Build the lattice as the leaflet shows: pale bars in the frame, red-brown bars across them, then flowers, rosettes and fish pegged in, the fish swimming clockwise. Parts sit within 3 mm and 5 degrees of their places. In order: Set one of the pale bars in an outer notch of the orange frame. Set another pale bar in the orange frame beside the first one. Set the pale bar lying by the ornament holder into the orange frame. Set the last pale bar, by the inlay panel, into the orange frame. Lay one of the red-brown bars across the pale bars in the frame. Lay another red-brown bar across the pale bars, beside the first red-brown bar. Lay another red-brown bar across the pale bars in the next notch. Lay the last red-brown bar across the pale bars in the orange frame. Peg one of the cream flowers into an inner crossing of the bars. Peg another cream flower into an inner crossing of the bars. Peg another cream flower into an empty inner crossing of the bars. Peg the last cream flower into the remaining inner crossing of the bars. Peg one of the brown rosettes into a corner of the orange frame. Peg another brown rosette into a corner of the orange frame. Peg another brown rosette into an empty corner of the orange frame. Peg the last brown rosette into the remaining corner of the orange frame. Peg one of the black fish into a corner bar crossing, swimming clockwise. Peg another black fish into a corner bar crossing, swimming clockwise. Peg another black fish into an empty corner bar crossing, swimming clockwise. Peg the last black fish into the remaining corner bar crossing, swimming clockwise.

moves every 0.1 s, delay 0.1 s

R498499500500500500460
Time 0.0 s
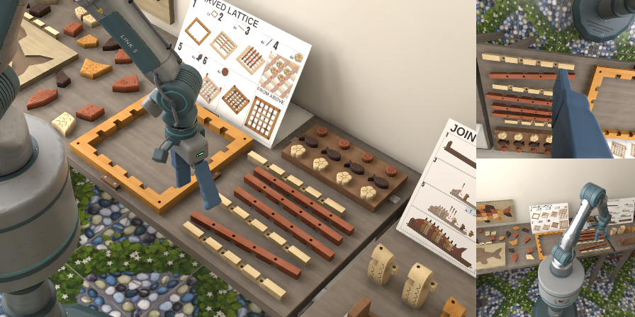C543 R474778533499600500438500579090e412642547

R499497500500501500460
R500495500500503500460
R503494500500508500460
R506494500500512499466
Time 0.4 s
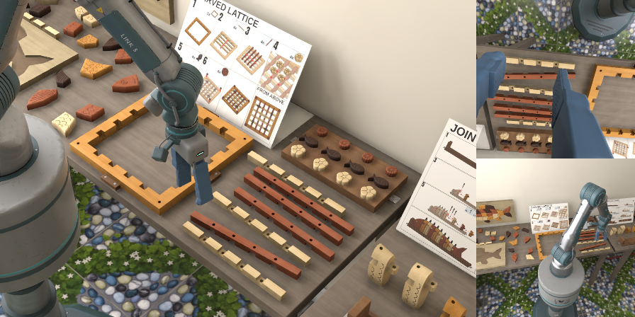C543 R474777533499600500441499581050e411642547

R508495500500516499500
R508496500500518500500
R509496500500519500500
R510497499500519500500
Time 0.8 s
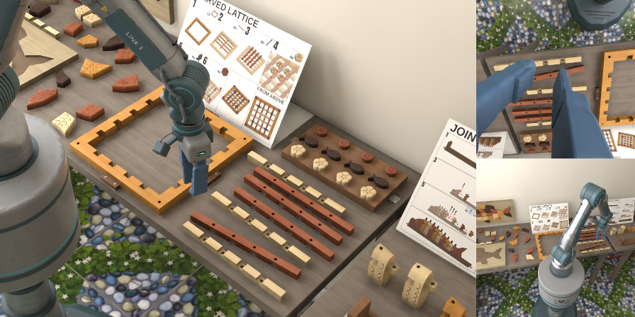C543 R478776533499600500462500592027e412642547

R509498499500519499500
R509499499500519499500
R509499500500519499500
R510500500500519500500
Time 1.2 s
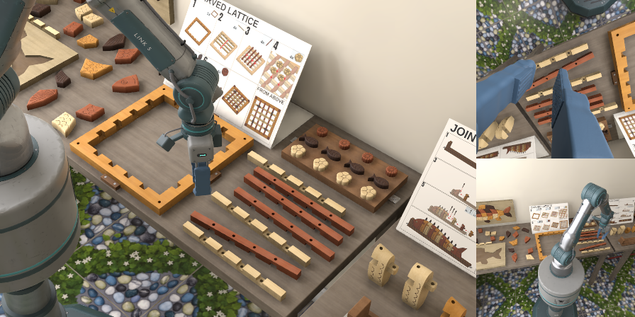C543 R482775533500600500489500599027e415644547

R510501499500519500500
R510501499500519499500
R509501499500519499500
R509502500500519499500
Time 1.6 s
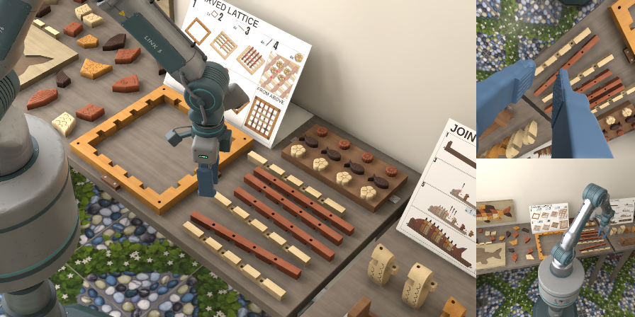C543 R487776532500600500518500598027e419645546

R509503500500519500500
R509504500500518500500
R509506499500518499500
R509508499500519499500
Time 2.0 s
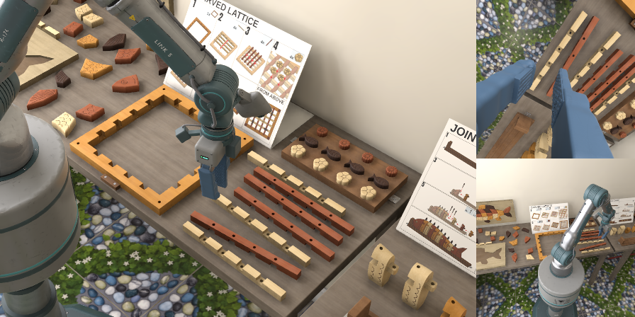C543 R492778532499600500544501590027e423648546

R508509499500517499500
R507511500500514499500
R505512500500510499500
R502511500500506500500
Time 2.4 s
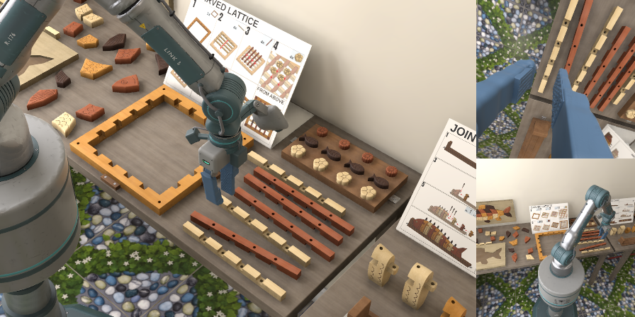C543 R496783532500600500564500577027e427651545

R500507500
hold
R498499500500500499500
hold
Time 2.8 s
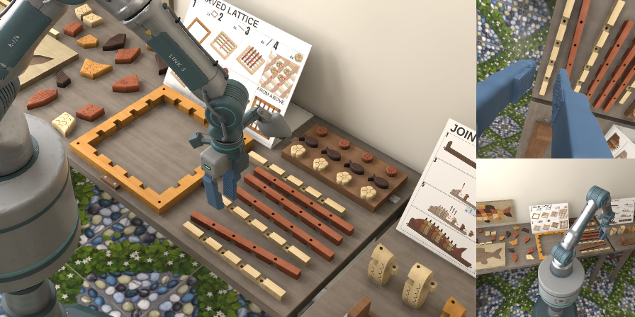C543 R496786532500600500566500575027e430653544

R499499500
R499501501
R499506501e502508500
R498512500e501515500
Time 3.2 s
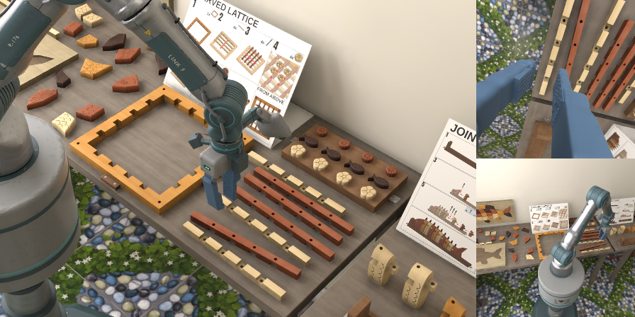C543 R496787532500600500566500575027e430653544

R498518500e501522499
R499523500e503525499
R499527500e505526499
R499524500e504524499
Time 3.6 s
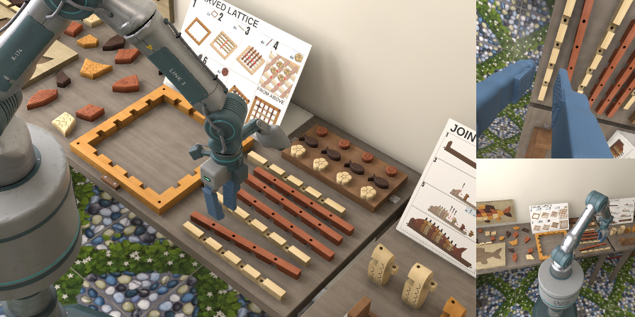C543 R496796532500600500566500575027e430661544

R498518500e501521500
R498517500e500521500
R498519500e501522500
R499520500e502523500
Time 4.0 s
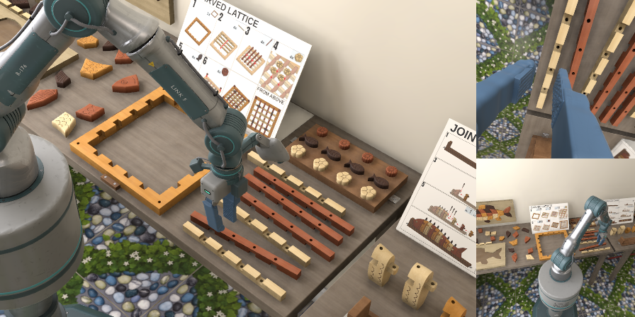C543 R496805532500600500566500575027e431670544

R499519500e501522500
R498519501e501522500
R498519501e501522500
R499519500e502522500
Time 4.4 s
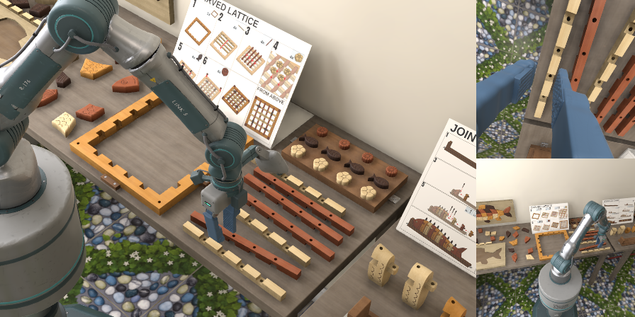C543 R496814532500600500566500575027e431679544

R499519500e502522499
R499516500e500521500
R498511500e498518500
R499504500
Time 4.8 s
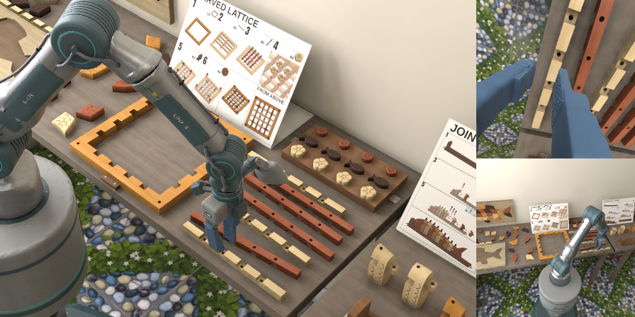C543 R496822532500600500566500575027e431688544

hold
hold
hold
hold
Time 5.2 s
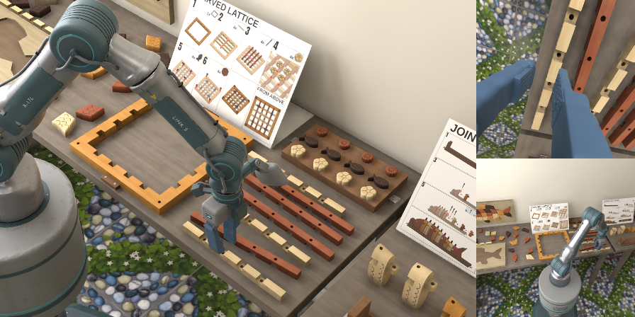C543 R496823532500600500566500575027e430690544

R504508501
R509517501500501500500
R510525501
R506525501
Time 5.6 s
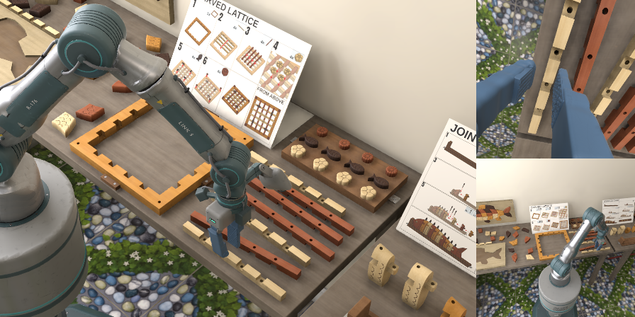C543 R499828532500600500567500574027e433692544

R502520500
R499514500
R499510500
R498509500
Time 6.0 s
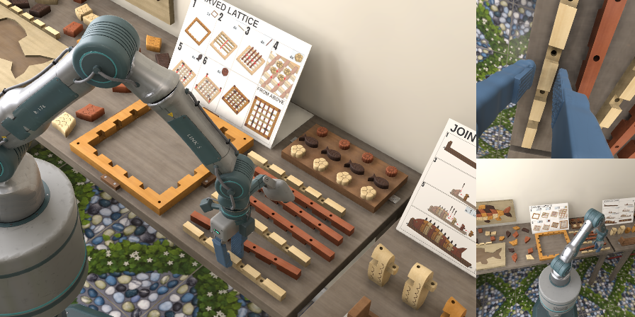C543 R500836532500600500567500574027e439698543

R498507500
R498504499
hold
hold
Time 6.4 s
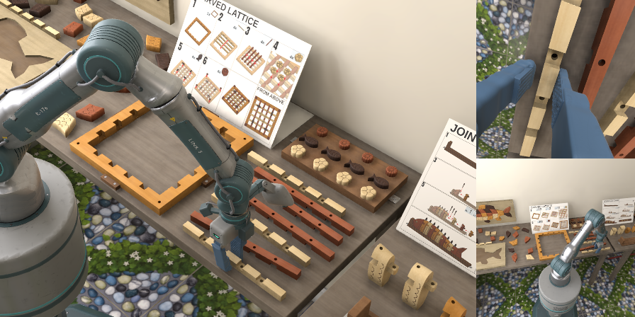C543 R500839532500600500567500574027e441699543

R499499500500500500473
hold
hold
hold
hold
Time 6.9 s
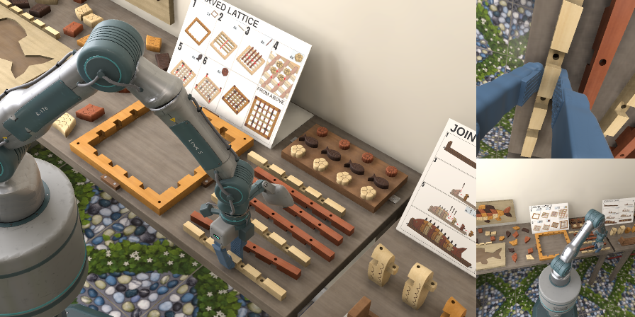C543 R500839532500600500567500574017e441700543

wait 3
R498498501
R497497501
hold
hold
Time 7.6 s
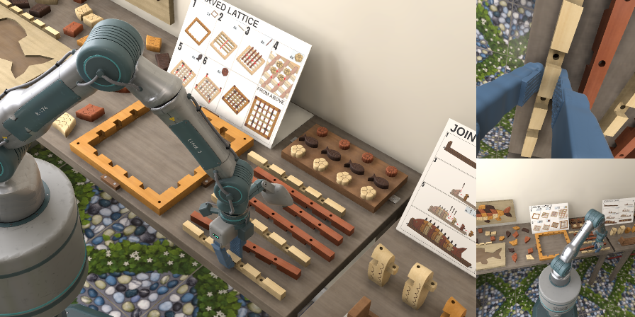C543 R500839532500600500567500574017e441699543

hold
R499493500
R499485500
R498477501
R495473505
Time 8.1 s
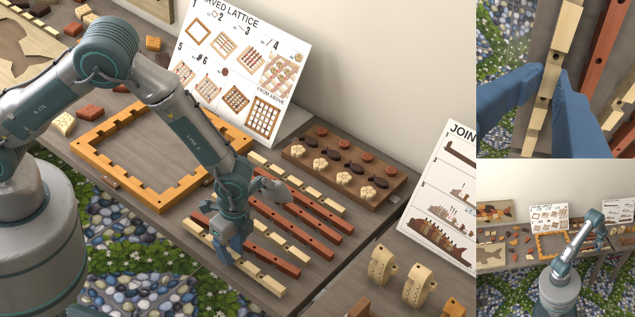C543 R500835532500600500567500574017e439698543

R486474516
R477478528
R469483538
R466487543501500501500
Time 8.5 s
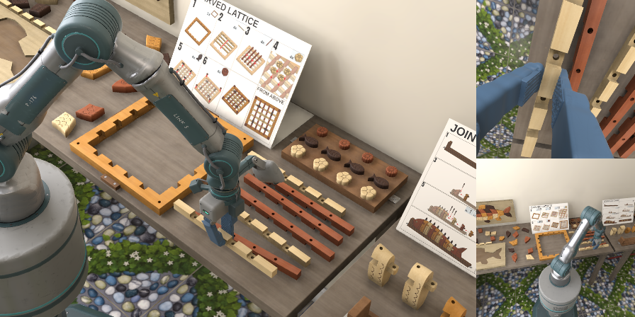C543 R493826540501600499567500574017e431690547

R465490544
R464493545
R464495545
R464496545
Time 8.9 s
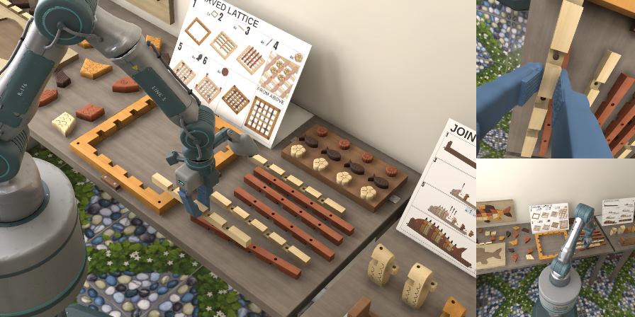C543 R478822558500600500567500574017e421683556

R464496545
R463497545
R464498546
R464499546
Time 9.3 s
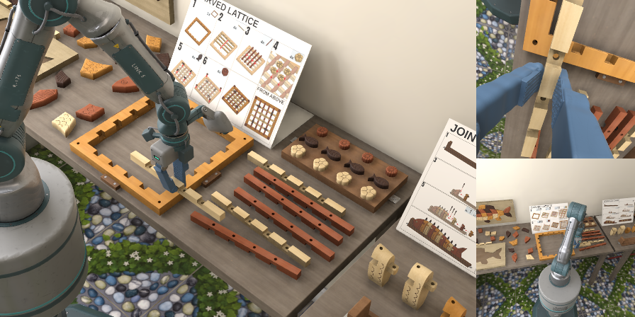C543 R463821577500600499567500574017e411678564

R464501546
R464502546
R464503545
R465504544
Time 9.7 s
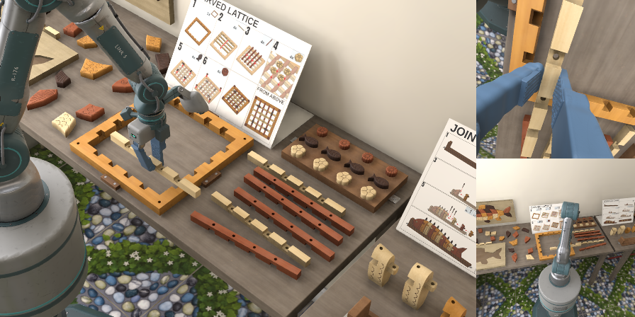C543 R449822596500600499567500574017e404676572

R469507538
R475508531
R484509521
R491508511
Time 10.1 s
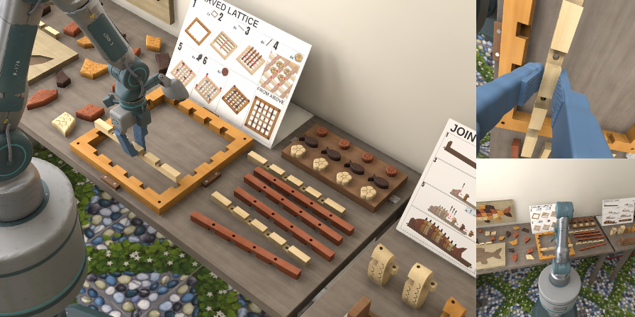C543 R437825610501600499567500574017e400677581

R497504504
hold
hold
hold
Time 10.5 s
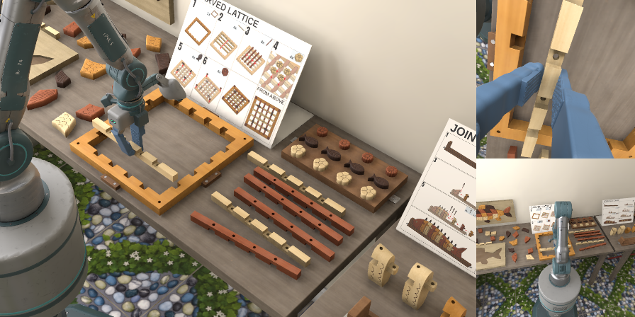C543 R435827612500600500567500574017e401678583

hold
hold
R500500499
hold
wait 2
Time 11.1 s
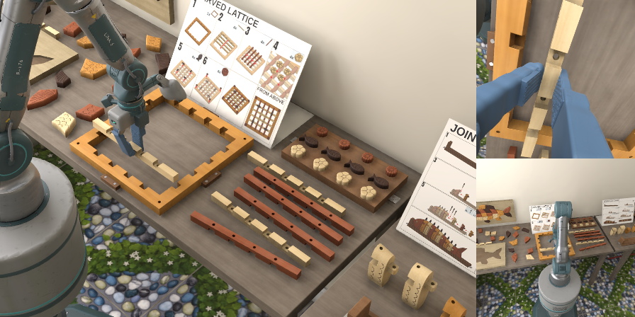C543 R436827612500600500567500574017e402678583

R500502500
R502506500
R502509500
R501510499
R500509499
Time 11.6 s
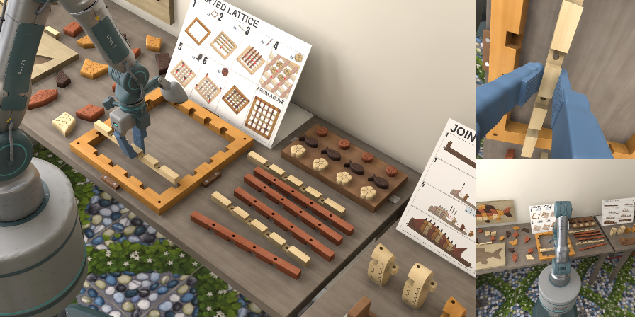C543 R436830612500600500567500574017e404679585

R500507499
R501504499
R501502498
R501501497
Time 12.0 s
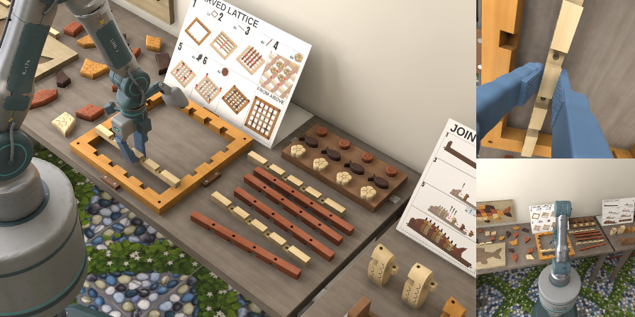C543 R437833612499600500567500574017e407681587

R500502498
R499503500
R499504501
R499505500
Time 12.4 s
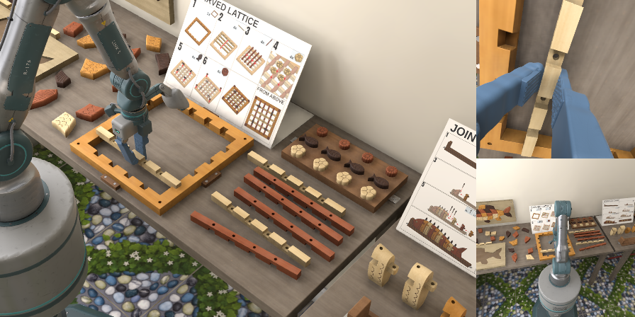C543 R437834612500600500567500574017e408682588

R499505500
R499505500
R499504500
R499503500
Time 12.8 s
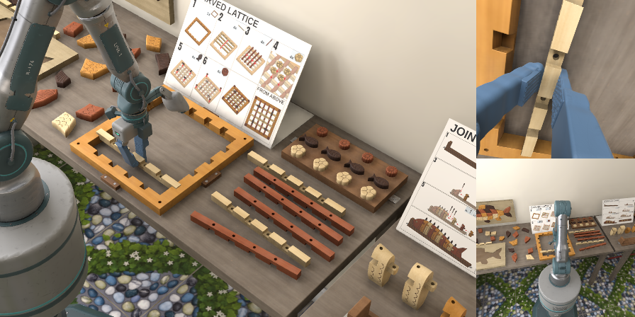C543 R437837612500600500567500574017e410683590

R499502500
hold
hold
R499502500501500500510
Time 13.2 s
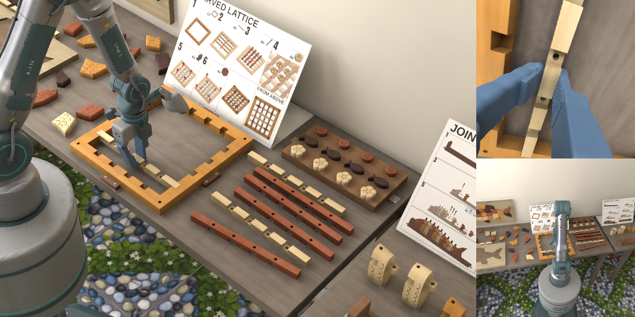C543 R437837612500600500567500574017e410684590

R499502500501500500507
hold
hold
R500497499
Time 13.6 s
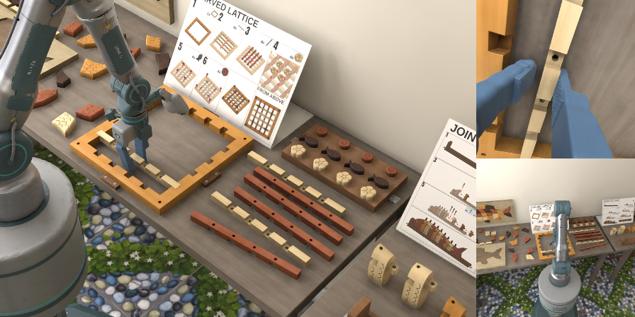C543 R437838612500600500567500574025e411684591

R500496500
hold
R500498500
hold
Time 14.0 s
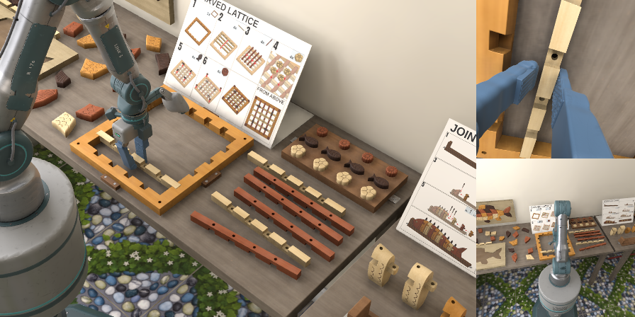C543 R437838612500600500567500574024e410684590

hold
hold
R499493499
R499487499500500500503
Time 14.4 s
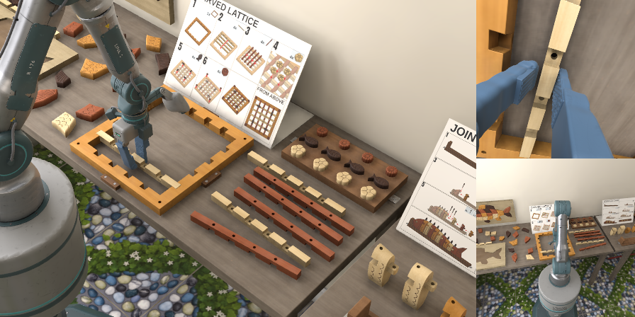C543 R437837612500600500567500574024e410684590

R500480498
R504476496
R516476488
R527479479
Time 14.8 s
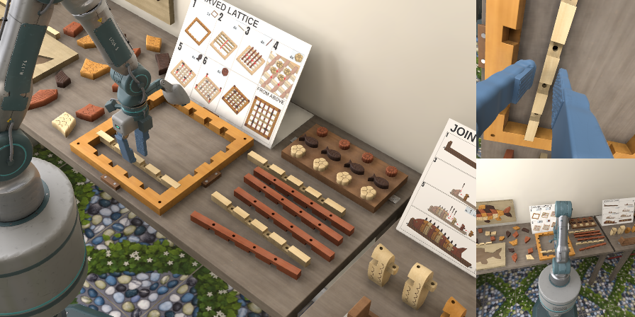C543 R438829611500600500567500574027e405680585

R537485473500501500500
R541489469
R542492468
R542493468
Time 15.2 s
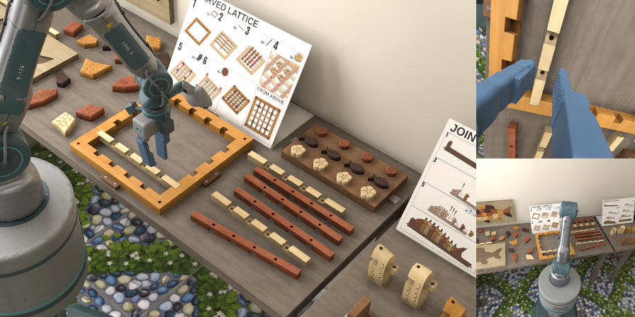C543 R454823600500600501568500574027e407678577

R543495468
R543497467499501499500
R543498467
R542498468
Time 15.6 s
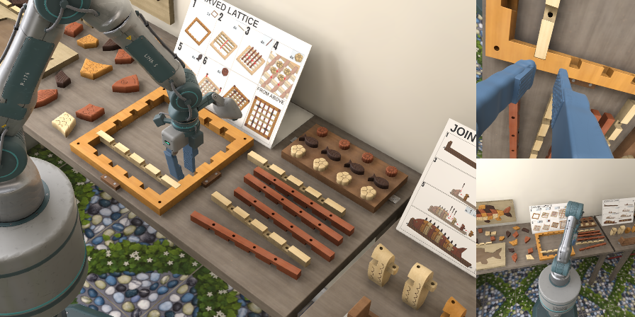C543 R473822587499600501568500573027e415681570

R543499468
R543500468
R542502468
R542503469499501499500
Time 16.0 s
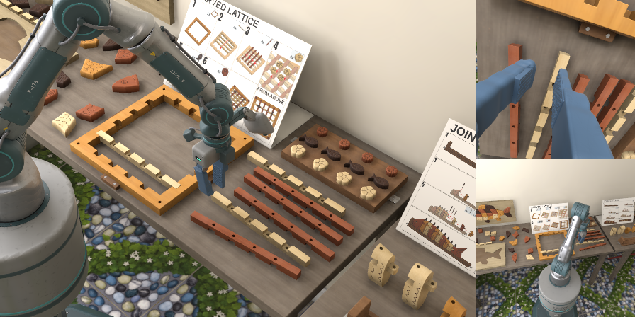C543 R491822574499600501568500573027e426686565

R541504469
R540505470
R534507474
R527508480
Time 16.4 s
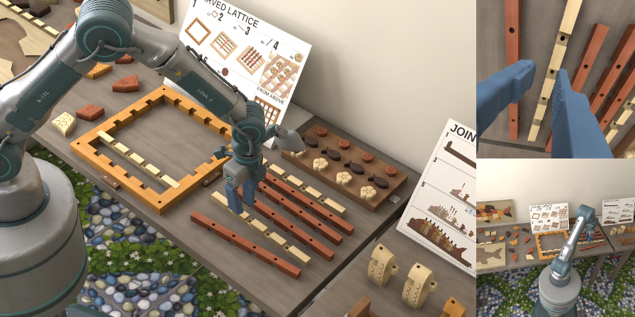C543 R509824561499600501569500572027e437694559

R517508488
R508506494
R502503498
hold
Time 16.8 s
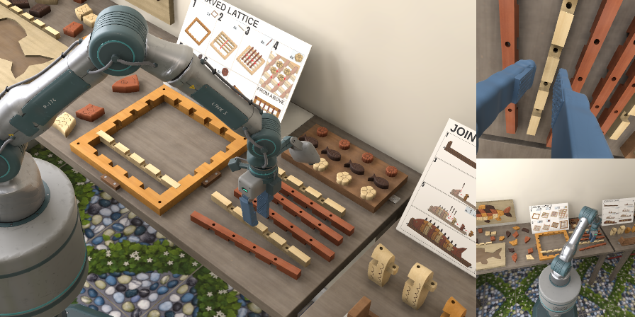C543 R516828556500600500569500573027e443700556

hold
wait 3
R498498501
hold
hold
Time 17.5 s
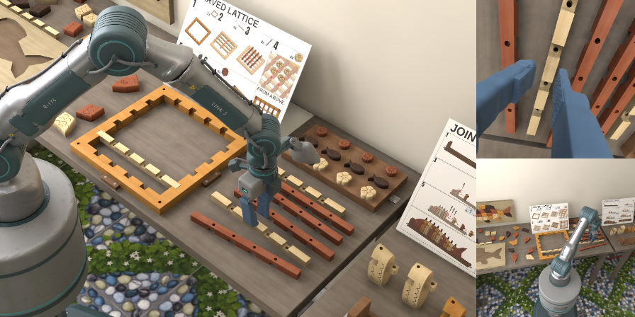C543 R516828556500600500569500572027e443700556

hold
R499503500
R500508501
R501511501
R501512501
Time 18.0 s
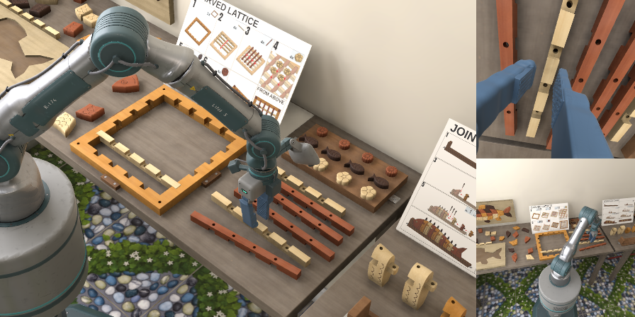C543 R516830556500600500569500572027e444701556

R499512500
R499511500
R499509500
R499509500
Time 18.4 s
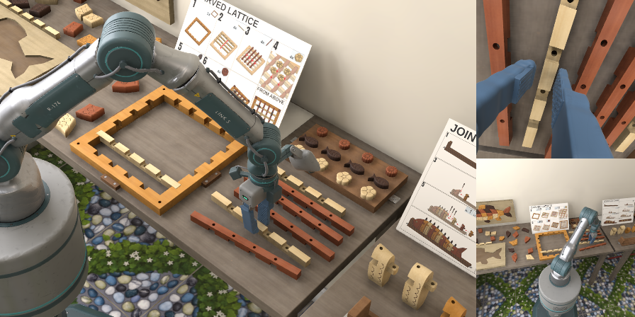C543 R516835557500600500569500572027e447704556

R498507500
R498504499
R498501499
hold
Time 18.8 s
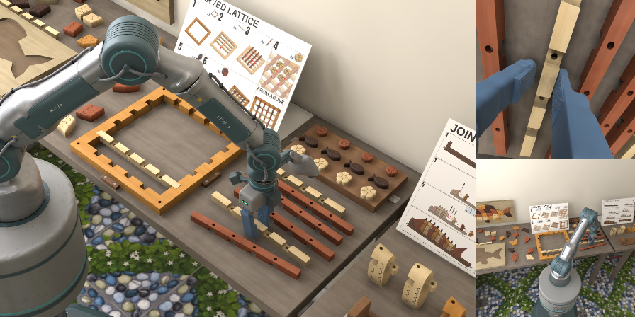C543 R516839556500600500569500572027e448706556

hold
R499498501500500500473
hold
hold
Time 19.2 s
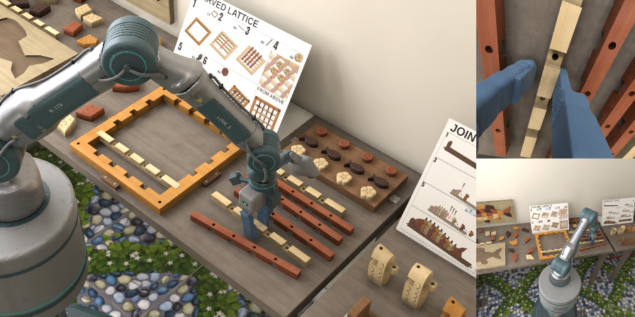C543 R516839556500600500569500572022e448706556

hold
hold
hold
R499493500
R498486500
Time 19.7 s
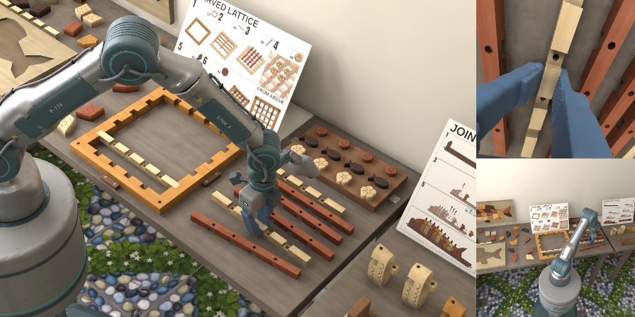C543 R516839556500600500569500572017e448706556

R498478500
R495473503
R487474512
R476477523
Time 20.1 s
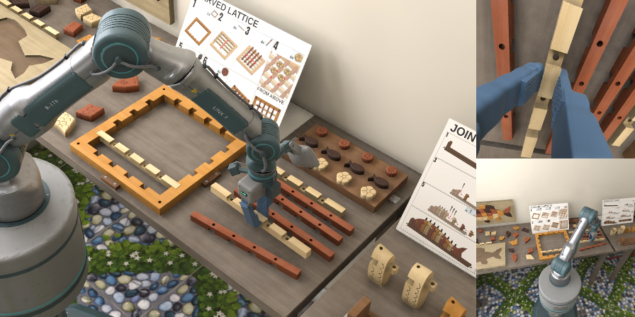C543 R515830557500600500569500572017e444702556

R468482531
R463486536
R461490538
R460492538
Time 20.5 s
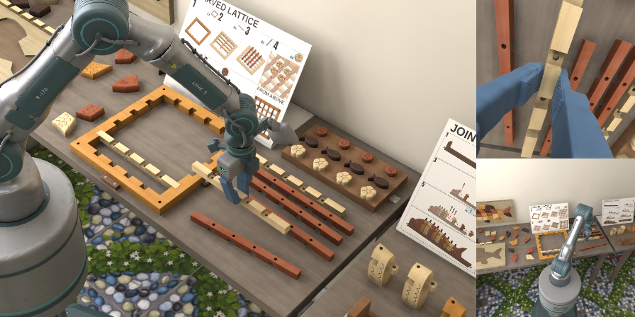C543 R501824570501600500569500572017e434693562

R461494538500499501500
R460495538
R460496539
R460497539
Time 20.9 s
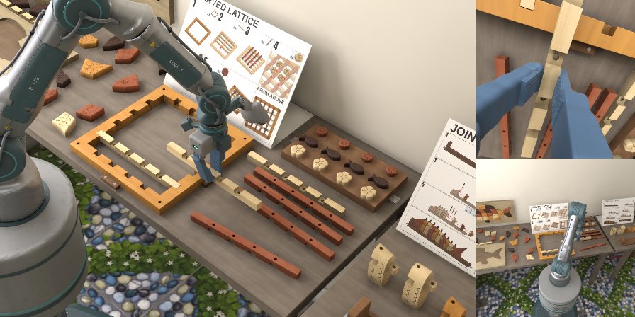C543 R485822586500600499568500573017e424686569

R461498538
R461499538501499501500
R460500539
R460501539
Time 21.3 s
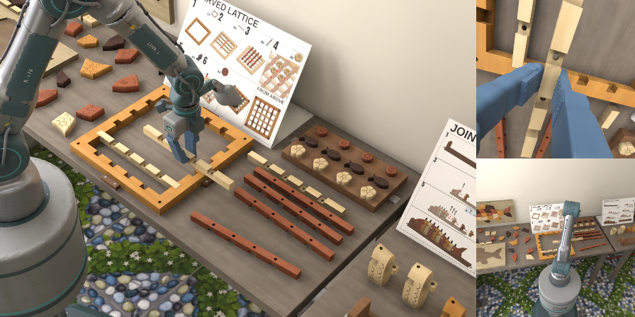C543 R469821602500600499568500574017e415682576

R461503538
R463505537
R467507532
R474508526
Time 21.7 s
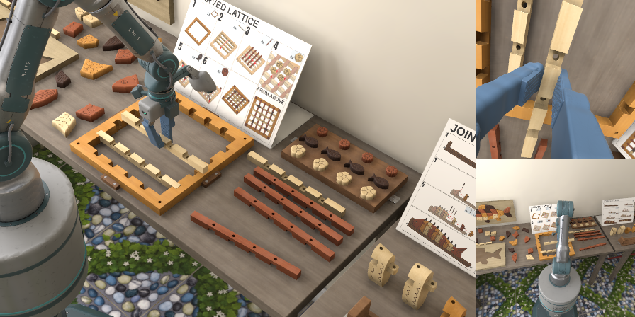C543 R453823617500600499568501574017e408681584

R483508516
R491507508
R496503503501499500500
hold
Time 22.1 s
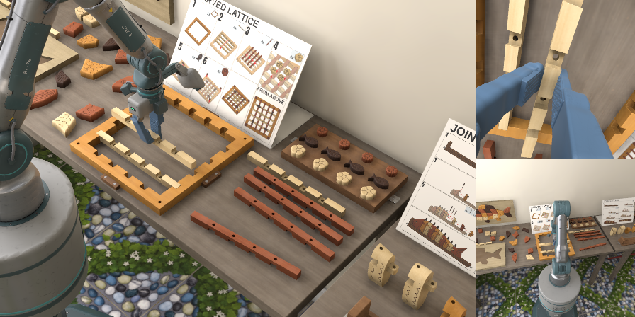C543 R446827623500600499567500574017e407682589

R500499499
R500499499
hold
hold
R500499499
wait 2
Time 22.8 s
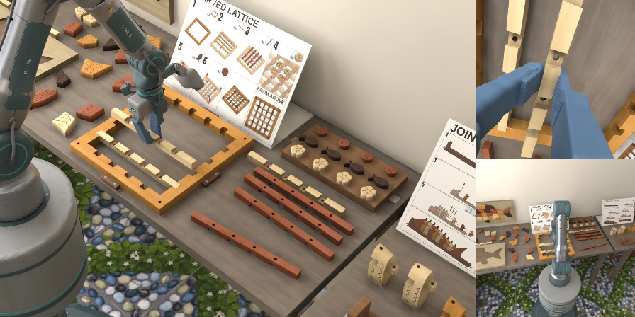C543 R446827624500600500567500574017e407682589

hold
R499503499
R499507499
R500510499
R500510499
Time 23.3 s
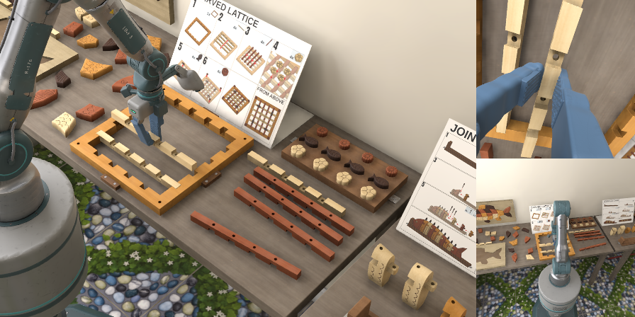C543 R446829623500600500567500574017e408683590

R499509499
R499507499
R501503499
R502501497
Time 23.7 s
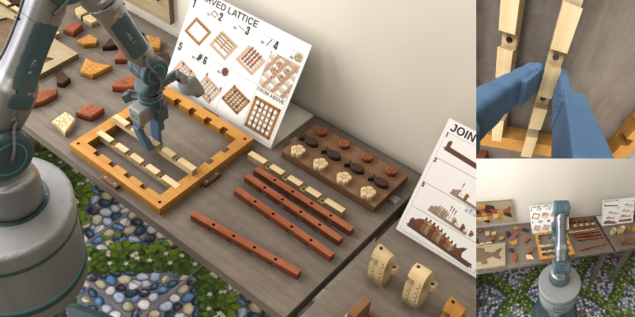C543 R446833623500600500567500574017e411685592

R501501497
R500502498
R499503499
R499505500
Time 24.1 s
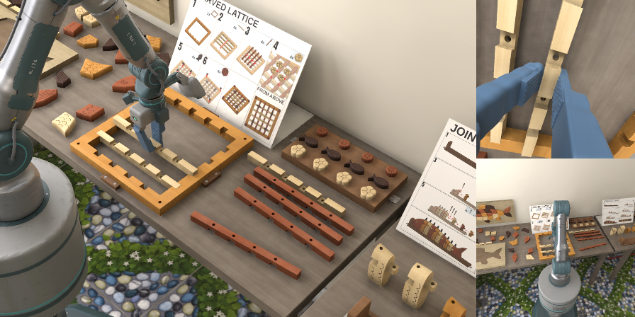C543 R447834623500600500567500574017e412685593

R499506500
R499505500
R499504499
R499503499
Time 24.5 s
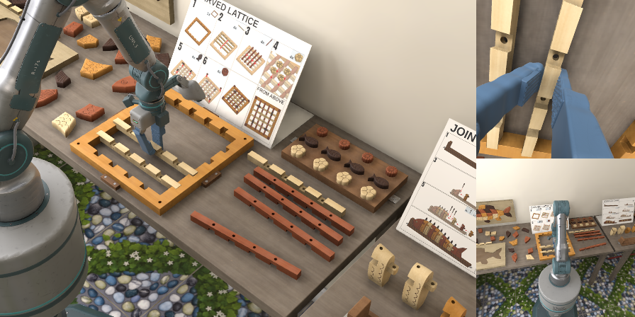C543 R447836623500600500567500574017e413687594

R499503499
R499502500
hold
hold
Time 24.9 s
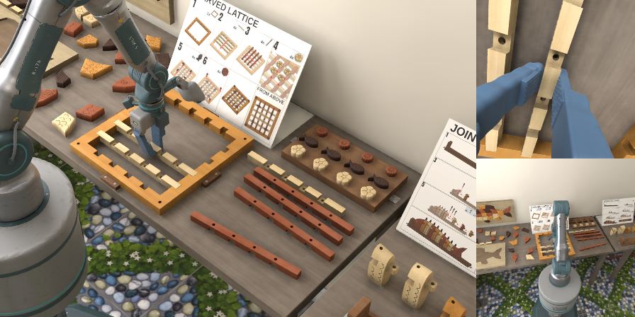C543 R447837623500600500567500574017e414687595

R499502500500500500510
R499502500500500500507
hold
hold
R500497499
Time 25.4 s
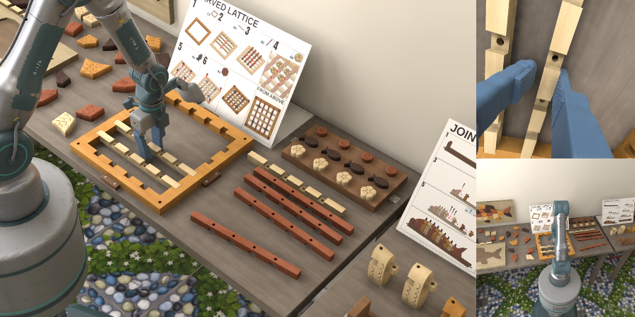C543 R447838623500600499567500574024e414688595

R500496500
hold
R500498500
hold
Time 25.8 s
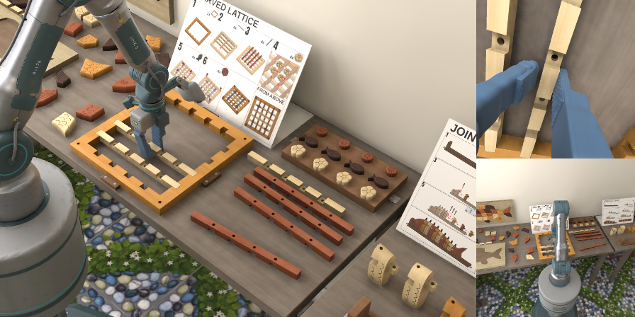C543 R447838623500600500567500574024e414688595

hold
hold
R499493500
R500487499
R501479498
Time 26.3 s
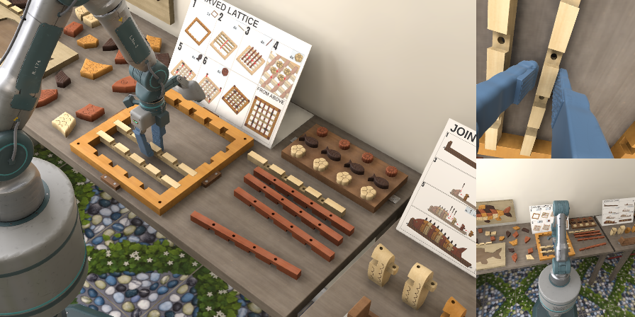C543 R447836624500600500567500574024e413687595

R504476497500500501500
R516476493498500502500
R529479487496500504500
R540483483495500505500
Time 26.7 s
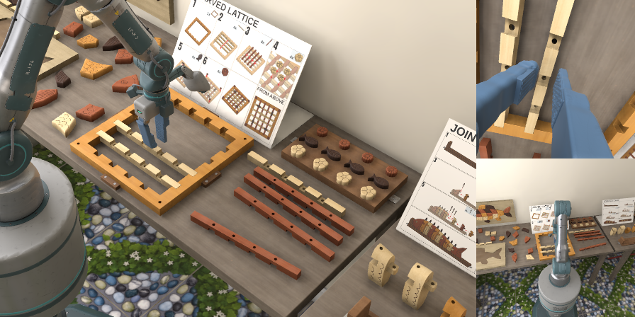C543 R452827622498600498567503574024e410683590

R545487480495500505500
R547490479494500505500
R547492479494500505500
R547494480494500505500
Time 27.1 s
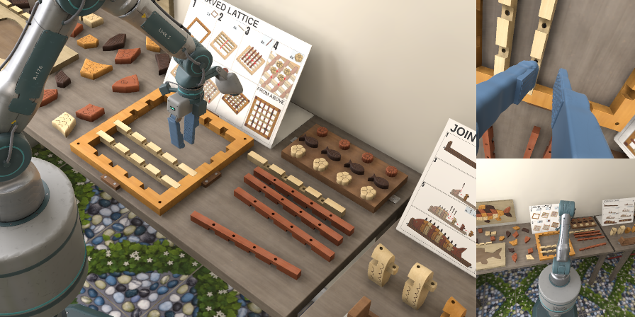C543 R471822614490599490566514574024e419687587

R548495480494500504500
R548496480494500504500
R547497479494500504500
R547498480494500505500
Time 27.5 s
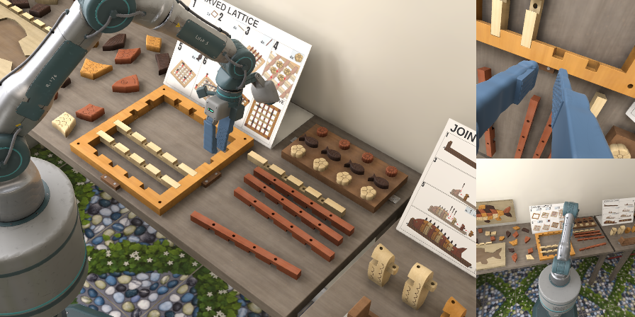C543 R492820606482597482565525572024e433697586

R547499480494500505500
R547500480494500504500
R546501480494499504500
R546502480494499504500
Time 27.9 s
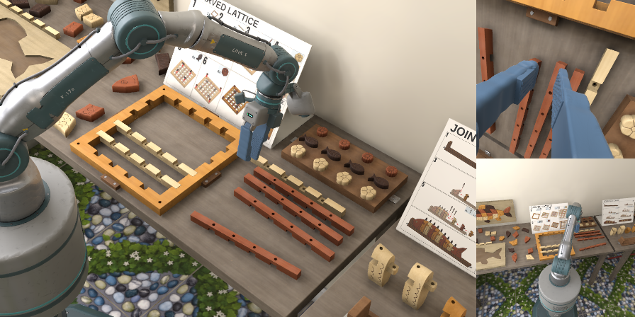C543 R512820597475593474563536569024e447712585

R545504482494500504500
R538506484495500504500
R529508488496500503500
R518507492497499501500
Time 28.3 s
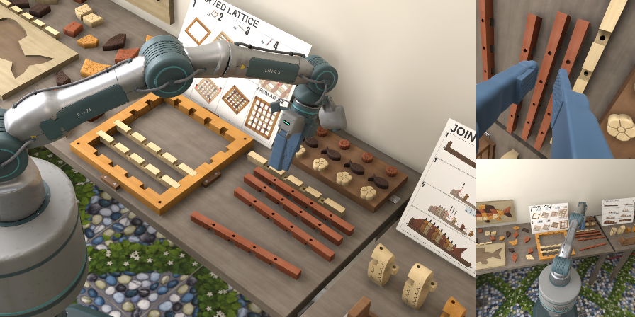C543 R530823590468589467560546566024e461737584

R508506496
R502503499
hold
R498499500500500500500
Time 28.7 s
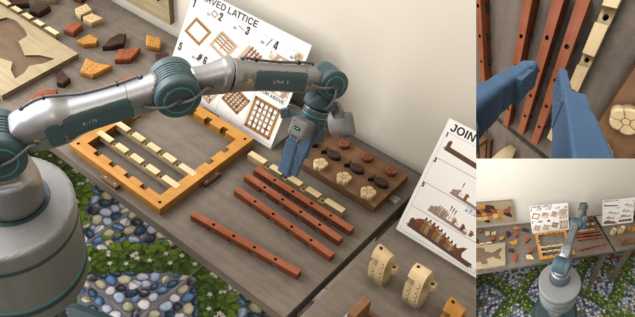C543 R535825589468588465559547565024e465751584

hold
R497499500
hold
hold
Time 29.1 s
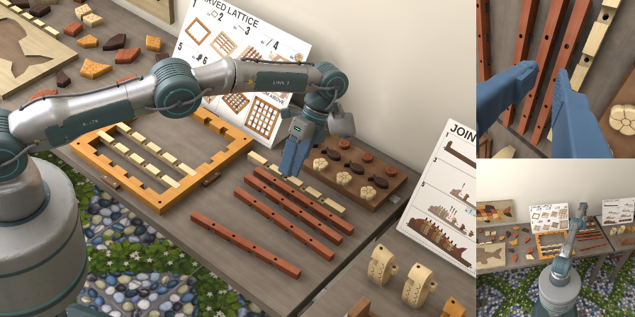C543 R535826589468588465559547565024e465752584

hold
hold
R497498500
R496498500
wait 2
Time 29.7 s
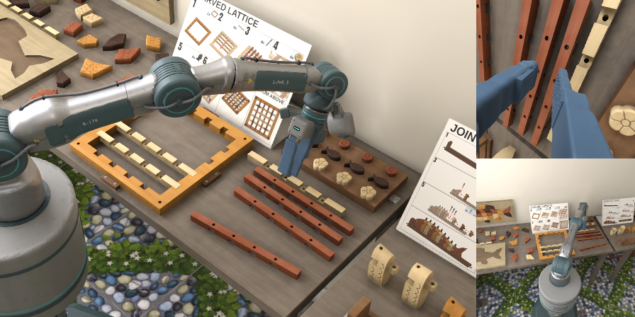C543 R534825589468588465559547565024e465751584

hold
R497504499
R496509497499500500500
R497513497
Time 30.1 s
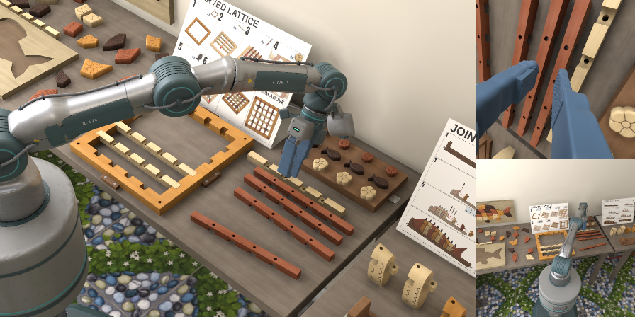C543 R534827588468588465559548565024e465751584

R498513498
R498511499500500499500
R497507500
R497505500
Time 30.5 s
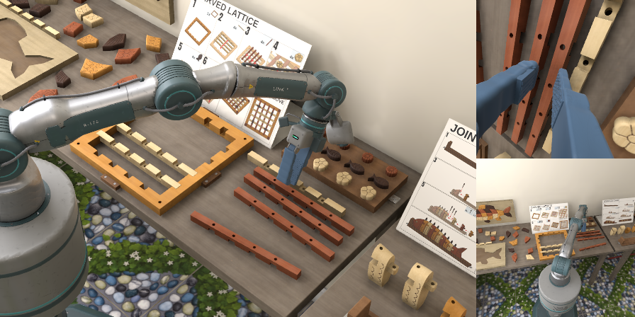C543 R534832588468588464559548565024e465753584

R498504500
R498502500
R499500501
R501500503
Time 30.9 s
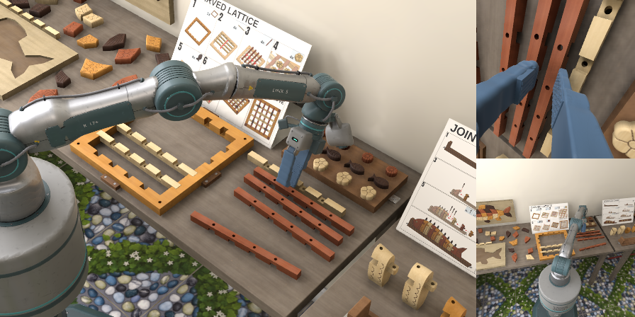C543 R534834588468588464559548565024e465754584

R503500506
hold
hold
R496495499
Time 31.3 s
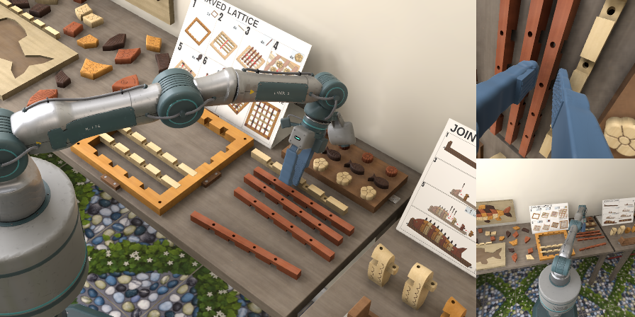C543 R535834590468588464559548565024e466760585

R496491498
R496487498
R496485498
R496488498
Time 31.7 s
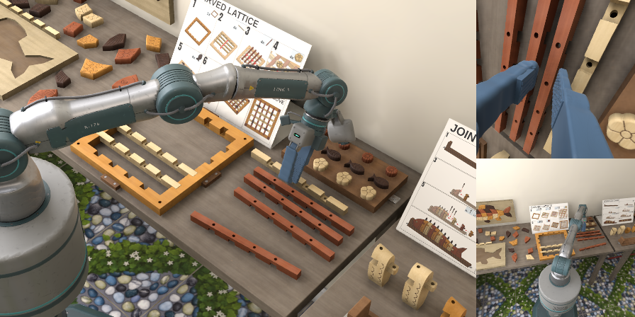C543 R535831589468588464559548565024e466756585

hold
hold
hold
R498498501501500499500
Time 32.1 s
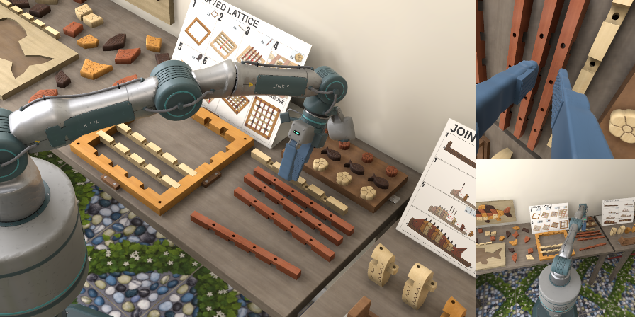C543 R535829589468588464559548565024e465754585

R499498502503500497500
R501498504506500494500
R503498506509500491500
R504497508512500489500
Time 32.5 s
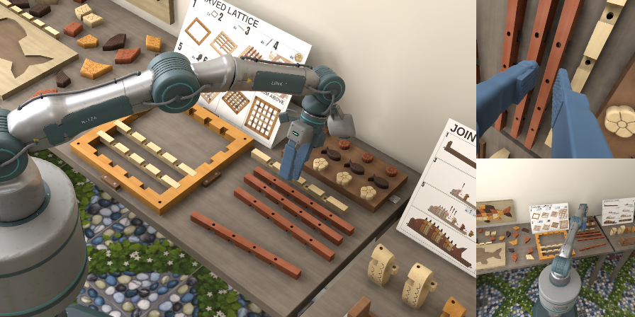C543 R536829590473591470561540568024e464748584

R505497508513500488500
R505497508513500488500
R505497508513500489500
R504497507511500490500
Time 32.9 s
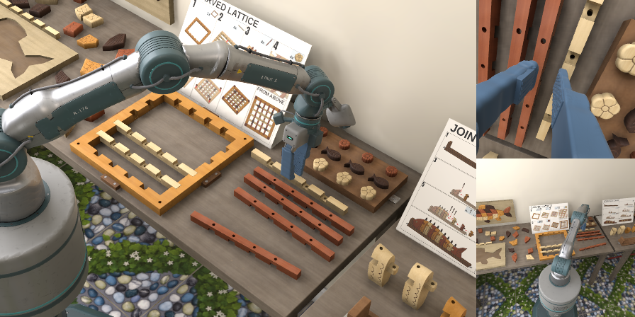C543 R538829593489599487566517573024e460731580

R504497505509500491500
R502497504506500494500
R501497503504500497500
hold
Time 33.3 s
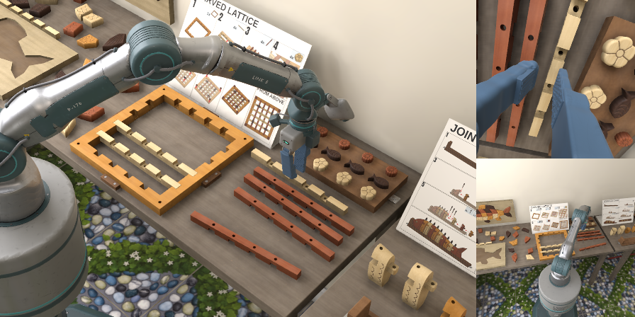C543 R540828595499600499567501574024e456722576

hold
R498498500500500499500
hold
hold
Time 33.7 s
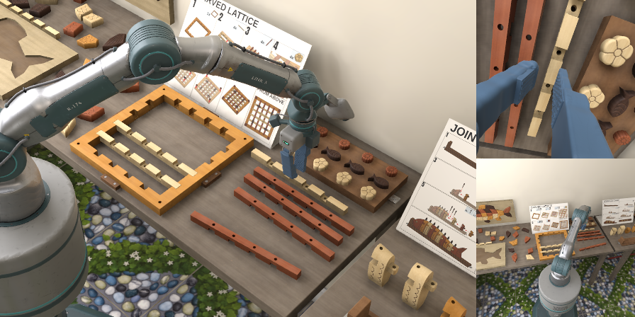C543 R540829596500600500567500574024e456721576

hold
hold
hold
R500498501
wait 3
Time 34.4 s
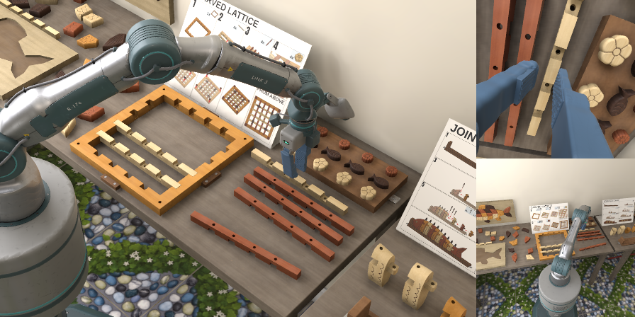C543 R540828596500600500567500574024e456721576

R501503501500501500500
R503508502500502500500
R503513502
R502513502
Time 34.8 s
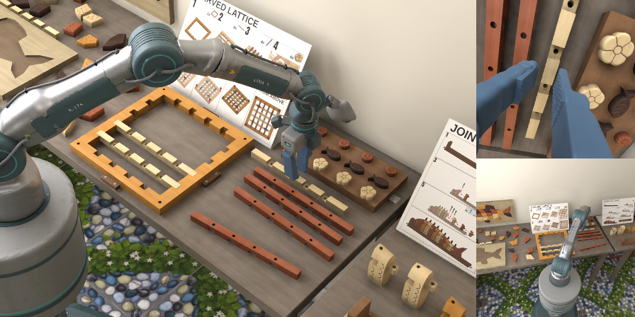C543 R541831596500600500568500573024e457723576

R500511501
R499510500
R498510499
R498509499
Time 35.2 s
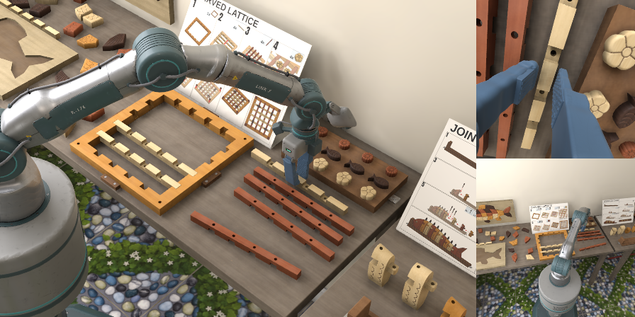C543 R542836597500600500568500573024e459727577

R498507500
R498504500
hold
hold
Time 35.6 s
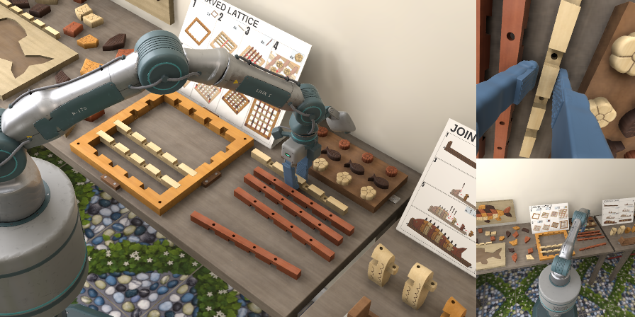C543 R542840596500600500568500573024e460729577

R498499500500500500476
hold
hold
R499498500
hold
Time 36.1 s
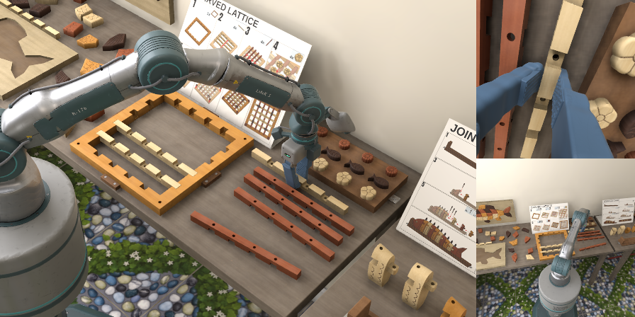C543 R542840596500600500568500573017e460729577

hold
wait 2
R498493500
R498486500
R498478500
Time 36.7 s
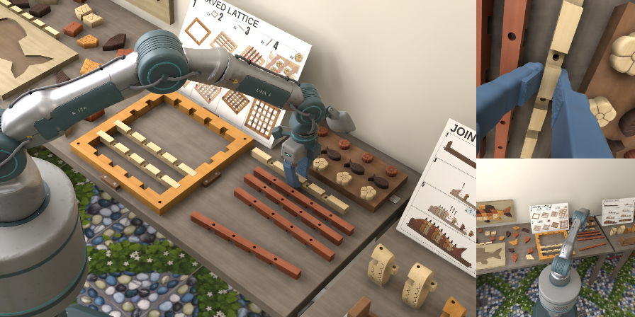C543 R542838596500600500568500573017e459728577

R496473501
R485473507
R472477513
R460482518
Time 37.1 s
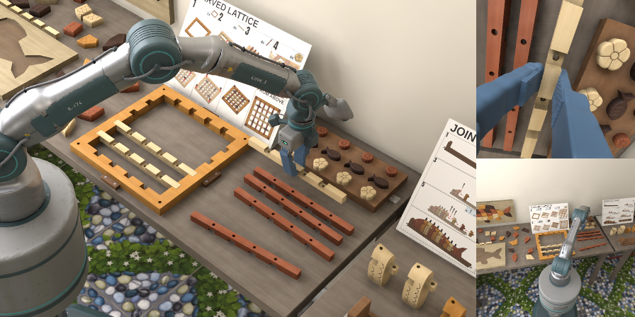C543 R538829598500600500568500573017e456721577

R454485520
R452489522
R451491522
R451494522
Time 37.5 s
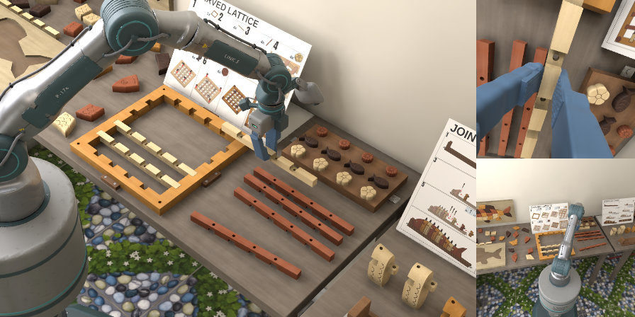C543 R519824606501600500568499573017e445707580

R451495523500499501500
R451496523
R451496522
R450498522
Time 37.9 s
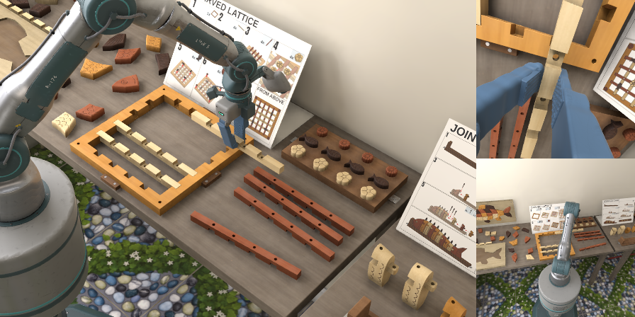C543 R499822615500600500568500574017e433696584

R450499522
R451500523
R452501522
R452503522500499501500
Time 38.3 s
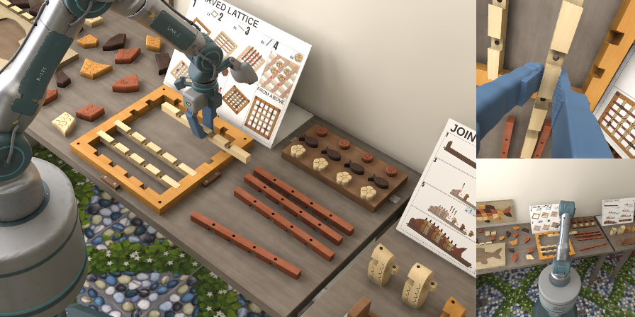C543 R478822625501600500568500574017e422690588

R453504521
R460506518
R468508514
R480508508
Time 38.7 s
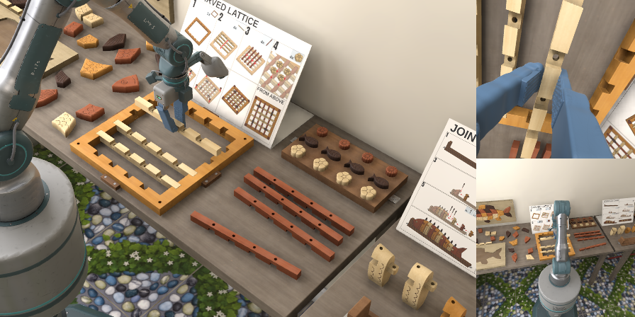C543 R460825633500600499567500574017e414686593

R489506504
R496503501
hold
hold
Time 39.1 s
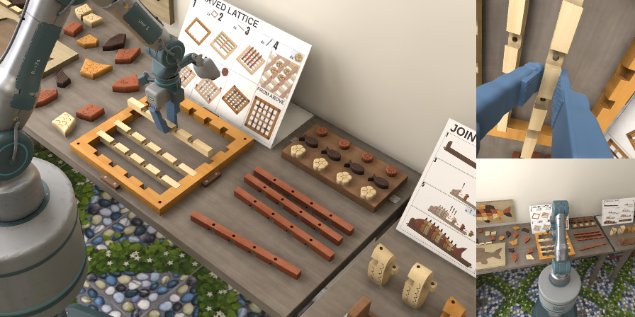C543 R456827635500600500567501574017e413687595

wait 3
R500499499
hold
R500499499
hold
hold
R500502498
R501507498
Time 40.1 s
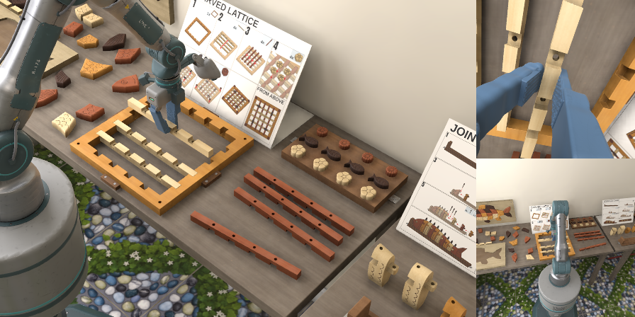C543 R457827634500600500567500574017e413687595

R501510498
R500510499
R500508499
R499507499
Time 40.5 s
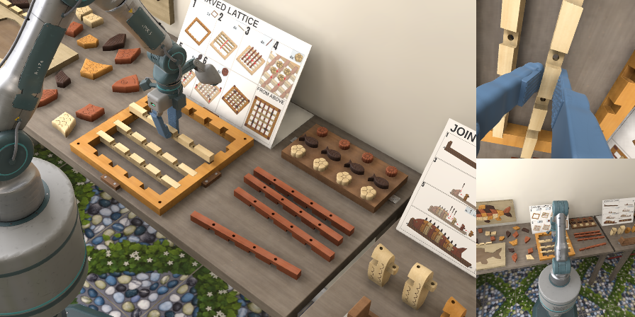C543 R457832634500600500567501574017e415689597

R498504500
R497501501
R497501501
R499502500
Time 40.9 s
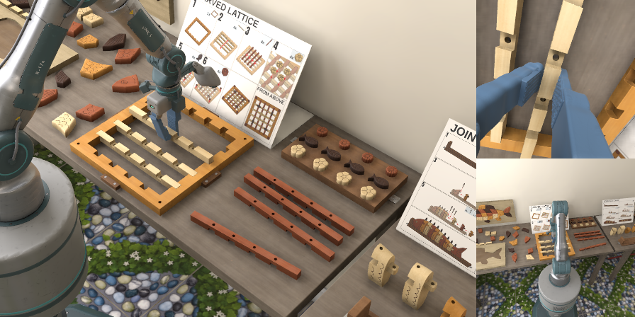C543 R457834634500600499567500574017e416690598

R500503499
R500504499
R500505499
R500505499
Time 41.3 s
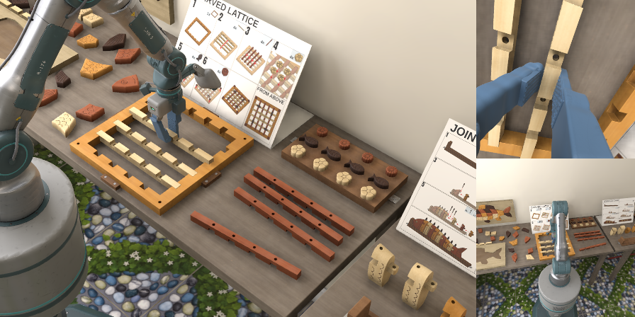C543 R457836634500600500567501574017e417691599

R500504499
R500503499
R500503499
R500502499
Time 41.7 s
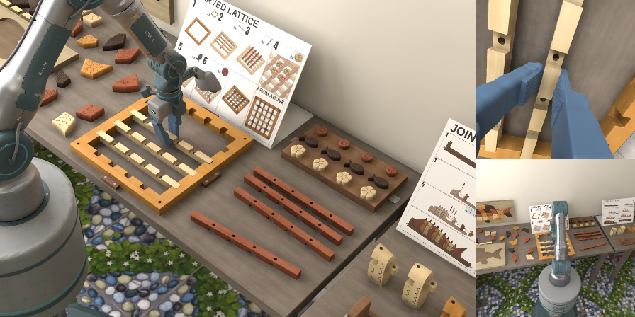C543 R457838634499600500567501574017e418692600

hold
hold
R499501499500500499510
R499501499500500499507
hold
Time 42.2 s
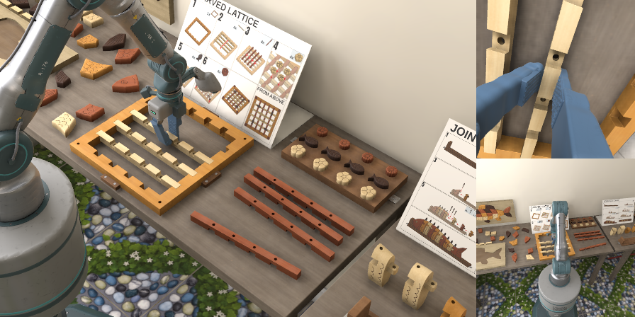C543 R457838634500600501567500574017e418693600

hold
hold
hold
R500498500
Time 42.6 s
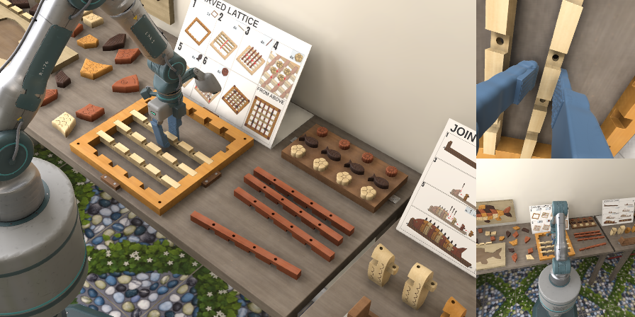C543 R457838634500600500567500574024e419693600

R500497500
R500496500
R500497500
hold
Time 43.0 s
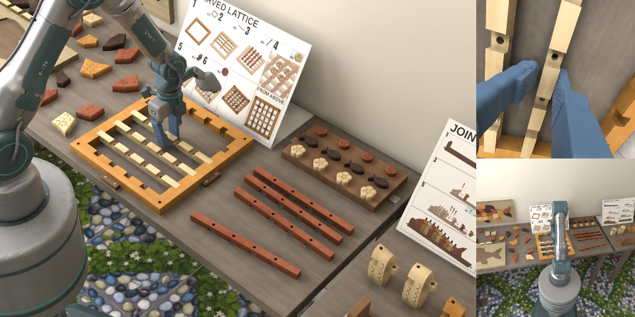C543 R457838634500600500567500574024e418692600

hold
hold
R499493499
R499485500
R498477502
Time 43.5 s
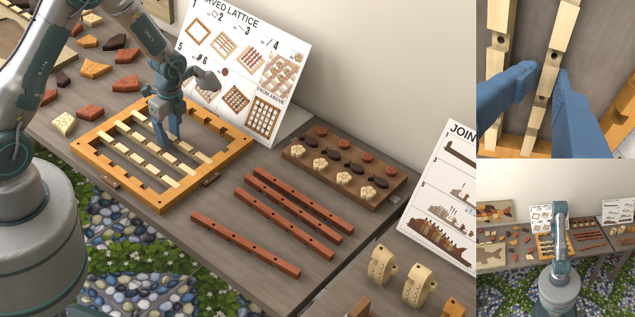C543 R457836634500600500567500574024e418692599

R495472506
R486472519
R476476532
R470481541
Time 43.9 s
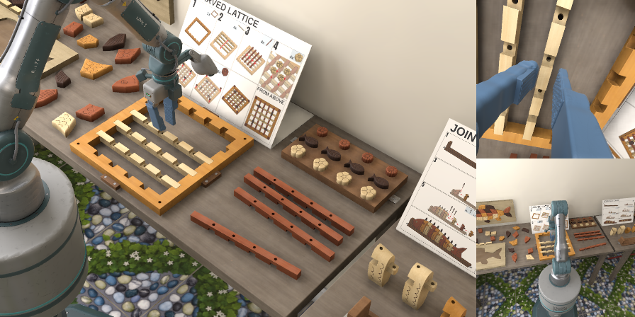C543 R453825640500600500567500574024e411687597

R468485543
R468488544
R468490544
R468492545501499501500
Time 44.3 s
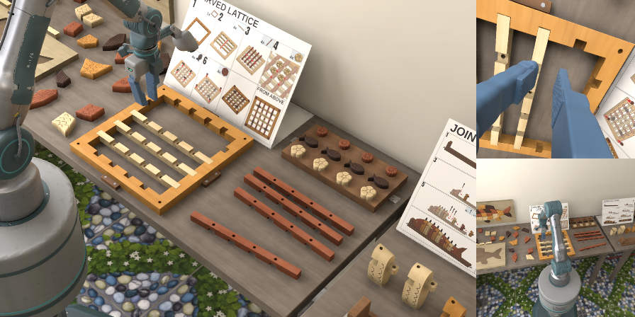C543 R440820658501600499567500574024e403686602

R467493545
R467494545
R468495545
R468496545
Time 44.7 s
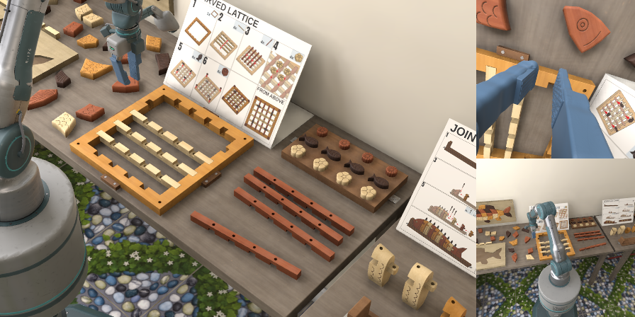C543 R426817677501600500567500575024e396689611

R468497545
R468498545
R468499544
R468500544
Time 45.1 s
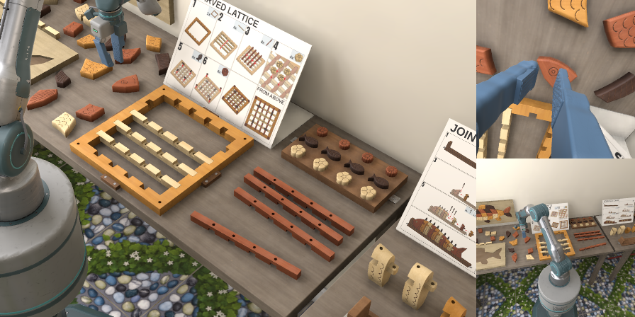C543 R413817697501600499567500575024e390695621

R469502543
R473505537
R478506530
R486506519501500501500
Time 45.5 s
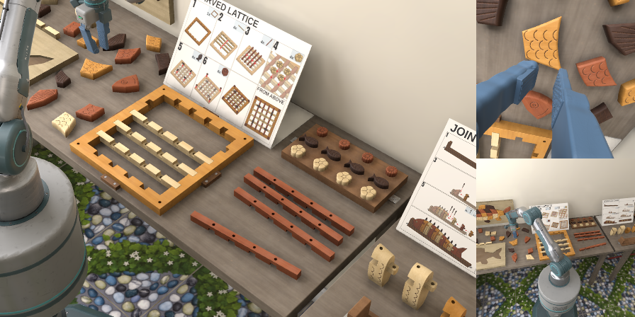C543 R400819714501600499567500575024e385704632

R492506509
R497503503
R499500500
hold
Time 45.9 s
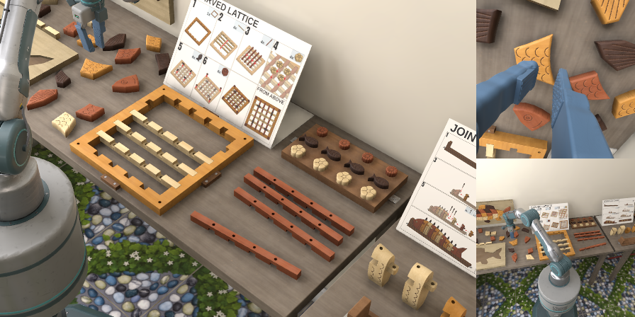C543 R397821718500600500567500575024e383709636

hold
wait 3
R501498498
hold
hold
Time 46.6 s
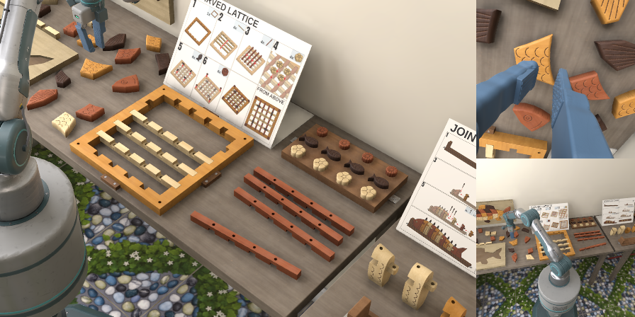C543 R397822718500600500567500575024e383709636

hold
hold
B499506500
B496516500
B493528500
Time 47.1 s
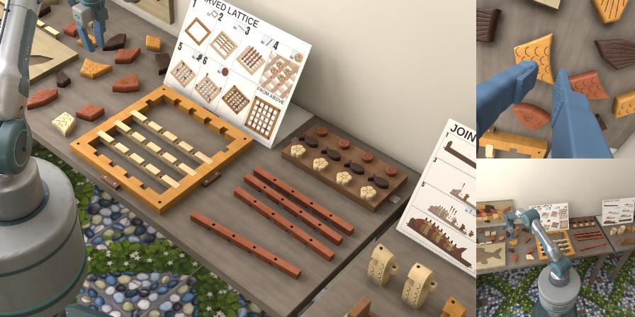C543 R397821718500600500567500575024e383709636

B491538500
B489547499
B487555499
B486561499
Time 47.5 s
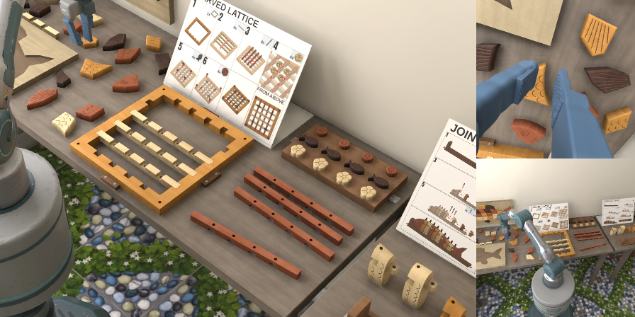C543 R385821728500600500567500575024e371709646

B485565500
B485566500
R500498498 B485566500
B485563499
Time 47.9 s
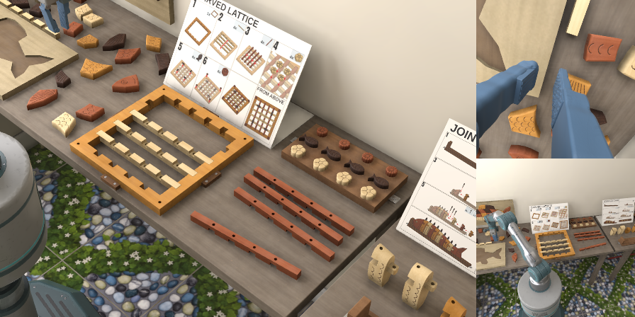C543 R364822745500600500567500574024e350709663

B486558499
B488550500
B490542500
B493532500
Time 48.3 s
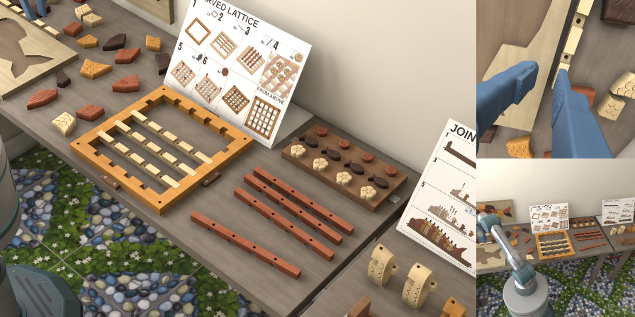C543 R344822761500600500567500574024e330708679

B495521500
B498509500
hold
hold
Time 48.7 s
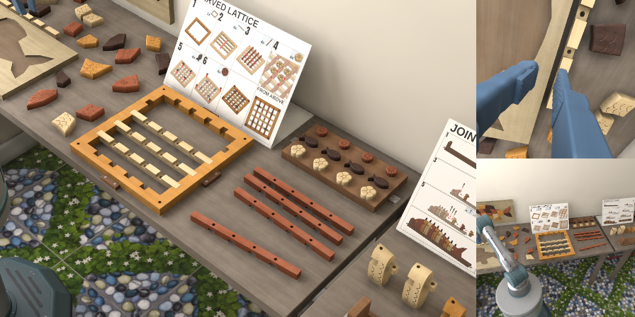C543 R337822767500600500567500574024e322708685

hold
hold
hold
hold
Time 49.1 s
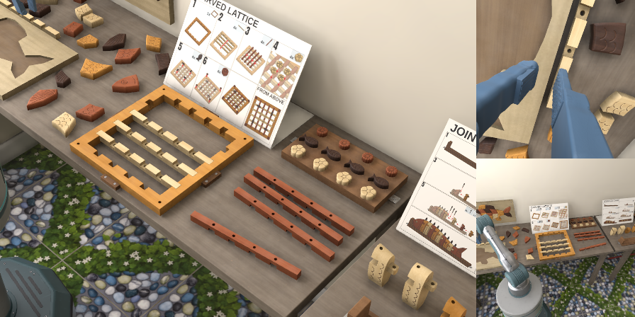C543 R337821767500600500567500574024e323709685

R500499498499500501500
R499500498497500503500
R498501498494500506500
R498501497491500508500
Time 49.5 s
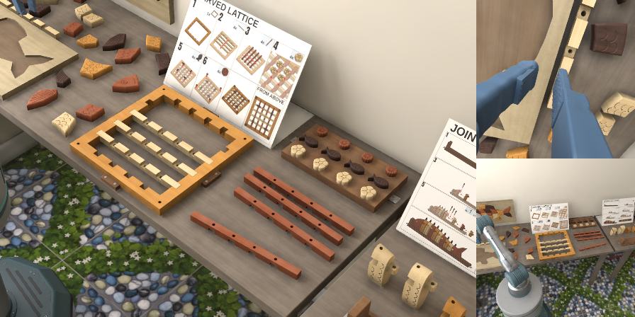C543 R337822767498600498567503574024e323710686

R497501497489499510500
R497501496488499511500
R497501496487500512500
R497500496488500512500
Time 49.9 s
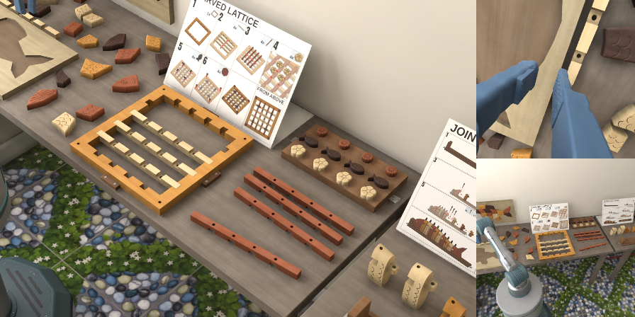C543 R336823766485597483565523573024e327720692

R497500496489499510500
R498500496491500508500
R498500497494500505500
R499500498497500503500
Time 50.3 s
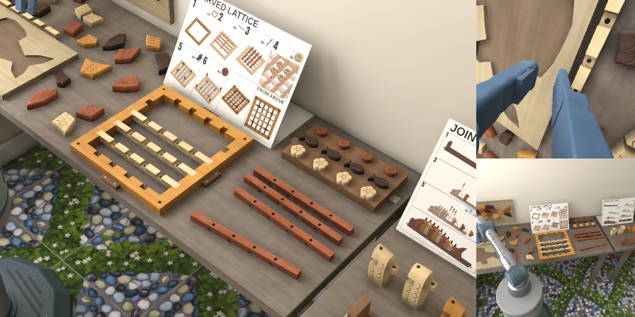C543 R335823765471590467560544567024e331735698

R499499498499500502500
hold
hold
hold
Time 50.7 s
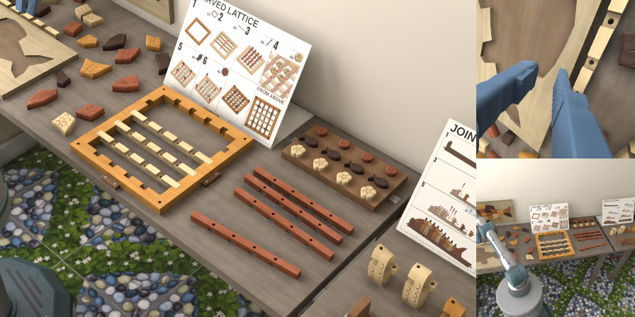C543 R335824765468588464558548566024e333739699

hold
R501505499
R503512499
R503518499
R502518499
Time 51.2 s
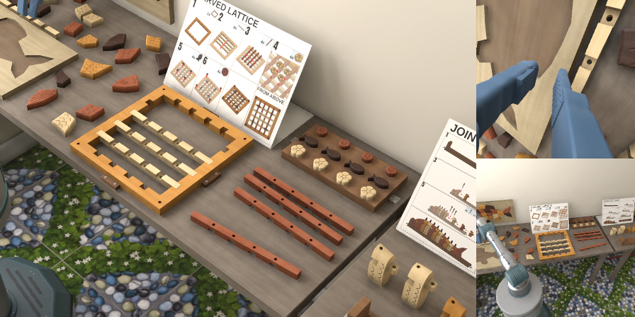C543 R336827765469588464558547566024e333741700

R501514499
R500509499
R500505498
R500504498
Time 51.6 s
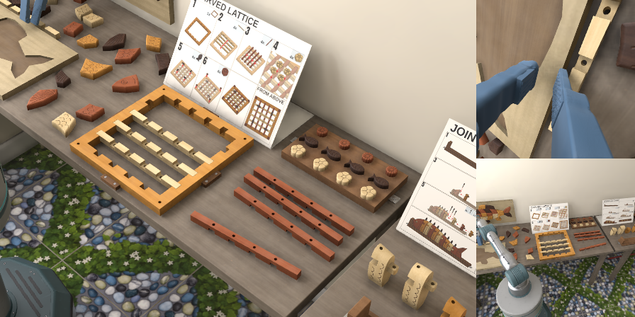C543 R336833765468588464558548566024e334745701

hold
R501502499
R502502501
R504502502
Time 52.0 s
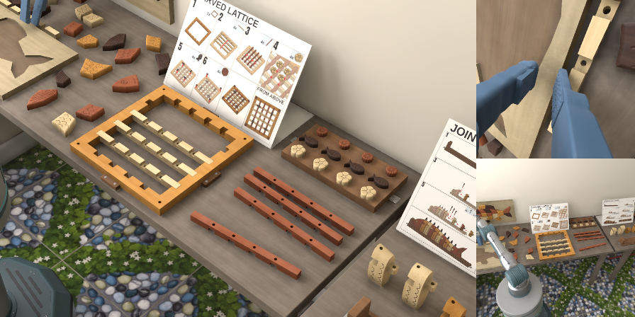C543 R336834766468588465558547566024e334746701

R504502503
R504502502
R502502501
R501501499
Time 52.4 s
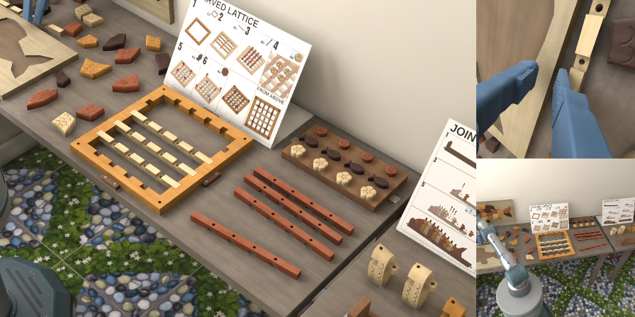C543 R338834767468588464558548566024e334751702

R500499498
R499495497
R498489496
R498484496
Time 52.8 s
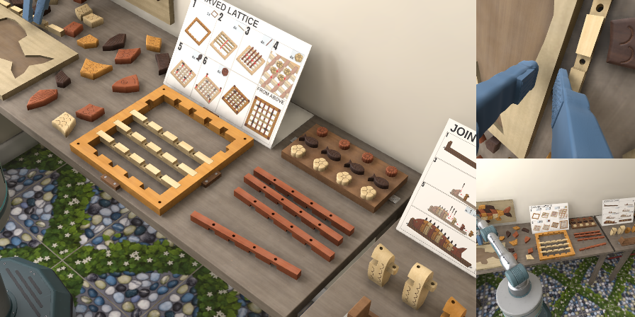C543 R338833767468588464558548566024e334750702

R498487496
hold
hold
hold
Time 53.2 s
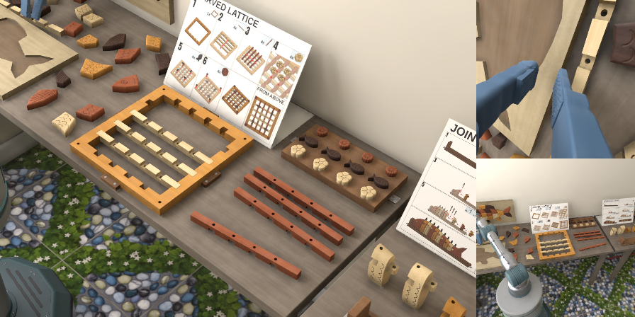C543 R337829767469588465558547566024e334746701

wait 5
R500498499501500498497
R501498500503500497500
R502498502506500494500
R505498503509500492500
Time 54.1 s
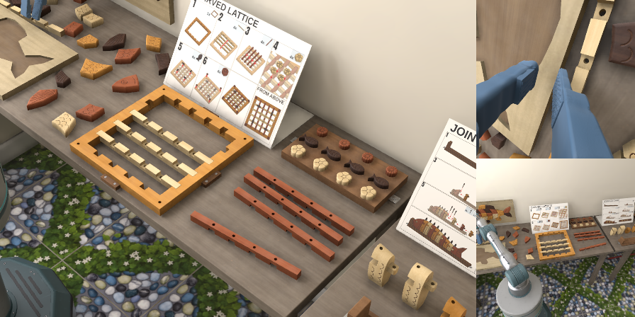C543 R337829767470589466559545567021e333744700

R506498505512500490500
R507498506513501488500
R507497507513501488500
R507497507513500488500
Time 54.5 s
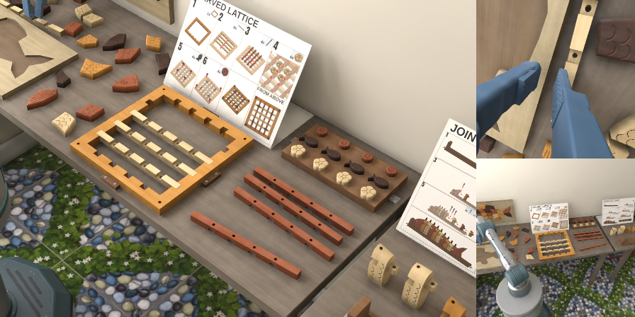C543 R340829770483597480564526572021e330730696

R507497505511500490500
R505497504509500492500
R503497502506500494500
R501497501504500496500
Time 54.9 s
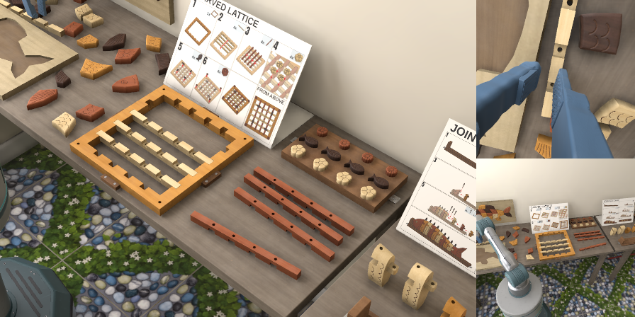C543 R343829773497600496567505574021e327720692

hold
hold
hold
R500503500500496500500
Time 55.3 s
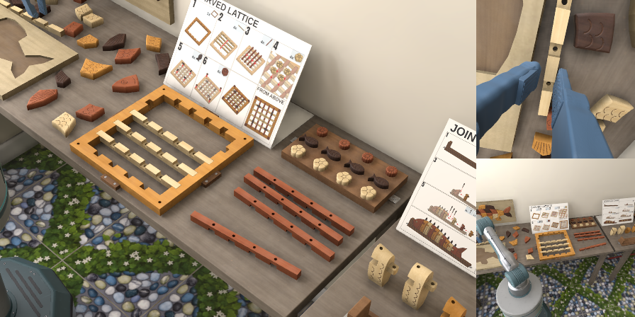C543 R343829773500600500567500575021e326718691

R501508501500493500500
R501511501500493500500
R500511500500495500500
R500511499
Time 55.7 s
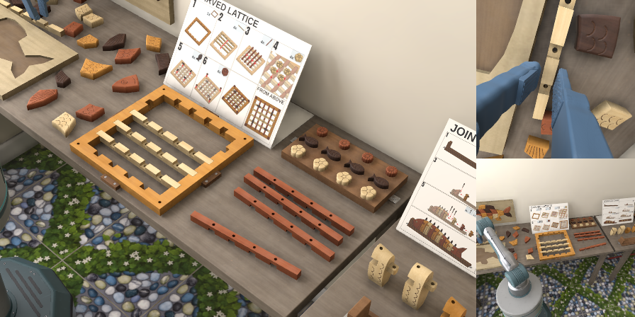C543 R343832774500600500561500579021e326720692

R500511499
R500510499
R500509499
R499507498
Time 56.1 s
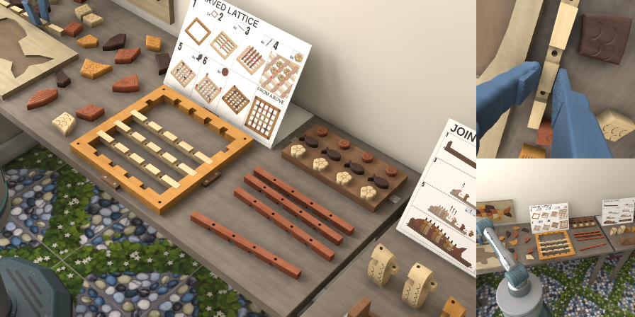C543 R343837774500600499559500581021e326723694

R499504498
hold
hold
R500498499501500500480
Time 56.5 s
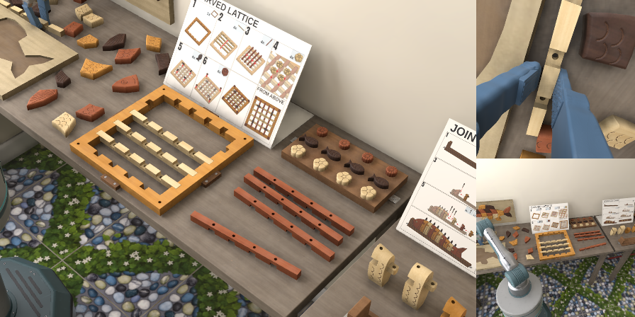C543 R343840774500600499559500581021e327724694

hold
hold
hold
hold
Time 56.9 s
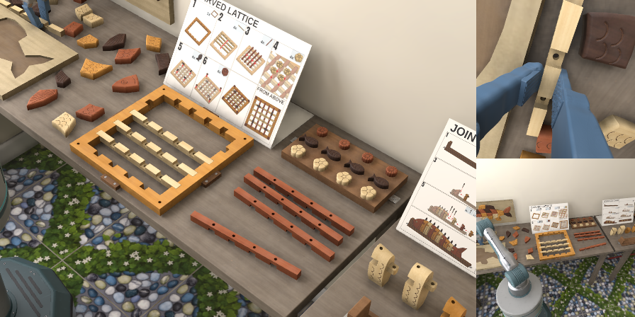C543 R343840774500600500559500580017e327724694

hold
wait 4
R500498500
hold
R500498500500499500500
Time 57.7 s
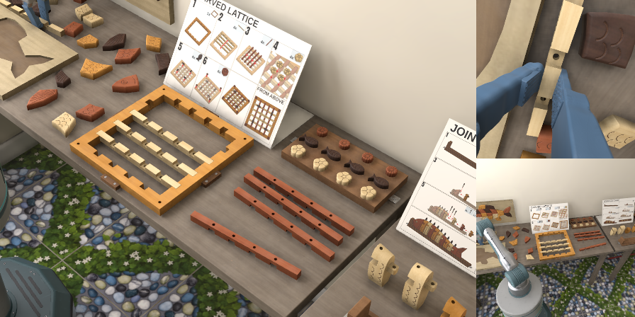C543 R343840774500600500560500580017e327724694

hold
hold
R500492499
R500485499
R501478499
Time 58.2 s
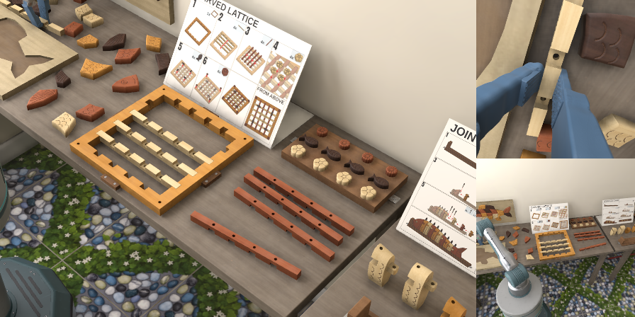C543 R343838774500600500560500580017e327724694

R503476496
R511477487
R520481477500500500500
R530485467
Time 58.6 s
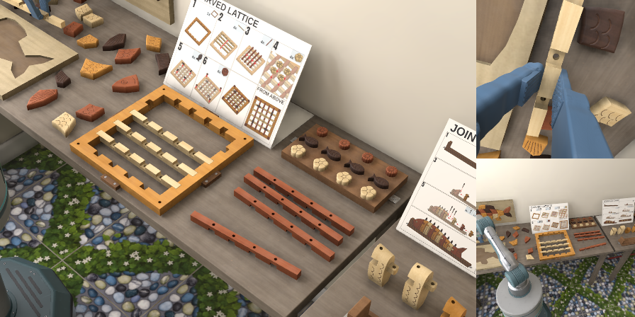C543 R346829771500600500559500581017e327718691

R535488461500501500500
R538490458
R538492458499501500500
R538493459499501500500
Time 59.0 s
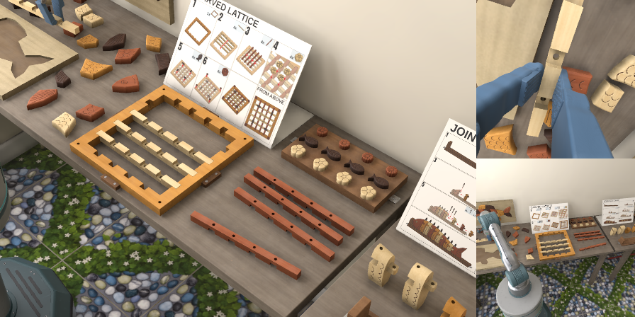C543 R361825756500600501560499580017e334708681

R538494459
R538494458500501499500
R538495458
R538496458499501500500
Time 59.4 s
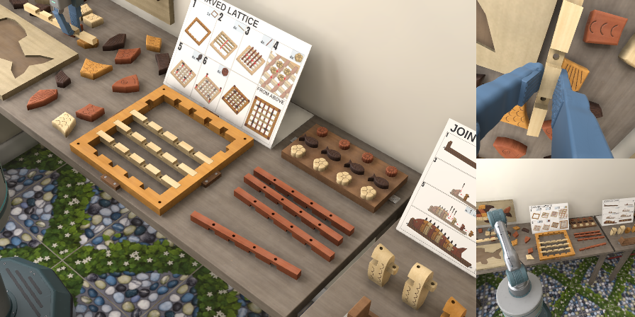C543 R378823739500600501561499579017e341701672

R538496458499501500500
R538496458
R538496458500501499500
R538497458
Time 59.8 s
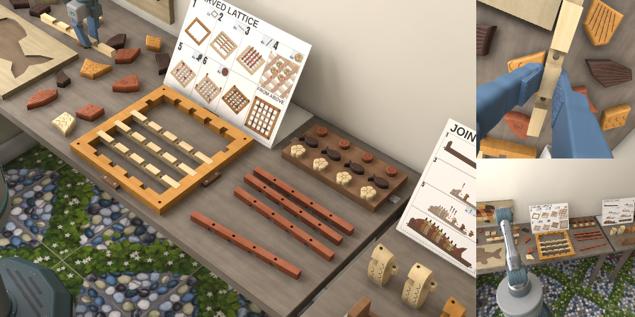C543 R394822722500600500562500579017e349697663

R539497459
R538497459499501500500
R538498458
R538498458500501499500
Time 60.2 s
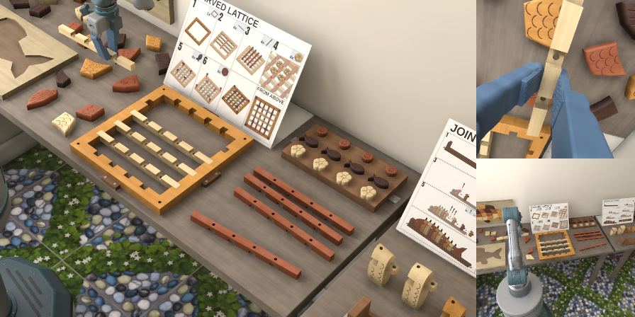C543 R410822705499600500563500578017e357696654

R538498458500501499500
R537498459
R538499459499501500500
R538499459
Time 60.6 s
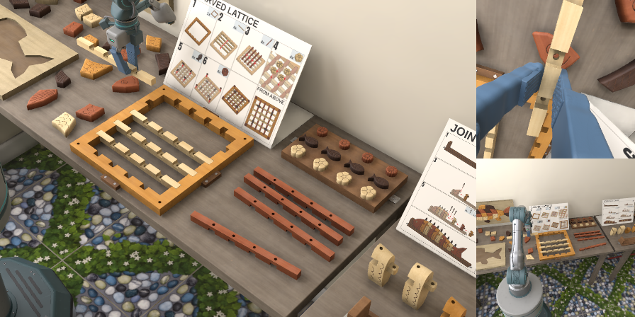C543 R427821688500600500563500577017e365696646

R538499459500501499500
R537499459500501499500
R537499459
R538500459499501499500
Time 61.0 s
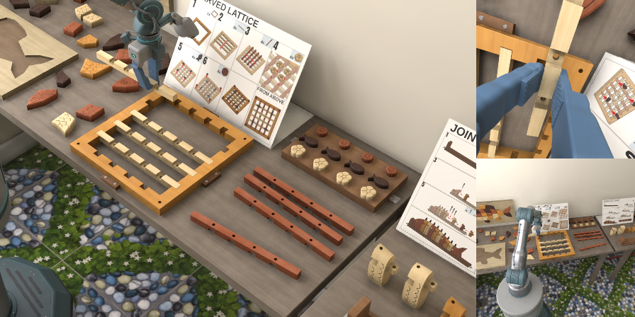C543 R443822671499600500565500576017e373699638

R538501459
R537501460500501499500
R536501460
R537502460500501499500
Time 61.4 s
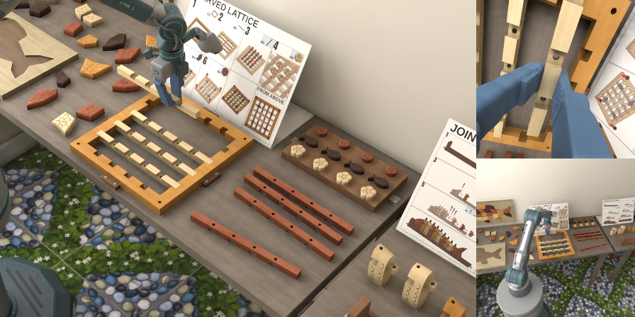C543 R460823654500600500565500576017e382705630

R536503461
R531505466499501500500
R525505473
R516505482
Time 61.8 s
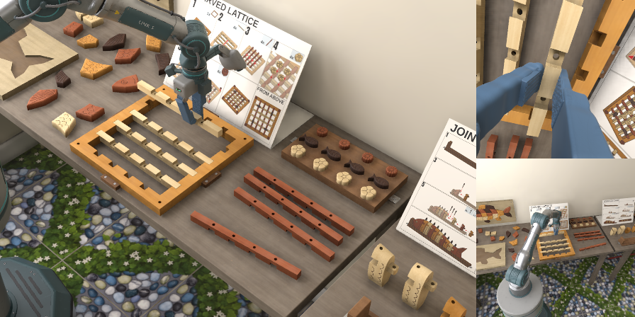C543 R475825639499600500566501575017e391714623

R508504490
R502502496500501499500
hold
hold
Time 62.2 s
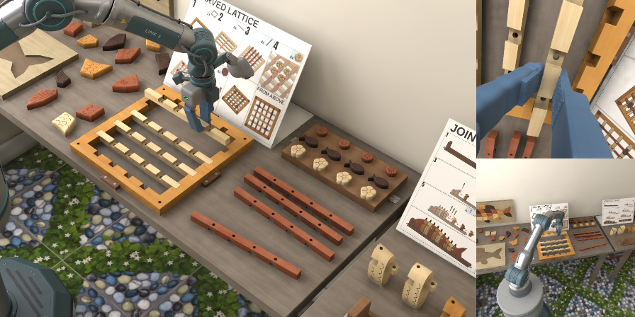C543 R479827635500600500567500574017e394719620

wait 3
R498499501
R497499502
hold
hold
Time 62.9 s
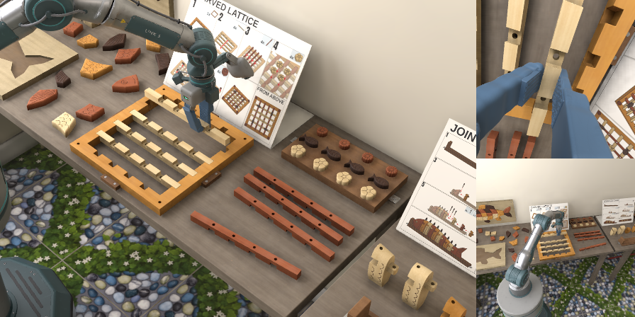C543 R478827636500600500567500574017e394718620

hold
R499502499
R499506499
R499509499
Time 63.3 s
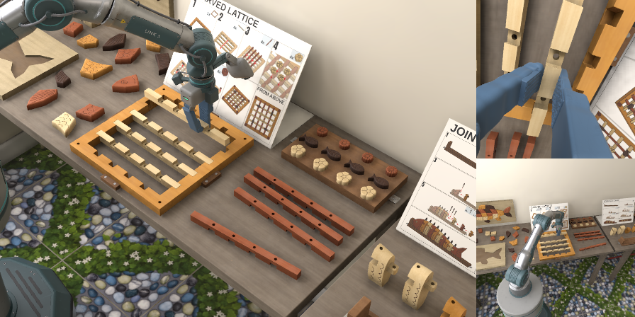C543 R478828635500600500567500574017e394718620

R499510500
R499510500
R498508500
R497503501
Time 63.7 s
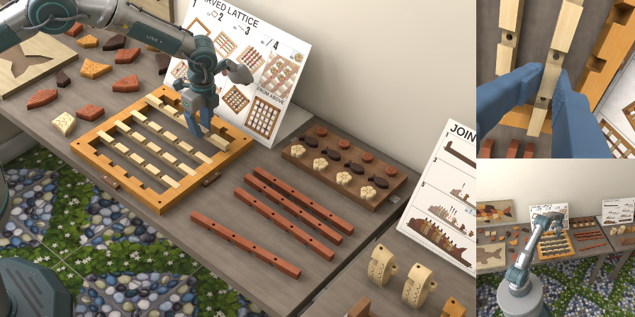C543 R478833635500600500567500574017e396721620

R496500502
R497501502
R498502501
R499503500
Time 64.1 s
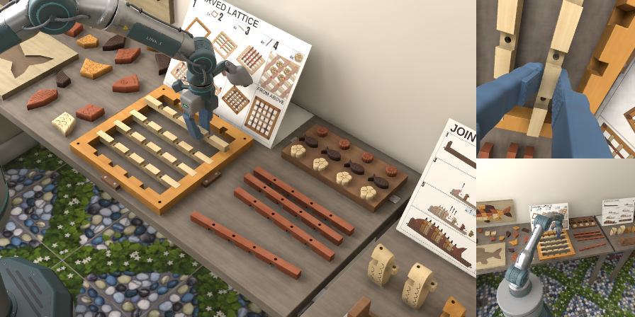C543 R478834636500600500567500574017e396721621

R500503499
R500504499
R499504500
R499505500
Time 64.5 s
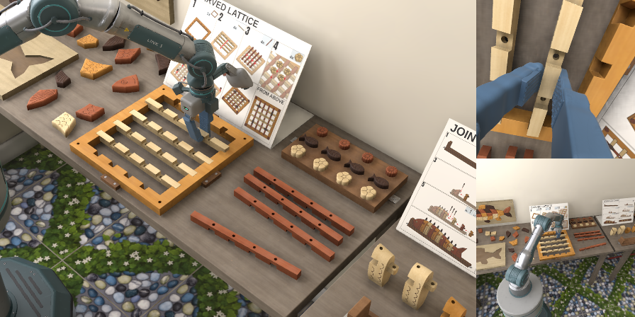C543 R478836636500600500567500574017e397722621

R499504500
R499502500
R499501500
hold
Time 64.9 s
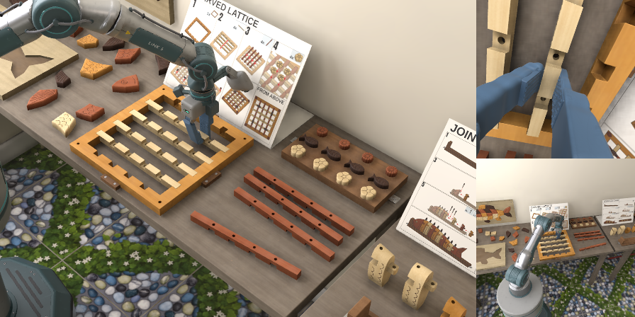C543 R478838636499600501567500574017e397724621

hold
R499500500499500499510
R499500500499500499507
hold
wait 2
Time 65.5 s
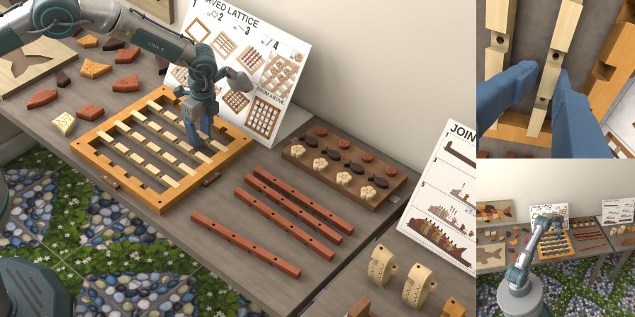C543 R478839636500600500567500574024e397724621

hold
hold
R500497501
R500496501
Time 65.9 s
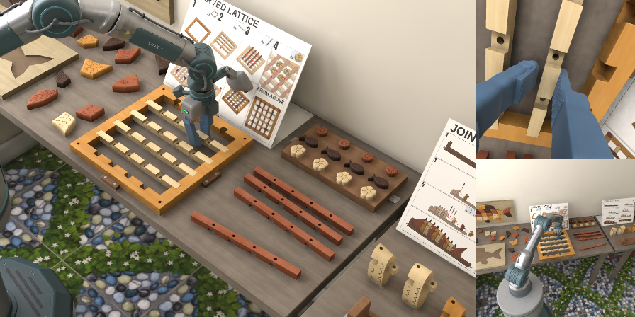C543 R478839636500600500567500574024e397724621

hold
hold
hold
R498492500
R498485500500500500503
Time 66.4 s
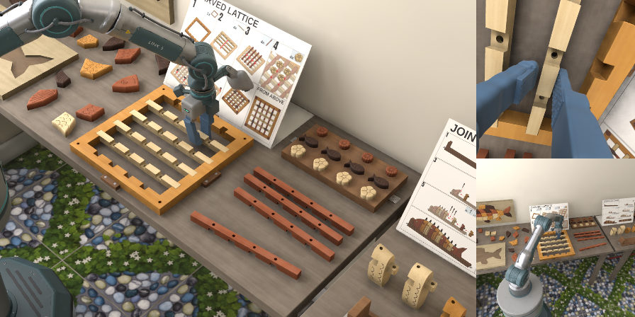C543 R478838636500600500567500574024e397724621

R496477501
R492475504
R479474510
R465478516
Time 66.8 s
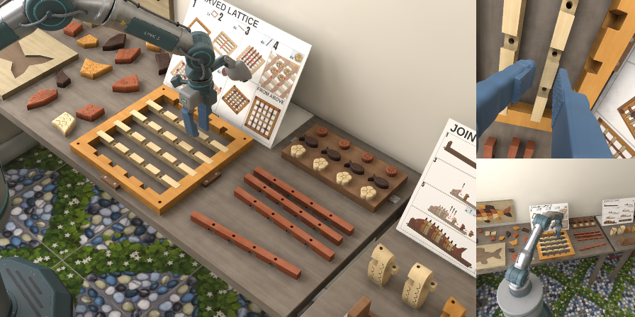C543 R476829637500600500567500574027e394719621

R455483521
R451488523
R449491524
R449493524500501501500
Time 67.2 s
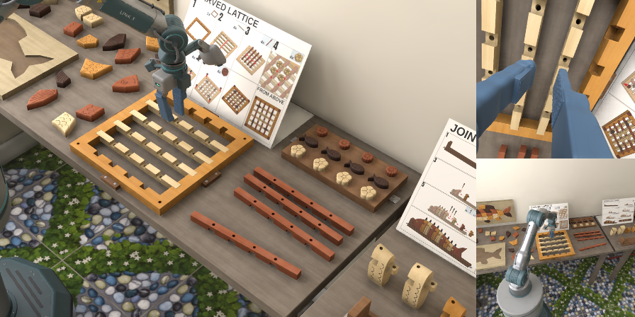C543 R458823645501600500567500574027e383704624

R449495523
R449496524
R448497524
R448498524
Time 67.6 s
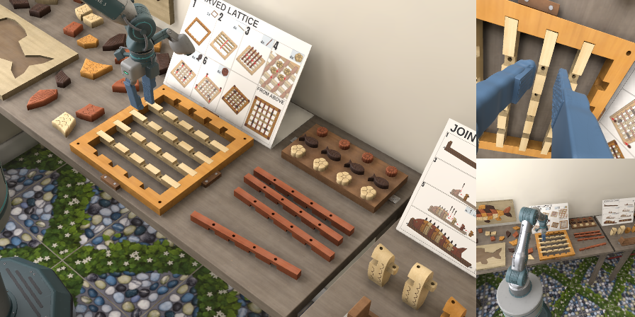C543 R437821655501600499568500574027e371694628

R449500524501501501500
R449501524
R450503523
R451505522
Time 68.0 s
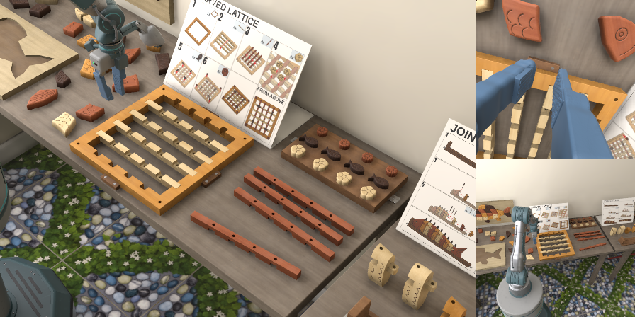C543 R415822665500600500568500573027e360687632

R458507520
R466508516
R478508510
R488507505
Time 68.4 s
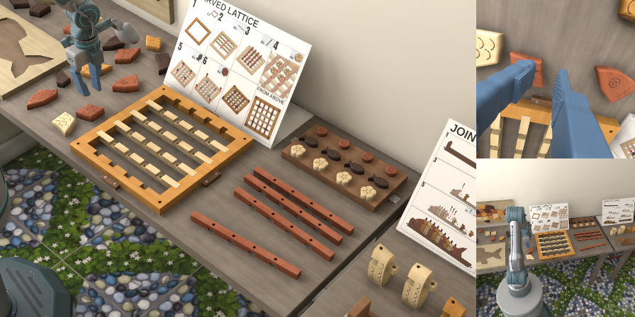C543 R399825672500600500568500573027e352684637

R495504501
hold
hold
R500499500
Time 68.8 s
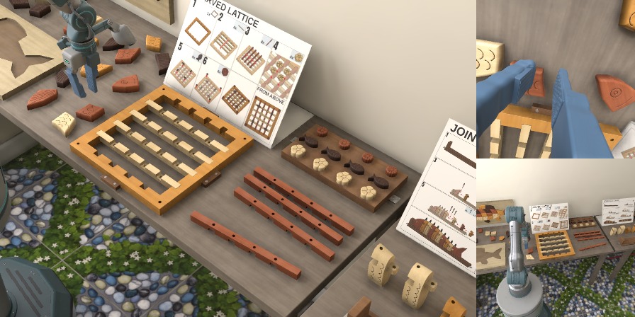C543 R397827673500600500568500573027e352685638

hold
B501497500
B502491500
B503484500
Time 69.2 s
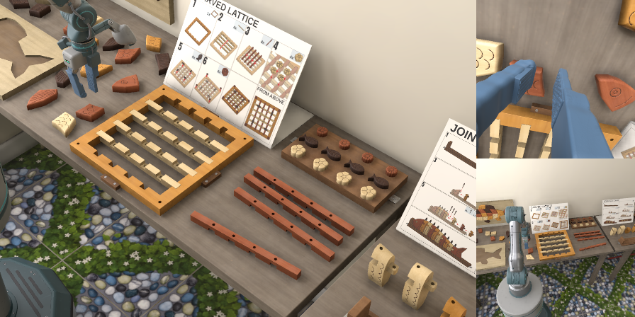C543 R398827673500600500568500573027e353685638

B504478500
R500499498 B506471500
B508465500
B509459500
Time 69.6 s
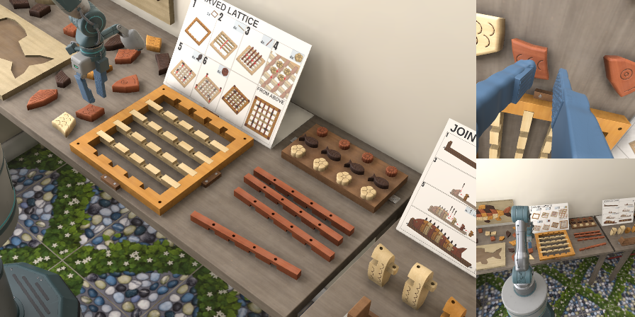C543 R406827666500600500568500573027e359685633

B510454500
B511449501
B512445501
B512440500
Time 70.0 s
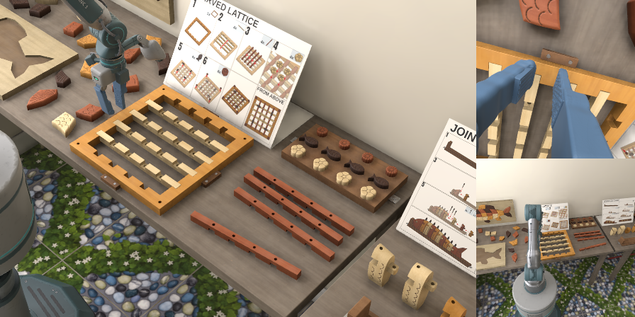C543 R421827653500600500568500573027e374685620

B513436500
B514433500
B515431500
B515429500
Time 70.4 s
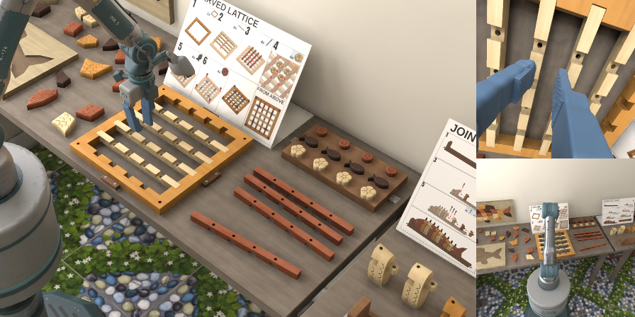C543 R442827635500600500568500573027e395685603

B516427501
B516426501
B516426500
B515426500
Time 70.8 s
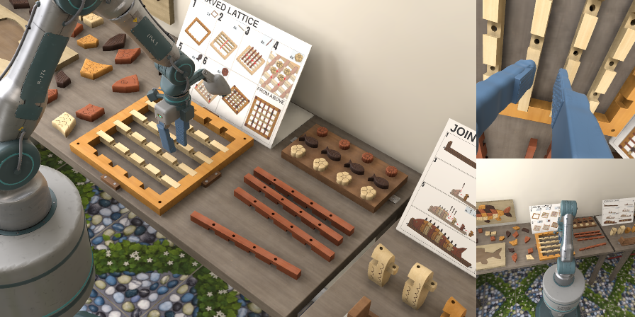C543 R467827615500600500568500573027e419685583

B515427500
B515428500
B515431500
B514434501
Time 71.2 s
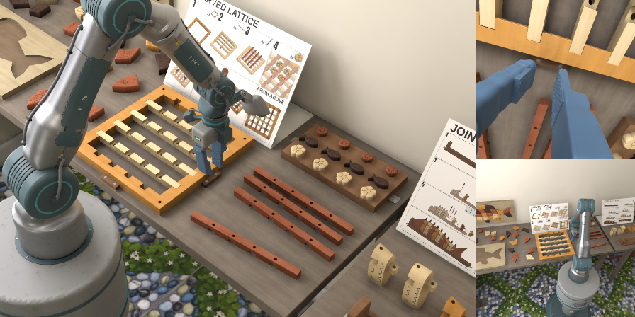C543 R490827595500600500568500573027e443685563

B514437501
B513440500
B512445500
B511450500
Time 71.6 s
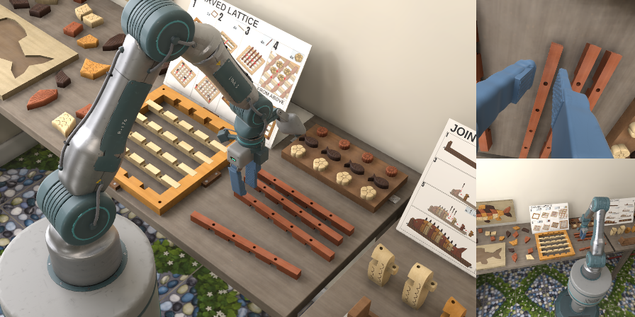C543 R511827578500600500568500573027e464685545

B510455500
B508460500
B507466500
B506472500
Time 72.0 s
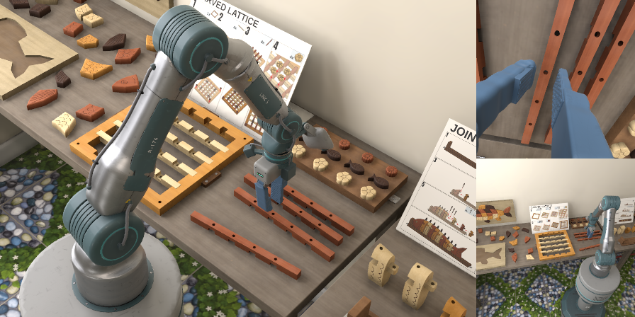C543 R525827566500600500568500573027e479685533

B505478500
B503485501
B501492501
hold
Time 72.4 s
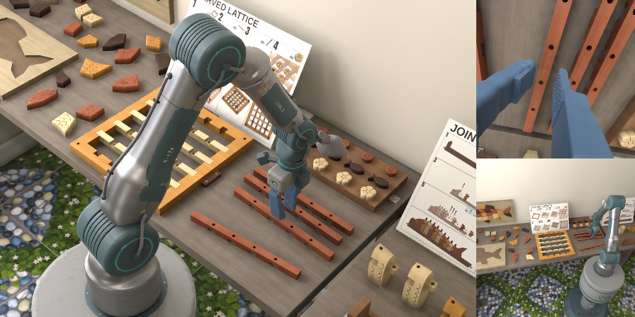C543 R532827561500600500568500574027e487685526

hold
hold
hold
hold
R498504499
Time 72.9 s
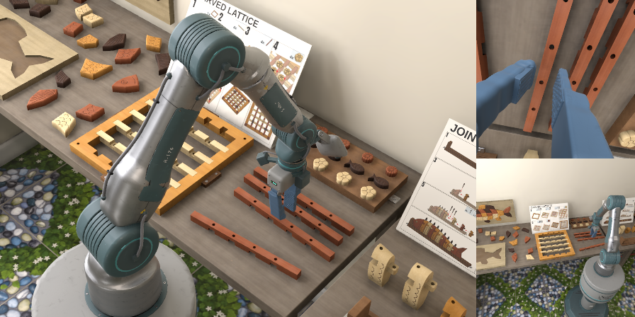C543 R532827561500600500568500574027e487685526

R496510498500501500500
R496514498
R497515499
R498514500
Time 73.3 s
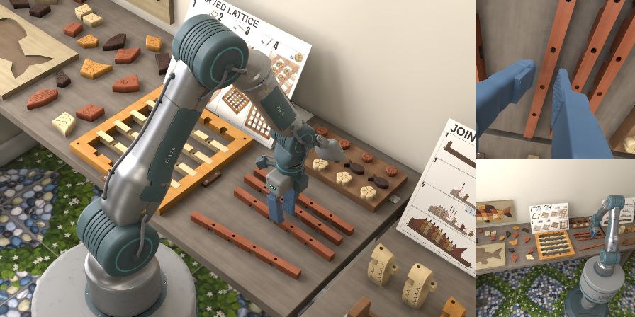C543 R531831560500600500568500573027e489686527

R499512499
R499510499
R499509499
R499507499
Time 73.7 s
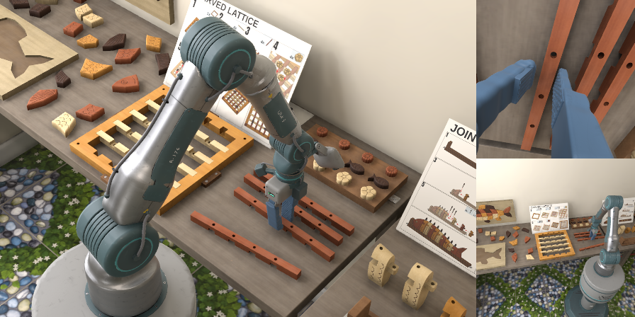C543 R531836560500600500568500573027e492689530

R499504499
R499502499
hold
hold
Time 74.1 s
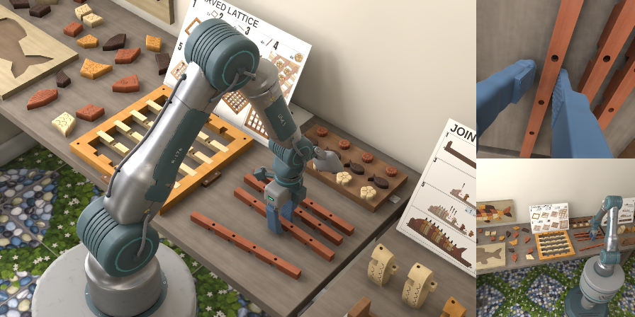C543 R530839560500600500568500573027e494691531

R499498499500500499473
hold
R499499500
hold
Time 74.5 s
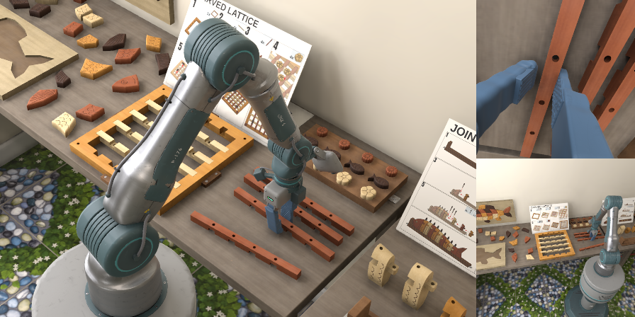C543 R530839560500600500568500573018e493691531

hold
hold
R499493499
R499487499
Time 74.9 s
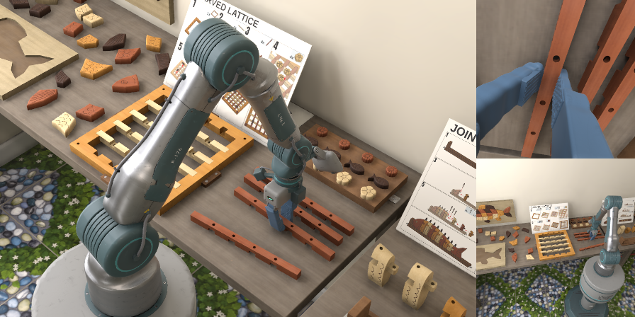C543 R530839560500600500568500573017e493691531

R499479500
R496475502500499501500
R487475510500495501500
R476480519500489500500
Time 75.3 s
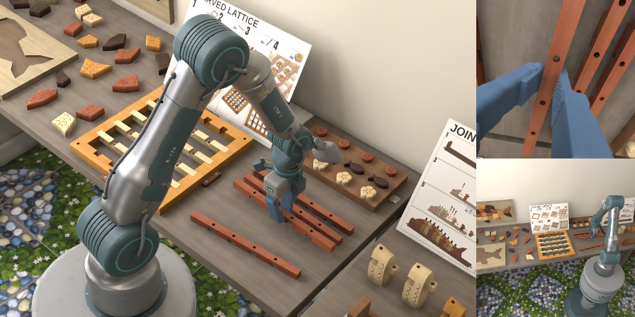C543 R529830561500600500568500574017e489687528

R467484528500485500500
R461487533500482500500
R459491535500481500500
R458493535500481501500
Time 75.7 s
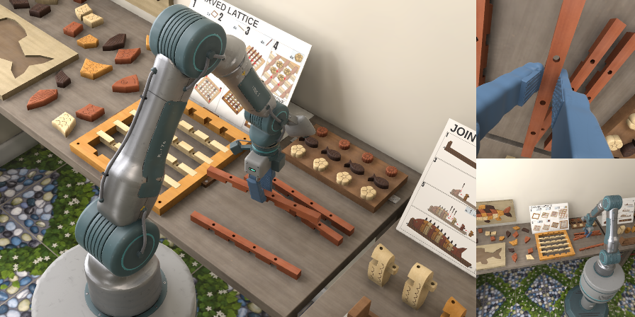C543 R515824573501600499549500587017e479683530

R459494535501481501500
R459494534501481501500
R459495534501481501500
R459496535501481501500
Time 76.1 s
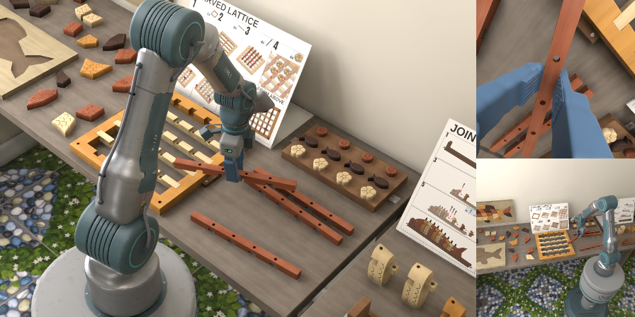C543 R498822587501600499523500597017e469682535

R459497535500481501500
R459498534500481501500
R459498534501482501500
R459498534501482501500
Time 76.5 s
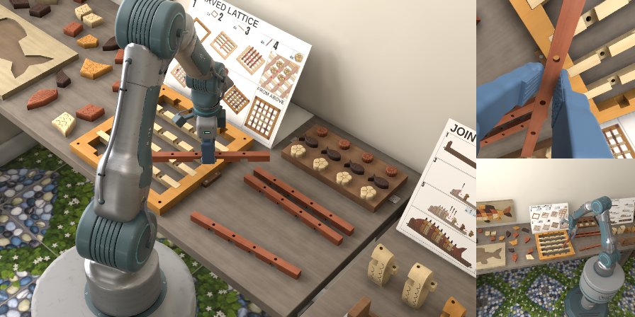C543 R481822602501600499496501600017e461684542

R460499535501481501500
R460500535501481501500
R459500535501481501500
R459500534501481501500
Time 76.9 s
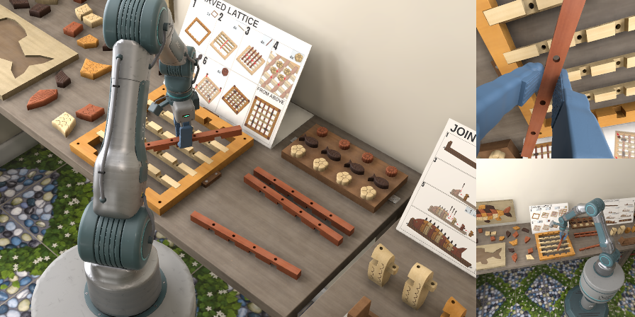C543 R464822616501600500469501595017e454687550

R459501534501481501500
R460502534500481501500
R460503534500481500500
R461504533501482500500
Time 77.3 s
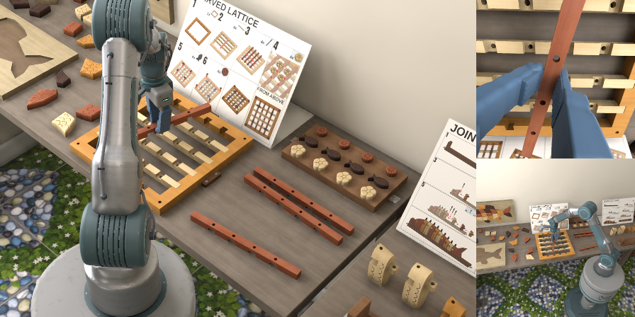C543 R447823631500600499444501583017e446693559

R466505528501485501500
R473506522501488501500
R483506514501492501500
R491506508501495500500
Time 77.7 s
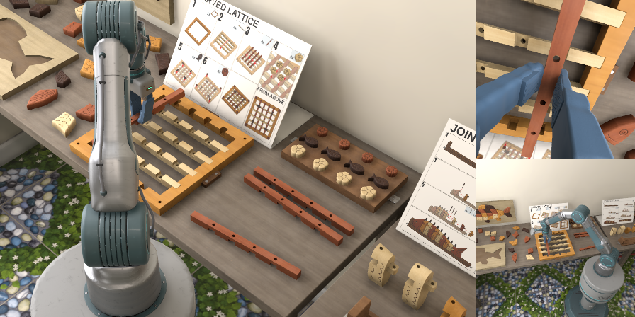C543 R433826642500600499428501569017e439701567

R496503502
hold
hold
hold
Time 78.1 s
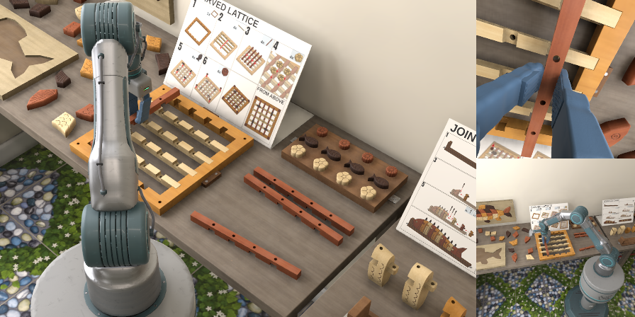C543 R432828643500600500426500567017e437703568

hold
hold
R501498498
R502498498
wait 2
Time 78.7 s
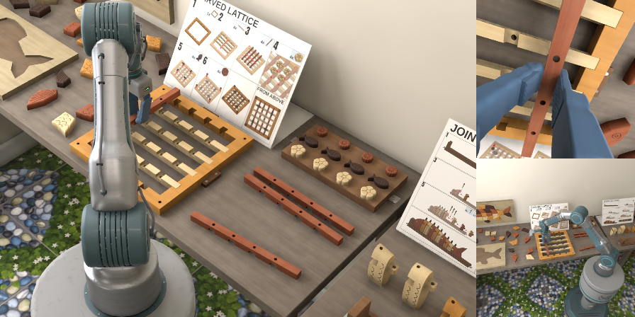C543 R432828643500600500426500567017e438703568

hold
R499502498
R500506498
R500509498
R500509498
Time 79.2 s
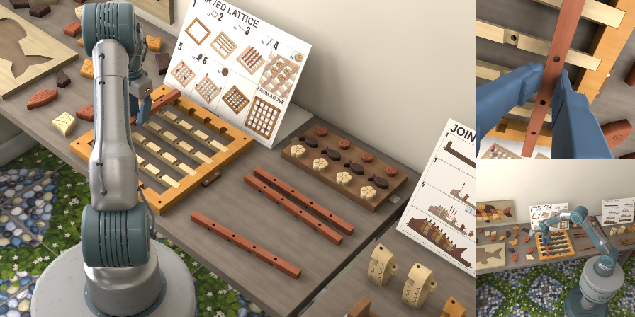C543 R432829643500600500426500567017e438704569

R500509498
R500507499
R501503500
R502500501501500500500
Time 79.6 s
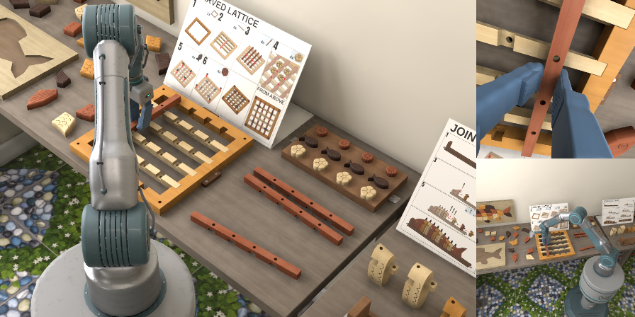C543 R432833643500600499426500567017e438706571

R501500501
R500501499
R500503498
R499504498
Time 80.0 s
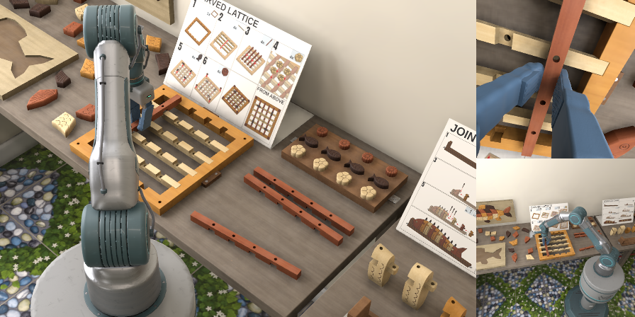C543 R433834644500600500426500567017e438706571

R499505498
R499505498
R500504498
R500503499
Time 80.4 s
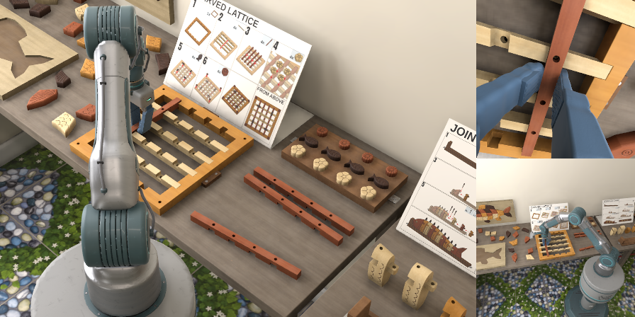C543 R432837643500600500426500567017e438707572

R500502499
R499501498
hold
hold
R499501498499500500510
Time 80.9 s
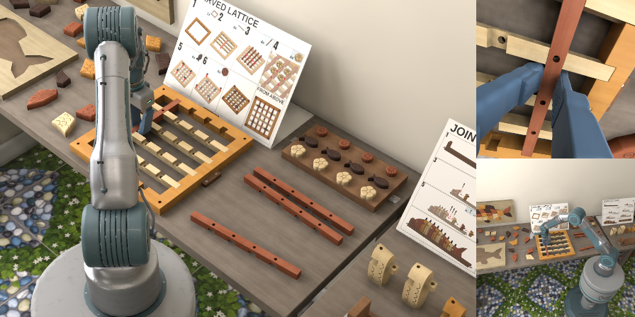C543 R433838643500600501426500567017e437708573

R499501498499500500507
hold
hold
R500497499
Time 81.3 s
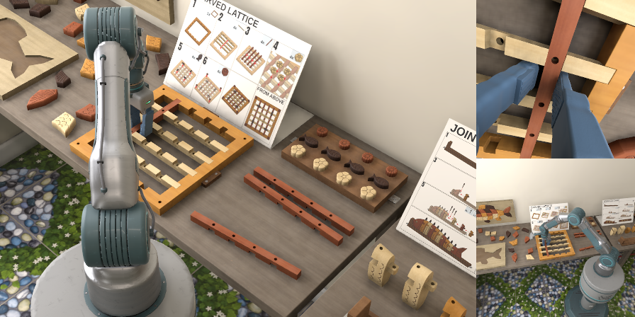C543 R432839643501600500426501567024e437709573

R499496500
hold
hold
R500498499
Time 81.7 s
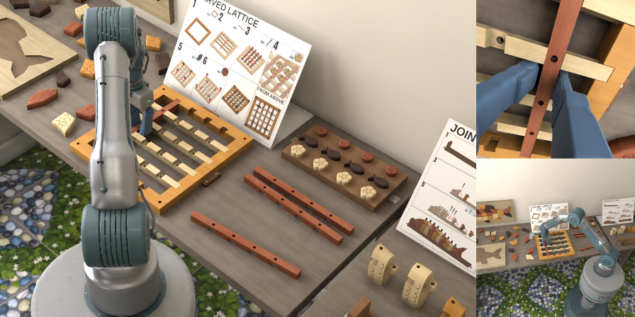C543 R432838644500600500426501567024e437708573

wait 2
R500492499
R500486498501500500503
R501479496
R504476492500502500500
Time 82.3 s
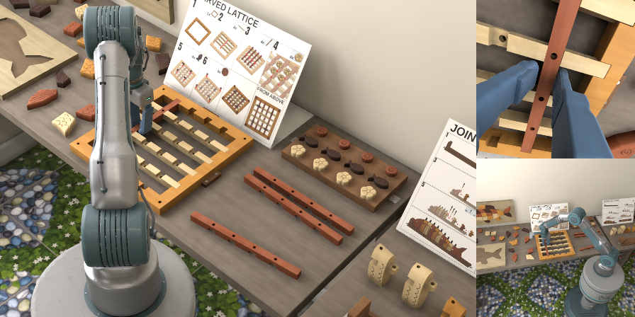C543 R432835644500600500426500567024e437707572

R513477482500508501500
R522481469499513501500
R529485459500516500500
R531489455500517499500
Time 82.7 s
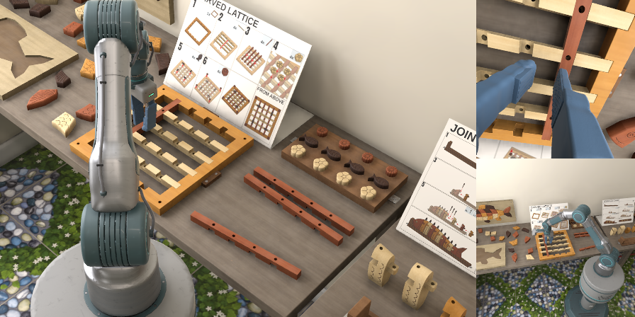C543 R437827637499600500433499574027e441698564

R532492453499518500500
R532493454499519500500
R533495454499519500500
R533496453499518499500
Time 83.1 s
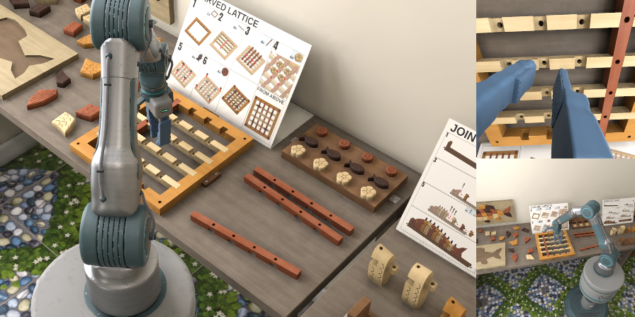C543 R451823618499600501455499589027e447688552

R533497453499518499500
R532497454500519499500
R533498454500519500500
R533499453499518500500
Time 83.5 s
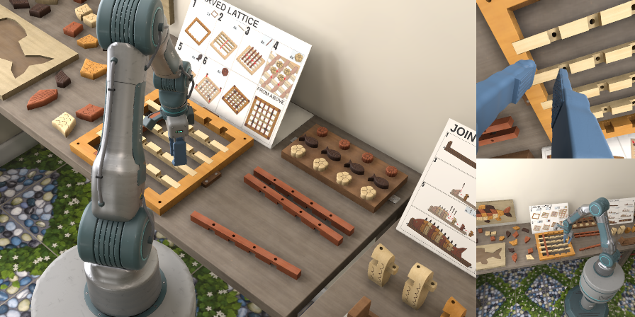C543 R465822599500600501480499598027e453682541

R533499453499518499500
R533499454499519499500
R533500453499519499500
R533502453499518500500
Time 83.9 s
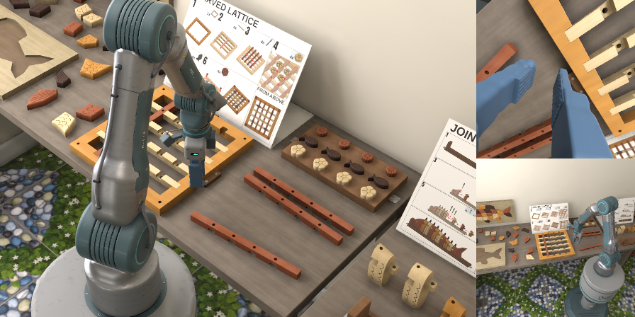C543 R479822580499600501508499600027e459677531

R533502454499518499500
R534503454499519499500
R533504454499519499500
R532505455499518499500
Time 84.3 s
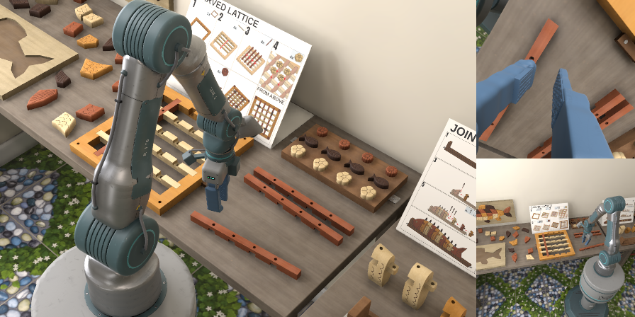C543 R493823561499600501534500594027e465676522

R528507461499515499500
R524508468499512499500
R515508479499508499500
R508507488499504499500
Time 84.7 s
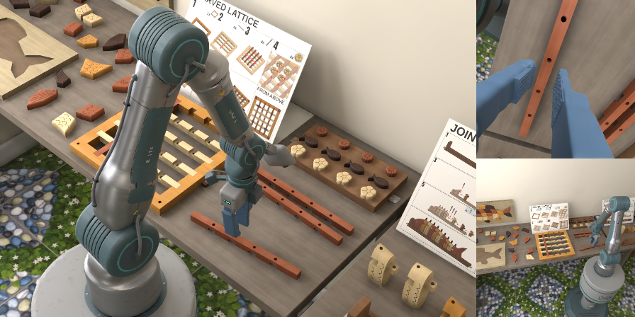C543 R505826545499600501555500584027e472676517

R503504495
hold
hold
hold
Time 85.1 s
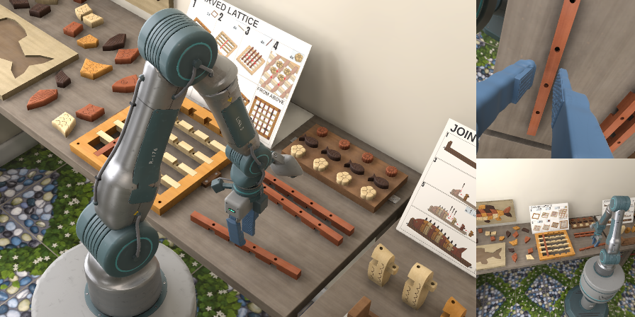C543 R507828542500600500558500582027e475677517

hold
R500499500500501500500
R499500500
R499500500
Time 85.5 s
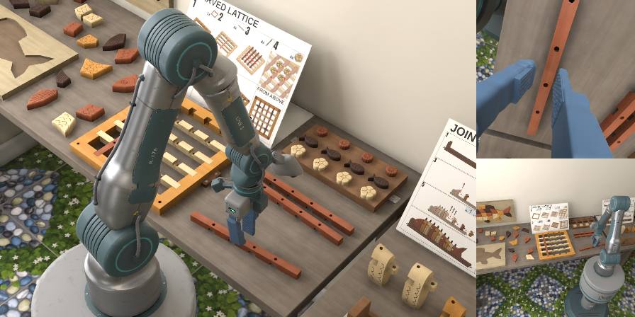C543 R507828543500600500558500581027e475677517

R499499500
hold
hold
R499503501
R499508502
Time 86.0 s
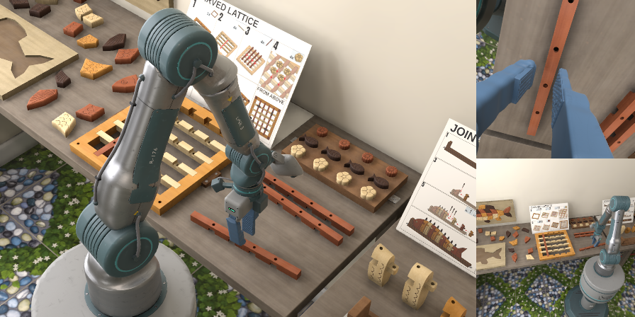C543 R507828543500600500558500581027e475677518

R500511502
R500511500
R499511500
R499511499
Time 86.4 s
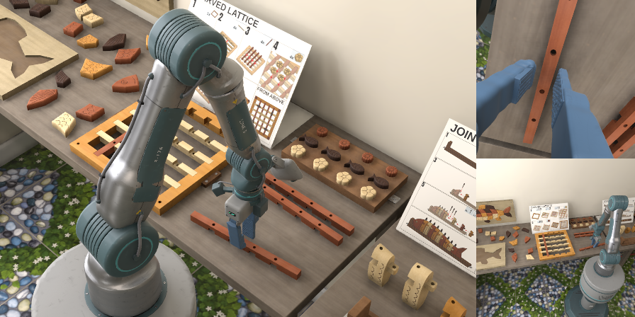C543 R507833543500600500558500581027e479680521

R499510499
R499509499
R499507499
R499505499
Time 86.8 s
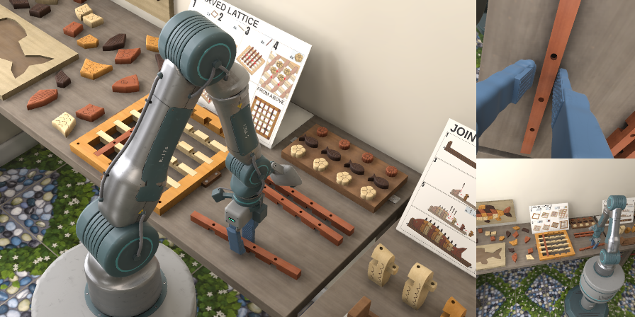C543 R507838543500600500558500581027e483682524

R499502499
hold
hold
R499499499500500500473
hold
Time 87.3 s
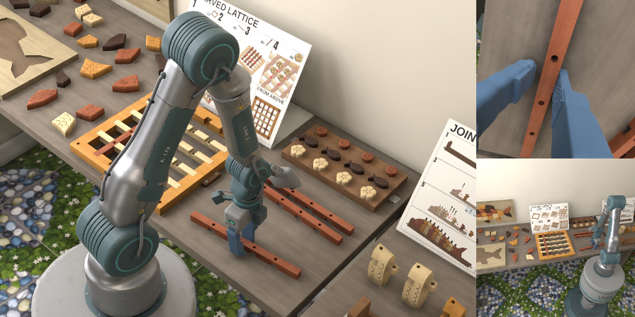C543 R507839543500600500558500581027e484683525

hold
hold
hold
hold
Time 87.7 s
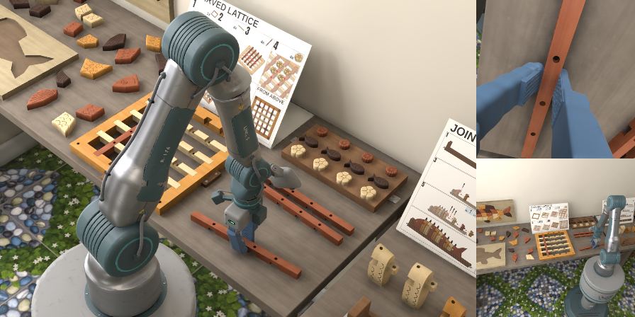C543 R507839543500600500558500581017e484683525

R499493500
R499486500
R499479500
R497475502500498500500
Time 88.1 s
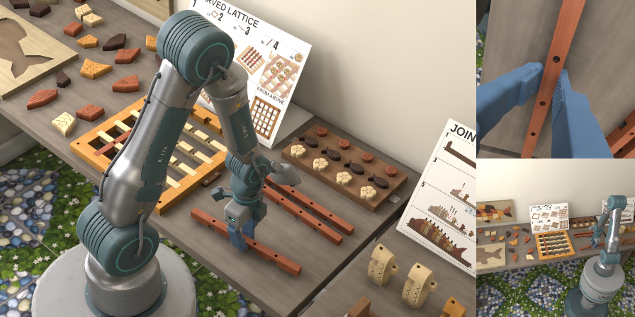C543 R507836543500600500558500581017e482682523

R490475513500493500500
R482479524500489500500
R476484534500485500500
R473487539500482500500
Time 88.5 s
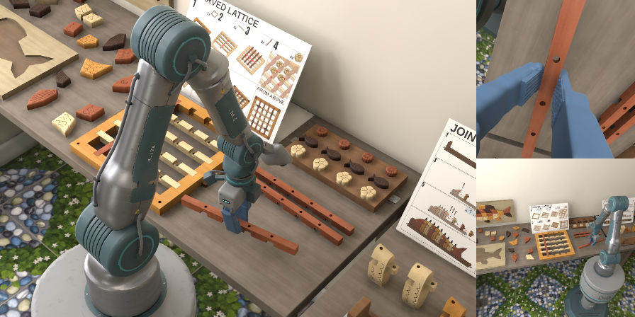C543 R502826550500600500549500587017e472677520

R471490541501481501500
R470493541501481501500
R471495541501481501500
R471495541501481501500
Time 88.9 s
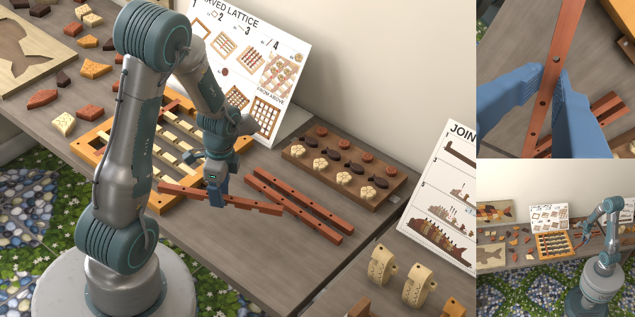C543 R490823567501600499523501597017e464676525

R471496541501481501500
R471497541501481501500
R471498541501481501500
R472498541501481501500
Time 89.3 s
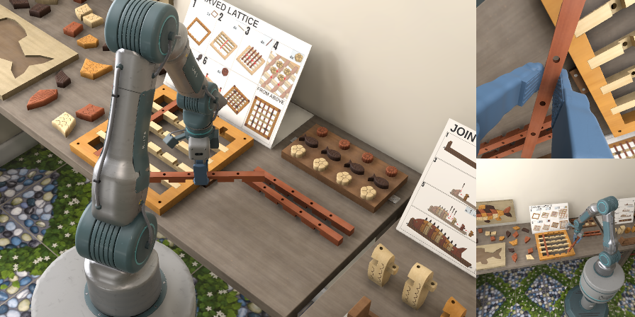C543 R478822584501600499496501600017e459678532

R472498541501481501500
R471499540501481501500
R471500540501481501500
R472500540501481501500
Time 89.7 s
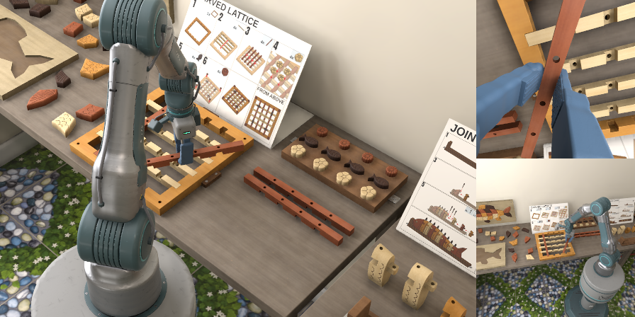C543 R466822601501600499468501595017e454682541

R472501541501482501500
R472502540501482500500
R472503540501481500500
R473504538501482501500
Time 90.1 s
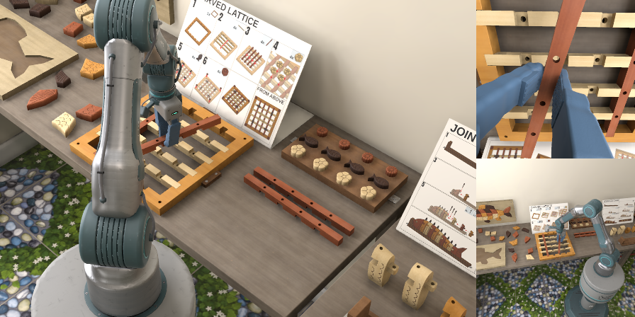C543 R454823619501600500444501583017e449688552

R477506533501485501500
R481507527501487500500
R487507517501491500500
R493506509
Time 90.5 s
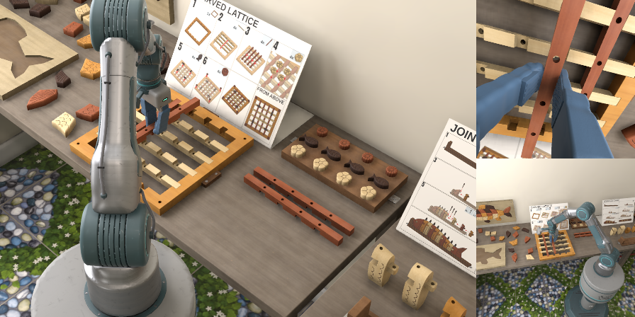C543 R444826632501600500427501569017e444695561

R498503502500499501500
hold
hold
hold
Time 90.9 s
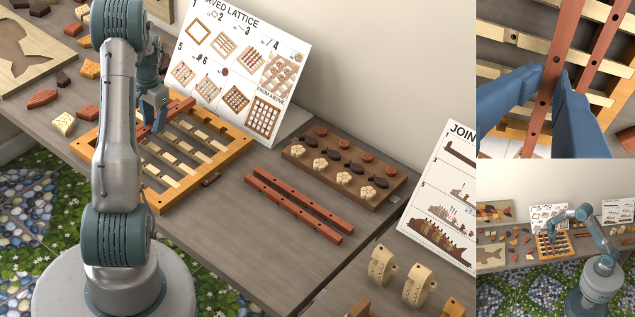C543 R443828633500600500426500567017e443697563

hold
hold
R500498498
hold
R500498498
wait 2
R501502499
R501506499
R501509499
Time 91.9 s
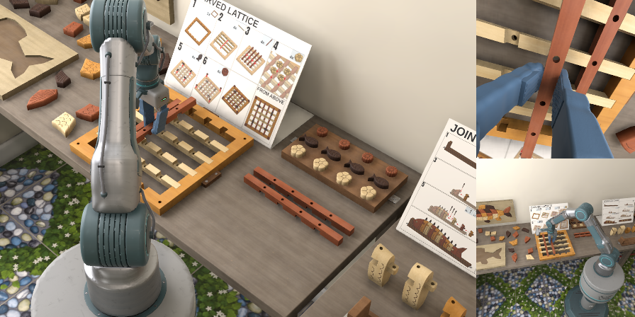C543 R444828633500600500426500567017e444698563

R500508500
R500508499
R500507499
R499504497
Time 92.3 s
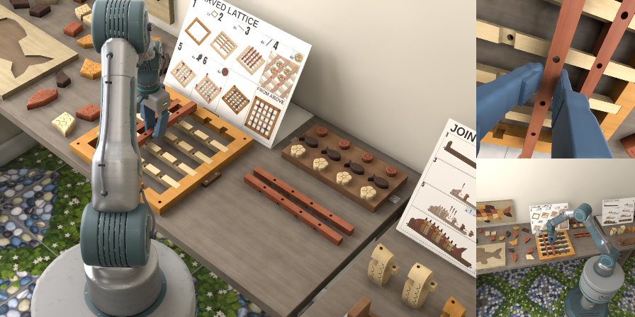C543 R444832633500600500426500567017e444700566

R498500497
R498500497
R499501497
R500503498
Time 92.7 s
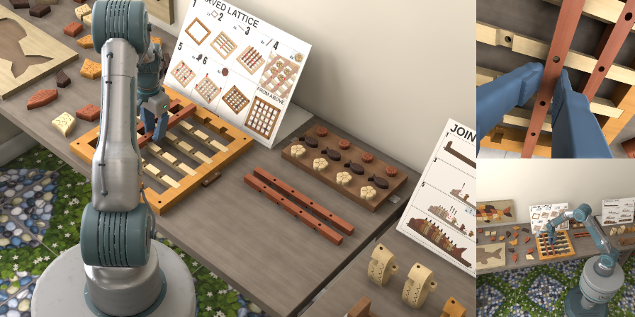C543 R443834633500600500426500567017e443700566

R500504499501500499500
R501505499
R500505499
R500505499
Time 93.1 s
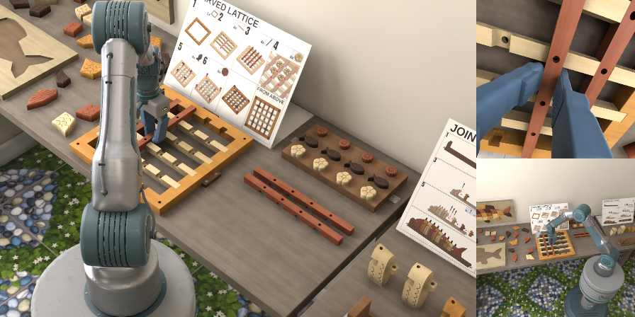C543 R443836633500600500426500567017e443701567

R500504499
R500502499
R500501499
hold
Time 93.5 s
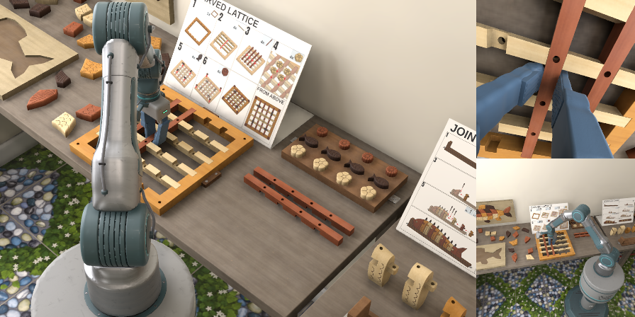C543 R444838633500600500426500567017e443703568

hold
R500501499500500500510
R500501499500500500507
hold
hold
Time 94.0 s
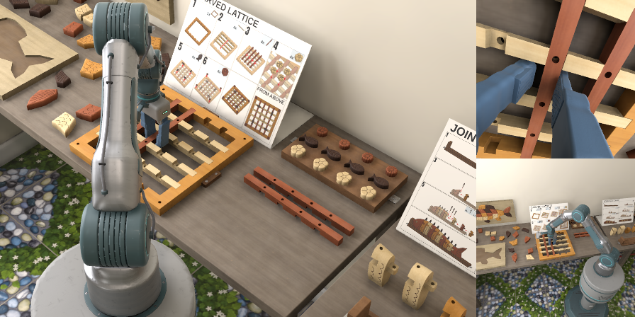C543 R444839633500600500426500567027e443703569

R500497499
R499496499
R499496500
hold
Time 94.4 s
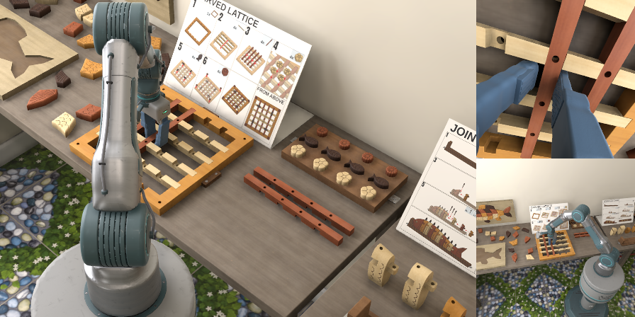C543 R443838633500600500426500567024e443703568

hold
hold
R499492498
R500485498501500500503
R502478497501499500500
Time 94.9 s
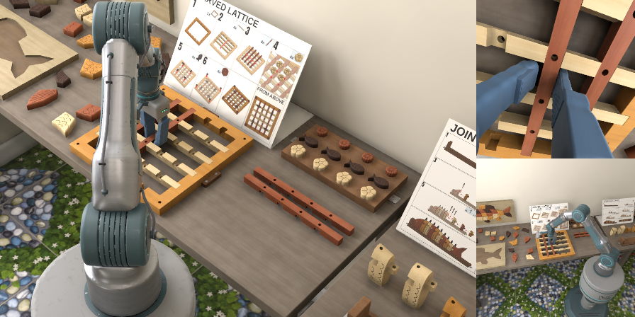C543 R443836634500600500426500567024e443702568

R507475494500497500500
R519476487500491500500
R531481480500485500500
R538486475500482500500
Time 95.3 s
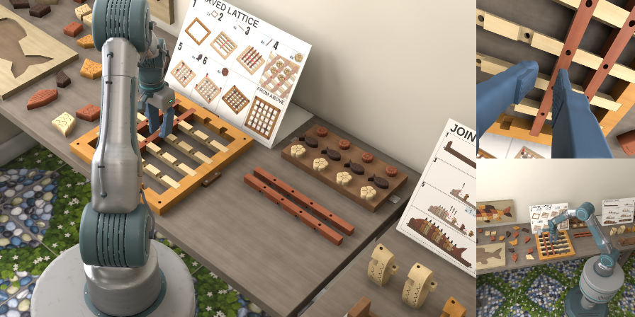C543 R449827630500600501420499560024e445696562

R541489474499481499500
R542492473499481499500
R542494473500481499500
R542495473500480499500
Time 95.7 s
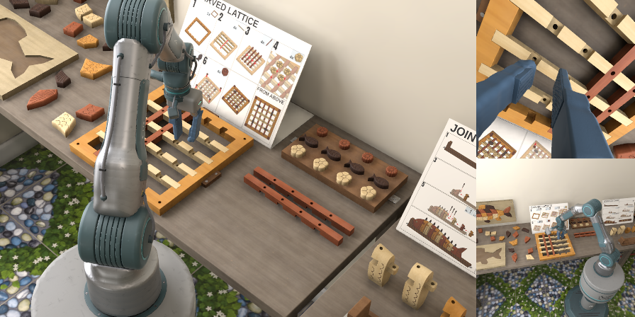C543 R466823620500600500407500536027e453690555

R542495473500480499500
R542496473499480499500
R542497473499481499500
R542498474500481499500
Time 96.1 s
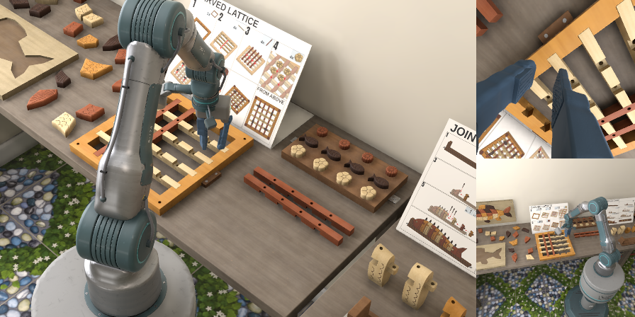C543 R484822609500600500400500507027e462687548

R542498473500481499500
R542498473500480499500
R542499473499480499500
R542500473499480499500
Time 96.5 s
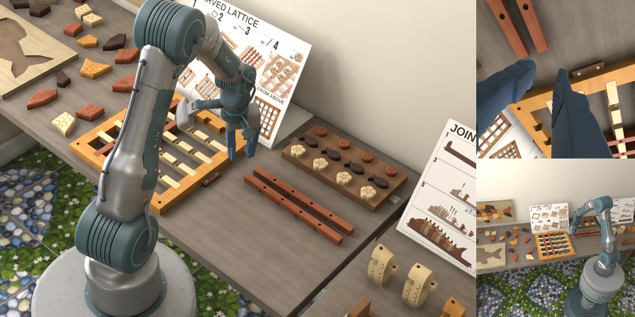C543 R502822599499600501402500479027e470686543

R542501473499481499500
R542501473500481499500
R542502473500480499500
R542503474500480499500
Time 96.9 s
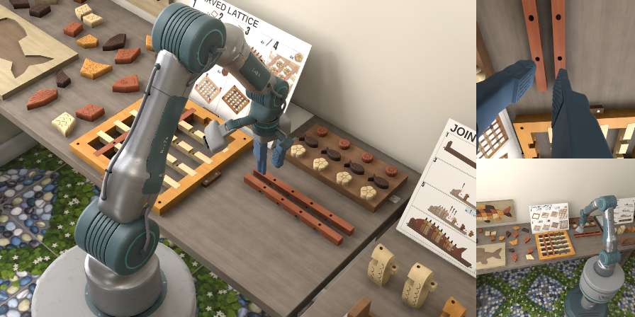C543 R520823588499600501412500452027e479687538

R540505474499481499500
R536506477499484499500
R529507481500486499500
R519508488500491499500
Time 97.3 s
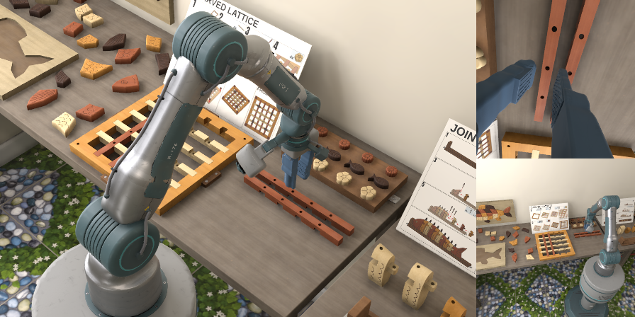C543 R536825578499600500428499431027e488689534

R511507493500495499500
R504504497499498499500
hold
hold
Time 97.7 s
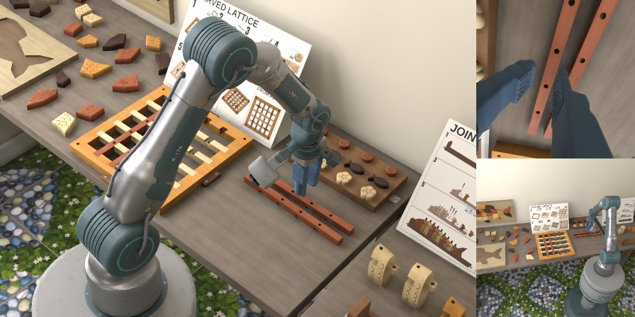C543 R541828576499600500433500426027e492692534

hold
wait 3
R498499500
hold
hold
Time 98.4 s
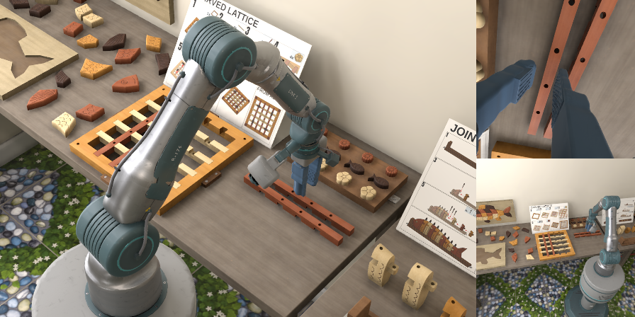C543 R540828576500600500433500426027e492692534

hold
R499503498
R499508497
R499511497
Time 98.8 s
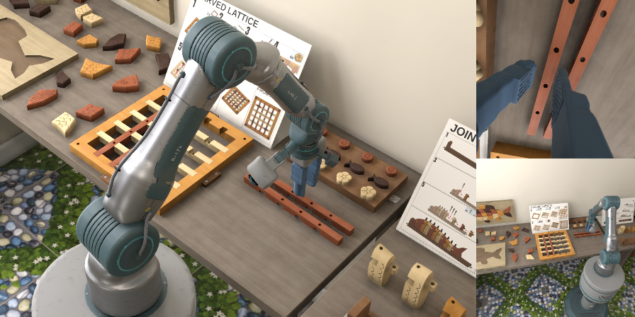C543 R540829576500600500433500426027e492692535

R499512498
R499512499
R499511500
R500510500
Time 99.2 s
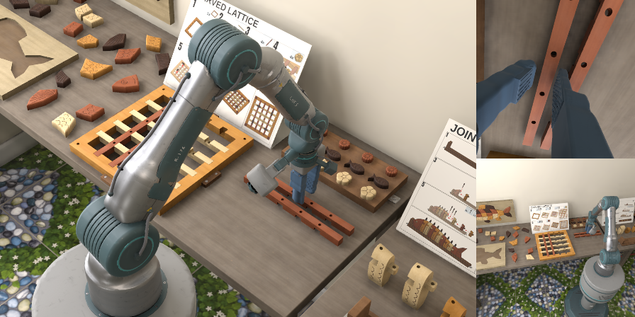C543 R540835575500600500433500426027e495694536

R500510500
R500507500
R500504500
hold
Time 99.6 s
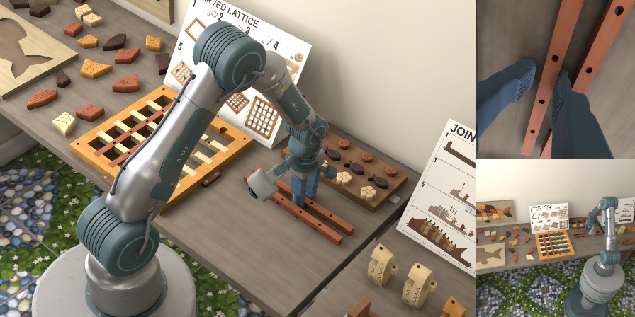C543 R540839576500600500433500426027e497697538

hold
R499499500500500500473
hold
hold
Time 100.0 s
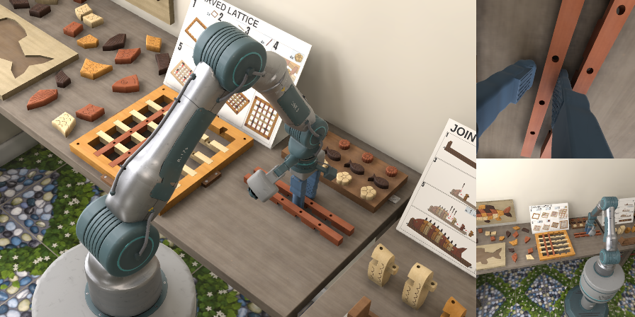C543 R540839576500600500433500426026e497697538

hold
hold
hold
R500492499
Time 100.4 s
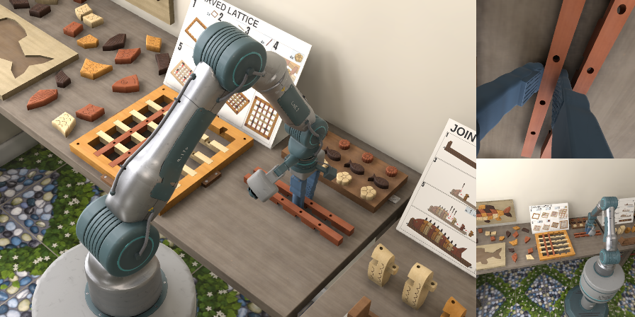C543 R540839576500600500433500426017e497697538

R499485499
R498477500
R494473502500502500500
R484474508500508500500
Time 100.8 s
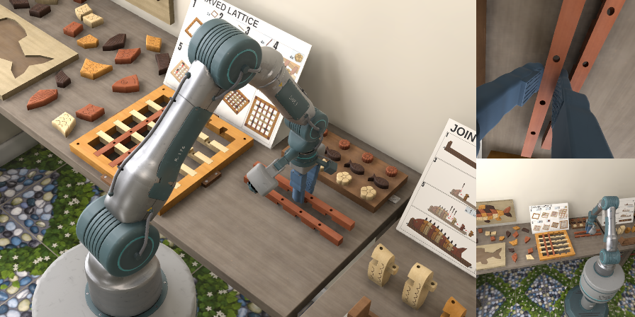C543 R540833576500600500433500426017e495694536

R473479514500514500500
R466484519500518500500
R463489521501519500500
R462491522501519501500
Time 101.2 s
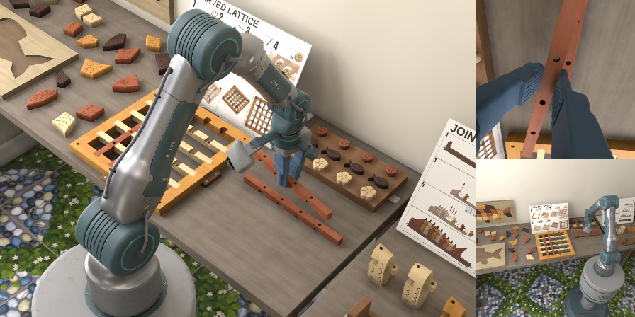C543 R528825582501600499418500442017e486689536

R462493521501519501500
R462494521501520501500
R462495521501520501500
R462495520500519501500
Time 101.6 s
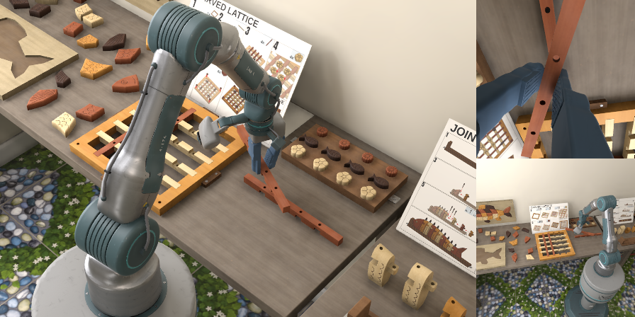C543 R513823591501600500405501468017e477686539

R462496520500519501500
R462497521501520501500
R463498521501520501500
R463498520501519501500
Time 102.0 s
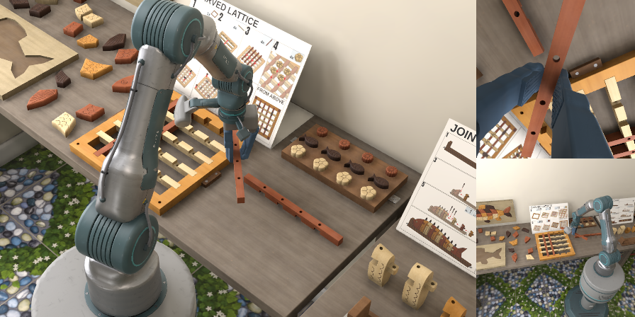C543 R497822600501600500400501496017e469685542

R463499520500519501500
R462499520501520501500
R462500520501520501500
R463500520501519500500
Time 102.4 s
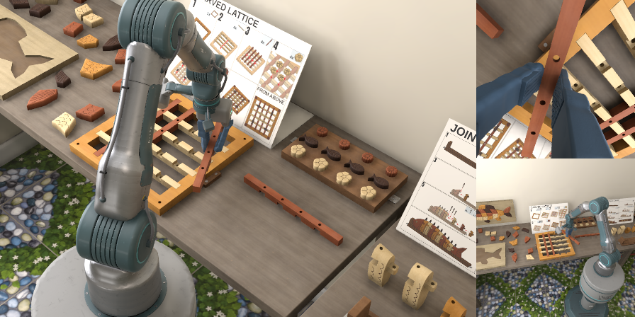C543 R481822609500600500403500525017e462686547

R463501520500519500500
R463503521501520501500
R464504520501519501500
R468505517501517501500
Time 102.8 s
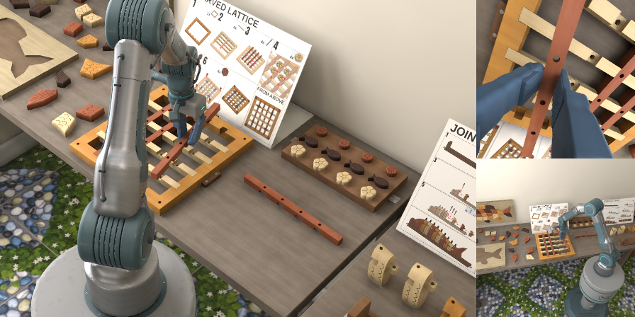C543 R465823618501600500414501552017e454689552

R473506513500514501500
R482506509501509501500
R490506505501505500500
R496503501
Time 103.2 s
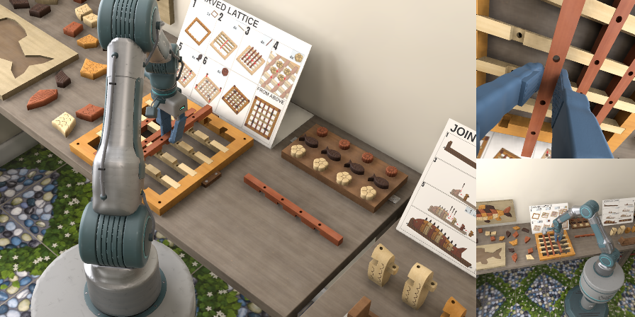C543 R455827623500600500425500566017e449692557

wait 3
R500499499
hold
R501499499
hold
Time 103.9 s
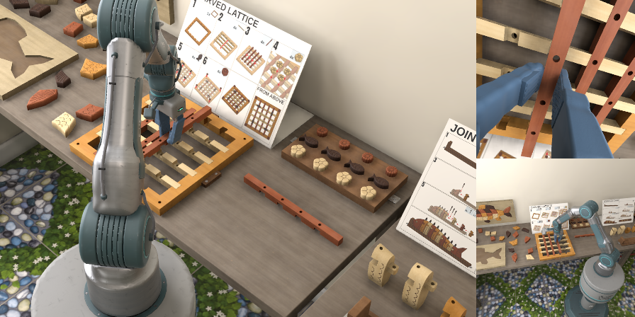C543 R455828623500600500425500567017e449693558

hold
hold
R499502498
R499506497
R499509498
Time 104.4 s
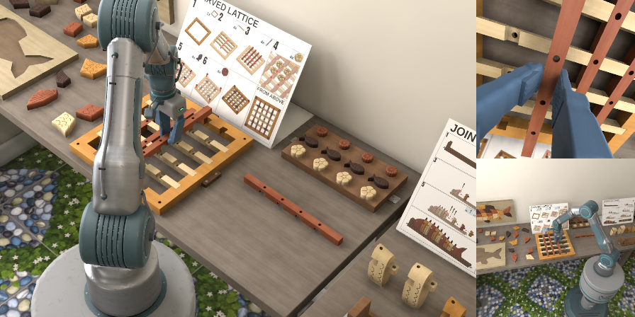C543 R455828623500600500425500567017e449693558

R499509498
R499508498
R500506499
R501503500
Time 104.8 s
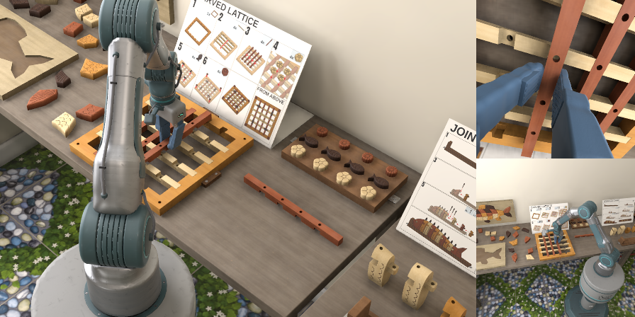C543 R454832623500600500425500567017e449695560

R502501501
R501500500500500500500
R501501500
R500503499
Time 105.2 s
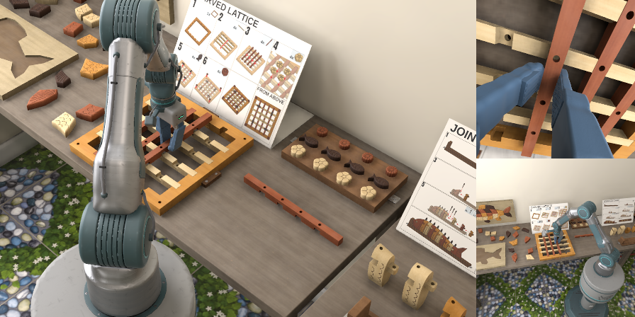C543 R455834623501600500426500567017e449696561

R500504499
R500504499
R500504499
R500505499
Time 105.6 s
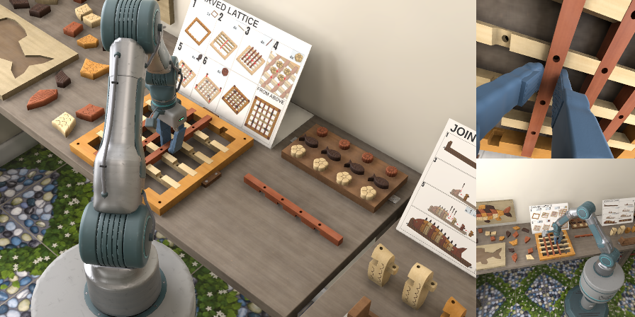C543 R455836623500600500426500567017e449697562

R500504499
R500503499
hold
R500501499
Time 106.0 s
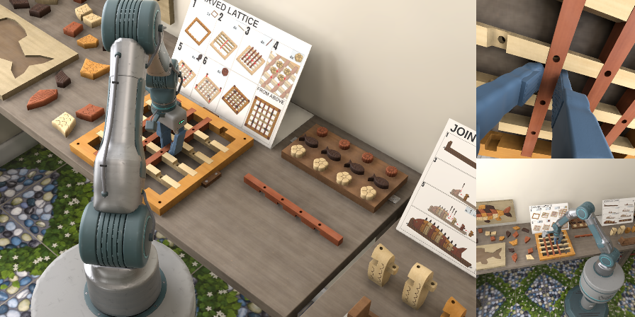C543 R455838623500600500426500567017e450698564

hold
hold
R500501499500500500510
R500501499500500500507
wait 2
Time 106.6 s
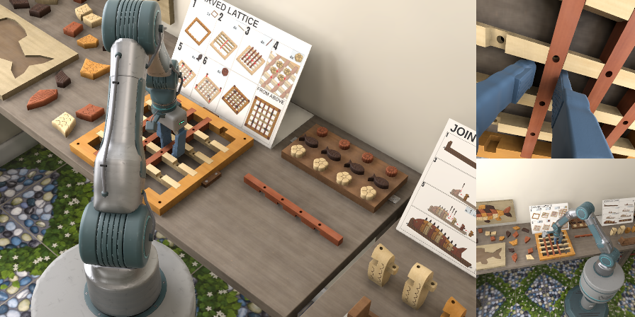C543 R455839623500600500426500567024e450698564

R499497498
R498496499
hold
hold
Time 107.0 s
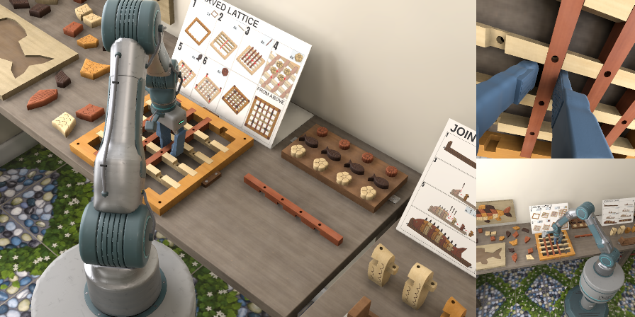C543 R454838624500600500426500567024e449698564

R500498499
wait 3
R500493499
R500486498500500500503
R502478497500499500500
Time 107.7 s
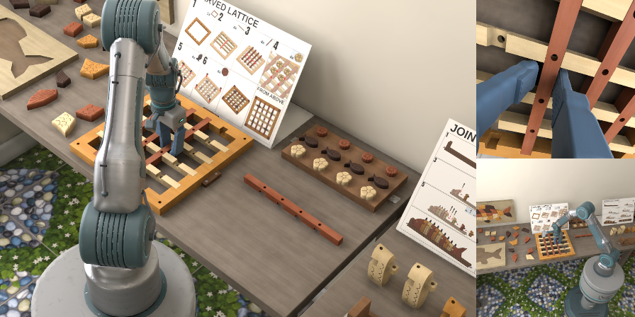C543 R454836624500600500426500567024e449698563

R505474494500497500500
R515476488500491500500
R525481481500486500500
R532487476500483500500
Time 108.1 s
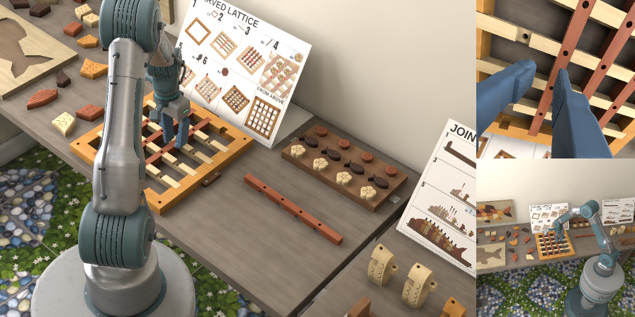C543 R459827620500600500420500560027e450692557

R534490474500481500500
R534492474500480499500
R534493475500481499500
R534495475499481499500
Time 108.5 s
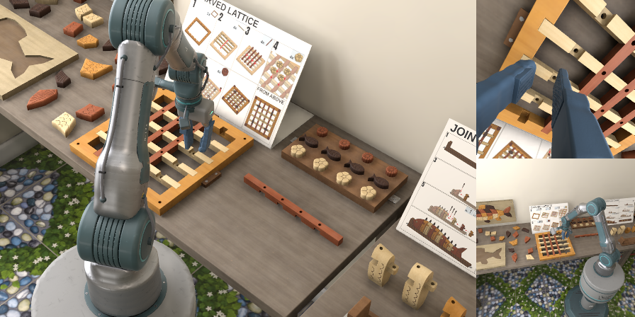C543 R473823610500600501407500536027e457687549

R535496474499481499500
R534497474500481499500
R534497474500481500500
R534497474499481499500
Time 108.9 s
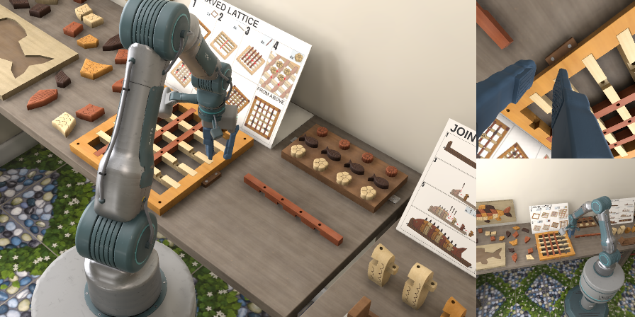C543 R488822600500600501400500508027e463685543

R534498475499481499500
R534499474500481499500
R534500474500481499500
R534500474500480499500
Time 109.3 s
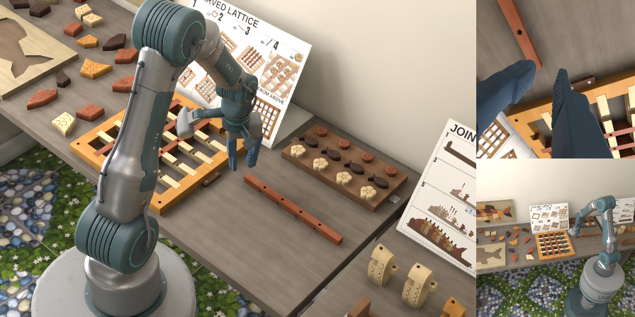C543 R502822590499600501402500480027e470684538

R534501475499480499500
R534502475499481499500
R534503475499481499500
R534503475500481499500
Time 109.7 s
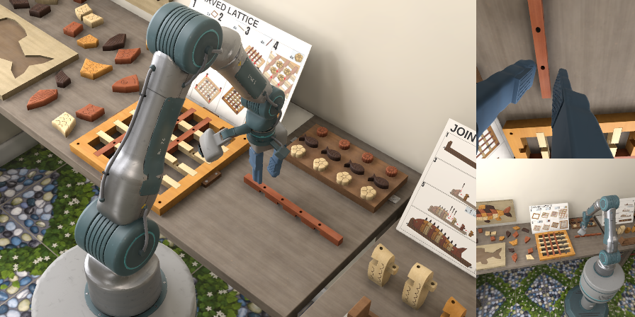C543 R517823580499600500412500453027e477684534

R533504475500482499500
R529506478500484499500
R523508482499487499500
R515508488499491499500
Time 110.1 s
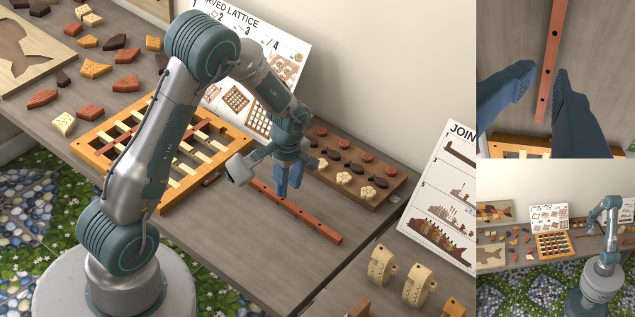C543 R530826571499600501426500433027e485686530

R508506493500495499500
R503503497500498499500
hold
hold
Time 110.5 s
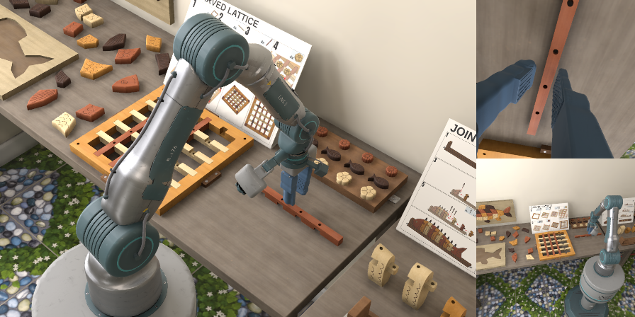C543 R534828569500600500431500428027e489688530

hold
hold
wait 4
R498503499
R497508499
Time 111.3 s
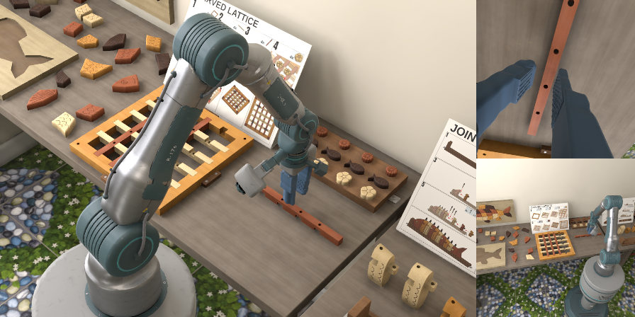C543 R534828569500600500431500428027e489688530

R497511499
R499511499
R499511499
R499511499
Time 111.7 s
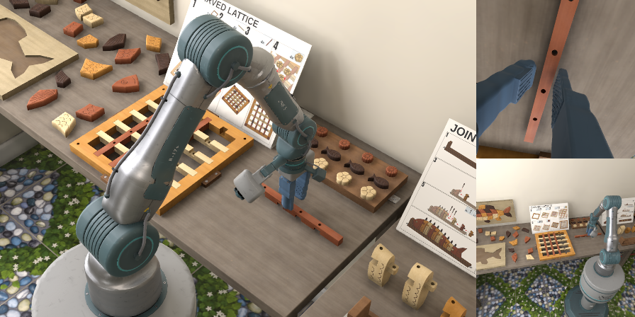C543 R533833568500600500431500428027e490690532

R499510499
R500510500
R501507500
R500504500
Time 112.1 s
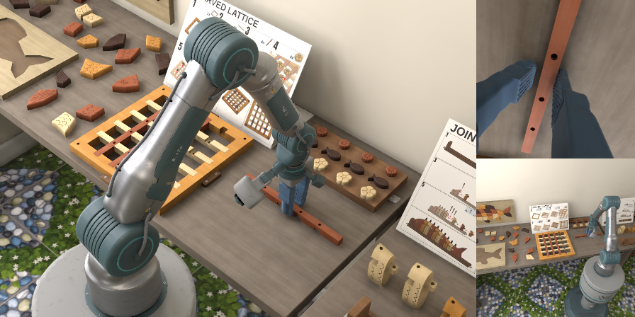C543 R533838568500600500431500428027e493692534

R500501500
R499500500
hold
R499499499500500500473
hold
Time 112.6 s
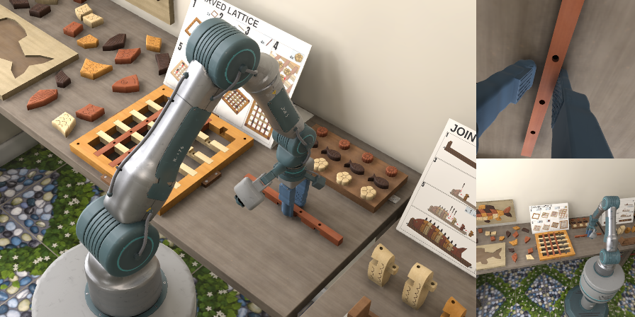C543 R533839569500600500431500428027e494693535

hold
hold
hold
hold
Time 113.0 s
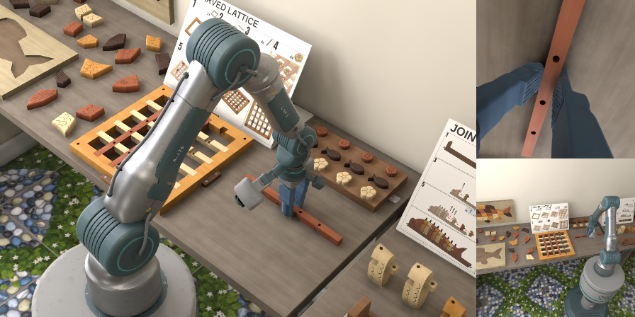C543 R533839569500600500431500428017e494693535

R500493500
R499485500
R498476500
R495472502500502500500
R487474507500508500500
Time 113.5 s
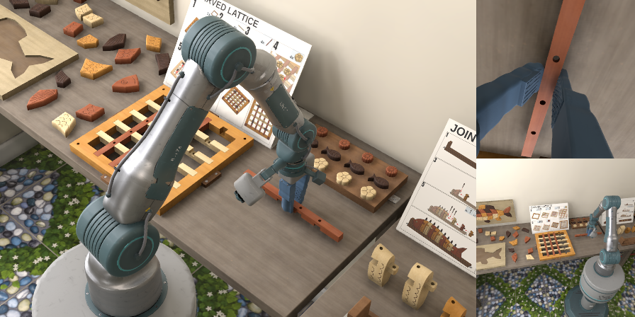C543 R533834569500600500431500428017e491690533

R479480513500514500500
R473485518500517501500
R471489519500518501500
R470491519500519501500
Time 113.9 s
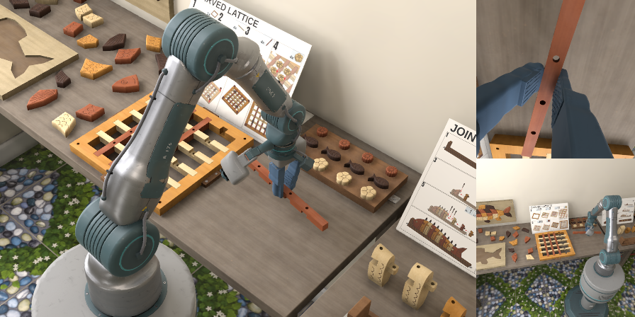C543 R525825574500600500419500441017e483685532

R469493519501519500500
R470494520501519500500
R470495520501519501500
R470496519501520501500
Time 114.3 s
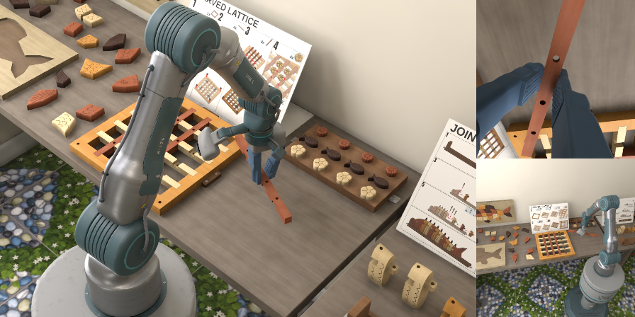C543 R513822582501600500406501466017e475683534

R470496519501520501500
R470497519500519501500
R470497519500519501500
R470498519501519501500
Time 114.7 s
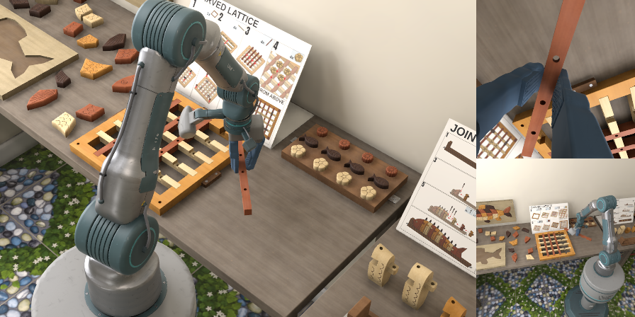C543 R500821590500600499400500494017e469683538

R470499519501519501500
R471499519501519501500
R471500519501520500500
R470501519501520500500
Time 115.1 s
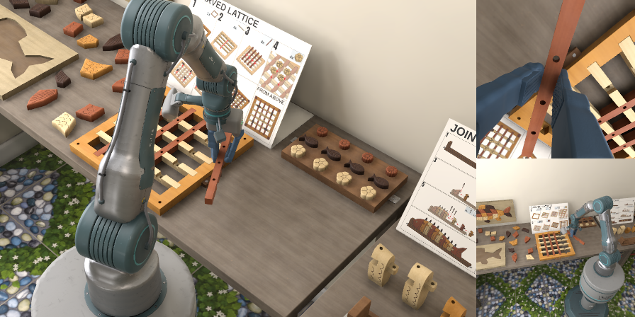C543 R488821599500600500403500522017e464684542

R470502519500519501500
R471502519500519501500
R472503518501518501500
R474505515501516500500
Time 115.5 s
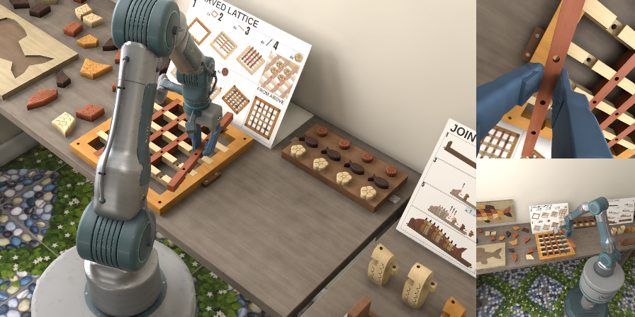C543 R475823607500600499413501549017e458686547

R479506512501513500500
R486507508501509501500
R492506505501505501500
R497503501500503500500
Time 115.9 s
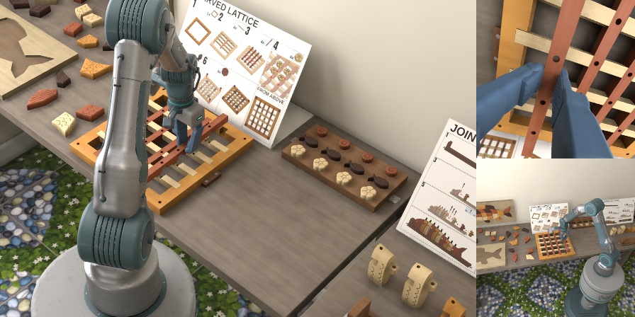C543 R466826613500600500424500565017e455688551

R499500499500501500500
hold
hold
hold
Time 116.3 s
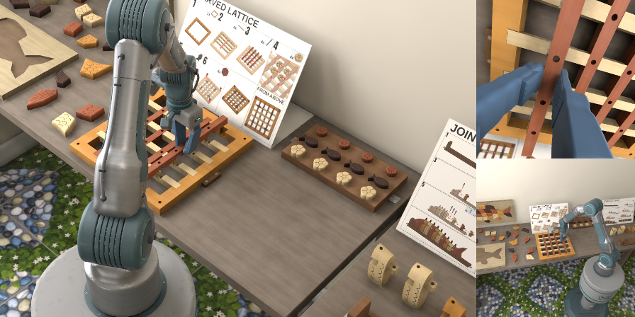C543 R466827613500600500426500567017e454689552

hold
hold
R500499498
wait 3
R501502499
R501505500
R501508500
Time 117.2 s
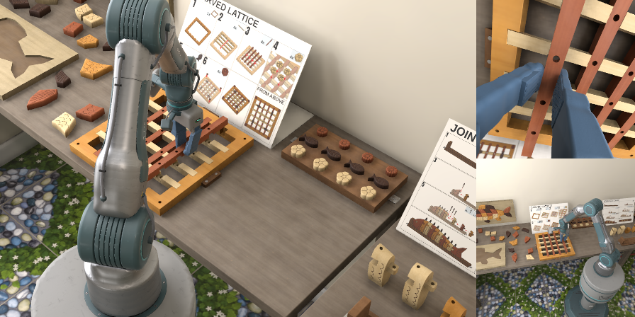C543 R466828613500600500426500567017e455689553

R501509499
R500509499
R500507498
R499503498
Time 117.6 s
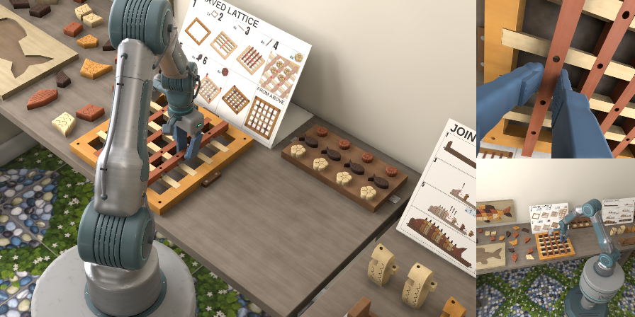C543 R466832614500600500426500567017e455692556

R498500497
R498500497
R499501498
R500503499
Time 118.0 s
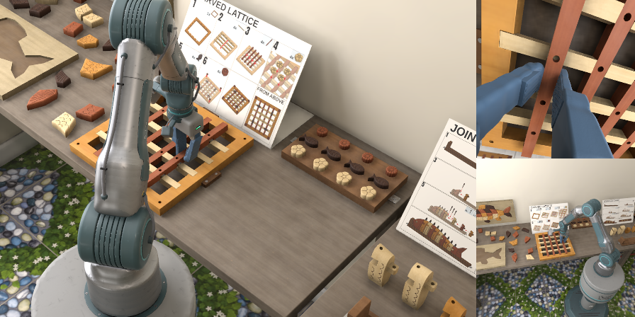C543 R466833613500600500426500567017e455692556

R501504500
R501505500
R500505499
R500505499
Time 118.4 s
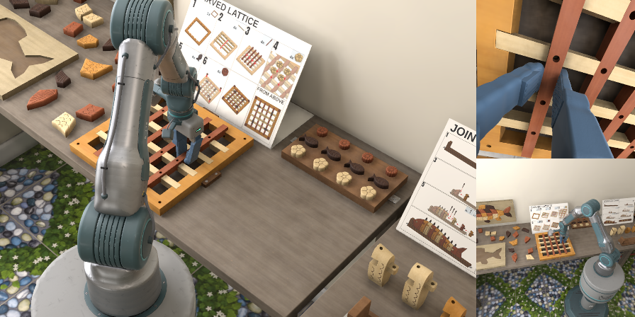C543 R466836613500600500426500567017e456693558

R500503499
R500502499
R500501499
hold
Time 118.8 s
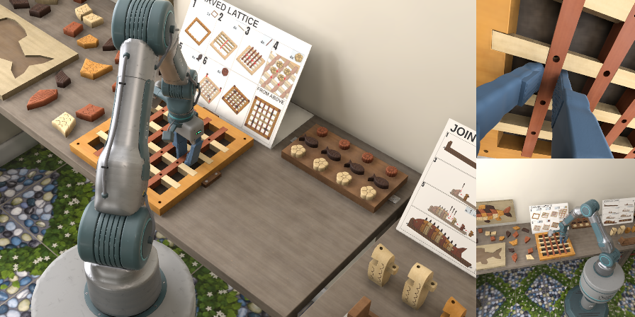C543 R466837613499600500426500567017e456694559

hold
R500501499500500499510
R500501499500500499507
hold
hold
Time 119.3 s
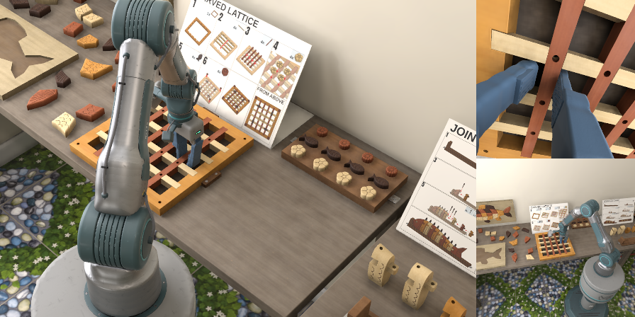C543 R466838613500600499426501567024e456695559

R499497499
R499496499
R499496500
hold
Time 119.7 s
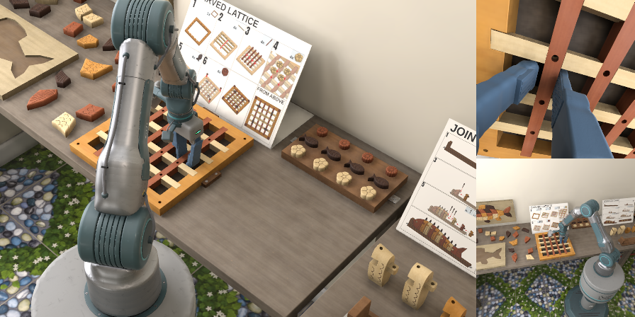C543 R466838613500600500426501567024e456695559

hold
hold
R499493498
R500486498501500500521
R502478498
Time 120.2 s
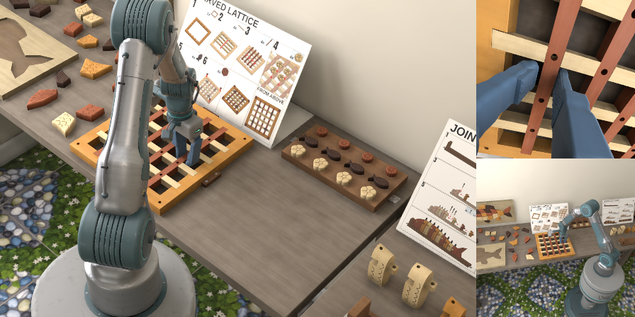C543 R465836614500600500426500567024e455694559

R507474497
R522475495
R537479492
R548484489
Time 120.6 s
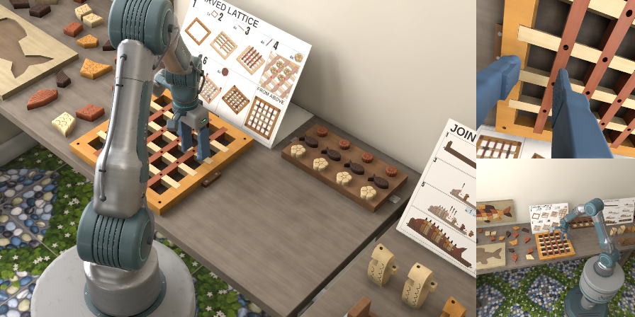C543 R472826613500600501426500567045e456689552

R552487488
R554489488
R554491488
R554494487
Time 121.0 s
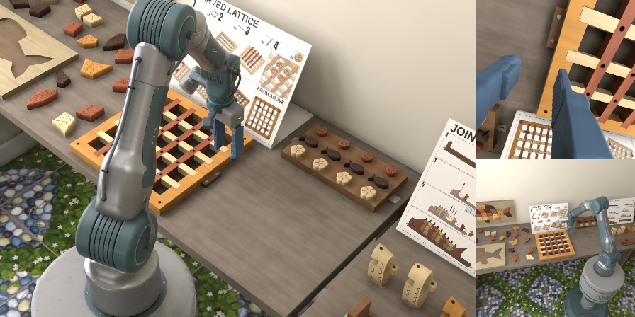C543 R494821609500600501426499567045e466688547

R554495488
R555495488
R555496488
R554497487
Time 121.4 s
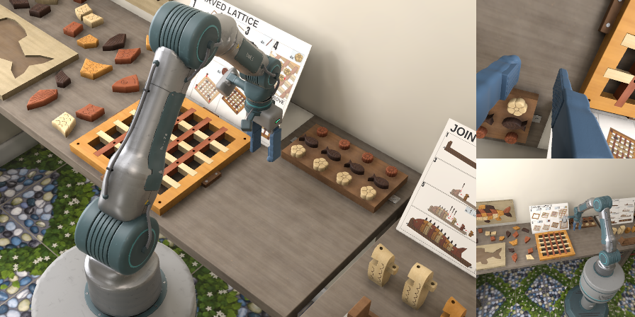C543 R517820604499600501426499567045e477690545

R554498488
R554499488
R555500488
R554502488
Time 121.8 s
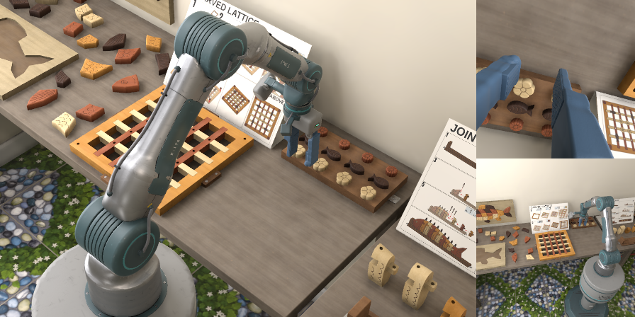C543 R540820600499600500426499567045e488695544

R552503488
R545505490
R536507492
R523508494
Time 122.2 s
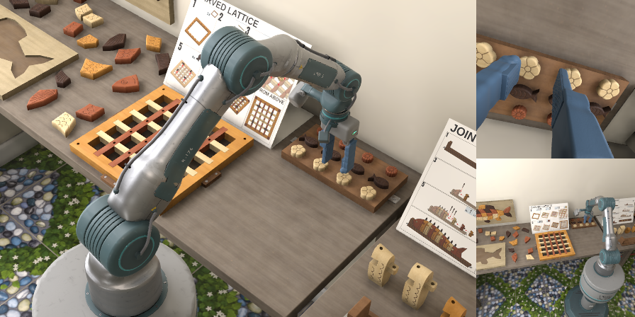C543 R561822596499600500426499567045e500703543

R512506497
R504503499
hold
hold
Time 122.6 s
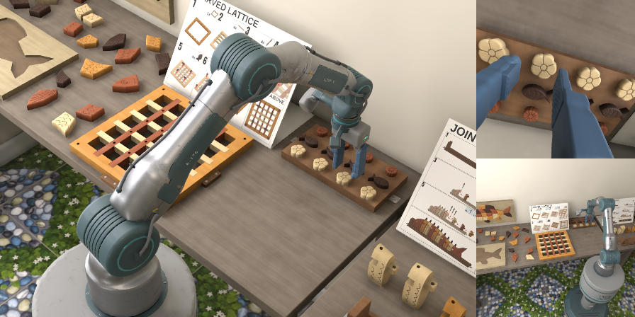C543 R566825595500600500426499567045e504707543

hold
hold
hold
R498499500
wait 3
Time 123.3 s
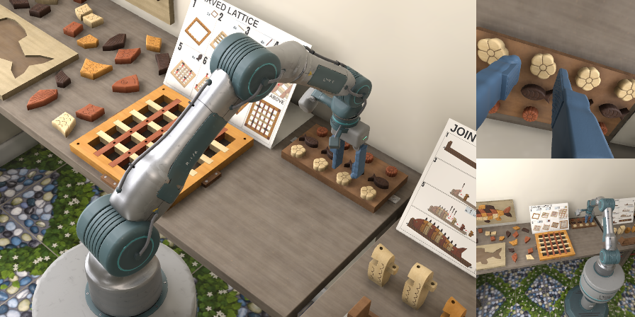C543 R565825595500600500426500567045e504707543

R499502500
R498506500
R498510500
R498511499
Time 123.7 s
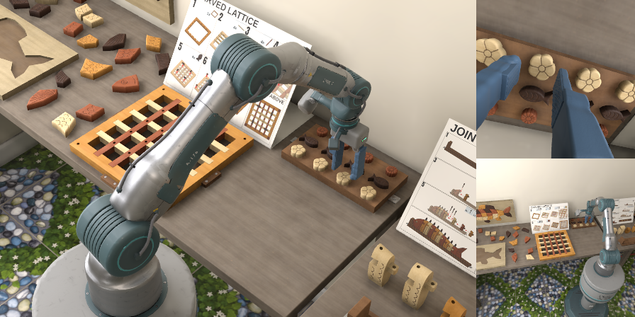C543 R565827595500600500426500567045e504707544

R499510499
R500510499
R500509499
R500507499
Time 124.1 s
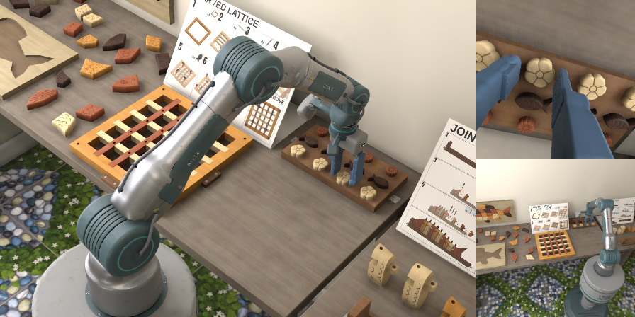C543 R565832595500600500426500567045e506710545

R500504499
R500502498
R500501498
hold
R500500499499500500460
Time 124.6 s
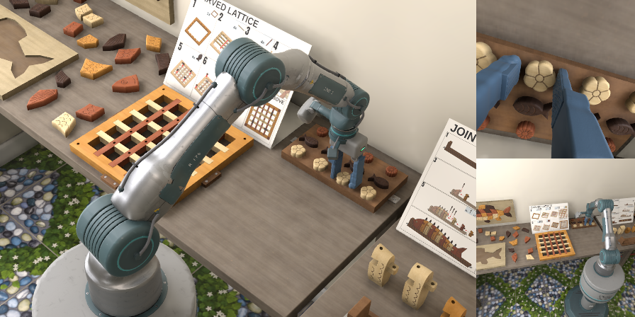C543 R565834595500600501426500567045e507711545

R500500499499500500460
R500500499500500500460
hold
R499500499500500499490
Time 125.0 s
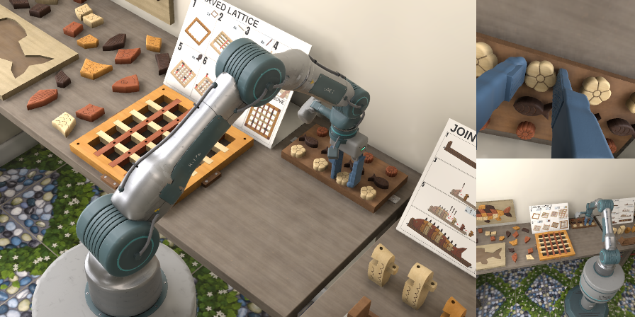C543 R565834595500600500426500567037e507711545

R499500499500500499490
R499500499500500500490
hold
hold
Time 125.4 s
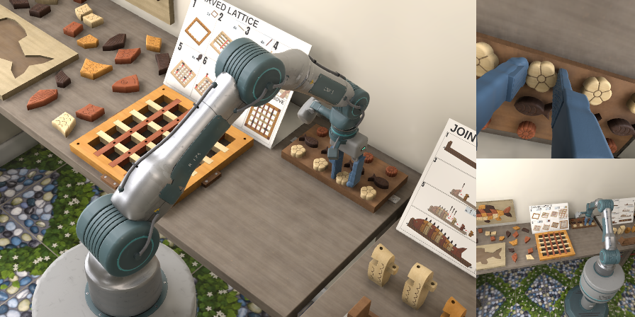C543 R566834595500600500426500567036e507711545

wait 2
R499494500
R498487500
R495479501
R490476502
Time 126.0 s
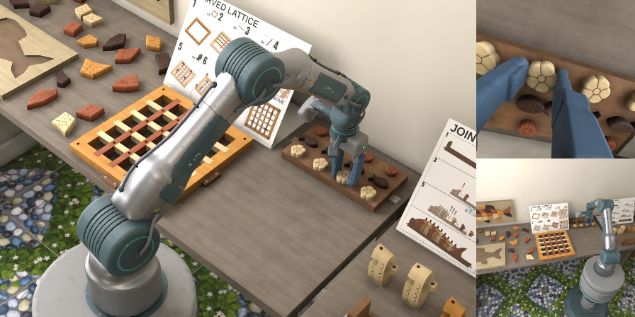C543 R566832595500600500426500567036e506710545

R476478509
R463482514
R453486518
R449489520
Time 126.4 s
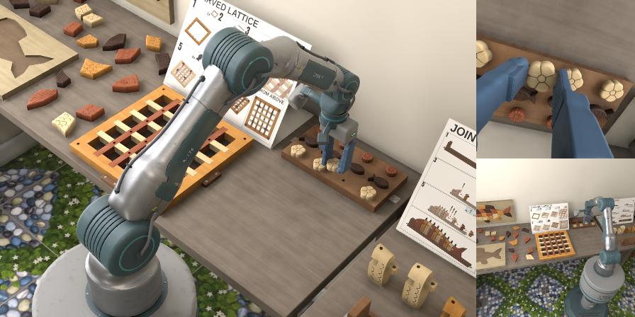C543 R557823598500600500426500567036e499703544

R447492520
R447494520
R447495520
R447496520
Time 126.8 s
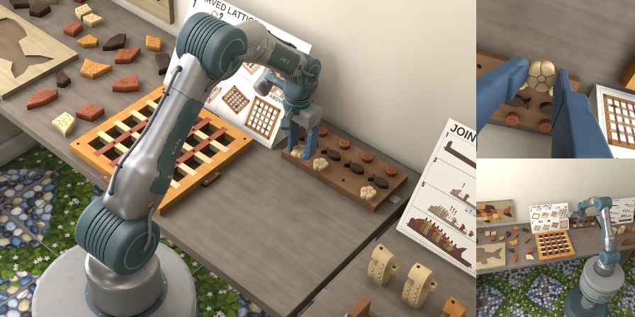C543 R535820607501600500426501567036e487697547

R447496520
R448497520
R448497519
R447498519
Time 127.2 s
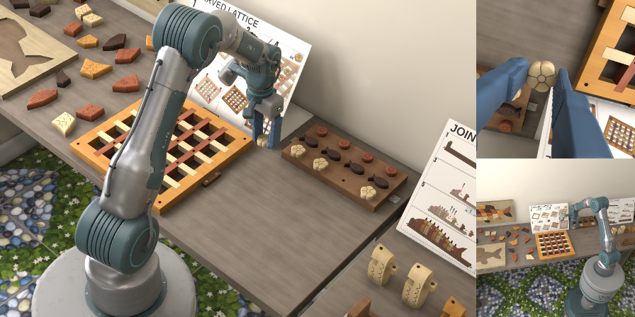C543 R513819615501600499426501567036e476693550

R447499519
R448499520
R448500520
R448501520
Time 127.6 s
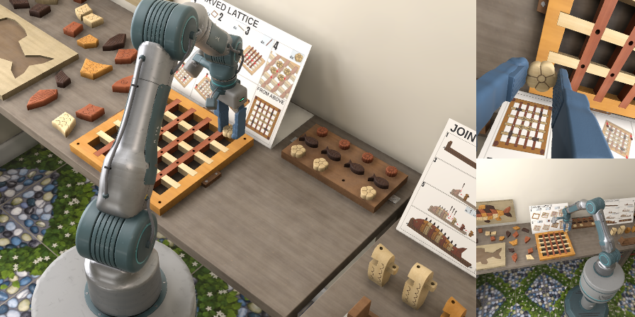C543 R490819624501600499426501567036e465693554

R448501519
R448502519501499501500
R448503519
R449504519
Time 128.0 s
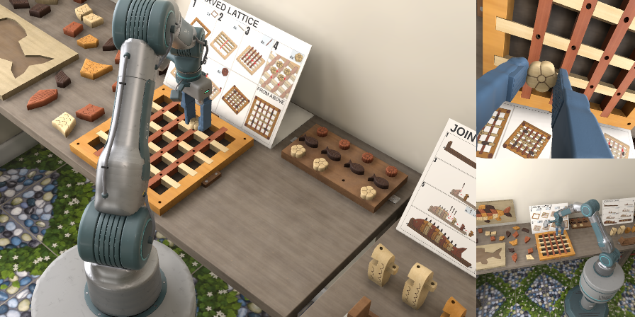C543 R468820632501600500426501567036e455694559

R456506516500500501500
R465507513
R477507508
R487506504
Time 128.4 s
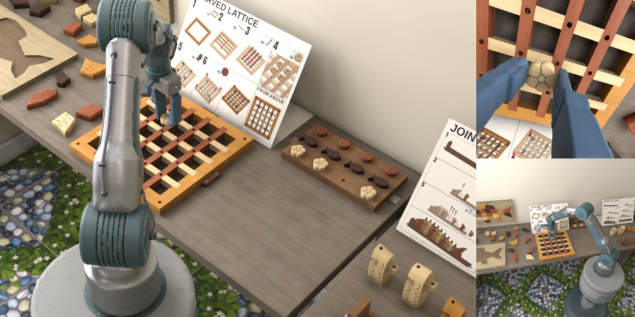C543 R450823639501600499425501567036e446699564

R495503501
hold
hold
hold
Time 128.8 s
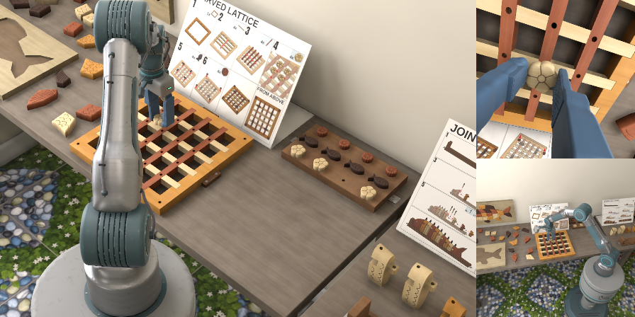C543 R446825641500600500425500567036e445700566

hold
R500499498
R501499498
hold
R500498498
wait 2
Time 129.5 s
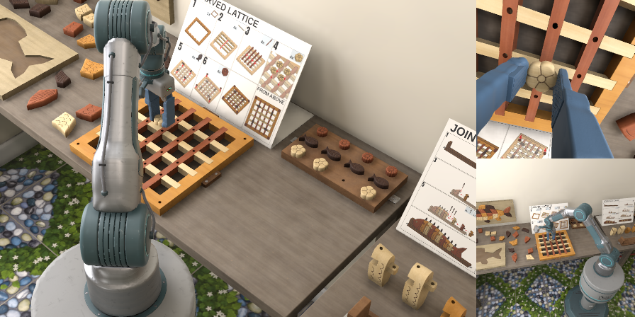C543 R447825640500600500425500567036e445700566

R500501499
R501504499
R501506499
R500505499
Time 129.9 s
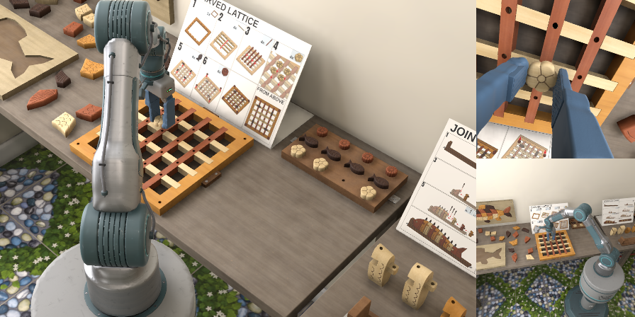C543 R447826641500600500425500567036e445700566

R500504499
R500503499
R500502499
R500502499
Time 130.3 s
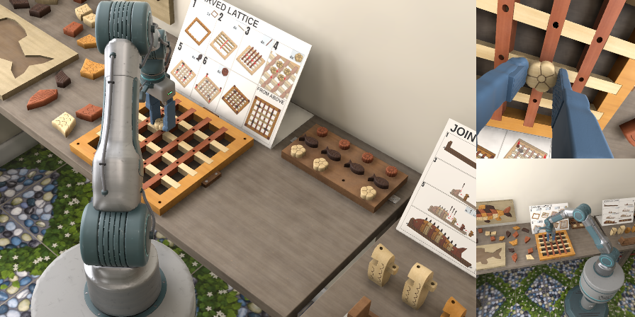C543 R447829641500600500425500567036e445702567

R500502499
R500502499
hold
hold
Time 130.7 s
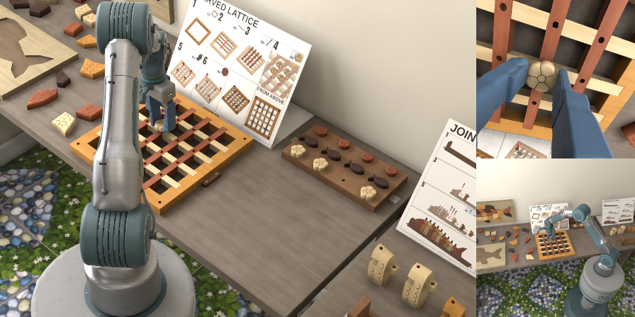C543 R447830641500600500425500567036e445702568

hold
R499501498
R499504498
R499505499
R500504499
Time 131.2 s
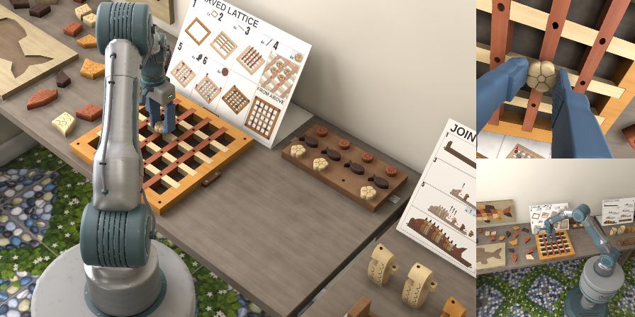C543 R447832641500600500425500567036e445703569

R500502499
R499501499
hold
R499499499500501500510
R500499499500501500506
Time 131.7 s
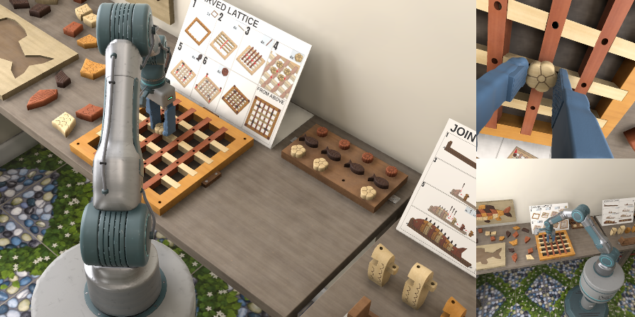C543 R447833641500600500425500567036e445704569

hold
R500499499
hold
R499498499
R499497500
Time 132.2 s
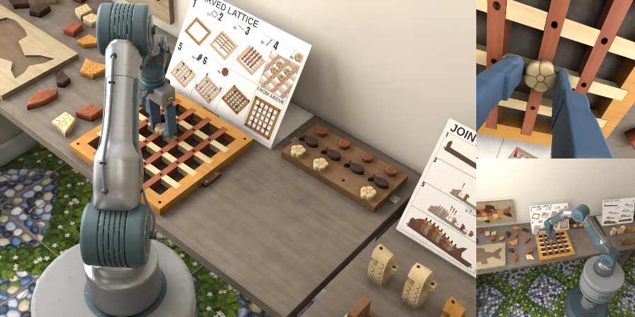C543 R447833641500600500426501567042e445704570

R499496500
hold
hold
hold
R500493498
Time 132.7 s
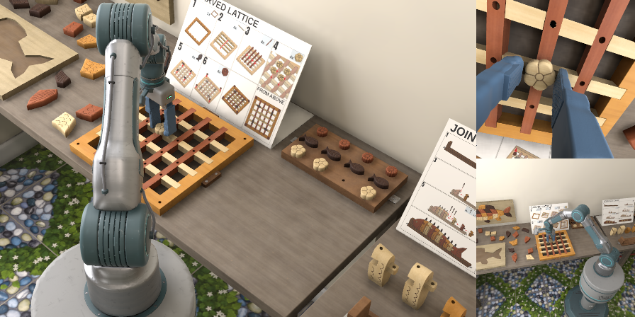C543 R446832641500600500426500567042e445704569

R500487498501500500503
R503480497
R508478495
R521480489
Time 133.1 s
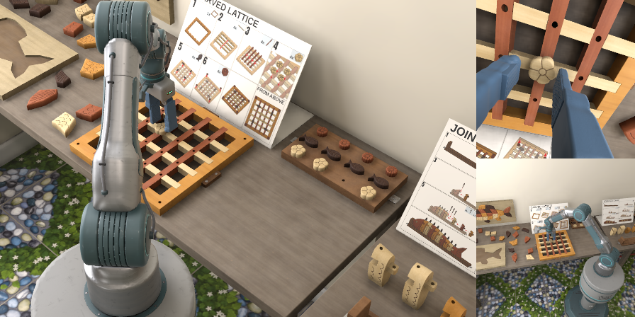C543 R447827641500600500426500567045e445701567

R534483483
R544487478
R548490477
R549492477
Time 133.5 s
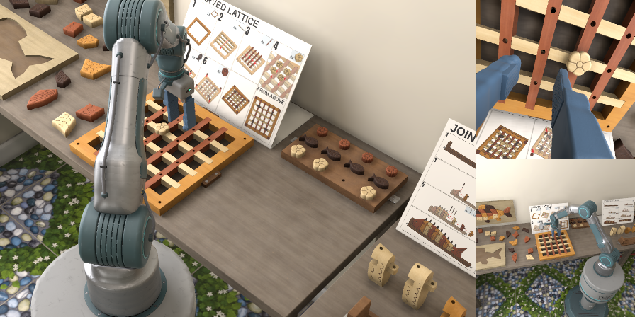C543 R462821634500600501426499567045e451696561

R549494477
R549495476
R550495476
R550496476
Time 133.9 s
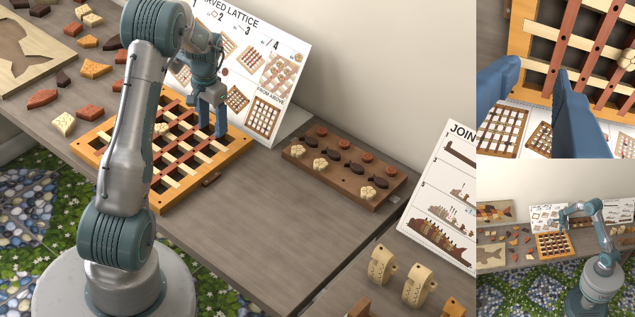C543 R483819625499600501426499567045e461692555

R549497476
R549497476
R549497476
R549498476
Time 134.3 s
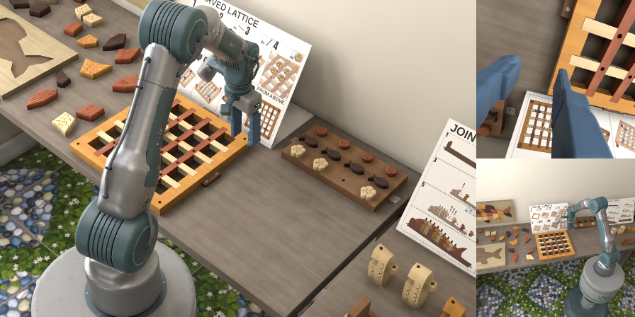C543 R504818616499600501426499567045e471691550

R549499476
R550499476
R549499476
R549500476
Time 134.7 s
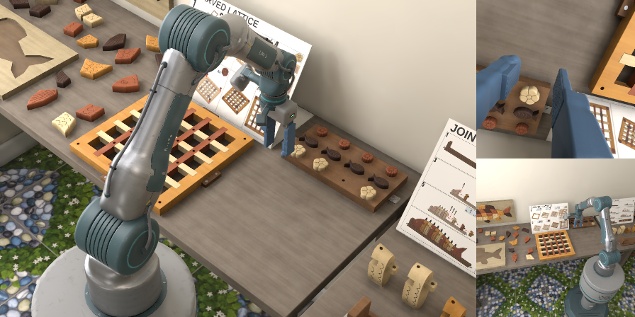C543 R525818606499600501426499567045e481692546

R549501476
R550501477
R549501477
R548502476
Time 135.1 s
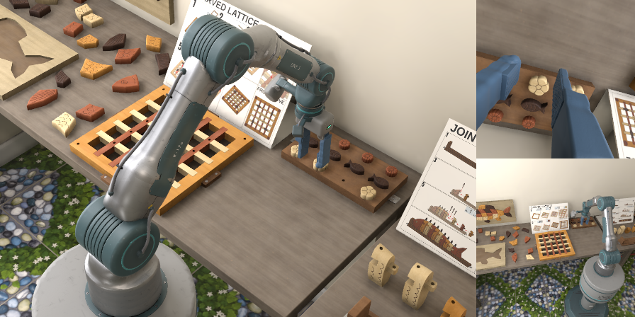C543 R546819597499600500426499567045e491696542

R548502476
R548503477
R547505478
R541506481
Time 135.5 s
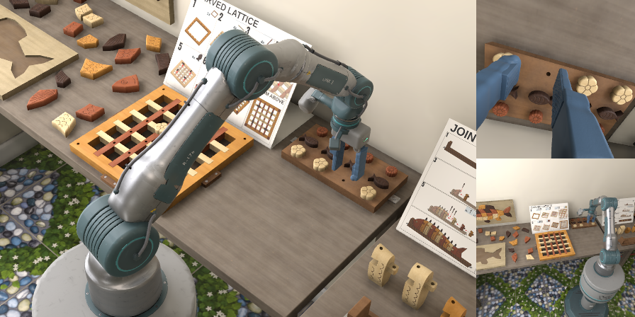C543 R567821588499600500426499567045e502702539

R532507484
R520506490
R510506494
R504503498
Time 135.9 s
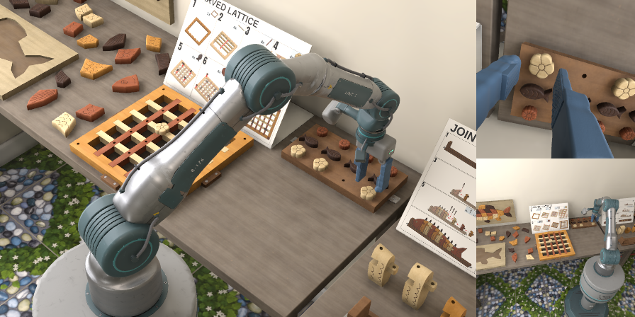C543 R579824582499600501426499567045e511709537

hold
R499498500500500499500
hold
hold
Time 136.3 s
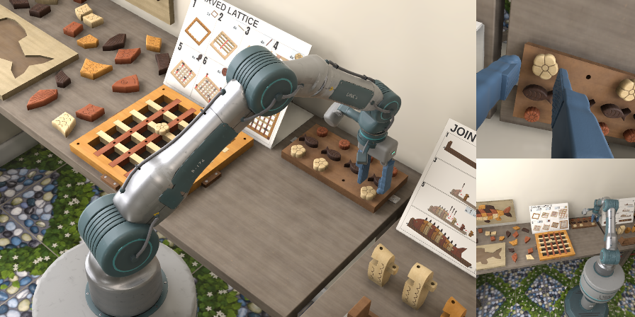C543 R580825582500600500426499567045e512710537

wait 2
R498499500
R498499501
R498499501
hold
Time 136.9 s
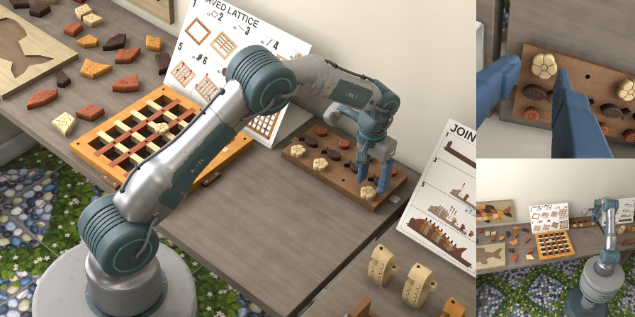C543 R580825582500600500426500567045e511709537

hold
hold
R498503500
R498507500
R497510500
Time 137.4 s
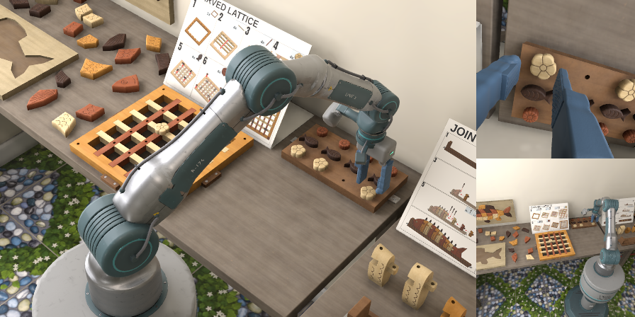C543 R579826583500600500426500567045e511710537

R498510500
R498510500
R499510499
R500509499
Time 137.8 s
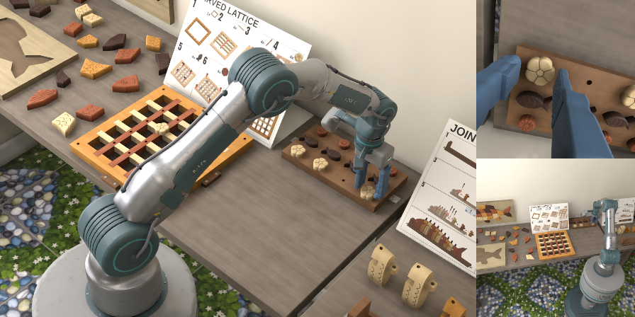C543 R579831583500600500426500567045e513712538

R500507498
R500504499
R500502499
R500501499
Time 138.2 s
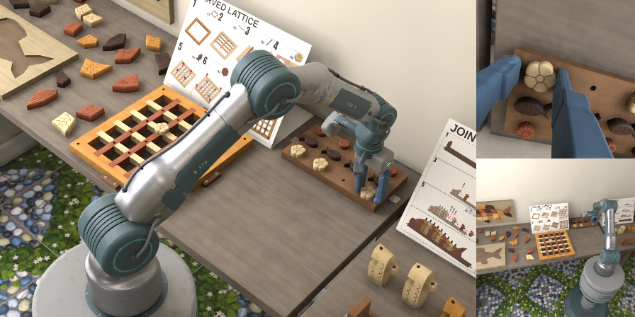C543 R579834582500600500426500567045e514714539

hold
R500501499500500500460
R500501499500500499460
R500501499500499499460
R499501499500499500490
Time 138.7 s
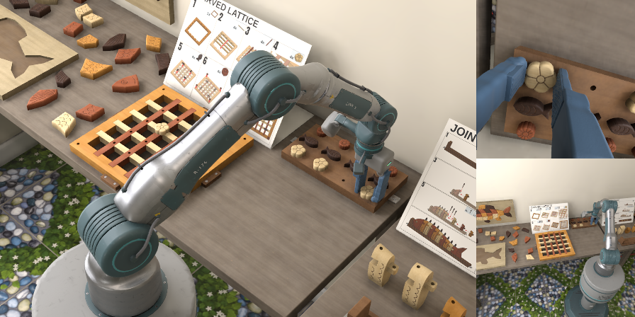C543 R579834582500600500426500567037e514714539

R499501499500500500490
R500501499500500500490
hold
hold
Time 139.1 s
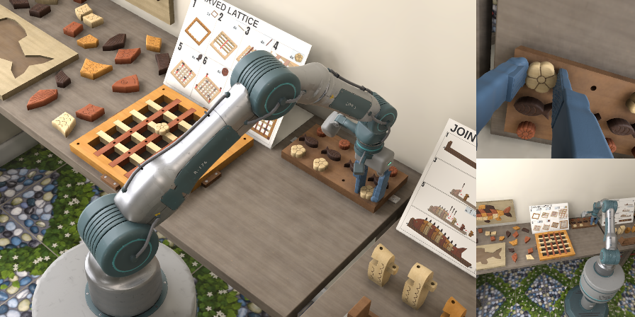C543 R579834582500600500426500567036e514714539

R499501500500500499500
hold
hold
R499495499
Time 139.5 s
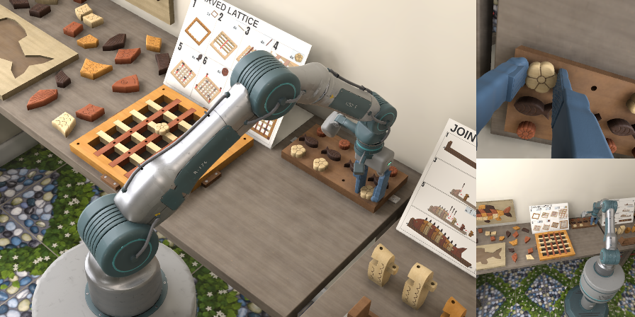C543 R579834582500600500426500567036e514714539

R498488500
R496480500
R490476502
R477479507500499500500
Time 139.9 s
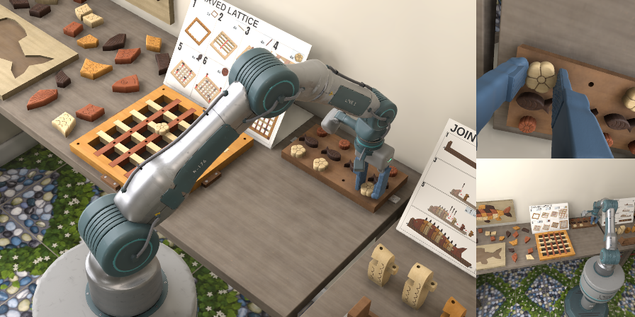C543 R579830582500600500426500567036e512711538

R463482512500497500500
R452487516
R447489517500497501500
R446492517500496501500
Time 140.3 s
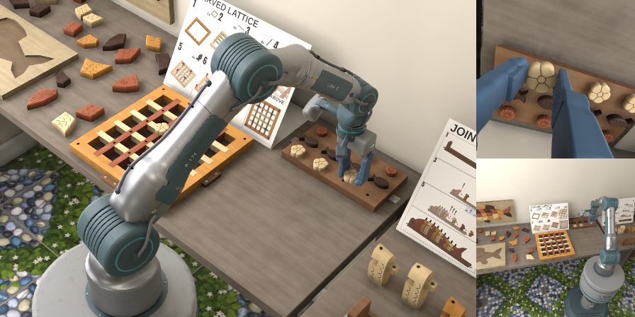C543 R566823587501600500424500565036e503702538

R446493517500496501500
R446495518500497501500
R446496518500497501500
R446497517500496501500
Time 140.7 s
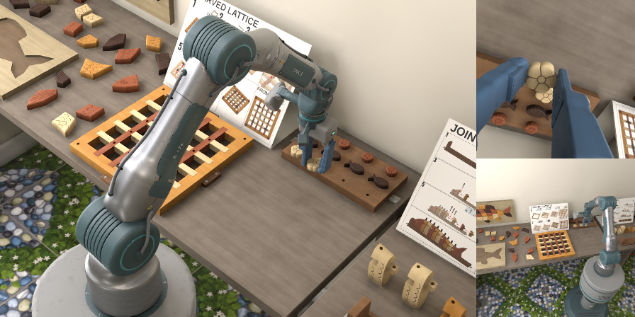C543 R543820594501600500421500561036e491694541

R446496517500496501500
R446497517500497501500
R446498517500497501500
R446498517501497501500
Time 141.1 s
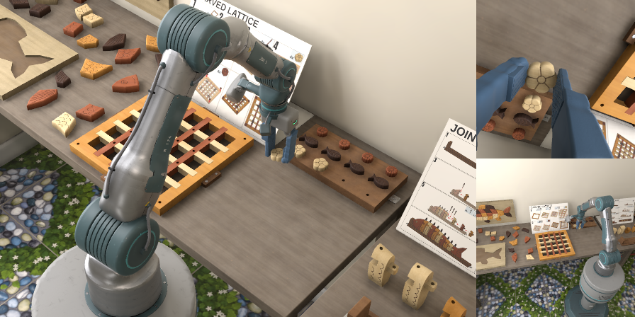C543 R520819601500600499418501557036e479690543

R446498516501496501500
R447498516501496500500
R447499517500497500500
R447500517500497501500
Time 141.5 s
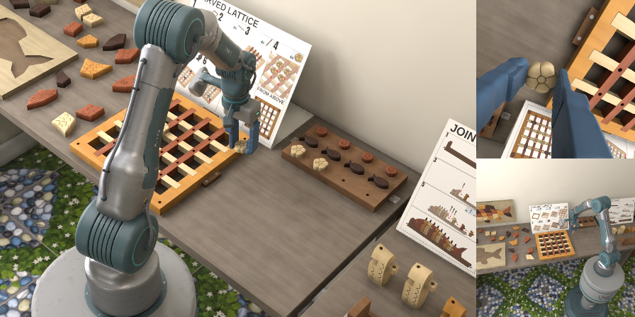C543 R498819608501600500415501552036e468687546

R446501517500496501500
R446500516501496501500
R446501516501497501500
R447502516500497501500
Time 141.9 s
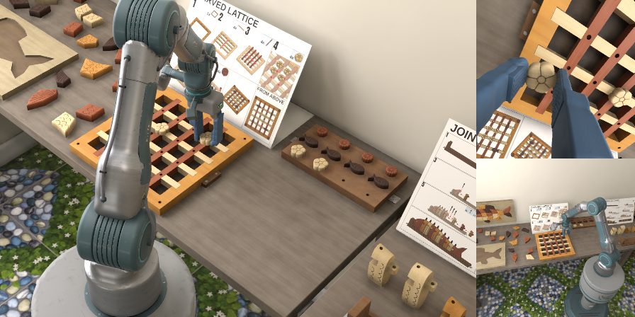C543 R475819616501600500412501548036e458687549

R447503517500496501500
R447503517500496501500
R449504516501497501500
R455505514501497501500
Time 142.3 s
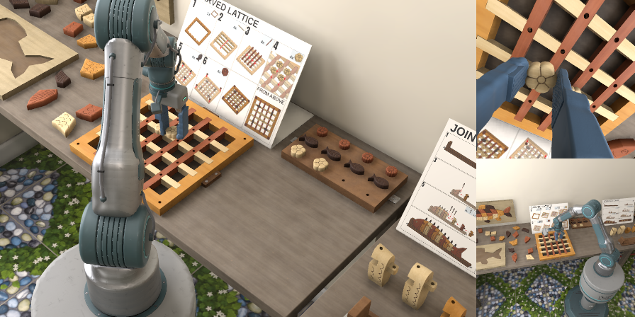C543 R452821623501600499410501544036e447690554

R464506511
R476507507500498501500
R487506504
R495503501
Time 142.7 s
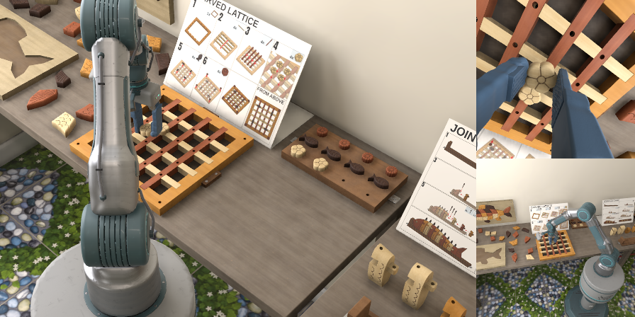C543 R437824628501600500409501541036e440693558

hold
hold
hold
hold
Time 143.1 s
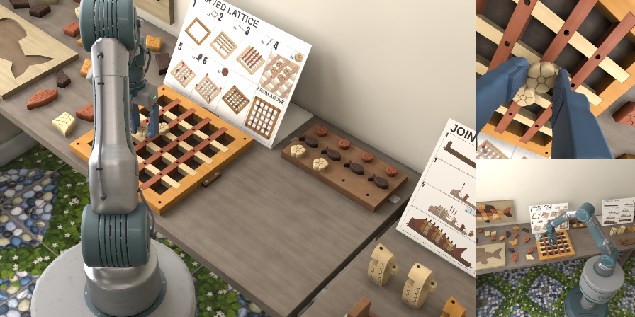C543 R436825628500600500408500540036e439694559

R501498498
hold
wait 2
R500501498
R500503498500501500500
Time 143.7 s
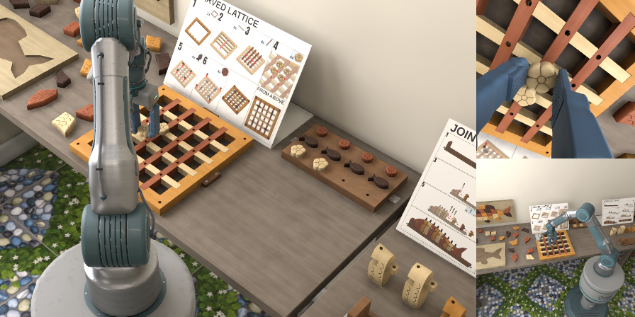C543 R436825628500600500408500540036e440694559

R500505499
R500505499
R500504499
R500503498
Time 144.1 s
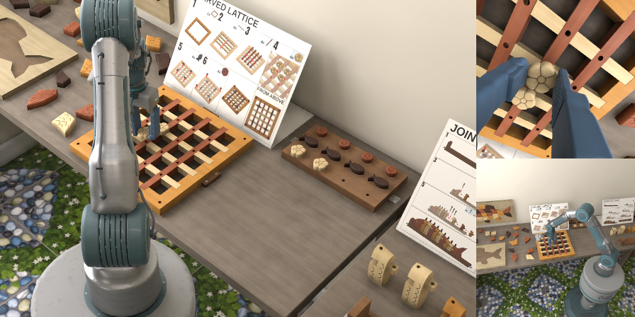C543 R436827628500600500409500541036e440695560

R500503498
R500502499
R500502499
R500502499
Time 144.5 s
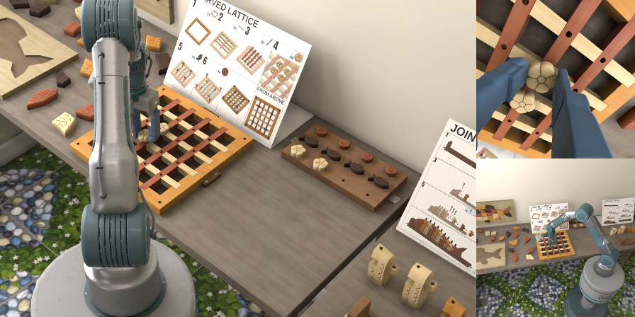C543 R436829628500600499409500541036e440696561

hold
hold
R500498499
R500494498
R499493498
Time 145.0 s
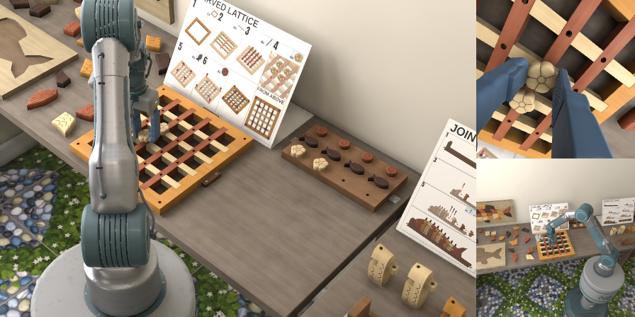C543 R436829628500600499409501541036e439696562

hold
R499499498
R500501499
R500502499
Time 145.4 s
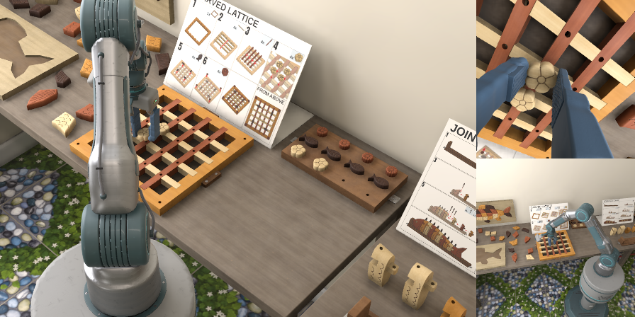C543 R436828628500600500409500541036e439695561

R500502499
R500502498
R500502498
hold
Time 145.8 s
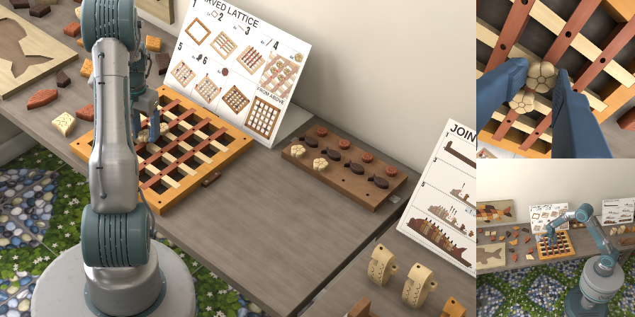C543 R436829628500600500409500541036e439696561

hold
R500498498
R500495499
R500494500
R500495500
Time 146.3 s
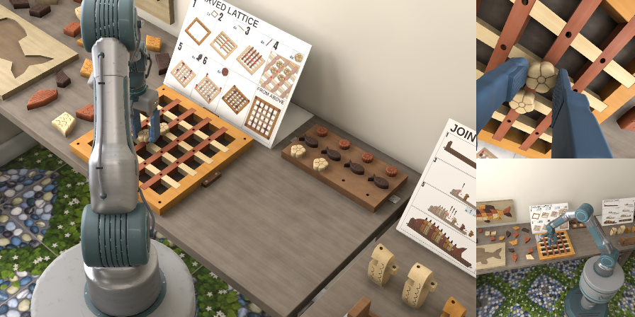C543 R436829628500600500409500541036e439695561

R500498500
R500501499
R500502499
R500502499
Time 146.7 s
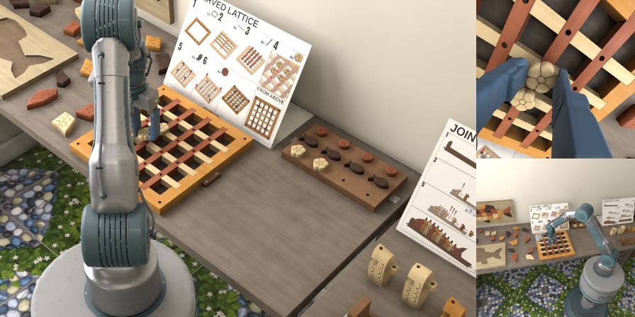C543 R436828628500600500409500541036e440695561

R500502499
R500502499
hold
hold
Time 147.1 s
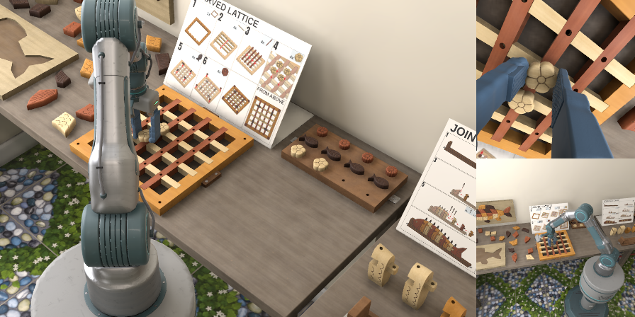C543 R436830628500600499409500541036e440696562

hold
R500501498
R499504498
R499506499
R499505499
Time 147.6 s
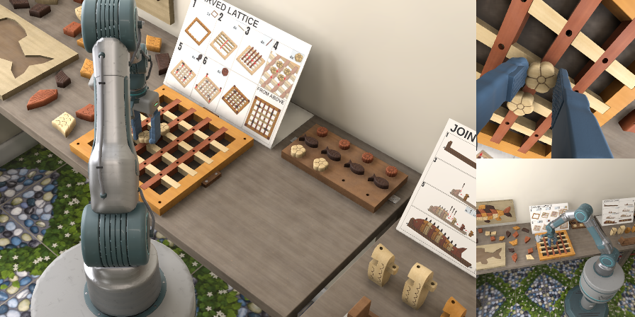C543 R436831628500600500409500541036e439697562

hold
R500501499
hold
R500499499501500500510
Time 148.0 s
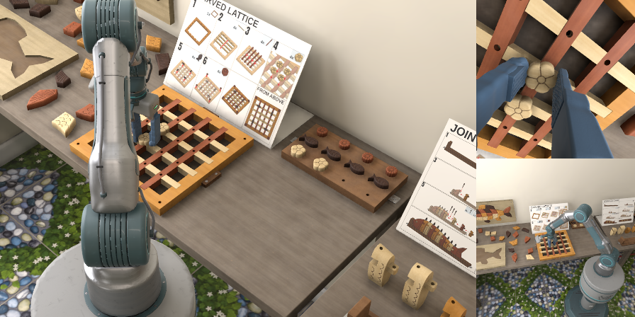C543 R436833628500600500409500541036e439698563

R500499499501500500506
hold
hold
hold
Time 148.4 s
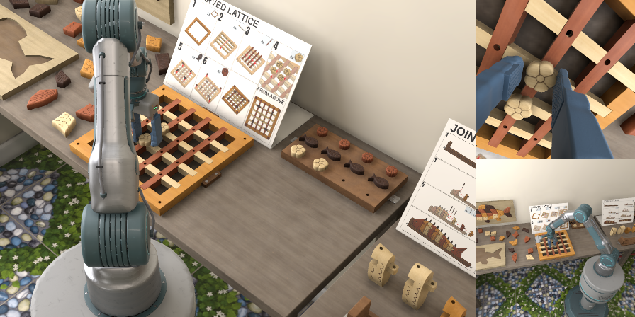C543 R436833628500600500409500541042e439697563

R499498499
R498497499
hold
hold
R500498499
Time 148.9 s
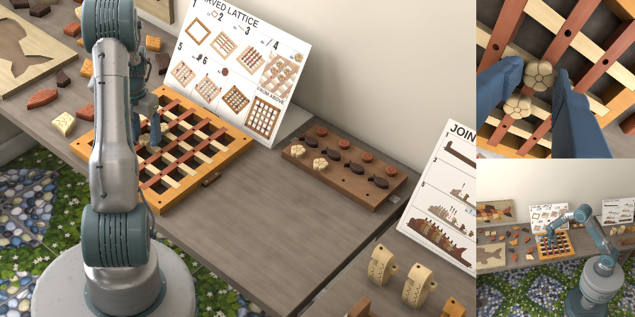C543 R435833628500600500409500541042e439697563

hold
R500497499
R500493499
R501487498500500500503
R503480496500501500500
R508477493500502500500
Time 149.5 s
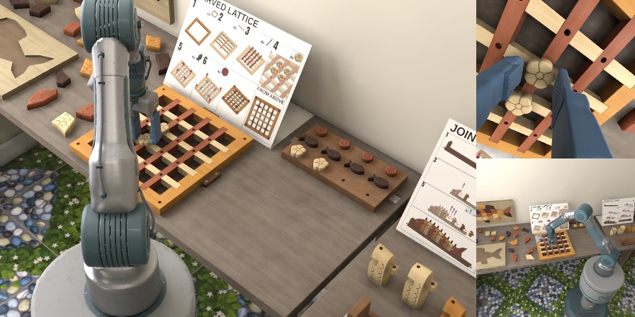C543 R435830628500600500409500541042e439696562

R520479485500505500500
R532483477500508500500
R542487472500510500500
R546490471500511500500
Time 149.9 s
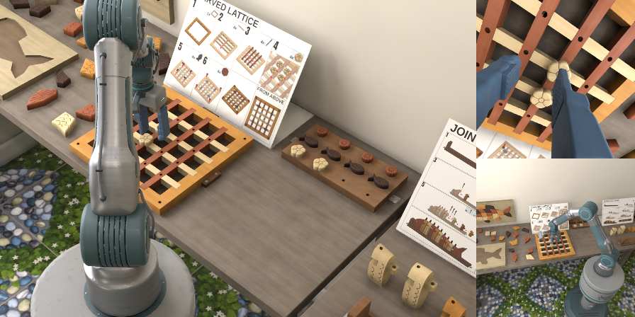C543 R443822623500600500412500547045e443690555

R548493473499512500500
R549494475499512499500
R550495477500512499500
R551496478500512499500
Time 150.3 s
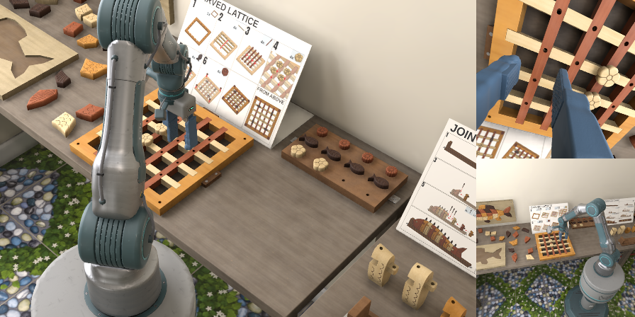C543 R463819613499600500421499561045e453685547

R553496481499512499500
R554497484499512499500
R554498487500512499500
R555499489500513499500
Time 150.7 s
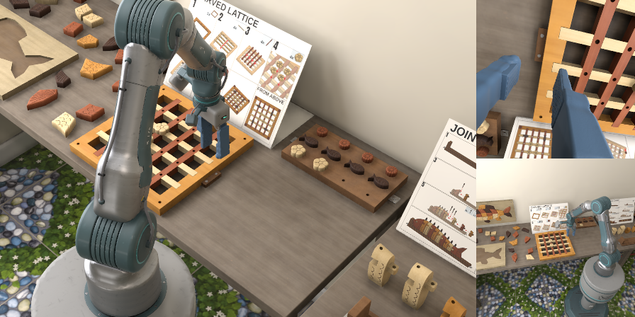C543 R485818605499600500433500574045e462684543

R555499492500513499500
R555500495500512499500
R555501497500512499500
R556501500500512499500
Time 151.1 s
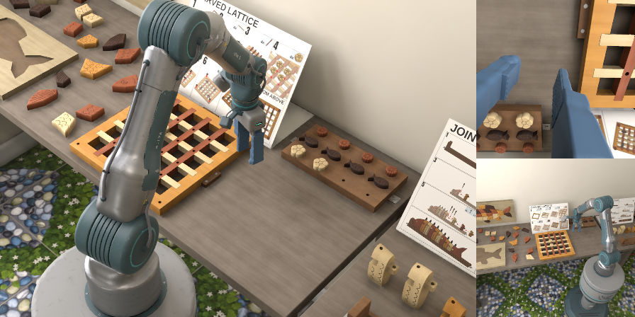C543 R508818602499600500448499585045e473687542

R556502502500512499500
R555503505500512499500
R553504507500511499500
R551505508500510499500
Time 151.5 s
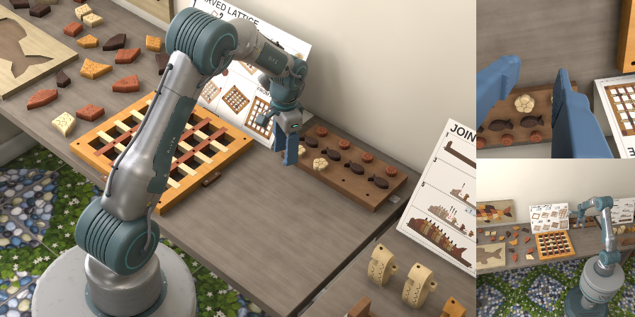C543 R532819604499600500464500593045e486694545

R545506508500509499500
R536507508500508499500
R523507506500505499500
R512506503501502499500
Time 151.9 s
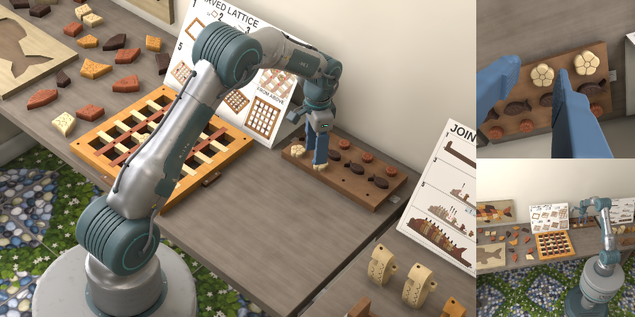C543 R551823607499600499477500597045e496705549

R504503501501501499500
hold
hold
hold
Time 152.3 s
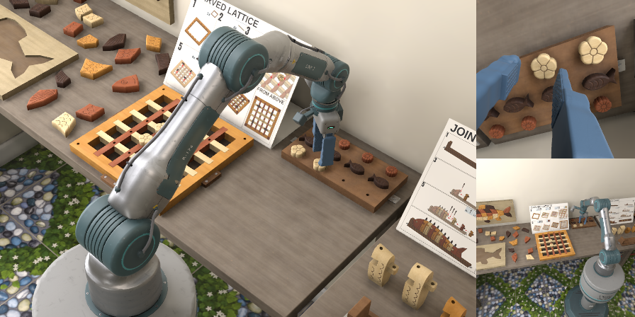C543 R554825609500600500479500598045e499708550

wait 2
R500502500
R500506500
R500510501
R499511500
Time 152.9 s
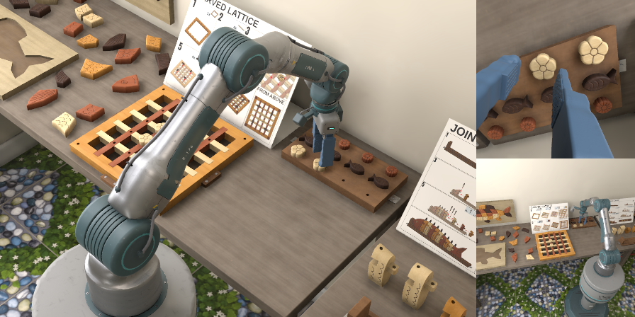C543 R554826609500600500479500598045e499708551

R499511499
R499510499
R500508499
R500507498
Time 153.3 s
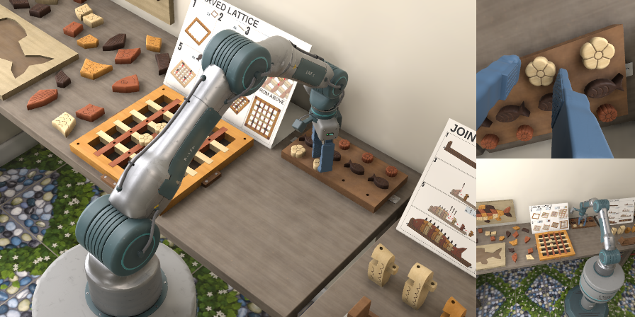C543 R554831609500600500479500598045e500711552

R500505497
R500503497
hold
hold
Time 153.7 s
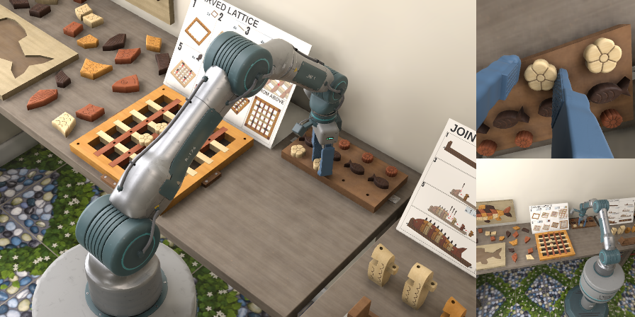C543 R554834609500600500479500598045e501712552

R500500499500500500460
R500500499500500500460
R500500499500500500460
R500500499500500500460
hold
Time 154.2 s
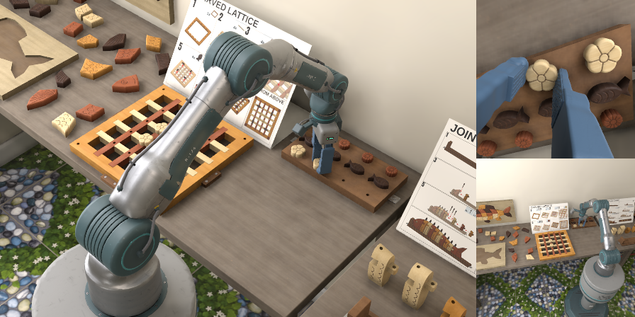C543 R554834609500600500479500598036e501712552

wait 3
R499494499
R499487498
R497480496
R493477492
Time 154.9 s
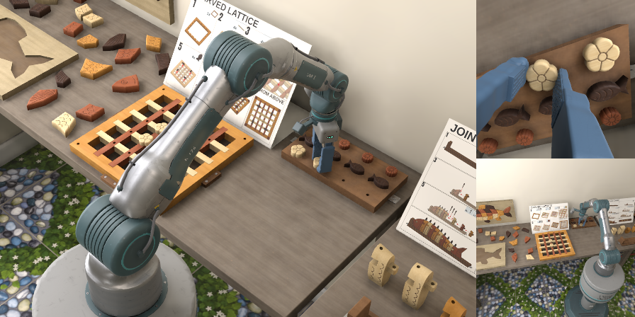C543 R554832609500600500479500598036e500711552

R482479483500501500500
R470483473500502500500
R461487467499503500500
R456490465499503501500
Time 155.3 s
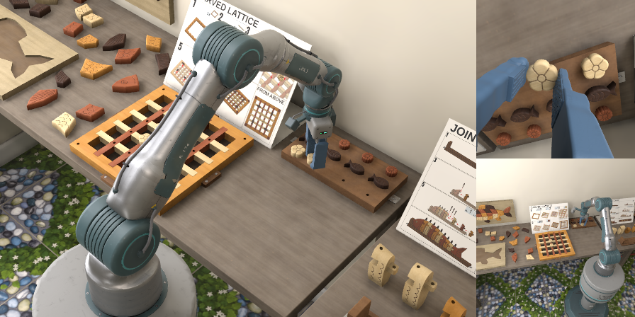C543 R548824602500600501481499598036e494701546

R454492466499504501500
R452493468499504501500
R449494473499504501500
R446495477500504501500
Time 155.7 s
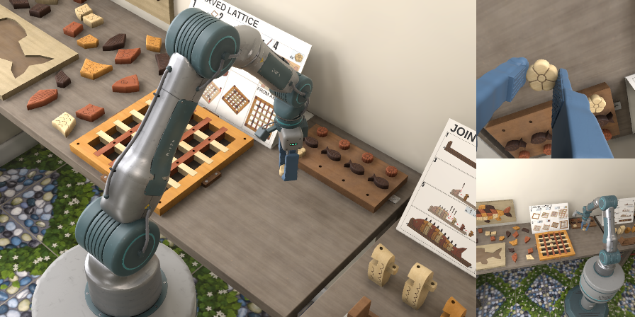C543 R529820588501600500486500599036e483688537

R444496484500504501500
R444497492500505501500
R444498503499505501500
R445498513499505501500
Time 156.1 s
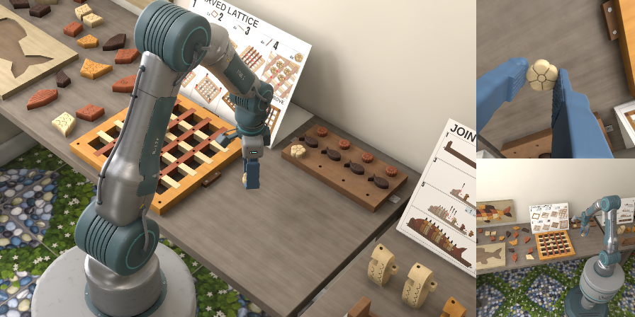C543 R506819581500600500492500600036e471680531

R448499524500505501500
R452500532501505501500
R458501539501504501500
R463501544500504501500
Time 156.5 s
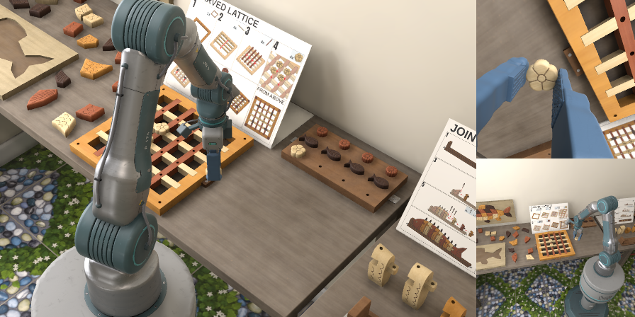C543 R485819589501600500500500600036e461679534

R469502549500504501500
R472503551501504501500
R475504552501503501500
R478504552501503501500
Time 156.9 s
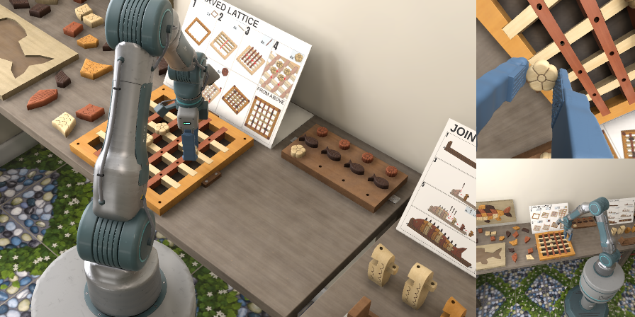C543 R471820609501600499506501600036e456685546

R483505547
R487506538502502500500
R492506525
R495506514501501500500
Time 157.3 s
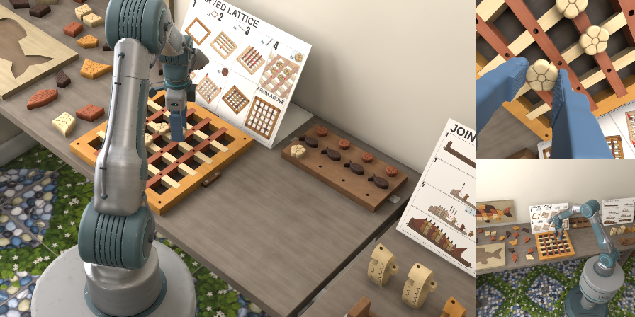C543 R463823628500600499509501600036e453693558

R499503506
hold
hold
hold
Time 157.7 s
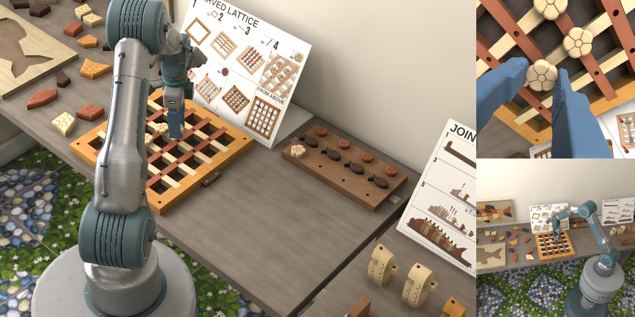C543 R462825632500600500510500599036e452696561

R500501499
R500503499
R500505499500499500500
R500506498
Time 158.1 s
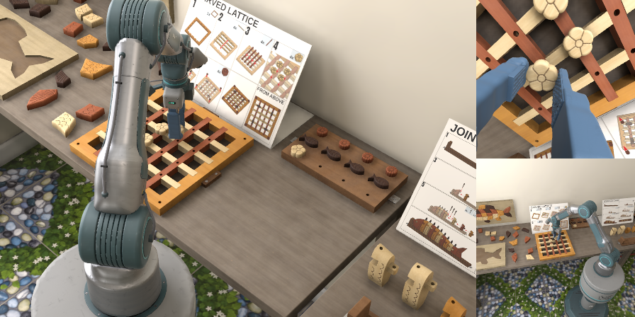C543 R462826632500600500510500599036e452697562

R500505498
R500503498
R500502499
R500502499
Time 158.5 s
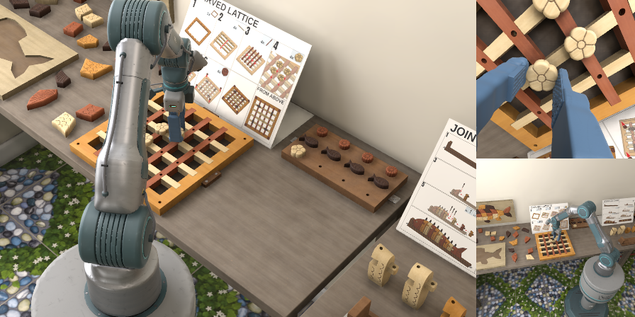C543 R462828632500600500509500600036e453698563

R500502499
R500501499501500500500
R500500499
R500499499
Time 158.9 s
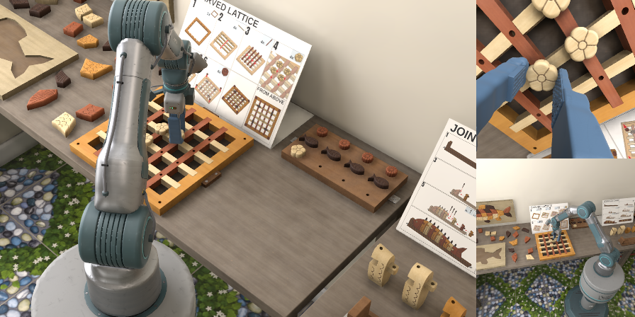C543 R462830632500600500509500600036e453698564

hold
hold
R500501499
R500504499
R500505499
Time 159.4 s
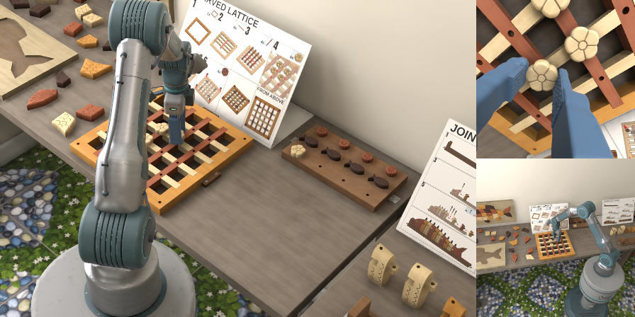C543 R462831632500600500509500600036e453698564

R500505499
R500503499
hold
R500499500
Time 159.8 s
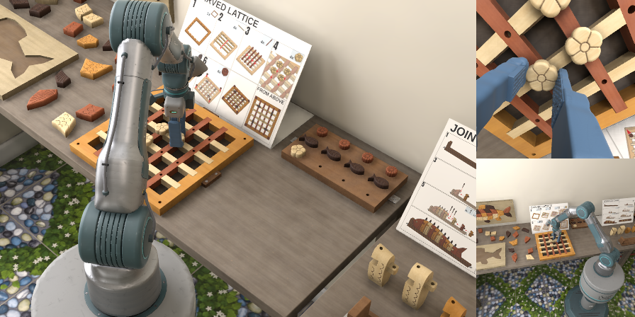C543 R462833632500600500509500600036e453700565

R500499500500500500510
R500499499500500500506
hold
hold
hold
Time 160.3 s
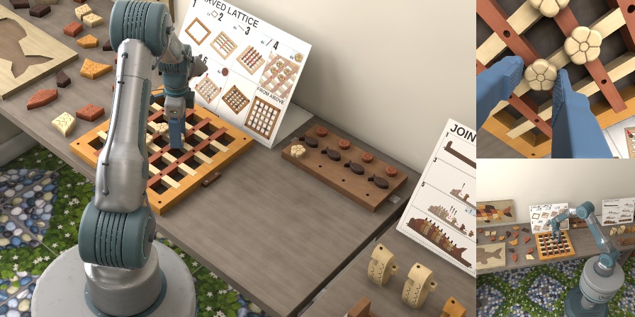C543 R462833632500600500509500600042e453700565

R500498500
R500497500
R500497500
R500497499
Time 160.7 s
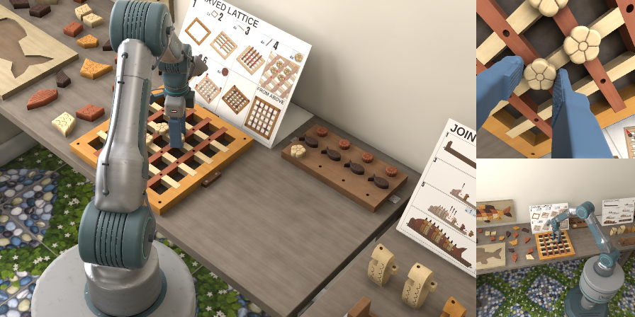C543 R462833632500600500509500600042e453700565

hold
hold
R500493498
R500486498500500500503
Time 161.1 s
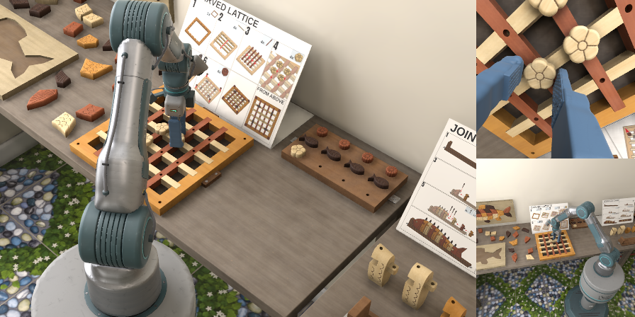C543 R462832632500600500509500600042e453700565

R504478498501502500500
R509475497501505500500
R520477494501511500500
R528483493501516500500
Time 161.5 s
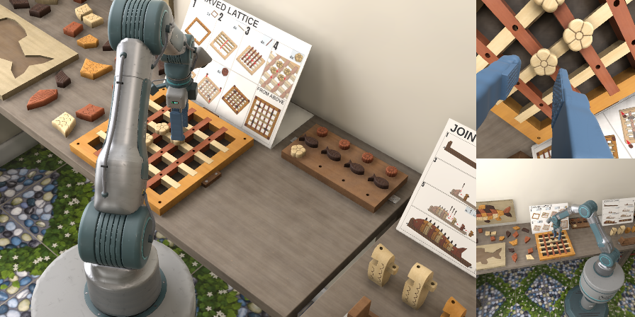C543 R465824632500600501514499599045e454696561

R534488492501519500500
R535491492501519500500
R536492491501519499500
R536494491501519499500
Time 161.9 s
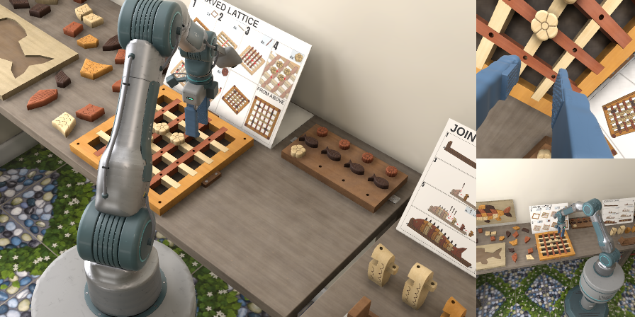C543 R479819629500600502541498591045e459693557

R536495491501519500500
R536496491501520500500
R535497491501520500500
R535498491501519500500
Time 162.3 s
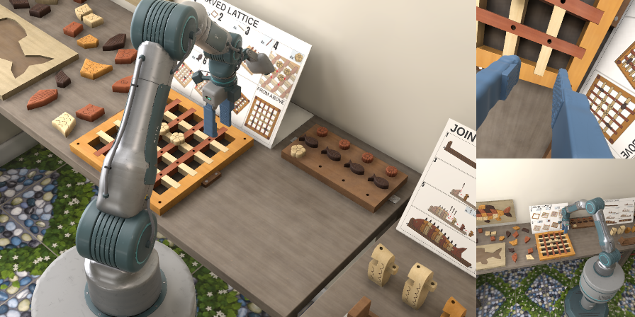C543 R494818626501600504565497576045e466693554

R535498491502519500500
R536498491502519500500
R536498492502519500500
R536499492501519500500
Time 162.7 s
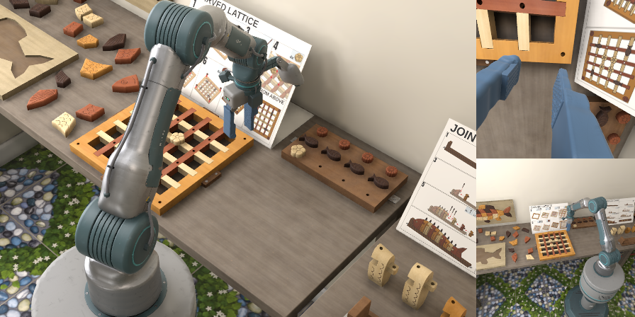C543 R510818623501600506584496555045e473694552

R535500491501519500500
R535501491502519500500
R535502491502519500500
R536502491502519501500
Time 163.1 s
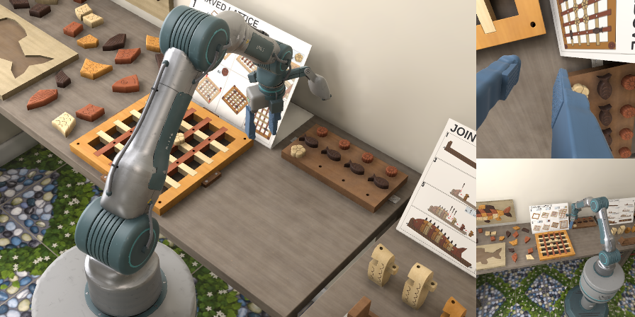C543 R525819620502600507596496529045e480696551

R535503491502520501500
R535504492502519501500
R530505493501516500500
R525507494501513500500
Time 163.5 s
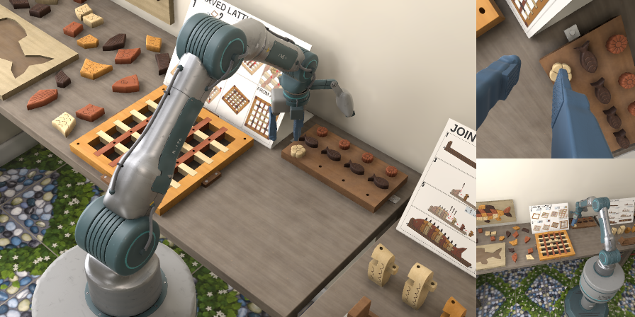C543 R539821618503600509600497501045e488700550

R516507495501509500500
R509507496501505500500
R504504498
R501500499500501500500
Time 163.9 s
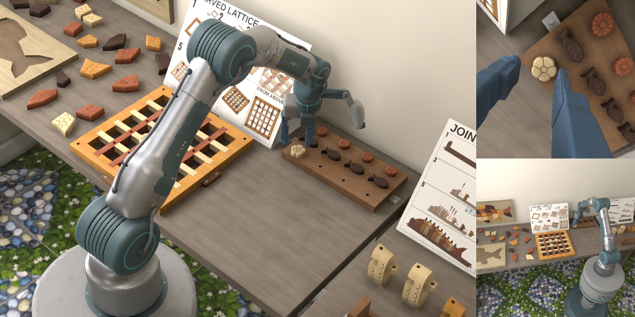C543 R546824616503599510599498489045e493703550

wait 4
R499499499
hold
hold
hold
R500502499
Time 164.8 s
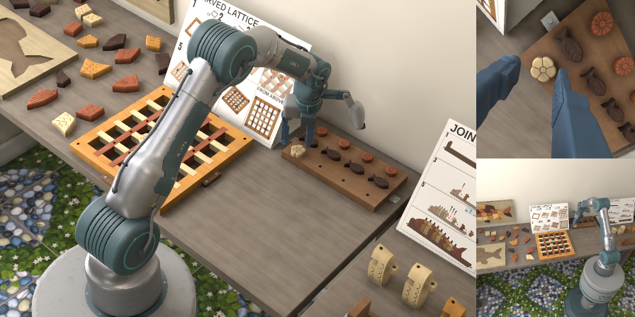C543 R546824616503599510599498489045e493704551

R501506499
R502509499
R502510498
R500511498
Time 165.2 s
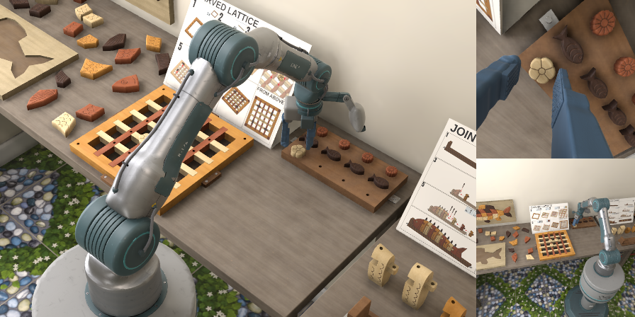C543 R546827616503600509599498489045e494705551

R499510499
R498508500
R499507500
R499505499
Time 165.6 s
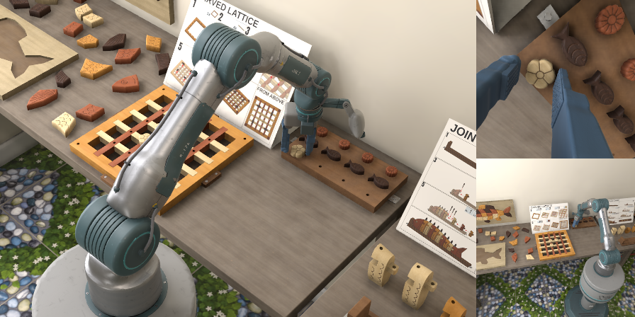C543 R546831616503600510599498489045e495707553

R499503499
hold
hold
R498500499500500500460
R498500499500500500460
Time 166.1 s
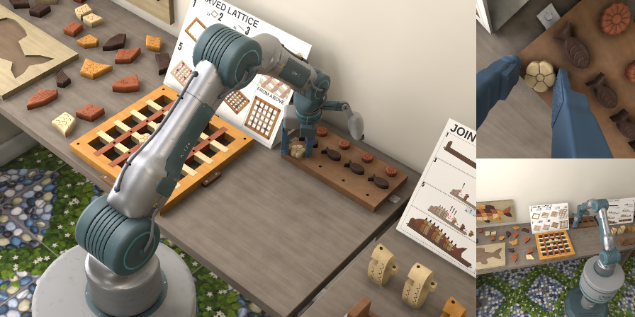C543 R546833616503599510599498489045e496708553

R498500499500500500460
R499500499500500500463
hold
hold
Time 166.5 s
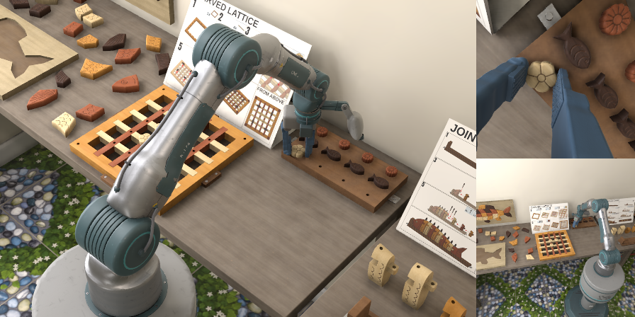C543 R546833616504599509599497489036e495708553

R499494499
R499487499
R496478499500499500500
R490474499500498500500
R475475500500495501500
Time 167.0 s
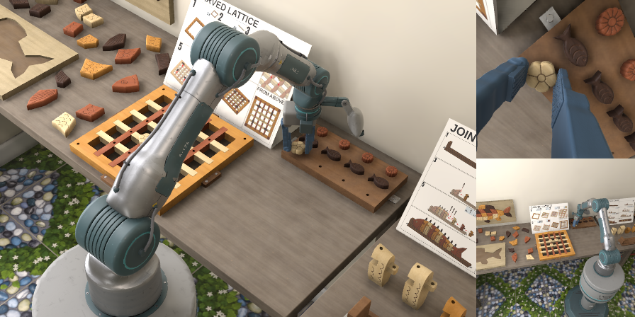C543 R545829616504599509599497490036e494705552

R460480500499492501500
R449485501499490500500
R445489501500490500500
R444493501500489501500
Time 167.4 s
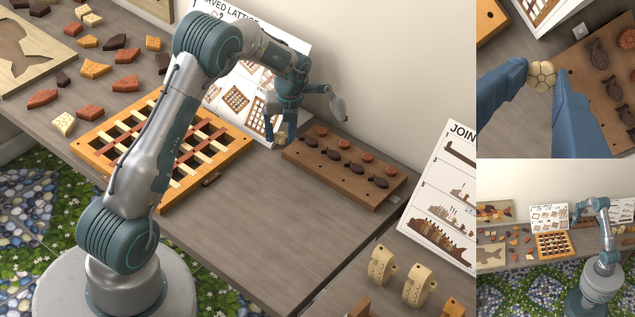C543 R531821617503600509600497500036e485697549

R445495501500489501500
R445496501500489501500
R444497501500489501500
R444498501500488501500
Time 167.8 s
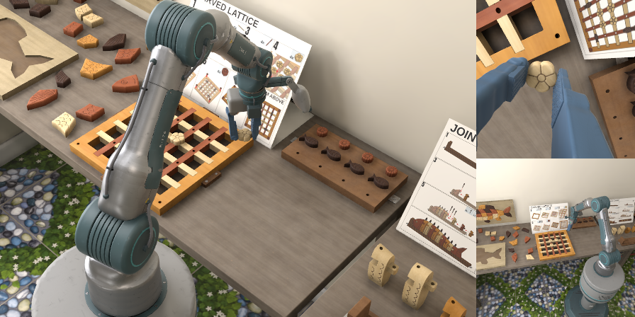C543 R507818617501600509599497516036e473690548

R444499502500488501500
R444501501500489501500
R444502501500489501500
R445504501500489501500
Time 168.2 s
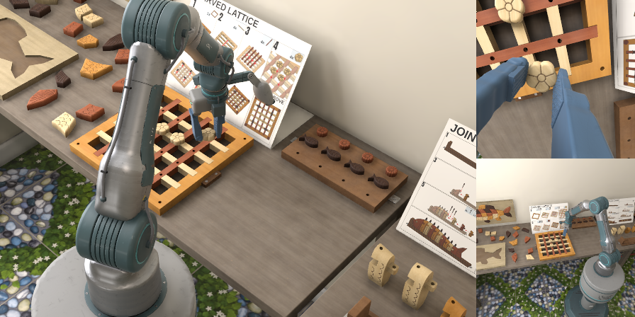C543 R484819618499600509595498532036e462687547

R447505501500489501500
R454507501501491501500
R463508500501493501500
R476508500501495501500
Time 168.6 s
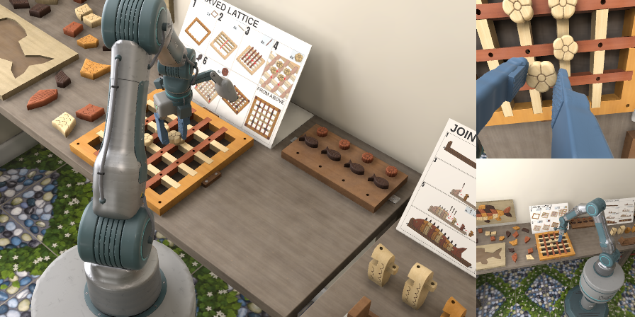C543 R462821618498600509589498546036e453686549

R488507500
R496504499
R499501498500500500500
R499499498
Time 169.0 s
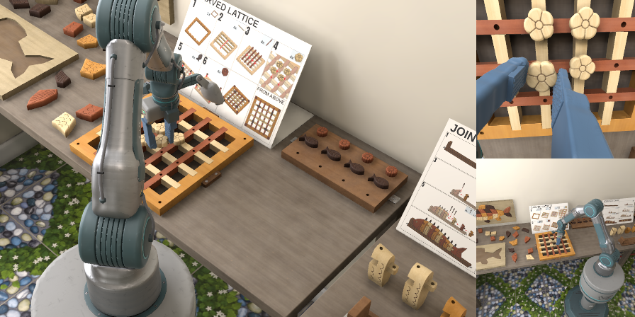C543 R455825619497600509587498550036e450687551

hold
R500499499
R500501499
R500503499
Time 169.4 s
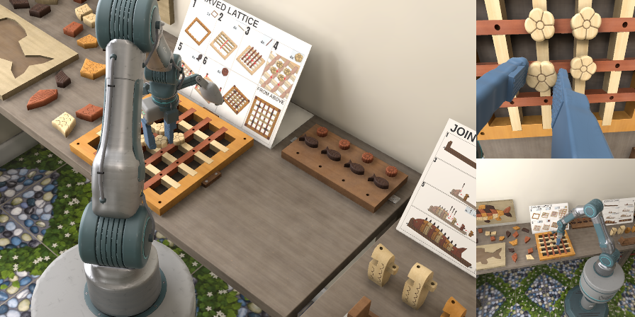C543 R455825618497600509587498550036e450687551

R500505499
R500506499
R499505499
R499503499
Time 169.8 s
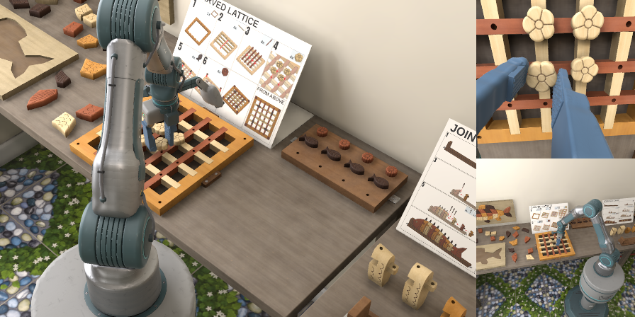C543 R455827619497600509587498550036e450689552

R500502499
R500502498
R500502498
R500502499
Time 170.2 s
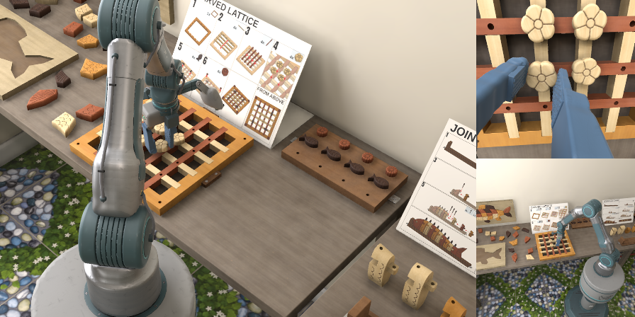C543 R455829619497600509587498550036e450689554

hold
R500499499
hold
hold
R500501499
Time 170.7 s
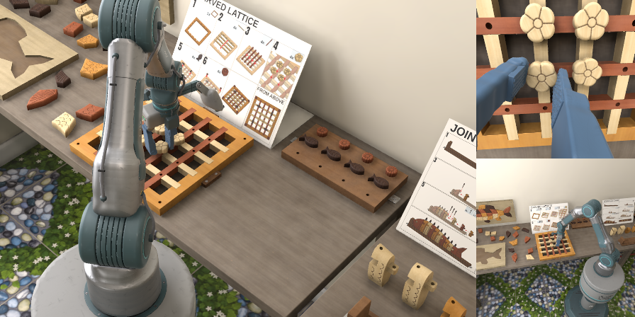C543 R455830618497600509587498550036e450690554

R500504499
R500505499
R500504499
R500502499
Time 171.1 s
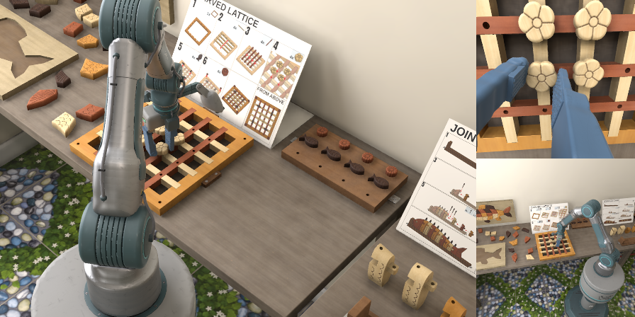C543 R455832619497600509587498550036e451691555

R500501499
hold
R500500499500500500510
R500500499500500500506
hold
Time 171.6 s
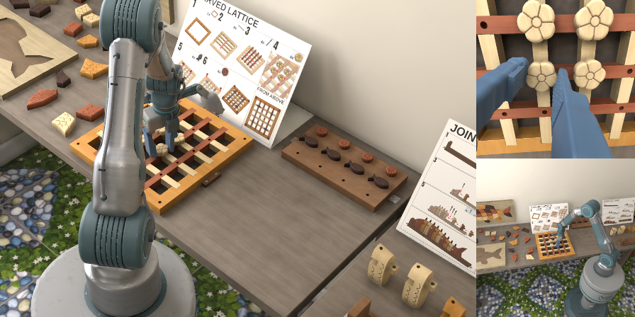C543 R455832619497600509587498550036e451691556

hold
R500498499
R501497499
R501496499
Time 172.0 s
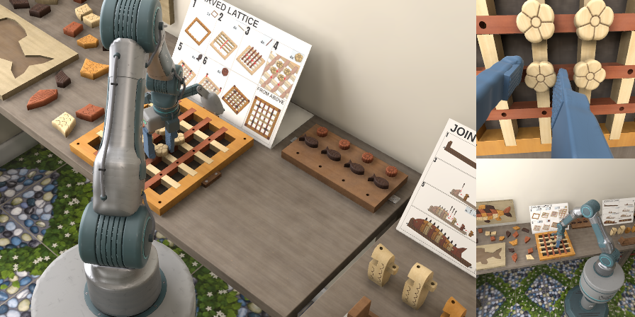C543 R455833619497600509587498550042e451691556

hold
hold
hold
R500492499
R500486499500500500493
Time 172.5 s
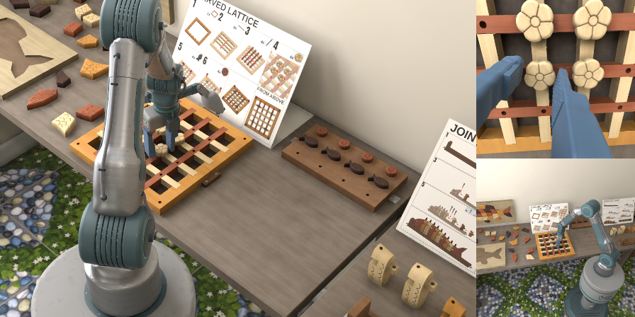C543 R456832619497600509587498550042e451691556

R502480498500498500500
R505479498500495499500
R512482499500490499500
R517487499500486498500
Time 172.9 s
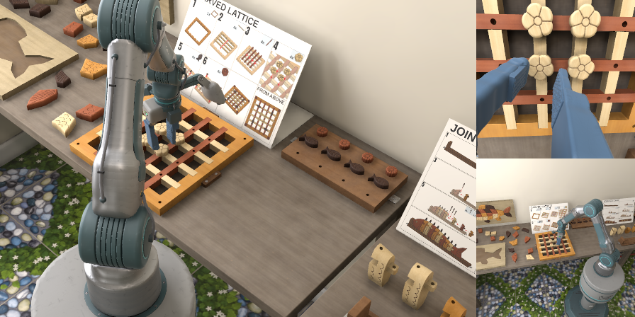C543 R457824619497600509584498554035e451688551

R521491499500483498500
R522492499500481498500
R523493499500480498500
R522494499500480498500
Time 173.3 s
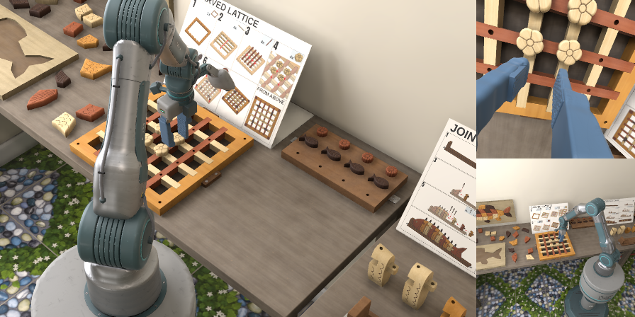C543 R466821619497600508567496574035e454687549

R522495499500481498500
R522496499500481498500
R523496499501481498500
R523496499501481498500
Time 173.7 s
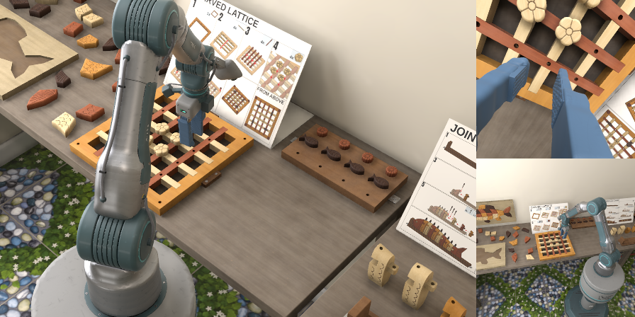C543 R475820619497600507543495590035e458687549

R522496498500481498500
R522497499500481498500
R522497500500481498500
R523497499500480498500
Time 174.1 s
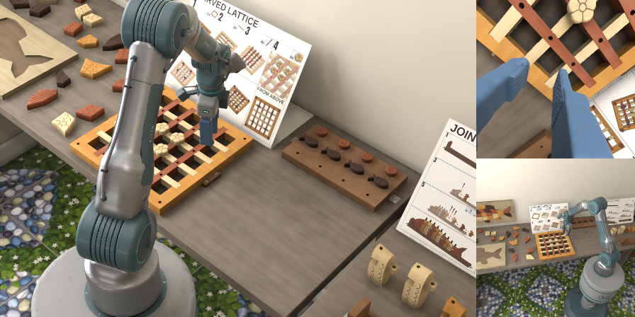C543 R485819620497600507516494598035e463688549

R523497498500480498500
R523497498500481498500
R522498499500481498500
R522498499500481498500
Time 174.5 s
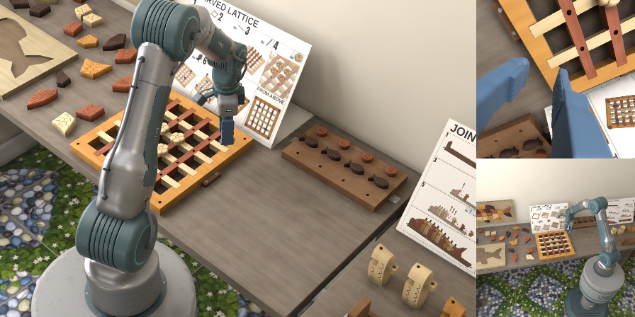C543 R495818620498600506487494599035e467690550

R522498499500481498500
R522497499500481499500
R522498499500480499500
R523498499500480498500
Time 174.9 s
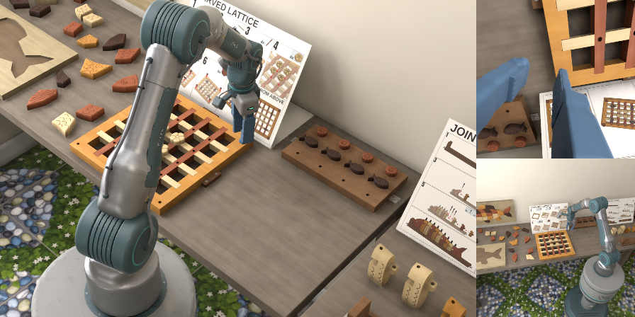C543 R504818620498600505460495591035e472692550

R522498499500481498500
R522498499500481499500
R523499499500481499500
R523499498500481499500
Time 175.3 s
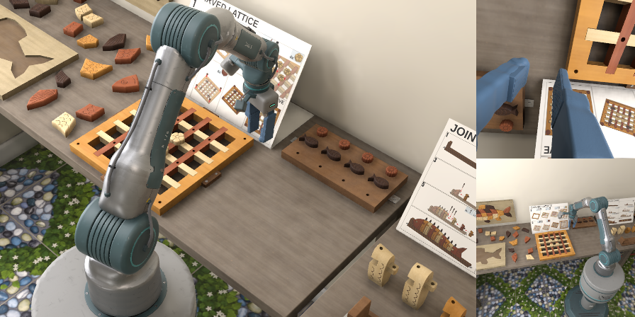C543 R514818620498600504435496576035e476694551

R522499499500481498500
R522499499500481498500
R522499499500480499500
R523499499500480499500
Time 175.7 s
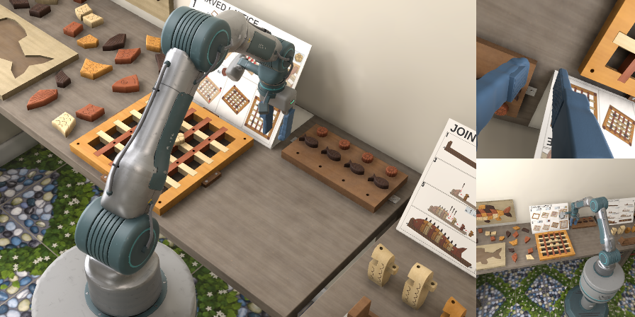C543 R523818620499600504416497555035e481697552

R523499498500481499500
R522499498500481499500
R522499499500481499500
R522500499500481498500
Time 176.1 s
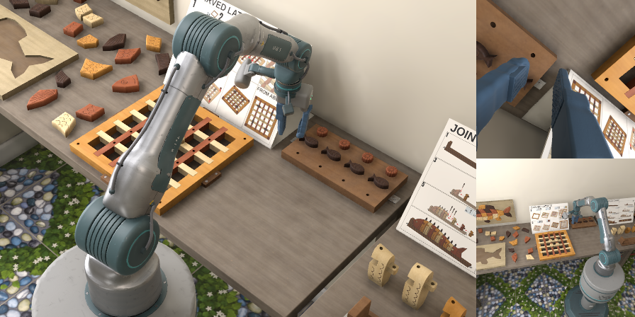C543 R533818620498600503404498528035e486701553

R522500499500480498500
R522500499499480499500
R523500499499481499500
R523501499500481499500
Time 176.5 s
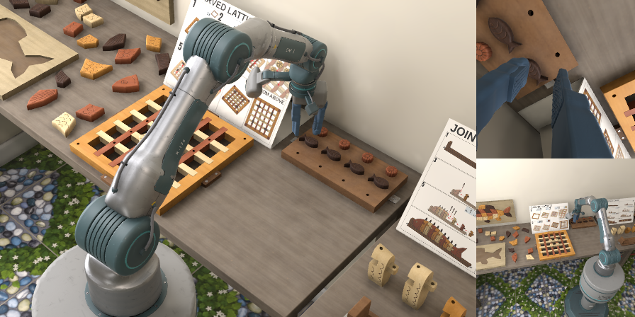C543 R542819621499600502400499499035e491705554

R522500499500481499500
R522500499500481499500
R522501499500481499500
R522502499500481499500
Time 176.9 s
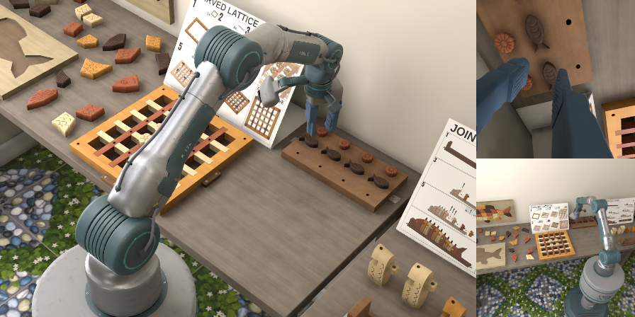C543 R552819621499600501404500472035e496710555

R522501499500480499500
R522502499499480499500
R522503499499481499500
R521504499500482499500
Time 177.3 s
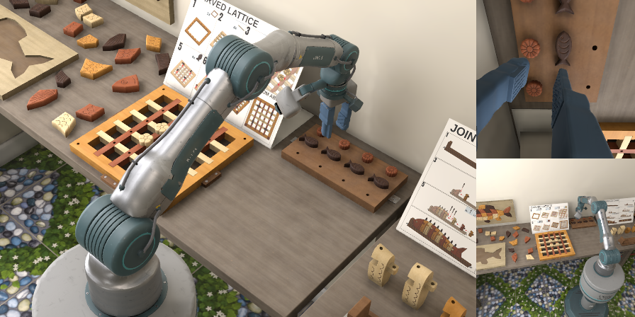C543 R561821621499600500416500445035e502716556

R519504499500484499500
R516504499500486499500
R510505499500490499500
R506505499500495499500
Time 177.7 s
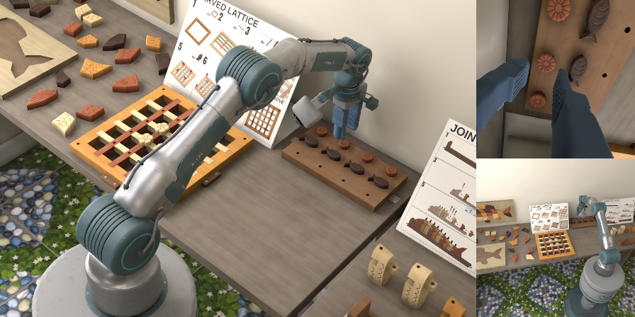C543 R569823621500600500431500428035e506723557

R502502499500498500500
hold
hold
R499502498
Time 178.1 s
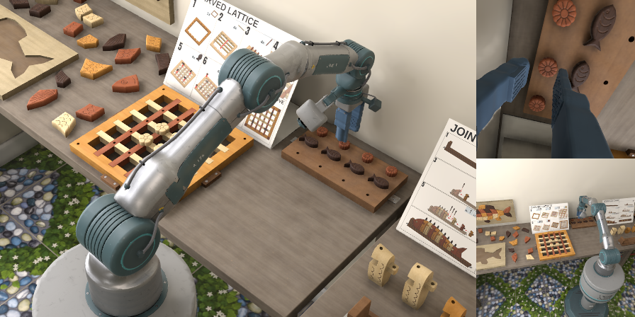C543 R570825621499600500433500425035e508726557

R498507497
R498511497
R498511498
R499511498
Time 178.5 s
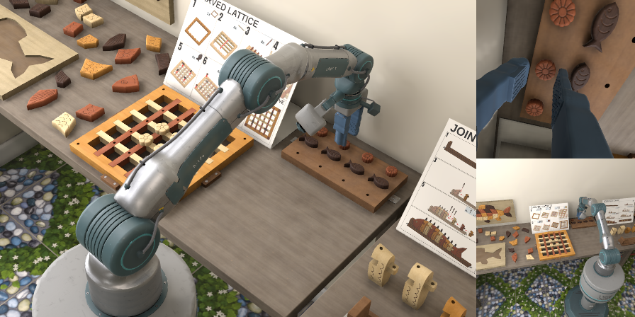C543 R570828621500600500433500426035e508726557

R500510499
R500508500
R500506500
R500505500
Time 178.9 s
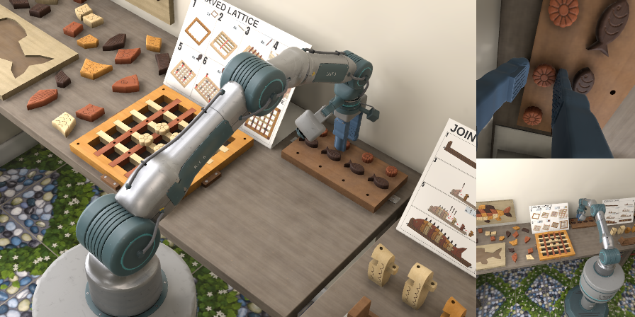C543 R570833621500600500433500426035e509728558

R500503500
hold
hold
hold
R500501499500500499465
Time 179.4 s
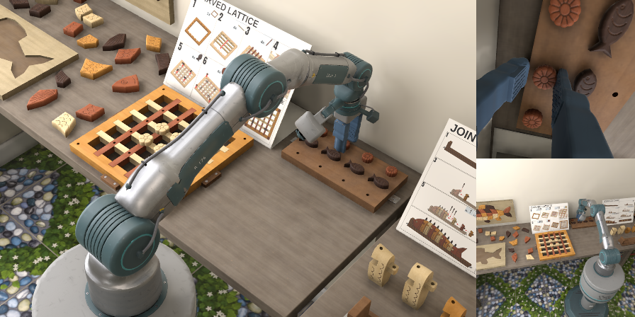C543 R570834621500600500433500426035e509730559

hold
hold
hold
hold
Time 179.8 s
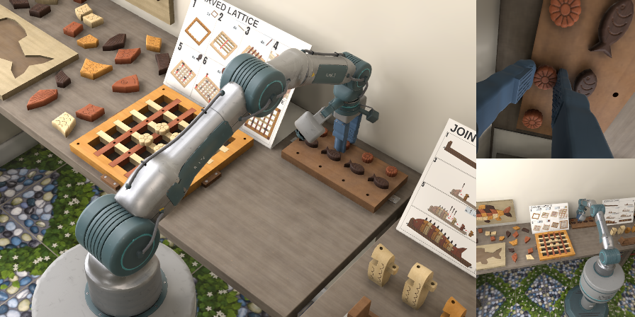C543 R570834621500600500433500426027e509730559

hold
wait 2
R499494499
R499487499
R496479498
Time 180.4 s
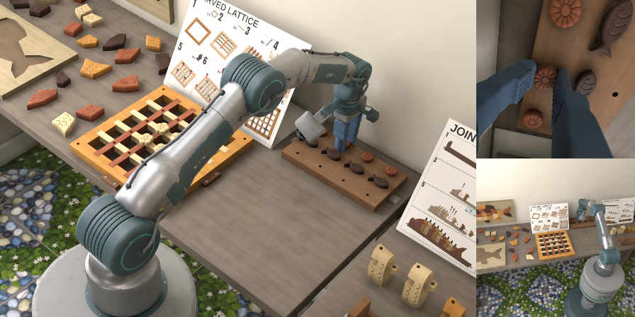C543 R570833621500600500433500426026e509729558

R490476495
R476477489
R461481482
R452485478
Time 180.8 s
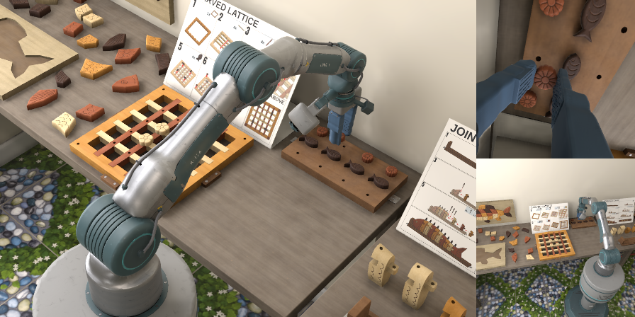C543 R564824618501600500433501426026e505720556

R448489477500500501500
R447493477
R447494477
R447495477
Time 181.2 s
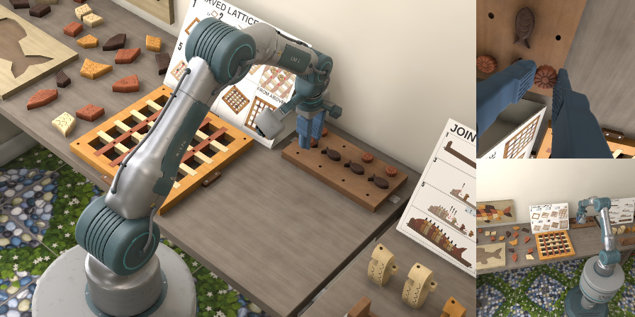C543 R542820608501600501433501426026e492702549

R447496477
R447497477
R447497476
R447498476
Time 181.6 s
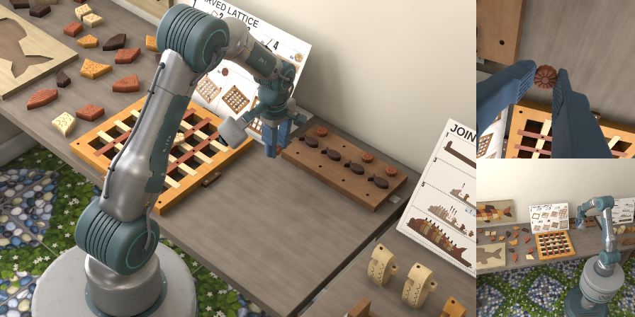C543 R520819599501600501433501426026e480690542

R447498477
R447499477
R447500477
R447500477
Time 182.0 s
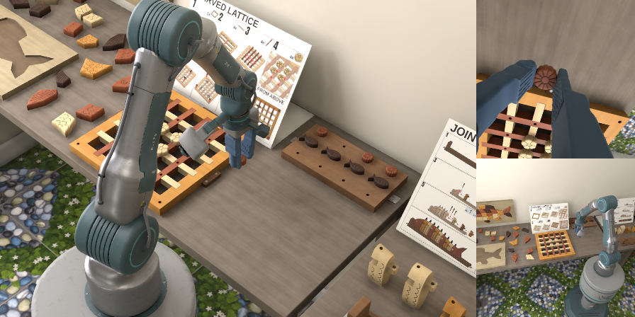C543 R498819589501600500433501426026e468682535

R448501477
R448502477
R447503477
R447503477
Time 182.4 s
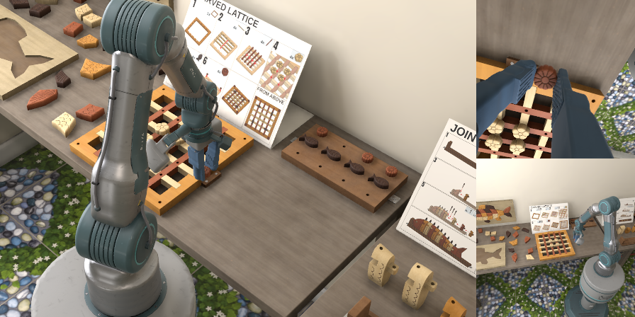C543 R476820579501600500433501426026e458677529

R449505478
R455507480
R463508484
R475507489
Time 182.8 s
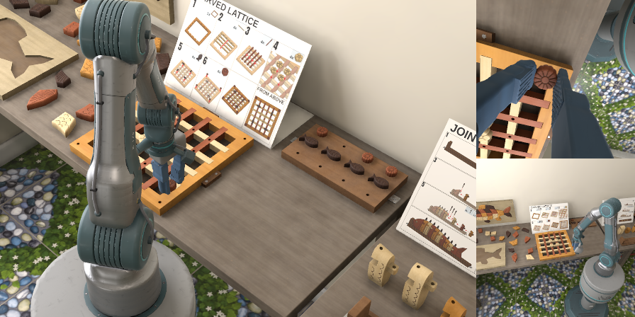C543 R456822570501600500433501425026e449674525

R486506494
R495504498
hold
R500499499
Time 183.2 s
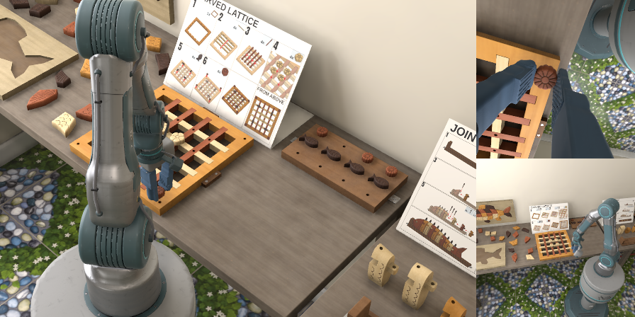C543 R451825568500600500433500425026e447674526

hold
hold
R500501499
R500503499
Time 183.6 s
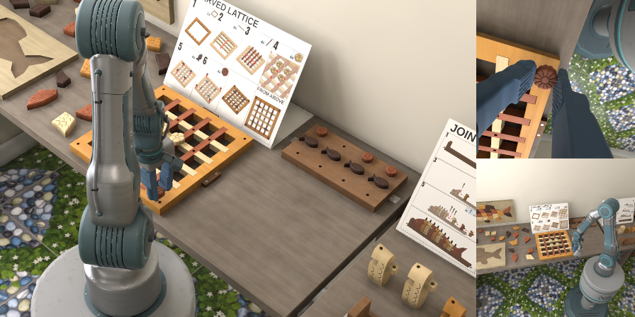C543 R451825568500600500433500425026e447674526

R500505499
R500505499500499500500
R500504499
R500503499
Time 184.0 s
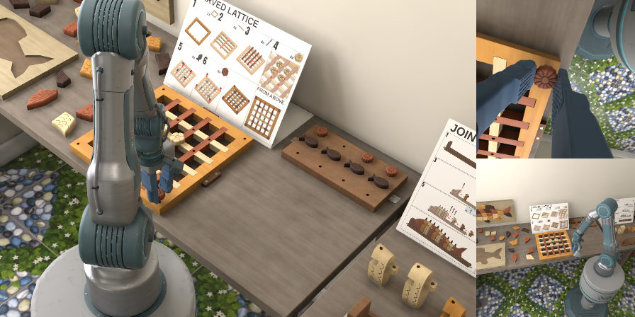C543 R451827568500600500434500425026e447675529

R500502499
R500502499
R500502499
R500502499
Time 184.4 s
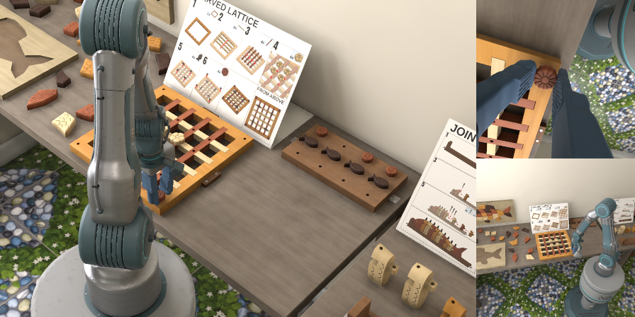C543 R451829568500600500434500425026e447676531

R500501498
hold
hold
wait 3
R500499498
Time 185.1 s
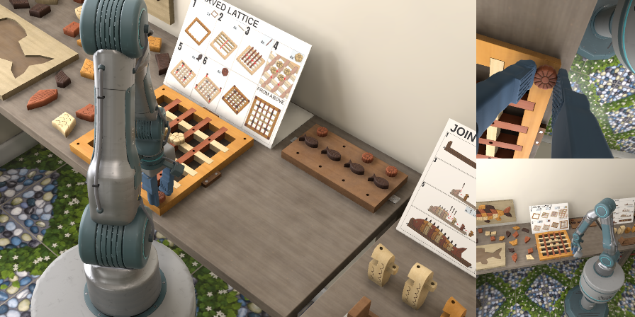C543 R451830568500600500434500425026e447677532

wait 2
R500502498
R500505498
R500506498
R500505498
R500503498
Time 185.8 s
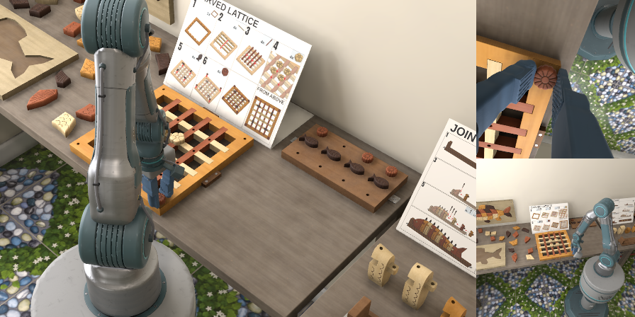C543 R451831568500600500434500425026e448678534

R500502498
hold
R499500498500500500510
R499500498500500500506
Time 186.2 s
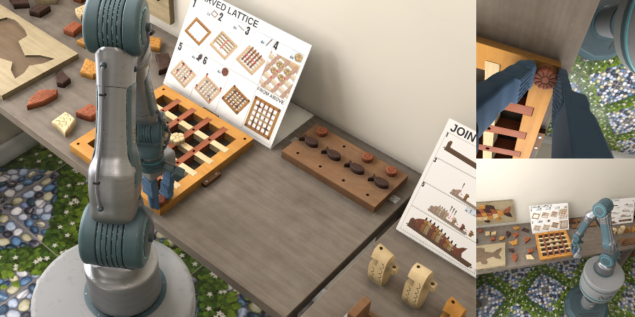C543 R451832568500600500434500425026e448678535

hold
hold
hold
R500498498
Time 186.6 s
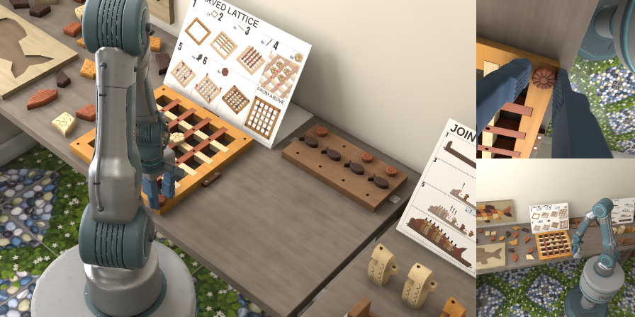C543 R451832568501600500434500425032e448678535

R499497498
hold
hold
hold
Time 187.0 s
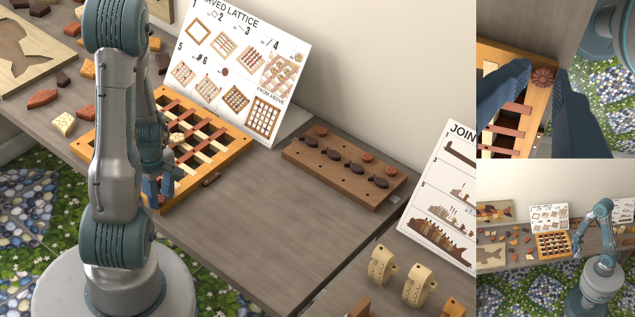C543 R451832568500600500434500425032e447678535

hold
R500493499
R501486499500500500503
R504480499
R511478500
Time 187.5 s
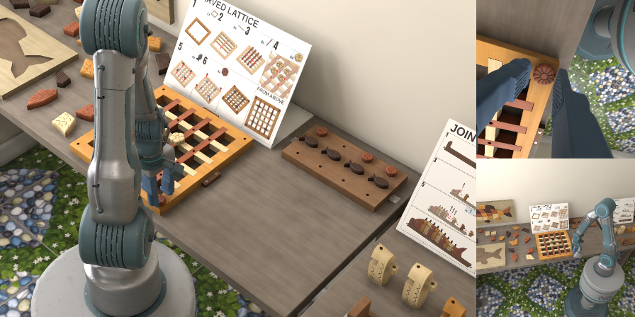C543 R451829568500600500434500425032e447677532

R526480502500499500500
R541483504500498500500
R551487507500497500500
R554490509500497499500
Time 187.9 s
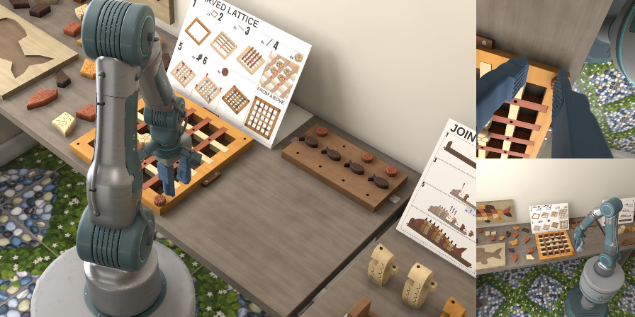C543 R464821569499600500436500424035e451674524

R555493512500497499500
R555495514500497499500
R554496517500497499500
R553496519500497498500
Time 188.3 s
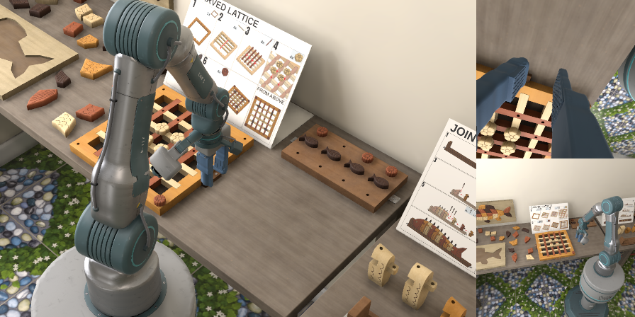C543 R487818575499600500439499421035e460676526

R553497521500497498500
R552498523500497499500
R550499526500496499500
R549499529500496499500
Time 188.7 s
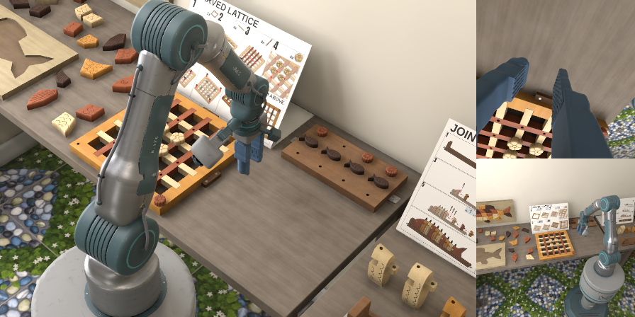C543 R508818585499600500443499418035e471681532

R547500531500497499500
R546500532501497499500
R543501534501497498500
R542501536501497498500
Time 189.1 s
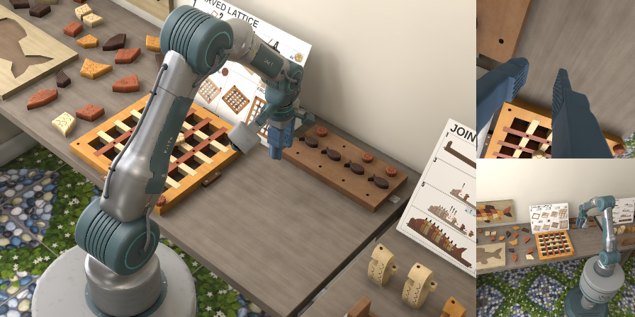C543 R528818599499600500447499415035e482690541

R540502539501497499500
R539503540501497499500
R536505541501497499500
R533506541501497499500
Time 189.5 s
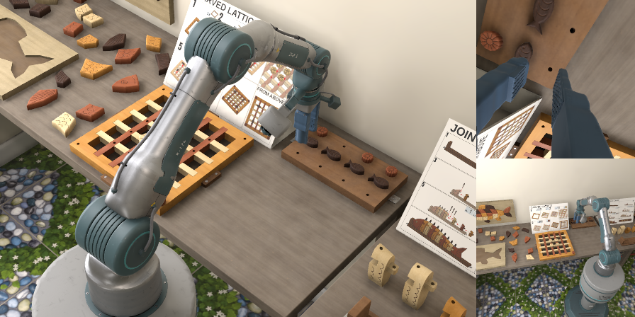C543 R545820616500600499451499413035e492703551

R528507538501497499500
R522507531501498499500
R514507521501498499500
R507506511
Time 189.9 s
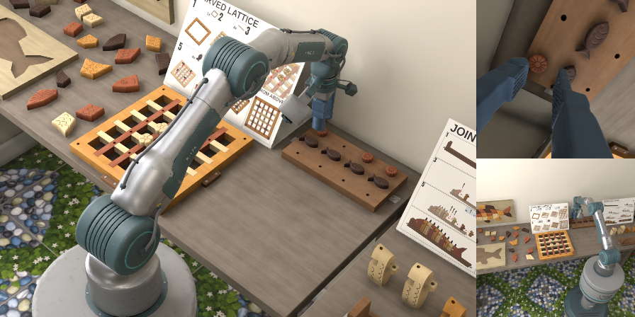C543 R556823631500600499454499411035e499721561

R502503504
hold
hold
hold
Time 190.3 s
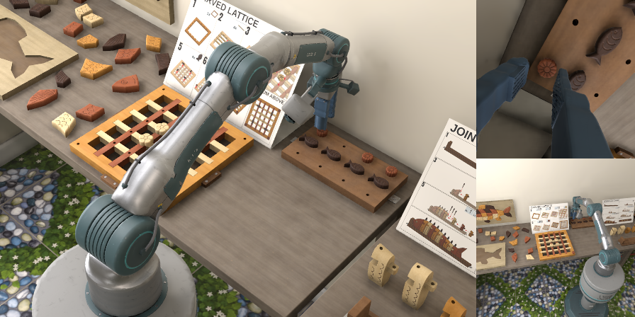C543 R557825633500600500455500411035e501725563

R499503498
R499507497500501500500
R499510497
R499511498
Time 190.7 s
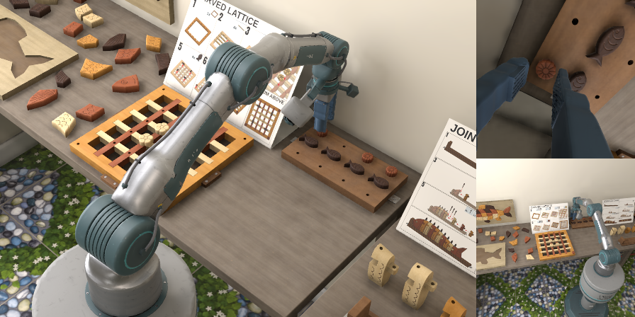C543 R557827632500600500454500411035e501726563

R499511498
R499510499
R500508500
R500506500
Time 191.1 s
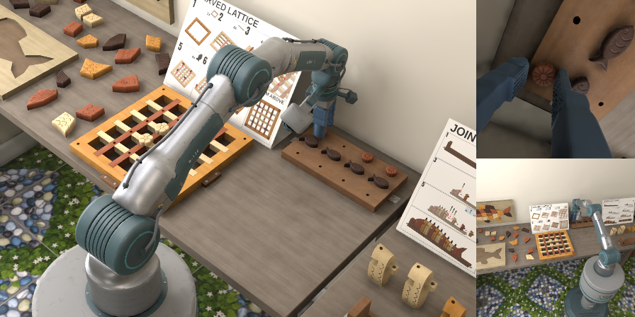C543 R557832632500600500454500411035e501728564

R501504500
R500503500
R500501499
hold
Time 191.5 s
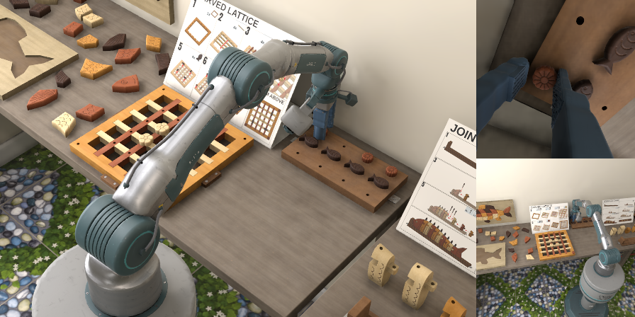C543 R557834633500600500454500411035e502730565

R500501499500500500465
hold
hold
hold
hold
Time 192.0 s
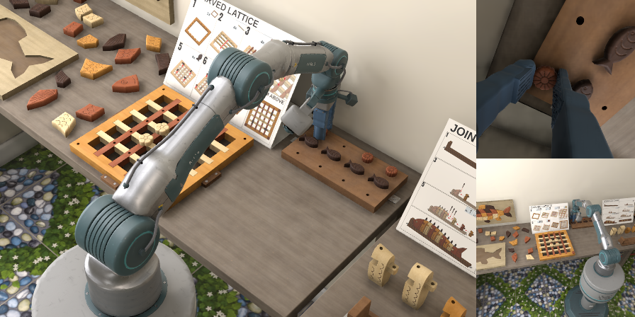C543 R557834633500600500454500411027e502730565

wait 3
R499495499
R499488498
R497481496
R494478492
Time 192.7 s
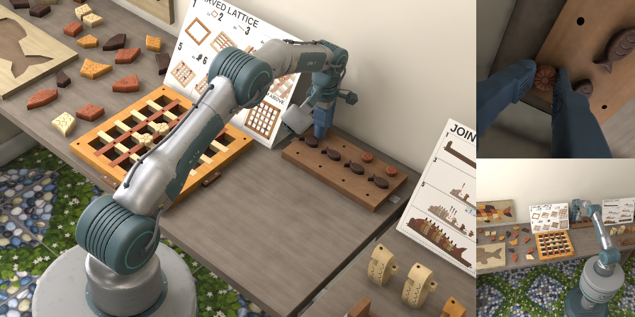C543 R557832633500600500454500411026e502729564

R484480482
R473484472
R465488464
R461490461
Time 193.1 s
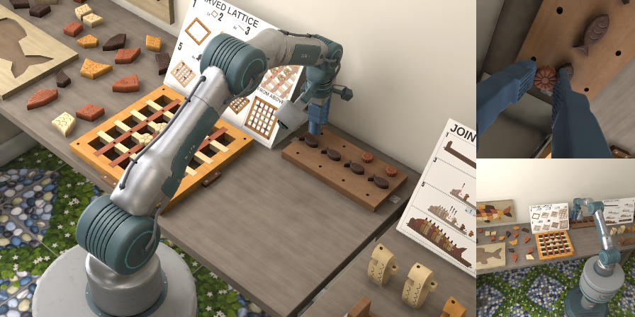C543 R551825626501600500454501411026e497716559

R458492462
R456493463
R455494465
R453495466
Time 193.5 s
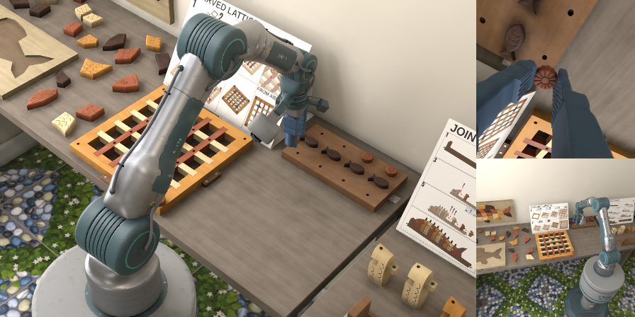C543 R534822611501600501454501411026e487699549

R452496469
R451496471
R449496475
R448496477
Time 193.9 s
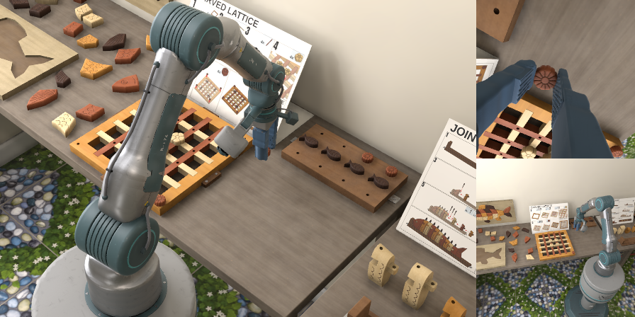C543 R514820597501600500454501411026e476687541

R447497480
R445498483
R444498488
R444498492
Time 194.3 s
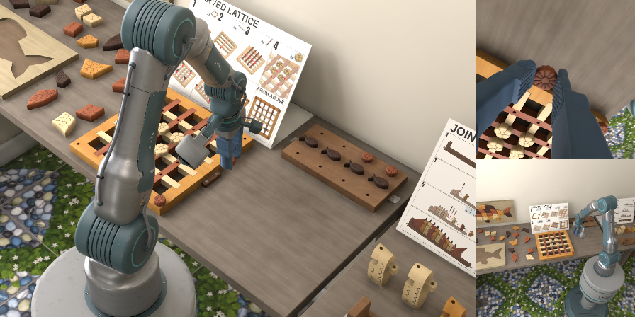C543 R492819589501600500454501411026e464680534

R443498496
R443499499
R443499503
R443499507
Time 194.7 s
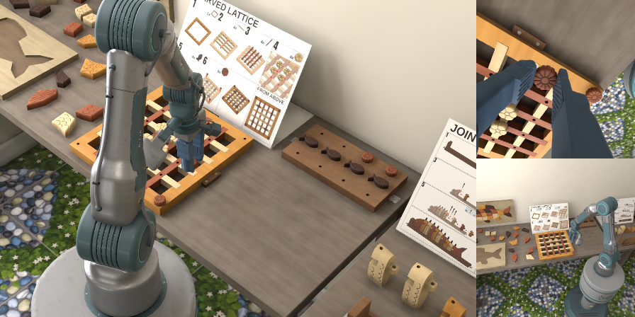C543 R469819586502600500454501411026e453677532

R443500512500499502500
R444500515
R445500518
R446500521
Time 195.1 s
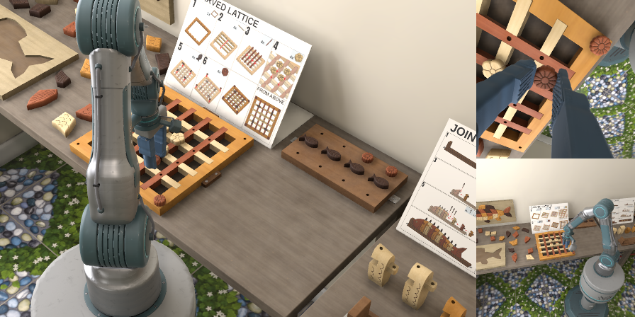C543 R445819590501600500455500411026e444677534

R447501524
R449501526
R450502528
R451502530
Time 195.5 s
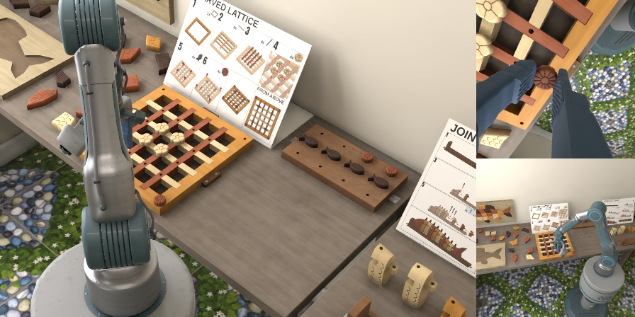C543 R423820599501600499455500411026e434681540

R452503532
R454504533
R460505530
R468505525
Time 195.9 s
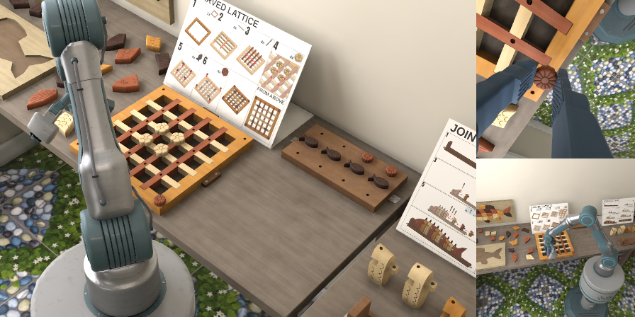C543 R404822612501600499455500411026e424688549

R479505517
R488505509
R495503503501500501500
hold
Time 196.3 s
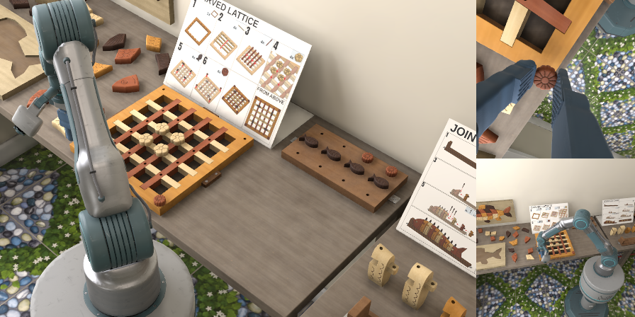C543 R394825620501600500455500411026e419694555

hold
hold
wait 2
R500501500
R500504500
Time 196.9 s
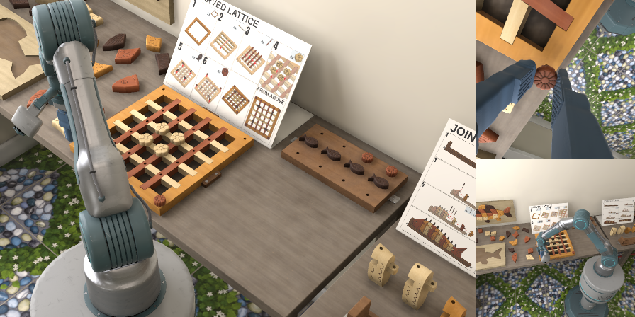C543 R393825620500600500455500411026e419694555

R501506499
R501507499
R500505499
R500504499
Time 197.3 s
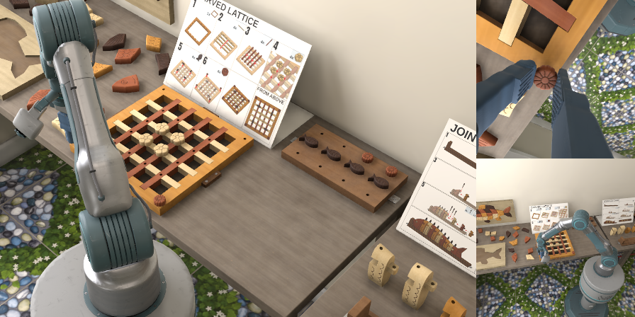C543 R394828621500600500455500411026e418696557

R500502498
R500502498
R499502499
R500502499
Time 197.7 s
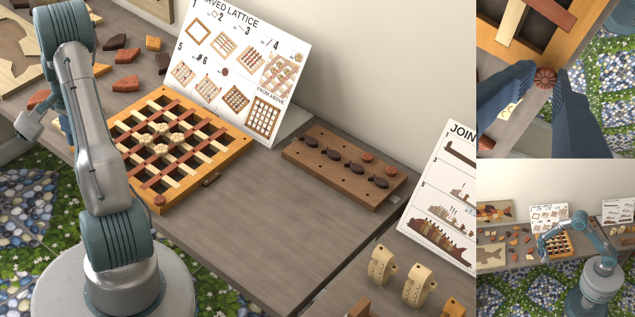C543 R394830620500600500455500411026e418696558

hold
R500499499
hold
hold
R500502498
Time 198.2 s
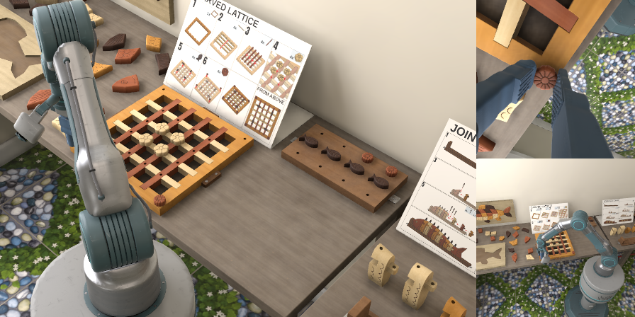C543 R394830621500600500455500411026e418697558

R500505498
R500506498
R500504499
R499502499
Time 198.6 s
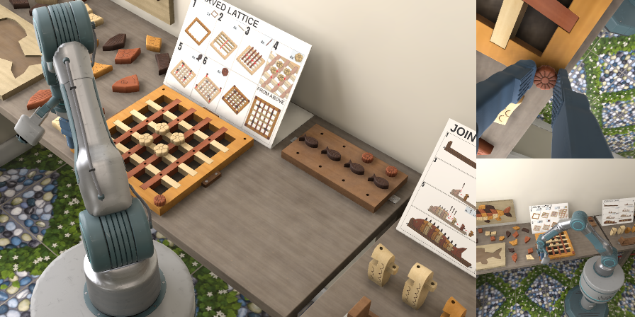C543 R394832620500600500455500411026e417698559

R499501499
hold
R499501498500500500510
R499501498500500500506
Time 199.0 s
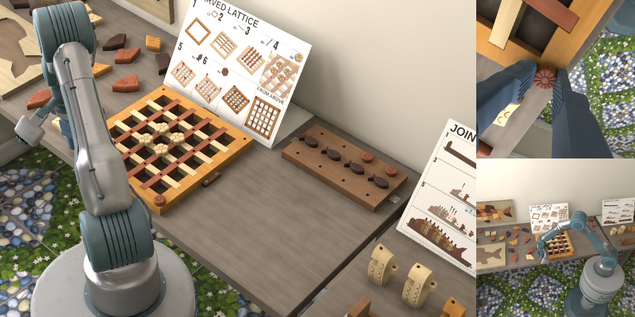C543 R394833620500600500455500411026e417698559

hold
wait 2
R499499498
hold
R499498498
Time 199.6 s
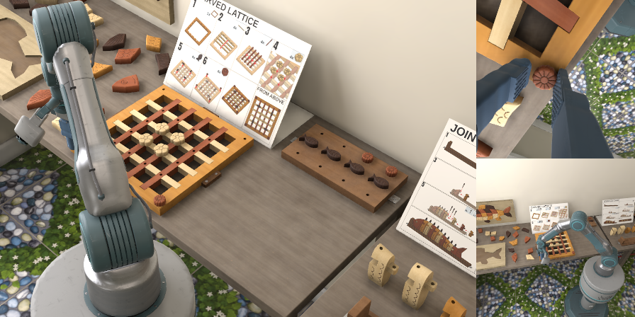C543 R394833620501600500455500411032e417698559

hold
hold
hold
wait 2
R500492498
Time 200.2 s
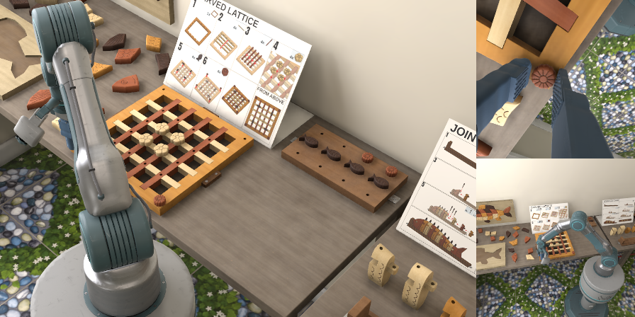C543 R393833620500600500455500411032e417698559

R501485498500500500503
R504480498
R511480498
R526482497
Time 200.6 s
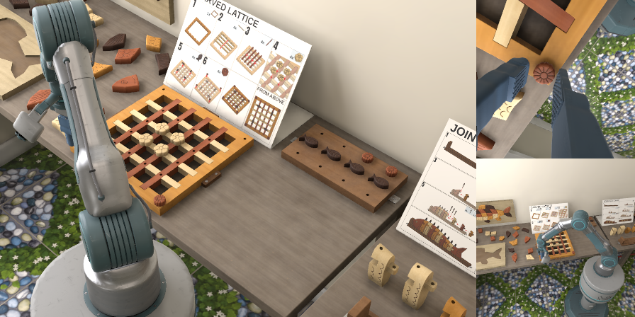C543 R394828620500600500455500411035e418695557

R541485496
R552488495
R556490495
R557493494
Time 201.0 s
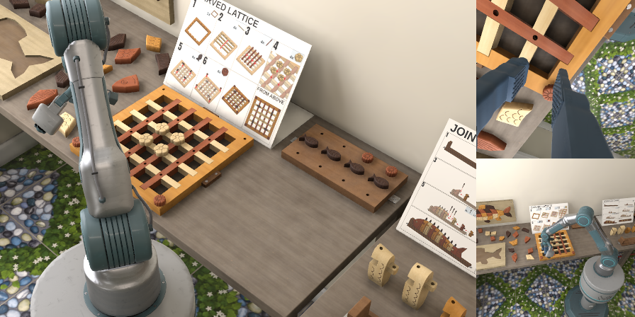C543 R409822619500600500455500411035e427690553

R557494494
R557495494
R557496494
R558496495
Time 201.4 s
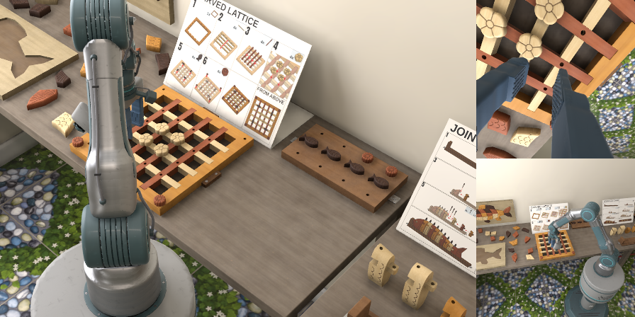C543 R433820617499600500455499411035e439687550

R558496495
R558497495
R557497494
R557497494
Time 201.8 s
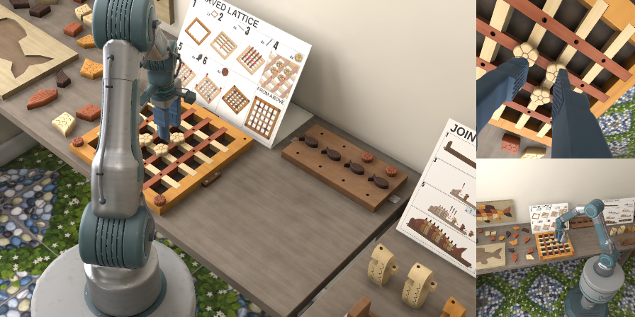C543 R458819616499600500455499411035e450686549

R558498495
R558499495
R558499495
R557498495
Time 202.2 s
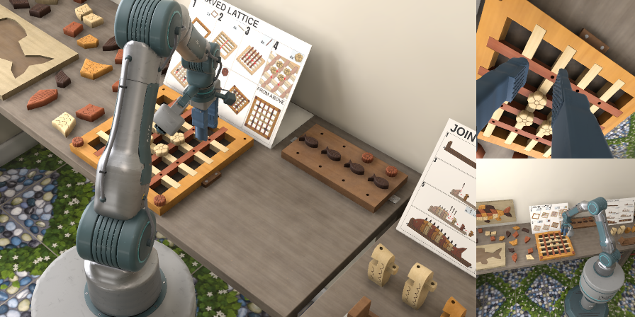C543 R482818614499600500455499411035e461687548

R557498495
R558499495
R558500494
R558500494
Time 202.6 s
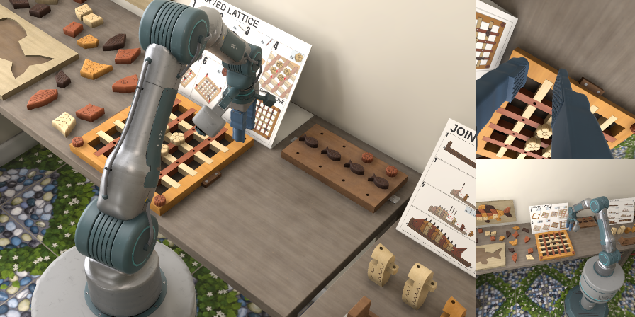C543 R506818613499600500455499411035e473691549

R557500494
R557500495
R557500495
R557501494
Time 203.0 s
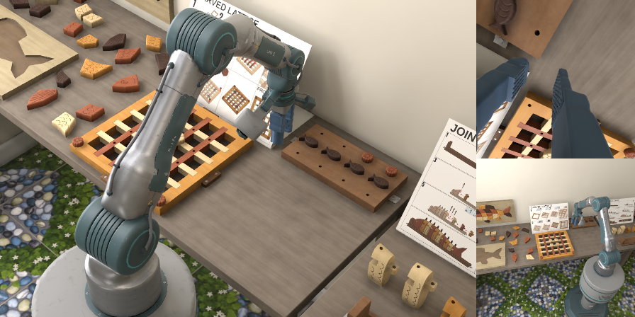C543 R530819611499600500455499411035e485697549

R557501494
R557501495501500498500
R557502495
R556503495
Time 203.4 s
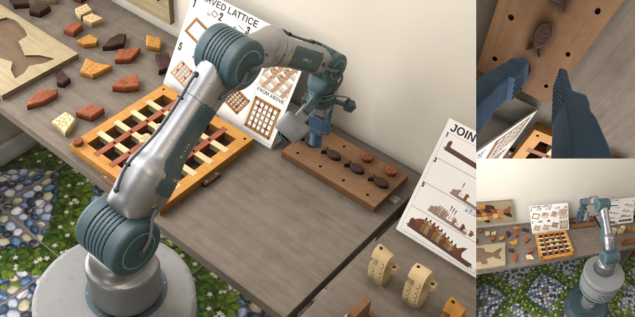C543 R555820610499600500455499411035e498707550

R554505495
R548506495
R539506496
R526505497
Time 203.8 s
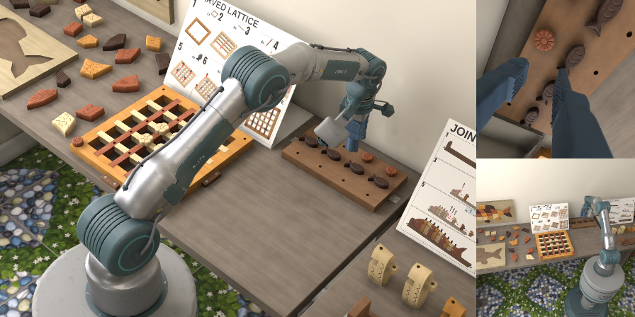C543 R577822608499600500455500411035e511721550

R514505499
R505503499
hold
hold
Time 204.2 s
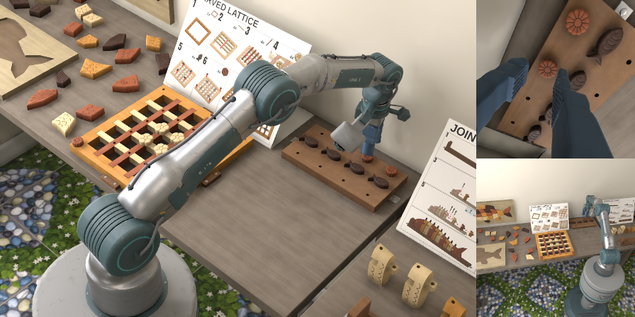C543 R585825608500600500455500411035e515728550

hold
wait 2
R499498500
R498498501
hold
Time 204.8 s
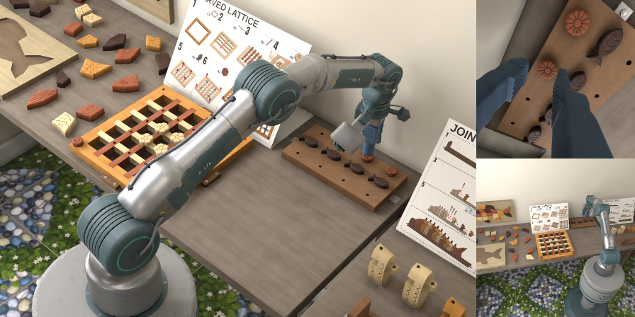C543 R585825608500600500455500411035e515728550

hold
hold
R499503497
R498507496
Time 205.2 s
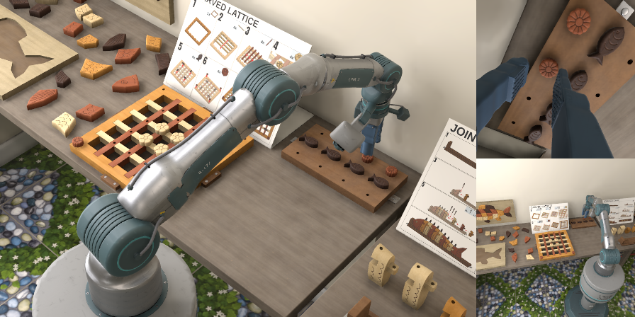C543 R585825608500600500455500411035e515728551

R498510496500501500500
R498510498
R499511498
R499511499
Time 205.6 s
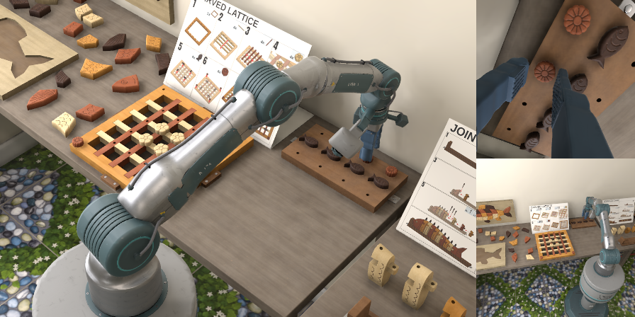C543 R585830607500600500454500411035e515729551

R499509500
R500506501
R500504501
R500503500
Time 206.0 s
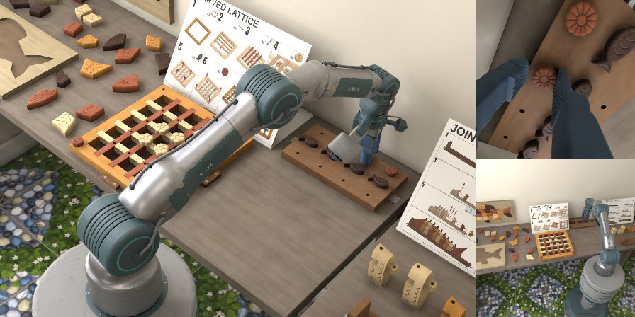C543 R585834608500600500454500411035e516731551

hold
hold
hold
R499501500500500500465
hold
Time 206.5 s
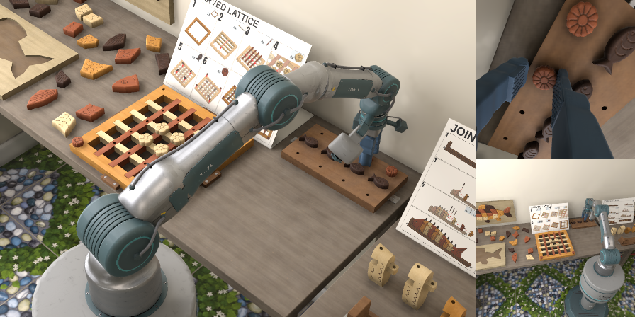C543 R585834608500600500454500411035e516732552

hold
hold
hold
hold
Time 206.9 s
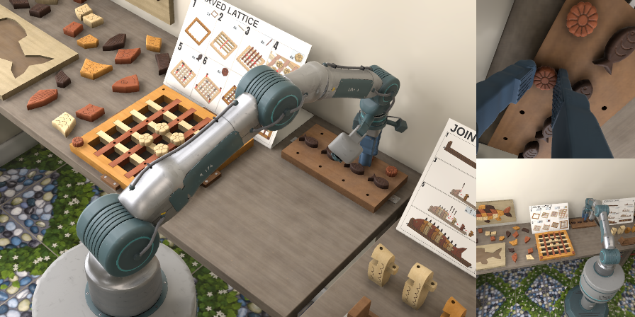C543 R585834608500600500454500411026e516732552

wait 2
R499495499
R498488499
R496479498500499500500
R491474496500497500500
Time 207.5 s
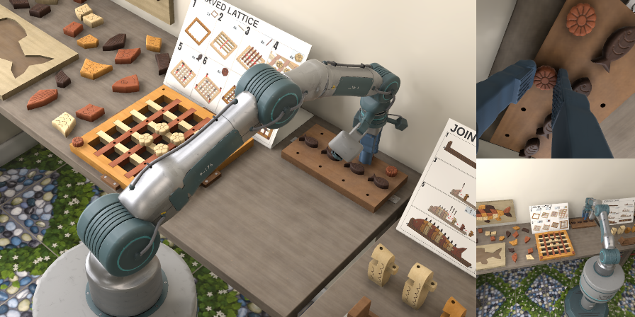C543 R585831608500600500454500411026e516731551

R477475491500493500500
R462479487500488500500
R451484487500484500500
R447488489499482500500
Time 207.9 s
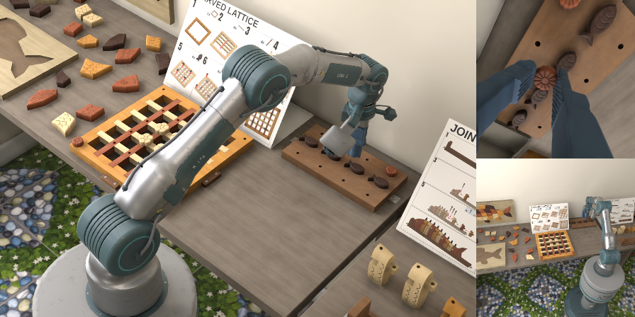C543 R574822604501600501466501406026e510717548

R447492493499481500500
R448494497499481501500
R449496502500481501500
R449497507500481501500
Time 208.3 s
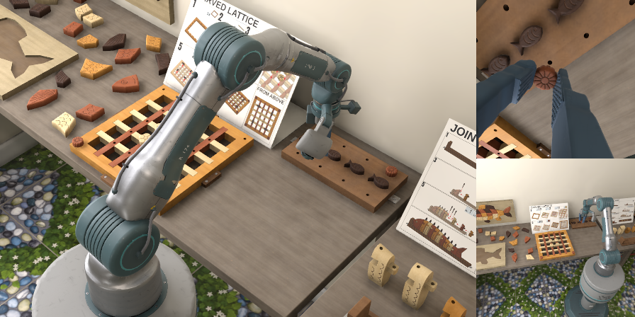C543 R552819601501600500493500400026e497702545

R450498512500481501500
R452499517500481500500
R454500522500481500500
R455501526500481501500
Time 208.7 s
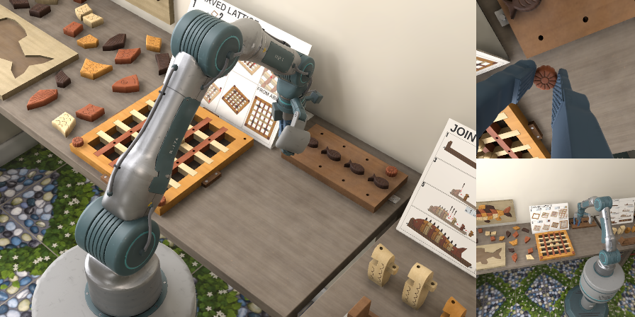C543 R531819607501600500521500402026e486695546

R457504531500482501500
R460506533500483500500
R467507531500485500500
R475507525501488501500
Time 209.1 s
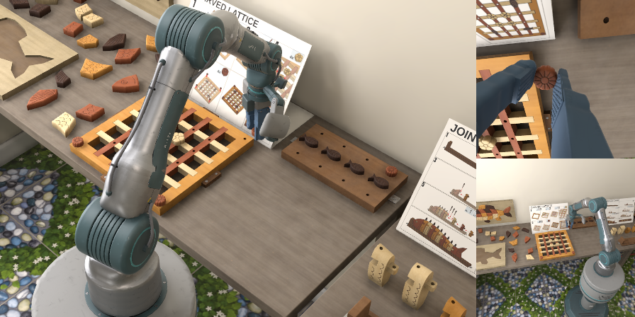C543 R514821620501600499546499411026e478697553

R485508516501493501500
R492507508501496500500
hold
hold
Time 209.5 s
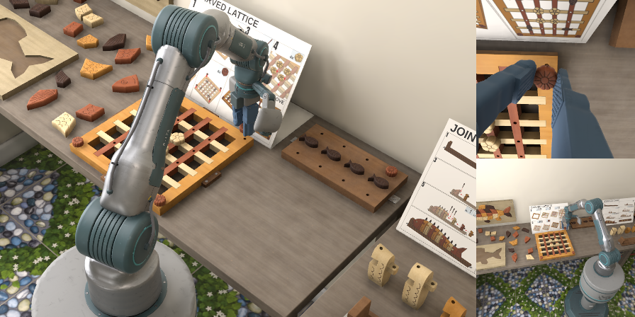C543 R508825627500600500554500416026e475700559

R500498499
hold
hold
hold
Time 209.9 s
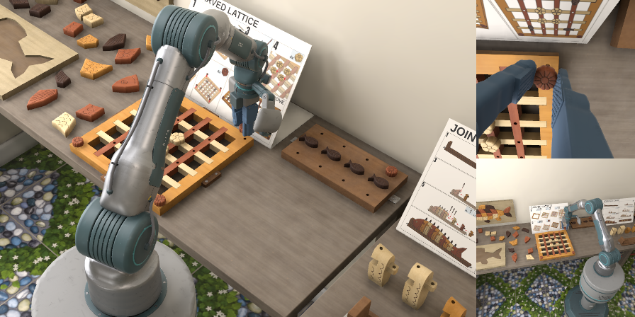C543 R508825627500600500554500416026e475700559

R501498498
hold
hold
R500499498
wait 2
R500501499
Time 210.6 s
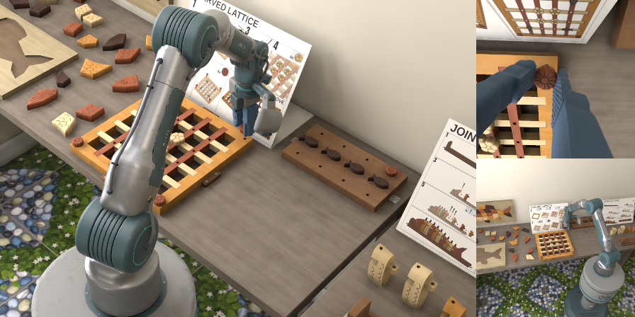C543 R508825626500600500554500416026e475700559

R501504500
R501506500
R500506499
R499505499
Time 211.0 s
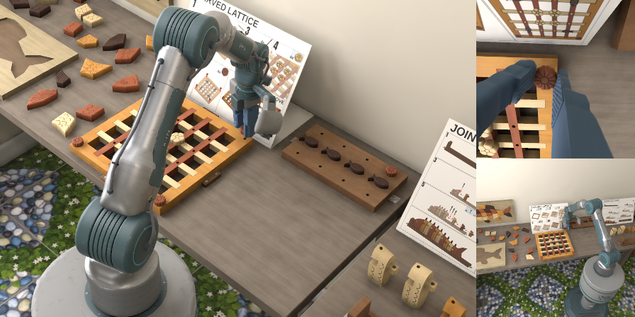C543 R508827627500600500554500416026e476701560

R499503499
R500502499
R500502498
R500502498
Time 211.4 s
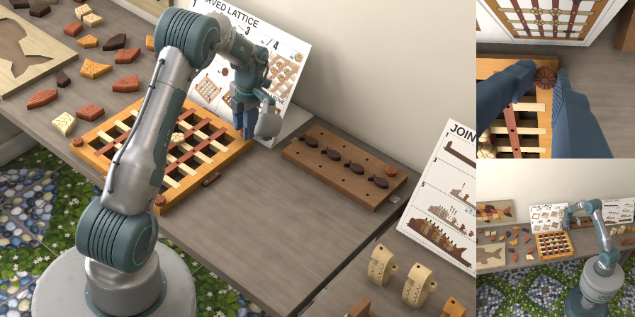C543 R508829627500600500554500416026e476702561

R500502499
hold
hold
hold
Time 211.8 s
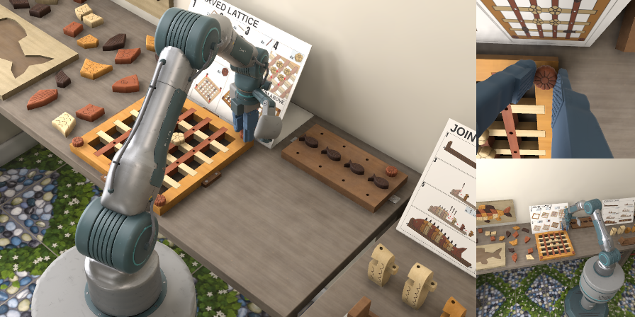C543 R508830627500600500554500416026e477703561

R500501499
R500504499
R500506499
R501505498
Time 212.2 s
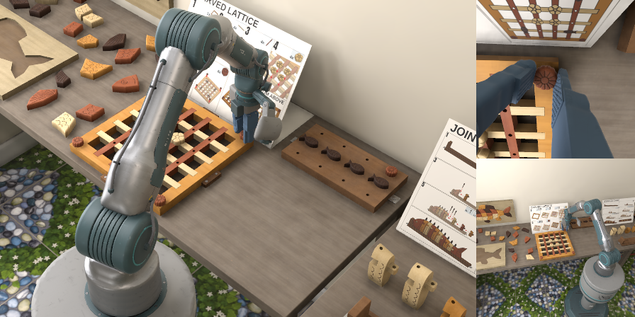C543 R508832627500600500554500416026e477704561

hold
R501501498
hold
R501500498500500500510
R501500498500500500506
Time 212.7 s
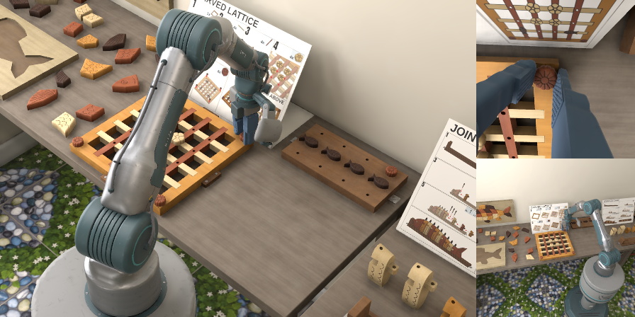C543 R508833627500600500554500416026e477704562

hold
hold
hold
R500499497
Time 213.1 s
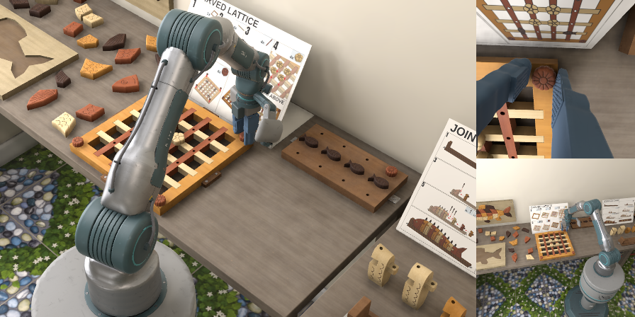C543 R509833627500600500554500416033e477705562

R500498497
hold
hold
hold
R500492499
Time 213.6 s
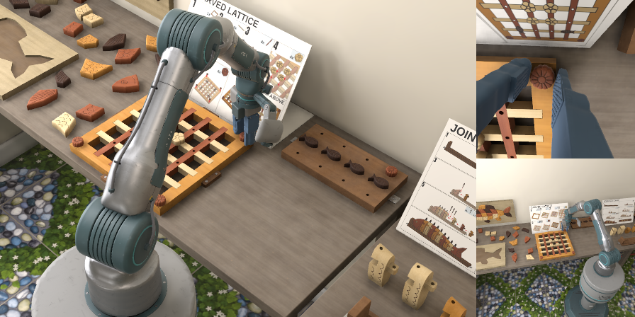C543 R509833626500600500554500416033e477704562

R500486498500500500503
R502479497500501500500
R506476493500502500500
R518477486500507500500
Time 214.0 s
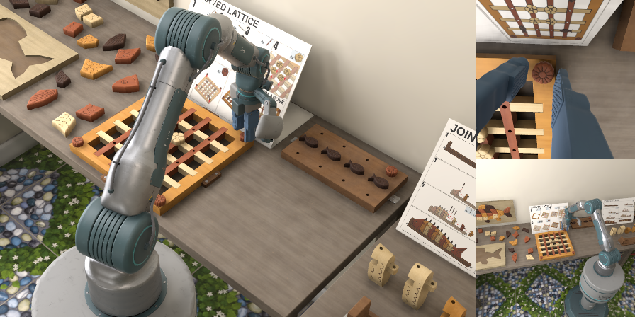C543 R509828626500600500554500416036e477702560

R530481477500511500500
R540486472500514500500
R544490471500516500500
R545493473500517500500
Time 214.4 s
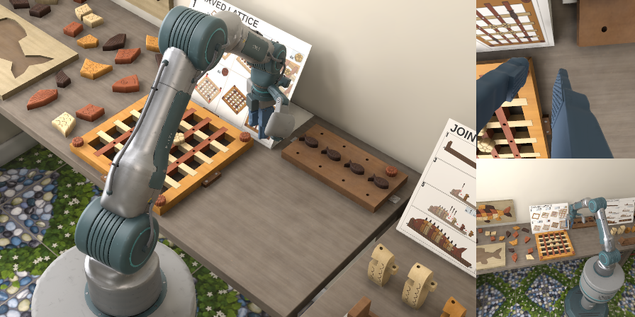C543 R520821618500600500542500409036e481698553

R546494474500517500500
R548495476500516500500
R549496477500516500500
R549497479500517499500
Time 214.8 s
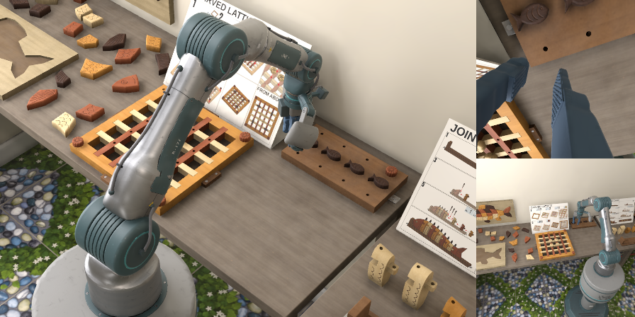C543 R540818608499600500518500402035e490699547

R549499481499517499500
R550499483500517499500
R551501485500516500500
R551501487500516500500
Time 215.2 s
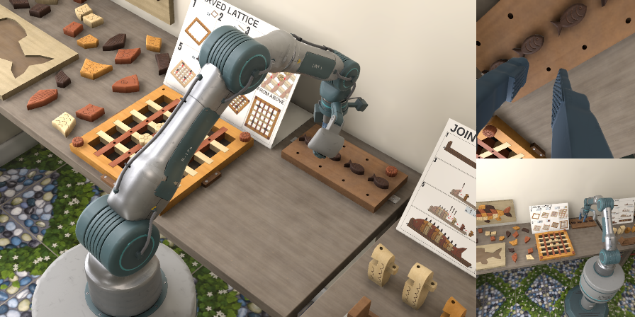C543 R561818601500600500493500400036e501705545

R551503489500516499500
R550504491500516499500
R548505492500516499500
R542507495500513499500
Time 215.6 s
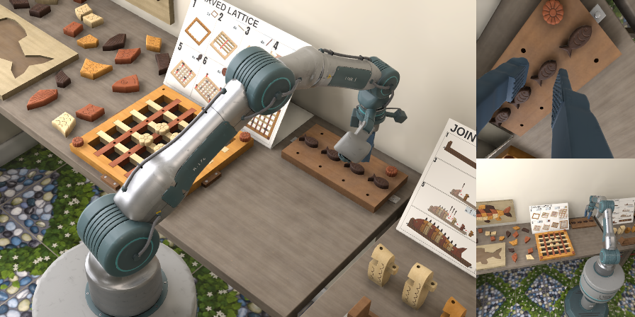C543 R583820597499600500470500405036e513717544

R533508497500510499500
R520508499500507499500
R510507499
R503503499501501499500
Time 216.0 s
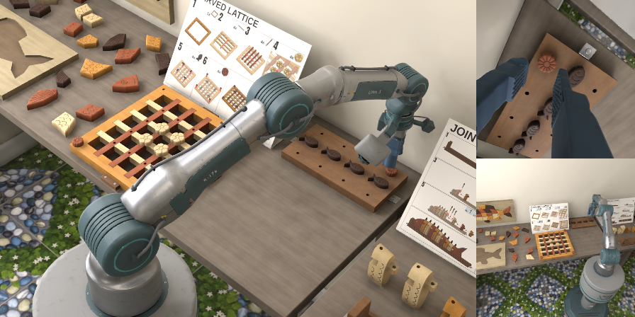C543 R598824595499600499455499411036e522732544

hold
hold
hold
hold
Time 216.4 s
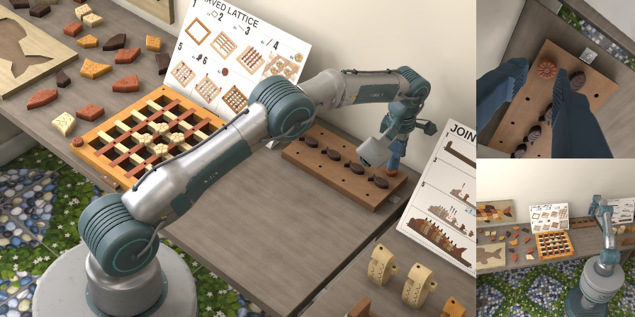C543 R599825595500600500454500411036e522733544

hold
R498499500
R497499501
hold
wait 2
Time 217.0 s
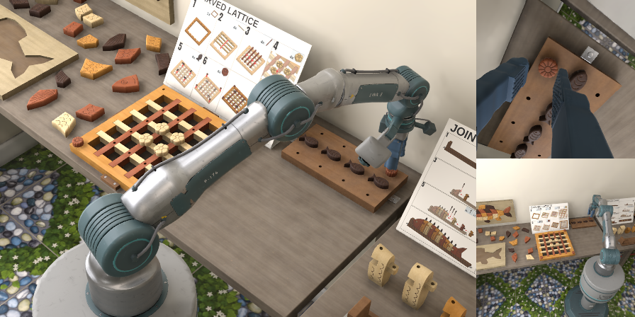C543 R599825596500600500454500411036e522733544

R499502498
R498506497500501500500
R498510496
R498511498
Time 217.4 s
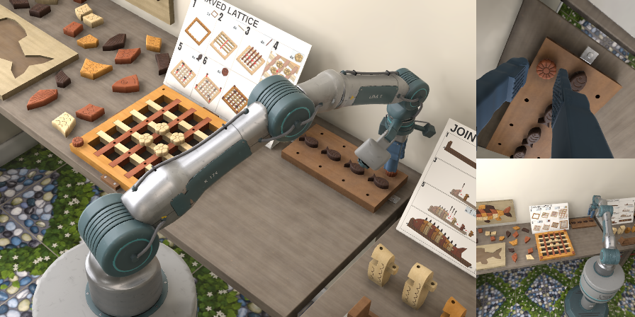C543 R598827595500600500454500411036e522733544

R498511499
R499510500
R499508500
R499507500
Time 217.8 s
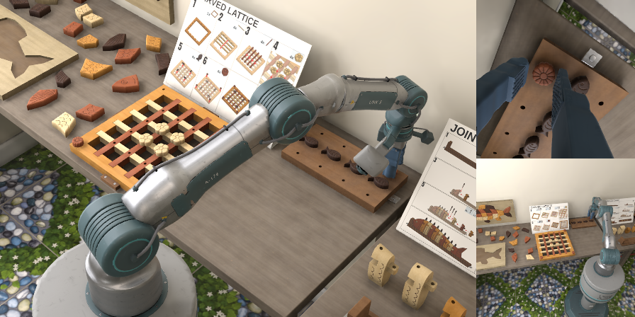C543 R598832595500600500454500411036e523735544

R499505501
R500503501
hold
hold
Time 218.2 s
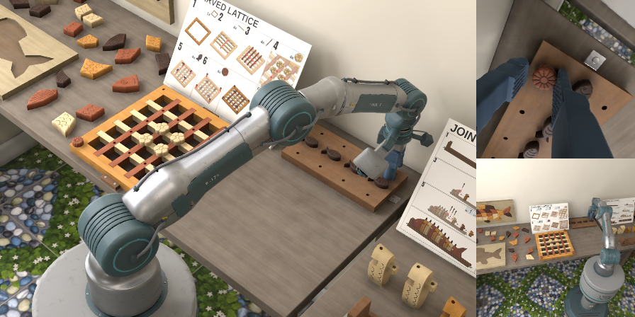C543 R599834595500600500454500411036e523737545

hold
R499501500500500500465
hold
hold
hold
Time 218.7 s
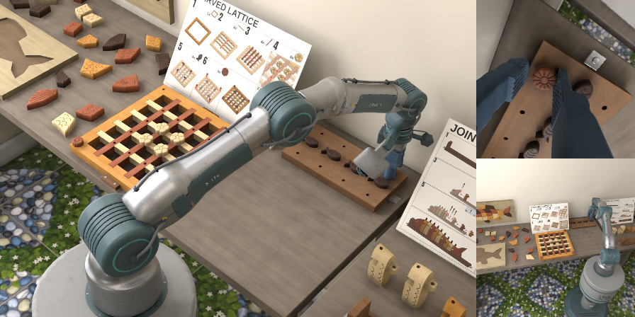C543 R599834595500600500454500411034e524737545

hold
hold
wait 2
R498495499
R498488499
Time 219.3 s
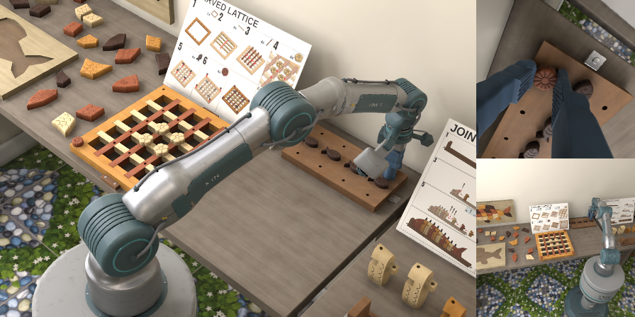C543 R599834595500600500454500411026e524737545

R496481499
R492478499500499500500
R478480500500497500500
R464483501500495500500
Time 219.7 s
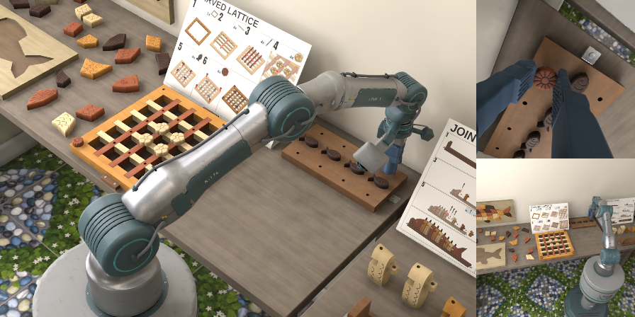C543 R597828595500600500454500411026e522732544

R452486502500493500500
R446489503499491500500
R445492505499491500500
R444493507500491501500
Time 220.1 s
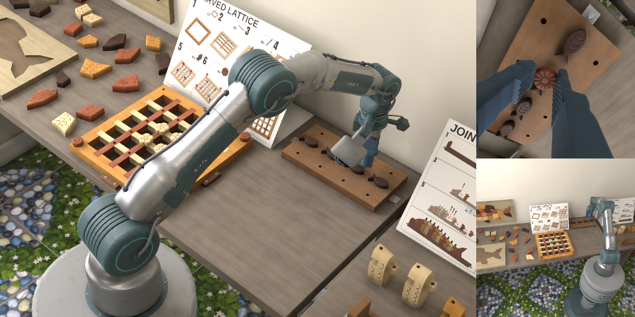C543 R580822596501600500463501407026e511714543

R445494508500491501500
R445495509500491501500
R446496511500491501500
R446496513500491501500
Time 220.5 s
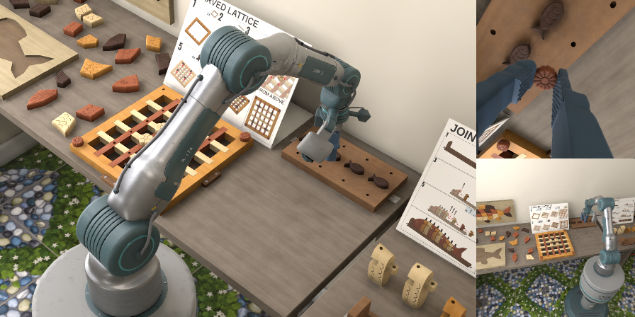C543 R557820599501600500476501403026e498702544

R447496516500491501500
R448496517500490501500
R448497519500490501500
R449497521500490500500
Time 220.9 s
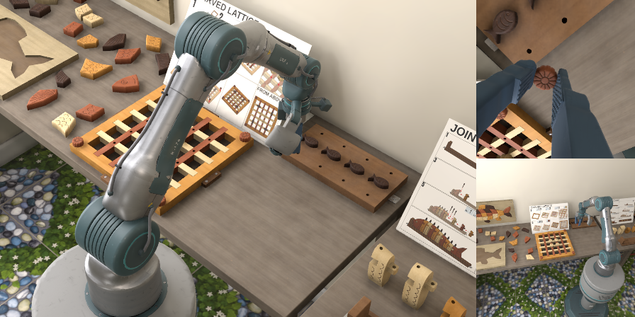C543 R534819605500600500489500401026e487696546

R450498523500491500500
R451498524500491501500
R452498526500490501500
R453498528500490501500
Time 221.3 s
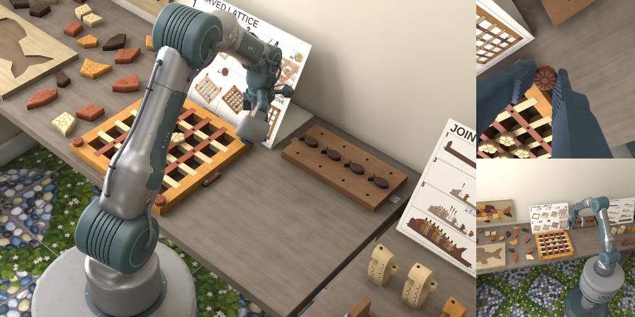C543 R513819615501600500503500400026e476693550

R454499530501490501500
R456499531501490501500
R457499533501490501500
R458499535500491500500
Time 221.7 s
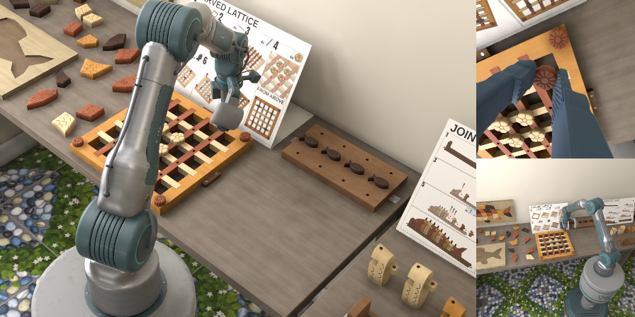C543 R494819627500600500518500402026e467695556

R460500536501491500500
R461500537501491501500
R463500539501491501500
R464501540501491500500
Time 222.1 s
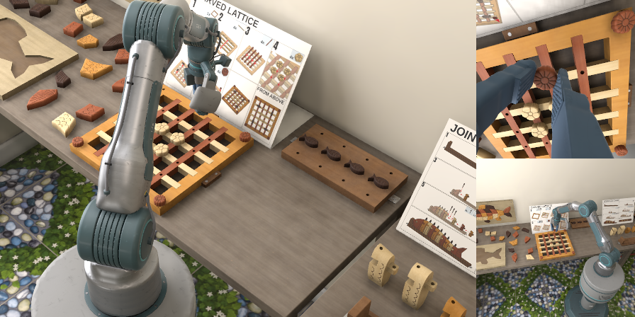C543 R477819643500600500531499405026e459701565

R465502541501491500500
R467502541501491501500
R469503542501491501500
R471504542501491500500
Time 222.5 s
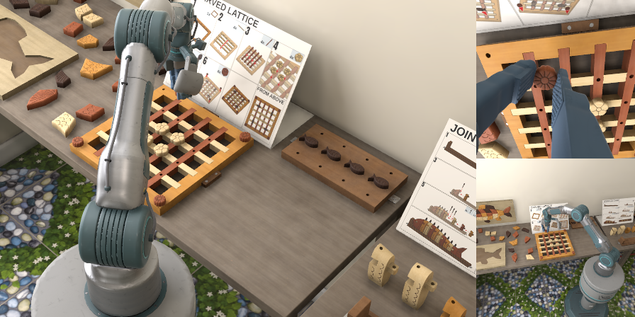C543 R462821660500600499543499410026e452712576

R475505537501493500500
R480505530501494500500
R487505520501496501500
R493504510501498500500
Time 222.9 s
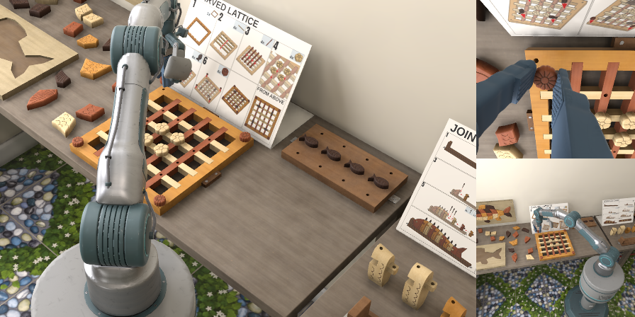C543 R451823676500600499553499415026e447729585

R498502503
R500499500501500500500
hold
hold
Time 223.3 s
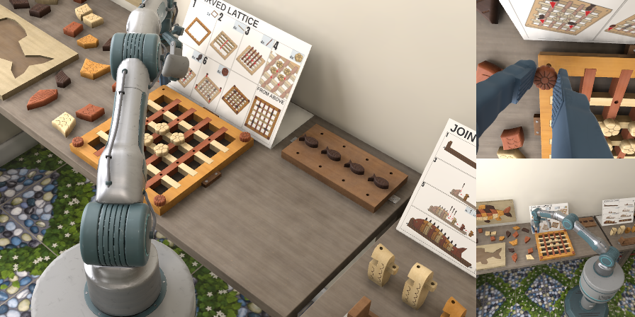C543 R449825680500600500554500416026e446734587

hold
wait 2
R501498497
hold
hold
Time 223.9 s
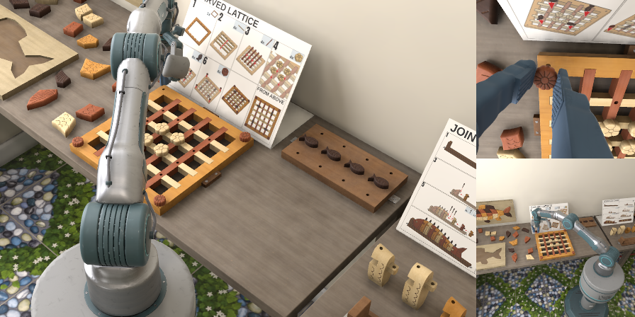C543 R449825679500600500554500416026e446734587

hold
R500501499
R501504499
R501507499500501500500
R501507498
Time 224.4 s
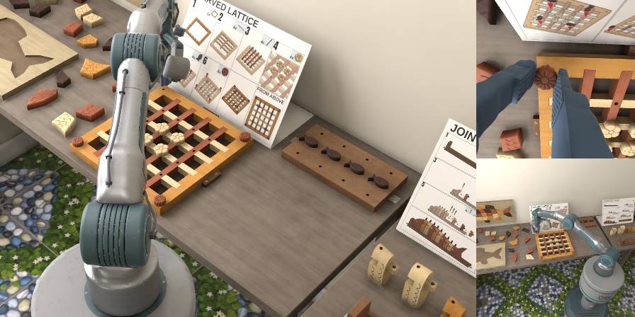C543 R449826680500600500554500416026e446734587

R500505498
R500502498
R500501498
R500502498
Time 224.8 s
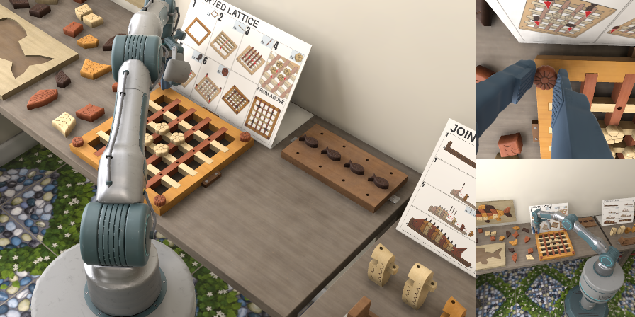C543 R450829680500600500554500416026e447736588

R500502499
R500502499
hold
hold
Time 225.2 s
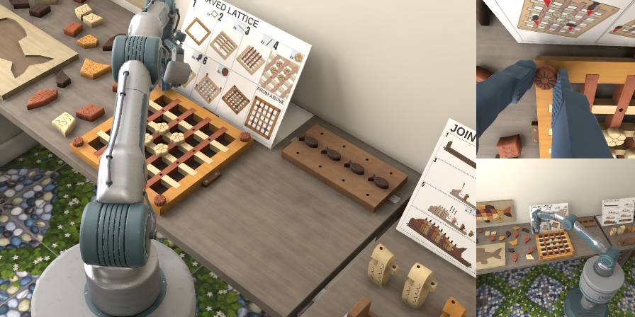C543 R450830680500600500554500416026e447737588

hold
R500501499
R500504499
R500506498
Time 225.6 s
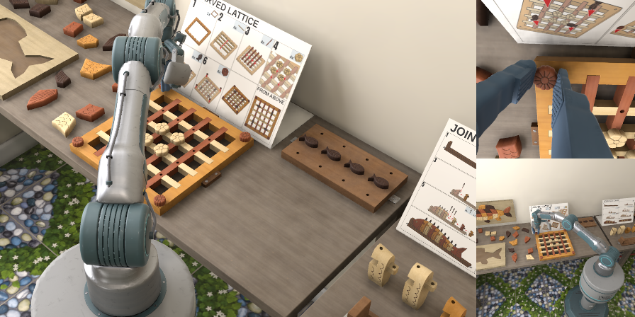C543 R450831680500600500554500416026e447737588

R500504498
R500502498
R500501498
hold
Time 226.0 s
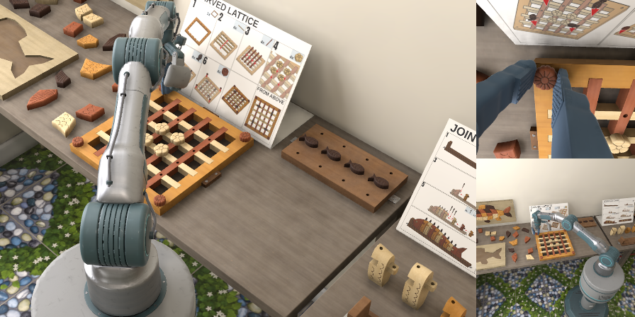C543 R450833680500600500554500416026e447738589

R500499497500500500510
R500499497500500500506
hold
hold
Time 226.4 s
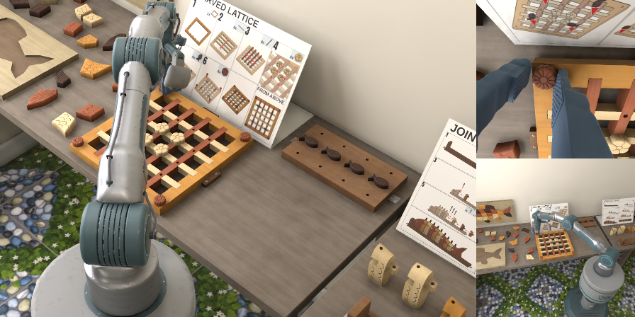C543 R450833679500600500554500416036e447738589

hold
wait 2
R500497498
R501496498
hold
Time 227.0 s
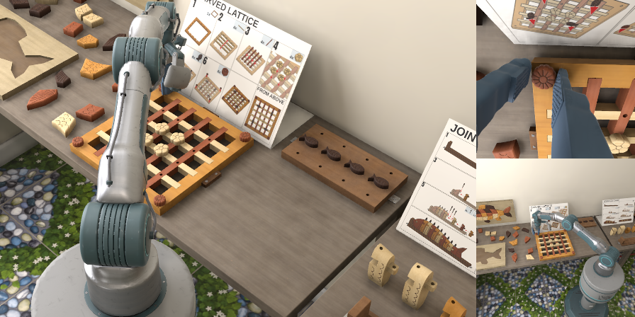C543 R450833679500600500554500416032e447738589

hold
hold
R499492498
R499486497
R500480494500501500500
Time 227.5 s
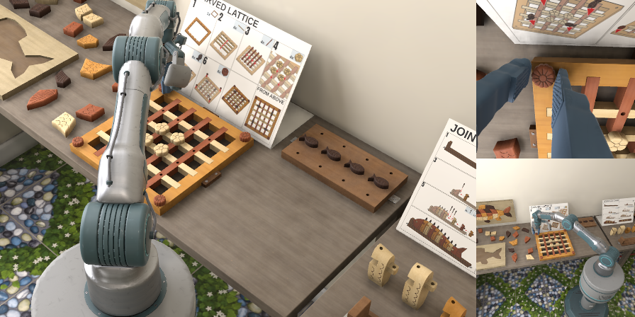C543 R450831679500600500554500416032e447737588

R501479489500503500500
R503481475500509500500
R505484462500514500500
R507487452500517500500
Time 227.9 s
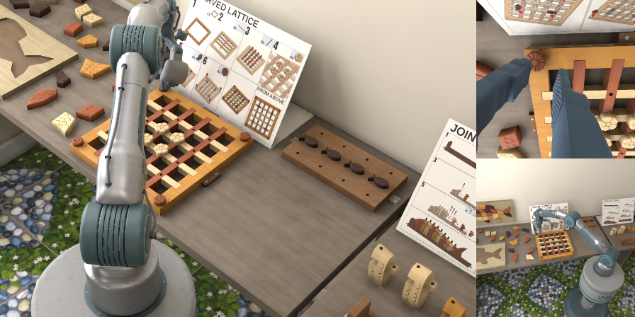C543 R451824672500600500546500411032e447727584

R509490449500519500500
R511492449499519500500
R513493450499519500500
R515495451499519500500
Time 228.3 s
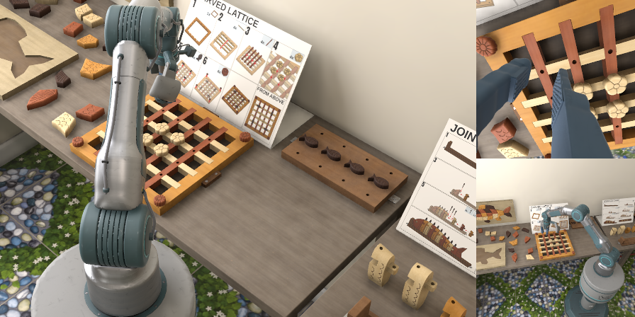C543 R455820652500600501521501402032e449707572

R518495452499519500500
R521495454499519501500
R524496456499519501500
R529497459499519500500
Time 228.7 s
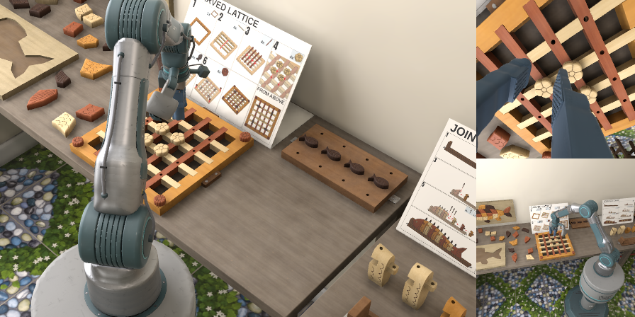C543 R464819633500600501492501400032e452695560

R533497461499519500500
R539497464499519500500
R544498468499519500500
R549499475499517499500
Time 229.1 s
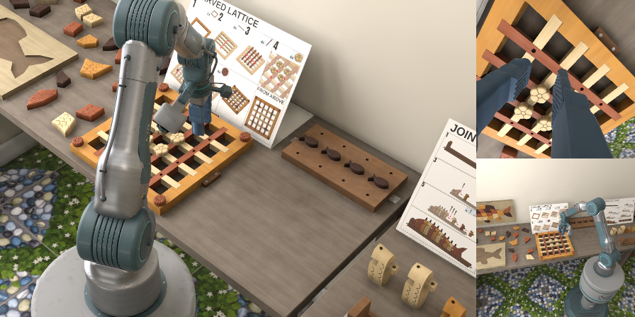C543 R479818617499600500465500406032e459688551

R552500481500515499500
R554500488500513499500
R555500494500512500500
R555501500500510499500
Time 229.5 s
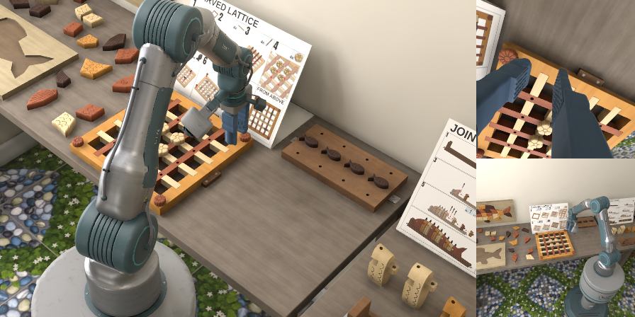C543 R501819611499600500445500416032e469688547

R555502504500508499500
R554502508500506499500
R554503512500505499500
R553504515500504499500
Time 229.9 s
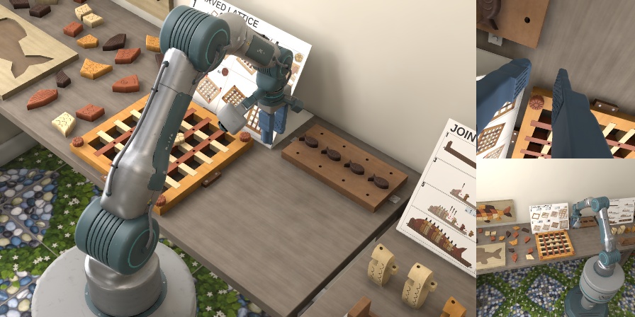C543 R524820614499600500436500423032e481695550

R550504516500503499500
R543505515
R535506513501501499500
R523506509
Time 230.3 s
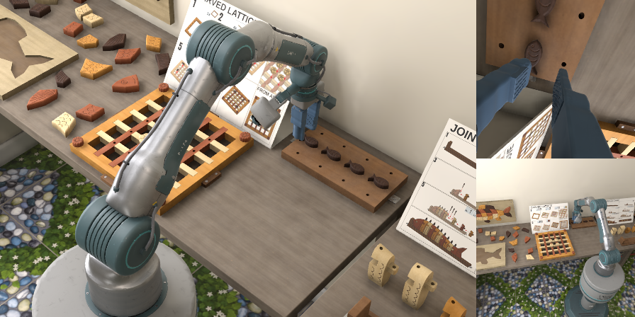C543 R544823621499600499433499425032e492707555

R513505505
hold
R500500500
hold
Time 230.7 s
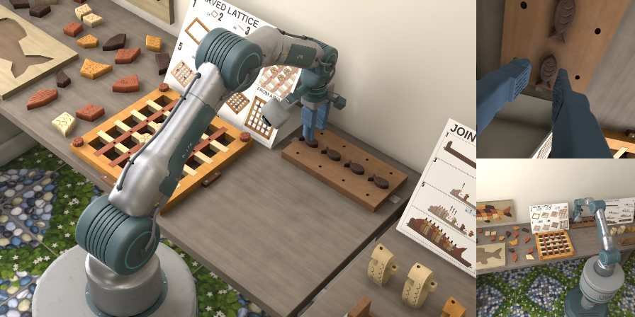C543 R549825623500600500433500426032e496713558

hold
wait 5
R499502499
R498506498
R498509498
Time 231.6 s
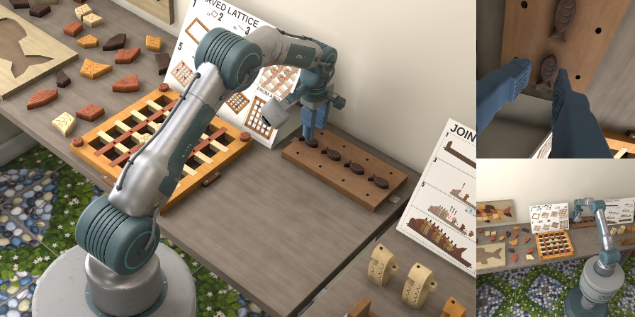C543 R549825623500600500433500426032e496713558

R499510498
R499511499
R500511499
R500509499
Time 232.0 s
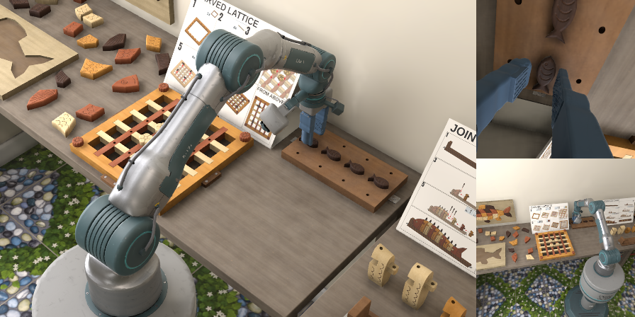C543 R548830623500600500433500426032e497715559

R501506500
R501504500
R501503500
hold
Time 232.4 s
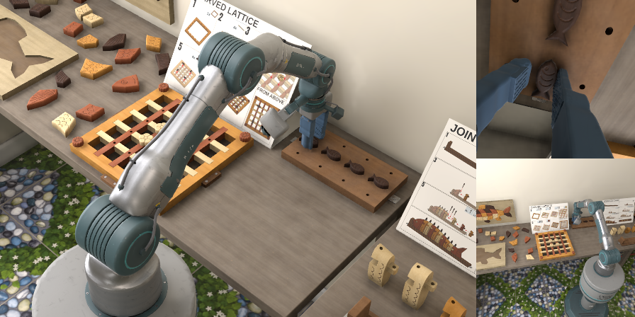C543 R548834624500600500433500426032e498717560

hold
R500501499500500500468
hold
hold
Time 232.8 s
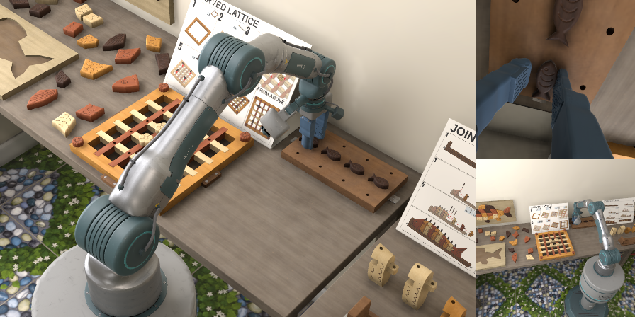C543 R548834624500600500433500426032e498718560

hold
hold
hold
R499494498
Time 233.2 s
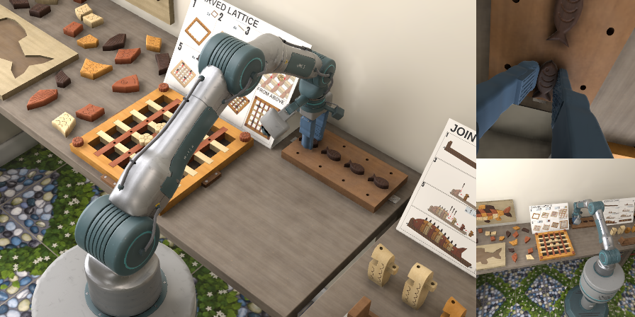C543 R549834624500600500433500426023e498718560

R499488498
R497480497
R493478494
R481479485
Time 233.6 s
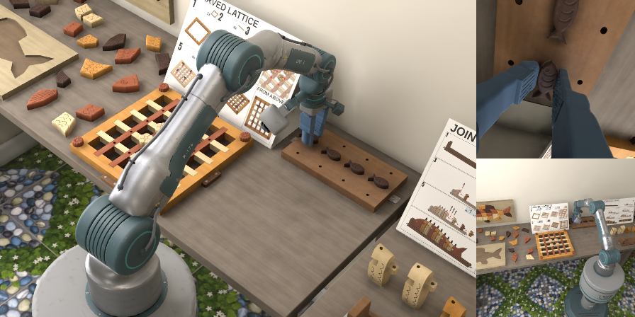C543 R548829623500600500433500426023e497715559

R470483477
R460487472
R455490470
R452492471499500501500
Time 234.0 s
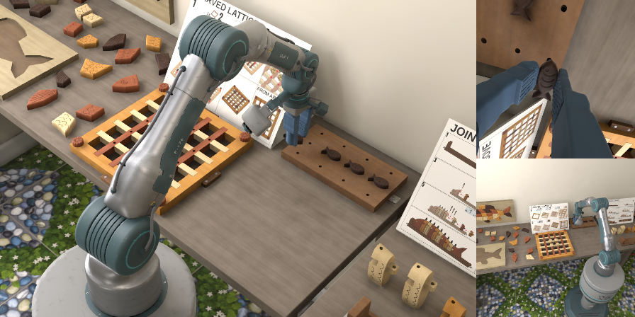C543 R535823614501600501433501426023e489702552

R450493473
R448494477
R447494480
R446495486
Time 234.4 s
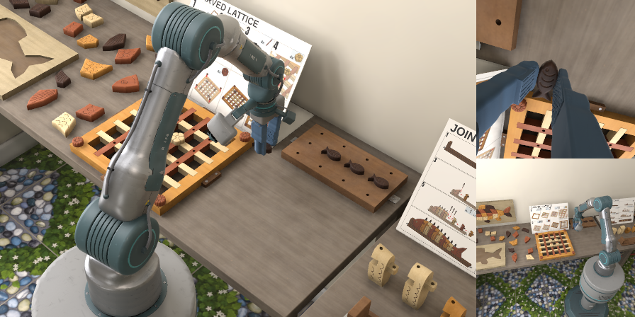C543 R514820603501600500433501426023e478690545

R444496491
R444497500
R445497507
R447498516
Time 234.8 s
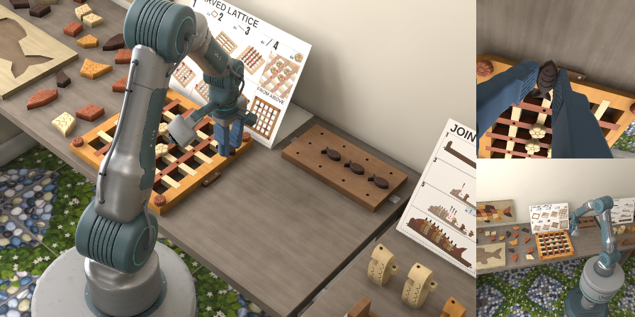C543 R491819601501600500433501426023e466684541

R449499523
R454500532
R459501538
R464501543
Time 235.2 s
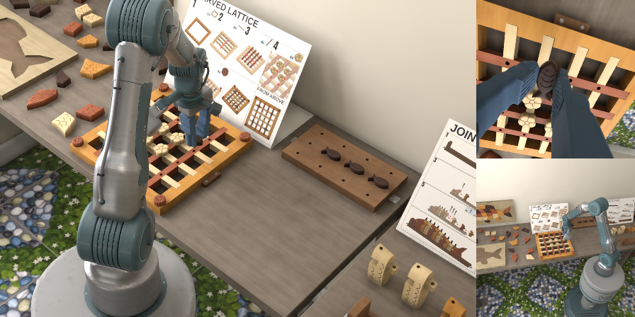C543 R470819611501600499433500426023e456685545

R467501546
R471502548
R474503549
R478503550
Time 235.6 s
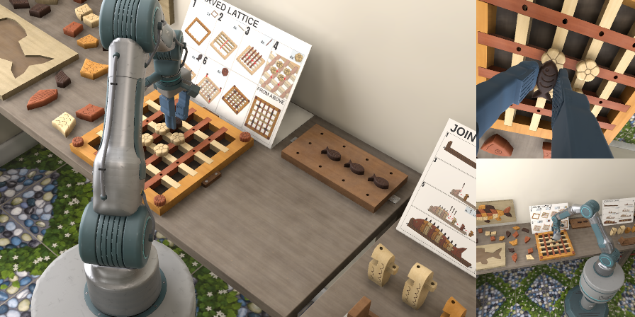C543 R457820630501600499433500426023e450692557

R480504550
R484505544501499501500
R488506536
R494506524
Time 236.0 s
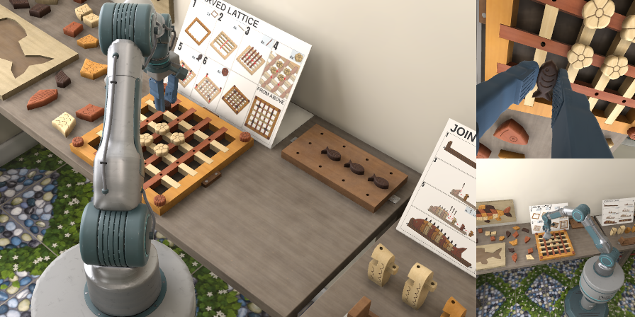C543 R449823650500600499433499425023e446704569

R497505513
R498502505
hold
hold
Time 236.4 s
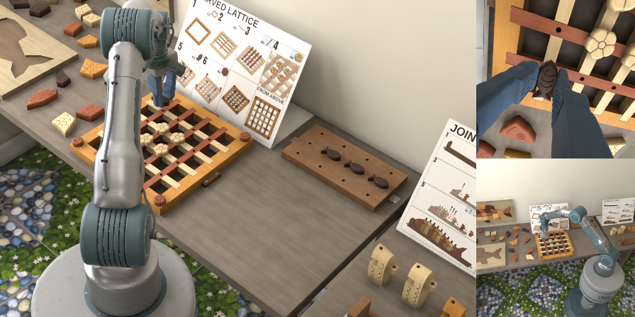C543 R447825656500600500433500425023e446710574

hold
R500501499500501500500
R500504499500502500500
R500506499
R500505499501501500500
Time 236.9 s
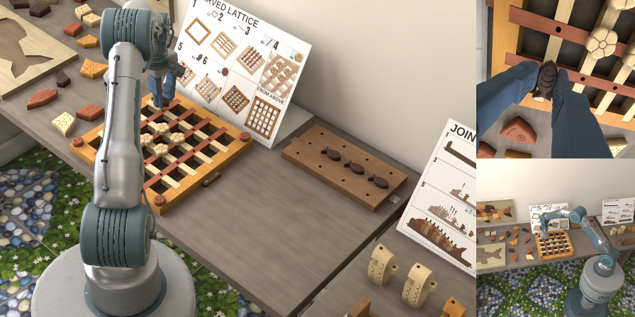C543 R447826656500600500432499426023e446710575

R500504499
R500502499
R500502499
R500502499
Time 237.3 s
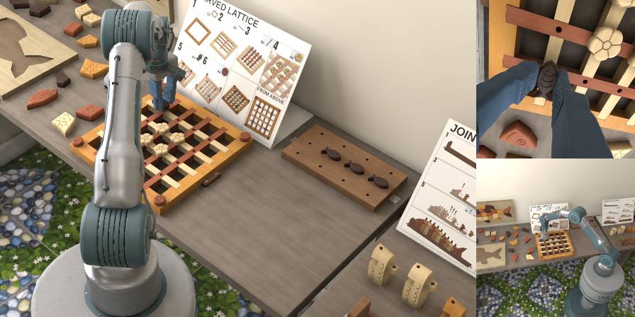C543 R448829656500600500432500427023e446711575

R500502498
R500502498
hold
hold
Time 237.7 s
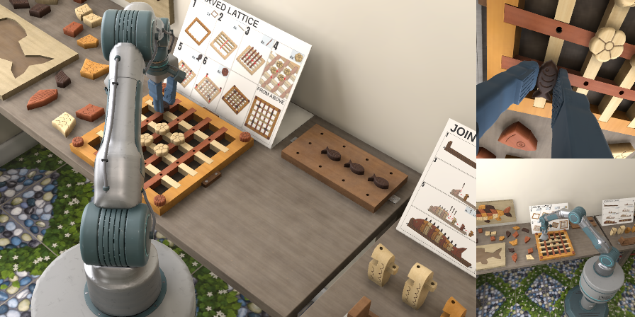C543 R448830656500600500432500427023e446712576

hold
R500501499
R500504499
R500505499
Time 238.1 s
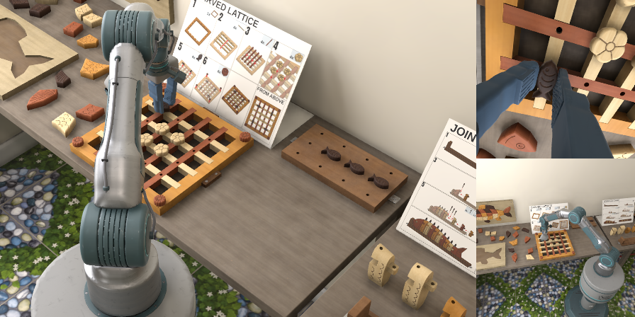C543 R448831656500600500432500427023e446712576

R499504498
R499502498
R499501498
hold
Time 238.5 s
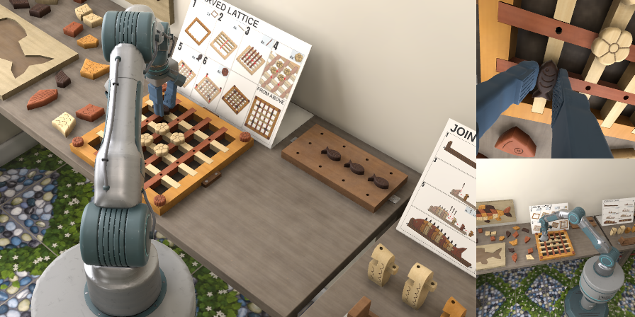C543 R447833656500600500432500427023e446713577

R500499499500500500510
R500499499500500500505
hold
hold
hold
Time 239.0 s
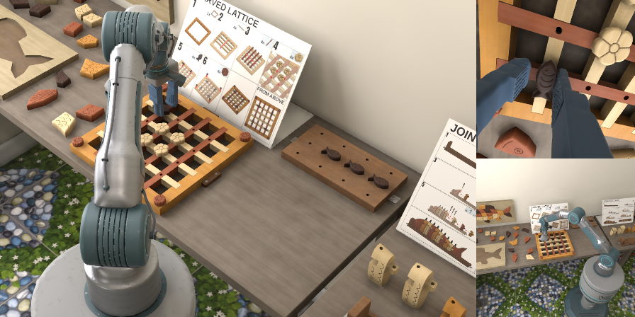C543 R447833656500600500432500427032e446714577

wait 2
R499498498
R499497498
R499497498
hold
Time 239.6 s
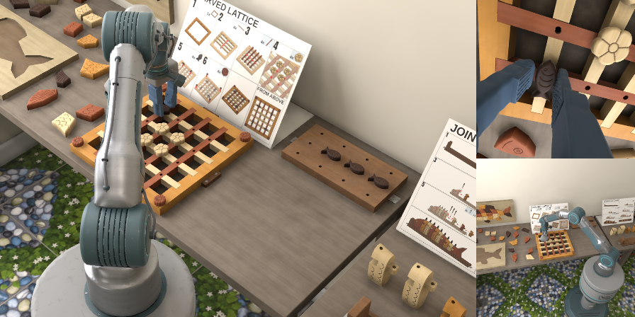C543 R447833656500600500432500427028e445713577

hold
hold
R500492499
R500485498500500500503
R503479495
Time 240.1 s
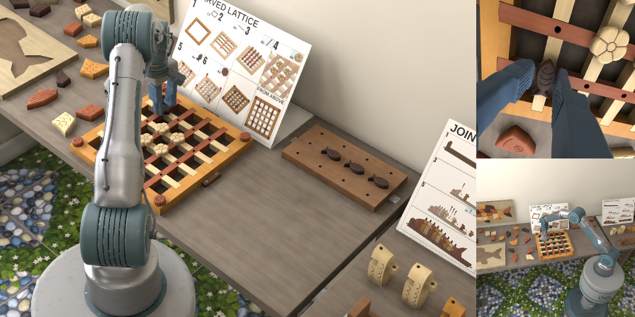C543 R447831656500600500432500427028e445713576

R507478490
R518479480
R529483470
R538486464
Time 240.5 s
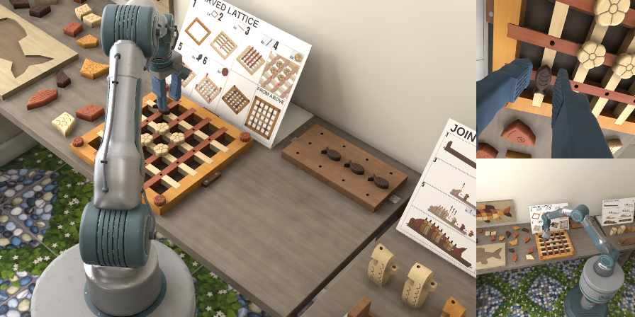C543 R452823650500600500432500427031e447706571

R541490462
R543492463
R544494465
R546495467499500499500
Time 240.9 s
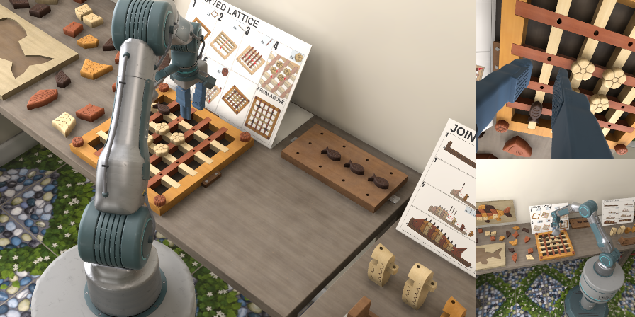C543 R470819635499600501432500427031e455697561

R547496469
R549496471
R550497473
R551498476
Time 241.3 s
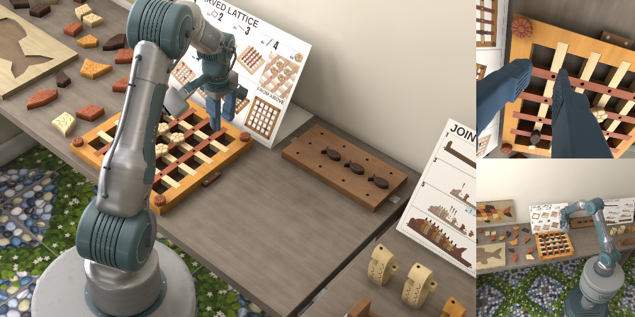C543 R490818623499600500432500427031e464692554

R552499478500499499500
R553499480
R554499482
R555500485
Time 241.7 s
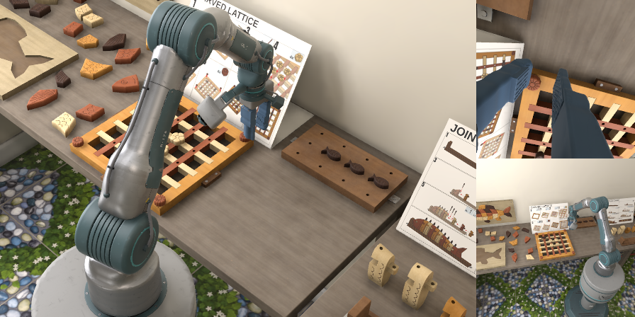C543 R513818615499600500433500426031e475693550

R555502488
R555502491
R555502493
R555503495
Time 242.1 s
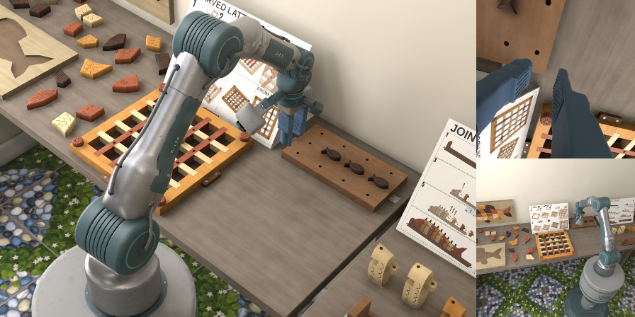C543 R536819611499600500433499426031e487698549

R554505496
R547507498
R538507500
R524507500
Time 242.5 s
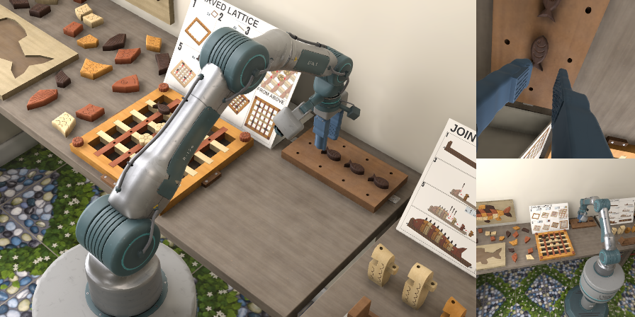C543 R557822611499600500433499426031e499708550

R513506500
R504503500500499499500
hold
hold
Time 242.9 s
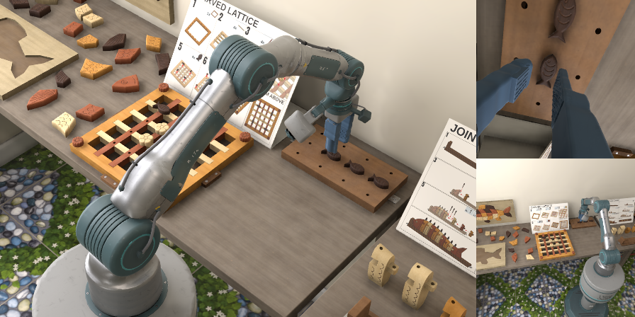C543 R563825611499600500433499426031e503714552

hold
R499503498
R498507498
R498509498500501500500
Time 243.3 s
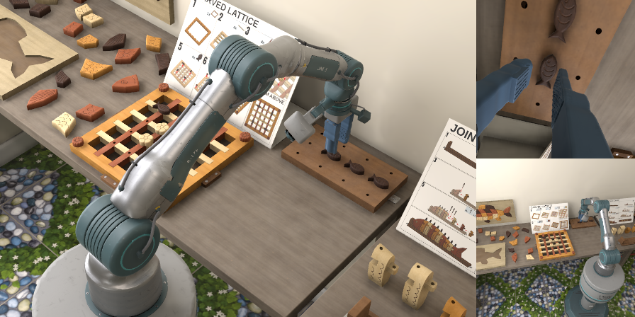C543 R562826611500600500433500426031e503714552

R498510499
R499511499
R499511499
R500509499
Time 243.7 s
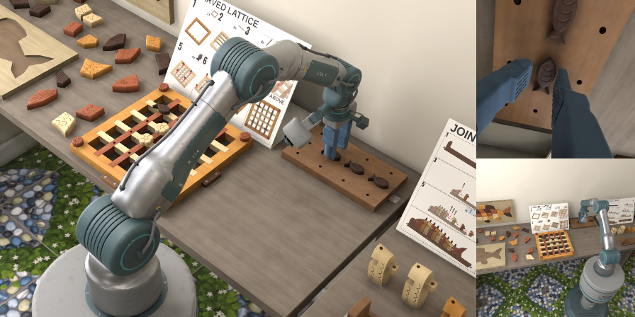C543 R562831611500600500433500426031e504715553

R500506500
R501504500
R500503500
hold
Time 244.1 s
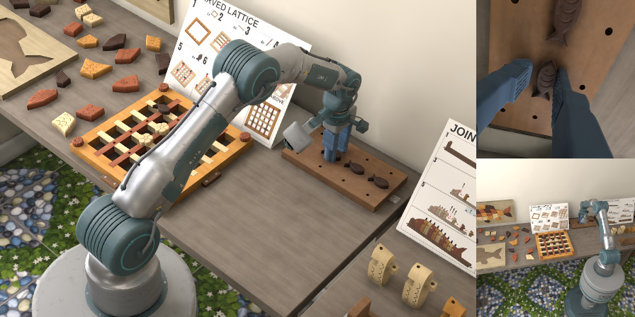C543 R562834611500600500433500426031e505717553

R500500499500500500469
hold
hold
hold
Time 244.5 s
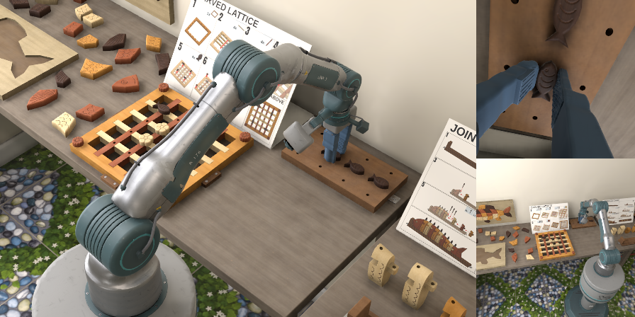C543 R563834611500600500433500426023e505718554

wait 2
R499494499
R499487499
R496478500501502500500
R491474501500504500500
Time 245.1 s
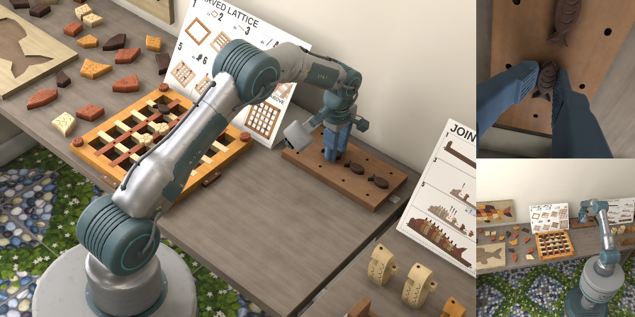C543 R563832611500600500433500426023e505717553

R481476503500509500500
R471482506500515500500
R465487508500518500500
R464490508500519501500
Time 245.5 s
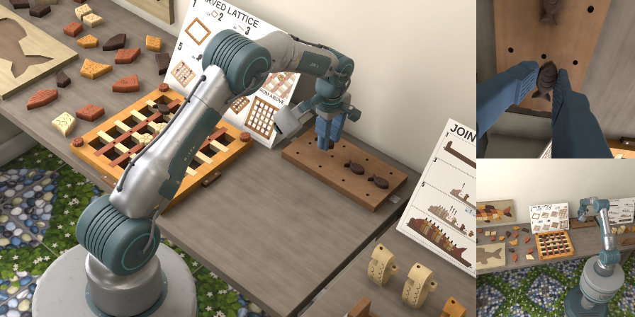C543 R555823613500600500423500436023e499709552

R464493508500519501500
R464494507500519501500
R464494507500519501500
R464495508500519501500
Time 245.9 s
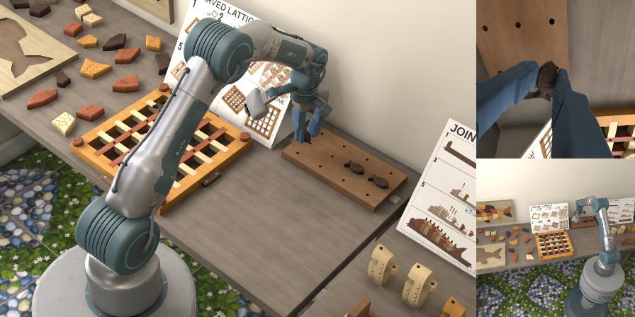C543 R540820616500600500409500460023e490703552

R464496508500519500500
R464497508501519500500
R464498507501519501500
R464499507500520501500
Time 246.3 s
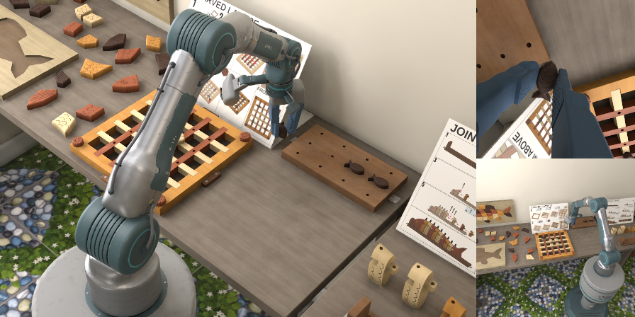C543 R525819620501600500401501487023e482699553

R464499507500520501500
R464499507500519501500
R464499507501519501500
R464500507501519500500
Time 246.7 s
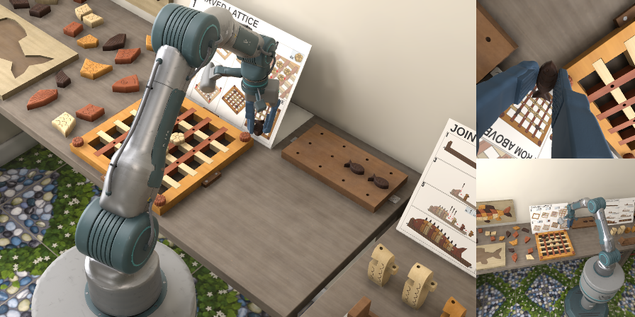C543 R510819623500600499401500516023e475697555

R464501508500519500500
R464502507500519501500
R465504508500519501500
R466504507501519501500
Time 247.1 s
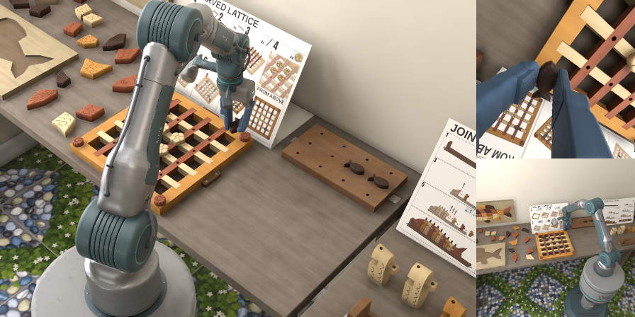C543 R495820626500600499410501543023e468695556

R469506506501516500500
R475506504500513500500
R483507503500509501500
R491507501500505501500
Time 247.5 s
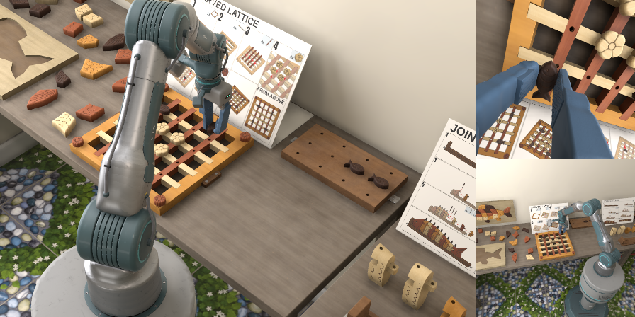C543 R482823629501600500422501563023e462696559

R496504500501502500500
hold
hold
R500498498
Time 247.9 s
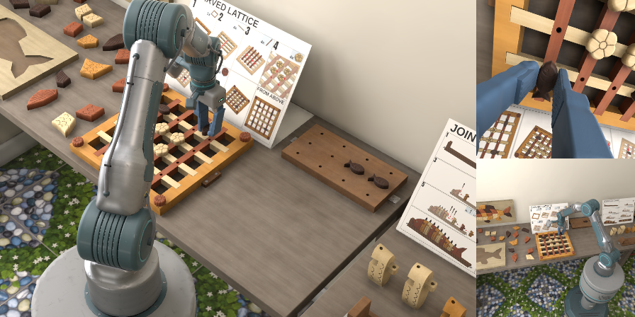C543 R480825630500600500425500567023e461697560

hold
R500501499500501500500
R500503499
R500505499500501500500
R500505499500501500500
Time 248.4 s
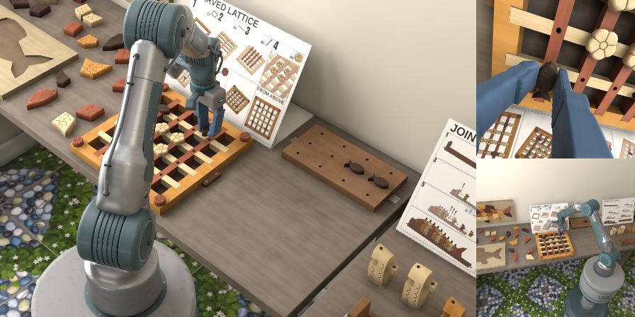C543 R480826630500600500426500567023e461697561

R500505499
R500503499
R500502498
R500502498
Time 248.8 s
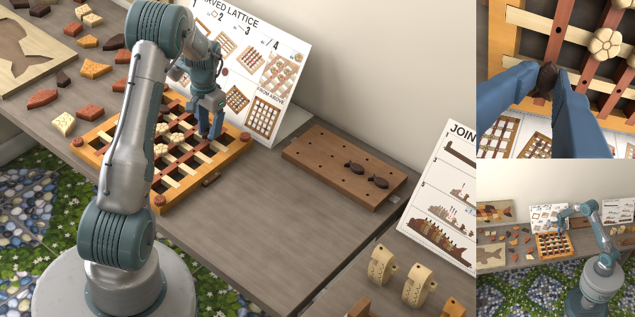C543 R480828630500600500427500568023e462698562

R500502499
R500501499
R500500499
hold
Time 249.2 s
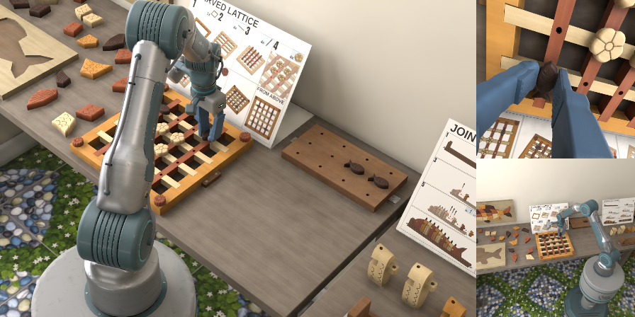C543 R480830630500600500427500568023e462699562

hold
hold
R500502499
R500504499
R499505499
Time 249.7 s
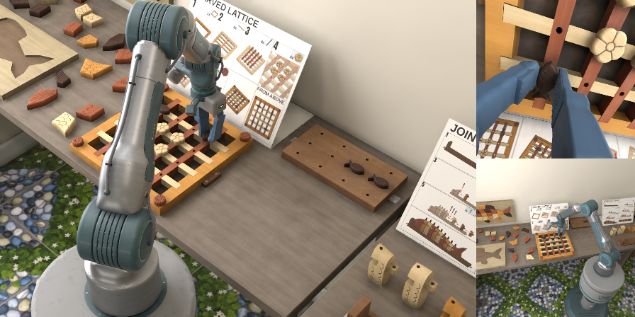C543 R480831630500600500427500568023e462699563

R499504499
R499503499
R500501499
hold
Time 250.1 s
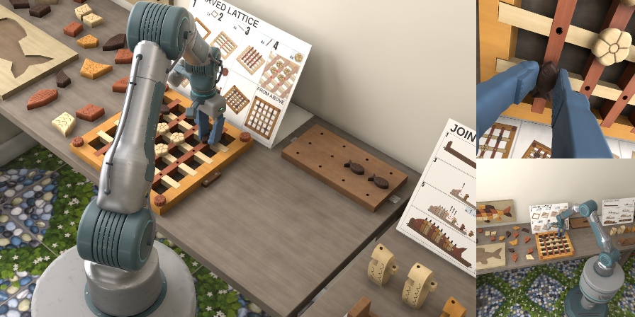C543 R480833630500600500427500568023e462701564

R500499499500500500510
R500499499500500500505
hold
hold
hold
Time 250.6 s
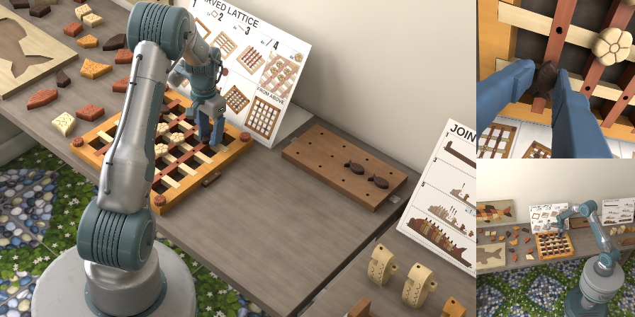C543 R480833630500600500427500568028e462701564

R499497499
R499496499
hold
R499498499
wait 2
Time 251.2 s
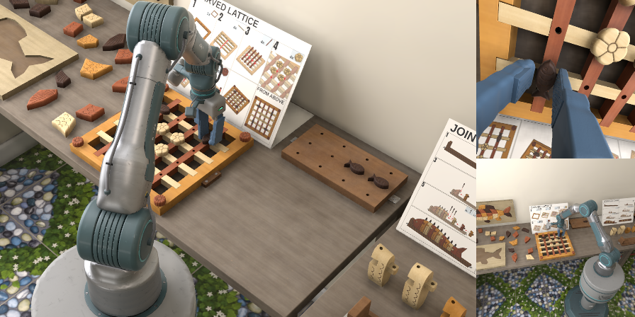C543 R479832630500600500427500568028e462700564

R500492499
R501485498500500500503
R504478497501498500500
R510477495500495500500
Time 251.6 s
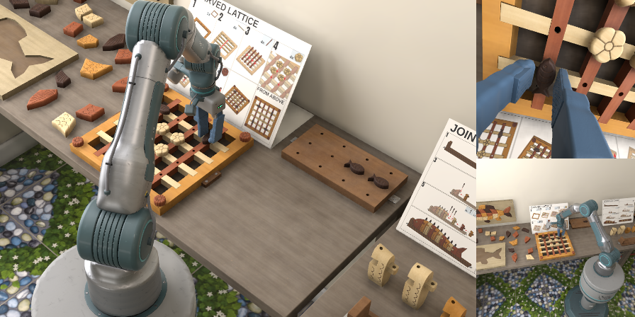C543 R479830630500600500427500568028e462699563

R522478491500490500500
R533483488500485500500
R540488485500482500500
R541491485500480500500
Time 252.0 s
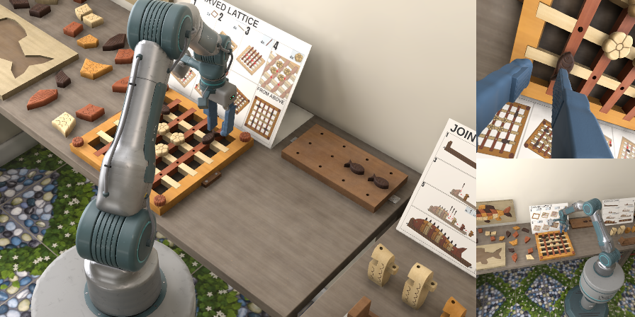C543 R488821627500600500418500557031e465695557

R541493485500480499500
R541494484500481499500
R542495484500481499500
R542496484500480499500
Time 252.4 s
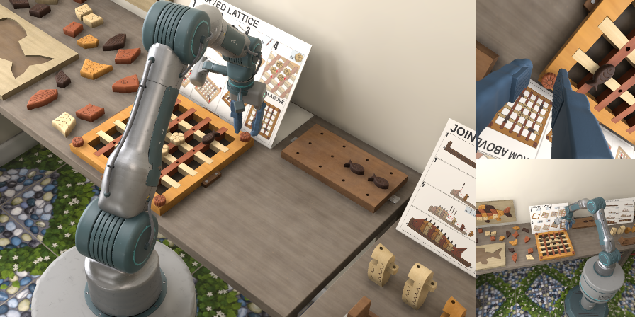C543 R505819622500600500405500531031e473695553

R541497485500480499500
R541498484499481499500
R541498485499481499500
R542499485500481499500
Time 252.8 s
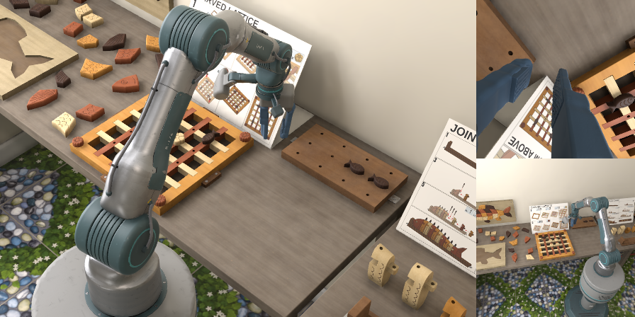C543 R523818616500600500400500503031e481696551

R541499484500481500500
R541500484500481500500
R541500485500480499500
R541501485500480499500
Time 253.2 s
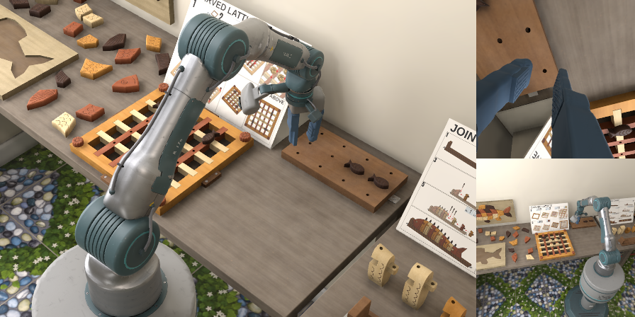C543 R541818610499600500403499475031e490700549

R541501485500481499500
R541503484500481499500
R541504485500481499500
R540505485500481499500
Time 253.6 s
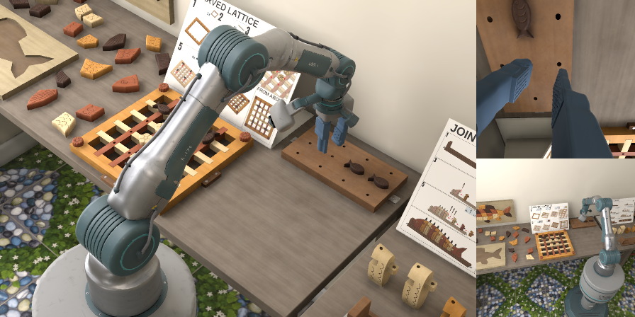C543 R558819605499600500414499448031e500706547

R535506487500483499500
R528507489500486499500
R519507493500491499500
R511507496500495499500
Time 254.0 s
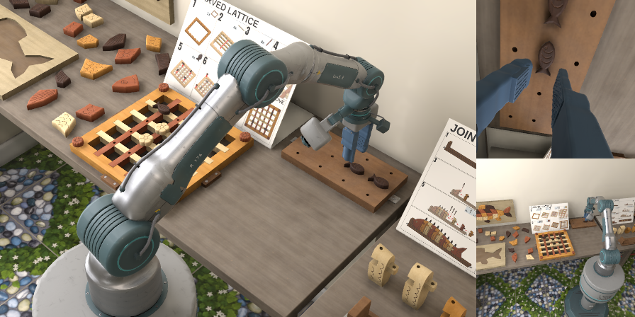C543 R574823599499600500430499429031e508713545

R504504498
hold
hold
hold
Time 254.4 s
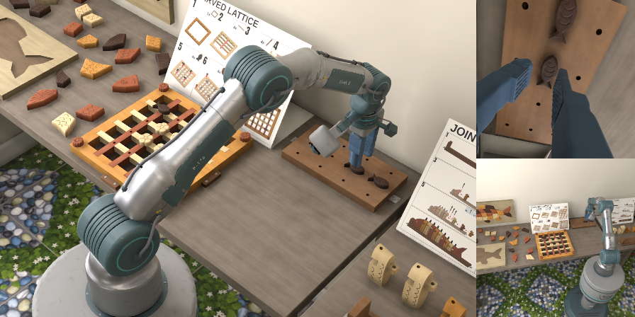C543 R577825598500600500433500426031e510715545

hold
hold
R498502499
R497507498
R497510498
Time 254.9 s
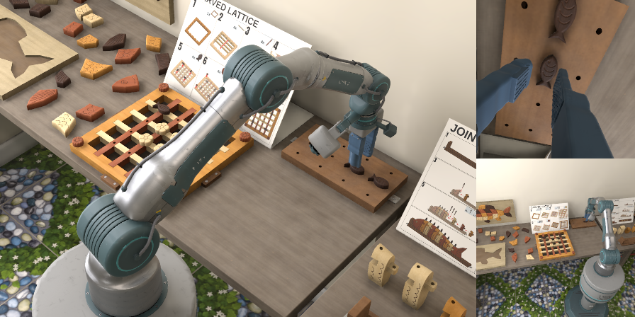C543 R576826598500600500433500426031e510715545

R498510499
R499510499
R499511499
R500510499
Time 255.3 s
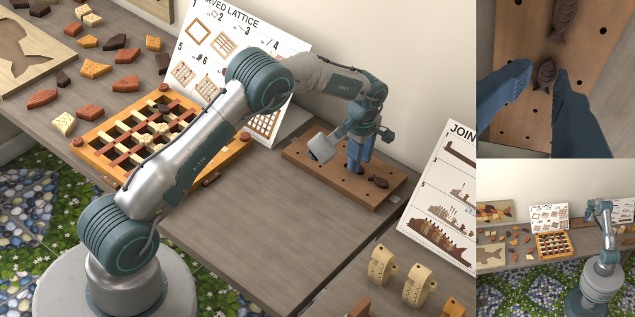C543 R576831598500600500433500426031e511717546

R500507500
R500504501
R500502501
hold
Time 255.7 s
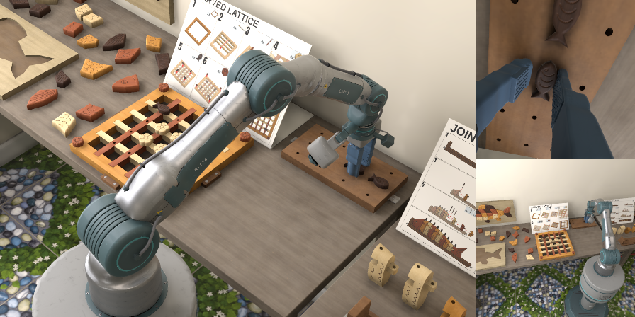C543 R576834598500600500433500426031e512719547

hold
hold
R499501500500500500469
hold
hold
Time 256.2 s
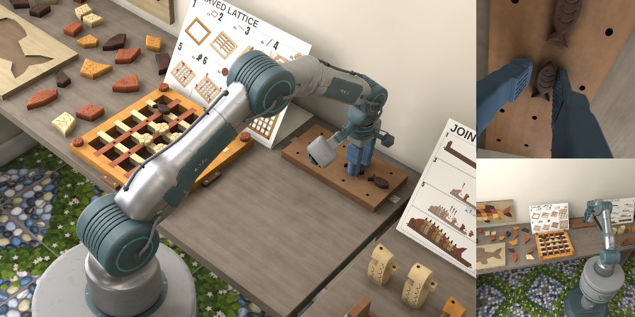C543 R576834598500600499433500426029e512720547

hold
hold
hold
R499495500
R499489500
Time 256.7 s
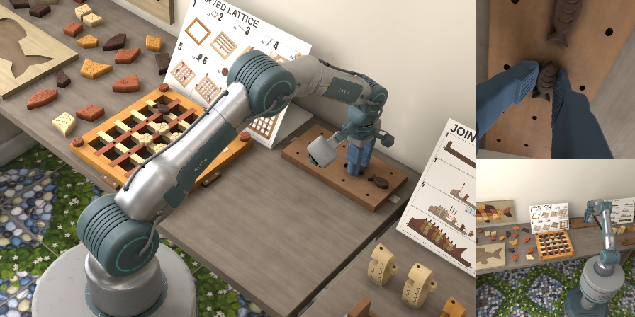C543 R576834598500600499433499426023e512720547

R497481500
R492477500500498500500
R478478503500494500500
R464483505500490500500
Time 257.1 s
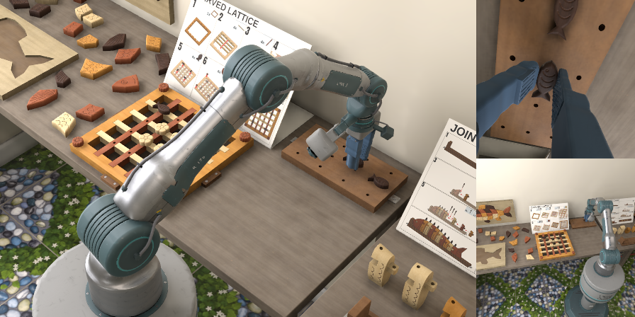C543 R574827599500600500434500424023e510716546

R453487508500487500500
R448489509500485500500
R446491509500484500500
R446493509500484501500
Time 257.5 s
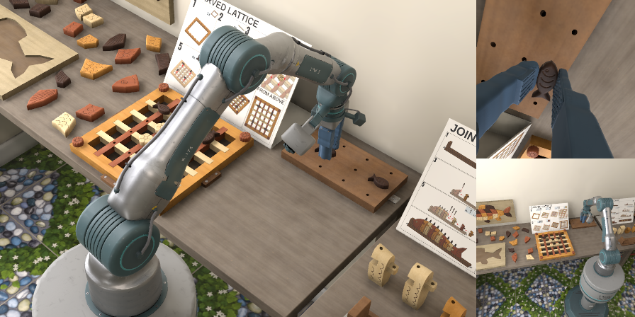C543 R555822602501600500451501413023e499704546

R446495509500484501500
R446495509500485501500
R445495508500485501500
R446496508500484501500
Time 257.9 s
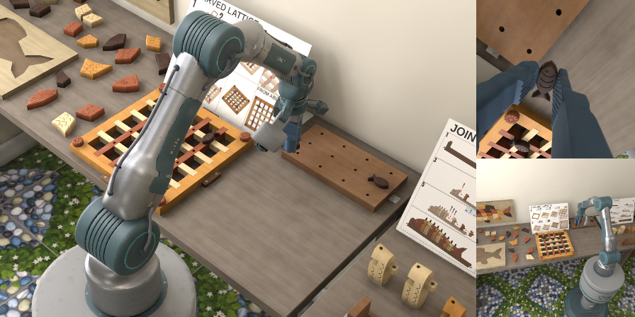C543 R532820606500600500472500404023e487696546

R446497508500484500500
R446497509500485500500
R446497509500485501500
R446498508500484501500
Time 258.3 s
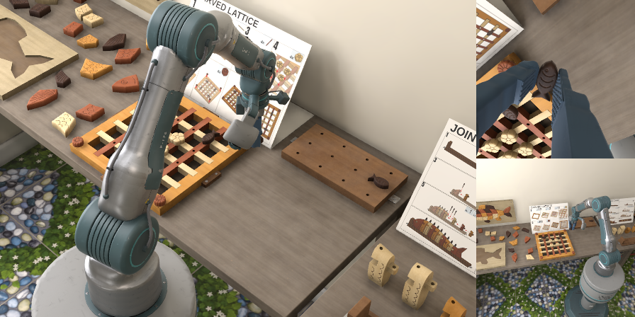C543 R509819610501600500494500400023e475691547

R446499508500484501500
R446499508500484501500
R446499509500484501500
R446499508500485501500
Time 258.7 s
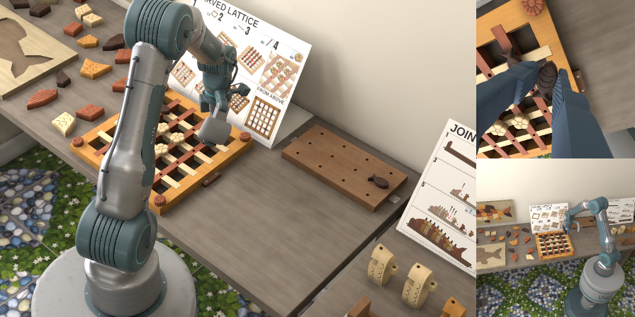C543 R486819613500600500518500402023e464688548

R446499508500485501500
R447500508500484501500
R446501508501484501500
R446501508501485501500
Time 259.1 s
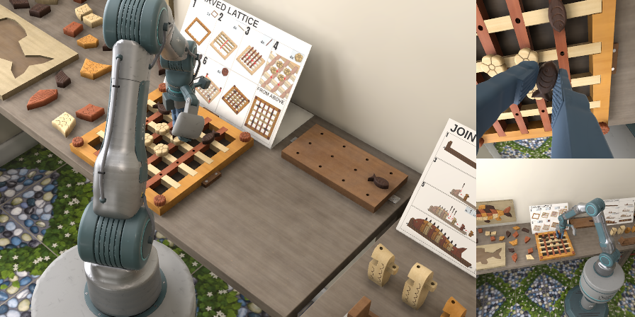C543 R464819617500600499540499408023e454687550

R446501508500485500500
R447502509500484500500
R447504509500484501500
R449504508500485501500
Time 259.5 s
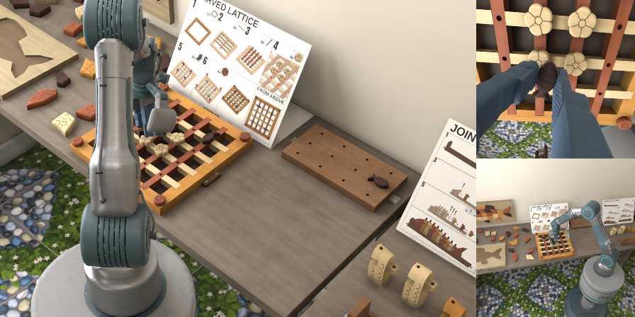C543 R441821621501600499560499420023e443688552

R455505506501487501500
R464506505501490501500
R477506503501493501500
R487505501500496501500
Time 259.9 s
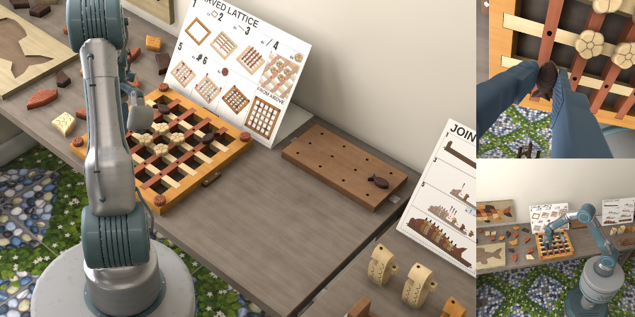C543 R424823623501600500573500432023e434691555

R495503500
hold
hold
hold
R500501498
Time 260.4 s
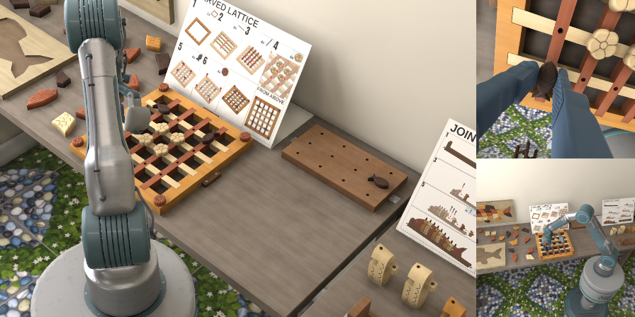C543 R422825624500600500574500433023e433692557

R501503497500501500500
R501505497
R500505498500501500500
R500504499
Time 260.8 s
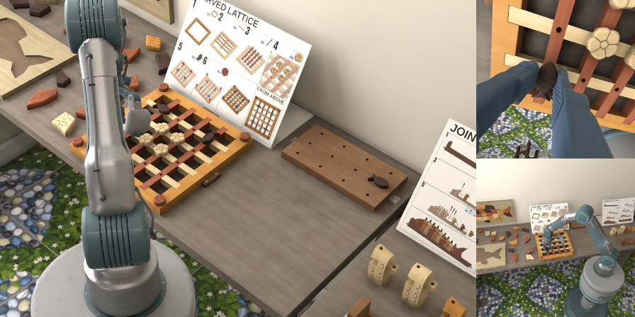C543 R422827623500600500574500432023e433693558

R500503499
R500502499
R500502498
R500502499
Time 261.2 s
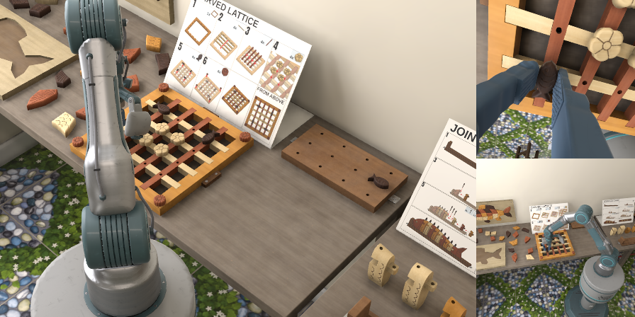C543 R422829623500600500573500432023e433694559

R500502499
hold
hold
hold
R500502498
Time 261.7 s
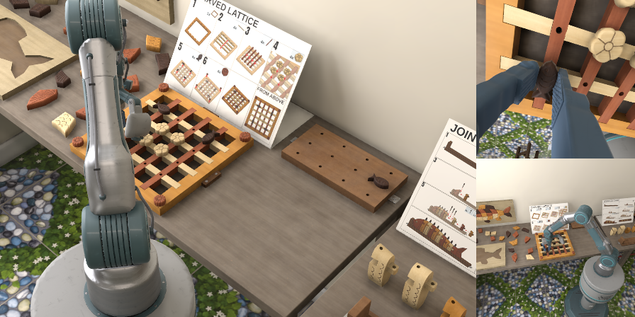C543 R422830623500600500573500432023e432695559

R500504498
R500505499
R500504499
R500503498
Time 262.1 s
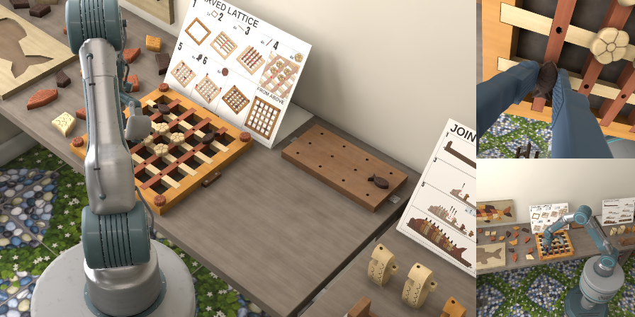C543 R422832623500600500573500432023e432695560

R500501498
hold
R501499498500500500510
R501499498500500499505
hold
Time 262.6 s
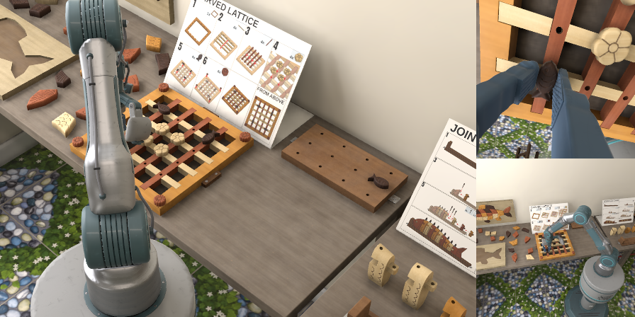C543 R422833623499600500573500432023e432696561

R499499499
hold
R500497499
R501496498
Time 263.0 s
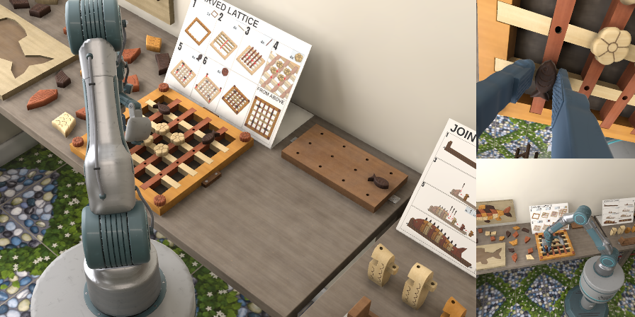C543 R422833623500600500574499432028e432696561

hold
hold
hold
R500493499
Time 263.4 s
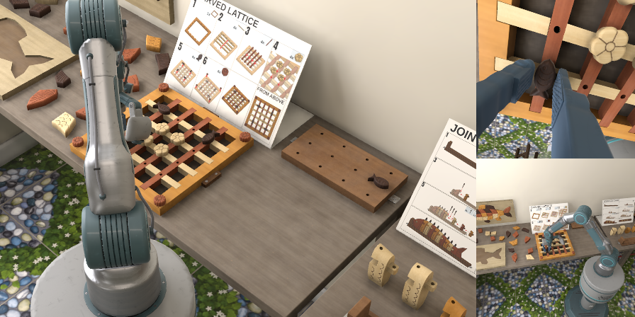C543 R422832623500600500573499432028e432696560

R500486499501500500503
R503480498501501500500
R509479496500503500500
R523481493500506501500
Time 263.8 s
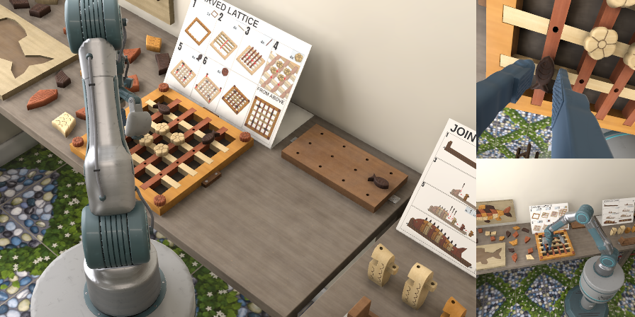C543 R423827623500600500573500431031e433693558

R538485490500510501500
R548488488500513500500
R552490487500514499500
R553493486500514499500
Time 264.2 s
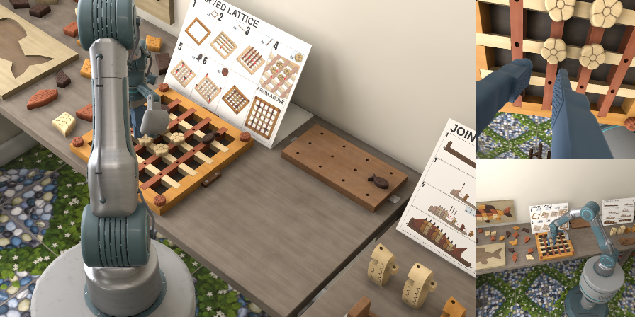C543 R440821619499600500561501421031e440688552

R554494486500514500500
R554495486499514500500
R554495486499515499500
R553496486500515499500
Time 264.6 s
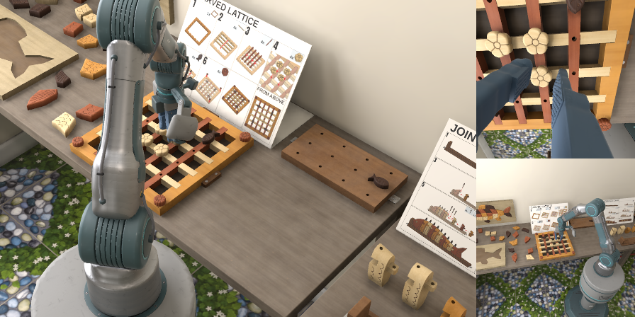C543 R462819614499600500544500410031e451686548

R554497486500514499500
R554497486500514499500
R554498486500514499500
R554498486500515499500
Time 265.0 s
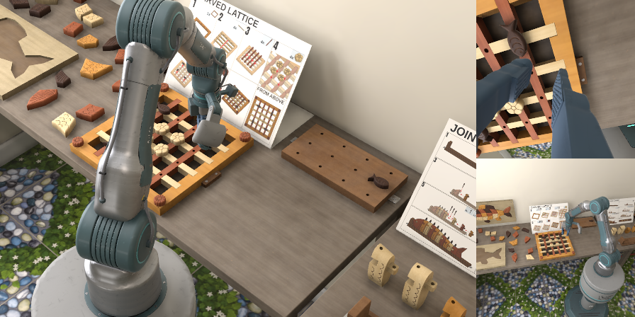C543 R485818609499600500524501403031e461685545

R554498486500515499500
R554498487499514499500
R554498487500514499500
R554499486500514499500
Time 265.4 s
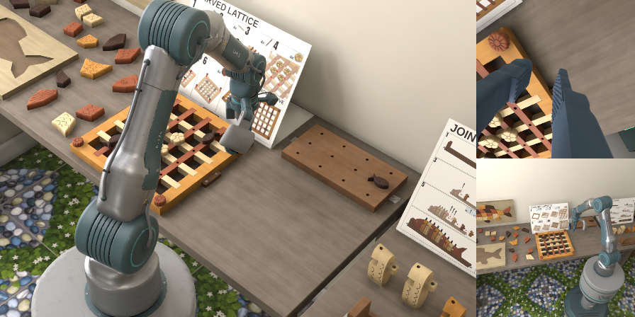C543 R508818604499600500503500400031e472687544

R553499485500514499500
R553500486500514499500
R554500487500515499500
R554500487500515499500
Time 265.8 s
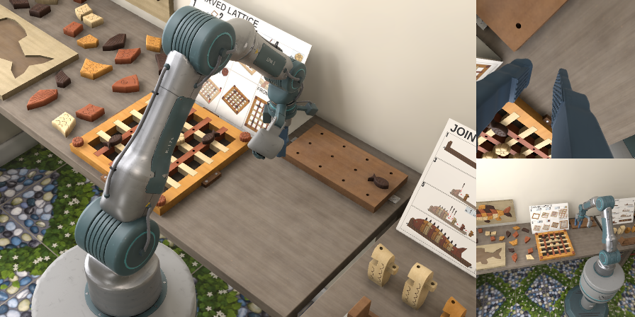C543 R531818599499600500482500402031e483691542

R554501486500514499500
R553502486500514499500
R553502486500514500500
R553502487500514499500
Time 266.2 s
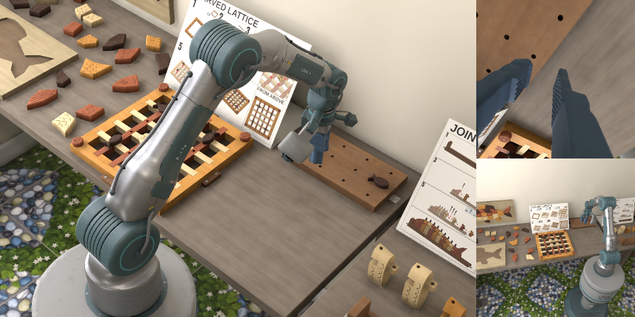C543 R554819594499600500461500408031e495698541

R553502487500514499500
R552503487500514499500
R551505487500514499500
R544506488500512499500
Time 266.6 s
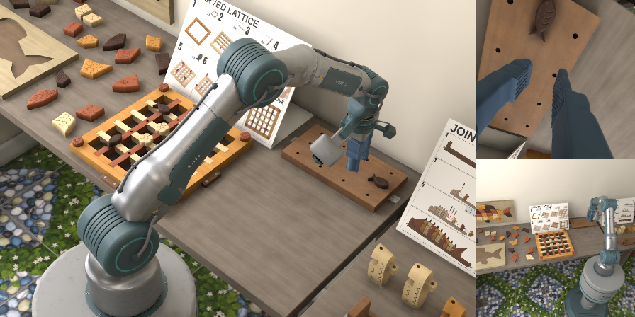C543 R576821589499600500443499418031e507707540

R535506491500510499500
R523506494500507499500
R513506497
R504503499500501499500
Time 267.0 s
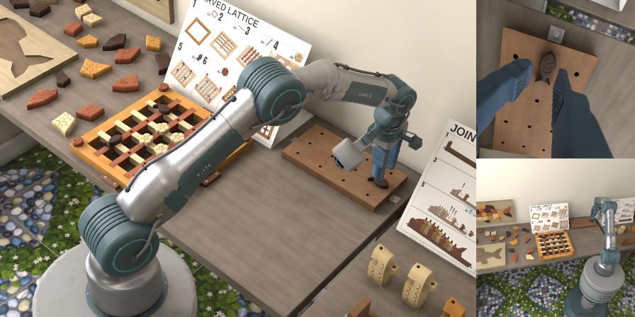C543 R590824586499600500433499426031e517718539

hold
hold
hold
hold
hold
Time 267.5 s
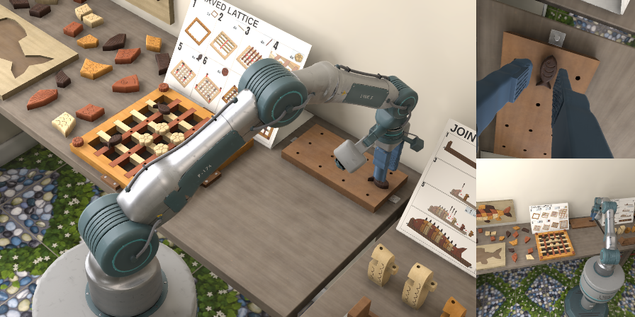C543 R591825586500600500433500426031e517719539

hold
R498498501
hold
R499499500
R499499499
R499501499
R498504498
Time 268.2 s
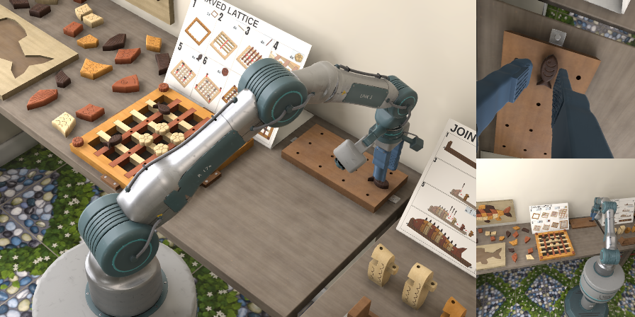C543 R590825586500600500433500426031e517719539

R497508498
R497510498
R498510499
R499510500
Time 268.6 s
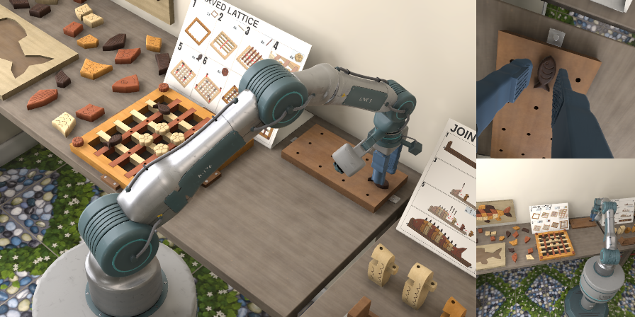C543 R590828585500600500433500426031e518720539

R500510500
R500508500
R500505500
R499503501
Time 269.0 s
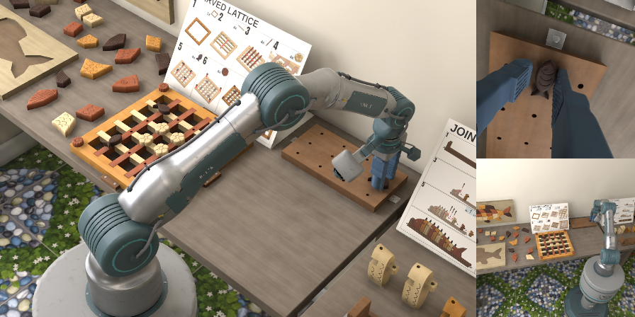C543 R590833586500600500433500426031e519722540

R499502501
hold
hold
R499501500
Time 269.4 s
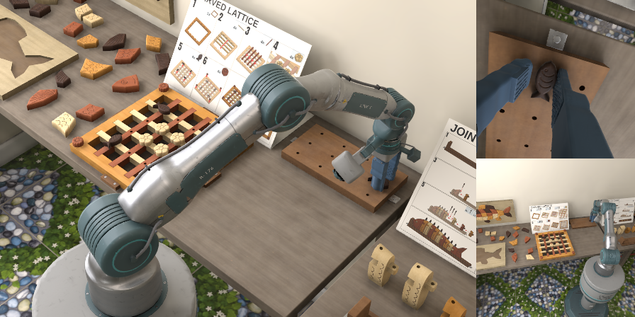C543 R590834586500600500433500426031e519723540

R499501500501500500469
hold
hold
hold
hold
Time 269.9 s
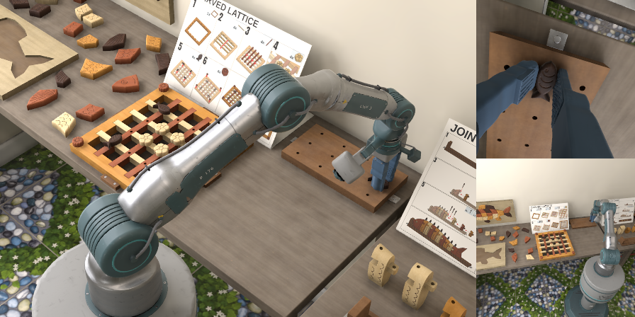C543 R590834586500600500433500426023e519723540

hold
R498495500
R498488500
R496481500500502500500
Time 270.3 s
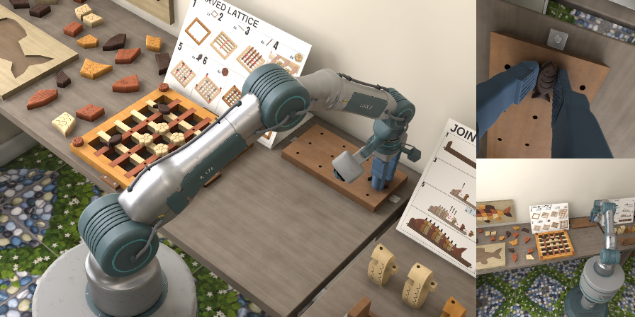C543 R590833586500600500433500426023e519723540

R493477500500504500500
R485480501500509500500
R478485501500514500500
R472490502500517500500
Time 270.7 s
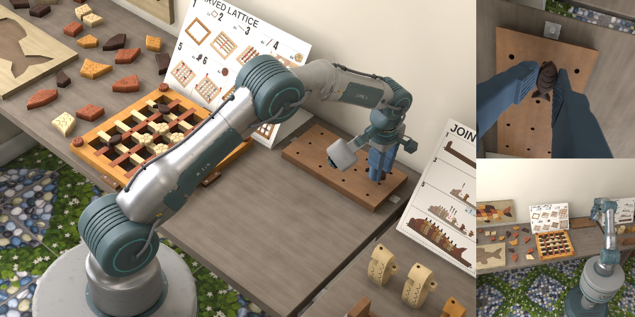C543 R586825586500600500426500433023e516717539

R470491503500518501500
R469493503500519501500
R470494503500519501500
R470494502500519501500
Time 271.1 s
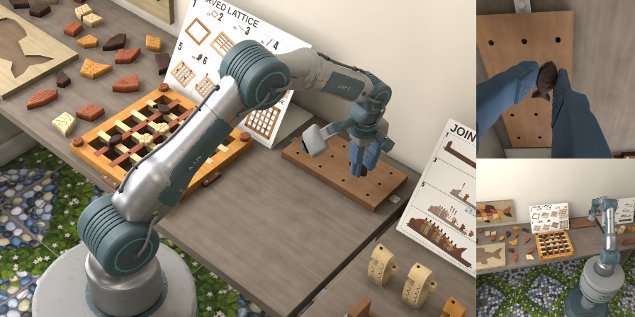C543 R574822587500600500410500455023e509708539

R469495502500519501500
R469495503500520500500
R470496503500520500500
R470496502500519501500
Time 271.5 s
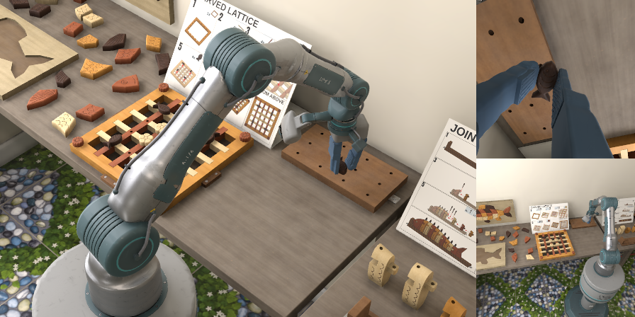C543 R562821588501600500401501483023e501701539

R470497502500519501500
R470497503501519501500
R469497502501519501500
R470497502500519500500
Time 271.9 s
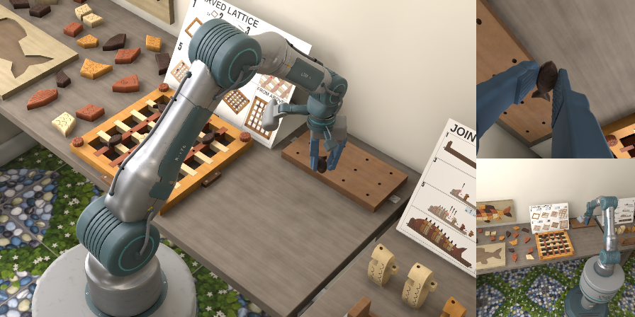C543 R549820590500600500401500511023e495696539

R470497502500519500500
R470498503500519501500
R470498502500520501500
R470498502500520501500
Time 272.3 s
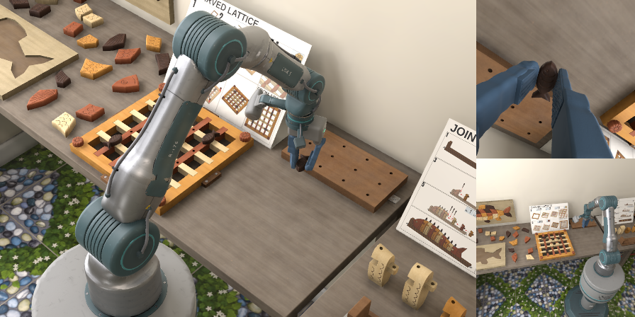C543 R537819591500600500408500539023e488691538

R470498502501519500500
R470498502501519500500
R469498502500519501500
R470498502500519501500
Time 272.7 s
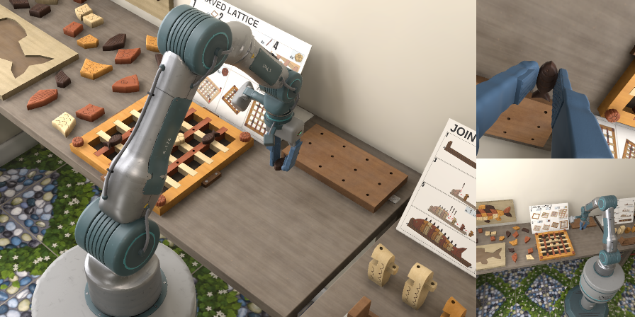C543 R524819592500600500423500563023e481688538

R470499502500519501500
R470499502500519500500
R470499502500519500500
R470499502500520501500
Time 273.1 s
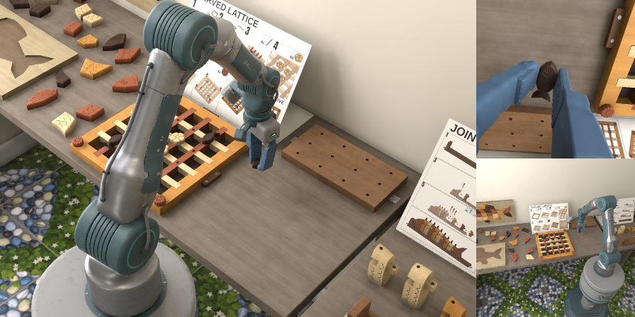C543 R512819593500600500443501582023e475685538

R471499502501520501500
R471499502501519501500
R470500502500519500500
R470500502500519500500
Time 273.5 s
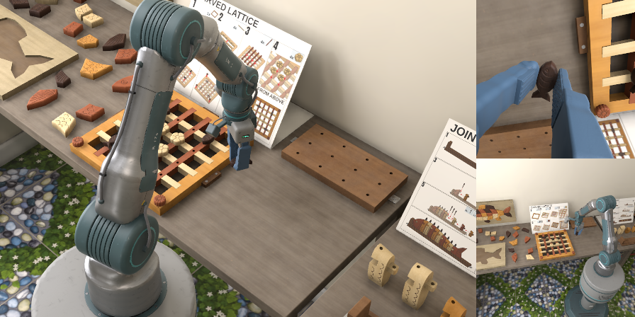C543 R499819594500600500469500595023e469683538

R470500502500519501500
R470499502500519501500
R470500502500520501500
R470501502500520500500
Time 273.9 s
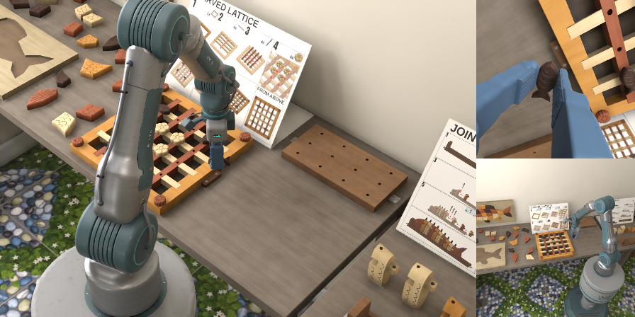C543 R487819595500600500497500600023e463682538

R471501502501519500500
R471501501501519501500
R470501501500519501500
R470501502500519501500
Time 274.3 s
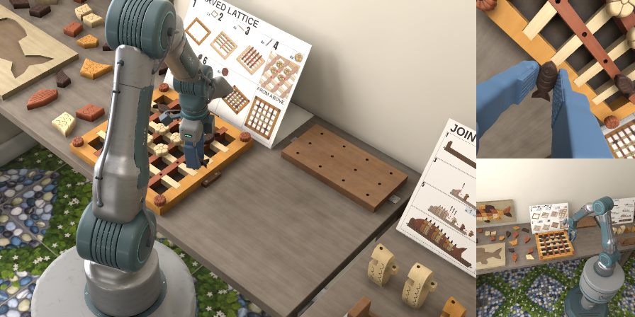C543 R474820596500600500526500597023e458681538

R470502502500519500500
R471503501500519501500
R472504502500519501500
R475504502500517501500
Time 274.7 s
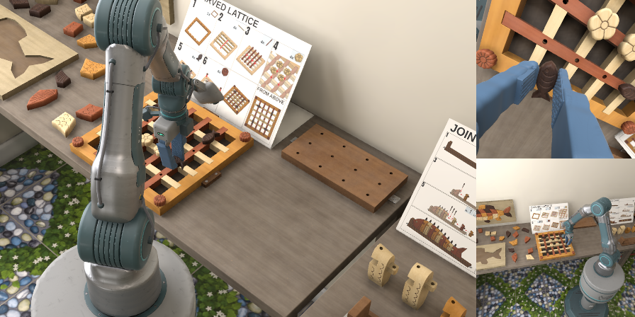C543 R462822597500600500551500586023e452681540

R479504501500514500500
R485505500500509500500
R491505499500505500500
hold
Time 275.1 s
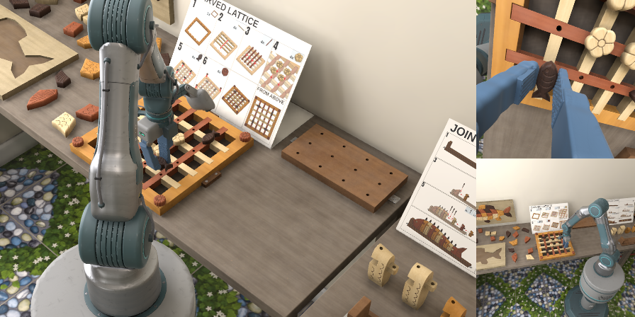C543 R454824598500600500566500575023e448682542

R499500499501501501500
hold
hold
hold
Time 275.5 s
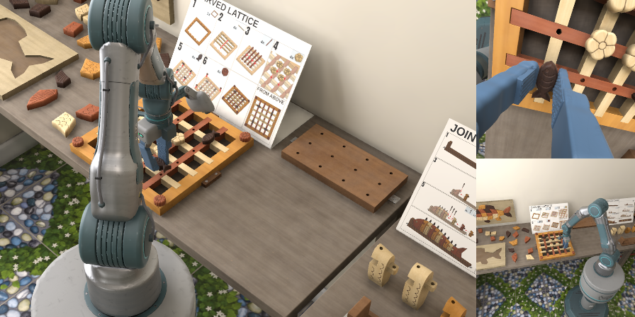C543 R454825598500600500567500574023e448682543

hold
R501499498
hold
R501498498
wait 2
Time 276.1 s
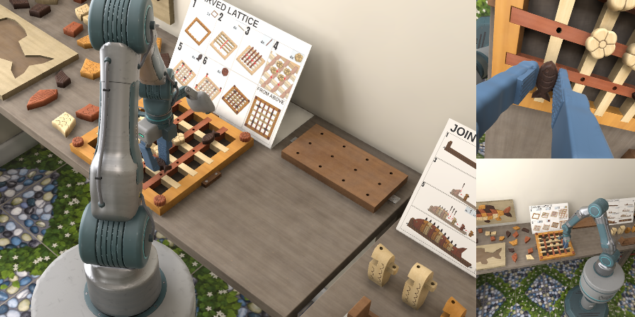C543 R454825598500600500567500574023e448682543

hold
R500502499
R500504499500501499500
R500505499
R499505499500501500500
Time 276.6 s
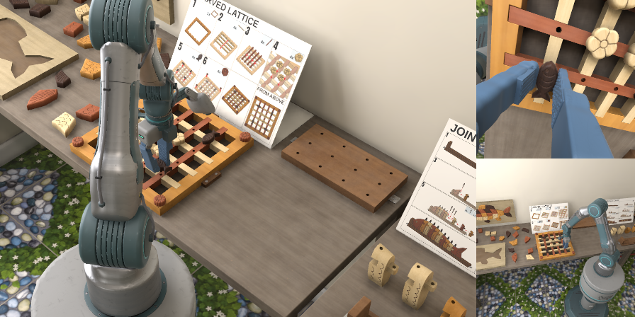C543 R454826598500600500567500574023e448683544

R500504499
R500503499
R500502498
R500502498
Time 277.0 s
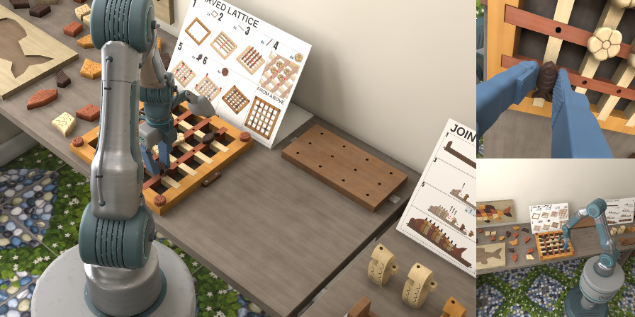C543 R454828598500600500568500573023e449684545

R500502499
R500502499
hold
hold
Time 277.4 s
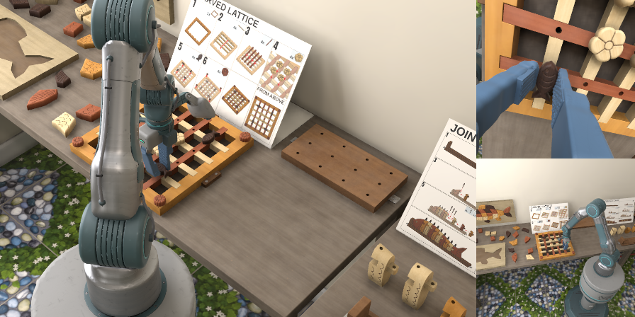C543 R454830598500600500568500573023e449684546

hold
R500502499
R500505499
R500506499
R500504499
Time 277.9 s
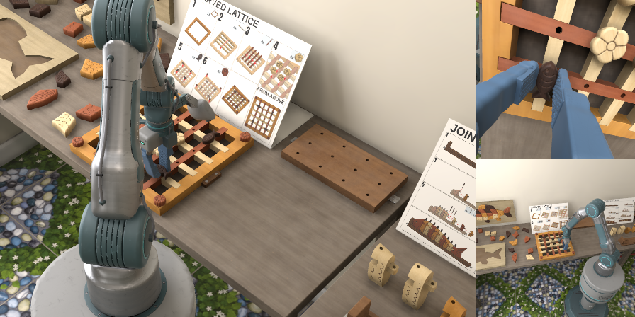C543 R454831598500600500568500574023e449685548

R500503499
hold
hold
R500500499500500500510
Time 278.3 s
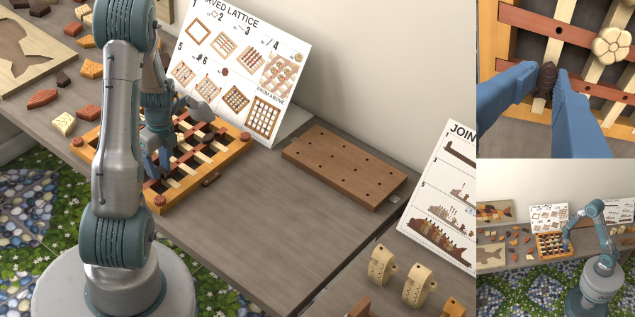C543 R454833598500600500568500573023e449686549

R500500499500500500505
hold
hold
hold
R501498499
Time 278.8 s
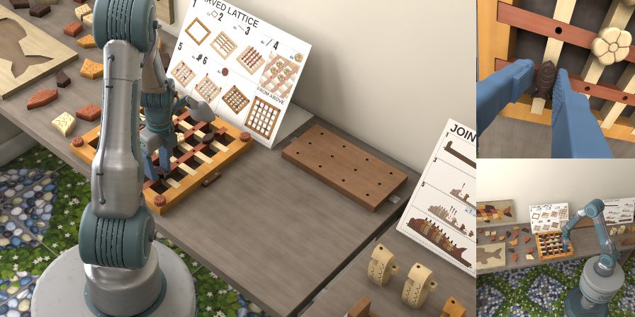C543 R454833598500600500568500573028e449686549

R501497500
hold
hold
hold
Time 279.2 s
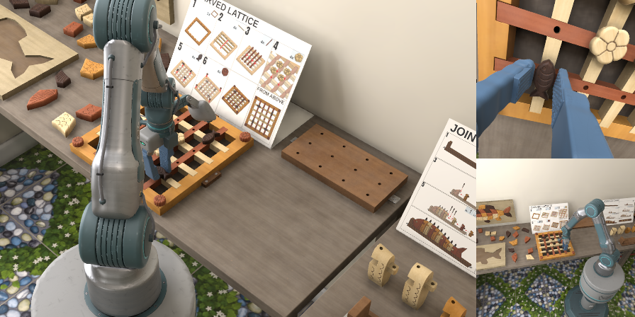C543 R454832598500600500568500573028e449686549

R500493498
R500486498501500500540
R501477498501500500540
R504469496500500500540
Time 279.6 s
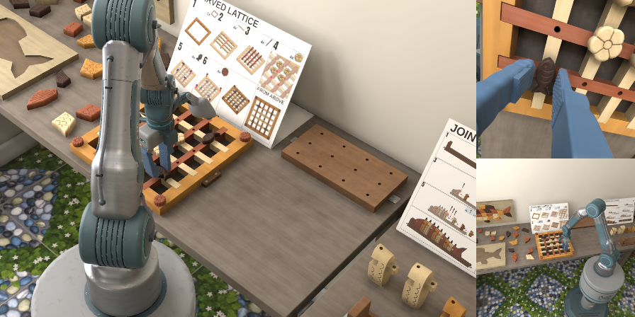C543 R454829598500600500568500573028e449684547

R514464489500500500538
R525464481
R534469475
R538476473
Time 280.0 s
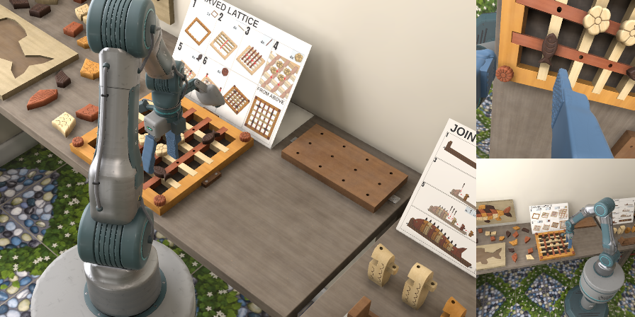C543 R462815593500600501568500573070e450678534

R540482471
R542486471
R543490469499500499500
R544494469
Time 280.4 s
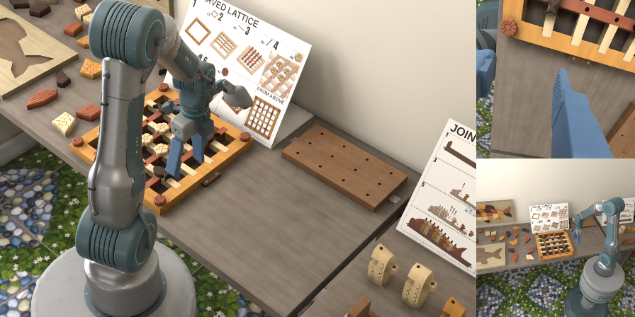C543 R479808582499600501568500573070e454673522

R543497470
R541500471
R536504474
R528508479
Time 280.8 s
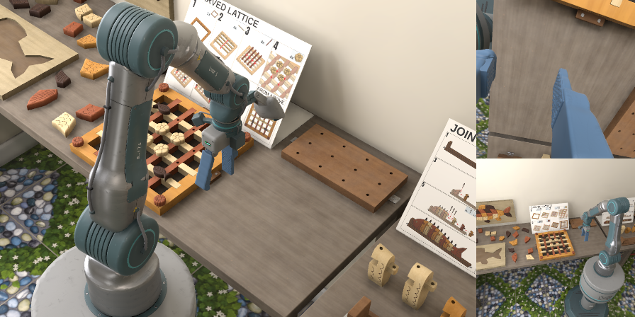C543 R497807570499600501568500574070e459673516

R517509487
R509508494
R503505498
hold
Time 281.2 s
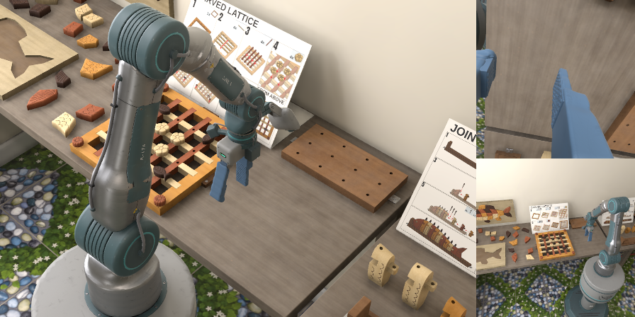C543 R503811566499600500568500573070e463674517

hold
hold
hold
hold
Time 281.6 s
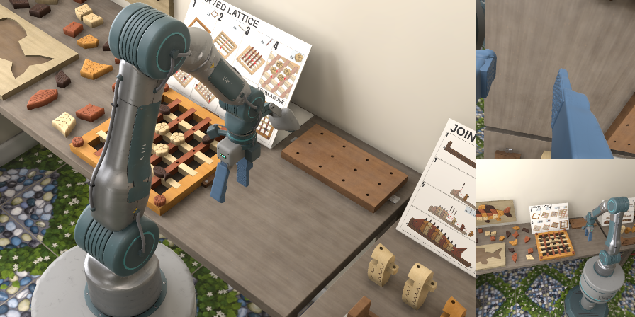C543 R503811566500600500568500574070e464674517

hold
hold
hold
hold
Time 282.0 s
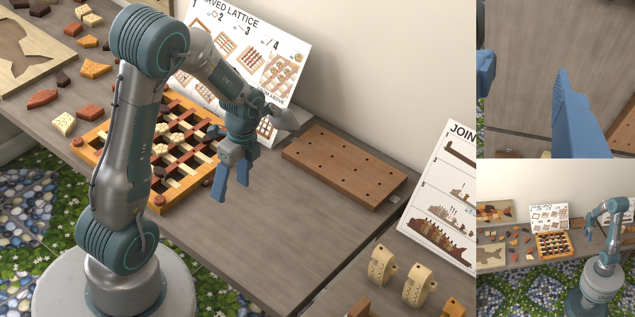C543 R504811566500600500568500574070e464674517

done
